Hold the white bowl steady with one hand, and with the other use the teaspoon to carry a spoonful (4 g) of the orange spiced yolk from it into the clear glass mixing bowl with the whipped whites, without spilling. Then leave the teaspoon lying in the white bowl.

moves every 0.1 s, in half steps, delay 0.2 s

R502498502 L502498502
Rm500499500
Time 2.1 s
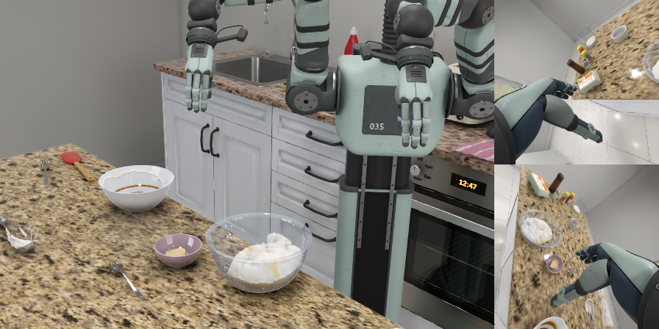C521 R479586577500600501489501401080t513490603i518589604m503590605r489590602e539528618 L570585519501600500511500599081t513510603i518411604m503411605r489410602e621540594

Ri498500500m500484499r500491501
Ri496500500m500463488r500464495 L504500504
Ri496500500m501453468r502446473
Ri497500500m502464463r502456456
Rm502483472r502479460
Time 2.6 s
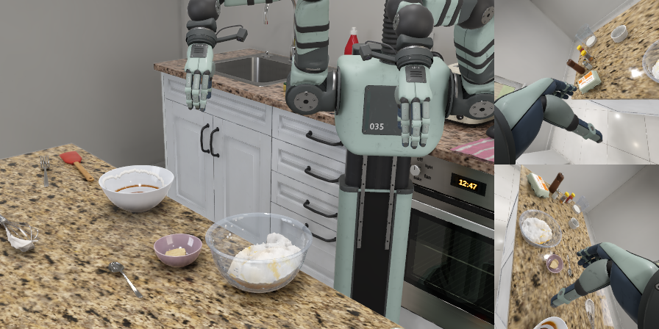C521 R479586577500600501489501401073t513490603i515589604m503563600r489566602e538528618 L570585519501600500511500599081t513510603i518411604m503411605r489410602e621540594

hold
Rm500498494
Rm500500496r500500497
R500504498500502500500t500503501i500497501
R494512490500506500500t500507501i500493501
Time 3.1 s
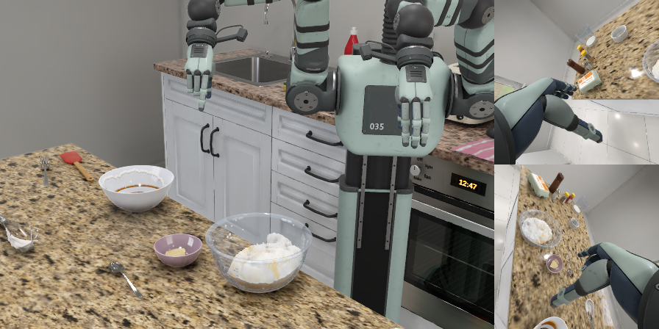C521 R479586577500600501489501401060t513489603i513589604m505536564r491533557e538528618 L570585519501600500511500599081t513510603i518411604m503411605r489410602e621540594

R484526476500512500500t500509499i500490498
R473542463500518502500t500511494i500490493
R463556449500524502500t500511489i500491489
R457566439500528502500t500511488i500491489
R453572435500530502500t500510491i500491493
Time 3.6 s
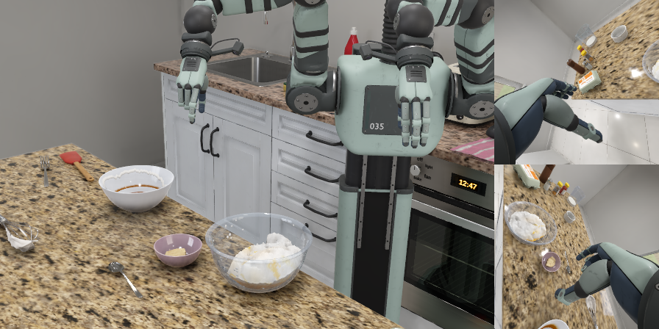C521 R474594570500600501478501402042t513501601i513576601m505537562r491533556e537531612 L570585519501600500511500599081t513510603i518411604m503411605r489410602e621540594

R451572435498532502500t501510496i501490497
R451572435498532502500t501510498i501490499
R453572435500532502500t501510500i501490500
R453570433500530502500t501509500i501495500
R451570433498530502500t500505500i500497500
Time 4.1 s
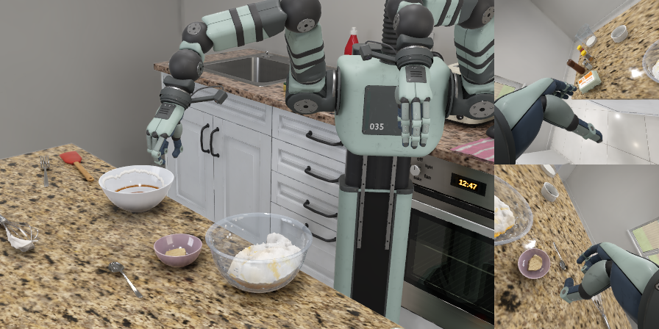C521 R460614552499600502451501413019t514517591i514561592m505537562r491533556e530542596 L570585519501600500511500599081t513510603i518411604m503411605r489410602e621540594

R451572435498532502500t500498499i501496498m500500499r500500499e465574451
R451572435500532502500t500494500i500498500m499500500r500501500
R455572439500530502500t500498500m500500501
R459572445500528502500t500503500m500500501r500500501
R469566459500522502500
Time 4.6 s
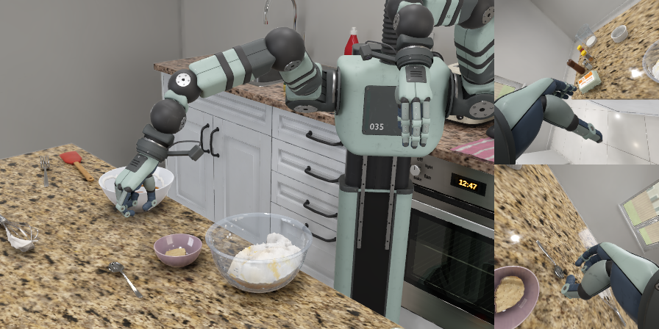C521 R446634533498600503428501430013t514520591i515555591m505537562r491534555e521560583 L570585518501600500511500599081t513510603i518411604m503411605r489410602e621540594

R479558472498514502500t500504498i500495498m500500499r500500499
R490544486498508502500t501509496i502490495m500500497r500500497
R498528496t500501500i500499500m500500499r501500500
R504514502i499504501m500500501r500500501
R504504504i499506503
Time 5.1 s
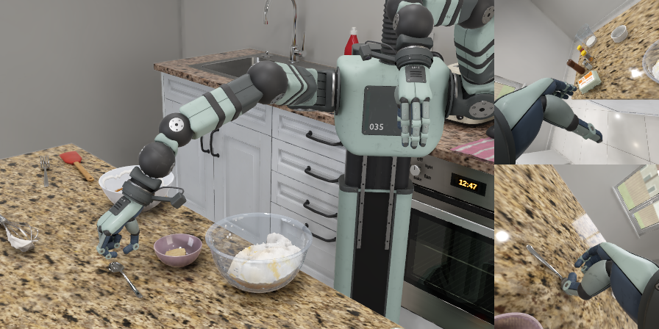C521 R439651524498600503419500442003t515527589i516549589m505537561r491534554e512576579 L570585519501600500511500599081t513510603i518411604m503411605r489410602e621539594

hold
hold
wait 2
R504496504
R506494504
hold
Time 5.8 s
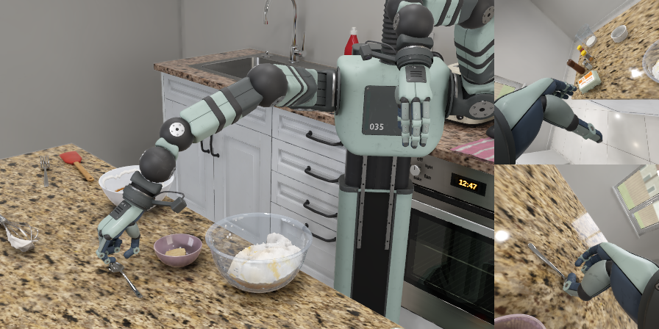C521 R439652524498600503419500442008t514524590i515555592m505537562r491534556e512578579 L570585519501600500511500599081t513510603i518411604m503411605r489410602e621539594

hold
hold
R498510504
R496522506500502500500
R494532506
R494536504500502500500
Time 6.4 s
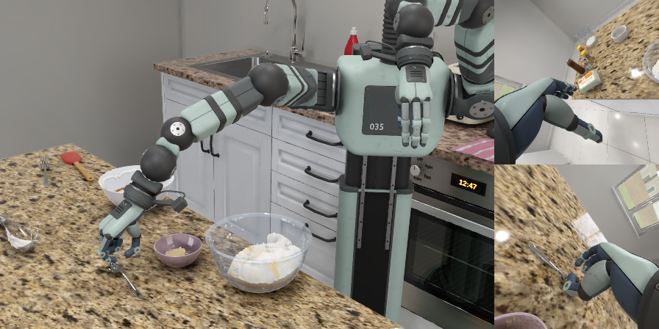C521 R439653525498600503419500442008t514524590i515555592m505537562r491534556e512578579 L570585519501600500511500599081t513510603i518411604m503411605r489410602e621539594

R498530504
R502516504
R504506504
hold
hold
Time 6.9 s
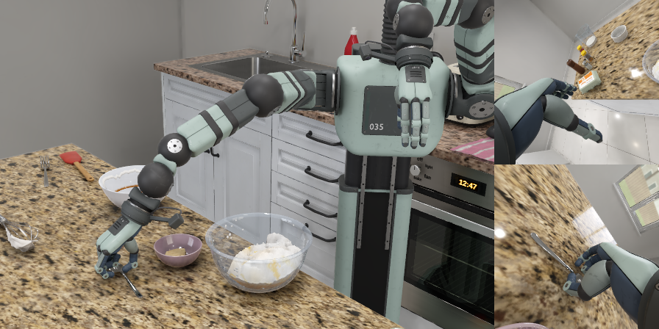C521 R437661525498600503418500443008t514524590i515555592m505537562r491534556e510583578 L570585518501600500511500599081t513510603i518411604m503411605r489410602e621539594

hold
hold
R502500502
R502504502
R502506502
R502508502
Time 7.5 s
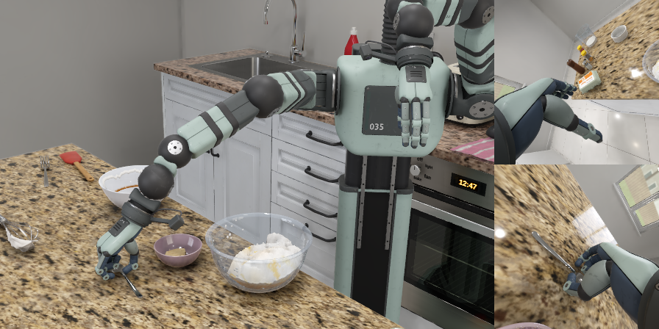C521 R437662525498600503418500443008t514524590i515555592m505537562r491534556e510584578 L570585519501600500511500599081t513510603i518411604m503411605r489410602e621539594

R502508502
R502498502
R504496504
hold
hold
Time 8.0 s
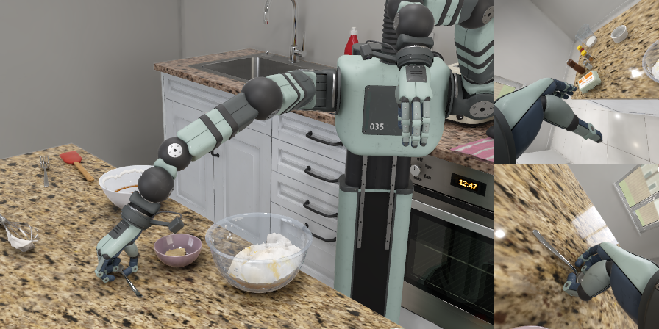C521 R437663525498600503418500443008t514524590i515555592m505537562r491534556e510585578 L570585519501600500511500599081t513510603i518411604m503411605r489410602e621539594

hold
Ri499500500
hold
R504492502
R508484502
R508484502
hold
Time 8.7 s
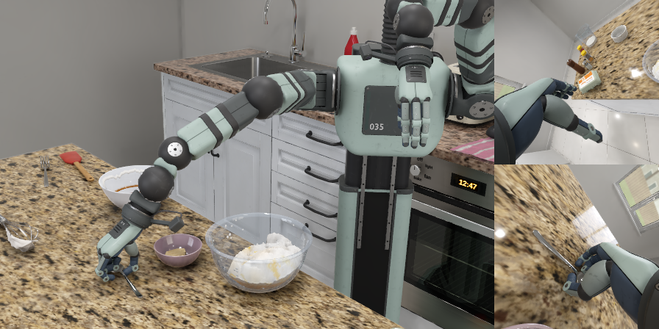C521 R437662525498600503418500443009t514524590i514555592m505537562r491534556e510584578 L570585519501600500511500599081t513510603i518411604m503411605r489410602e621539594

hold
hold
Rt500502500i500497500
R502498502t501505500i501495500
Ri501495500
Rt500503500i501495500
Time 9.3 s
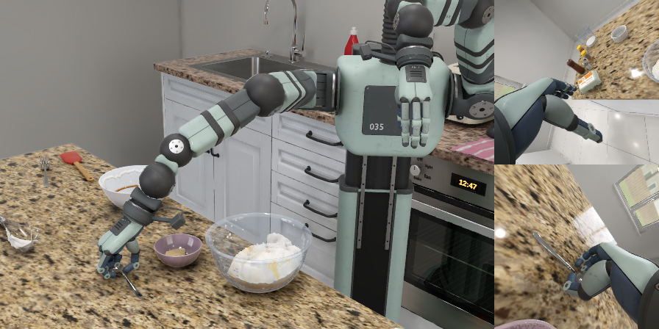C521 R438661525498600503418500443007t514525590i515553592m505537562r491534556e511583578 L570585519501600500511500599081t513510603i518411604m503411605r489410602e621539594

Ri501495500
Ri500495500
Rt500502500i500495500
Rt500504500i500496499
hold
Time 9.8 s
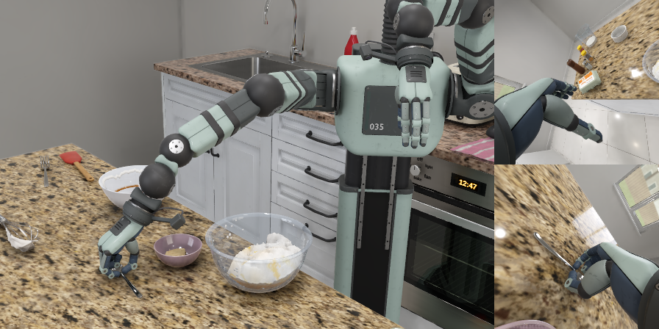C521 R438661525498600503418500443000t515529590i516546592m505537562r491534556e511583578 L570585519501600500511500599081t513510603i518411604m503411605r489410602e621539594

Rt500501499
Rt501503497i501496497m500500498r500500498
Rt501505496i501493496m500500497
Rt501505497r500500497
Rt500503499i500497499m500500497
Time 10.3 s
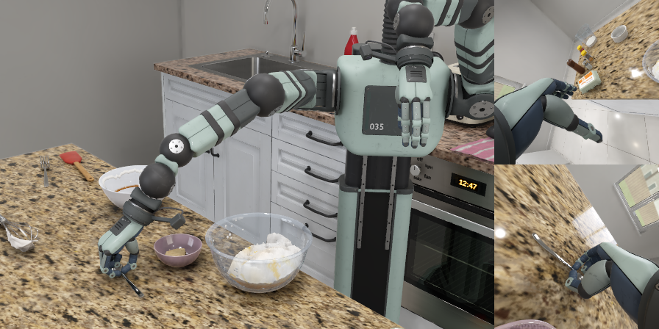C521 R438661525498600503418500443000t515531590i516544591m505536561r491534555e511583578 L570585519501600500511500599081t513510603i518411604m503411605r489410602e621539594

Rm500500497r500500498
Rr500500498
Rm500500498
hold
hold
R502496502
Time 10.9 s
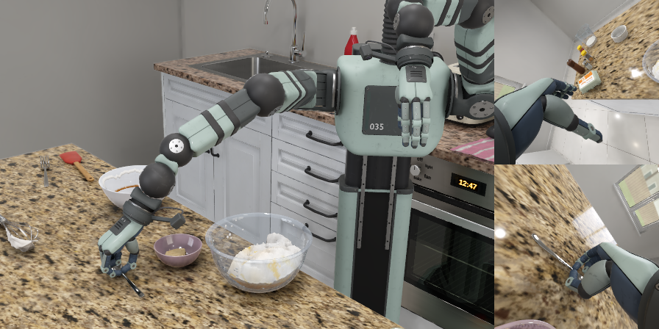C521 R438661525498600503418500443000t515531590i516543591m505537557r491534551e511583578 L570585519501600500511500599081t513510603i518411604m503411605r489410602e621540594

R502490502
R502482502i501496498r500501499
R504474504
R504466504
R504462502
R502468502
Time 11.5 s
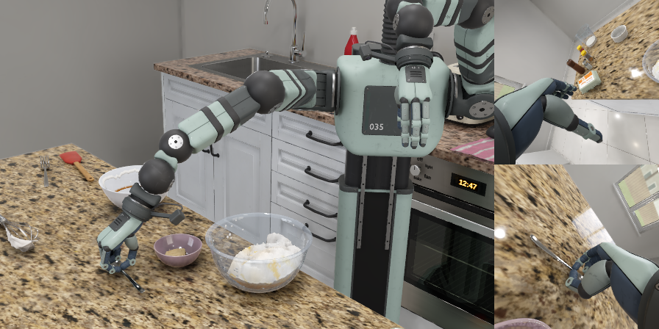C521 R438658526498600503418500443000t515531590i516543592m505537556r491535550e511581578 L570585518501600500511500599081t513510603i518411604m503411605r489410602e621540594

R502472502
R502480502t501504499
R504486502
hold
hold
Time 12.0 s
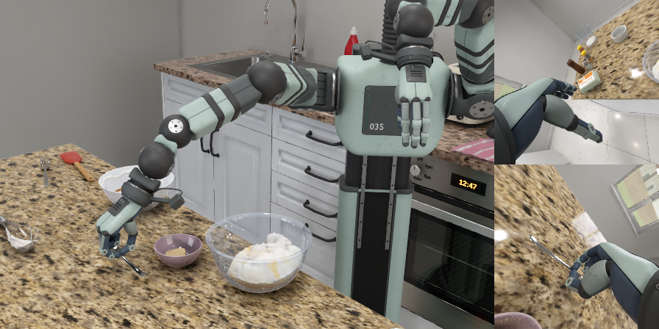C521 R438651525498600503418500443000t515531590i516543592m505537556r491535550e512576579 L570585519501600500511500599081t513510603i518411604m503411605r489410602e621539594

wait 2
Li501500500r500507501
R502496502 Lm501500500r500532497
Li502500500m502500500r501553476
Lr502547460
Lr501524458
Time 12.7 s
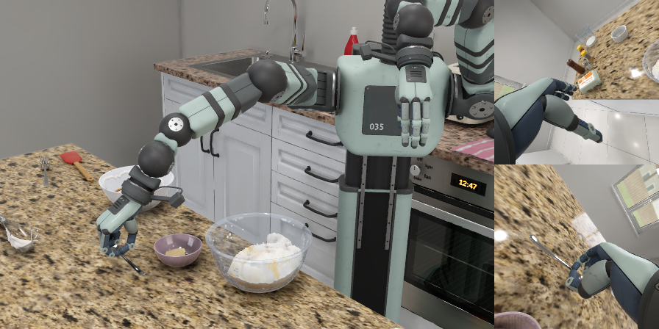C521 R438650525498600503418500443000t515531590i516543592m505537556r491535550e512576579 L570585519501600500511500599081t513510603i518411604m504411605r489421603e621539594

hold
Lr501499491
Lr501500497
R502492504 L502500504502498502500t500497501i500506501m500503500
R502480504 L498502506504496504500t500493501i500510501m500507500
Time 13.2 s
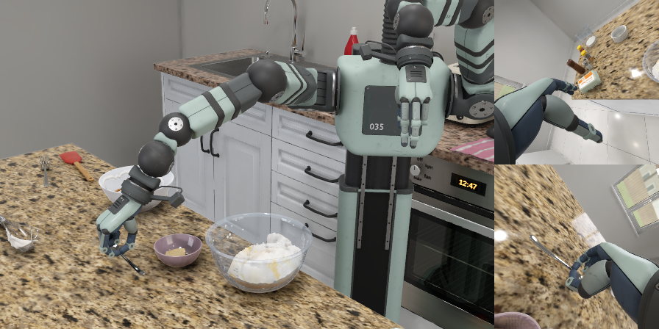C521 R438650525498600503418500443000t515531590i516543592m505537556r491535550e512576579 L570585519501600500511500599081t513511603i520411604m505411605r491466557e621539594

R504460504498498500500 L492508512508492506500t500490501i500512501m500510500
R508440504498496500500 L486516518516488512500t500489500i500511500m500511500
R514430506496490500500 L480522524522482518500t500489500i500510500m500511500
R526432511494480500500 L475526527528478519500t500489500i500511500m500511500
R540446515490468500500 L471530531532476521500t500489500i500511500m500511500
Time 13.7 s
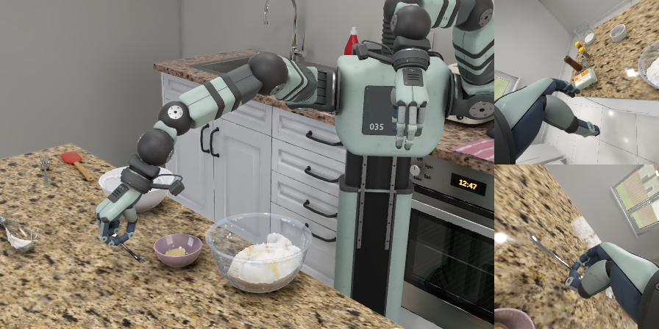C521 R438642525498600502419500442000t515531590i516543592m505537556r491535550e513571581 L568587521495600508505493600066t513501605i520424606m505420605r492466556e620541593

R552464519486456502500 L471532533532474523500t500489500i500511500m500511500
R562476523484448502500e514468514 L471532531532472523500t500489500i500505500m500512500
R567480525482444502500 L471532533532474523500t500490500i500505500m500505500
R567484525482442500500 L471532533532474523500t500497500i500504500m500505500
R565484525482442500500 L473532533532474521500t500497500m500503500
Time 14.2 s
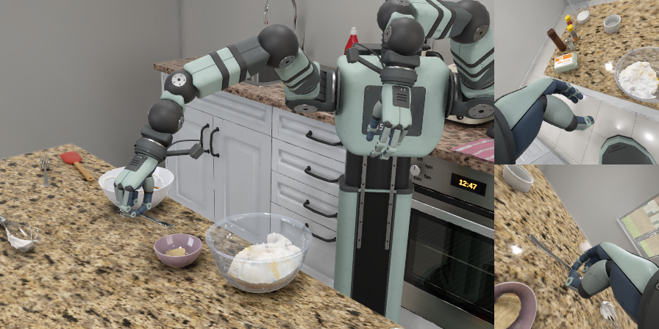C521 R450630529498600491443491419000t515531590i516543592m505537556r491535550e519558586 L558595529471590532487463592034t513485605i520440606m505437605r492466556e617547587

R565484525482442500500 L471534533530474521500t500498499i500503499m500503499r500500499
R564486523482442500500 L469536535530474523500t501490498i500505499m500506499r500500498
R564486523482442500500e447494535 L471534533532474523500t500499500i501500500m500501500r499500500
R565486525482442500500e437488551 L473534533532474523500t500497500i500501500m500502500r499500500
R565484525480442502500e435492557 L471534535532474523500t499503501i500498501m500498501r500500501
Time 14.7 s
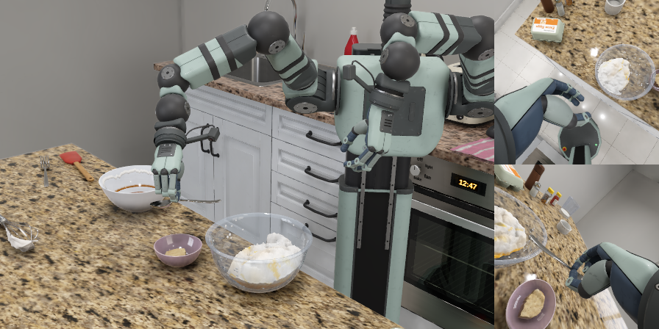C521 R467626534506597475493475403000t515531590i516543592m505537556r491535550e513553592 L548604538443569546477434571021t513477604i520445605m505444605r492466555e622554578

R565484525480442502500e437502555 L471534537532474523500i500498500
R562484523482442502500e441510549 L471534537532474523500
R562486521482442502500e445518543 L469534535532474523500
R564486521482442502500e449522539 L467534535530474521500t500501500
R562486521482442502500e453528533 L463530535526478519500
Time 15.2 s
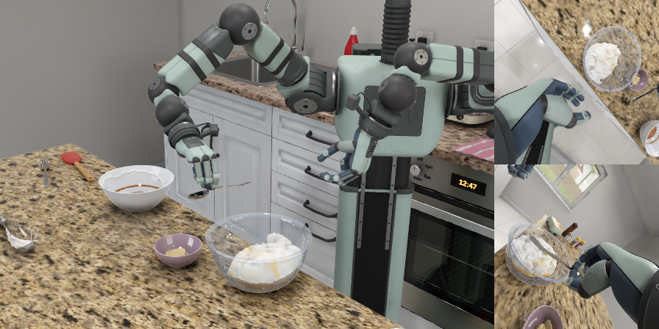C521 R485622540522591466544459420000t515531590i516543592m505537556r491535550e497550607 L538612547420539545480411541021t513477604i520444605m505444606r492466556e632570566

R558486521484448500500e458530525 L459524533520482516500
R550488519486456500500t502504498e466530517 L459520531516488510500
R538490513490466500500e476526510 L462514525510494506500
R526492509494478500500e484520504 L472508515
R516496506496488500500e490514500 L486502508
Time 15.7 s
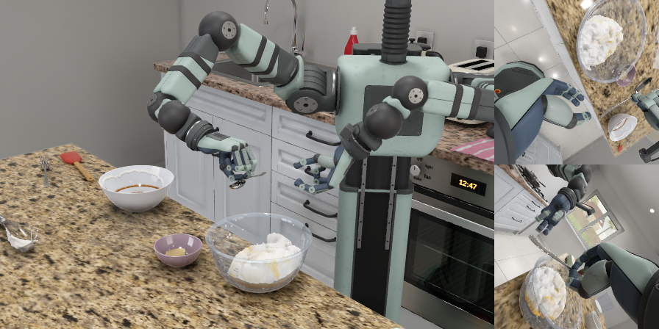C521 R502619544539586467576450458000t515531590i516543592m505537556r491535550e486556616 L527619555408516535489402516022t512478604i520443605m505443606r492466556e633586561

Re494510498
hold
hold
hold
hold
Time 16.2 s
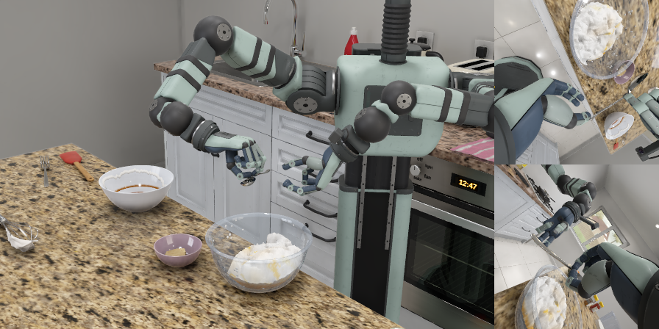C521 R505618545542585469580449469000t515531590i516543592m505537556r491535550e484558616 L522620557407514535490401514022t512478604i520443605m505443606r492466556e630587562

L504498504
hold
L504498504
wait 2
L498498504498500498500
L490496508498500496500
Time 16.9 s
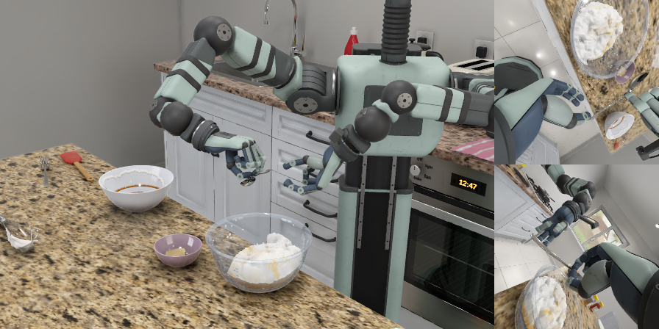C521 R505618545542585469580449469000t515531590i516543592m505537556r491535550e484559616 L523620558407514535490402514022t512478604i520443605m505443606r492466556e630587562

L482496512498502492500
L476496514498502488500
L470496515498502488500
L472500515500502490500
L478502512
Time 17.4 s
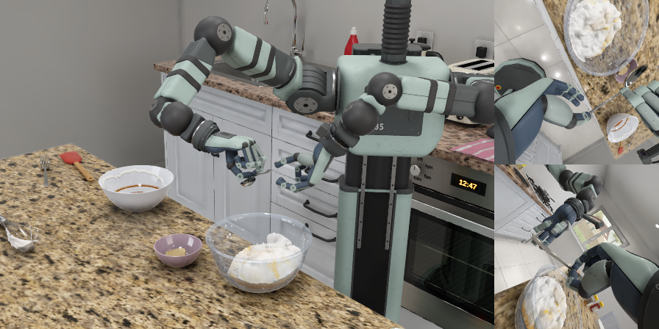C521 R505618545542585469580449469000t515531590i516543592m505537556r491535550e484559616 L518620560409521536483403516022t512478604i520443605m505443606r492466556e623583564

L484502510
L490502508
L496500506
L500500504
hold
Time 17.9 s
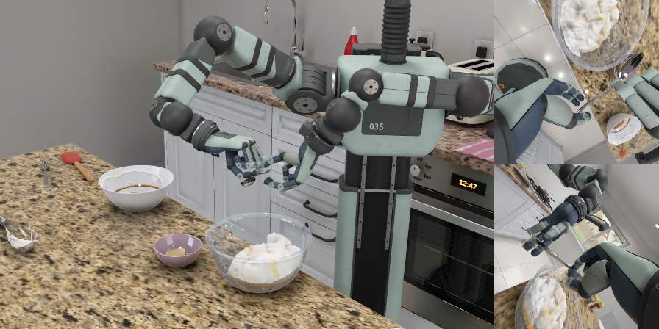C521 R505618545542585469580449469000t515531590i516543592m505537556r491535550e484558616 L512621562410524536480403516022t512478604i520443605m505443606r492466556e615581568

hold
L502498502
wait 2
L506498502t500498500i500501500m500502500
Lt500495500i500504500m500506500
hold
L504498502t500496500i500504500m500506499
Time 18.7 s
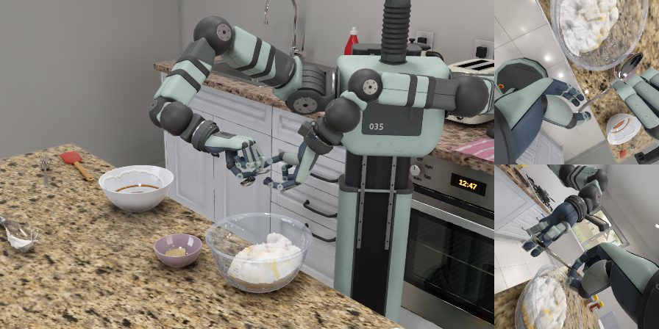C521 R505618545542585469580449469000t515531590i516543592m505537556r491535550e484558616 L512621562410524536480403516021t513477604i520444605m505444606r492466556e614581568

Lt500496500i500505500m500506499
Lt500496500m500505500
Lt500496500i500505500m500505500
Lt500496500i500505500m500505500
Lt500496500i500505500m500504500
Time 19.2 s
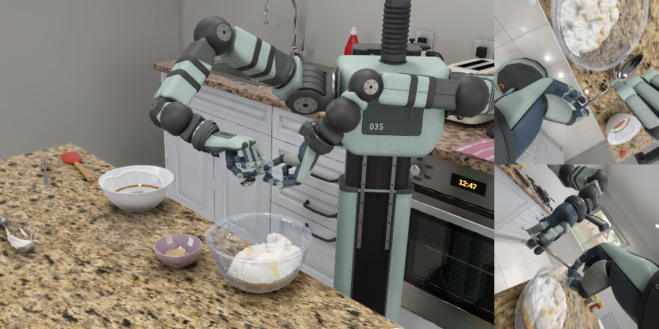C521 R505618545542585469580449469000t515531590i516543592m505537556r491535550e484558616 L512621562410524536480403516006t513471604i520450605m505453605r492466556e615581568

Lt500498500i500505500m500501500
Lt501493498i499503499m500504498
Lt502482493i498507497m499509495r500500498
Lt503473486i497510494m499514492
Ri500497498 Lt503473485i497511494m498514491r500500497
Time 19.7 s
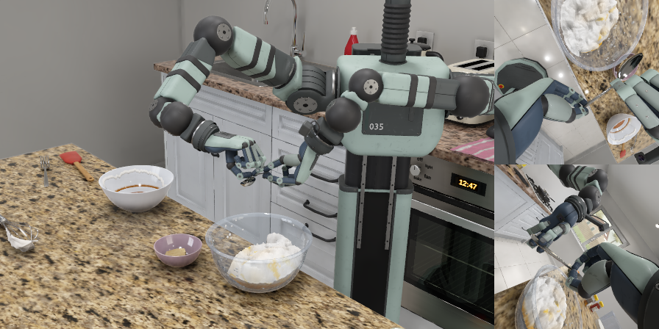C521 R505618545542585469580449469000t515531590i516543592m505537556r491535550e484558616 L512621562410524536480403516000t513468605i520457605m506456606r492466556e615581568

Rt501502499i500499499 Lt504473486m499515491
Rt500499500i501500500 Li497511495r500500498
Ri500501500 Lr500500498
Ri500501500 Lr500500498
Rt500499500i500502500
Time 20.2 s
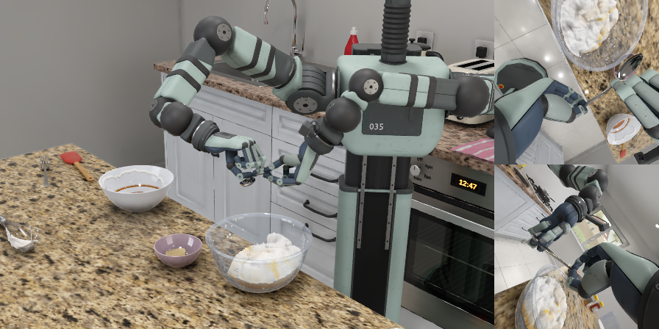C521 R505618545542585469580449469000t515531590i517543592m505537556r491535550e484558616 L512621562410524536480403516000t513466604i518457604m505456605r492466552e615581568

Rt500498500i500502500 Lt503474486i499512494r500500498
Rt499493500i499506500m500500501r500500501
Rt498490499i498511500m500500503r500499503
Rt498487500i498513500m500500505r500499504 Li501513494m499515491r500499498
Rt498488500i498513500r500499504
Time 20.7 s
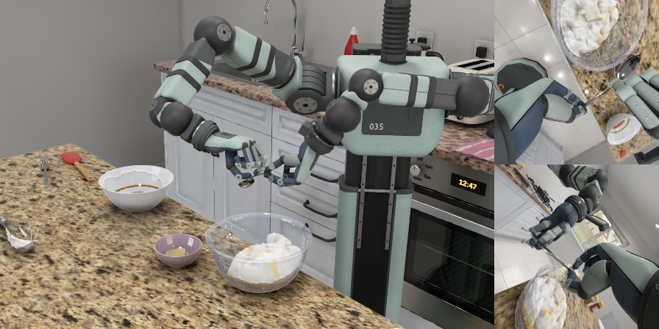C521 R505618545542585469580449469003t515526591i516548592m505537557r491535550e484558616 L512621562410524536480403516000t512466604i515457604m505457605r492466549e615581568

Rt498491500i498511499m500500503
Rt499495500 Lt500474486i495510495r500499499
Rt500499500r500500501 Lt500473486i494507497
Rt501501500
Li496511495m499513492r500499500
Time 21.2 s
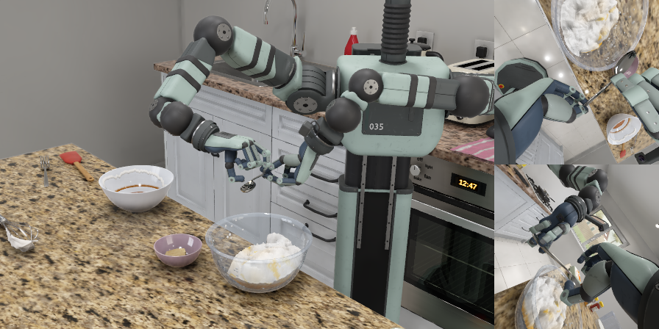C521 R505618545542585469580449469026t512512590i513565591m505536562r491534555e484558616 L512621562410524536480403516000t514466604i522457605m505458605r492465547e615581568

Lt500475487i497515493
Re490508510
Re481512526
Re475516535
Re475520535
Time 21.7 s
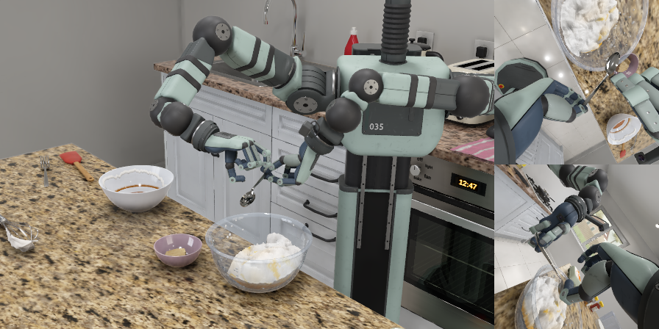C521 R505618545542585469580449469025t513513590i513565591m505536562r491534555e483559618 L512621562410524536480403516000t514465604i518455605m505459605r492464547e615581568

R502498502e477522532
Re479524530 Lt498475487
Re481524528
Re481528528
R502496504e482528524
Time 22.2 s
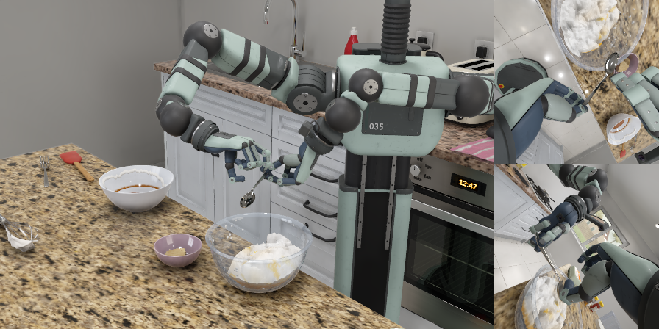C521 R505618545543585469580448469025t513513590i513565591m505536562r491534555e477563627 L512621562410524536480403516000t514465604i518455605m505459605r492464547e615581568

Re484528520
R502498502e484530516
R502498502e484534516
Re486534512 Lt497475487m498512492
Re490528508
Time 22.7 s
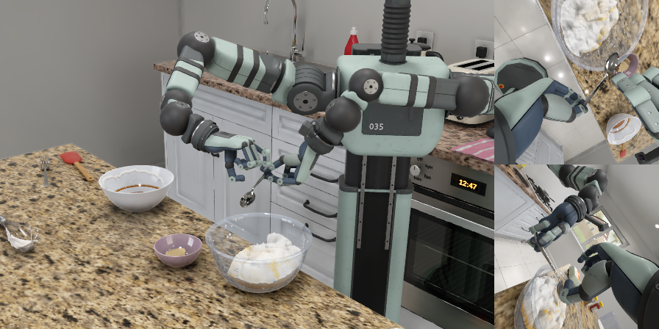C521 R505618545543585469580448469025t513513590i513565591m505536562r491534555e472570634 L512621562410524536480403516000t514465604i518455605m505459605r492464547e615581568

Re490530506
Re490532502
Re492530500
Re494526498
Re496526494
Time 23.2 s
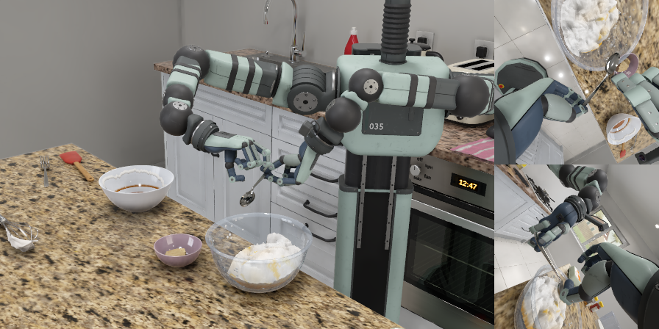C521 R505618545543585469580449470025t513513590i513565591m505536562r491534555e469579637 L512621562410524536480403516000t514466604i518455605m506459605r492464547e615581568

Lt496475487
R502498504500502500500e498520496
Re498520496
Re498518494
hold
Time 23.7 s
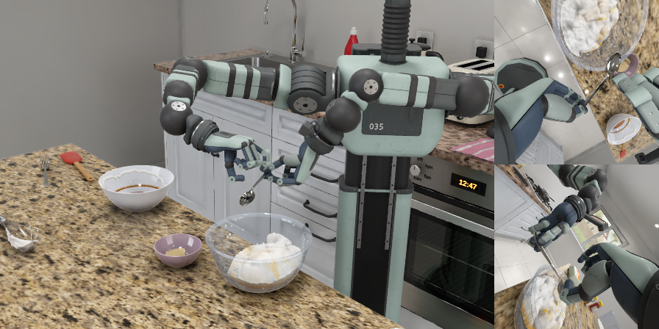C521 R505618545542585469580449469025t513513590i513565591m505536562r491534555e468586637 L512621562410524536480403516000t513466604i518455605m506459605r492464547e615581568

Re502514490
hold
R500494504
R496482506e498502498
R486476516500502500500e502506502
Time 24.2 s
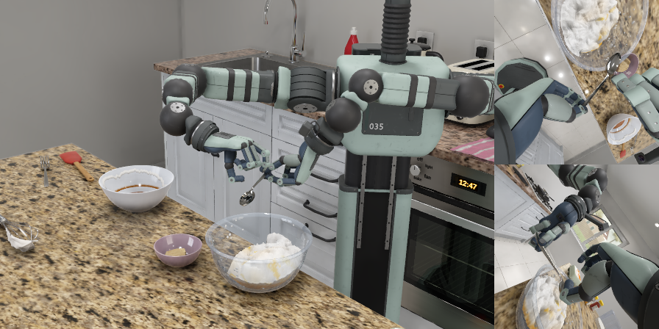C521 R505618546542585469580449469025t513513590i513565591m505536562r491534555e467590636 L512621562410524536480403516000t513466604i518455605m506459605r492464547e615581568

R477468528500504500500
R463468545500508500500 Lt495475487
R449478565500516498500
R440492581500522496500
R432508593502528496500
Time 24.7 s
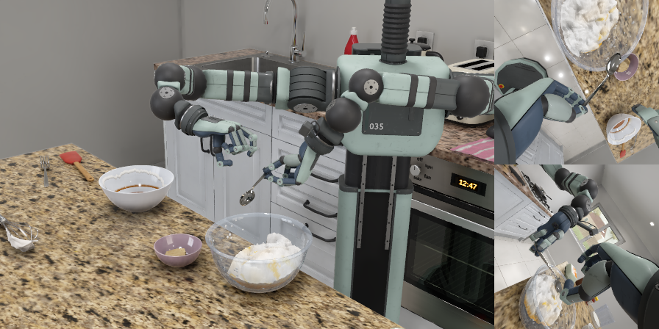C521 R498611553541585466578448465025t513513590i513565591m505536562r491534555e466592641 L512621562410524536480403516000t513466604i518455605m506459605r492464547e615581568

R430518597502530496500
R430522599502530496500e522552578
R430522599502532496500e528528589
R428520601502532496500e534502595
R428518601500532496500e540486595
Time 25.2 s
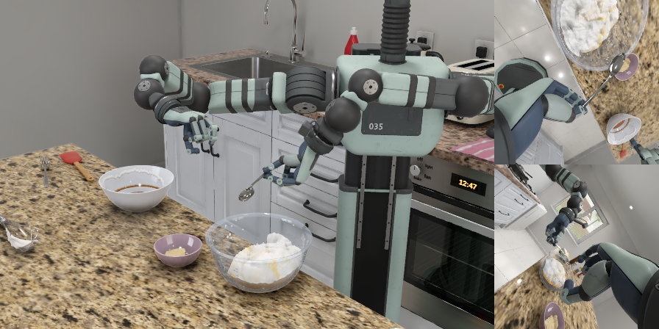C521 R478615578534583456563445445025t513513590i513565591m505536562r491534555e469608662 L512621562410524536480403516000t512466604i518456605m506458605r492464547e615581568

R428518599500532496500e542474587
R428520599502532496500e541470573
R428520599502532496500e539472557
R428520599500532496500e533478543
R430520599500532496500e527480531
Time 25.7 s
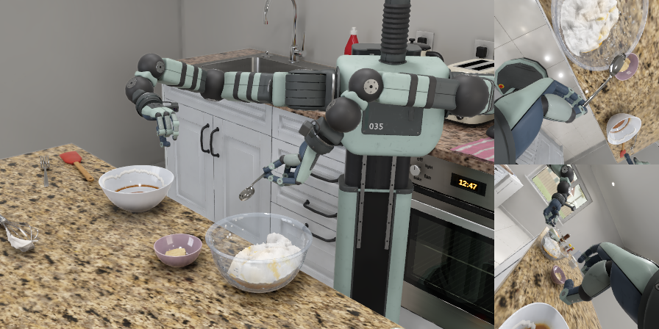C521 R457621605523582448540443428025t513513590i513565591m505536562r491534555e480605687 L512621562410524536480403516000t512466604i518456605m506458605r492464547e615581568

R434524595500530496500
R438528587500528496500
R447532571502524498500
R463534553502518498500
R481530532500510498500
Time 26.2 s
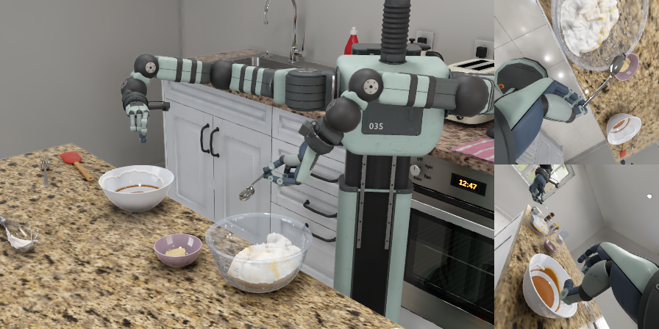C521 R437628630510581443516442420025t513513590i513565591m505536562r491534555e487599696 L512621562410524536480403516000t512466604i518456605m506458605r492464547e615581568

R494524514500504500500
R500516504
hold
hold
hold
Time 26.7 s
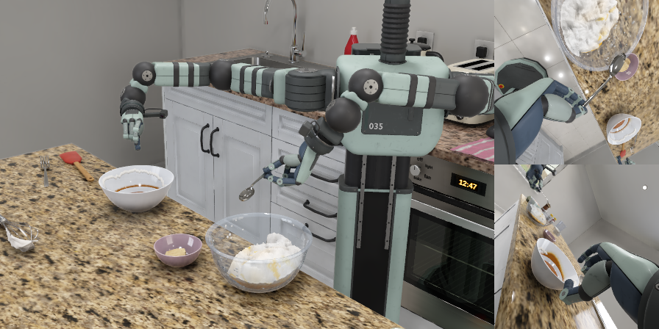C521 R432635636507582443510442419025t513513590i513565591m505536562r491534555e488600696 L512621562410524536480403516000t512466604i518456605m506458605r492464547e615581568

Rt500500501i500501502m500500501
Rt500496506i500506508m499501510r500499504
Rt502489512i501515513m499509527r500502522
Rt500481512i503519511m498533540r498524543
Rt499482507i504514505m499550532r497548542
Rt499488502i503508500m499545516r498549525
Ri502503499m500522502r500536505
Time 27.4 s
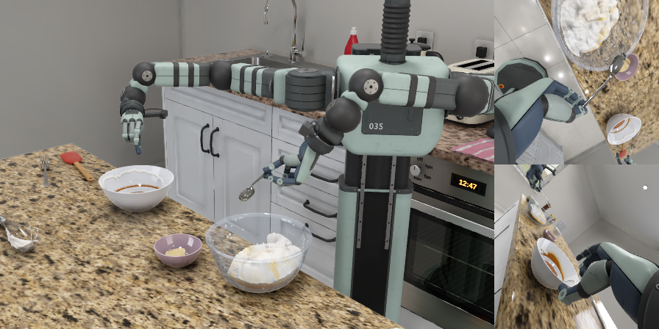C521 R432634636507582443510442419047t515503602i514581604m504544589r491535578e488600696 L512621562410524536480403516000t512466604i518456605m506458605r492464547e615581568

Rt499497499m500509499r501515498
Rr500508498
Rm500503500r500504499
Rt500499500
hold
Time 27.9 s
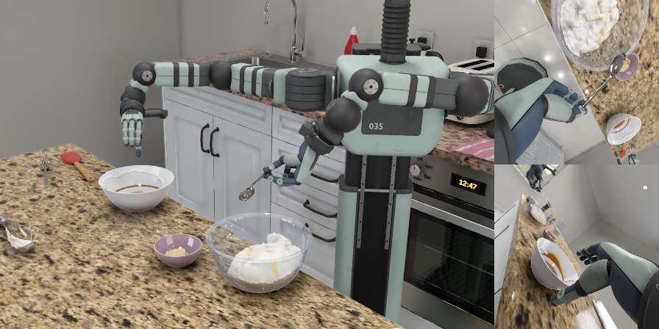C521 R433634636507582443510442419080t513490603i517589604m503588605r489587602e488600696 L512621562410524536480403516000t512466604i518456605m506458605r492464547e615581568

hold
hold
Li499513494m498514492r500503501
hold
Lr500503501
Lm498515490r500502501
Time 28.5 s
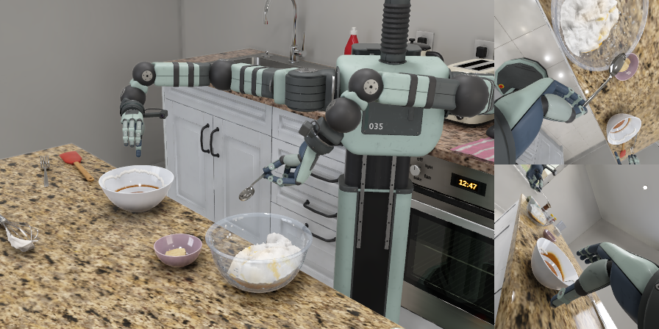C521 R433634636507582443510442419080t513489603i517589604m503589605r489590602e488600696 L512621562410524536480403516000t512466604i519456605m506458605r492464547e615581568

Lt500474487i495508495
Lt502475487i495507496m498517489
hold
hold
hold
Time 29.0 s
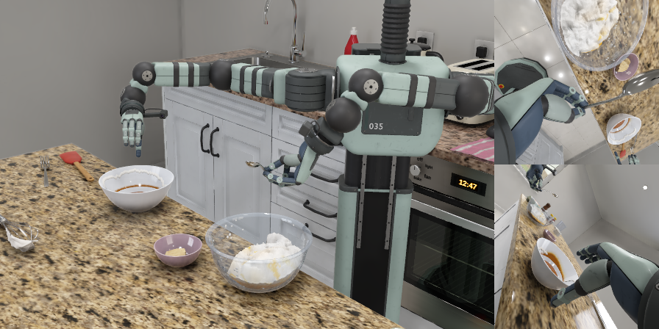C521 R433634636507582443510442419080t513489603i517589604m503589605r489590602e488600696 L512621562410524536480403516000t507466603i520461603m506456606r492468549e615581568

R504504498t500503501i500492501m500496500r500496500
R508512492t500505501i500490501m500495500r500495500
R510522488m500495500r500495500
R510530484t500504500i500493500m500495500r500495500
R510538480t500506500i500493500m500495500r500494500
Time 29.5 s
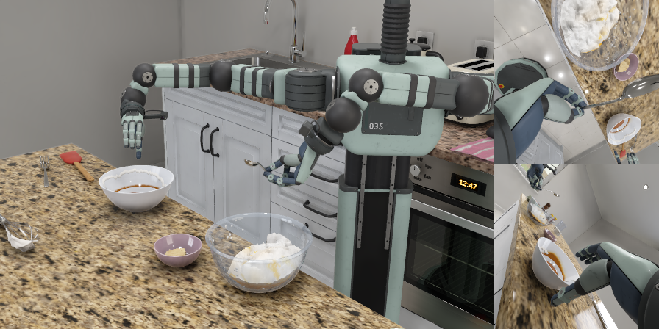C521 R433636635507582443510442419080t513492604i517582605m503586605r489587602e488601696 L512621562410524536480403516000t506465603i518460603m506455606r492468549e615581568

R510542478t500506500i500493500m500495500r500495500
R508538480t500506500i500493500m500495500r500495500
R506532486t500506500i500494500m500495500r500495500
R504522490t500506500i500494500m500495500r500494500
R504512494t500506500i500495500m500495500r500495500
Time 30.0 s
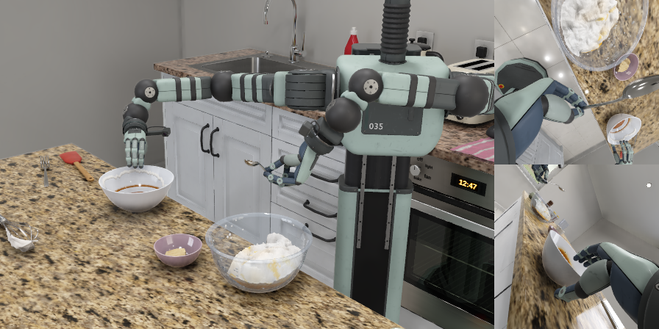C521 R435646629507582443510442419062t513500604i517572605m504579605r489579602e488608696 L512621562410524536480403516000t506465603i518460603m506455606r492468549e615581568

Rt500506500i500495500m500495500r500495500
Rt500505500i500496500m500495500r500495500
R502498502t500505500i500496500m500495500r500495500
Rt500505500i500496500m500495500r500495500
Rt500504500i500496500m500495500r500495500
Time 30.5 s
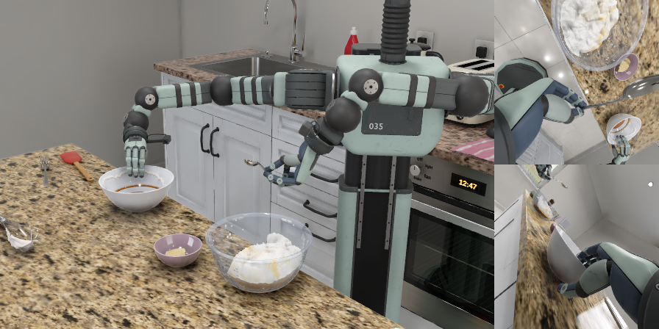C521 R435650627507582443510442419046t513509604i517564605m504571605r489571602e488611695 L512621562410524536480403516000t506465603i518460603m506455606r492468549e615581568

Rt500504500i500496500m500495500r500495500
Rt500504500i500496500m500495500r500495500
Rt500504500i500496500m500495500r500495500
Rt500504500i500496500m500495500r500495500
Rt500504500i500496500m500495500r500495500
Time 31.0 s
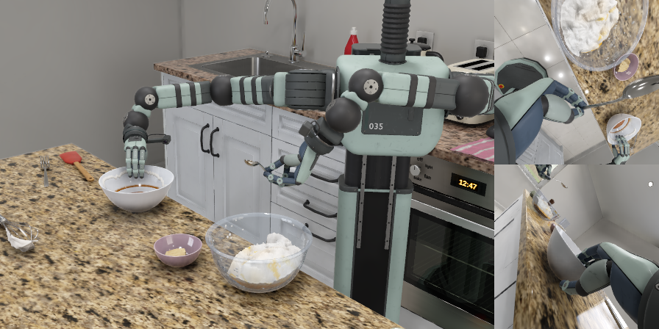C521 R435650627507582443510442419033t513515604i517558605m504564605r489563602e488611695 L512621562410524536480403516000t506465603i518460603m506455606r492468549e615581568

Rt500504500i500496500m500495500r500495500
Rt500504500i500496500m500495500r500495500
Rt500504500i500496500m500495500r500495500
Rt500504500i500496500m500495500r500495500
Rt500504500i500496500m500495500r500495500
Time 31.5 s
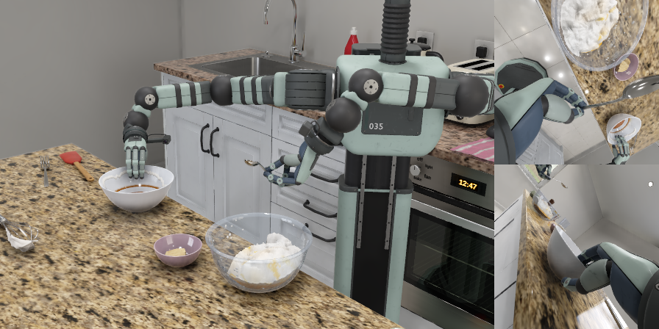C521 R435650627507582443510442419021t513520604i517552605m504556605r489556602e488610695 L512621562410524536480403516000t506465603i518460603m506455606r492468549e615581568

Rt499504500i500496500m500495500r500495500
Rt499505500i500496500m500495500r500495500
Rt500505500i500496500m500495500r500495500
Rt500505500i500495500m500495500r500495500
Rt500505500i500498500m500495500r500500499
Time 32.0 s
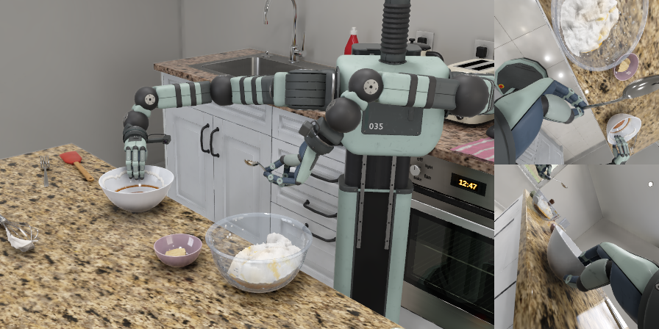C521 R435650627507582443510442419009t513526604i517546605m504549605r489548602e488610695 L512621562410524536480403516000t506465603i518460603m506455606r492468549e615581568

R502498502t500505500i500500499m500496500r500501499
R502496504498500500500t500502500i500497499m500499500r500498499
R502492504494500500500t501513495i500490496m500497498r500499500
R502484504490500500500t503524489i499485493m500494496r501498499
R502476504486500500500t504530484i498483492m500493495r501496499
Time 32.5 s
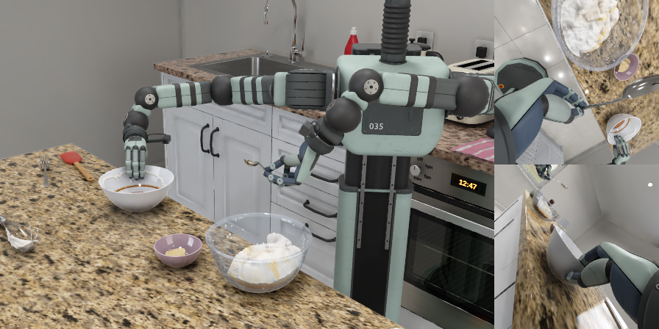C521 R435650627507581442510442419001t512530605i517544606m504544606r489547602e488610695 L512621562410524536480403516000t506465603i518460603m506455606r492468549e615581568

R502472504482500502500i498485493m500495497r501497499
R502470502480500502500i498487493e498516494
R502470502482500500500r500495498
R502474502484500500500i498486493
R502482504488500500500
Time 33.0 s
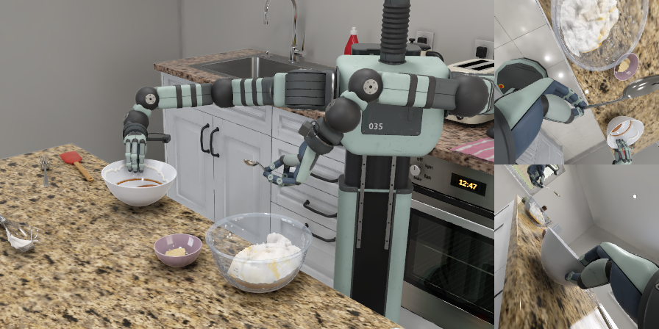C521 R435645627507574433510432427000t512530604i518541605m503542604r490547602e489613695 L512621562410524536480403516000t506465603i518460603m506455606r492468549e615581568

R504488502490500500500
hold
R504496502
hold
hold
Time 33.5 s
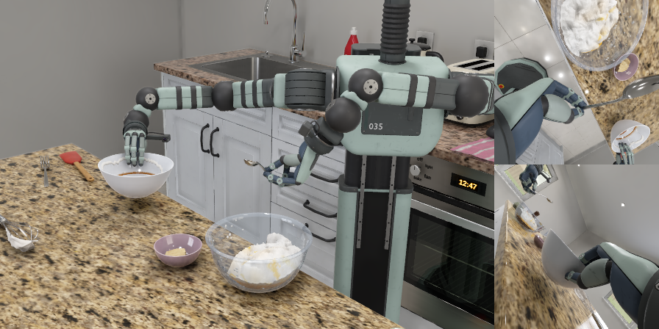C521 R434641627507568427510426433000t513531604i519542605m503542604r489546602e489615695 L512621562410524536480403516000t506465603i518460603m506455606r492468549e615581568

R506492498496498500500 L502494504
R510486492496496500500 L500490506
R514480482498492500500t504528486i497484492r501495498 L496484508500504502500
R517476474500488500500 L492478510502506504500
R523470464500486498500 L490470512504506506500
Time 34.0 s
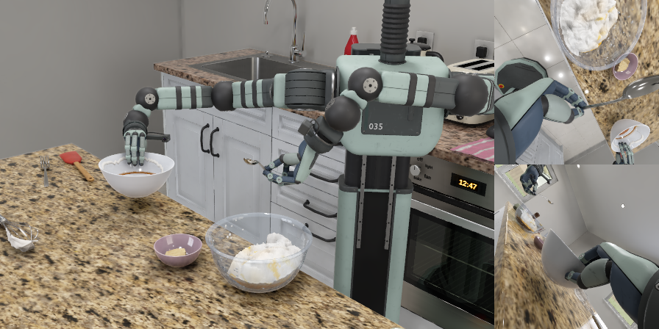C521 R435640626508567426511426434000t513531604i519542605m503542604r489546602e489615695 L512620562410524536480403516000t506465603i518460603m506455606r492468549e614581568

R527464455500484498500 L488466514504506506500
R531458447498480498500 L488466514504506506500
R535456441498478498500 L488466516504506506500
R537458435498476500500 L488466514504506506500
R537462433498474502500 L488468514504506506500
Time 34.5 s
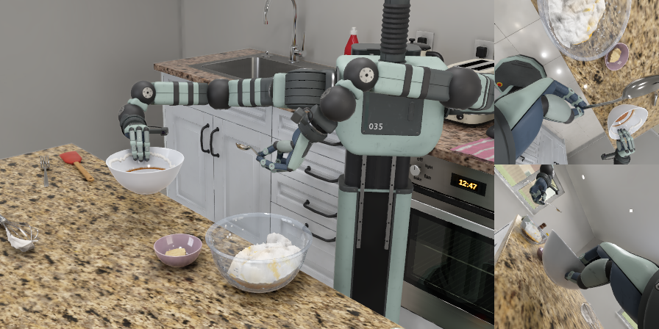C521 R441633615519568430520427435000t513531604i518542605m503542604r490545602e485612691 L508613565411519542485402514000t506465603i518460603m506455606r492468549e611578571

R539466429496474502500 L490470514504506506500
R541468427494474502500 L494474512502506506500
R542472423492472504500e463490437 L496482510502504504500
R542476421492472506500e465486431 L498488506
R544480423492472506500e469482433
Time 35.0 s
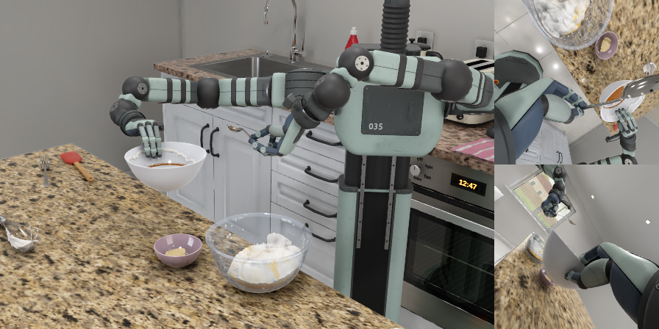C521 R451624596535568436536427442000t513531604i518542605m503542604r490545602e476609680 L504604568413513548491401511000t505465603i518460603m506455606r492468549e608574574

R545482429490474506500e475484438
R545482435490478508500e481488444
R545484443490482508500
R543488455490486506500
R539490467492488504500
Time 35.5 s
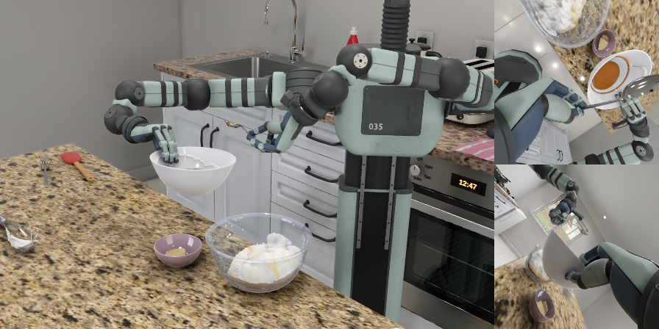C521 R463619575546567442554427458000t513531604i518542605m503542604r490545602e469605663 L504603569413512548492401510000t505465603i518460603m506455606r492468549e607574575

R532492477492492504500i498485493r501495497
R526494485492496502500 L504498504
R518494492494498500500
R510494496496498500500
R506496500
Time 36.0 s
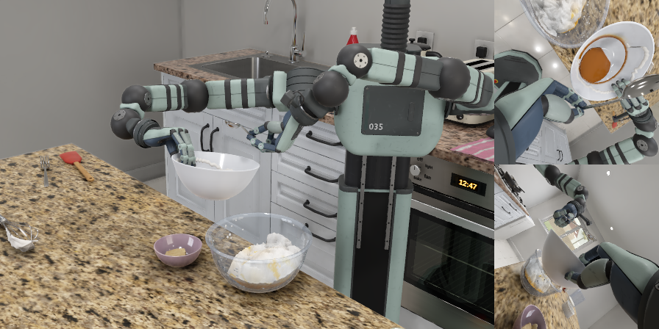C521 R472618565548566443562428468000t513531604i518542605m503542604r490545602e468605658 L504603569413512548492401510000t505465603i518460603m506455606r492468549e607574575

hold
hold
hold
R502494504500500498500
hold
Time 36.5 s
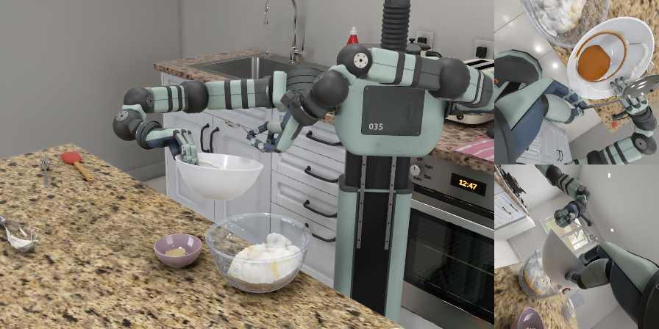C521 R473618564548566442562428469000t513531604i518541605m503542604r490546602e468605657 L504603569413512548492401510000t505465603i518460603m506455606r492468549e607574575

L506498506
hold
hold
hold
Li500496502
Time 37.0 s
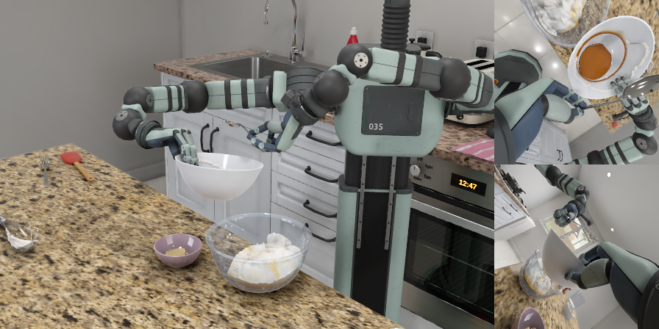C521 R473618564548566443562428469000t513531604i518542605m503542604r490546602e468605657 L504603569413512548492401510000t505465603i518460603m506455606r492468549e607574575

hold
Li500496502
Lt503478489i501498501
Lt502479489i501501500m497519488
Lt501480490i500506499
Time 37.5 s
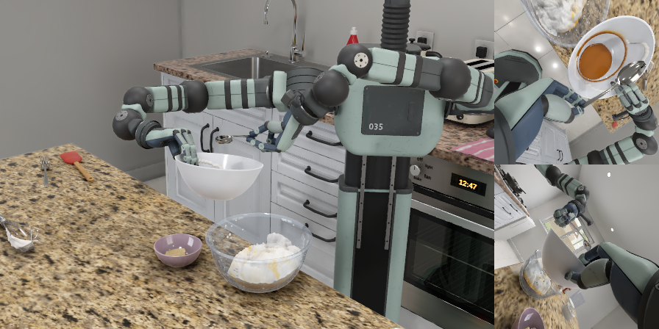C521 R473618564548566443562428469000t513531604i518541605m503542604r490546602e468605657 L504603569413512548492401510000t508463602i518454606m506455607r492468549e607574575

hold
hold
hold
Lt501495498i499494501
Lt504493498
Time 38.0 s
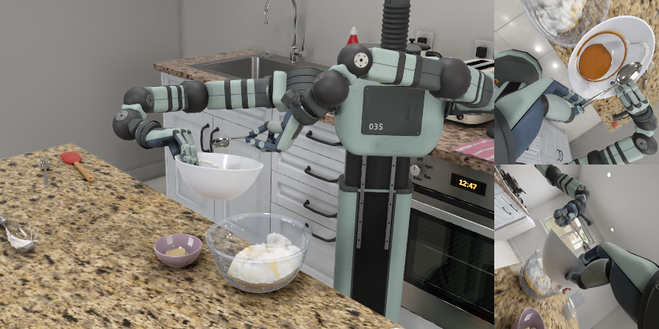C521 R473618564548566443562428469000t513531604i518541605m503542604r490546602e468605657 L504603569413512548492401510000t508463602i519453607m506455607r492468549e607574575

Lt505491497i499495501
Lt505485495
Lt503480492i499500500m498511492
Lt501479491m499506496
hold
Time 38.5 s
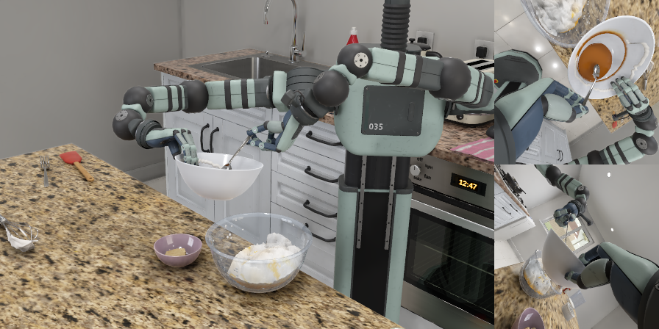C521 R473618564548566443562428469000t513531604i518541605m503542604r490546602e468605657 L504603569413512548492401510000t516466604i518447608m505463602r492468549e607574575

hold
hold
Lt492506501
Lt489512502
Lt486514502
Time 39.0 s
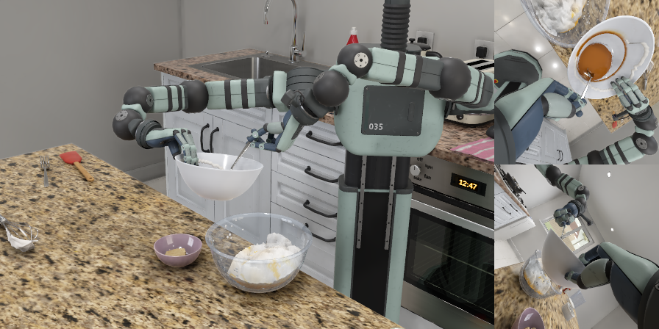C521 R473618564548566443562428469000t513531604i518541605m503542604r490546602e468605657 L504603569413512548492401510000t521455601i516444608m504468599r492468549e607574575

Lt485515501i501502500
Lt486509500i500499500m500498501
Lt491500499i499497500
Lt491499499i499498500m500499501
hold
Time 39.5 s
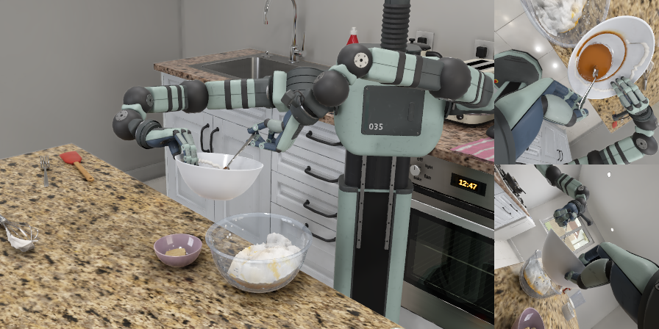C521 R473618564548566443562428469000t513531604i518541605m503542604r490546602e468605657 L504603569413512548492401510000t512472603i517447608m504470597r492468549e607574575

hold
Lt492499499
hold
hold
hold
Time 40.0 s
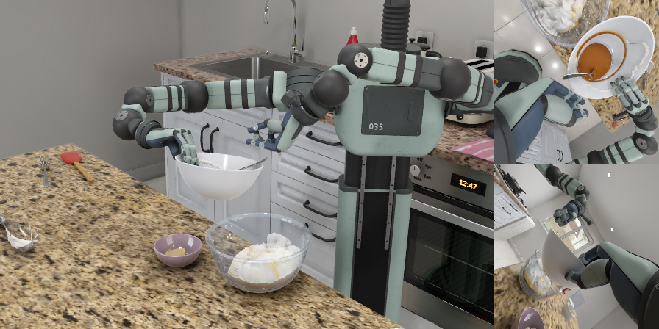C521 R473618564548566443562428469000t513531604i518541605m503542604r490546602e468605657 L504603569413512548492401510000t511472604i516449608m503471597r492468549e607574575

hold
hold
hold
hold
hold
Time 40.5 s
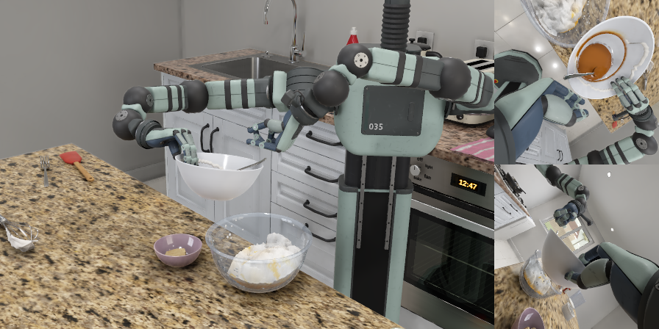C521 R473618564548566443562428469000t513531604i518541605m503542604r490546602e468605657 L504603569413512548492401510000t511472604i516449608m503471597r492468549e607574575

hold
hold
hold
hold
hold
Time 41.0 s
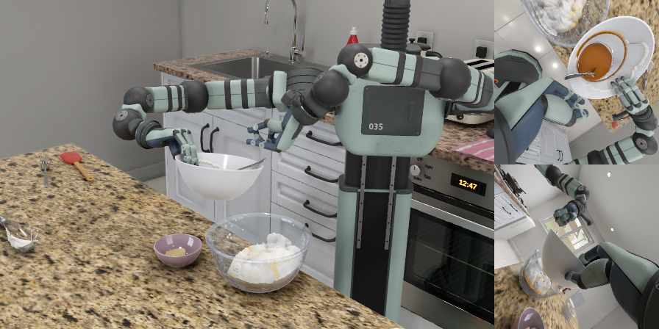C521 R473618564548566443562428469000t513531604i518541605m503542604r490546602e468605657 L504603569413512548492401510000t511472604i516449608m503471597r492468549e607574575

hold
hold
hold
hold
hold
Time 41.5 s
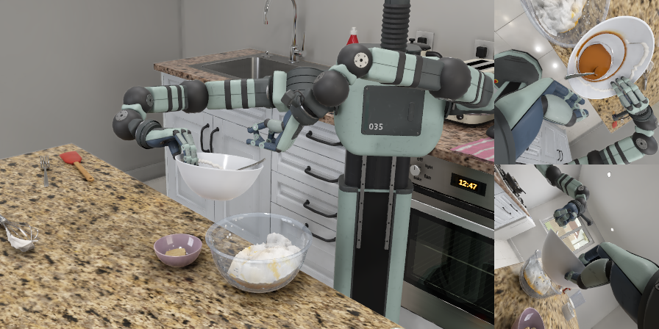C521 R473618564548566443562428469000t513531604i518541605m503542604r490546602e468605657 L504603569413512548492401510000t511472604i516449608m503471597r492468549e607574575

R504496504e498510488
Re500514484
Lt493499499i500498500m501496503r500500502
L508498504t501499500i504502498m503480508r500499505
R504494504498498500500 L512498504t501503500i503501497m503477508
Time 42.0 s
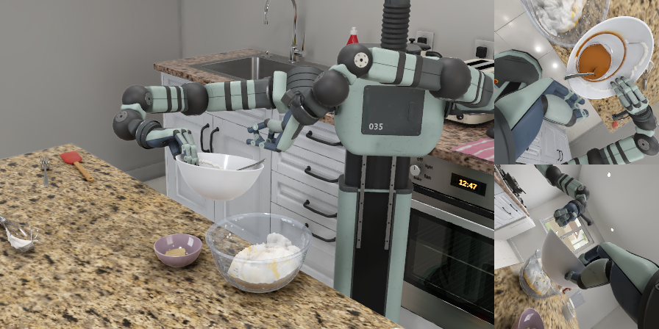C521 R474618564548566443562428469000t513531604i518541605m503542604r490546602e468607656 L504603569413512548492401510000t511472604i516448608m503471597r492468549e607574575

R504494502496496502500 L520496506t500508501i503495499m501475508r500499504
R502494500496494502500 L528494505i501492499m500486502r500499503
R502494500498492504500 L534494505
R504492500496492506500 L538494507
R504492500494490508500t504529485i498484492r500494496 L542492509i500499500m500499500
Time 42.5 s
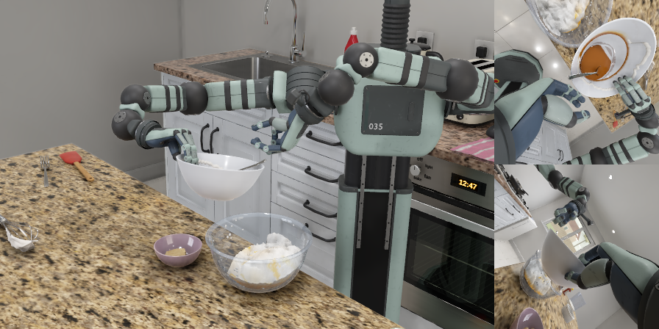C521 R473618564548567443564429471000t513530604i518541605m503542604r490546602e467605654 L507602569413512548492401510018t512476604i520446606m505446605r492467555e611574572

R504490500494488508500 L542492509
R504492498496486508500i498485493 L540494509500502500500
R504492498496486510500i499487494r501495497 L538496507
R506492494494488508500e503462454 L530500505502502500500
R508492494494488506500i499486493e501468474 L522506504504502498500
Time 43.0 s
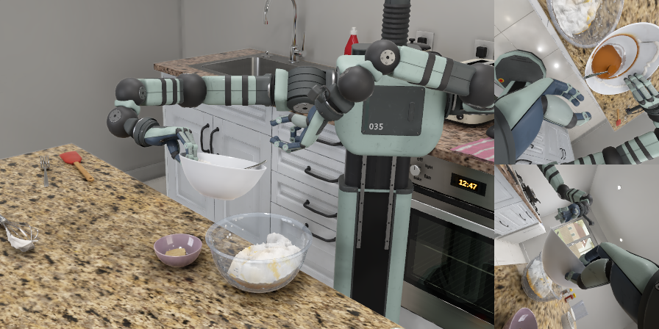C521 R474617563549569447573434481000t513531604i517541605m503542604r489545601e466597647 L517601571413512549492401510023t512478605i520443605m505443605r492466556e622575567

R504492500496488508500i497484492e504464488 L514510506506502498500
R500488504496488508500e506462486 L508516506508504498500
R502488502494488508500i499487494 L506522502510504498500
R504492500494488510500 L504526500512504498500
R506492498496488510500 L502526500512504498500
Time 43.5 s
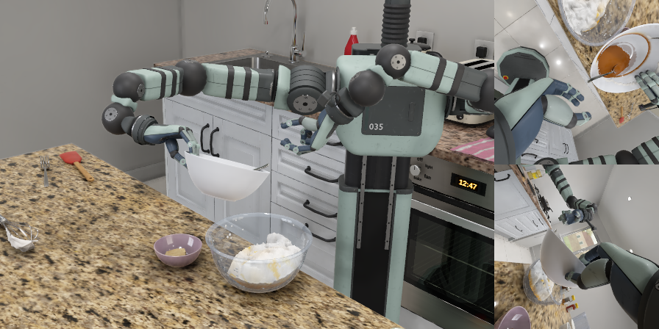C521 R474616561548572450580440492000t512531604i517541605m503542604r490547601e467587640 L522603571415511551491401506023t512478605i520443605m505443605r492466556e626578565

R506492498496488508500 L500526502510504498500
R506492500496486508500e508478482 L500526504510504500500
R506490500494486508500 L502526502510504498500
R506490500494488508500t505529485i498486493m501494497 L502524502510506498500
R506492500496490508500 L502524502510506498500
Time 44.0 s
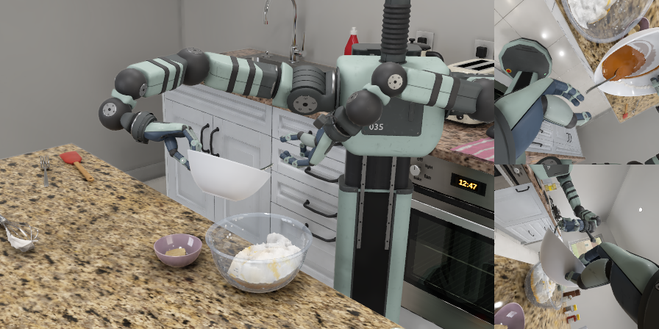C521 R474615560547575453586448504000t512531604i518541605m503543605r490547601e469579634 L522611571417507555489401496023t512478605i520443605m505443605r492466556e623583564

R506492500496490506500 L502526502512504498500
R506492502496492506500e504492490 L502528502512504498500
R506492502496494504500e502496496 L502526502510504498500
R504494504498496502500e502500496 L502522502508504498500
R504494504500496500500e500504496 L502516502508502500500
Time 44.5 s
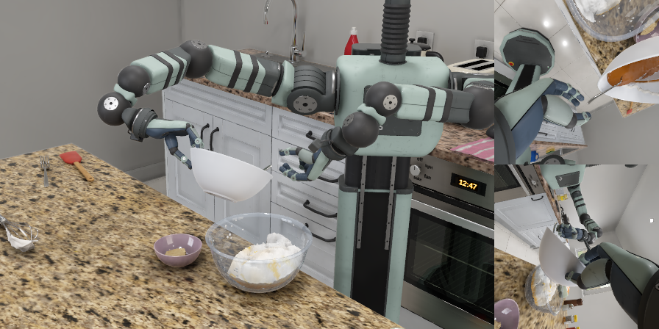C521 R474614559545577455589456514000t512531604i518541605m503543605r490548602e471574631 L521618570420503560486402485023t512478605i520443605m505443605r492466556e620586565

Re502504496 L502512504506502500500
L504508504
L504502504
L504498502500500500500
hold
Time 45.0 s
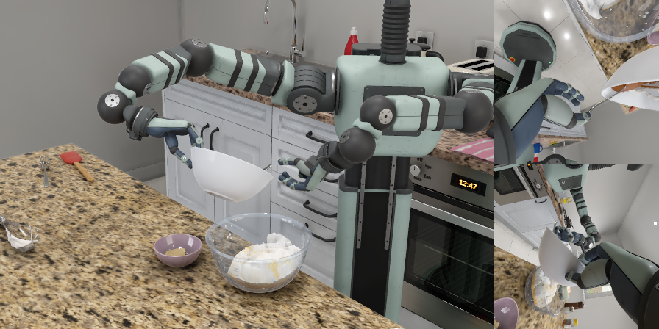C521 R475614559545578456589458517000t512531604i518541605m503543605r490548602e471574631 L521623570421500562484403480023t512478605i520443605m505443605r492466556e617589566

hold
hold
hold
R504496506
hold
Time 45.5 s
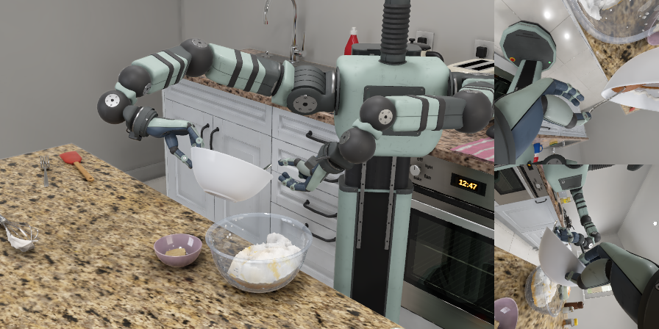C521 R475614559545578456589458517000t512531604i518541605m503543605r490548602e471574631 L521623570421500562484403480023t512478605i520443605m505443605r492466556e616588566

hold
hold
hold
hold
hold
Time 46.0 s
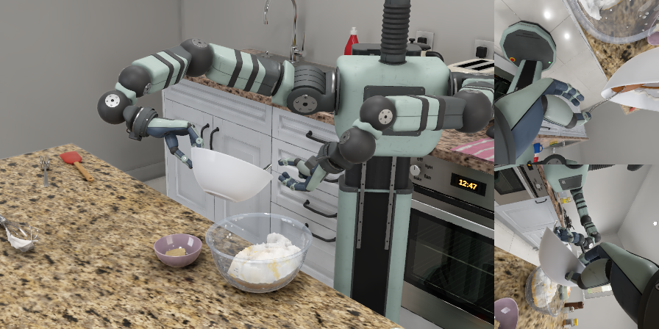C521 R475614559545578456589457517000t512531604i518541605m503543605r490548602e471574631 L521623570421500562484403480023t512478605i520443605m505443605r492466556e616588566

Rt506529485r500492496
hold
hold
hold
hold
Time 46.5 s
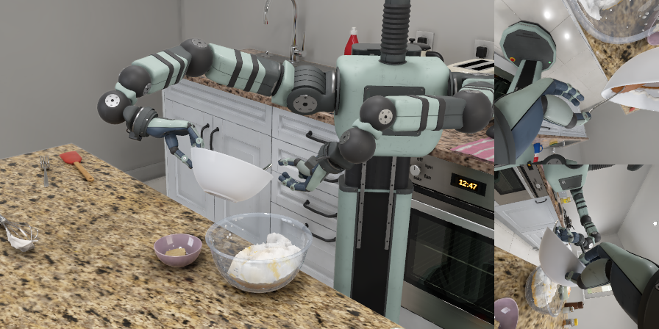C521 R475614559545578456589458517000t513531604i518541605m503543605r489548602e471574631 L521623570421500562484403480023t512478605i520443605m505443605r492466556e616588566

hold
hold
hold
hold
hold
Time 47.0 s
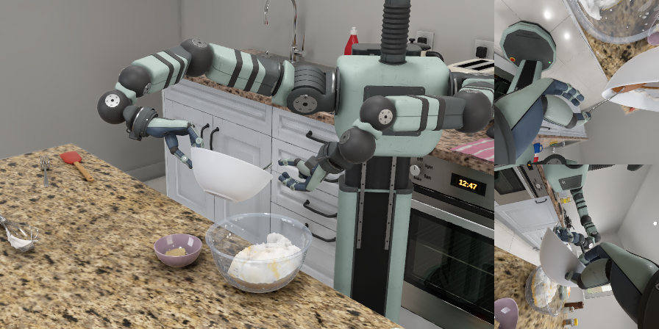C521 R475614559545578456589458517000t513531604i518541605m503543605r489548601e471574631 L521623570421500562484403480023t512478605i520443605m505443605r492466556e616588566

hold
hold
hold
hold
hold
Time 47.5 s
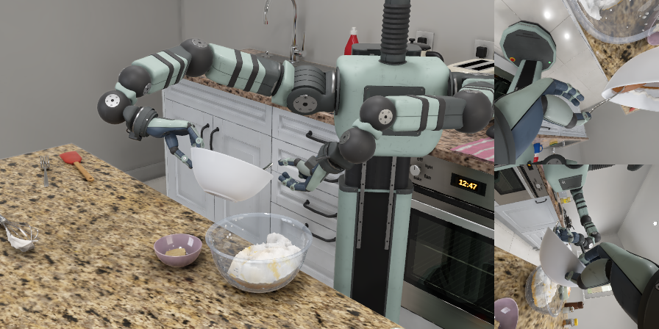C521 R475614559545578456589458517000t513531604i518541605m503543605r489548601e471574631 L521623570421500562484403480023t512478605i520443605m505443605r492466556e616588566

hold
hold
hold
hold
hold
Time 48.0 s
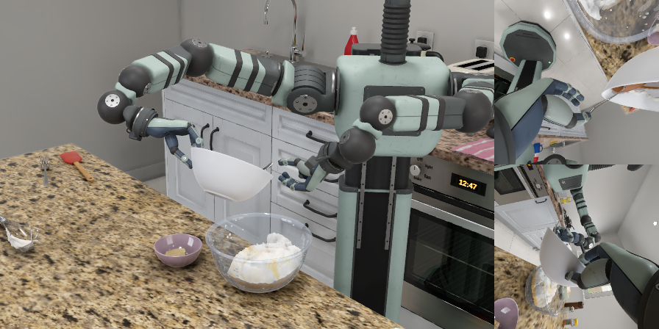C521 R475614559545578456589458517000t513531604i518541605m503543605r489548601e471574631 L521623570421500562484403480023t512478605i520443605m505443605r492466556e616588566

hold
hold
hold
hold
hold
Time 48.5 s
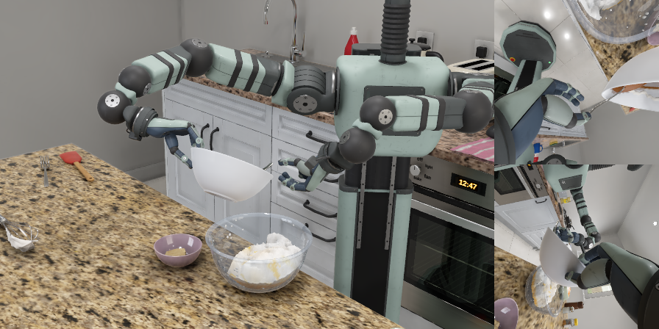C521 R475614559545578456589458517000t513531604i518541605m503543605r489548601e471574631 L521623570421500562484403480023t512478605i520443605m505443605r492466556e616588566

hold
hold
hold
Rm501493496r502492495
hold
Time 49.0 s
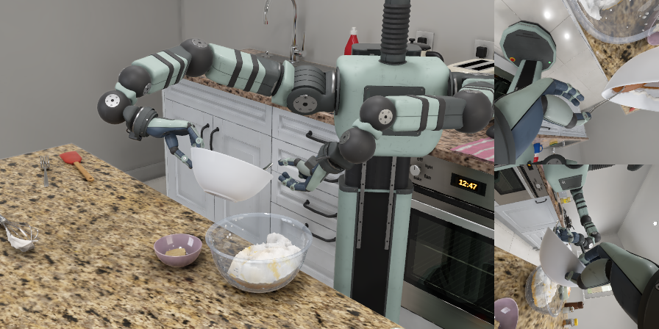C521 R475614559545578456589458517000t513531604i518541605m503543605r489548601e471574631 L521623570421500562484403480023t512478605i520443605m505443605r492466556e616588566

hold
Rm499496498
hold
hold
Rm500493496r500493496
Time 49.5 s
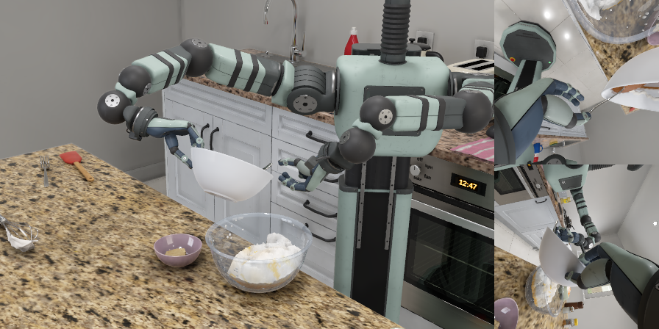C521 R475614559545578456589458517000t513531604i518541605m505543605r490548601e471574631 L521623570421500562484403480023t512478605i520443605m505443605r492466556e616588566

hold
hold
hold
hold
hold
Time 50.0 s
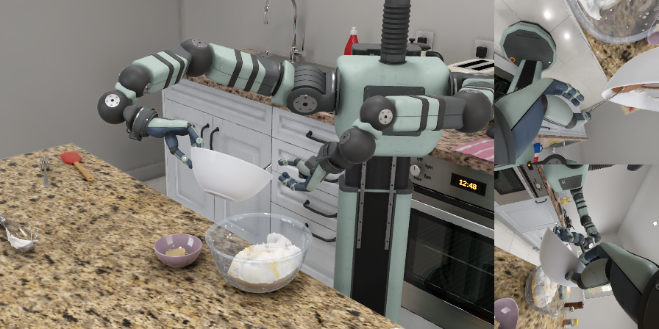C521 R475614559545578456589458517000t513531604i518541605m503543605r489548601e471574631 L521623570421500562484403480023t512478605i520443605m505443605r492466556e616588566

hold
hold
hold
hold
hold
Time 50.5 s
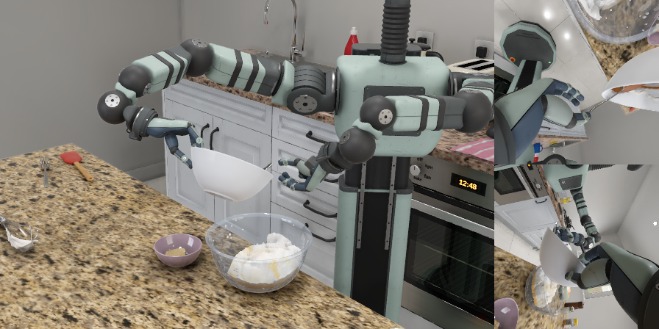C521 R475614559545578456589458517000t513531604i518541605m503543605r489548601e471574631 L521623570421500562484403480023t512478605i520443605m505443605r492466556e616588566

hold
hold
hold
hold
hold
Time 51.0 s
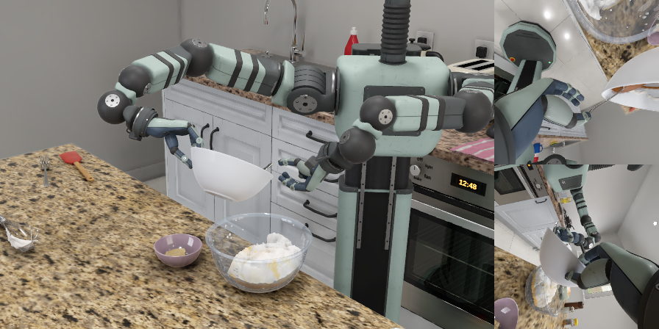C521 R475614559545578456589458517000t513531604i518541605m503543605r489548601e471574631 L521623570421500562484403480023t512478605i520443605m505443605r492466556e616588566

hold
hold
hold
hold
hold
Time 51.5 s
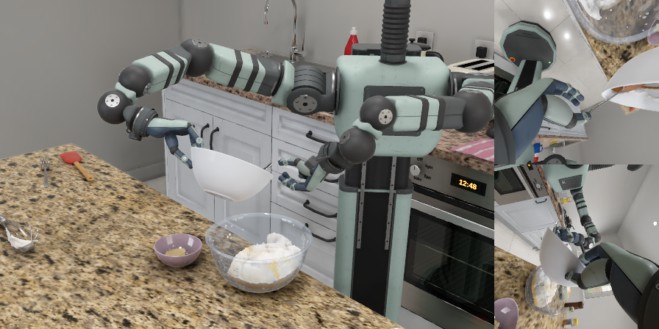C521 R475614559545578456589458517000t513531604i518541605m503543605r489548601e471574631 L521623570421500562484403480023t512478605i520443605m505443605r492466556e616588566

hold
hold
hold
hold
hold
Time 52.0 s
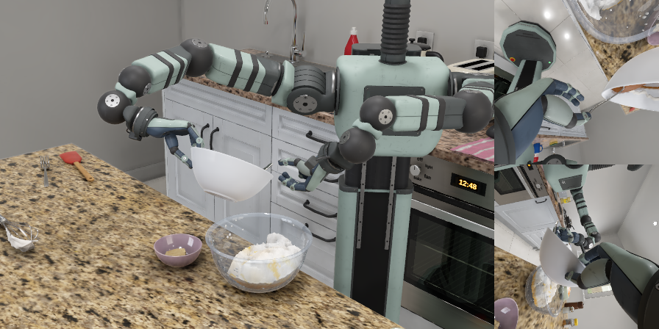C521 R475614559545578456589458517000t513531604i518541605m503543605r489548601e471574631 L521623570421500562484403480023t512478605i520443605m505443605r492466556e616588566

hold
hold
hold
Rm501492495
hold
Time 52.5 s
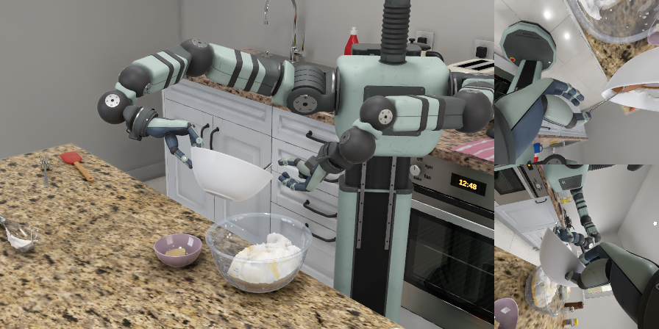C521 R475614559545578456589458517000t513531604i518541605m503543605r489548601e471574631 L521623570421500562484403480023t512478605i520443605m505443605r492466556e616588566

hold
Rt506530485m500495497
hold
hold
hold
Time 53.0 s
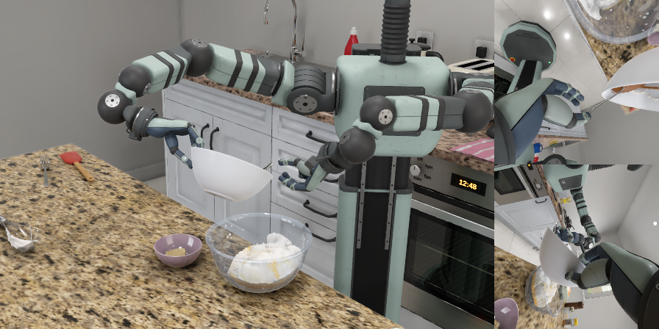C521 R475614559545578456589458517000t513531604i518541605m505543604r489548601e471574631 L521623570421500562484403480023t512478605i520443605m505443605r492466556e616588566

hold
hold
hold
hold
hold
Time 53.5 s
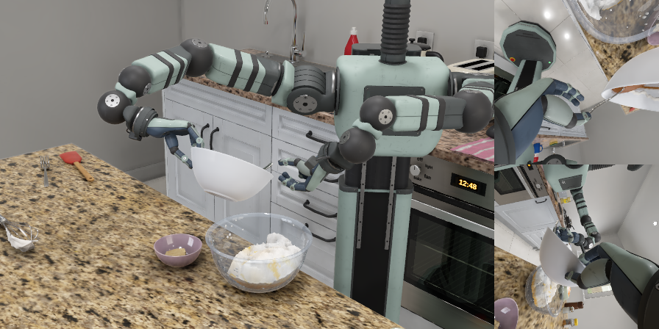C521 R475614559545578456589458517000t513531604i518541605m505543605r489548601e471574631 L521623570421500562484403480023t512478605i520443605m505443605r492466556e616588566

hold
hold
hold
hold
hold
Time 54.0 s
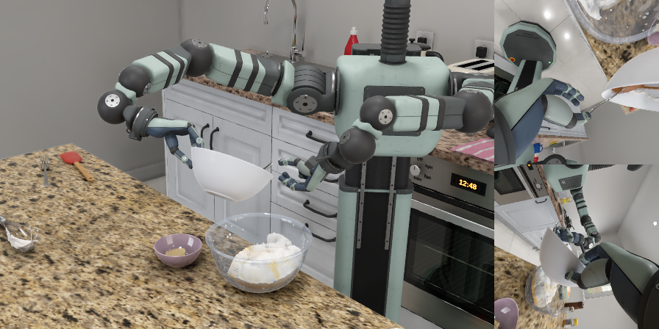C521 R475614559545578456589458517000t513531604i518541605m505543605r489548601e471574631 L521623570421500562484403480023t512478605i520443605m505443605r492466556e616588566

hold
hold
hold
hold
hold
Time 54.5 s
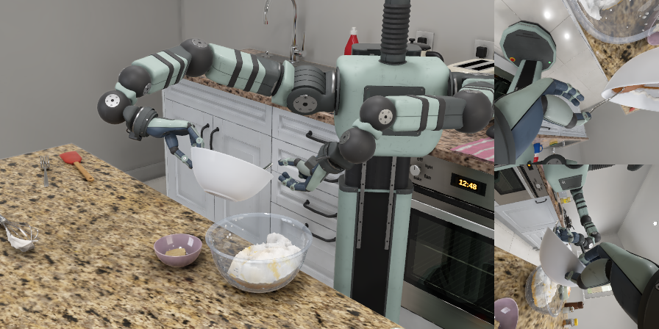C521 R475614559545578456589458517000t513531604i518541605m505543605r489548601e471574631 L521623570421500562484403480023t512478605i520443605m505443605r492466556e616588566

hold
hold
hold
hold
hold
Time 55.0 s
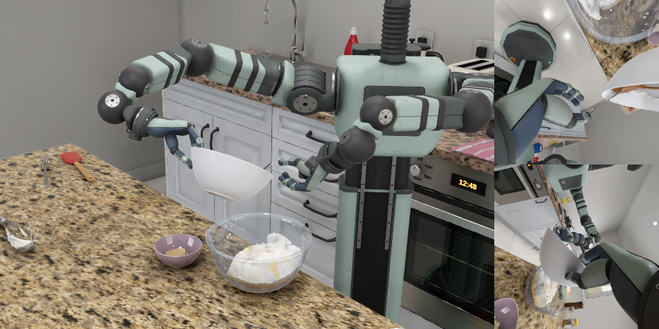C521 R475614559545578456589458517000t513531604i518541605m505543605r489548601e471574631 L521623570421500562484403480023t512478605i520443605m505443605r492466556e616588566

hold
hold
hold
Rt507530485m499494497
hold
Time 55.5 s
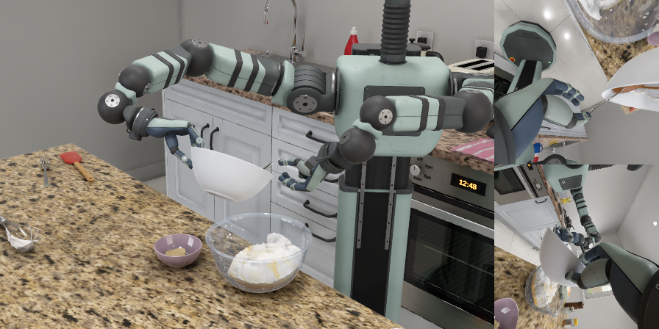C521 R475614559545578456589458517000t513531604i518541605m505543605r489548601e471574631 L521623570421500562484403480023t512478605i520443605m505443605r492466556e616588566

hold
Rt507530484m501492495
hold
hold
Rm499495497
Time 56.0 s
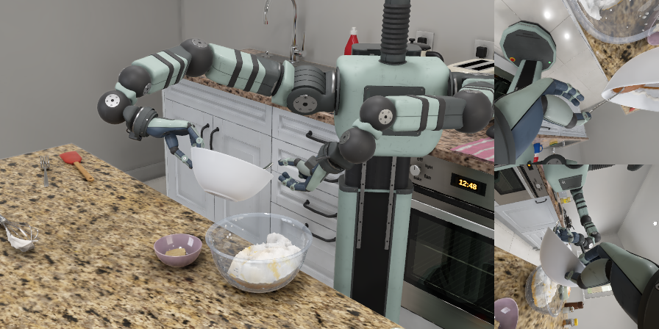C521 R475614559545578456589458517000t513531604i518541605m504543605r489548601e471574631 L521623570421500562484403480023t512478605i520443605m505443605r492466556e616588566

hold
hold
Rm500493496
hold
hold
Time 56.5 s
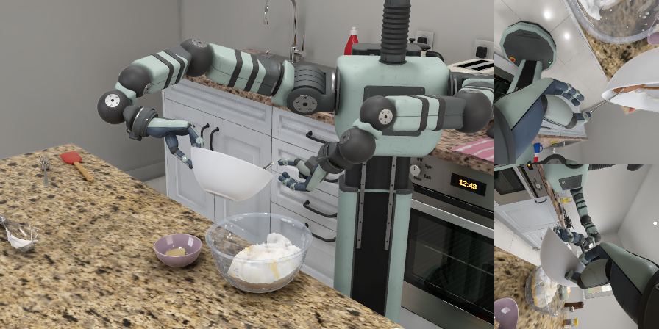C521 R475614559545578456589458517000t513531604i518541605m504543604r489548601e471574631 L521623570421500562484403480023t512478605i520443605m505443605r492466556e616588566

hold
hold
hold
hold
hold
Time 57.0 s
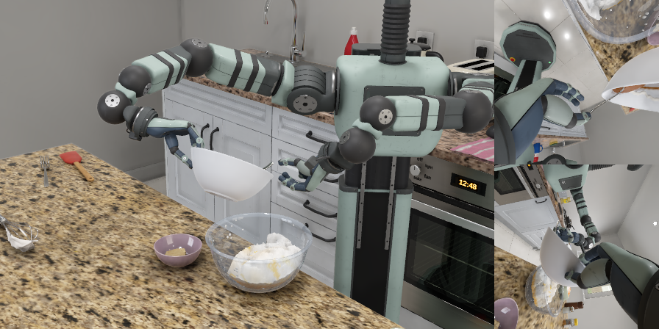C521 R475614559545578456589458517000t513531604i518541605m504543604r489548601e471574631 L521623570421500562484403480023t512478605i520443605m505443605r492466556e616588566

hold
hold
hold
Rt506529484m501492496
hold
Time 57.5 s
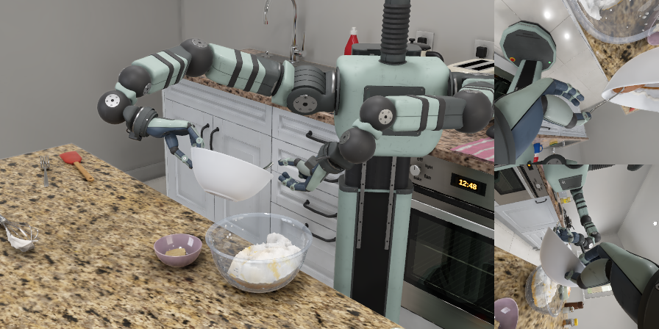C521 R475614559545578456589458517000t513531604i518541605m504543604r489548601e471574631 L521623570421500562484403480023t512478605i520443605m505443605r492466556e616588566

hold
Rm499495497
Rm498496498
hold
Rm499494496
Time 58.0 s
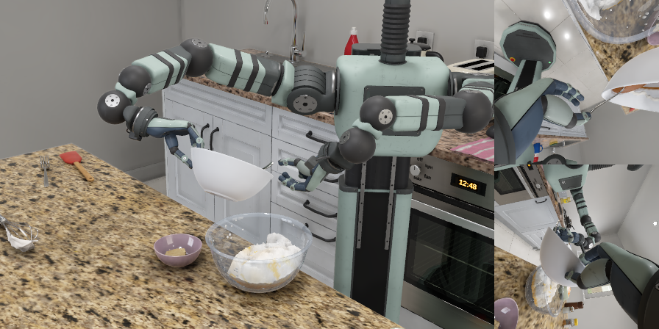C521 R475614559545578456589458517000t514531604i518541605m506543605r489548601e471574631 L521623570421500562484403480023t512478605i520443605m505443605r492466556e616588566

Rm500492496
hold
hold
hold
hold
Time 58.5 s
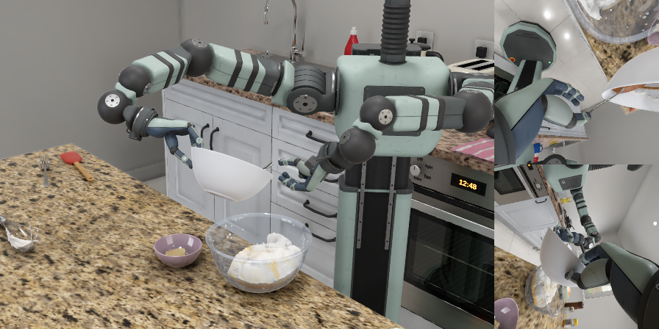C521 R475614559545578456589458517000t513531604i518541605m503543605r489548601e471574631 L521623570421500562484403480023t512478605i520443605m505443605r492466556e616588566

hold
hold
Rt505529485m501492495
hold
hold
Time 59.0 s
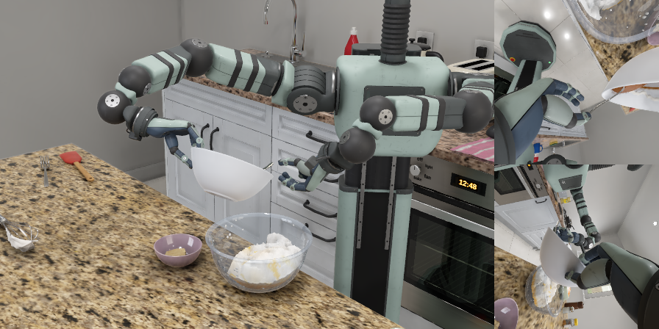C521 R475614559545578456589458517000t513531604i518541605m503543605r489548601e471574631 L521623570421500562484403480023t512478605i520443605m505443605r492466556e616588566

Rm500494496 L500500506498502500500
L496500510494506500500
L490500514490512500500
L486500516486516502500
L482500520484516502500
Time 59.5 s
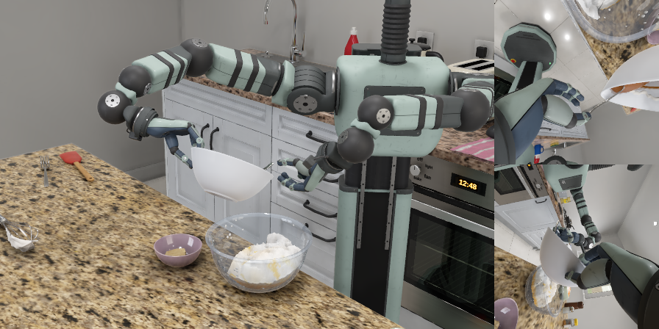C521 R475614559545578456589458517000t513531604i518541605m505543604r489548601e471574631 L520623571423501563484403482023t512478605i520443605m505443605r492466556e615587567

L480500522486512500500
L482500522492508500500e474488517
L488502520
L494500514
L496500510
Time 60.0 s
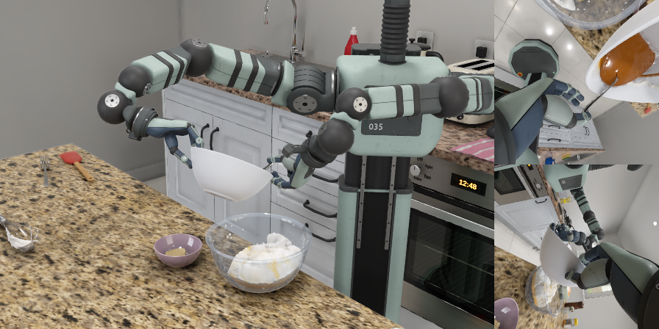C521 R474614559545578456589457517000t513531604i518541605m505543604r489548601e471574631 L515624576431509572483402495023t512478605i520443605m505443605r492466556e606582573

hold
hold
hold
hold
hold
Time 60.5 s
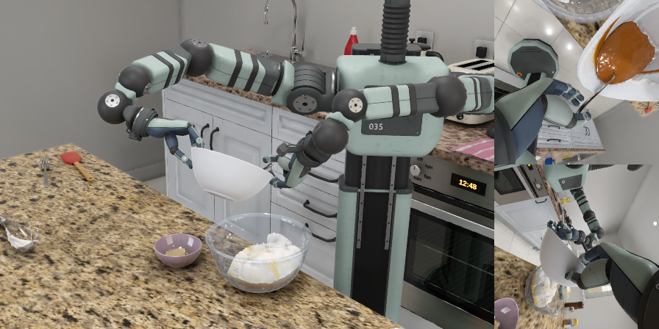C521 R475614559545578456589458517000t513531604i518541605m505543604r489548601e471574631 L513624577431509572483402495023t512478605i520443605m505443605r492466556e605582573

hold
hold
hold
hold
hold
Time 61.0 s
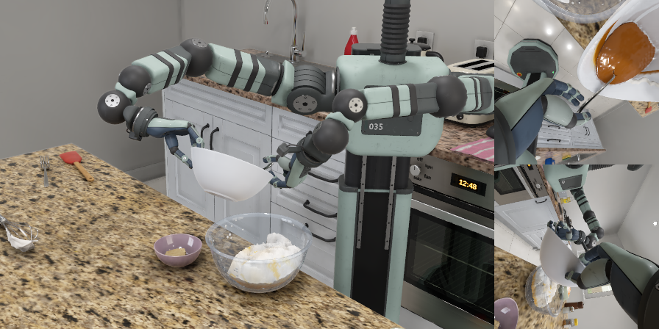C521 R475614559545578456589458517000t513531604i518541605m505543604r489548601e471574631 L513624577431508572483402495023t512478605i520443605m505443605r492466556e605583573

hold
hold
hold
hold
hold
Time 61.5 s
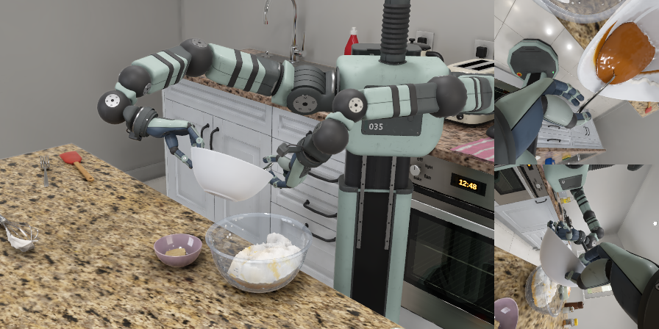C521 R475614559545578456589458517000t513531604i518541605m505543604r489548601e471574631 L513624577431508572483402495023t512478605i520443605m505443605r492466556e605583573

hold
hold
hold
hold
hold
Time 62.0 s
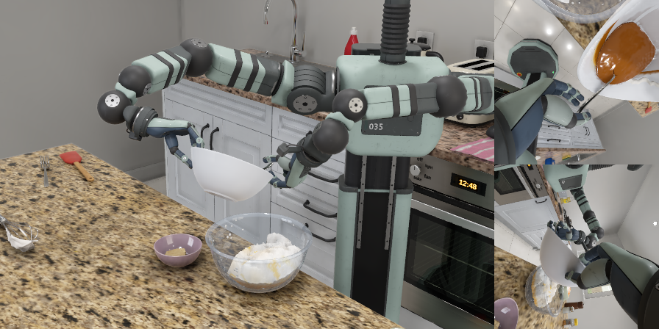C521 R475614559545578456589458517000t513531604i518541605m505543604r489548601e471574631 L513624577431508572483402495023t512478605i520443605m505443605r492466556e605583573

hold
hold
hold
hold
hold
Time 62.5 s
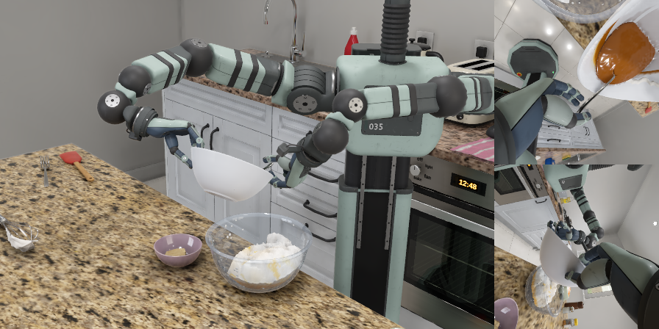C521 R475614559545578456589458517000t513531604i518541605m505543604r489548601e471574631 L513624577431508572483402495023t512478605i520443605m505443605r492466556e605583573

hold
hold
hold
hold
hold
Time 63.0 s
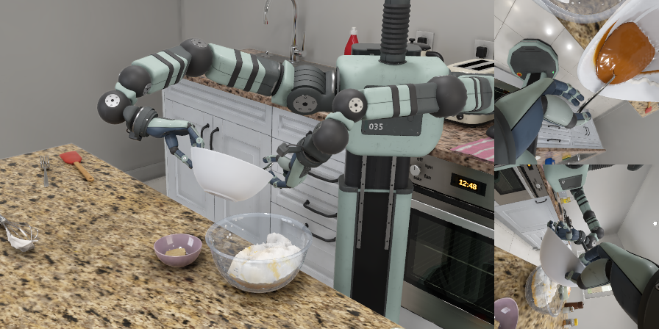C521 R475614559545578456589458517000t513531604i518541605m505543604r489548601e471574631 L513624577431508572483402495023t512478605i520443605m505443605r492466556e605583573

Rt506530484r501493497
hold
hold
hold
hold
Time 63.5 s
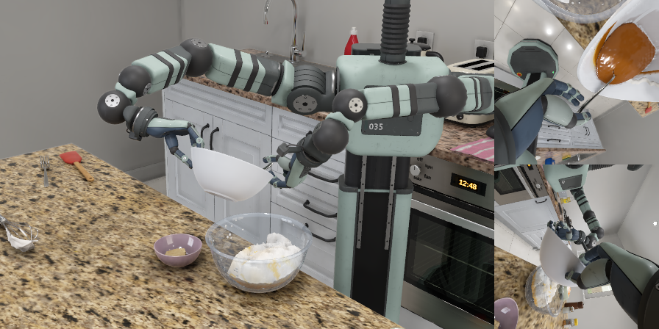C521 R475614559545578456589458517000t513531604i518541605m505543604r490548601e471574631 L513624577431508572483402495023t512478605i520443605m505443605r492466556e605583573

hold
hold
hold
hold
hold
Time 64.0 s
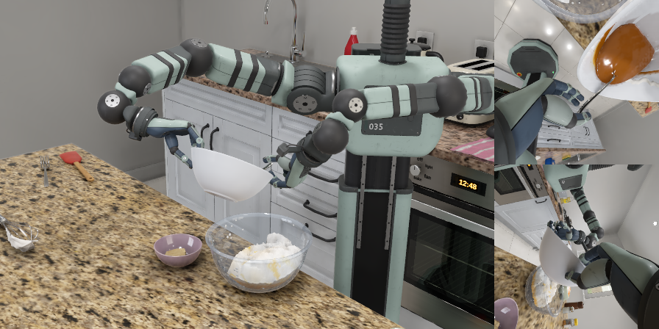C521 R475614559545578456589458517000t513531604i518541605m505543604r490548601e471574631 L513624577431508572483402495023t512478605i520443605m505443605r492466556e605583573

hold
hold
hold
hold
L506496502t500497500i500501500m500501500
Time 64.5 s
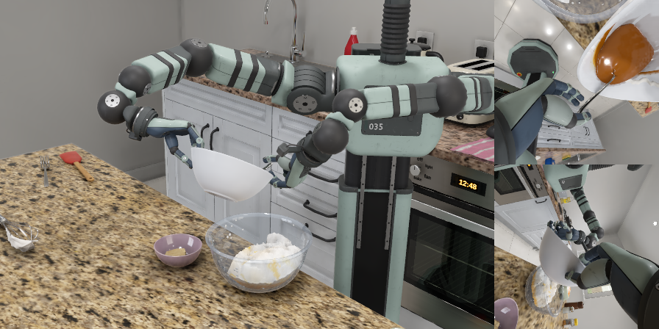C521 R475614559545578456589458517000t513531604i518541605m505543604r490548601e471574631 L513624577431508572483402495023t512478605i520443605m505443605r492466556e605583573

L508496498t500494500i500505500m500504500
Lt500494500
Lt500494500i500505500m500504500
Lt500495500i500505500m500504500
Lt500495500i500505500m500504500
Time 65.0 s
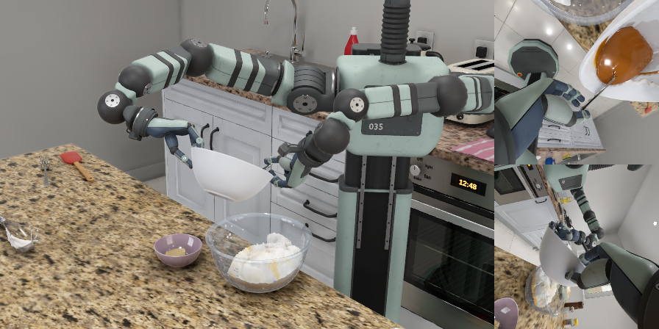C521 R475614559545578456589458517000t513531604i518541605m505543604r490548601e471574631 L514624577431508572483402495015t513474605i520447605m505446605r492466556e606582573

Lt500495500i500506500m500504500
Lt500494500i500506500m500504500
Li500506500m500504501
Lt500499499i500501499m500505500
Li499501499m500505500
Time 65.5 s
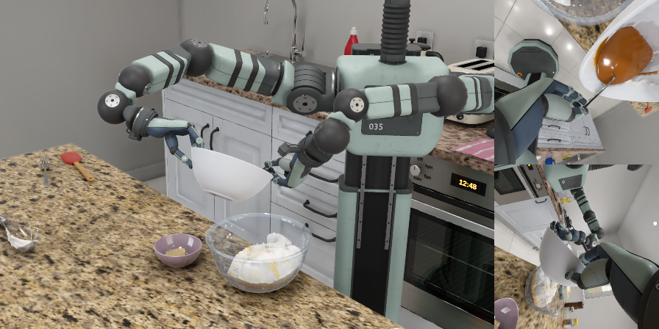C521 R475614559545578456589458517000t513531604i518541605m505543604r490548601e471574631 L514624577431509572483402495002t513467605i520454606m505452605r492466556e606582573

Lt500492498i499506498m500501499r500500499
Lt501483495i499507498m500502498r500500498
Lt502476491i498508497m500504496r500500497
Lt503477490m499507495
Lt503479491i497510496m499510495r500500498
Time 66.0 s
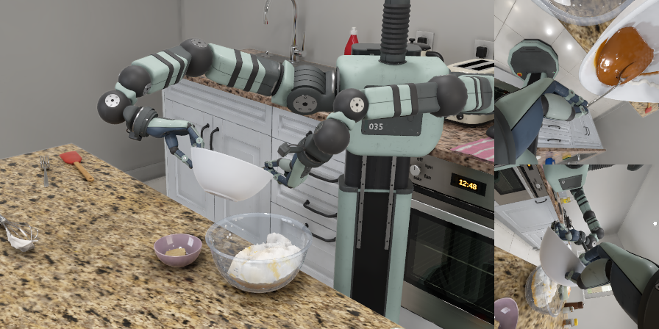C521 R475614559545578456589457517000t513531604i518541605m505543604r490548601e471574631 L514624577431509572483402495000t512466605i520458606m505455605r492466555e605582573

Lt503480492i497512495r500500498
Lr500500498
Lt502480492r500500498
Lt501490495i498505498m499504498r500500498
Lt501491496r500499498
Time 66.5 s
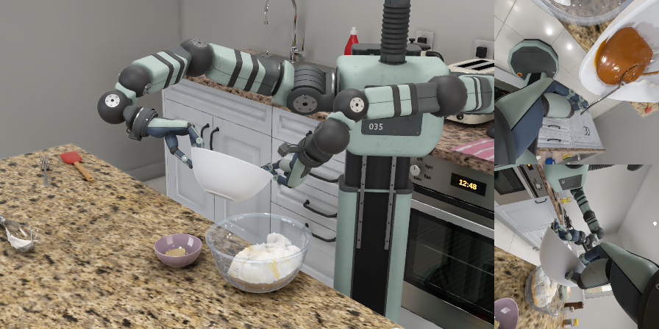C521 R475614559545578456589457517000t513531604i518541605m505543604r490548601e471574631 L514624577431509572483402495000t513459603i520460605m505457604r492466551e605582573

Li497505498
Lt501490495i497506497
Lr500499499
Lt502488494i498507497m500505497
Lt502492496i498505498m500503498r500499498
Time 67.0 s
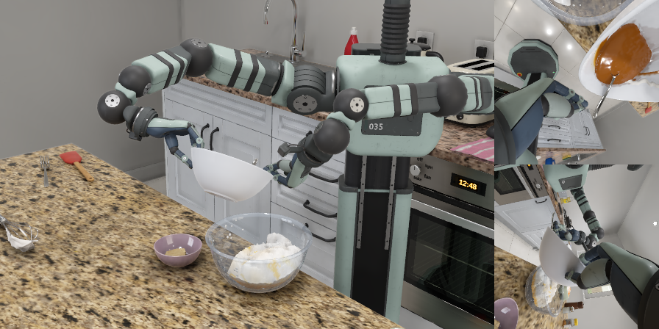C521 R475614559545578456589458517000t513531604i518541605m505543604r490548601e471574631 L514624577431509572483402495000t512458603i520459605m505457604r492465549e606582573

Lt500501500i500501500m500499501
Lr499500500
Li500501500r500500502
Rt507530484m499493496r501492496 Lr500501502
Lr500501502
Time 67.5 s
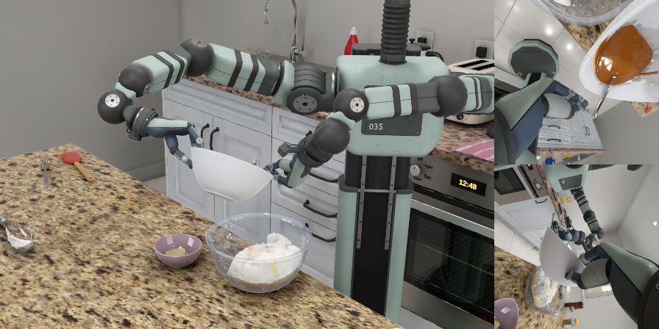C521 R475614559545578456589458517000t513531604i518541605m505543604r490548601e471574631 L514624577431508572483402495000t512460603i521458605m505456605r492464547e606582573

Lt500499499r500501502
hold
Lt499499499
hold
hold
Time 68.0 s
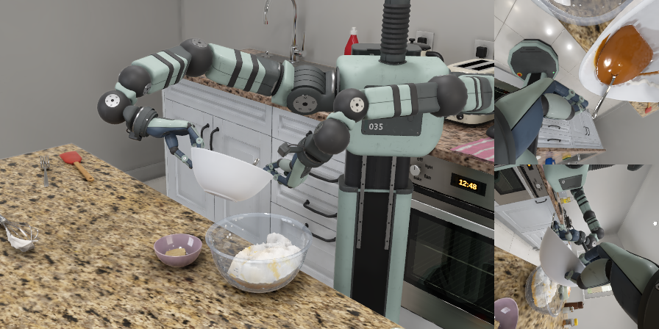C521 R475614559545578456589458517000t514531604i518541605m504543604r490548601e471574631 L514624577431508572483402495000t512460603i521459605m504456605r492466550e606582573

Lm500499500
hold
Lt500499499
hold
hold
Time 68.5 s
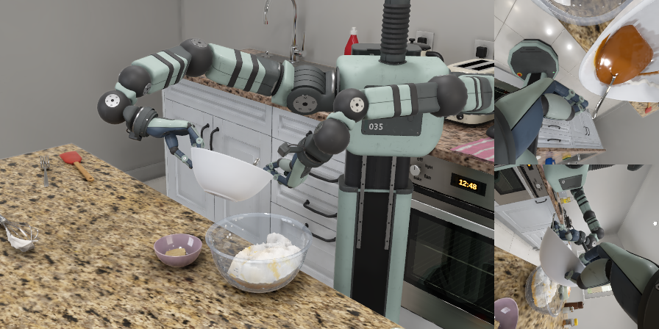C521 R475614559545578456589458517000t514531604i518541605m504543604r490548601e471574631 L514624577431508572483402495000t512461603i521459605m504455605r492466551e606582573

hold
hold
hold
hold
hold
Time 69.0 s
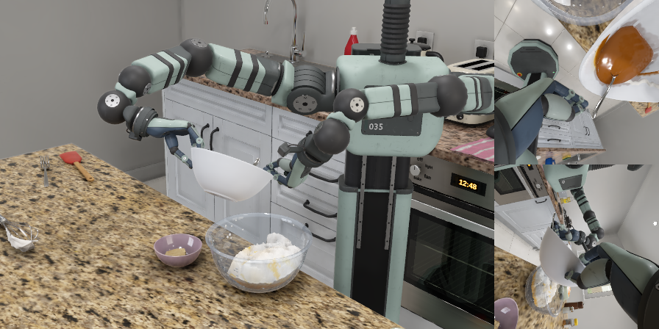C521 R475614559545578456589458517000t514531604i518541605m504543604r490548601e471574631 L514624577431508572483402495000t512461602i521459605m504455605r492466551e606582573

hold
hold
Li501500500
hold
hold
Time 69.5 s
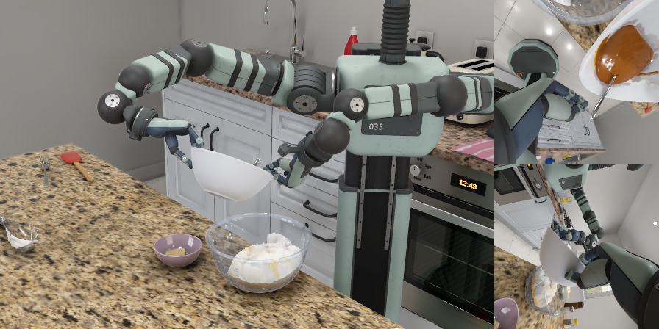C521 R475614559545578456589458517000t514531604i518541605m504543604r490548601e471574631 L514624577431508572483402495000t512461602i521459605m504455605r492466551e606582573

hold
Li499500500
Lt499499500
hold
hold
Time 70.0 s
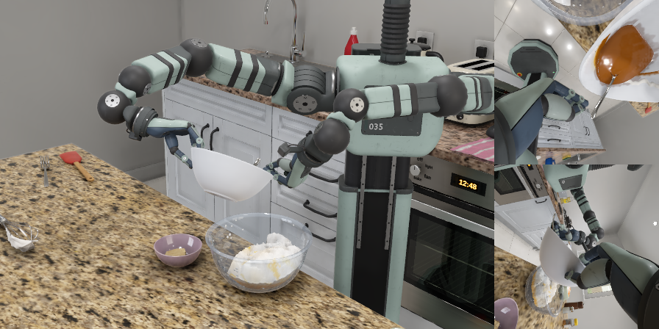C521 R475614559545578456589458517000t514531604i518541605m504543604r490548601e471574631 L514624577431508572483402495000t512461602i522459605m504455605r492466551e606582573

hold
hold
Lm500501500
hold
hold
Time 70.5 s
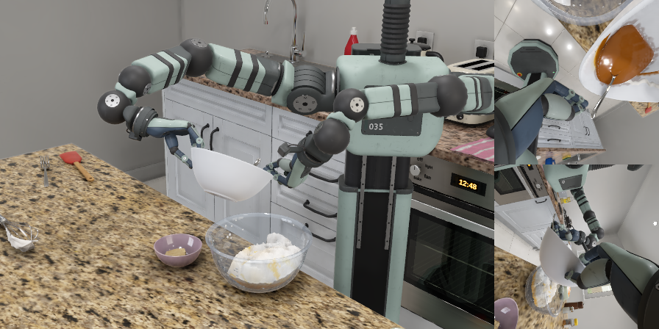C521 R475614559545578456589458517000t514531604i518541605m504543604r490548601e471574631 L514624577431508572483402495000t512461603i521459605m504455605r492466551e606582573

hold
hold
hold
Rt505530484m500492495
hold
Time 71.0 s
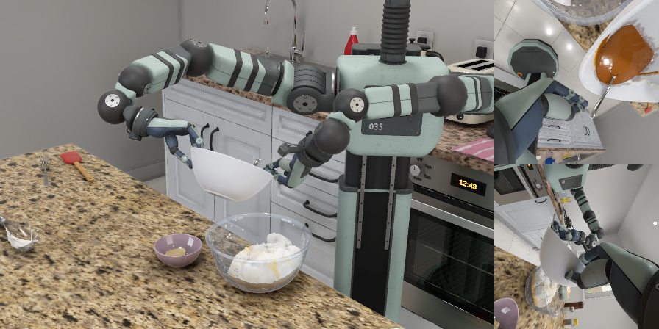C521 R475614559545578456589458517000t514531604i518541605m504543604r490548601e471574631 L514624577431508572483402495000t512461603i521459605m504455605r492466551e606582573

hold
Rm502491495
Lt500500499
Lm499500500
hold
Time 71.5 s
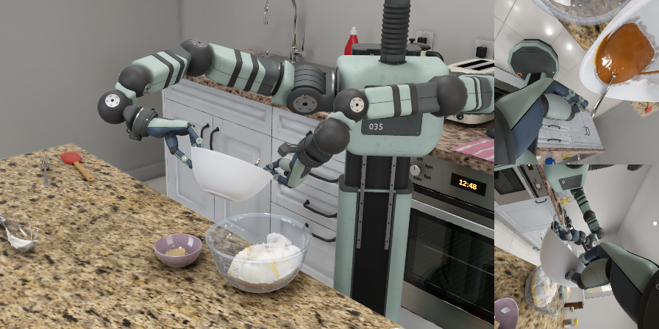C521 R475614559545578456589458517000t513531604i518541605m502543604r490548601e471574631 L514624577431508572483402495000t512461603i521459605m504455605r492466551e606582573

hold
Lt500499500m501500500
Li500501500m501500500
hold
hold
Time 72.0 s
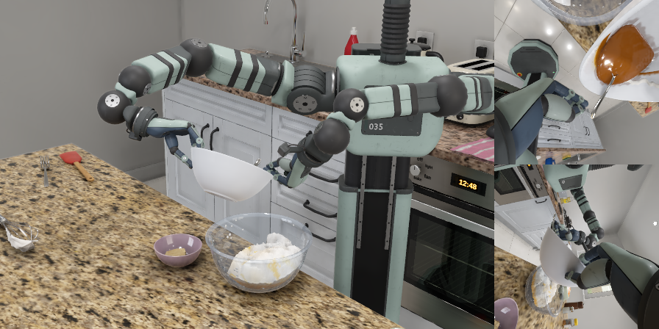C521 R475614559545578456589458517000t513531604i518541605m504543604r490548601e471574631 L514624577431508572483402495000t512461602i521459605m504455605r492466551e606582573

hold
hold
Li499501500
hold
hold
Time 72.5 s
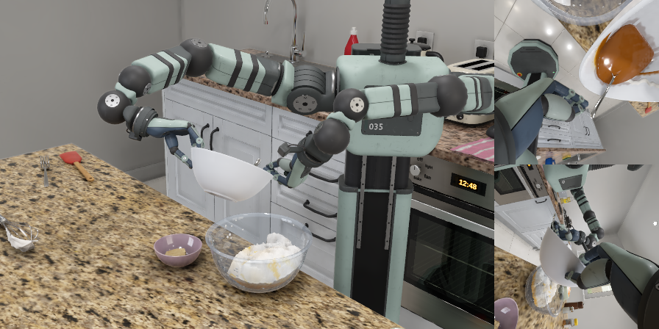C521 R475614559545578456589458517000t513531604i518541605m504543604r490548601e471574631 L514624577431508572483402495000t512461602i521459605m504455605r492466551e606582573

hold
hold
hold
Lm500501500
hold
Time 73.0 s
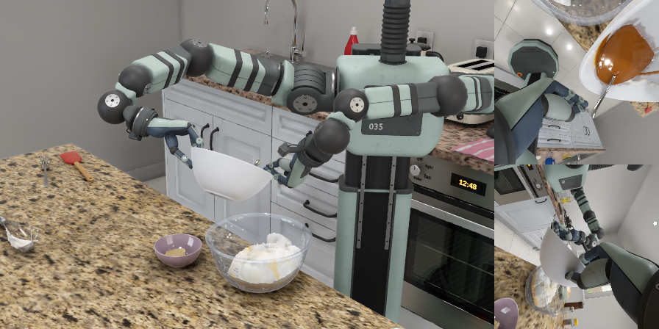C521 R475614559545578456589458517000t513531604i518541605m504543604r490548601e471574631 L514624577431508572483402495000t511461602i520459605m504455605r492466551e606582573

hold
Lm500501499
hold
hold
hold
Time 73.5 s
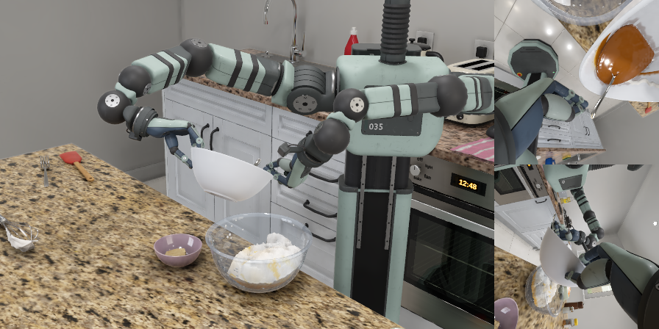C521 R475614559545578456589458517000t513531604i518541605m504543604r490548601e471574631 L514624577431508572483402495000t511462602i520460605m504455605r492466551e606582573

hold
hold
Lt500499500
hold
Rm501492495
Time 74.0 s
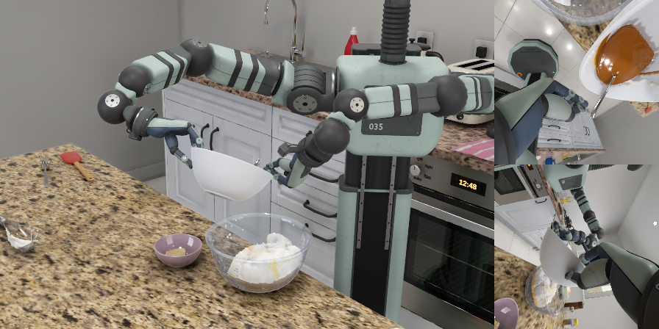C521 R475614559545578456589458517000t513531604i518541605m504543604r490548601e471574631 L514624577431508572483402495000t511462602i520460605m504455605r492466551e606582573

hold
hold
Lt500499499
hold
hold
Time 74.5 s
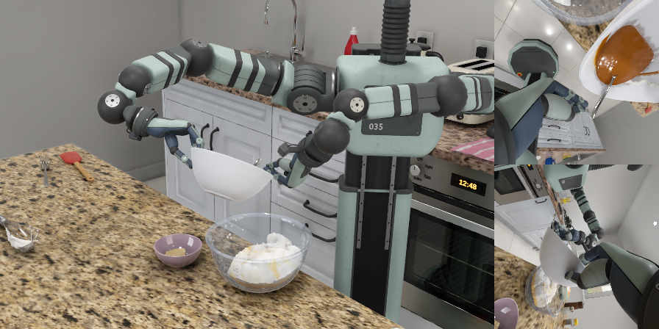C521 R475614559545578456589458517000t513531604i518541605m506543604r490548601e471574631 L514624577431508572483402495000t511462603i520460605m504455605r492466551e606582573

hold
hold
hold
hold
hold
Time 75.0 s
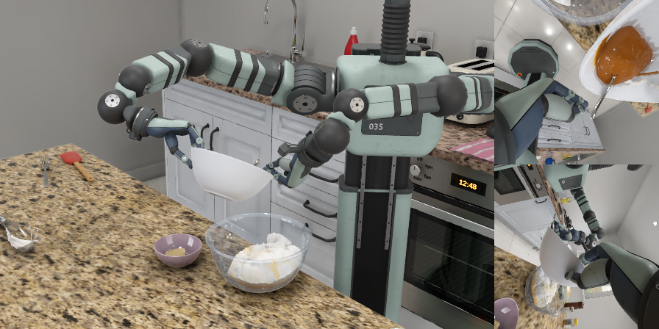C521 R475614559545578456589458517000t513531604i518541605m506543604r490548601e471574631 L514624577431509572483402495000t511462602i520460605m504455605r492466551e606582573

hold
hold
hold
L504498504498498500500t499500500i501498501
L504498506498494500500t499505501i502495501m500497500r500500502
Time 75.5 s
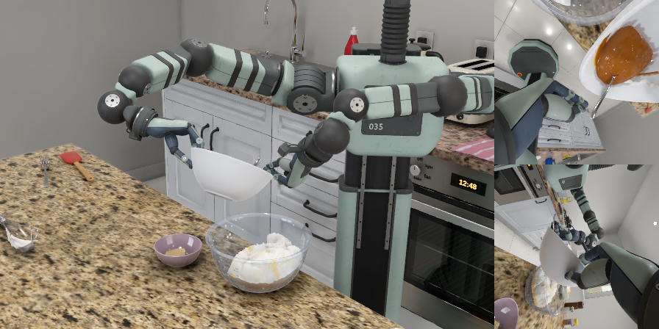C521 R475614559545578456589458517000t513531604i518541605m506543604r490548601e471574631 L514624577431508572483402495000t511462602i520460605m504455605r492466551e606582573

L506496510500486498500t499511501i502490501m500493500r500501504
L508496512500480496500t499513501i500490501m500493501r500501504
L508496512500476494500t500509501i500491501m501495501r500500503
L506494512500474494500t501505501i499496500
L504494514500474494500t501501500r500500501
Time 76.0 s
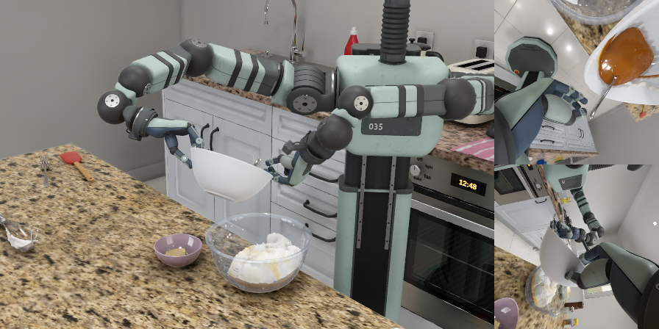C521 R475614559545578456589457517000t513531604i518541605m506543604r490548601e471574631 L514624577425510565482402494007t510470603i522452606m504450605r492466554e610584570

L504494514500474494500t501500500i499500499
L500496514500480496500
L494498512500486498500
L488500512500492498500t501499501i499500500
L486500514500496500500
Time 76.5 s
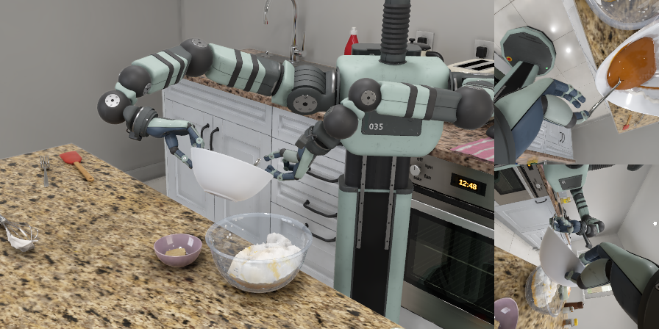C521 R475614559545578456589458517000t513531604i518541605m506543604r490548601e471574631 L514623580412515546478403490014t511474604i521448606m505448606r492466556e617587566

L486502512
L488502510
L492500508
L498498506
hold
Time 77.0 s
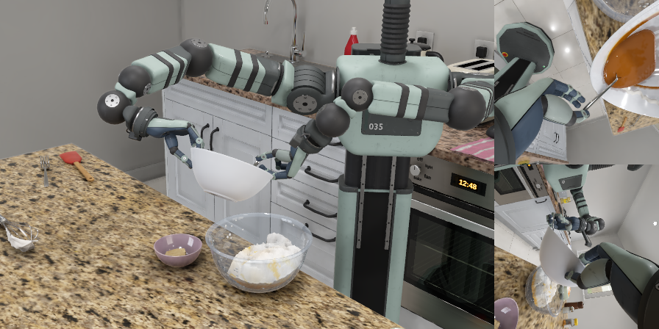C521 R475614559545578456589458517000t513531604i518541605m506543604r490548601e471574631 L509624582411515542478403489013t512473605i520448606m505448606r492466556e613587567

L502498502
hold
hold
hold
hold
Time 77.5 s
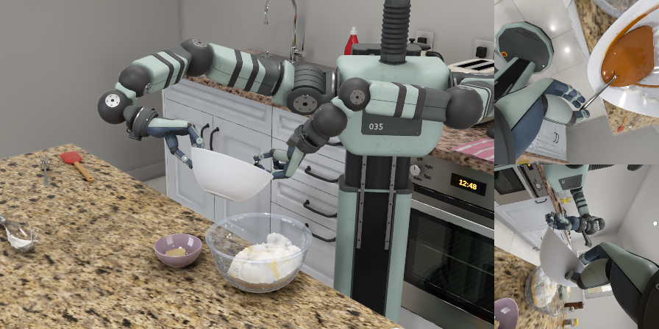C521 R475614559545578456589458517000t513531604i518541605m506543604r490548601e471574631 L508624582411515542478403489013t512473605i520448606m505448606r492466556e612587568

hold
hold
hold
hold
hold
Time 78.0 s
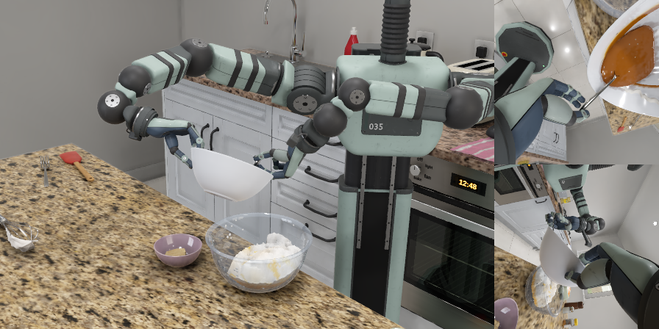C521 R475614559545578456589458517000t513531604i518541605m506543604r490548601e471574631 L508624582411515542478403489013t512473605i520448606m505448606r492466556e612587568

hold
hold
hold
hold
hold
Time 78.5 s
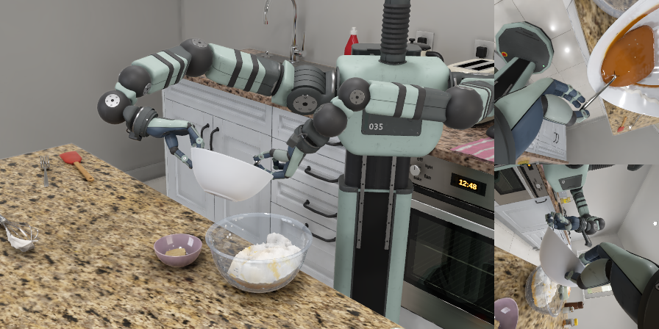C521 R475614559545578456589458517000t513531604i518541605m506543604r490548601e471574631 L508624582411515542478403489013t512473605i520448606m505448606r492466556e612587568

hold
hold
hold
hold
hold
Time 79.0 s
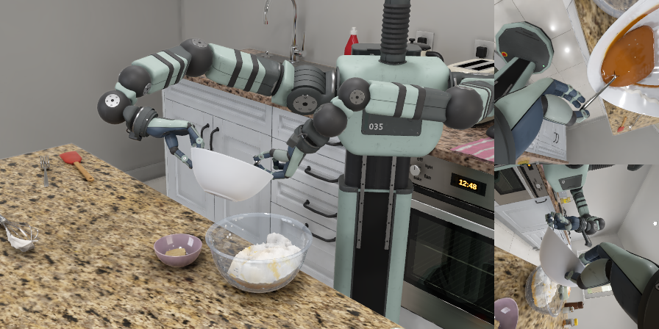C521 R475614559545578456589458517000t513531604i518541605m506543604r490548601e471574631 L508624582411515542478403489013t512473605i520448606m505448606r492466556e612587568

hold
hold
hold
hold
hold
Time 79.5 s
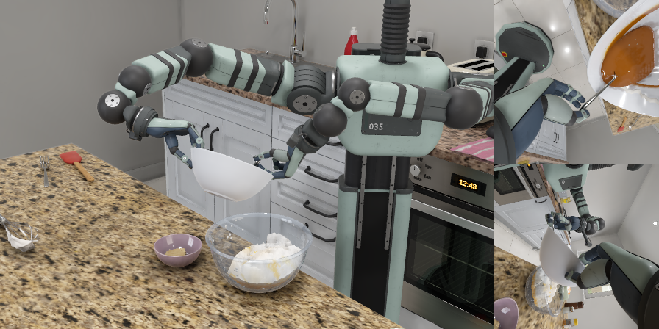C521 R475614559545578456589458517000t513531604i518541605m506543604r490548601e471574631 L508624582411515542478403489013t512473605i520448606m505448606r492466556e612587568

hold
hold
hold
hold
hold
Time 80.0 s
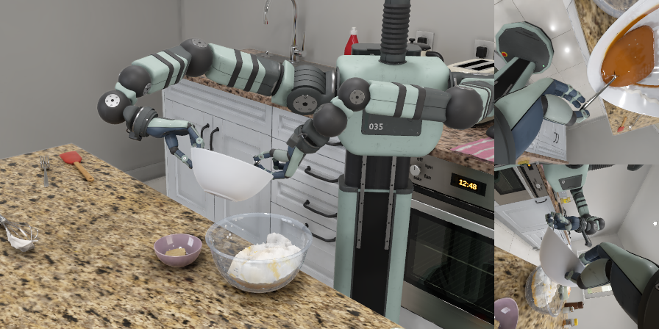C521 R475614559545578456589458517000t513531604i518541605m506543604r490548601e471574631 L508624582411515542478403489013t512473605i520448606m505448606r492466556e612587568

hold
hold
hold
hold
hold
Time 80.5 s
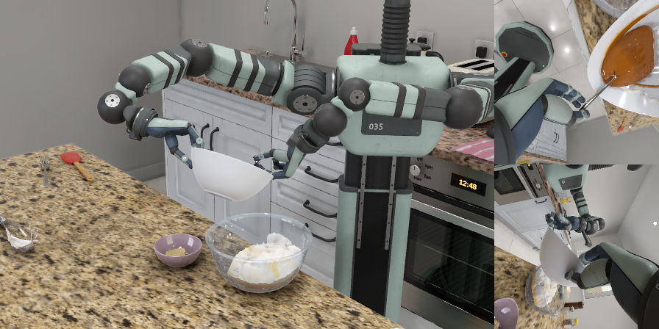C521 R475614559545578456589458517000t513531604i518541605m506543604r490548601e471574631 L508624582411515542478403489013t512473605i520448606m505448606r492466556e612587568

hold
hold
hold
hold
hold
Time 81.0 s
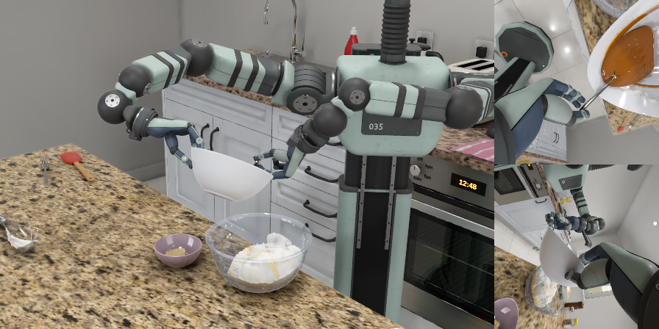C521 R475614559545578456589458517000t513531604i518541605m506543604r490548601e471574631 L508624582411515542478403489013t512473605i520448606m505448606r492466556e612587568

hold
hold
hold
hold
hold
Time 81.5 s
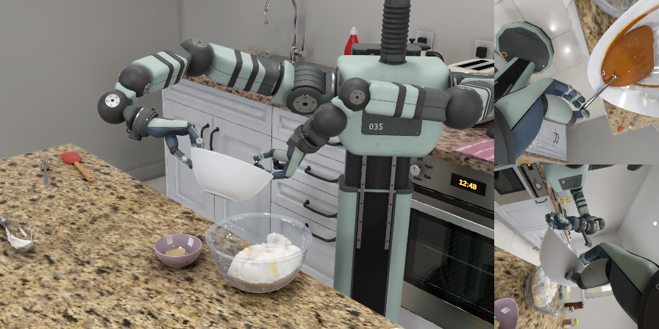C521 R475614559545578456589458517000t513531604i518541605m506543604r490548601e471574631 L508624582411515542478403489013t512473605i520448606m505448606r492466556e612587568

hold
hold
hold
hold
hold
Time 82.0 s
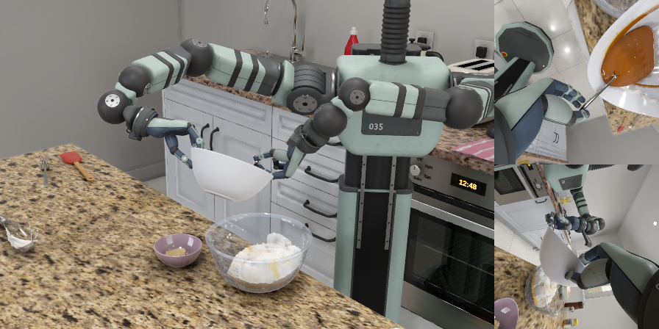C521 R475614559545578456589458517000t513531604i518541605m506543604r490548601e471574631 L508624582411515542478403489013t512473605i520448606m505448606r492466556e612587568

hold
hold
hold
hold
hold
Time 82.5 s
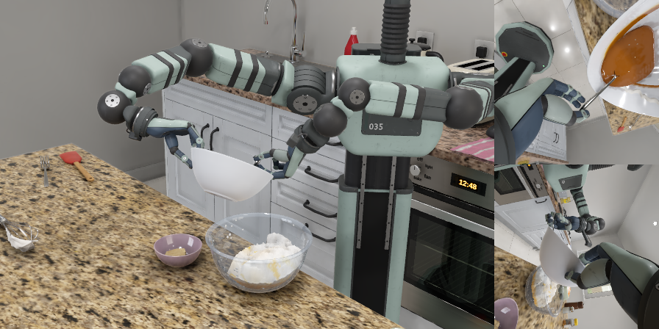C521 R475614559545578456589458517000t513531604i518541605m506543604r490548601e471574631 L508624582411515542478403489013t512473605i520448606m505448606r492466556e612587568

hold
hold
hold
hold
hold
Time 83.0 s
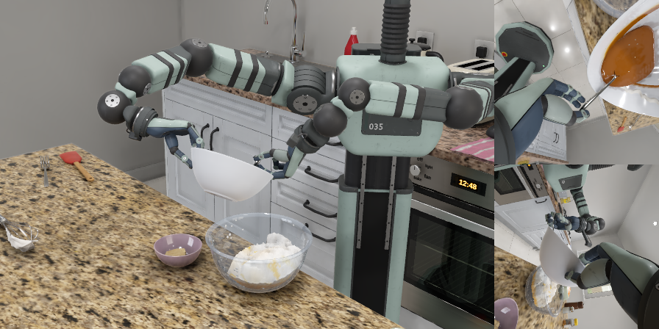C521 R475614559545578456589458517000t513531604i518541605m506543604r490548601e471574631 L508624582411515542478403489013t512473605i520448606m505448606r492466556e612587568

hold
hold
hold
hold
hold
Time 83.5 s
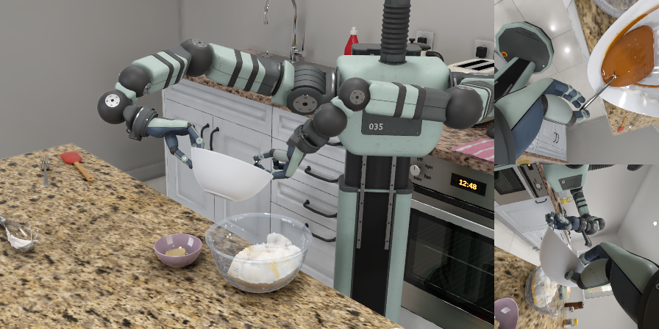C521 R475614559545578456589458517000t513531604i518541605m506543604r490548601e471574631 L508624582411515542478403489013t512473605i520448606m505448606r492466556e612587568

hold
hold
hold
hold
hold
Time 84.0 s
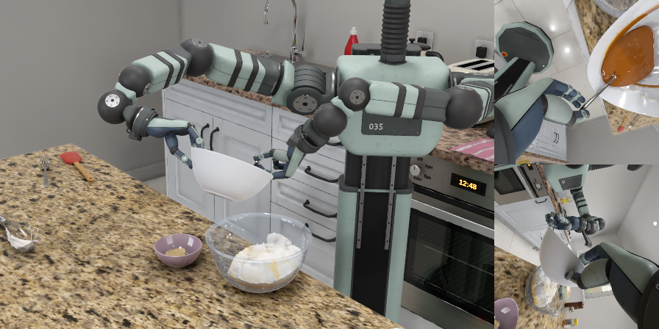C521 R475614559545578456589458517000t513531604i518541605m506543604r490548601e471574631 L508624582411515542478403489013t512473605i520448606m505448606r492466556e612587568

hold
hold
hold
hold
hold
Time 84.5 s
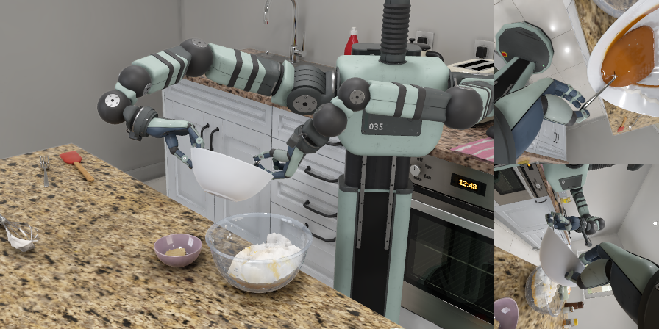C521 R475614559545578456589458517000t513531604i518541605m506543604r490548601e471574631 L508624582411515542478403489013t512473605i520448606m505448606r492466556e612587568

hold
hold
hold
hold
hold
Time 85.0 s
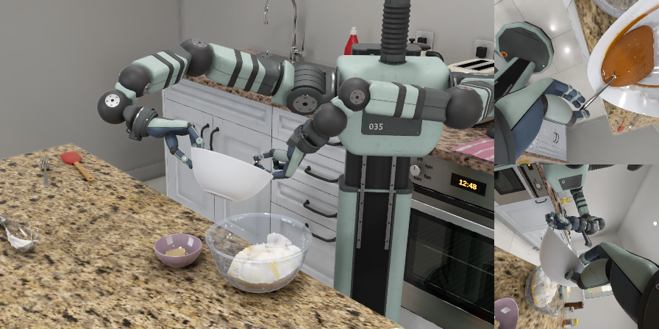C521 R475614559545578456589458517000t513531604i518541605m506543604r490548601e471574631 L508624582411515542478403489013t512473605i520448606m505448606r492466556e612587568

hold
L502498502t501496500i500504500m500504500
L500500500t501494500i500506500m500506500
Li500506500
Lt500494500i500506500m500506500
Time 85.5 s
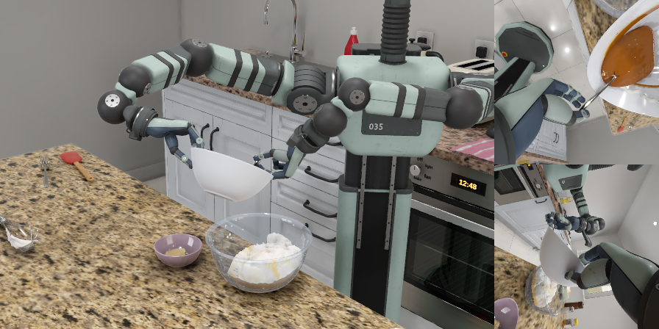C521 R475614559545578456589458517000t513531604i518541605m506543604r490548601e471574631 L508623582411515542478403489012t512473605i520448606m505449606r492466556e612587568

Lt500494500i500506500m500506500
L504498504t500495498i500503498m500503498
Lt501488495i498506497m499504497r500500498
Lt502481491i498508496m499507495
Lr500500497
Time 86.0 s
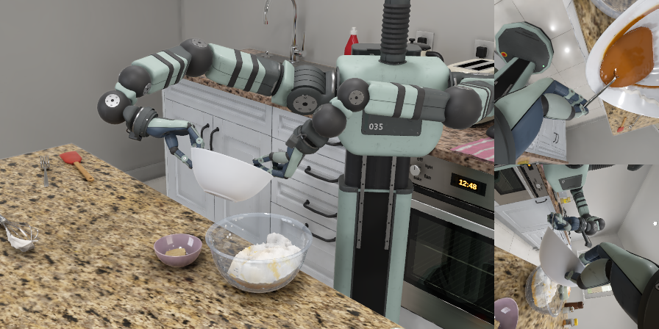C521 R475614559545578456589458517000t513531604i518541605m506543604r490548601e471574631 L508624582411515542478403489000t513467606i520455606m505456606r492466556e612587568

Li498510496m500508496
Lr500500498
Lr500500498
Lr500500498
hold
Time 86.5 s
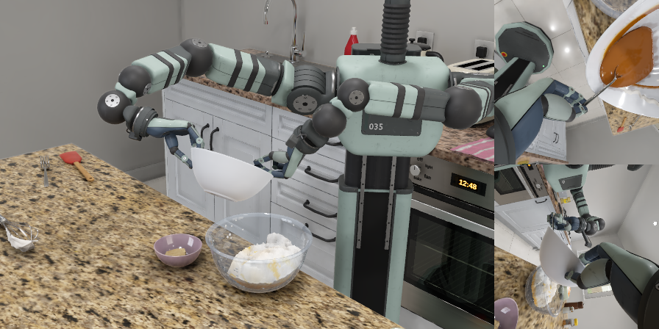C521 R475614559545578456589458517000t514531604i518541605m506543604r490548601e471574631 L508624582411515542478403489000t513465604i521456605m506456605r492466552e612587568

Lr500500498
hold
hold
Lr500499498
hold
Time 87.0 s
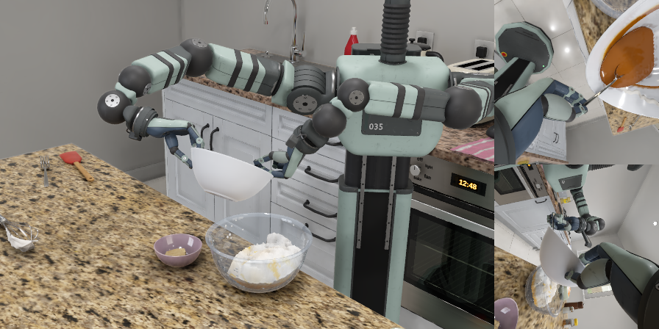C521 R475614559545578456589457517000t514531604i518541605m506543604r490548601e471574631 L508624582411515542478403489000t513465604i521456605m506456605r492466550e612587568

hold
hold
Lr500499499
hold
hold
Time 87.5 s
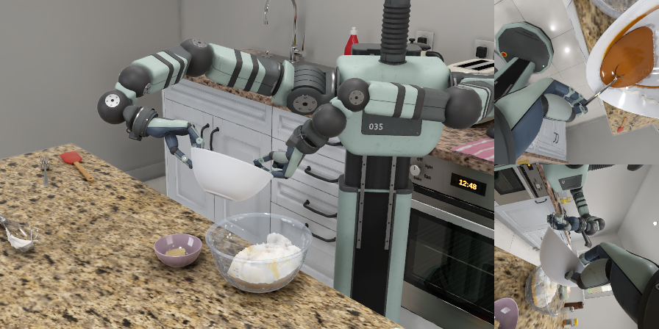C521 R475614559545578456589457517000t514531604i518541605m506543604r490548601e471574631 L508624582411515542478403489000t513465604i521456605m506456605r492465548e612587568

hold
hold
hold
hold
hold
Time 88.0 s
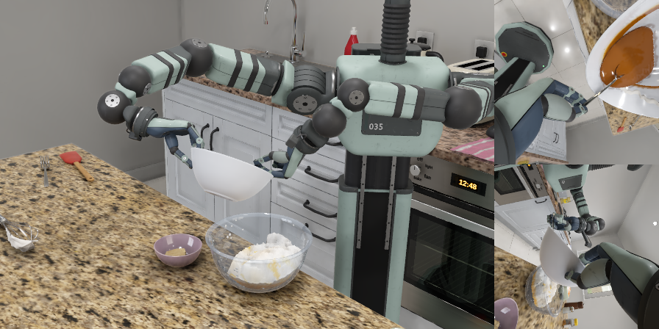C521 R475614559545578456589457517000t514531604i518541605m506543604r490548601e471574631 L508624582411515542478403489000t513465604i521456605m506456605r492464547e612587568

hold
hold
hold
hold
hold
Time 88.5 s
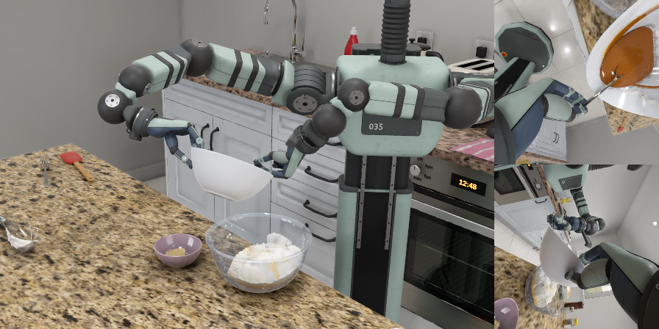C521 R475614559545578456589457517000t514531604i518541605m506543604r490548601e471574631 L508624582411515542478403489000t513465604i521456605m506456605r492464547e612587568

hold
hold
hold
hold
hold
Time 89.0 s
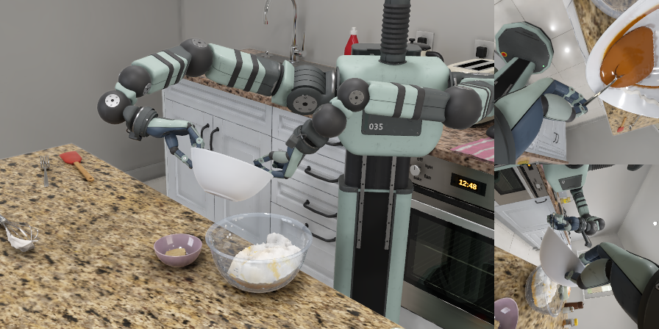C521 R475614559545578456589457517000t514531604i518541605m506543604r490548601e471574631 L508624582411515542478403489000t513465604i521456605m506456605r492464547e612587568

hold
hold
hold
hold
hold
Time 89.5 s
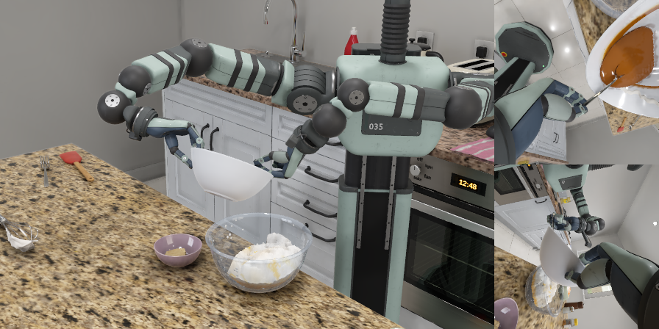C521 R475614559545578456589457517000t514531604i518541605m506543604r490548601e471574631 L508624582411515542478403489000t513465604i521456605m506456605r492464547e612587568

hold
hold
Lt503483493r500499500
hold
hold
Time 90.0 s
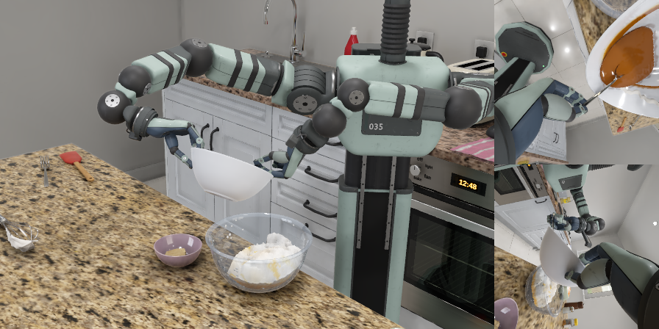C521 R475614559545578456589457517000t514531604i518541605m506543604r490548601e471574631 L508624582411515542478403489000t513465604i521456605m506456605r492464547e612587568

hold
hold
hold
hold
hold
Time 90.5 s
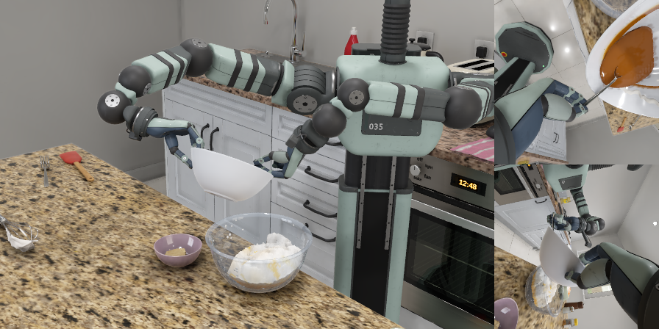C521 R475614559545578456589457517000t514531604i518541605m506543604r490548601e471574631 L508624582411515542478403489000t514465604i521456605m506456605r492463547e612587568

hold
hold
hold
hold
hold
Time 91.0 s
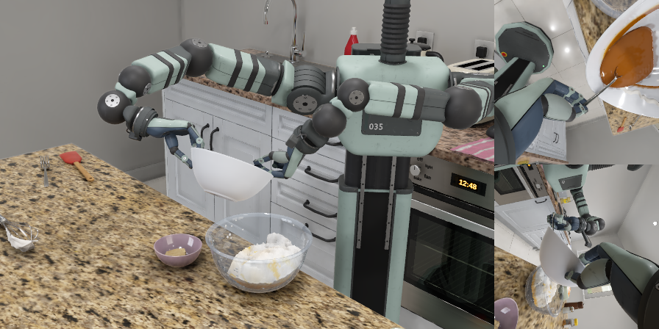C521 R475614559545578456589458517000t514531604i518541605m506543604r490548601e471574631 L508624582411515542478403489000t514465604i521456605m506456605r492463547e612587568

hold
hold
hold
hold
hold
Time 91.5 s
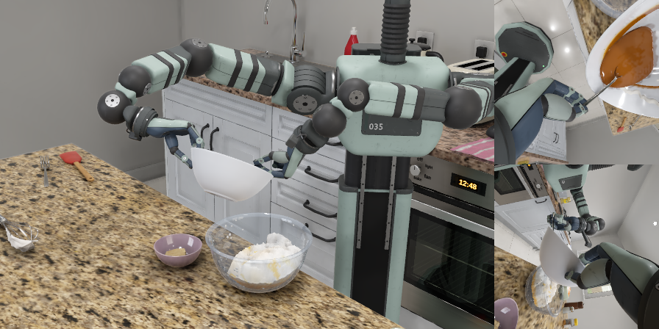C521 R475614559545578456589458517000t514531604i518541605m506543604r490548601e471574631 L508624582411515542478403489000t514465604i521456605m506456605r492463547e612587568

hold
hold
hold
hold
hold
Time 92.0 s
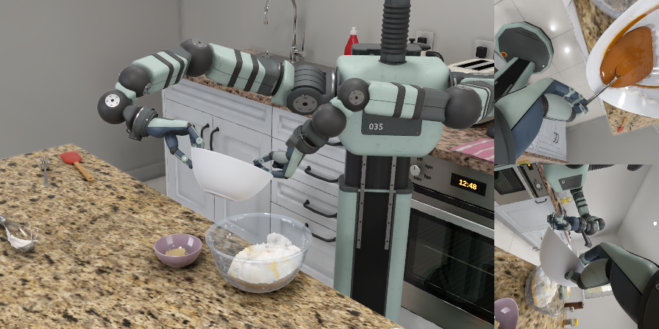C521 R475614559545578456589458517000t514531604i518541605m506543604r490548601e471574631 L508624582411515542478403489000t514465604i521456605m506456605r492463547e612587568

hold
hold
hold
hold
hold
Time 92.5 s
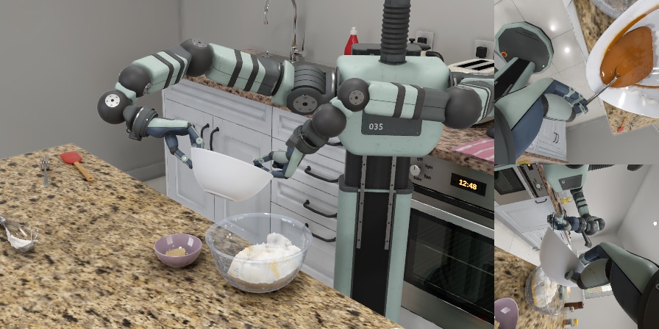C521 R475614559545578456589458517000t514531604i518541605m506543604r490548601e471574631 L508624582411515542478403489000t514465604i521456605m506456605r492463547e612587568

hold
hold
hold
Lt502483493i497511495
hold
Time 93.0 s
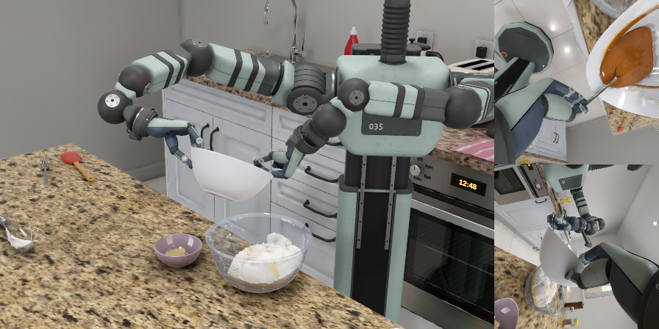C521 R475614559545578456589458517000t514531604i518541605m506543604r490548601e471574631 L508624582411515542478403489000t514465604i521456605m506456605r492463547e612587568

hold
hold
hold
hold
hold
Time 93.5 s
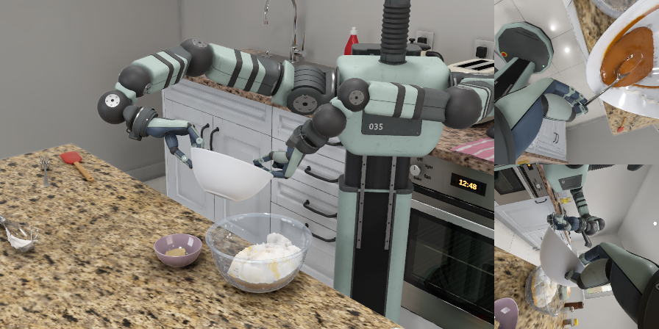C521 R475614559545578456589457517000t514531604i518541605m506543604r490548601e471574631 L508624582411515542478403489000t514466604i522457605m506456605r492463547e612587568

hold
hold
hold
hold
hold
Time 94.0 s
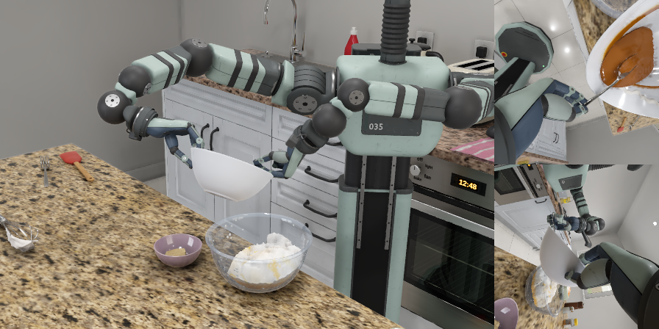C521 R475614559545578456589457517000t514531604i518541605m506543604r490548601e471574631 L508624582411515542478403489000t514466604i522457605m506456605r492463547e612587568

hold
hold
hold
hold
hold
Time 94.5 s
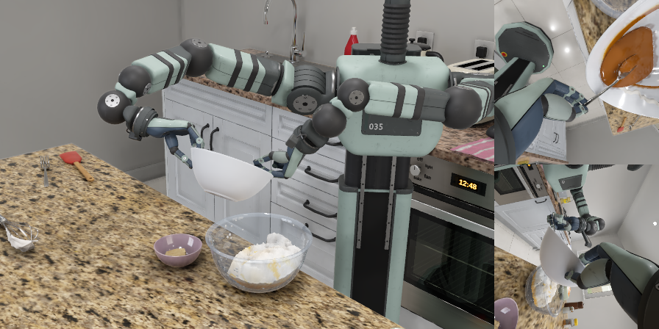C521 R475614559545578456589457517000t514531604i518541605m506543604r490548601e471574631 L508624582411515542478403489000t514466604i522457605m506456605r492463547e612587568

hold
hold
hold
hold
Lt503482492i495510495
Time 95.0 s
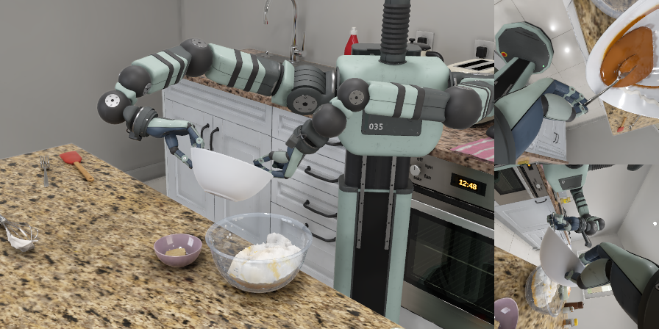C521 R475614559545578456589457517000t514531604i518541605m506543604r490548601e471574631 L508624582411515542478403489000t514466604i522457605m506456605r492463547e612587568

hold
hold
hold
hold
hold
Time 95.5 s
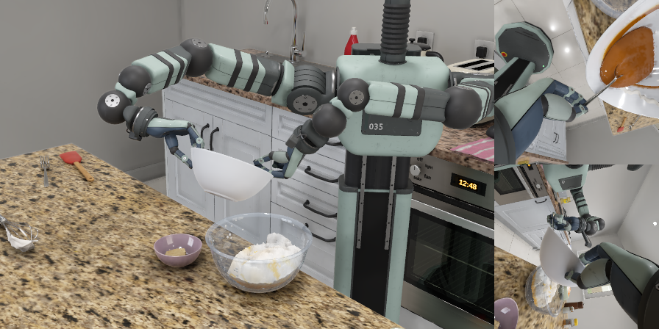C521 R475614559545578456589457517000t514531604i518541605m506543604r490548601e471574631 L508624582411515542478403489000t514466604i520456605m506456605r492463547e612587568

hold
hold
hold
hold
hold
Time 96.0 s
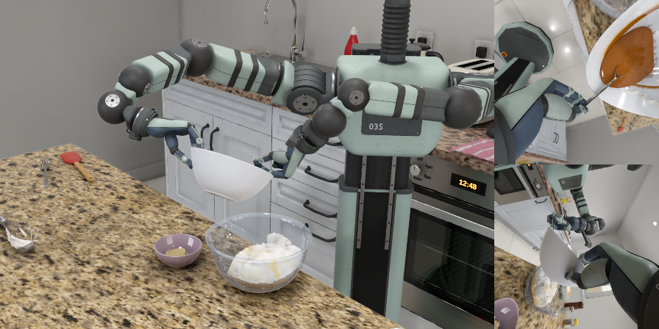C521 R475614559545578456589457517000t514531604i518541605m506543604r490548601e471574631 L508624582411515542478403489000t514466604i520456605m506456605r492463547e612587568

hold
hold
hold
hold
hold
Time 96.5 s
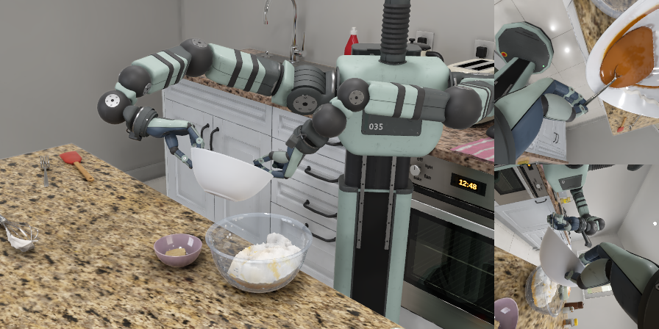C521 R475614559545578456589457517000t514531604i518541605m506543604r490548601e471574631 L508624582411515542478403489000t514466604i520456605m506456605r492463547e612587568

Lt502482492i498510496m499507496
hold
hold
hold
hold
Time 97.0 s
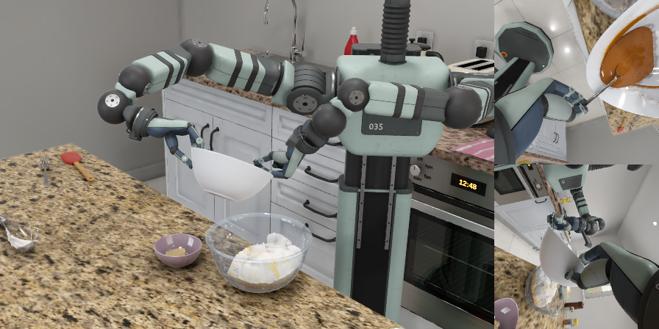C521 R475614559545578456589457517000t514531604i518541605m506543604r490548601e471574631 L508624582411515542478403489000t514465604i521456605m506456605r492463547e612587568

hold
hold
hold
hold
hold
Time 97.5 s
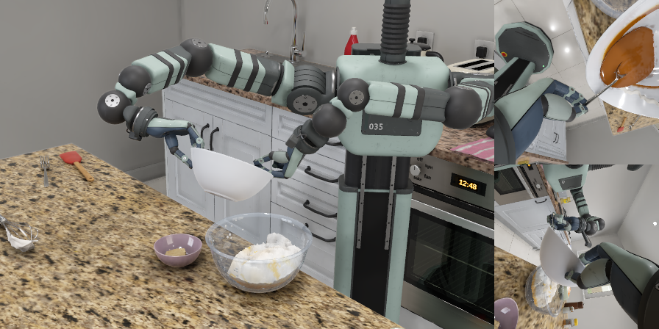C521 R475614559545578456589457517000t514531604i518541605m506543604r490548601e471574631 L508624582411515542478403489000t514465604i521456605m506456605r492463547e612587568

hold
hold
hold
hold
hold
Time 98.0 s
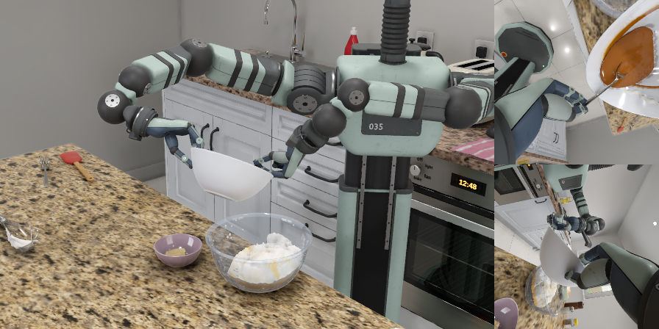C521 R475614559545578456589457517000t514531604i518541605m506543604r490548601e471574631 L508624582411515542478403489000t514465604i521456605m506456605r492463547e612587568

hold
hold
hold
Li496511495
hold
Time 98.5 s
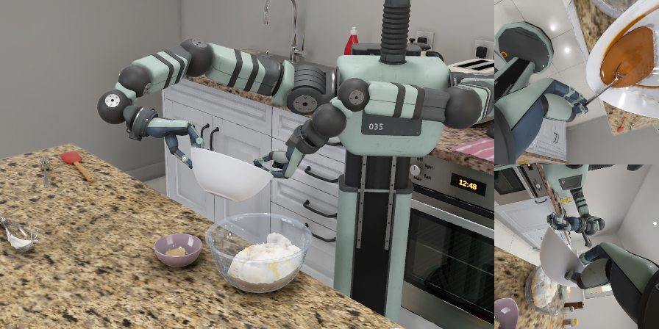C521 R475614559545578456589457517000t514531604i518541605m506543604r490548601e471574631 L508624582411515542478403489000t514465604i521456605m506456605r492463547e612587568

hold
hold
hold
hold
hold
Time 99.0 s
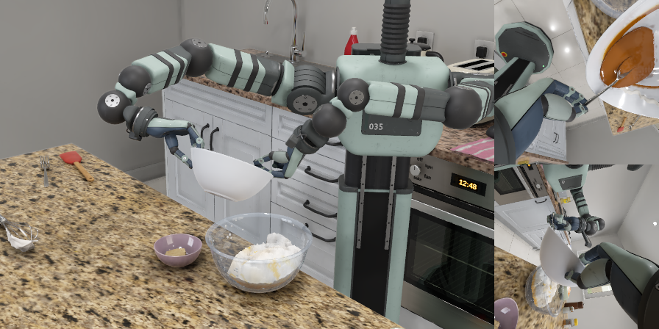C521 R475614559545578456589457517000t514531604i518541605m506543604r490548601e471574631 L508624582411515542478403489000t514466604i522456605m506456605r492463547e612587568

hold
hold
hold
hold
hold
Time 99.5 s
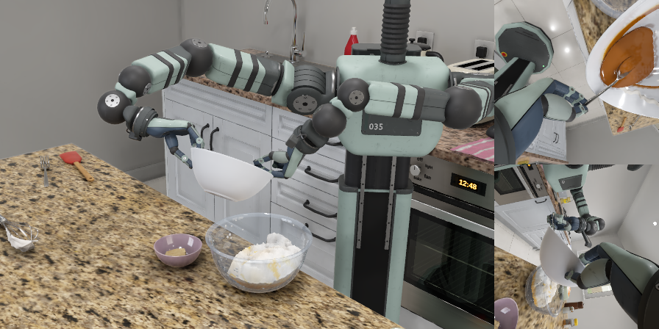C521 R475614559545578456589457517000t514531604i518541605m506543604r490548601e471574631 L508624582411515542478403489000t514466604i522456605m506456605r492463547e612587568

hold
hold
hold
Lt503482492
hold
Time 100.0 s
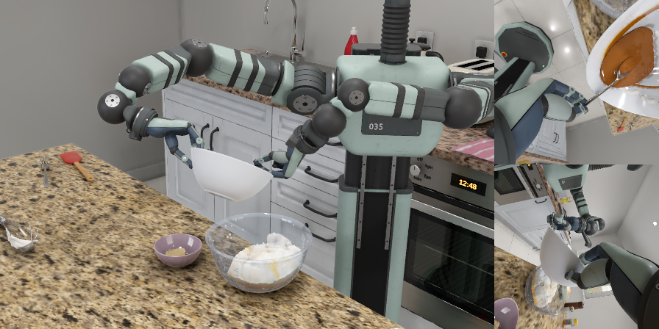C521 R475614559545578456589457517000t514531604i518541605m506543604r490548601e471574631 L508624582411515542478403489000t514466604i522456605m506456605r492463547e612587568

hold
hold
hold
hold
hold
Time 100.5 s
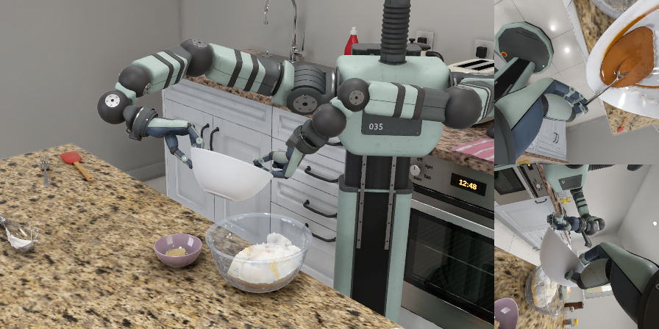C521 R475614559545578456589457517000t514531604i518541605m506543604r490548601e471574631 L508624582411515542478403489000t514466604i522456605m506456605r492463547e612587568

hold
hold
hold
hold
hold
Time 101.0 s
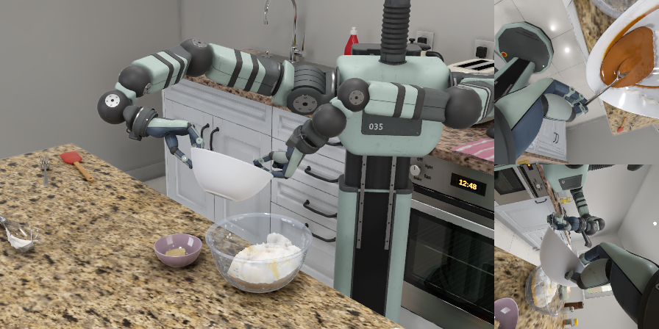C521 R475614559545578456589457517000t514531604i518541605m506543604r490548601e471574631 L508624582411515542478403489000t514466604i522456605m506456605r492463547e612587568

hold
hold
hold
hold
hold
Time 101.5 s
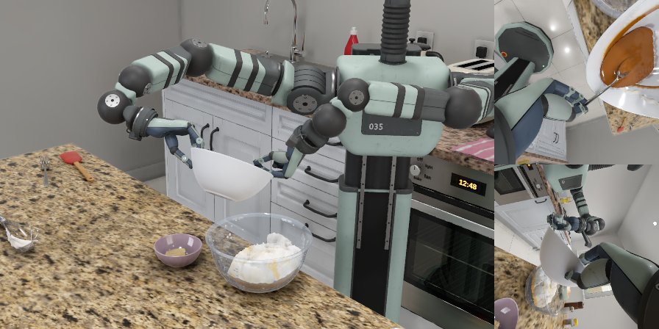C521 R475614559545578456589457517000t514531604i518541605m506543604r490548601e471574631 L508624582411515542478403489000t514466604i522456605m506456605r492463547e612587568

hold
hold
hold
hold
hold
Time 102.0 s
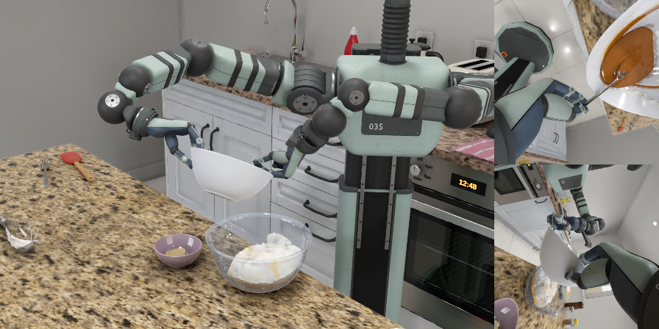C521 R475614559545578456589457517000t514531604i518541605m506543604r490548601e471574631 L508624582411515542478403489000t514466604i522456605m506456605r492463547e612587568

hold
Lt504482492i495512495m498507497
hold
hold
hold
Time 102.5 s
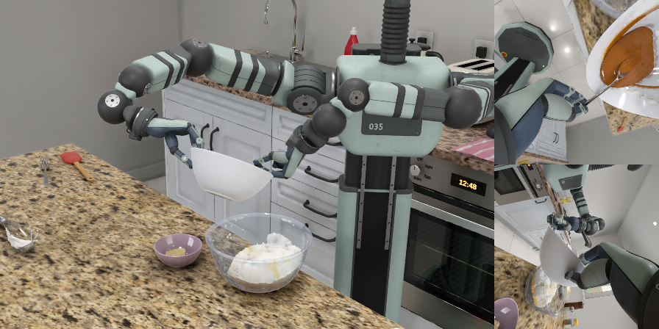C521 R475614559545578456589457517000t514531604i518541605m506543604r490548601e471574631 L508624582411515542478403489000t514466604i521456605m506456605r492463547e612587568

Lt503482492i498511495m500507496
hold
hold
R504494504498500498500
R504494504496500500500 L504498502500502500500
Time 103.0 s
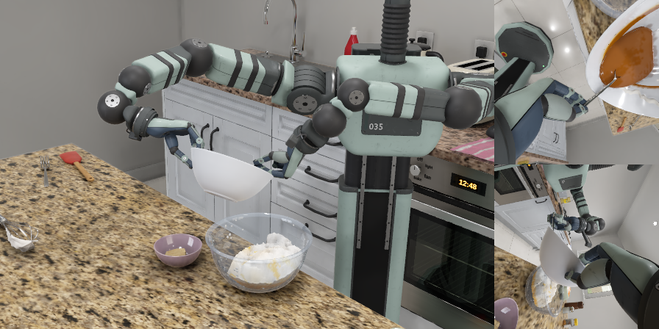C521 R475614559545578456589458517000t514531604i518541605m506543604r490548601e471574631 L508624582411515542478403489000t514466604i520456606m505456605r492463547e612587568

L506498500502504500500
R504494504496500500500e496508506 L506498498504506500500
R504494502494500500500e496510510 L506498498504506500500
R504494502494500500500e498506504 L504498498502506500500
R504494502494500502500e498504500 L506498498502508500500
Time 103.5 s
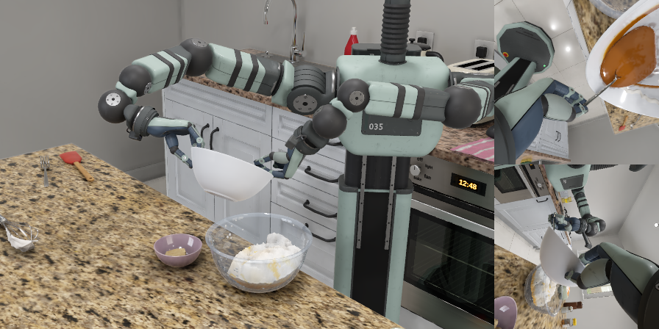C521 R475614558544577454589459518000t514531604i518541605m506543604r490548601e471574632 L508624581412514545478403488000t514466604i521456605m505456605r492463547e611587569

R504494502e498506502 L506498498504506500500
R504494502496500500500e498506502 L506498498502506500500
R504494502496500500500e500504498 L506498498502504498500t502482492m499506497
R502496504496500500500e498506498
Re498506500 L504500502500502500500
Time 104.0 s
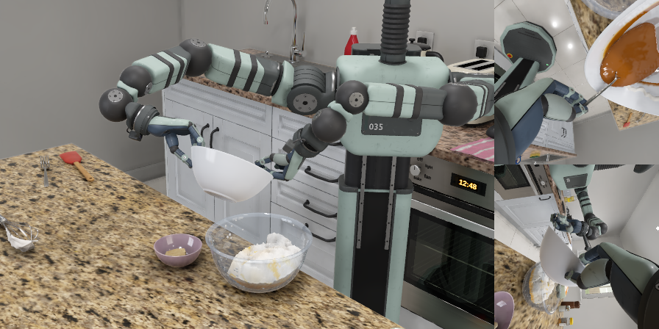C521 R475613558543576451590462520000t514531604i518541605m506543604r490548601e471574634 L509624580415513551477404486000t514466604i521456605m505456605r492463547e610586570

hold
hold
L504498504
hold
hold
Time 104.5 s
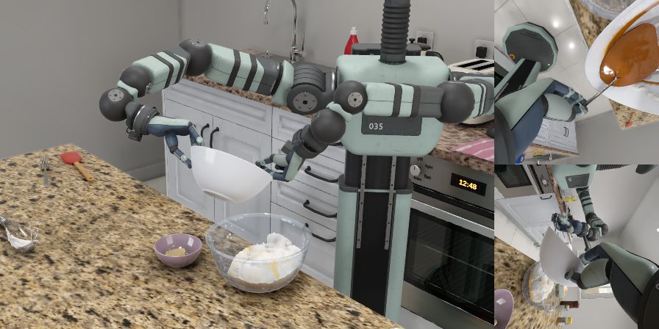C521 R474613557542576450591463520000t514531604i518541605m506543604r490548601e471574635 L509624580416514552476404486000t514466604i521456605m505456605r492463547e609585570

hold
hold
hold
Lt502482492i496512494
hold
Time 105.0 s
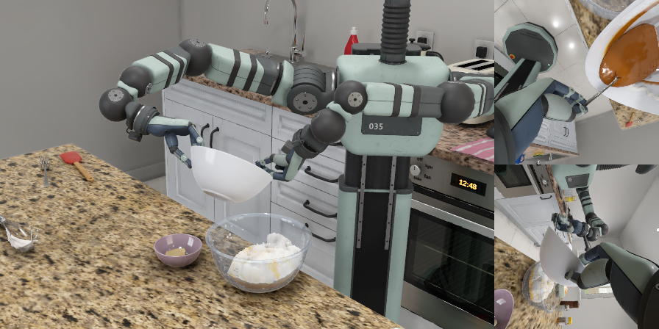C521 R474613557542576450591463520000t514531604i518541605m506543604r490548601e471574635 L509624580416514552476404486000t514466604i521456605m505456605r492463547e609585570

hold
Li499510495
hold
hold
hold
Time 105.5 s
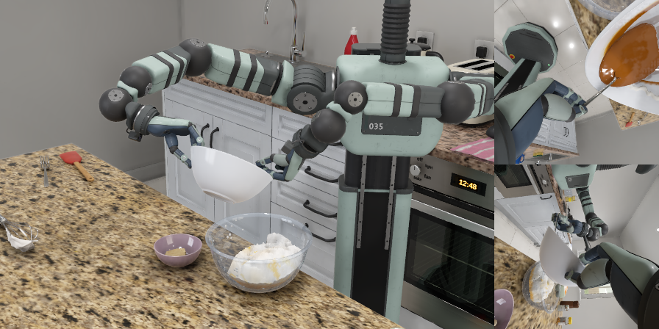C521 R474613557542576450591463520000t514531604i518541605m506543604r490548601e471574635 L509624580416514552476404486000t513465604i518456605m505456605r492463547e609585570

hold
hold
hold
hold
hold
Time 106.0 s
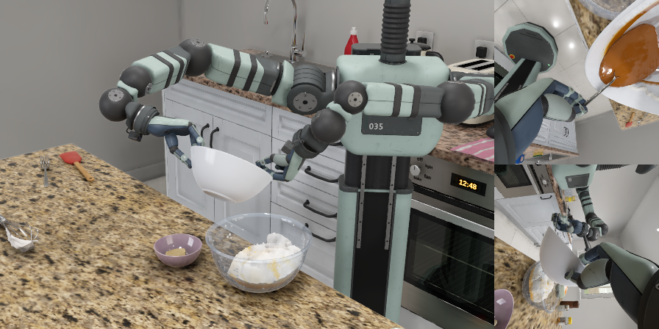C521 R474613557542576450591463520000t514531604i518541605m506543604r490548601e471574635 L509624580416514552476404486000t513465604i520456605m505456605r492463547e609585570

hold
hold
hold
hold
hold
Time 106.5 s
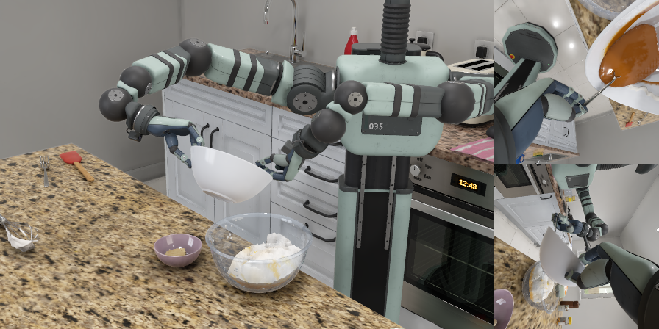C521 R474613557542576450591463520000t514531604i518541605m506543604r490548601e471574635 L509624580416514552476404486000t513465604i520456605m505456605r492463547e609585570

hold
hold
hold
hold
hold
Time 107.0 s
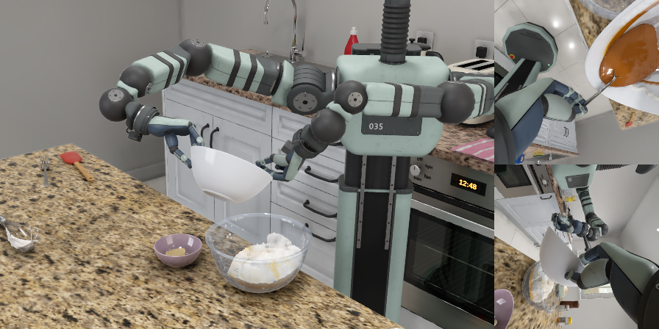C521 R474613557542576450591463520000t514531604i518541605m506543604r490548601e471574635 L509624580416514552476404486000t513465604i520456605m505456605r492463547e609585570

hold
hold
Lt501483493m500507496
hold
hold
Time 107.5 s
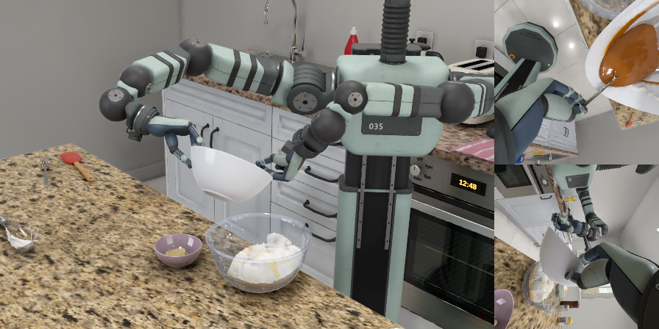C521 R474613557542576450591463520000t514531604i518541605m506543604r490548601e471574635 L509624580416514552476404486000t513465604i520456605m505456605r492463547e609585570

hold
hold
hold
hold
hold
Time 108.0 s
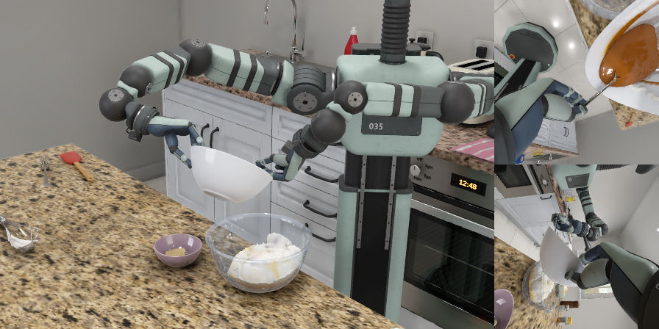C521 R474613557542576450591463520000t514531604i518541605m506543604r490548601e471574635 L509624580416514552476404486000t513466604i519456605m506456605r492463547e609585570

hold
hold
hold
hold
hold
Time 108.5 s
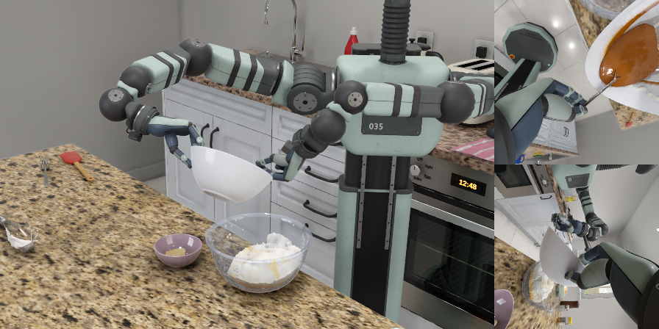C521 R474613557542576450591463520000t514531604i518541605m506543604r490548601e471574635 L509624580416514552476404486000t513466604i519456605m506456605r492463547e609585570

hold
hold
hold
hold
hold
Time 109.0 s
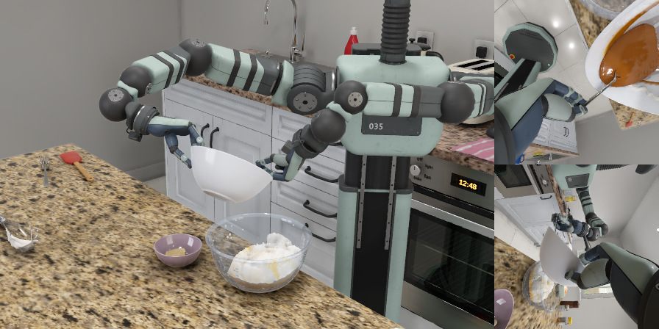C521 R474613557542576450591463520000t514531604i518541605m506543604r490548601e471574635 L509624580416514552476404486000t513466604i519456605m506456605r492463547e609585570

hold
hold
hold
hold
hold
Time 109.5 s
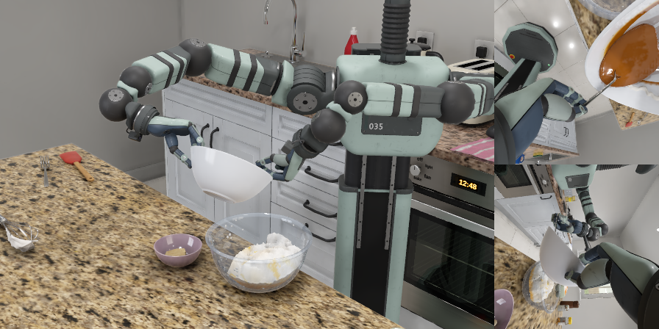C521 R474613557542576450591463520000t514531604i518541605m506543604r490548601e471574635 L509624580416514552476404486000t513466604i519456605m506456605r492463547e609585570

Lt502482492i498510496
hold
hold
hold
hold
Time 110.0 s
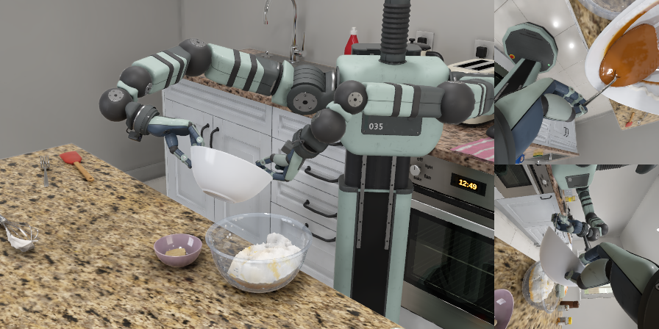C521 R474613557542576450591463520000t514531604i518541605m506543604r490548601e471574635 L509624580416514552476404486000t513465604i520456605m506456605r492463547e609585570

hold
hold
hold
hold
hold
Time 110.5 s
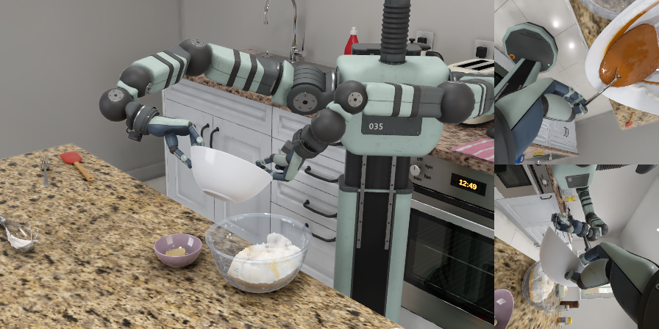C521 R474613557542576450591463520000t514531604i518541605m506543604r490548601e471574635 L509624580416514552476404486000t513465604i520456605m506456605r492463547e609585570

hold
hold
hold
hold
hold
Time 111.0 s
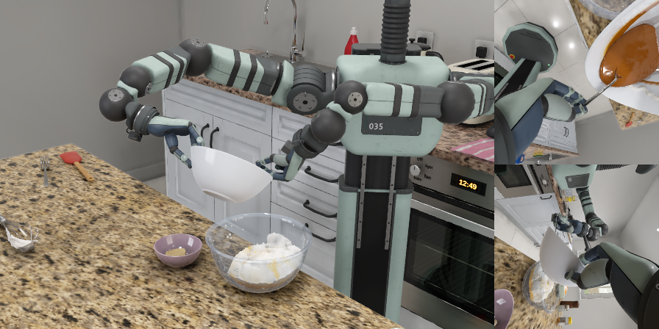C521 R474613557542576450591463520000t514531604i518541605m506543604r490548601e471574635 L509624580416514552476404486000t513465604i520456605m506456605r492463547e609585570

hold
hold
hold
hold
hold
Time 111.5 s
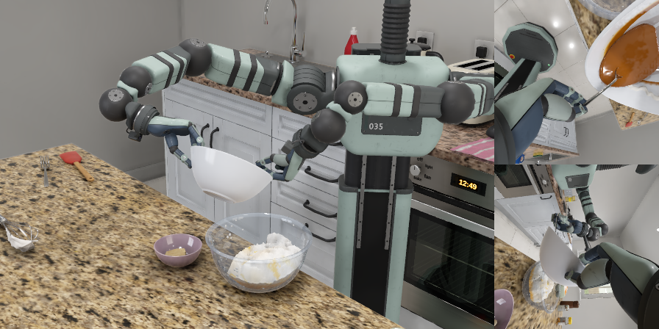C521 R474613557542576450591463520000t514531604i518541605m506543604r490548601e471574635 L509624580416514552476404486000t513465604i520456605m506456605r492463547e609585570

hold
hold
hold
hold
hold
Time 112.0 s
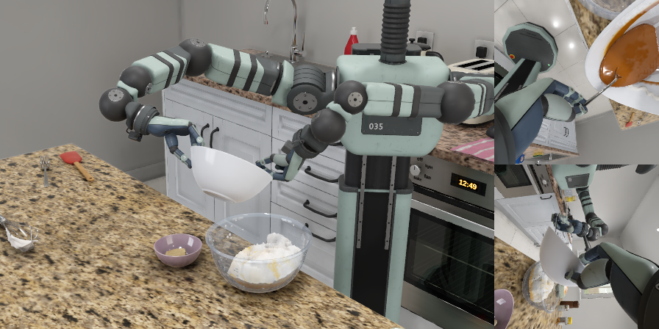C521 R474613557542576450591463520000t514531604i518541605m506543604r490548601e471574635 L509624580416514552476404486000t513465604i520456605m506456605r492463547e609585570

hold
hold
hold
hold
hold
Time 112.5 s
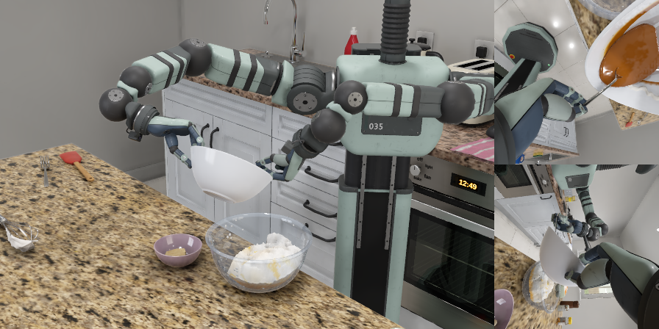C521 R474613557542576450591463520000t514531604i518541605m506543604r490548601e471574635 L509624580416514552476404486000t513465604i520456605m506456605r492463547e609585570

hold
hold
hold
hold
hold
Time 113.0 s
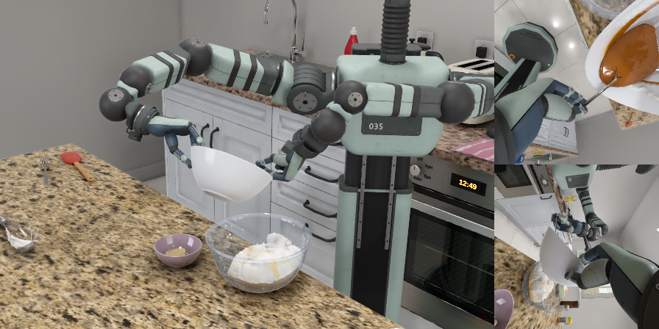C521 R474613557542576450591463520000t514531604i518541605m506543604r490548601e471574635 L509624580416514552476404486000t513465604i520456605m506456605r492463547e609585570

Lt503482492m499508496
hold
hold
hold
hold
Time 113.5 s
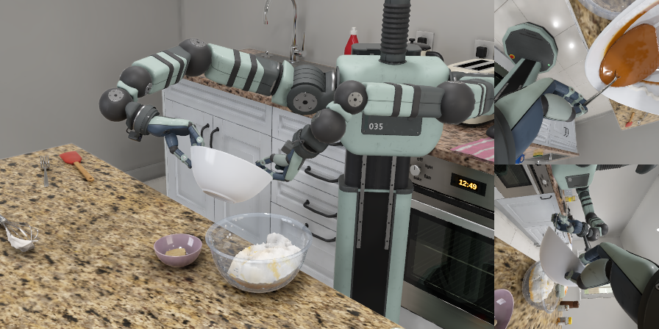C521 R474613557542576450591463520000t514531604i518541605m506543604r490548601e471574635 L509624580416514552476404486000t513465604i520456605m506456605r492463547e609585570

hold
hold
hold
hold
hold
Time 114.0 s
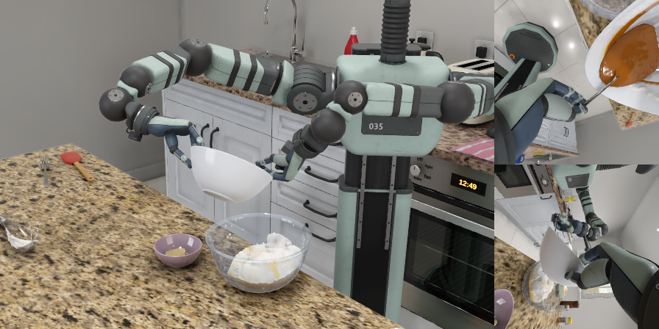C521 R474613557542576450591463520000t514531604i518541605m506543604r490548601e471574635 L509624580416514552476404486000t514465604i520456605m506456605r492463547e609585570

hold
hold
hold
hold
hold
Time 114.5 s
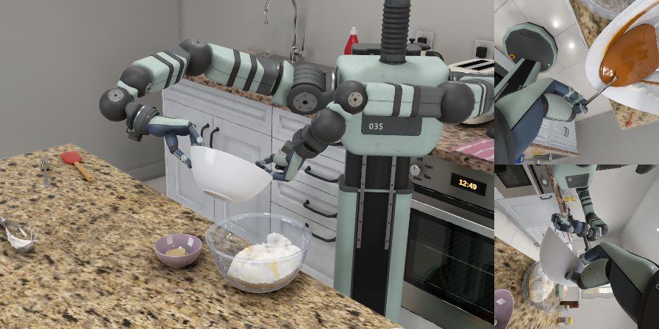C521 R474613557542576450591463520000t514531604i518541605m506543604r490548601e471574635 L509624580416514552476404486000t514465604i520456605m506456605r492463547e609585570

hold
hold
hold
hold
hold
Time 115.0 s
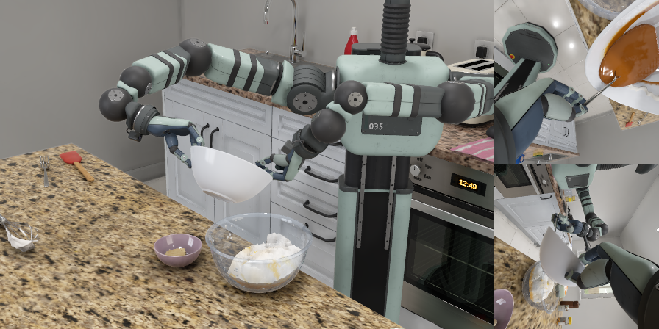C521 R474613557542576450591463520000t514531604i518541605m506543604r490548601e471574635 L509624580416514552476404486000t514465604i520456605m506456605r492463547e609585570

hold
hold
hold
hold
hold
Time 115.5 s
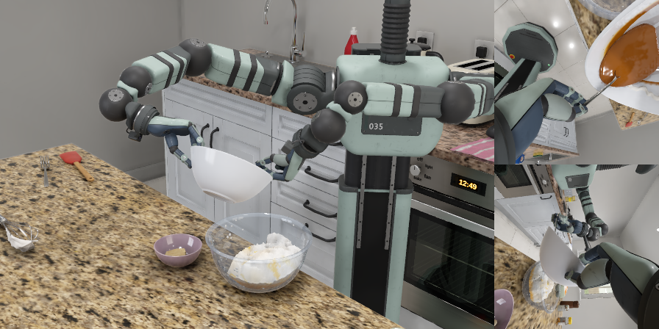C521 R474613557542576450591463520000t514531604i518541605m506543604r490548601e471574635 L509624580416514552476404486000t514465604i520456605m506456605r492463547e609585570

hold
hold
hold
hold
hold
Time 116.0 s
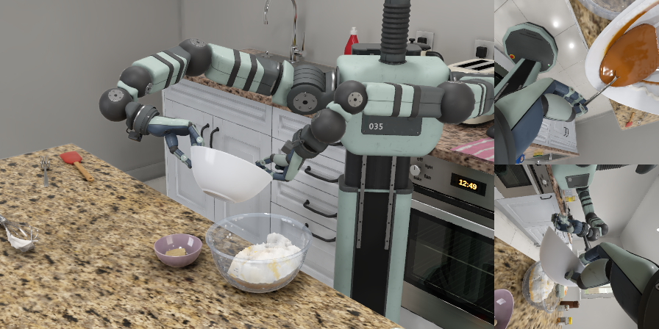C521 R474613557542576450591463520000t514531604i518541605m506543604r490548601e471574635 L509624580416514552476404486000t514465604i520456605m506456605r492463547e609585570

hold
hold
hold
hold
hold
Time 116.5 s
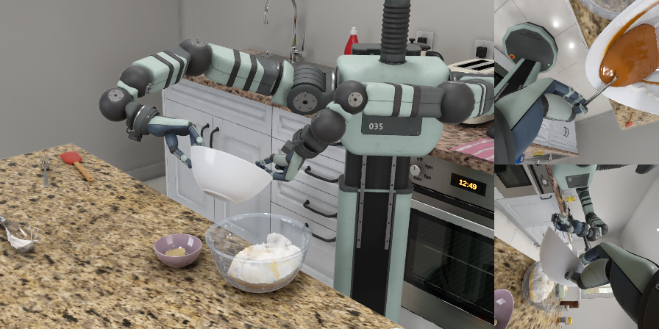C521 R474613557542576450591463520000t514531604i518541605m506543604r490548601e471574635 L509624580416514552476404486000t514465604i520456605m506456605r492463547e609585570

hold
hold
hold
hold
hold
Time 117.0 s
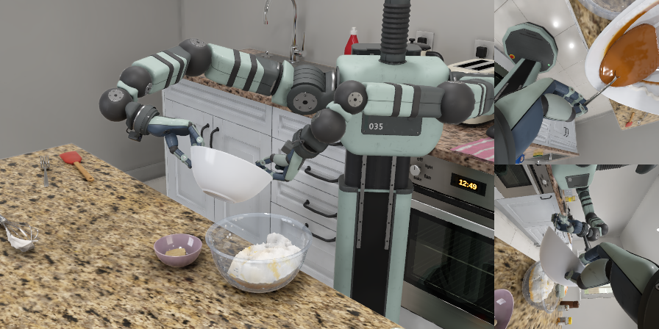C521 R474613557542576450591463520000t514531604i518541605m506543604r490548601e471574635 L509624580416514552476404486000t514465604i520456605m506456605r492463547e609585570

hold
hold
L504498506498500502500
L506500508496500504500
L510504510490500506500
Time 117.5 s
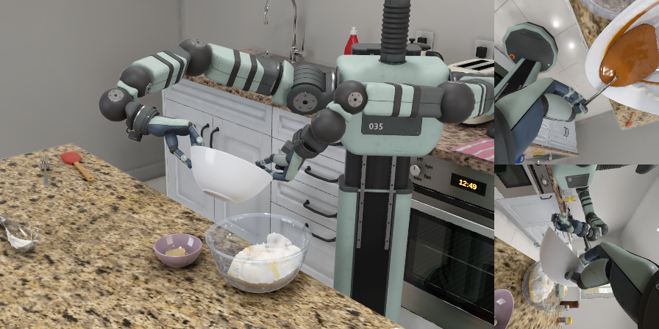C521 R474613557542576450591463520000t514531604i518541605m506543604r490548601e471574635 L509624580416514552476404486000t514465604i520456605m506456605r492463547e609585570

L510506514486500508500
L510506514482500512500
L510506514480500514500
L510502510480500514500
L508494506482500512500
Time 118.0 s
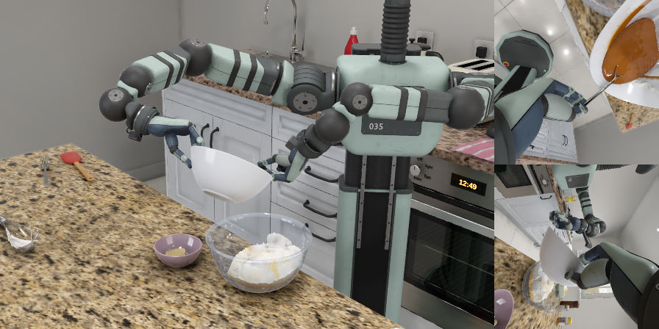C521 R474613557542576450591463520000t514531604i518541605m506543604r490548601e471574635 L510625582415513551482402496000t514465604i520456605m506456605r492463547e614588567

L506484500488498508500
L506476496492496504500
L508468492496494502500
L510462488498492502500
L510460486500492500500
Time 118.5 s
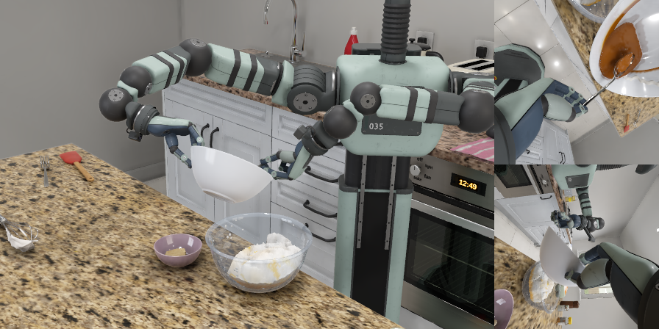C521 R474613557542576450591463520000t514531604i518541605m506543604r490548601e470574635 L512623582413512547492401509000t514465604i520456605m506456605r492463547e619588565

L510460486500492500500
L510460484500492500500
L510462484500490500500
L512464482500490502500
L512468480498490502500
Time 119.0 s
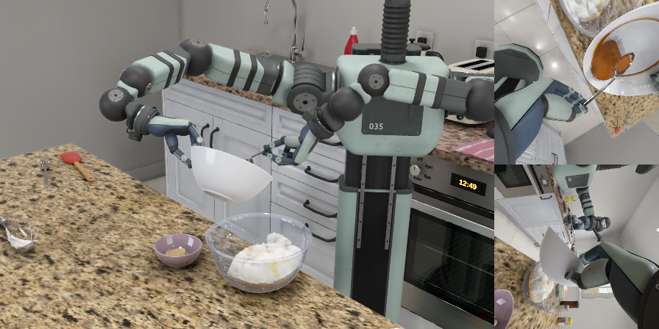C521 R474613557542576450591463520000t514531604i518541605m506543604r490548601e470574635 L513613577409512541491401509000t514465604i520456605m506456605r492463547e622582565

L514474476500488500500
L515478470500488500500
L515482468500488500500
L515486468500488500500
L517492468500488500500
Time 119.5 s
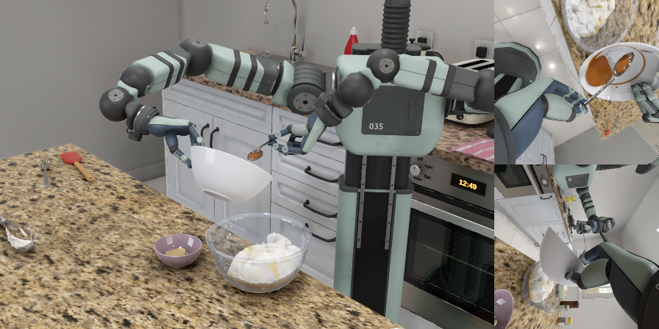C521 R474613557542576450591463520000t514531604i518541605m506543604r490548601e470574635 L516605570406512531490401508000t514465604i520456605m506456605r492463547e625577565

L519498468498488500500
L519504468498490500500
L519508468500490500500
L519512468500490502500
L519512468500492500500
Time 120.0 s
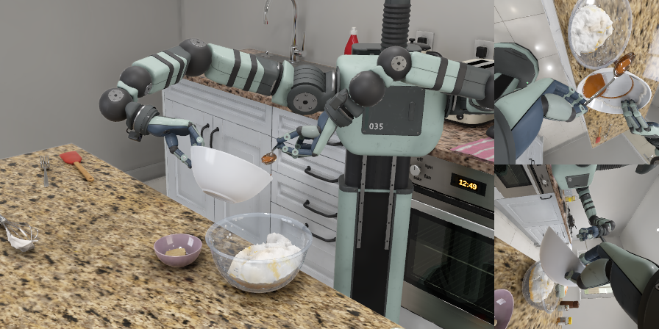C521 R474613557542576450591463520000t514531604i518541605m506543604r490548601e470574635 L519604560403512520489401507000t514465604i520456605m506456605r492463547e629576564

L517510472500492500500
L516508478500492500500
L512506486
L510502490498498500500
L506500496
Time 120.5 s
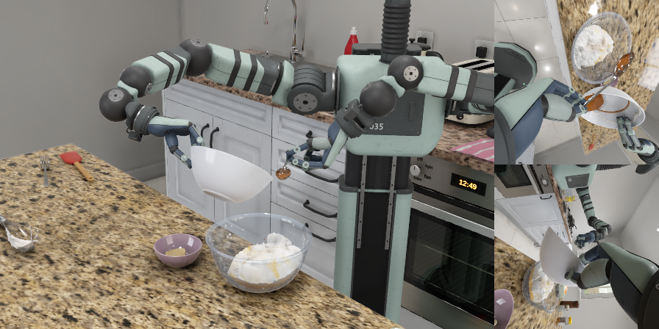C521 R474613557542576450591463520000t514531604i518541605m506543604r490548601e470574635 L523607551401512512489401506000t514465604i520456605m506456605r492463547e633579563

Lt501483492
hold
hold
hold
hold
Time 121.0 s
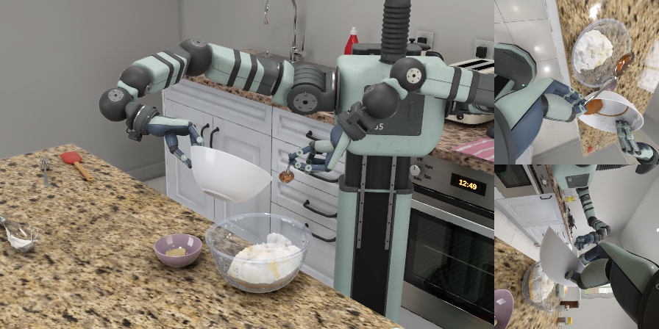C521 R474613557542576450591463520000t514531604i518541605m506543604r490548601e470574635 L524608549401512511489401507000t514465604i520456605m506456605r492463547e633579563

L502498504504498500500
L502498504510498500500
L502498502516498502500
L500498502524496502500
L498498500530494499500
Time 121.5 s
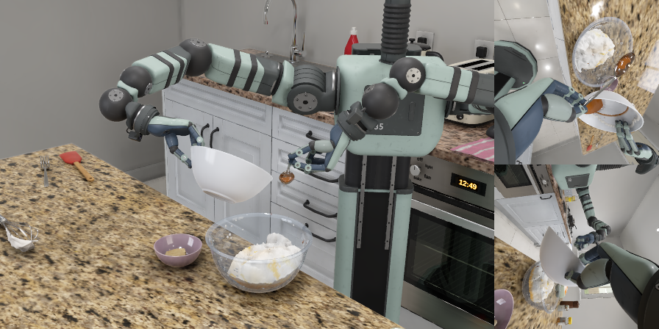C521 R474613557542576450591463520000t514531604i518541605m506543604r490548601e470574635 L524608549401512511488401503000t513465604i520456605m506456605r492463547e633579563

L498498498534494499500
L498500498536494499500
L498500496536494499500
L498498494534494499500
L500498490534494499500
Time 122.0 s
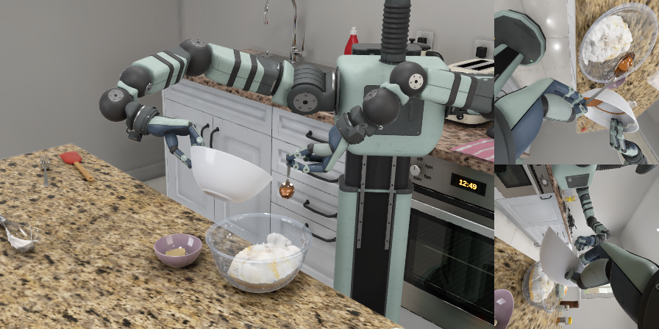C521 R474614557542576450591463520000t514531604i518541605m506543604r490548601e470574635 L523608548401509509489404474000t513465604i520456605m506456605r492463547e629582563

L500500490536494499500
L498504488536494499500
L498504486536494499500
L498504484534494499500
L500502484530494499500e460502517
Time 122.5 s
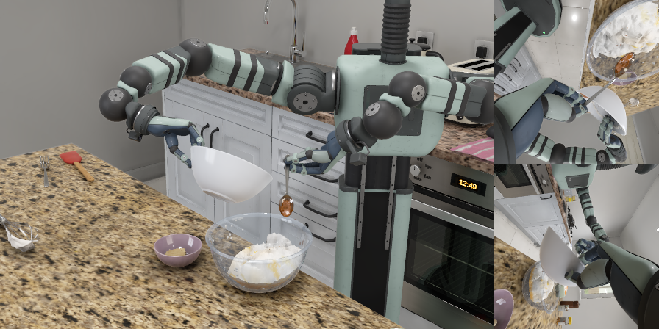C521 R474613557542576450591463520000t514531604i518541605m506543604r490548601e470574635 L521609544401508506490419442000t513465604i520456605m506456605r492463547e621583565

L502502488526494501500e474508513
R506494504 L504502492518496502500e482510506
L504502498510498500500e486506504
L506500502506500500500
hold
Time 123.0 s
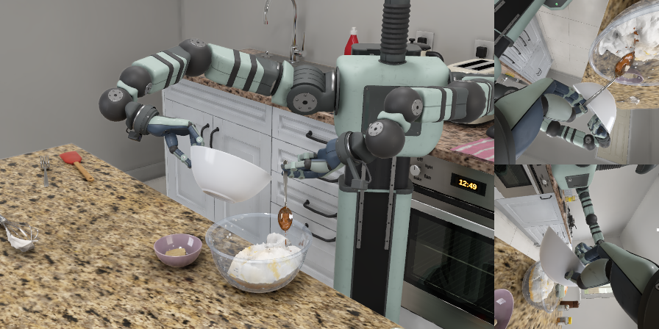C521 R474613557542576450591463520000t514531604i518541605m506543604r490548601e471574635 L520610539400507504493437422000t513465604i520456605m506456605r492463547e613584568

hold
L504500506
hold
L504498506498500500500
L506494508494502500500
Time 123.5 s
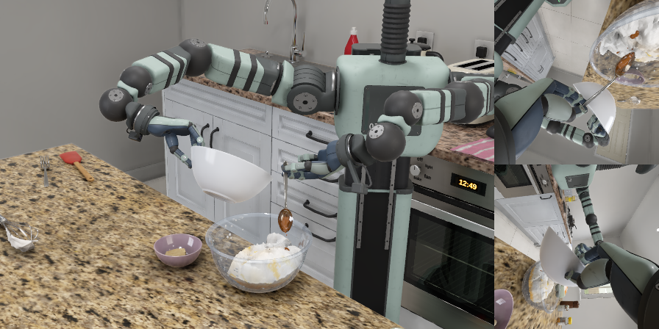C521 R475613557542576450591463520000t514531604i518541605m506543604r490548601e470574635 L520610539400507504493440421000t513465604i520456605m506456605r492463547e613584568

L508490512488504500500e514492496
L510482518480508500500e526482491
L513474526470512499500
L517470528462514499500
L517470528458516499500
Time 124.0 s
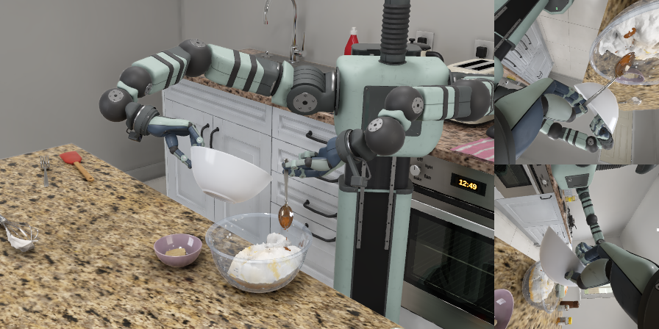C521 R474613557542576450591463520000t514531604i518541605m506543604r490548601e471574635 L521608540401508507490433427000t513465604i520456605m506456605r492463547e617582567

L515472526462516499500
L514478520468514499500
L512484514476510500500
L508490510484506500500
L506494506
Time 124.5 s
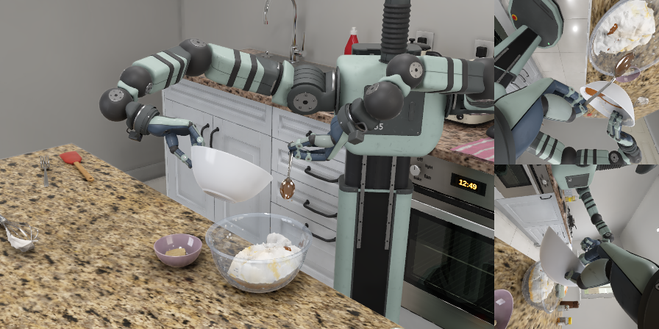C521 R475613557542576450591463520000t514531604i518541605m506543604r490548601e470574635 L524601547402513517481412456000t513465604i520456605m506456605r492463547e623572568

hold
hold
hold
hold
hold
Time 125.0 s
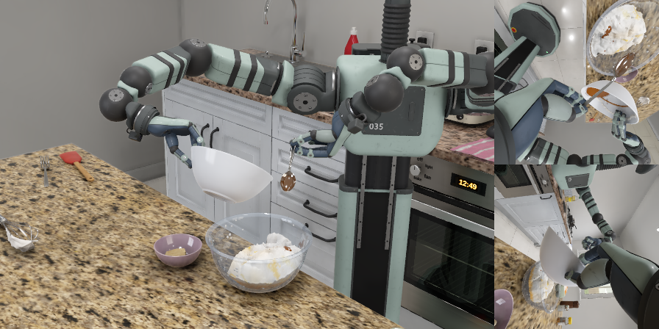C521 R475613557542576450591463520000t514531604i518541605m506543604r490548601e470574634 L525600547403514519480409463000t513465604i520456605m506456605r492463547e625570568

hold
hold
hold
hold
hold
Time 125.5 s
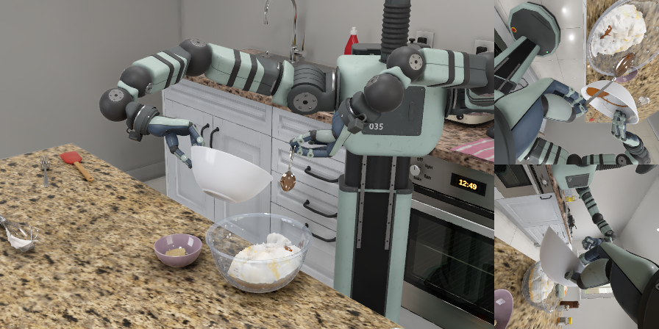C521 R475613557542576450591463520000t514531604i518541605m506543604r490548601e470574635 L525600547403514519480409463000t513465604i520456605m506456605r492463547e624570568

hold
hold
hold
hold
hold
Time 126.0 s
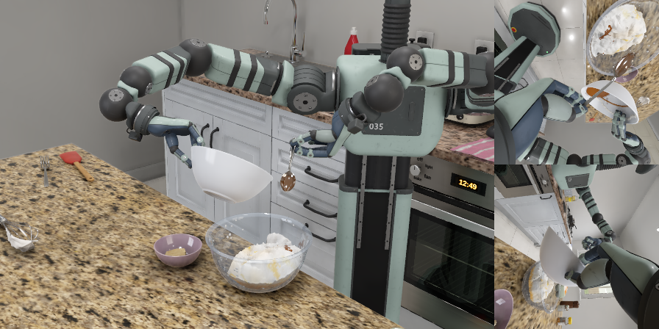C521 R475613557542576450591463520000t514531604i518541605m506543604r490548601e470574635 L525600547403514519480409463000t513465604i520456605m506456605r492463547e624570568

hold
hold
hold
hold
hold
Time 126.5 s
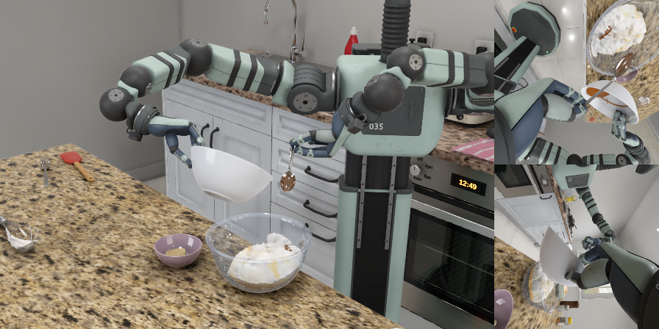C521 R475613557542576450591463520000t514531604i518541605m506543604r490548601e470574635 L525600547403514519480409463000t513465604i520456605m506456605r492463547e624570568

hold
hold
hold
hold
hold
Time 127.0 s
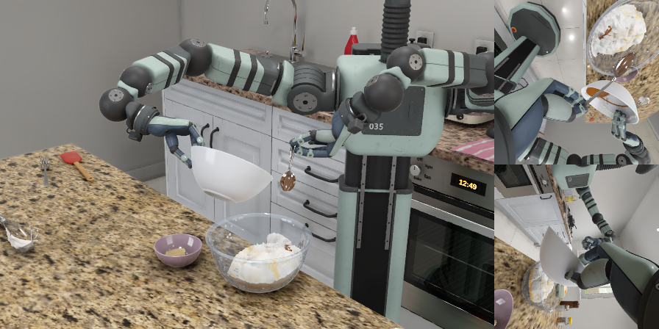C521 R475613557542576450591463520000t514531604i518541605m506543604r490548601e470574635 L525600547403514519480409463000t513465604i520456605m506456605r492463547e624570568

hold
hold
hold
L502496510496502502500
L498492518494504502500
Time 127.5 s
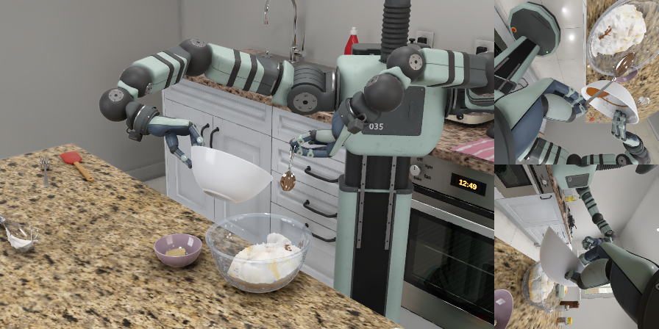C521 R475613557542576450591463520000t514531604i518541605m506543604r490548601e470574635 L525600547403514519480409463000t513465604i520456605m506456605r492463547e624570568

L493486530492506500500
L487482540488508500500
L483480548484512502500
L481480554482514504500
L481486556484514502500
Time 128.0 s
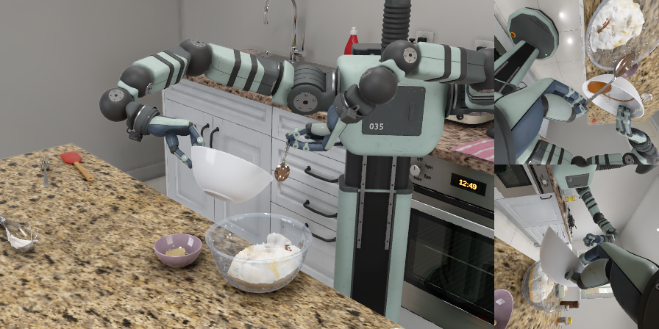C521 R475613557542576450591463520000t514531604i518541605m506543604r490548601e470574635 L522598553404515522479407470000t513465604i520456605m506456605r492463547e624567569

L483494556488516502500
L483506556490518502500
L483520554492518502500
L485532546496518502500
L487540538498516502500
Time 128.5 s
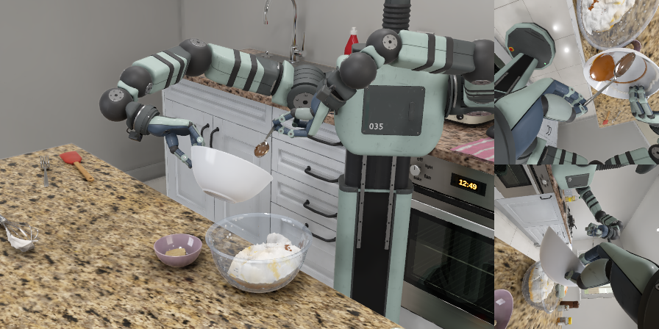C521 R475613557542576450591463520000t514531604i518541605m506543604r490548601e470574634 L517596568407516534478404486000t513465604i520456605m506456605r492463547e621564572

L489546530498514502500
L490552524500512500500
L490554518500510500500
L490552516498510500500
L492548514498510500500
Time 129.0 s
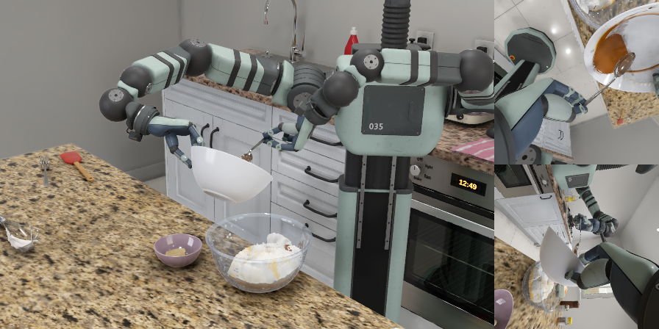C521 R475613557542576450591463520000t514531604i518541605m506543604r490548601e470574634 L512608578413516547477403491000t513465604i520456605m506456605r492463547e617570571

L494542512500508500500t501484493i497511495
L496532508
L500524504
L502518502
L502512502
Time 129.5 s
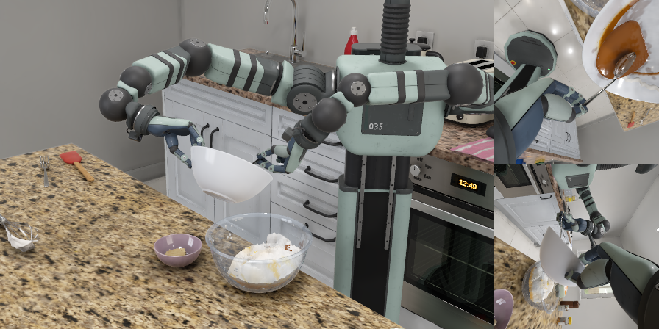C521 R474613557542576450591463520000t514531604i518541605m506543604r490548601e471574634 L509620581417516553477403493000t513466604i521456605m506456605r492463547e612576571

L502508502
L504504502
L504502502
hold
hold
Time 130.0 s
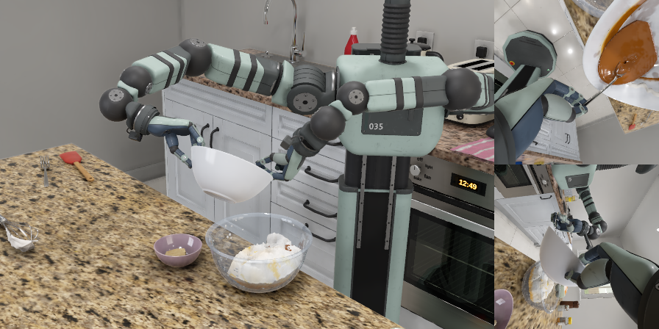C521 R475613557542576450591463520000t514531604i518541605m506543604r490548601e471574634 L509624580417516553477403493000t513466604i521456605m506456605r492463547e611578571

hold
hold
hold
hold
hold
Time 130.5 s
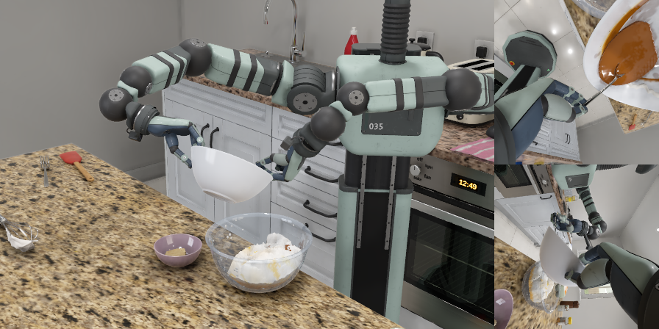C521 R475613557542576450591463520000t514531604i518541605m506543604r490548601e471574634 L509624580417516553477403493000t513466604i521456605m506456605r492463547e611578570

hold
hold
hold
hold
hold
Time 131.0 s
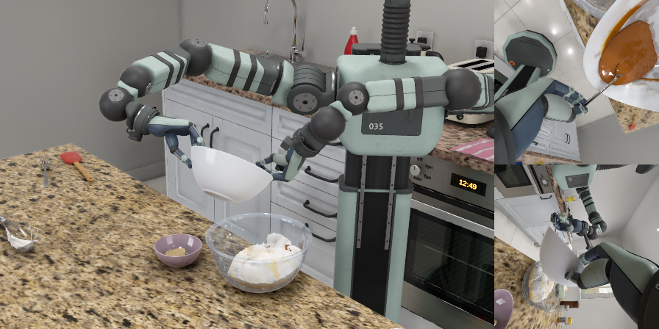C521 R475613557542576450591463520000t514531604i518541605m506543604r490548601e471574634 L509624580417516553477403493000t513466604i521456605m506456605r492463547e611578571

hold
hold
hold
hold
hold
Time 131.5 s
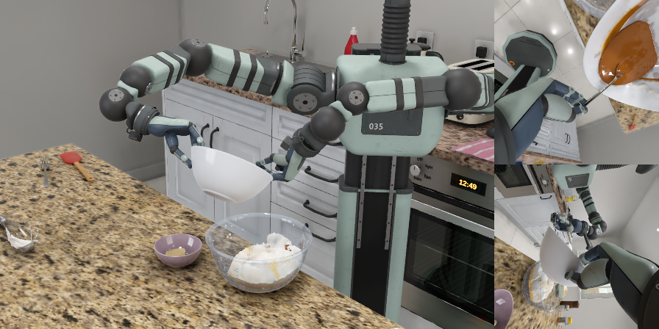C521 R475613557542576450591463520000t514531604i518541605m506543604r490548601e471574634 L509624580417516553477403493000t513466604i521456605m506456605r492463547e611578570

hold
hold
hold
hold
hold
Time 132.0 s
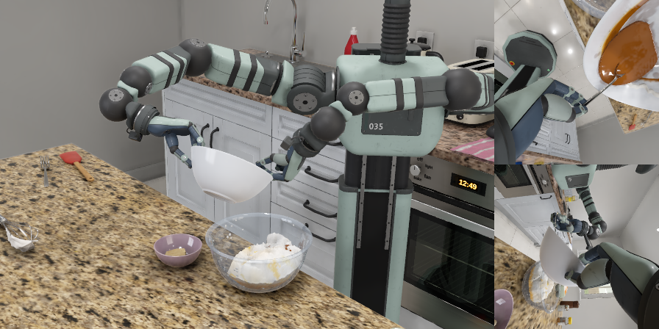C521 R475613557542576450591463520000t514531604i518541605m506543604r490548601e471574634 L509624580417516553477403493000t513466604i521456605m506456605r492463547e611578570

hold
hold
hold
hold
hold
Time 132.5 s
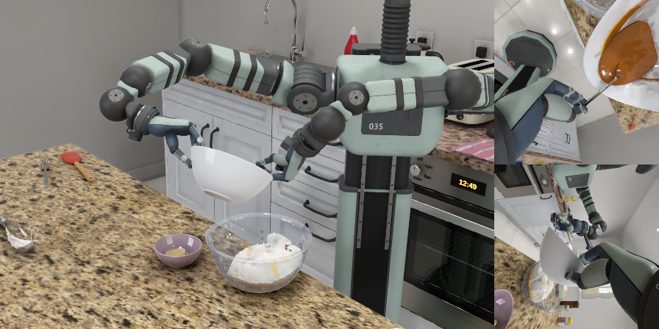C521 R475613557542576450591463520000t514531604i518541605m506543604r490548601e471574634 L509624580417516553477403493000t513466604i521456605m506456605r492463547e611578570

hold
hold
hold
hold
hold
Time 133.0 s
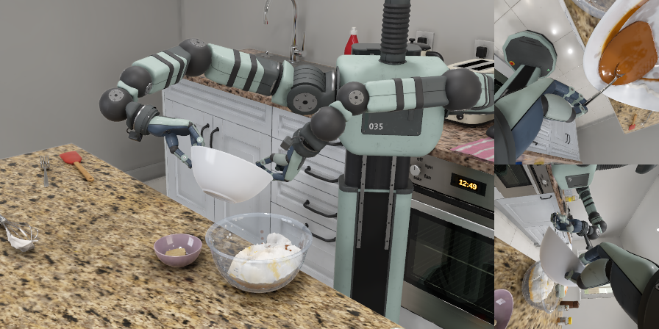C521 R475613557542576450591463520000t514531604i518541605m506543604r490548601e471574634 L509624580417516553477403493000t513466604i521456605m506456605r492463547e611578570

hold
hold
hold
hold
hold
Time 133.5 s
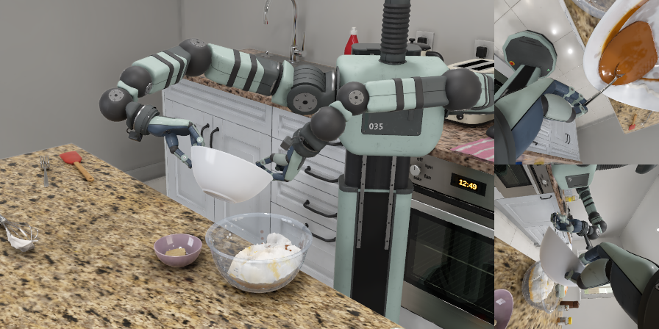C521 R475613557542576450591463520000t514531604i518541605m506543604r490548601e471574634 L509624580417516553477403493000t513466604i521456605m506456605r492463547e611578570

hold
hold
hold
hold
Lt502483493i496511495
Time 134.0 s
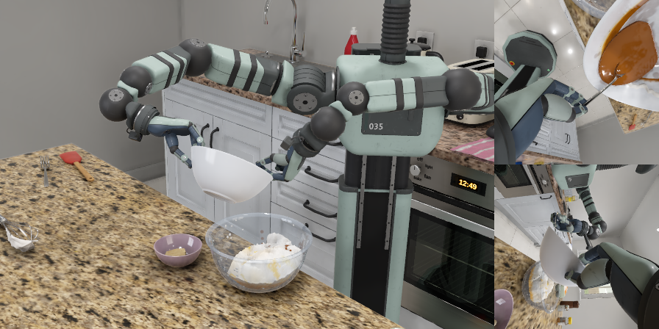C521 R475613557542576450591463520000t514531604i518541605m506543604r490548601e471574634 L509624580417516553477403493000t513466604i521456605m506456605r492463547e611578570

hold
hold
hold
hold
L504498504498502502500i499510496
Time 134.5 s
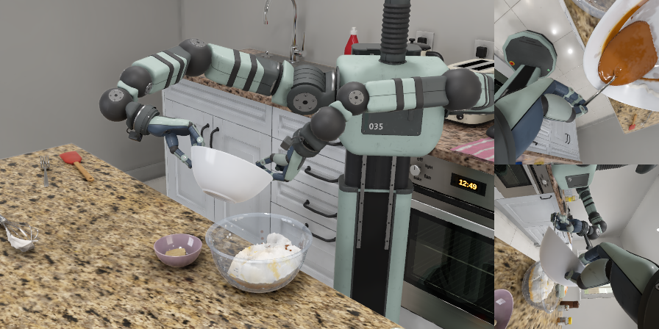C521 R475613557542576450591463520000t514531604i518541605m506543604r490548601e471574634 L509624580417516553477403493000t513466604i519456605m506456605r492463547e611578570

L506500506494502504500
L510502510488500508500
L510504514484500510500
L510506514482500512500
L510504514480500514500
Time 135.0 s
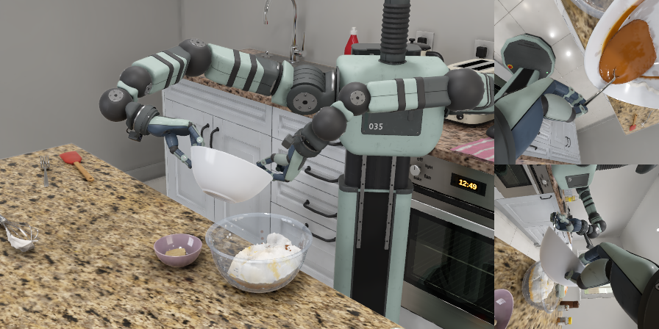C521 R474613557542576450591463520000t514531604i518541605m506543604r490548601e471574634 L510625581417516553480402498000t513466604i520456605m506456605r492463547e613578569

L508498510480500514500
L508492506484500510500
L506482500488498506500
L506474496494496504500
L508468490496494502500
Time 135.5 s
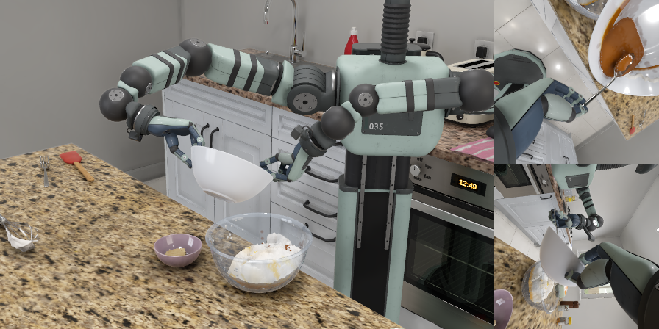C521 R475613557542576450591463520000t514531604i518541605m506543604r490548601e470574634 L511625583415515550491401514000t514466604i520456605m506456605r492463547e619578567

L510464488498492502500
L510462488500492502500
L510460486500492500500
L510462486500492500500
L508462486500492500500
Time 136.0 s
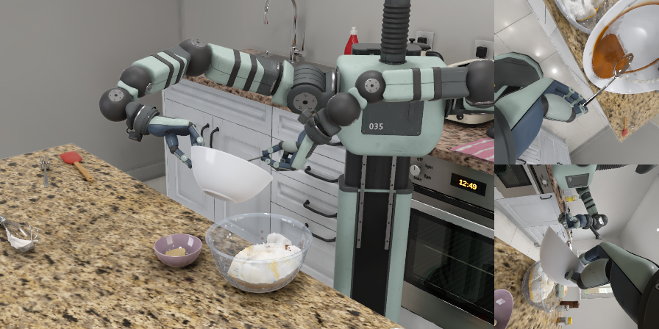C521 R475613557542576450591463520000t514531604i518541605m506543604r490548601e470574634 L513617580412514544493402517000t514466604i520456605m506457605r492463547e622573567

L508464484500492500500
L512468482500490500500
L514474478500490500500
L514478476500490502500
L513482472500488502500
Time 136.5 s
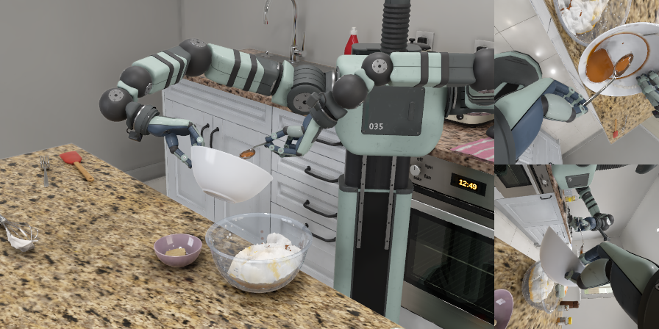C521 R474613557542576450591463520000t514531604i518541605m506543604r490548601e470574634 L514608574408515537490402516000t514466604i520456605m506456605r492463547e625568569

L515484470498488500500
L515488470498488500500
L515494472500488500500
L515500472500490500500
L517504472500492500500
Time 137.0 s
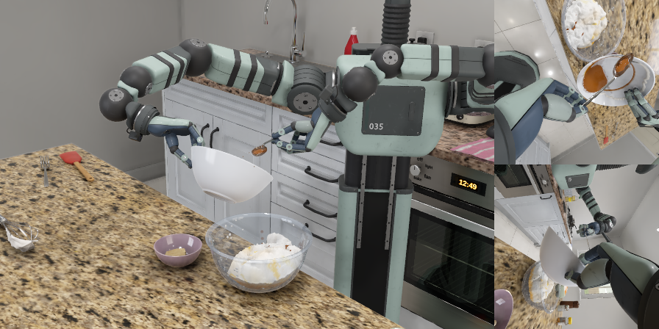C521 R475613557542576450591463520000t514531604i518541605m506543604r490548601e470574634 L517603566405515527489402515000t514466604i520456605m506456605r492463547e628566569

L517508472500492500500
L517510472500492500500
L517510472500492500500
L517510474498492500500
L516510476498492500500
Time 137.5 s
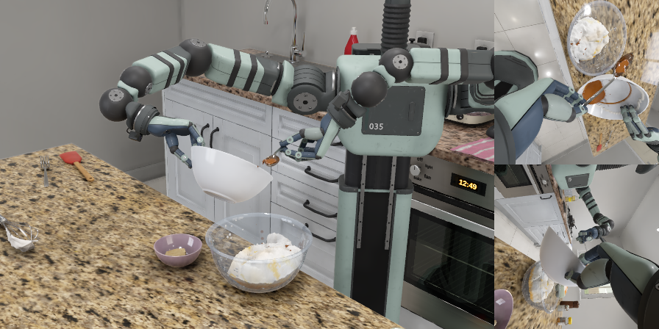C521 R475613557542576450591463520000t514531604i518541605m506543604r490548601e470574634 L521605557403515519488402514000t514466604i520456605m506456605r492463547e632567567

L514508480500494500500
L512504486
L508502494500498502500
L506500498
L504498502t501483493i497511495
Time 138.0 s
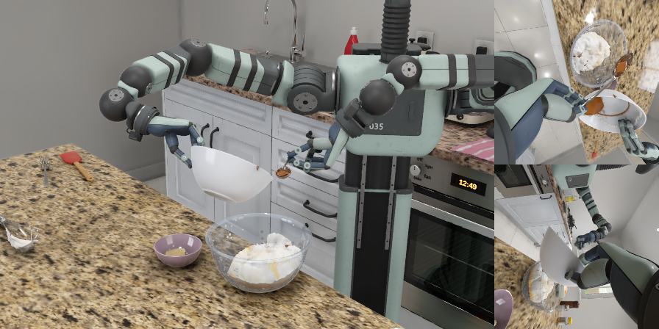C521 R475613557542576450591463520000t514531604i518541605m506543604r490548601e470574634 L524608550402515513487402513000t514466604i520456605m506456605r492463547e634568566

hold
hold
hold
hold
L502498504
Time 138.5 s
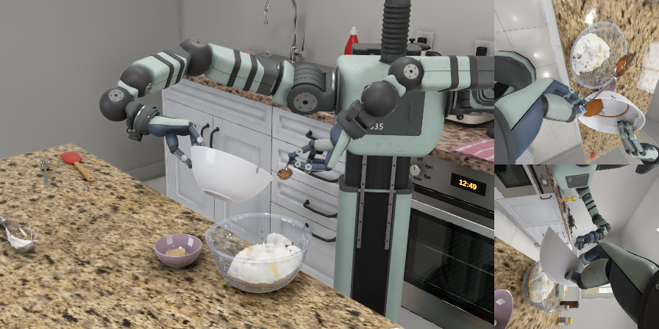C521 R475613557542576450591463520000t514531604i518541605m506543604r490548601e470574634 L524608549402514512487402513000t513466604i520456605m506457605r492463547e634569566

hold
hold
hold
hold
L502498502504500500500
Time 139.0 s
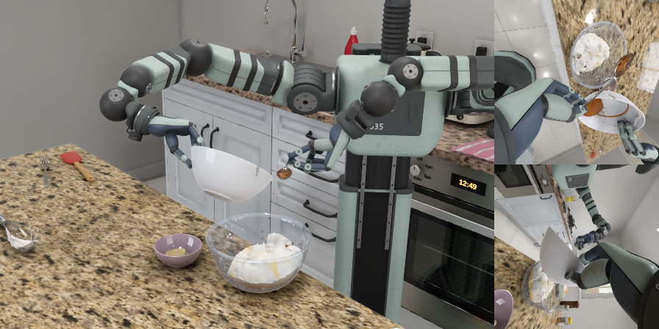C521 R475613557542576450591463520000t514531604i518541605m506543604r490548601e470574634 L524608549402514512487402513000t513466604i520456605m506457605r492463547e634569566

L502498502508498500500
L500498502516496500500
L500498502524496500500
L500498500530496499500
L500498498534494499500
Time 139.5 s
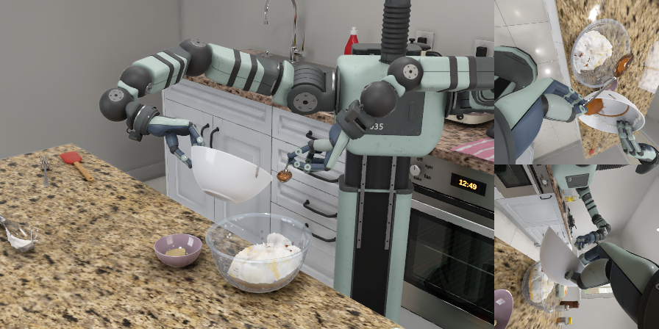C521 R475613557542576450591463520000t514531604i518541605m506543604r490548601e470574634 L524608549402514512487401506000t513466604i520456605m506457605r492463547e633569566

L498498496536494499500
L498498494536494499500
L498500492534494499500
L498502492534494499500
L498500490536494499500
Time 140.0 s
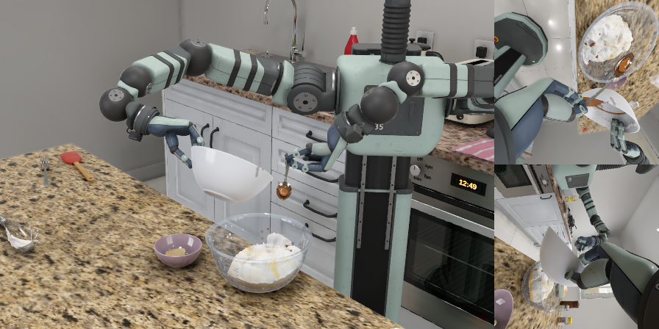C521 R475613557542576450591463520000t514531604i518541605m506543604r490548601e470574634 L522608547401511511486405474000t513466604i520456605m506457605r492463547e629574565

L498500488536494499500
L500504484536494499500
L500504484534494499500
L500504486530494499500
L500504488526494499500
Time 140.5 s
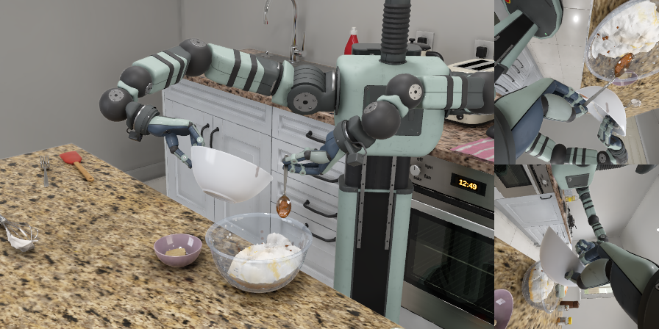C521 R475613557542576450591463520000t514531604i518541605m506543604r490548601e470574635 L521609543401509509487419442000t513466604i520456605m506457605r492463547e622579565

L502502492518496502500
L504502496512498502500
hold
hold
L504498504
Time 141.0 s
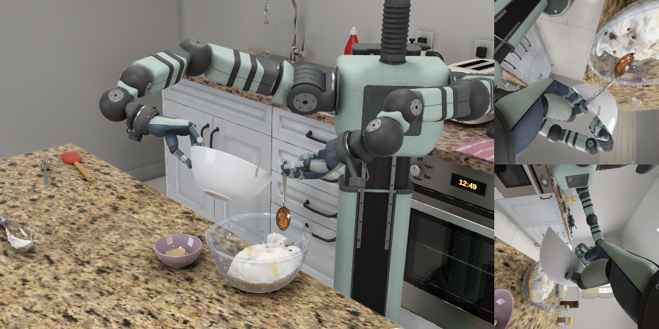C521 R475613557542576450591463520000t514531604i518541605m506543604r490548601e470574635 L520610539401508507490434426000t513466604i520456605m506457605r492463547e615583568

hold
hold
hold
L506494508494502500500
L508490514488504498500
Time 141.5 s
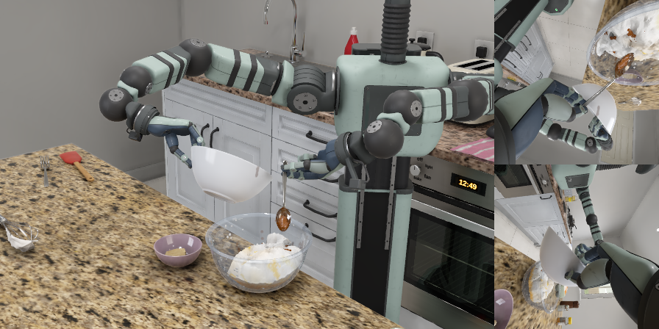C521 R475613557542576450591463520000t514531604i518541605m506543604r490548601e470574635 L520610539401508507490434425000t513466604i520456605m506457605r492463547e614583568

L510482520480508498500
L512476524470512501500t500483493i498510496
L515470528462516501500
L517468528458516499500
L517472526462516499500
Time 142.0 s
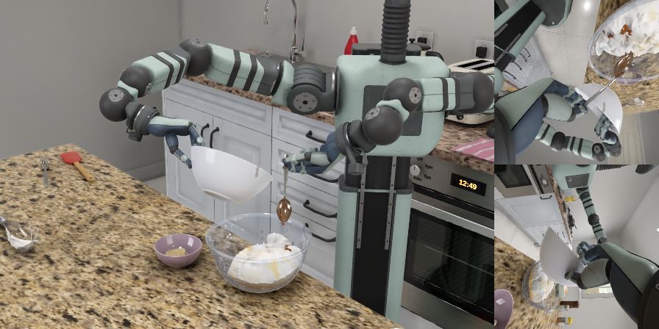C521 R475613557542576450591463520000t514531604i518541605m506543604r490548601e470574635 L521607542401510511485424437000t513466604i520456605m506457605r492463547e618578567

L514478520468514499500
L512484514476510498500
L508490510484506500500
hold
L504496504
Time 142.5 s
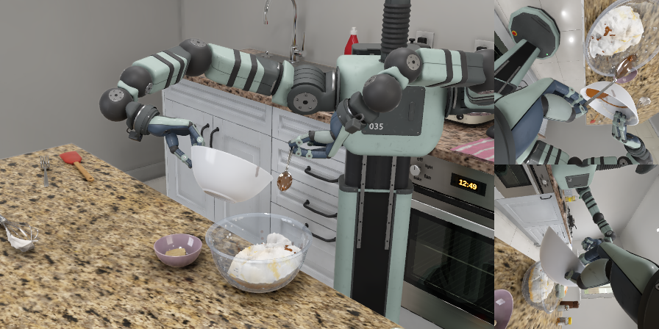C521 R475613557542576450591463520000t514531604i518541605m506543604r490548601e470574634 L524601547403516520478408467000t513466604i520456605m506456605r492463547e624568569

hold
hold
hold
hold
hold
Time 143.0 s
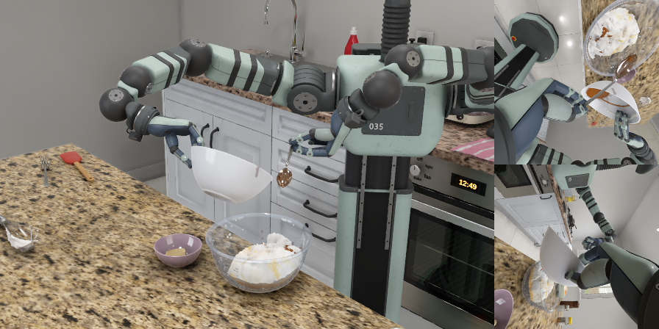C521 R475613557542576450591463520000t514531604i518541605m506543604r490548601e470574634 L524600548404516521478407470000t513466604i520456605m506456605r492463547e624567569

hold
L504498502498500500500
hold
L504498504
hold
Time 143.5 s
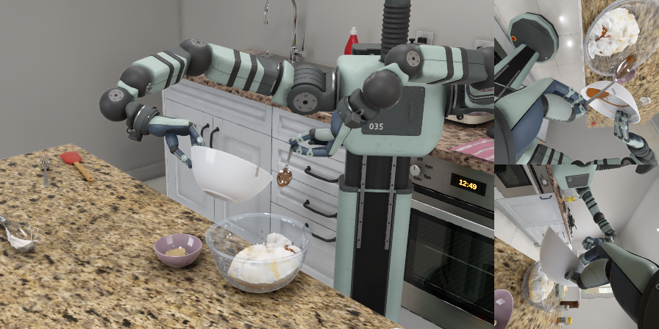C521 R475613557542576450591463520000t514531604i518541605m506543604r490548601e470574635 L525600547404516521478407470000t513466604i520456605m506456605r492463547e624567569

hold
hold
hold
hold
Lt502483493
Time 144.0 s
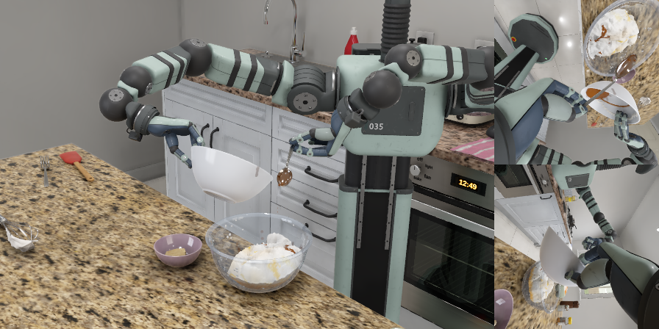C521 R475613557542576450591463520000t514531604i518541605m506543604r490548601e470574635 L525600548404516521478407471000t513466604i520456605m506456605r492463547e624567569

hold
hold
hold
hold
hold
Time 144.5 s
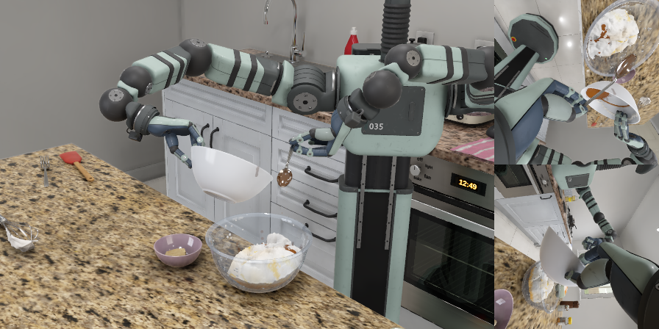C521 R475613557542576450591463520000t514531604i518541605m506543604r490548601e470574635 L525600547404516521478407471000t513466604i520456605m506457605r492463547e624567569

hold
hold
hold
hold
hold
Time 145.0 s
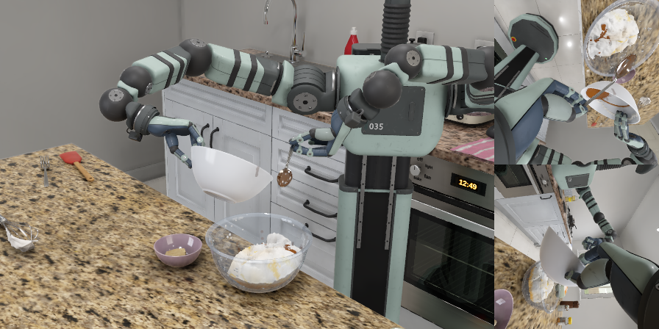C521 R475613557542576450591463520000t514531604i518541605m506543604r490548601e470574635 L525600547404516521478407471000t513466604i520456605m506457605r492463547e624567569

hold
hold
hold
hold
hold
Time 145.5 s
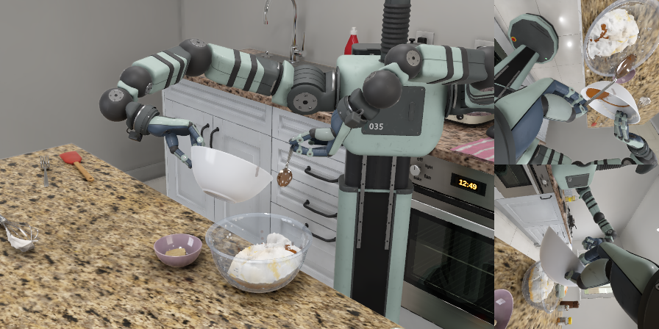C521 R475613557542576450591463520000t514531604i518541605m506543604r490548601e470574635 L525600547404516521478407471000t513466604i520456605m506457605r492463547e624567569

hold
hold
hold
L500496510
L496492518498502502500
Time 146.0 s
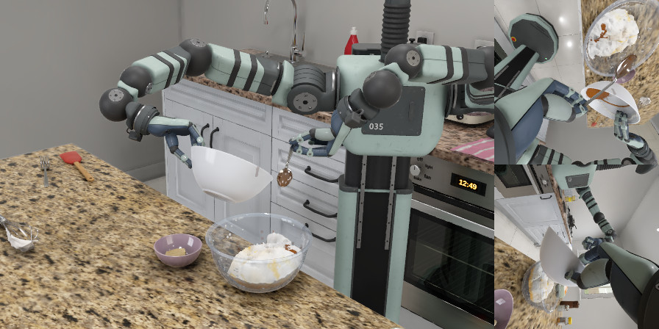C521 R475613557542576450591463520000t514531604i518541605m506543604r490548601e470574635 L525600547404516521478407471000t513466604i520456605m506457605r492463547e624567569

L493488530494506502500
L489484540490508502500
L483480550490510502500
L481478556490510502500
L481486558490512504500
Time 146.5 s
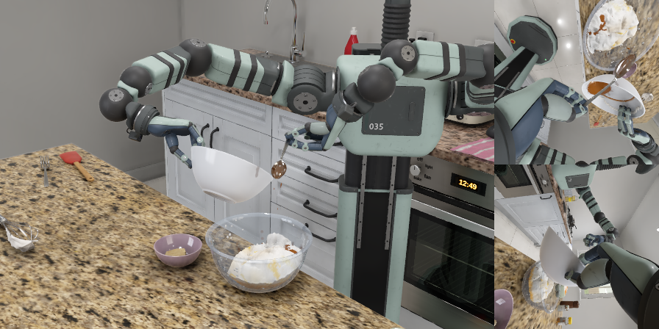C521 R475613557542576450591463520000t514531604i518541605m506543604r490548601e470574635 L522598553404516524478406475000t513466604i520456605m506457605r492463547e624566570

L481498558490514504500
L483510554492516502500
L485520552494518502500
L485532546496518502500
L487542538498516502500
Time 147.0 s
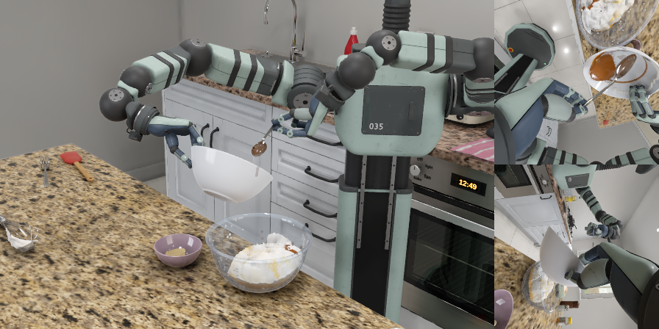C521 R475613557542576450591463520000t514531604i518541605m506543604r490548601e470574634 L516596568407516534478403486000t513466604i520456605m506457605r492463547e622563572

L489548528498514502500
L490552522500512500500t502482493i497510495m499506497
L490552518500510500500
L490552516500510500500
L492546514498510500500
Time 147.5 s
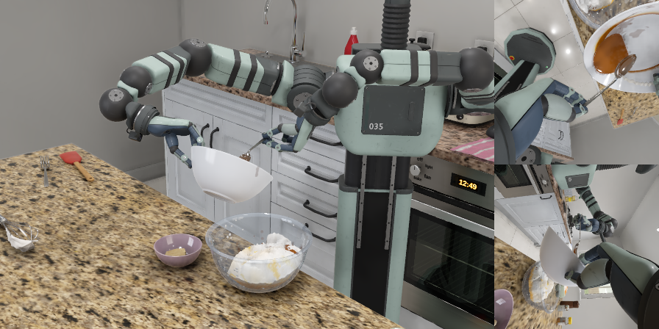C521 R475613557542576450591463520000t514531604i518541605m506543604r490548601e470574634 L512608578413516547478403491000t513466604i520456605m506456605r492463547e617569571

L494540510498506500500
L498532506500504500500
L500524504
L502516502
L502512502
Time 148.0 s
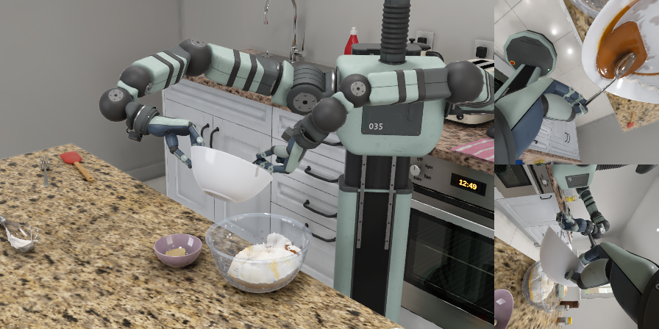C521 R474613557542576450591463520000t514531604i518541605m506543604r490548601e471574634 L509621580417516553477403493000t513466604i520456605m506456605r492463547e612575571

L502510502
hold
L504500502
hold
hold
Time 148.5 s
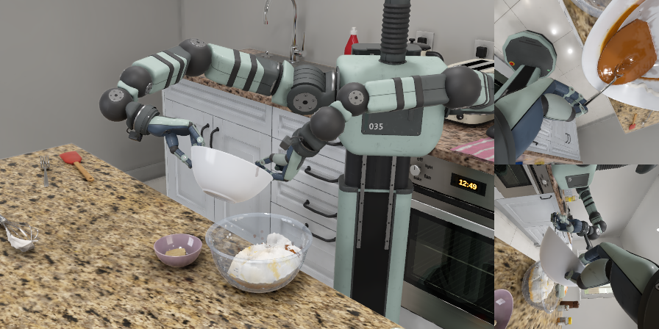C521 R475613557542576450591463520000t514531604i518541605m506543604r490548601e471574634 L509624580417516553477403493000t513466604i520456605m506456605r492463547e611577571

hold
hold
L504500504496500502500
L506500506494500504500
L510502512490500508500
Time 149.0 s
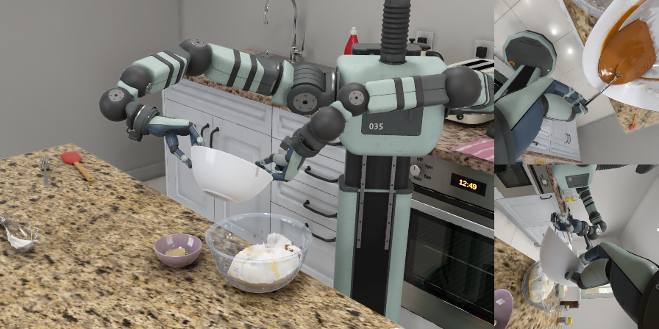C521 R475613557542576450591463520000t514531604i518541605m506543604r490548601e471574634 L509624580417516553477403493000t513466604i520456605m506456605r492463547e611577571

L510504514484500510500
L510504514480500512500e520492494
L510504514480500514500e516490496
L508502510484500510500e512496496
L506498506488500508500e506498498
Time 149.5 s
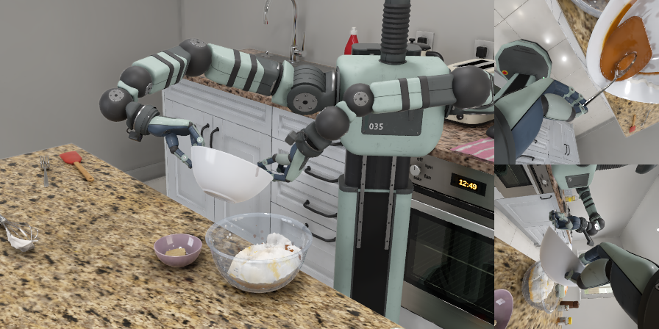C521 R475613557542576450591463520000t514531604i518541605m506543604r490548601e471574634 L510626582416516551484401505000t513466604i520456605m506456605r492463547e616576569

L504494504492500506500
L502492502
L502490502498500502500
L504488502498500502500
L504484500
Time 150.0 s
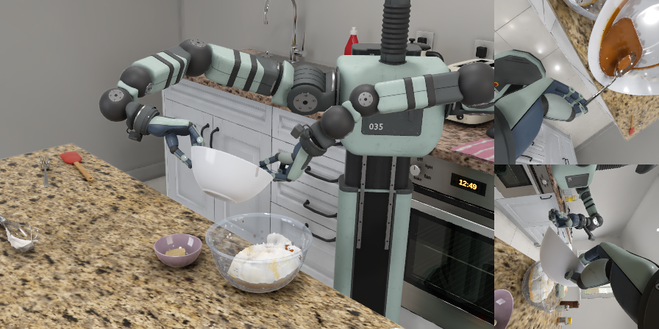C521 R475613557542576450591463520000t514531604i518541605m506543604r490548601e470575634 L511625583415515550491401514000t513466604i521456605m506456605r492463547e619575568

L506482498498498500500
L506476494498496500500
L508472492498494502500
L510468490500492502500
L510468490500492500500
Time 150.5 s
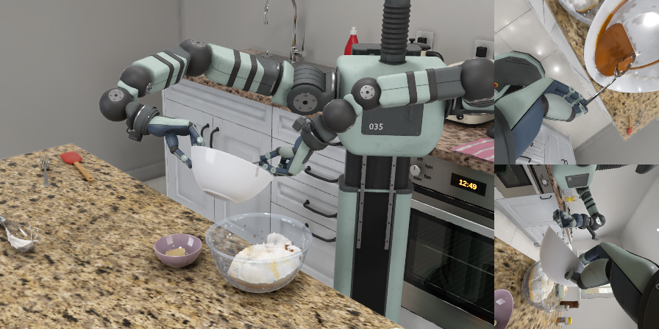C521 R475613557542576450591463520000t514531604i518541605m506543604r490548601e471574634 L511621582414515548492402515000t513465604i521456605m506456605r492463547e620572569

L510468488500492500500
L510466488500492500500
L510466488500492500500
L510468488498492500500
L512470484500492500500
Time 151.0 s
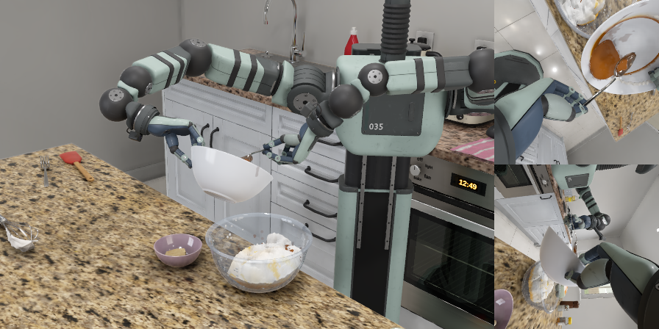C521 R475613557542576450591463520000t514531604i518541605m506543604r490548601e470574634 L513613578410515542491402515000t513465604i521456605m506456605r492463547e623568569

L512472480500490500500
L513476474500488502500
L515480470500488502500
L517484468500488500500
L517488466500486500500
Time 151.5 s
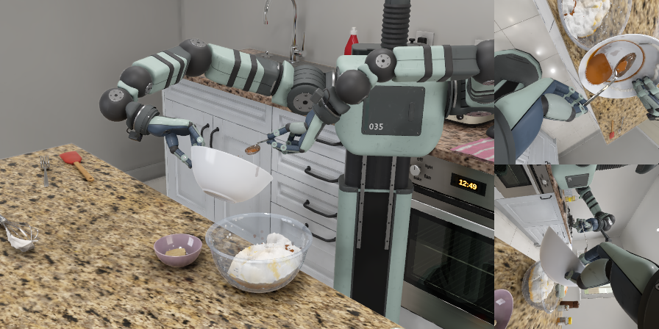C521 R475613557542576450591463520000t514531604i518541605m506543604r490548601e470574634 L515605572407515533490402514000t513465604i521456605m506456605r492463547e627564570

L517494468498488500500
L517500468498490500500
L517506468500490500500
L519512468500490500500
L519512468500492500500
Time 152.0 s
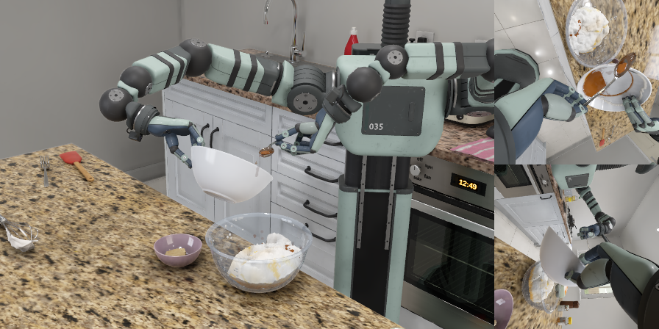C521 R475613557542576450591463520000t514531604i518541605m506543604r490548601e470575634 L519603562404515523488402513000t513465604i521456605m506456605r492463547e630563569

L517512470500492500500
L515510472500492500500
L514508476500494500500
L512506484498496500500
L508502492
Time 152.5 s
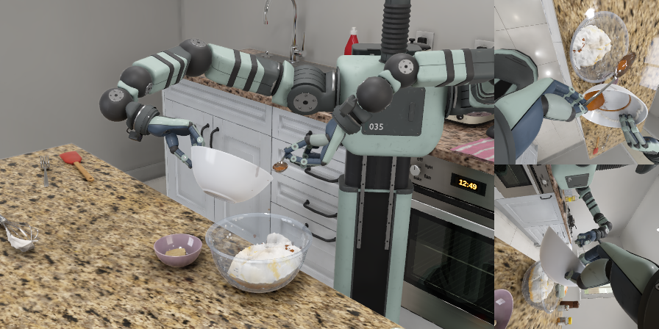C521 R475613557542576450591463520000t514531604i518541605m506543604r490548601e470575634 L523607552402515515487402512000t513465604i521456605m506456605r492463547e633565568

L506500498500498500500
hold
hold
hold
L502498504504500502500
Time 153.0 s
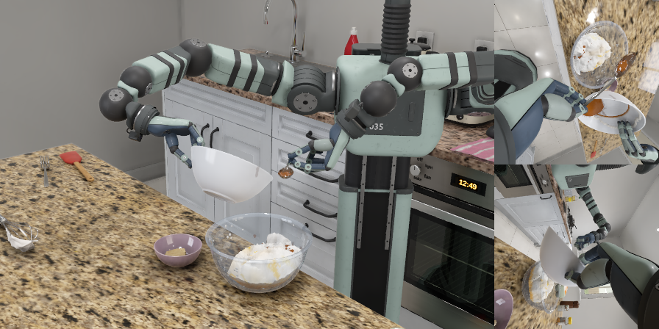C521 R475613557542576450591463520000t514531604i518541605m506543604r490548601e471574634 L524608549402515512486402511000t513465604i521456605m506456605r492463547e634566567

L502498504510498502500
L500498502518496500500
L498498500528496499500
L498498498534494499500
L498498496538494499500
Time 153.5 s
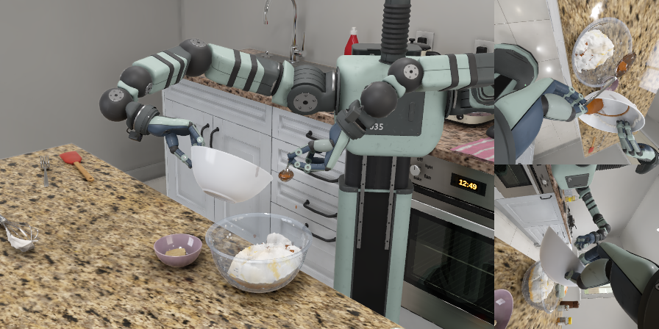C521 R475613557542576450591463520000t514531604i518541605m506543604r490548601e470575634 L524608549402514512486401504000t513465604i521456605m506456605r492463547e633567567

L496498494540494499500
L498500492542492499500
L498500490542492499500
L498502486540494499500
L498502484540494499500
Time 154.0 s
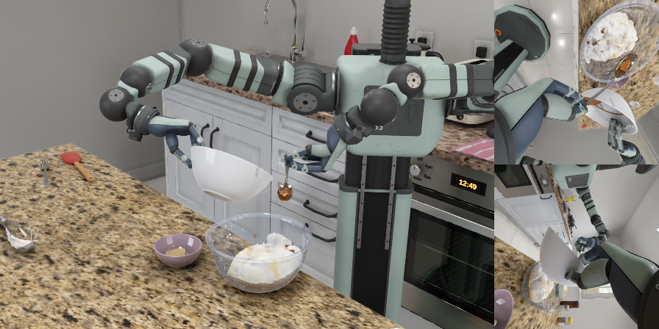C521 R475613557542576450591463520000t514531604i518541605m506543604r490548601e471574634 L522608547401511510486407467000t513465604i521456605m506456605r492463547e629573565

L498504482540492499500
L498506482536492501500
L500504484530494501500
L502502490520496500500
L504502496512498500500
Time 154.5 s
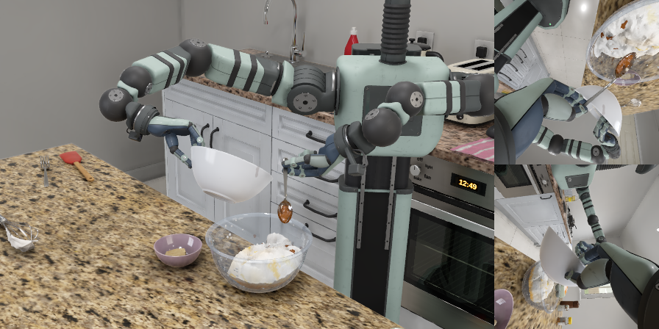C521 R474613557542576450591463520000t514531604i518541605m506543604r490548601e471574635 L520609541401509507489426434000t513465604i520456605m506456605r492463547e620581566

hold
hold
L504498504500500500500
hold
hold
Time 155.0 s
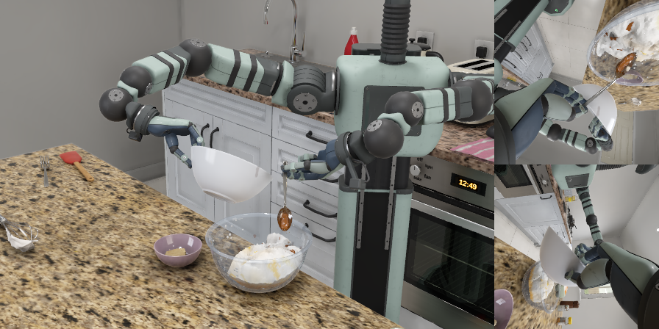C521 R475613557542576450591463520000t514531604i518541605m506543604r490548601e470574635 L520610539401508507490434426000t513465604i520456605m506456605r492463547e616583567

L504496506
L506494508494502500500
L508490512488504500500
L510482520480508500500
L512476524470512501500
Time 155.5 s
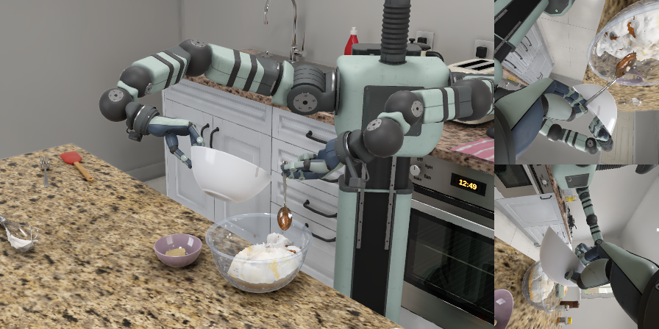C521 R474613557542576450591463520000t514531604i518541605m506543604r490548601e470574635 L520610539401508507489433427000t513465604i520456605m506456605r492463547e616582567

L515470528462514499500
L517470528458516499500
L516472524460516499500
L514476518466514499500
L510484514476510498500
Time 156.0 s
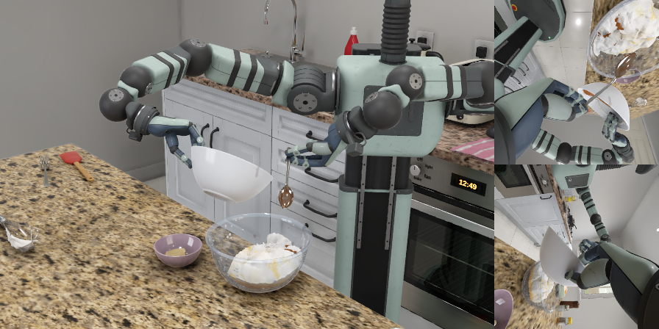C521 R475613557542576450591463520000t514531604i518541605m506543604r490548601e471574635 L523604545402512515482415451000t513465604i521456605m506456605r492463547e623573567

L508490510486506500500
hold
L504498504498502500500
hold
hold
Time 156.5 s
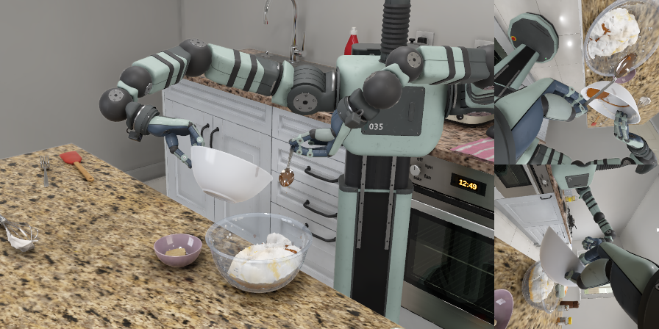C521 R475613557542576450591463520000t514531604i518541605m506543604r490548601e470575634 L525600548403516521478407470000t513465604i520456605m506456605r492463547e625566569

hold
hold
hold
hold
hold
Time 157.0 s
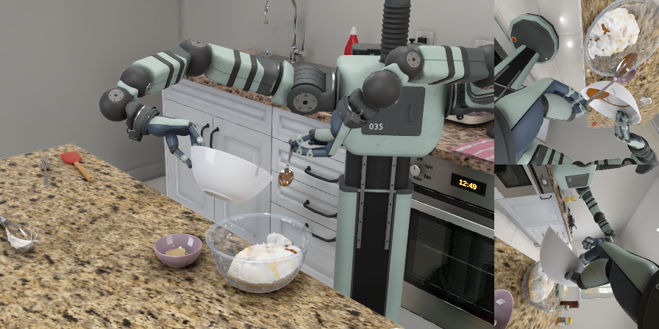C521 R475613557542576450591463520000t514531604i518541605m506543604r490548601e471574634 L524600548404516521478407470000t513465604i521456605m506456605r492463547e625566569

hold
hold
hold
hold
hold
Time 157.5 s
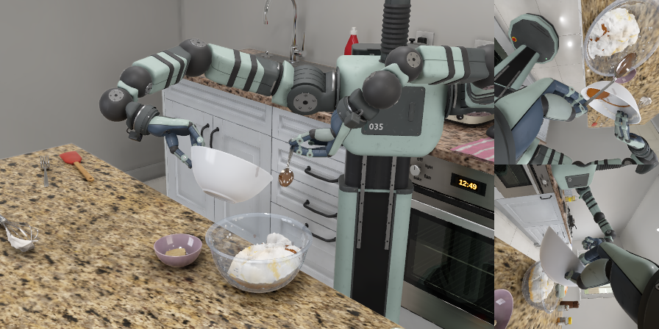C521 R475613557542576450591463520000t514531604i518541605m506543604r490548601e471574634 L525600548404516521478407470000t513465604i520456605m506456605r492463547e625566569

hold
hold
hold
hold
hold
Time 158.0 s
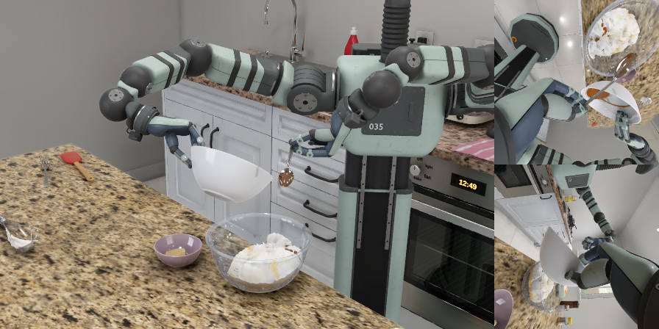C521 R475613557542576450591463520000t514531604i518541605m506543604r490548601e471574634 L525600548404516521478407470000t513465604i520456605m506456605r492463547e625566569

hold
hold
hold
hold
hold
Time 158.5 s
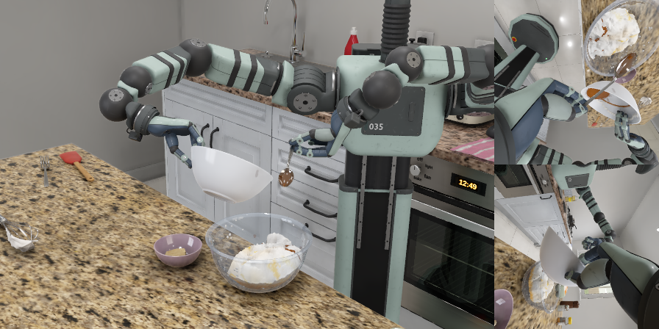C521 R475613557542576450591463520000t514531604i518541605m506543604r490548601e471574634 L525600548404516521478407470000t513465604i521456605m506456605r492463547e625566569

hold
hold
hold
hold
hold
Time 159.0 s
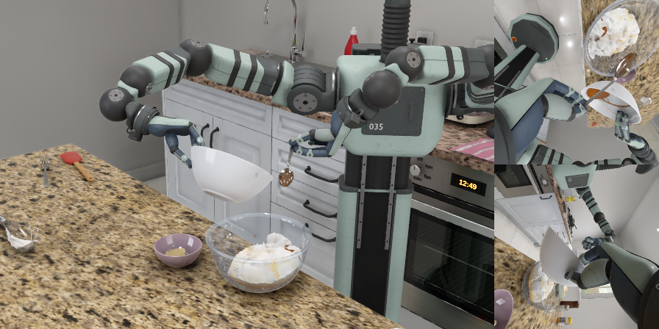C521 R475613557542576450591463520000t514531604i518541605m506543604r490548601e471574634 L525600548404516521478407470000t513465604i520456605m506456605r492463547e625566569

hold
R504496506502500496500 L502494508
R506496506504502494500 L500488514504498500500
R508498504506504492500 L498480522506498500500t502482492i497510496m499507496
R510498504510506488500 L495472530508500500500
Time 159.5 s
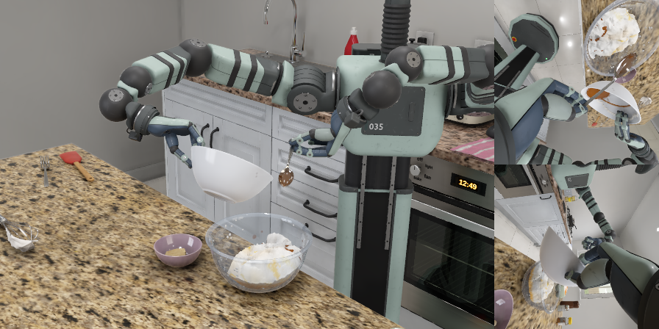C521 R475613557543576451590462520000t514531604i518541605m506543604r490548601e470575634 L524600548404516521478407470000t513465604i521456605m506456605r492463547e625566569

R510500504514508486500 L491466536510500500500
R510500504516508484500 L489464540512500500500
R512502506518508482500 L487468542514500500500
R514500506518510482500 L485472542514498498500
R512500504516510484500 L479480542514498498500
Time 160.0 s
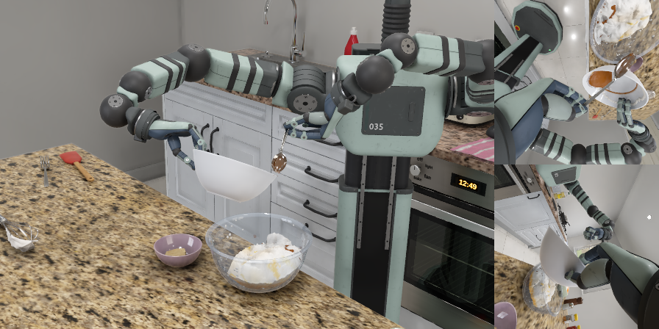C521 R476614557548576457587451510000t514531604i518541605m506542604r490548601e469578634 L522593556404515522477410462000t513465604i521456605m505456605r492463547e624564571

R512502506516508484500 L475488543514500498500
R512502506516508482500 L469498541514500498500
R512502506516510482500 L467502541514498498500
R510502506516510482500 L471506539514498500500
R512502508516508484500 L475510539512498500500
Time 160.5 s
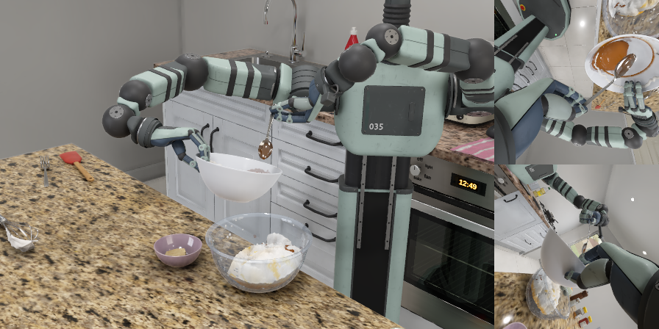C521 R479616557556575465579439493000t514531604i518541605m506542604r490547601e468584635 L514589566404515523475417450000t513465604i521456605m505456605r492463547e617564573

R512502508514508486500 L481516536510500498500
R510500506512508486500 L485520534508500498500
R508498508508504490500t503530484 L489520530508500500500
R506498508504502494500r500496498 L492518524506500500500
Rt502530484 L496512516504500500500
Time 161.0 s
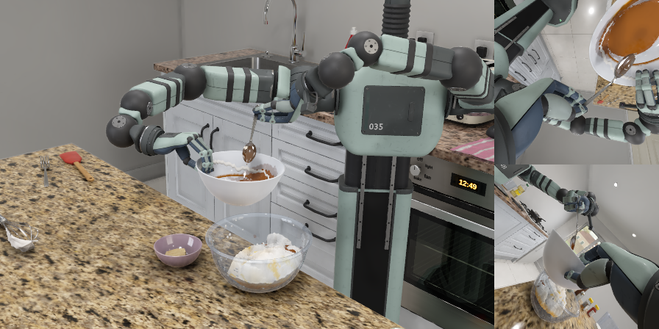C521 R482618558563572471569431477000t514531604i518542605m506542604r490545600e467591638 L507592576404514523474423441000t513465604i521456605m505456605r492463547e612569574

Rt501530484 L500508512
L502504510
L504500506500500500500
hold
hold
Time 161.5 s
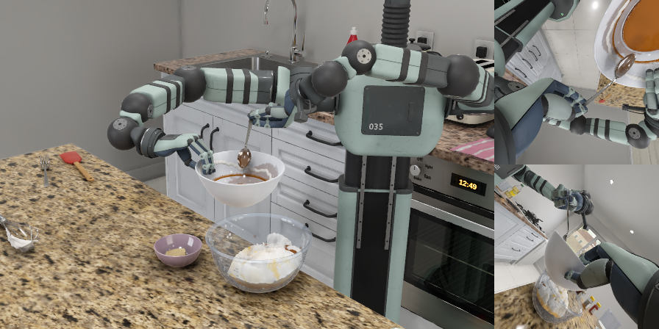C521 R482618558564571472567430475000t514531604i518542605m506541604r490544600e467592639 L505596580404513524474426438000t513465604i520456605m505456605r492463547e611572573

hold
hold
hold
R504494510
hold
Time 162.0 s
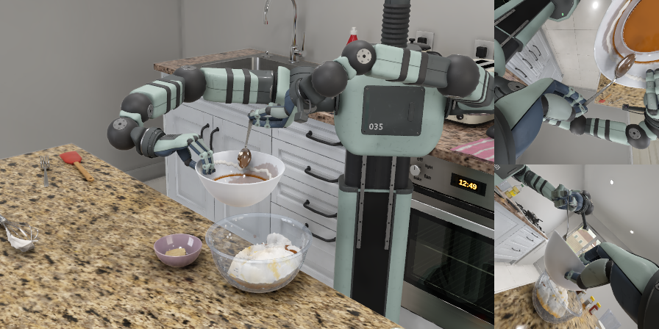C521 R482618558564571472567430475000t514531604i518542605m506541604r490544600e467592639 L505596580404514524474426438000t513465604i520456605m505456605r492463547e611572573

R502494508
hold
hold
hold
hold
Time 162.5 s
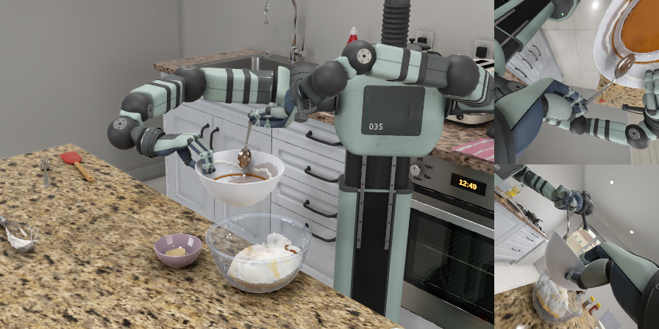C521 R482618558564571472567430475000t514531604i518542605m506541604r490544600e467592639 L505596580404514524474426438000t513465604i520456605m505456605r492463547e611572573

hold
hold
Lt501483492i497511495
hold
L502500502
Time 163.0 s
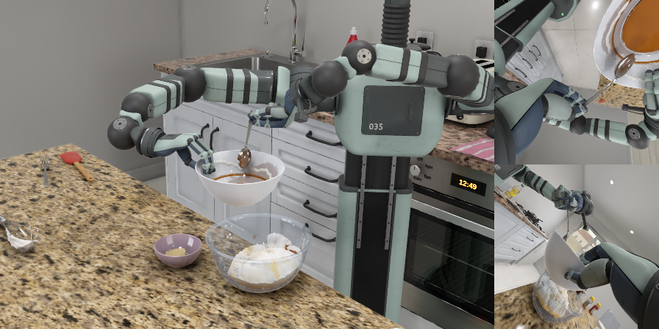C521 R482618558564571472567430475000t514531604i518542605m506541604r490544600e467592639 L505596580404514524474426438000t513465604i520456605m505456605r492463547e611572573

L502506500
L502514496
L502522492498498500500
L502526490
L502528490498498500500
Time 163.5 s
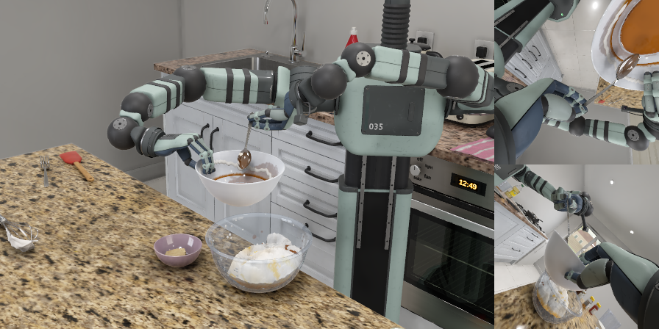C521 R482618558564571472567430475000t514531604i518542605m506541604r490544600e467592639 L504598579404514524474426438000t513466604i521456605m505456605r492463547e610573573

L502526494
L502520498
L502516498
L502510500
L504506502
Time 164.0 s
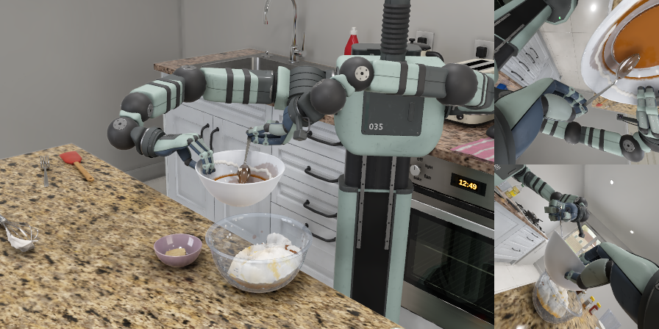C521 R482618558564571472567430475000t514531604i518542605m506541604r490544600e467592639 L504605576404514522475425439000t513466604i521456605m505456605r492463547e610576572

L504504502
hold
hold
hold
hold
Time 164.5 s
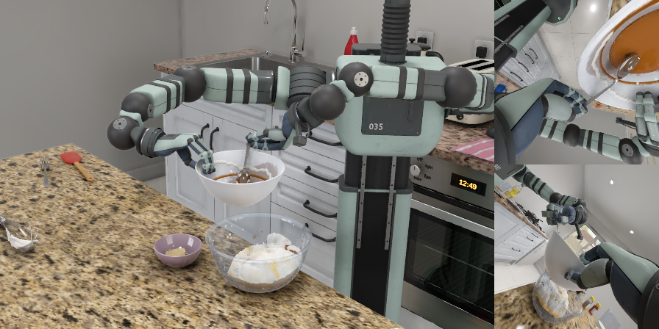C521 R482618558564571472567430475000t514531604i518542605m506541604r490544600e467592639 L504607575404514522475425439000t513466604i521456605m505456605r492463547e609578572

Lt502482492i496511495
hold
hold
hold
hold
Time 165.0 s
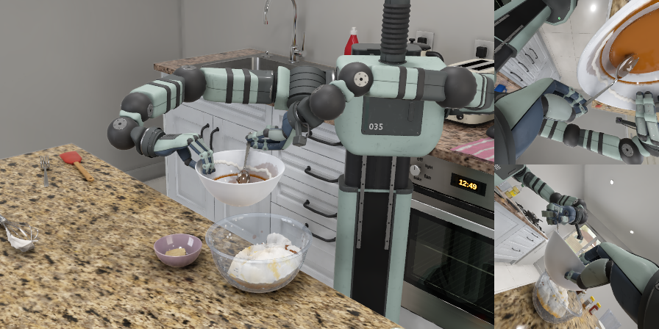C521 R482618558564571472567430475000t514531604i518542605m506541604r490544600e467592639 L504607575404514522475425439000t513465604i520456605m505456605r492463547e609578572

hold
hold
hold
Lt502484494i497510496
Lt501493497i499504498m500503498
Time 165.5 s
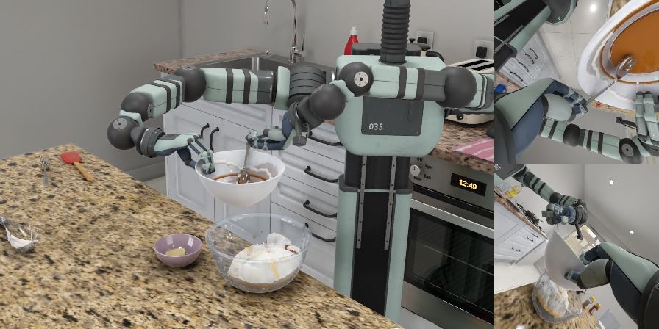C521 R482618558564571472567430475000t514531604i518542605m506541604r490544600e467592639 L504607575404514522475425439000t513465604i520456605m505456605r492463547e609578572

Lt500501500i501500500m500499500
Li501500500
Li500499500m500499500
Lt500500499m500499500
Lt500501500i499498500m500498500
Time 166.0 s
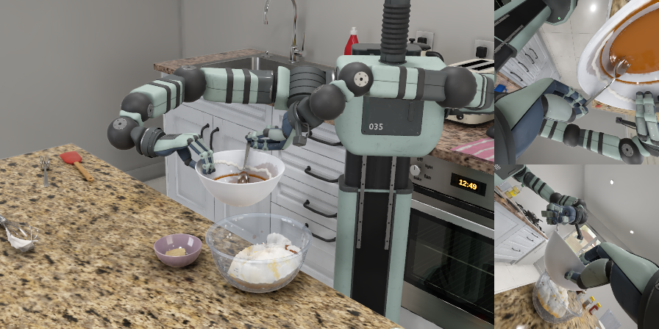C521 R482618558564571472567430475000t514531604i518542605m506541604r490544600e467592639 L504607575404514522475425439000t513467604i521455606m505455605r492463547e609578572

Lt500506500i500494499m500494500r500501501
Lt500510500i500490499m500491500r500501504
Lt500508500i500492500r500501504
Lr500501505
Lr500501504
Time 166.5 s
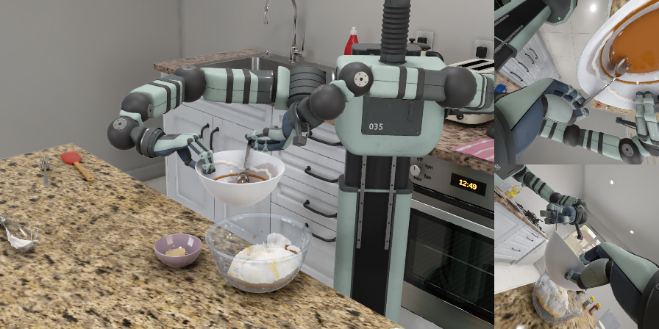C521 R482618558564571472567430475000t514531604i518542605m506541604r490544600e467592639 L504607575404514522475425439010t513472604i520449605m505449605r492464548e609578572

Lr500501504
hold
hold
L510498502
L518496502
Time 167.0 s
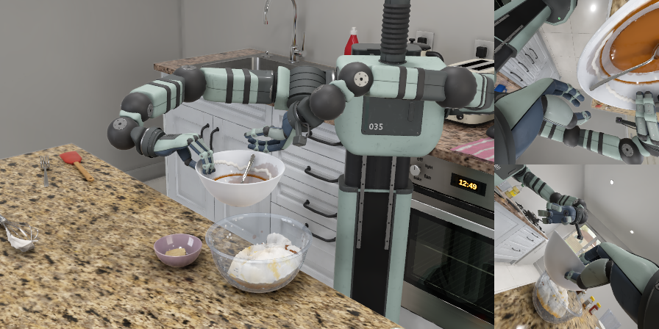C521 R482618558564571472567430475000t514531604i518542605m506541604r490544600e467592639 L504607575404514522475425439020t513477604i520444605m505445605r492466555e609578572

L530492501
L542488501
L560482503
L574474505
L590468508
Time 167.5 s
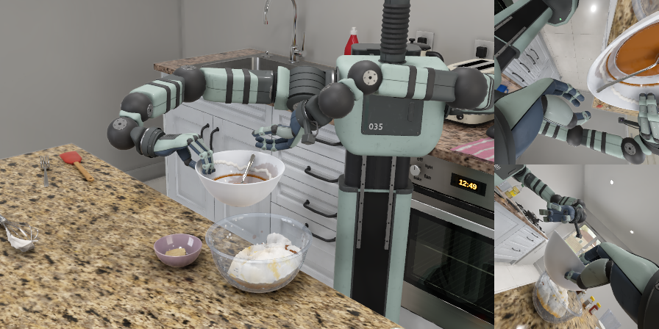C521 R482618558564571472567430475000t514531604i518542605m506541604r490544600e467592639 L509606575403514522475425439020t513477604i520444605m505445605r492466555e615577569

L600466510
L596466510
L582470510
L560478509
L538486507
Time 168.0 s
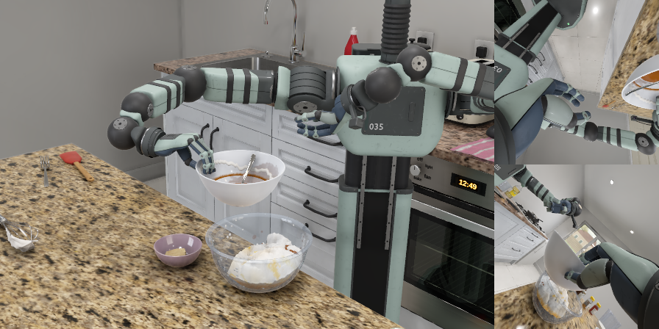C521 R482618558564572472567430475000t514531604i518542605m506541604r490544600e467592639 L533597576403514522476425439020t513477604i520444605m505445605r492466555e639577562

L518492504
hold
hold
hold
R502494512498504498500
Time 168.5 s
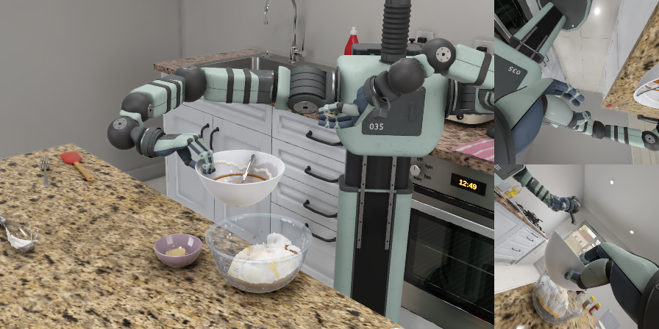C521 R482618558564571472567430475000t514531604i518542605m506541604r490544600e467592639 L541594577404514522475425439020t513477604i520444605m505445605r492466555e647576562

R498494518498508498500
R495494526498512498500
R491496532498516498500
R487498542498520498500
R485498550498524498500
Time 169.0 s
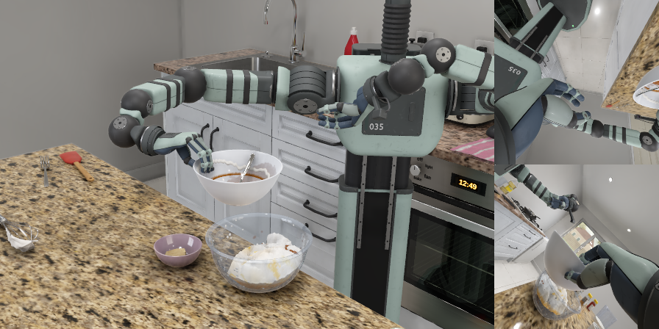C521 R481618560563571468565430472000t514531604i518542605m506541604r490544600e466594642 L541594576404514522475425439020t513477604i520444605m505445605r492466555e647576562

R483502558498528498500
R479508562500532498500e517582564
R475512563500532500500e525566572
R471512563498532500500e529550571
R469514561498530498500e531536569
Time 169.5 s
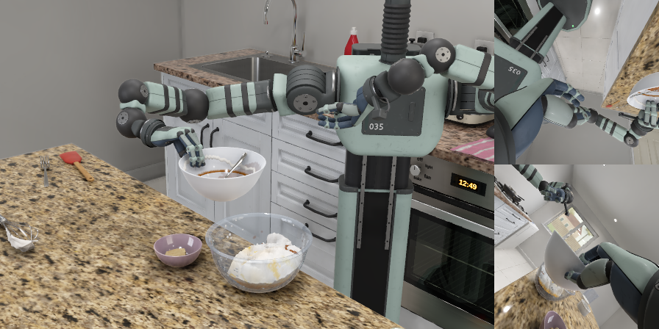C521 R475620573553571453556430457000t514531604i518542605m506541604r490544600e469612655 L541594576404514522475425439020t513477604i520444605m505445605r492466555e647576562

R467518559498530498500e531526567
R463524559498528500500e531512565
R461524559498524500500e531498561
R461526559498522500500e527490557
R459526557498520500500e525488546
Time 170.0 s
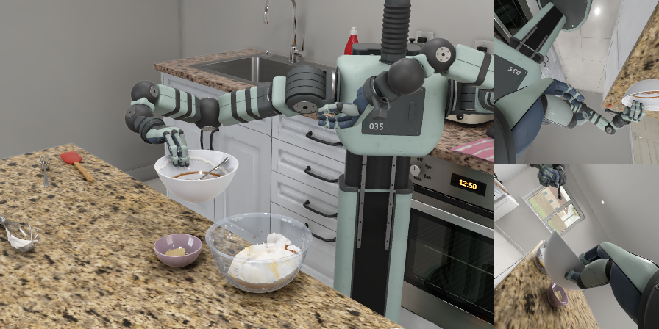C521 R465626588536572440542430442000t514531604i518542605m506541604r490544600e478622675 L541594577404514522475425439020t513477604i520444605m505445605r492466555e647576562

R457524559498518500500
R457524561498518500500
R457522561498518498500
R457520563498516500500
R459518563498514500500
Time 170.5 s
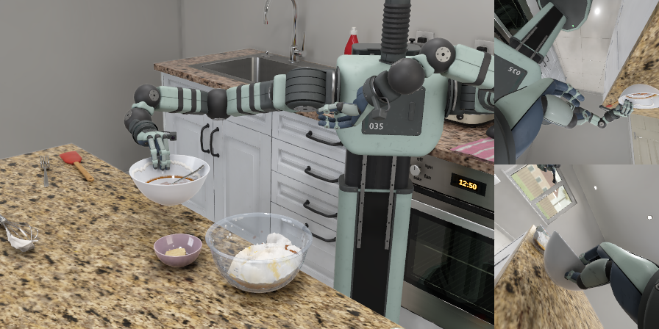C521 R453635604524572435530430435000t514531604i518542605m506541604r490544600e484619688 L541594577404514522475425439020t513477604i520444605m505445605r492466555e647576562

R461518563498514500500
R465518559498512500500
R471520553498510500500
R477520542498508500500
R481520532498506500500e496486500
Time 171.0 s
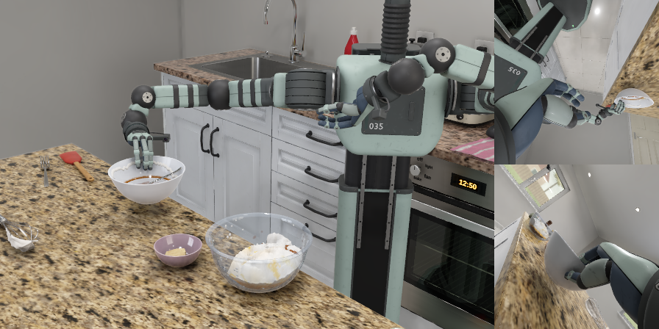C521 R440641620515572432521430431000t514531604i518542605m506541603r490544600e485612692 L541594577404514522475425439020t513477604i520444605m505445605r492466555e647576562

R488518522498504500500
R494516514
R498512508
R502508504
R504502502e504500504
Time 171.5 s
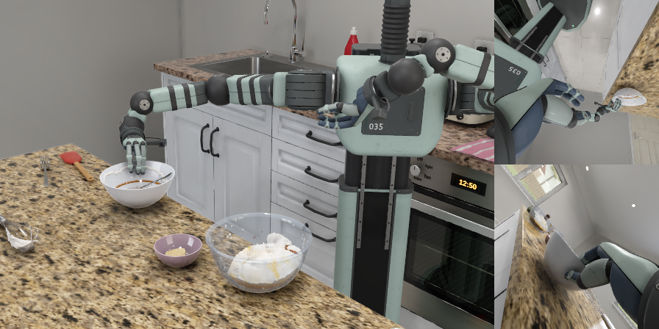C521 R435647628512572431517430430000t514531604i518542605m506541604r490544600e485609692 L541594577404514522475425439020t513477604i520444605m505445605r492466555e647576562

R504500502
hold
hold
R502496502498500502500
hold
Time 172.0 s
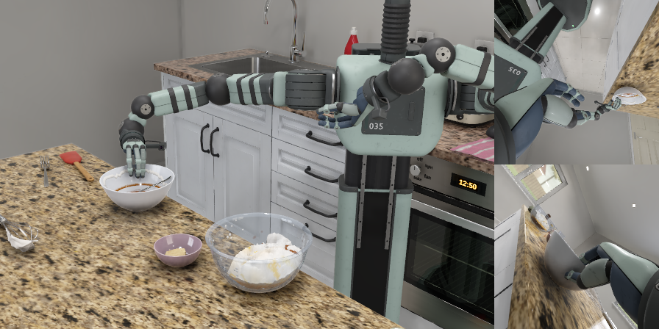C521 R435649628512572431517430430000t514531604i518542605m506541604r490544600e485609692 L541594577404514522475425439020t513477604i520444605m505445605r492466555e647576562

hold
R504498502
R504502502
R504502502
R502496502
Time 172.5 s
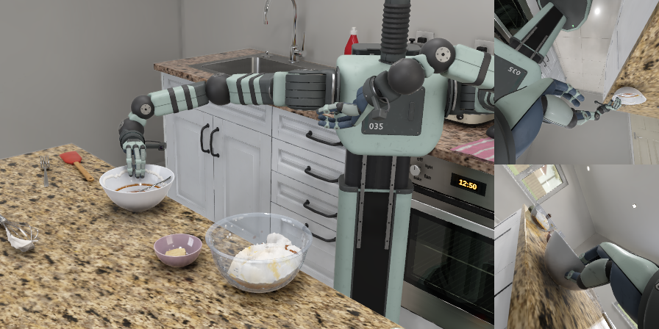C521 R435650628511572431518430430000t514531604i518542605m506541604r490544600e485609692 L541594577404514522475425439020t513477604i520444605m505445605r492466555e647576562

R502494502
hold
hold
hold
hold
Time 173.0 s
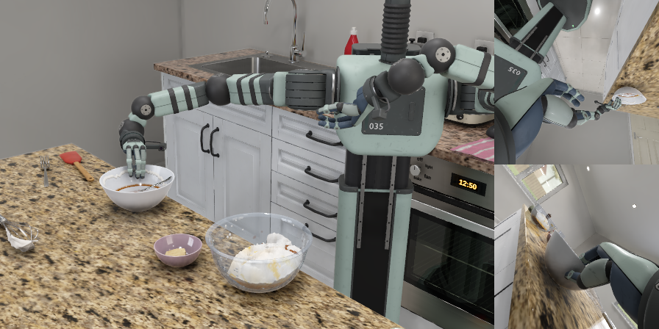C521 R435650628511572431518430431000t514531604i518542605m506542604r490544600e485609692 L541594577404514522475425439020t513477604i520444605m505445605r492466555e647576562

R504498502500500500500t503523490i498488495m499495497r500497499
Rt501508497i499496498m500498499r500499500
Rt500499500i500500499m500501500r500501500
Ri500501500
R502498502t499500500m500501500r500501500
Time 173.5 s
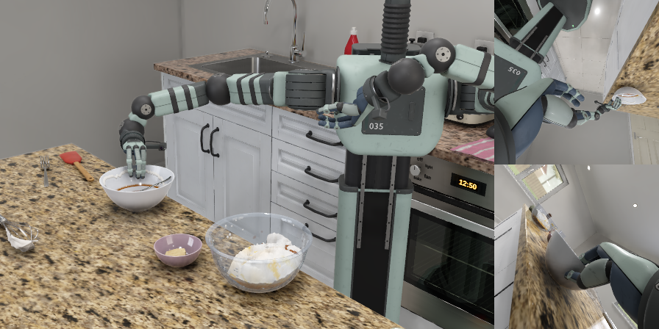C521 R435650628511572432518431430000t514531604i519543606m507542604r490544600e485609692 L541594577404514522475425439020t513477604i520444605m505445605r492466555e647576562

Rt499500500i500501500m500501500r500501500
Rt499498500i500504500m500503500r500504500
Rt499494499i500511499m501508500r500508501
Rt499489500i500513500m500512501r500512502
Ri499511500m498511501r500510502
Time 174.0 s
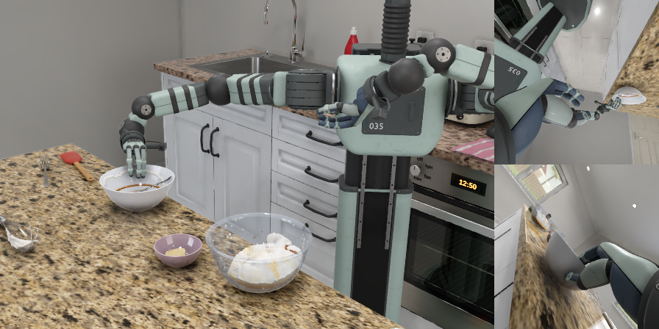C521 R435650628511572431518430430003t514529604i519545605m507544604r490547600e485609692 L541594577404514522475425439020t513477604i520444605m505445605r492466555e647576562

R502498502t500495501m498508501r500507501
Rt500499500m498504500
Rt500501500m498502500r500501500
hold
hold
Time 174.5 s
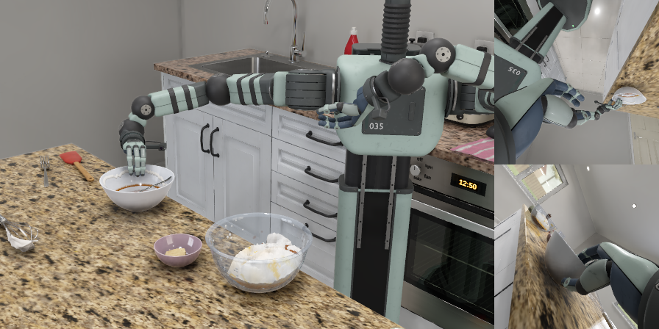C521 R435650628511572431518430430027t513519604i518558605m505558605r490559602e485609692 L541594577404514522475425439020t513477604i520444605m505445605r492466555e647576562

hold
hold
hold
R502498498
hold
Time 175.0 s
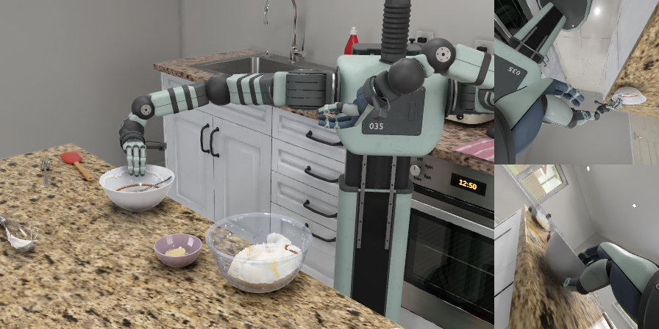C521 R435650628511572431518430430026t513520604i518559605m504559605r490560602e485609692 L541594577404514522475425439020t513477604i520444605m505445605r492466555e647576562

R502500498
hold
R502498502
hold
R502492504500502500500
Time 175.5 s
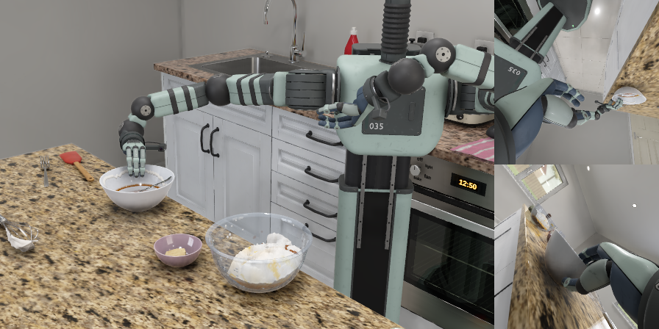C521 R435650627511572431518430430026t513520604i518559605m504559605r490560602e485610692 L541594577404514522475425439020t513477604i520444605m505445605r492466555e647576562

R502486508502504500500
R502476512508504500500
R502466516512506500500
R502458522514508498500
R503450526514508498500
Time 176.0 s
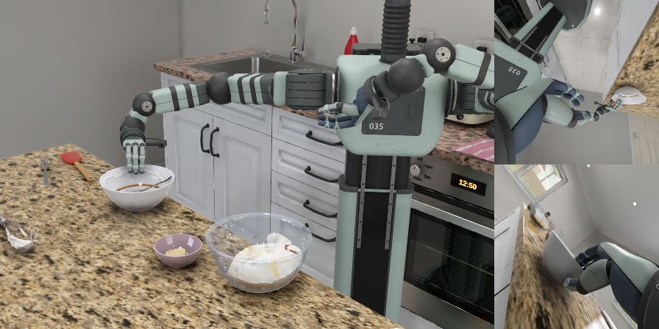C521 R434647629510574433516432428026t513520604i518559605m504559605r490560602e486608694 L541594577404514522475425439020t513477604i520444605m505445605r492466555e647576562

R501438528512506500500
R501430528510504500500
R501430526506504498500
R500432524
R500446520500500500500
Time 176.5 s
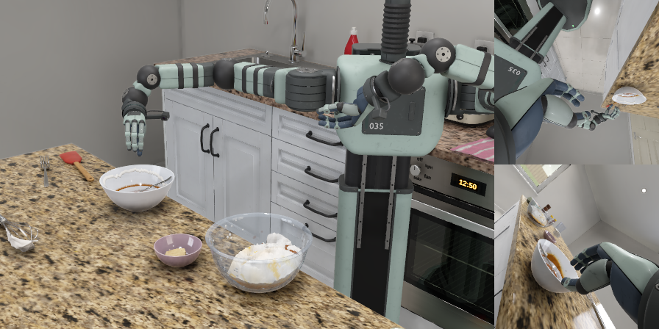C521 R434633636507581442511442419026t513520604i518559605m504559605r490560602e490598699 L541594577404514522475425439020t513477604i520444605m505445605r492466555e647576562

R502464514
R502480508
hold
hold
hold
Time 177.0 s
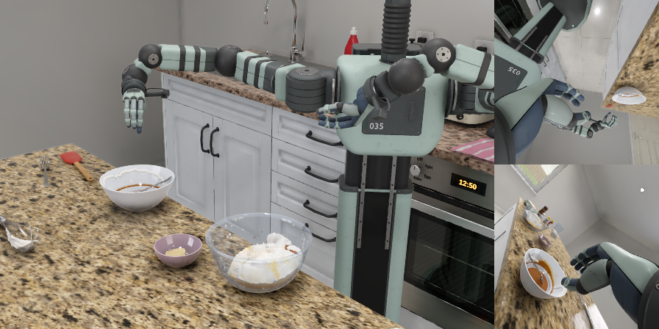C521 R434621640507582443509443419026t513520604i518559605m504559605r490560602e491590700 L541594577404514522475425439020t513477604i520444605m505445605r492466555e647576562

hold
hold
hold
hold
hold
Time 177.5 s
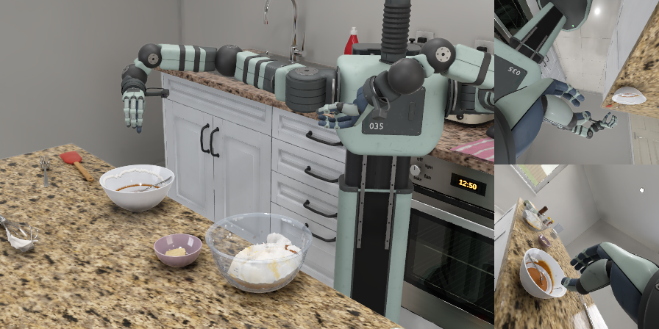C521 R433621640507582443509443419026t513520604i518559605m504559605r490560602e491590700 L541594577404514522475425439020t513477604i520444605m505445605r492466555e647576562

hold
hold
hold
hold
hold
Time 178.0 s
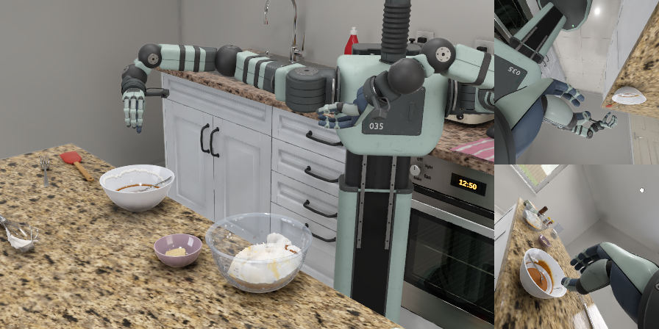C521 R433621640507582443510443419026t513520604i518559605m504559605r490560602e491590700 L541594577404514522475425439020t513477604i520444605m505445605r492466555e647576562

hold
hold
hold
hold
hold
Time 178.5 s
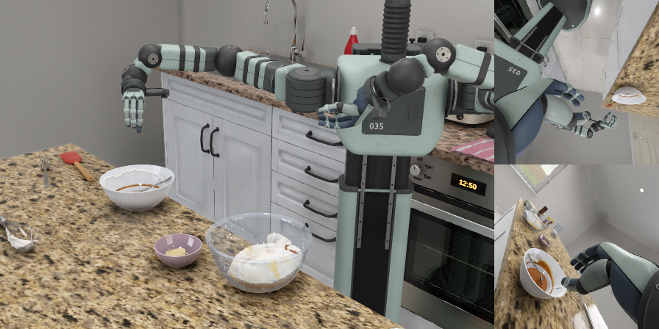C521 R433621640507582443510443419026t513520604i518559605m504559605r490560602e491590700 L541594577404514522475425439020t513477604i520444605m505445605r492466555e647576562

done
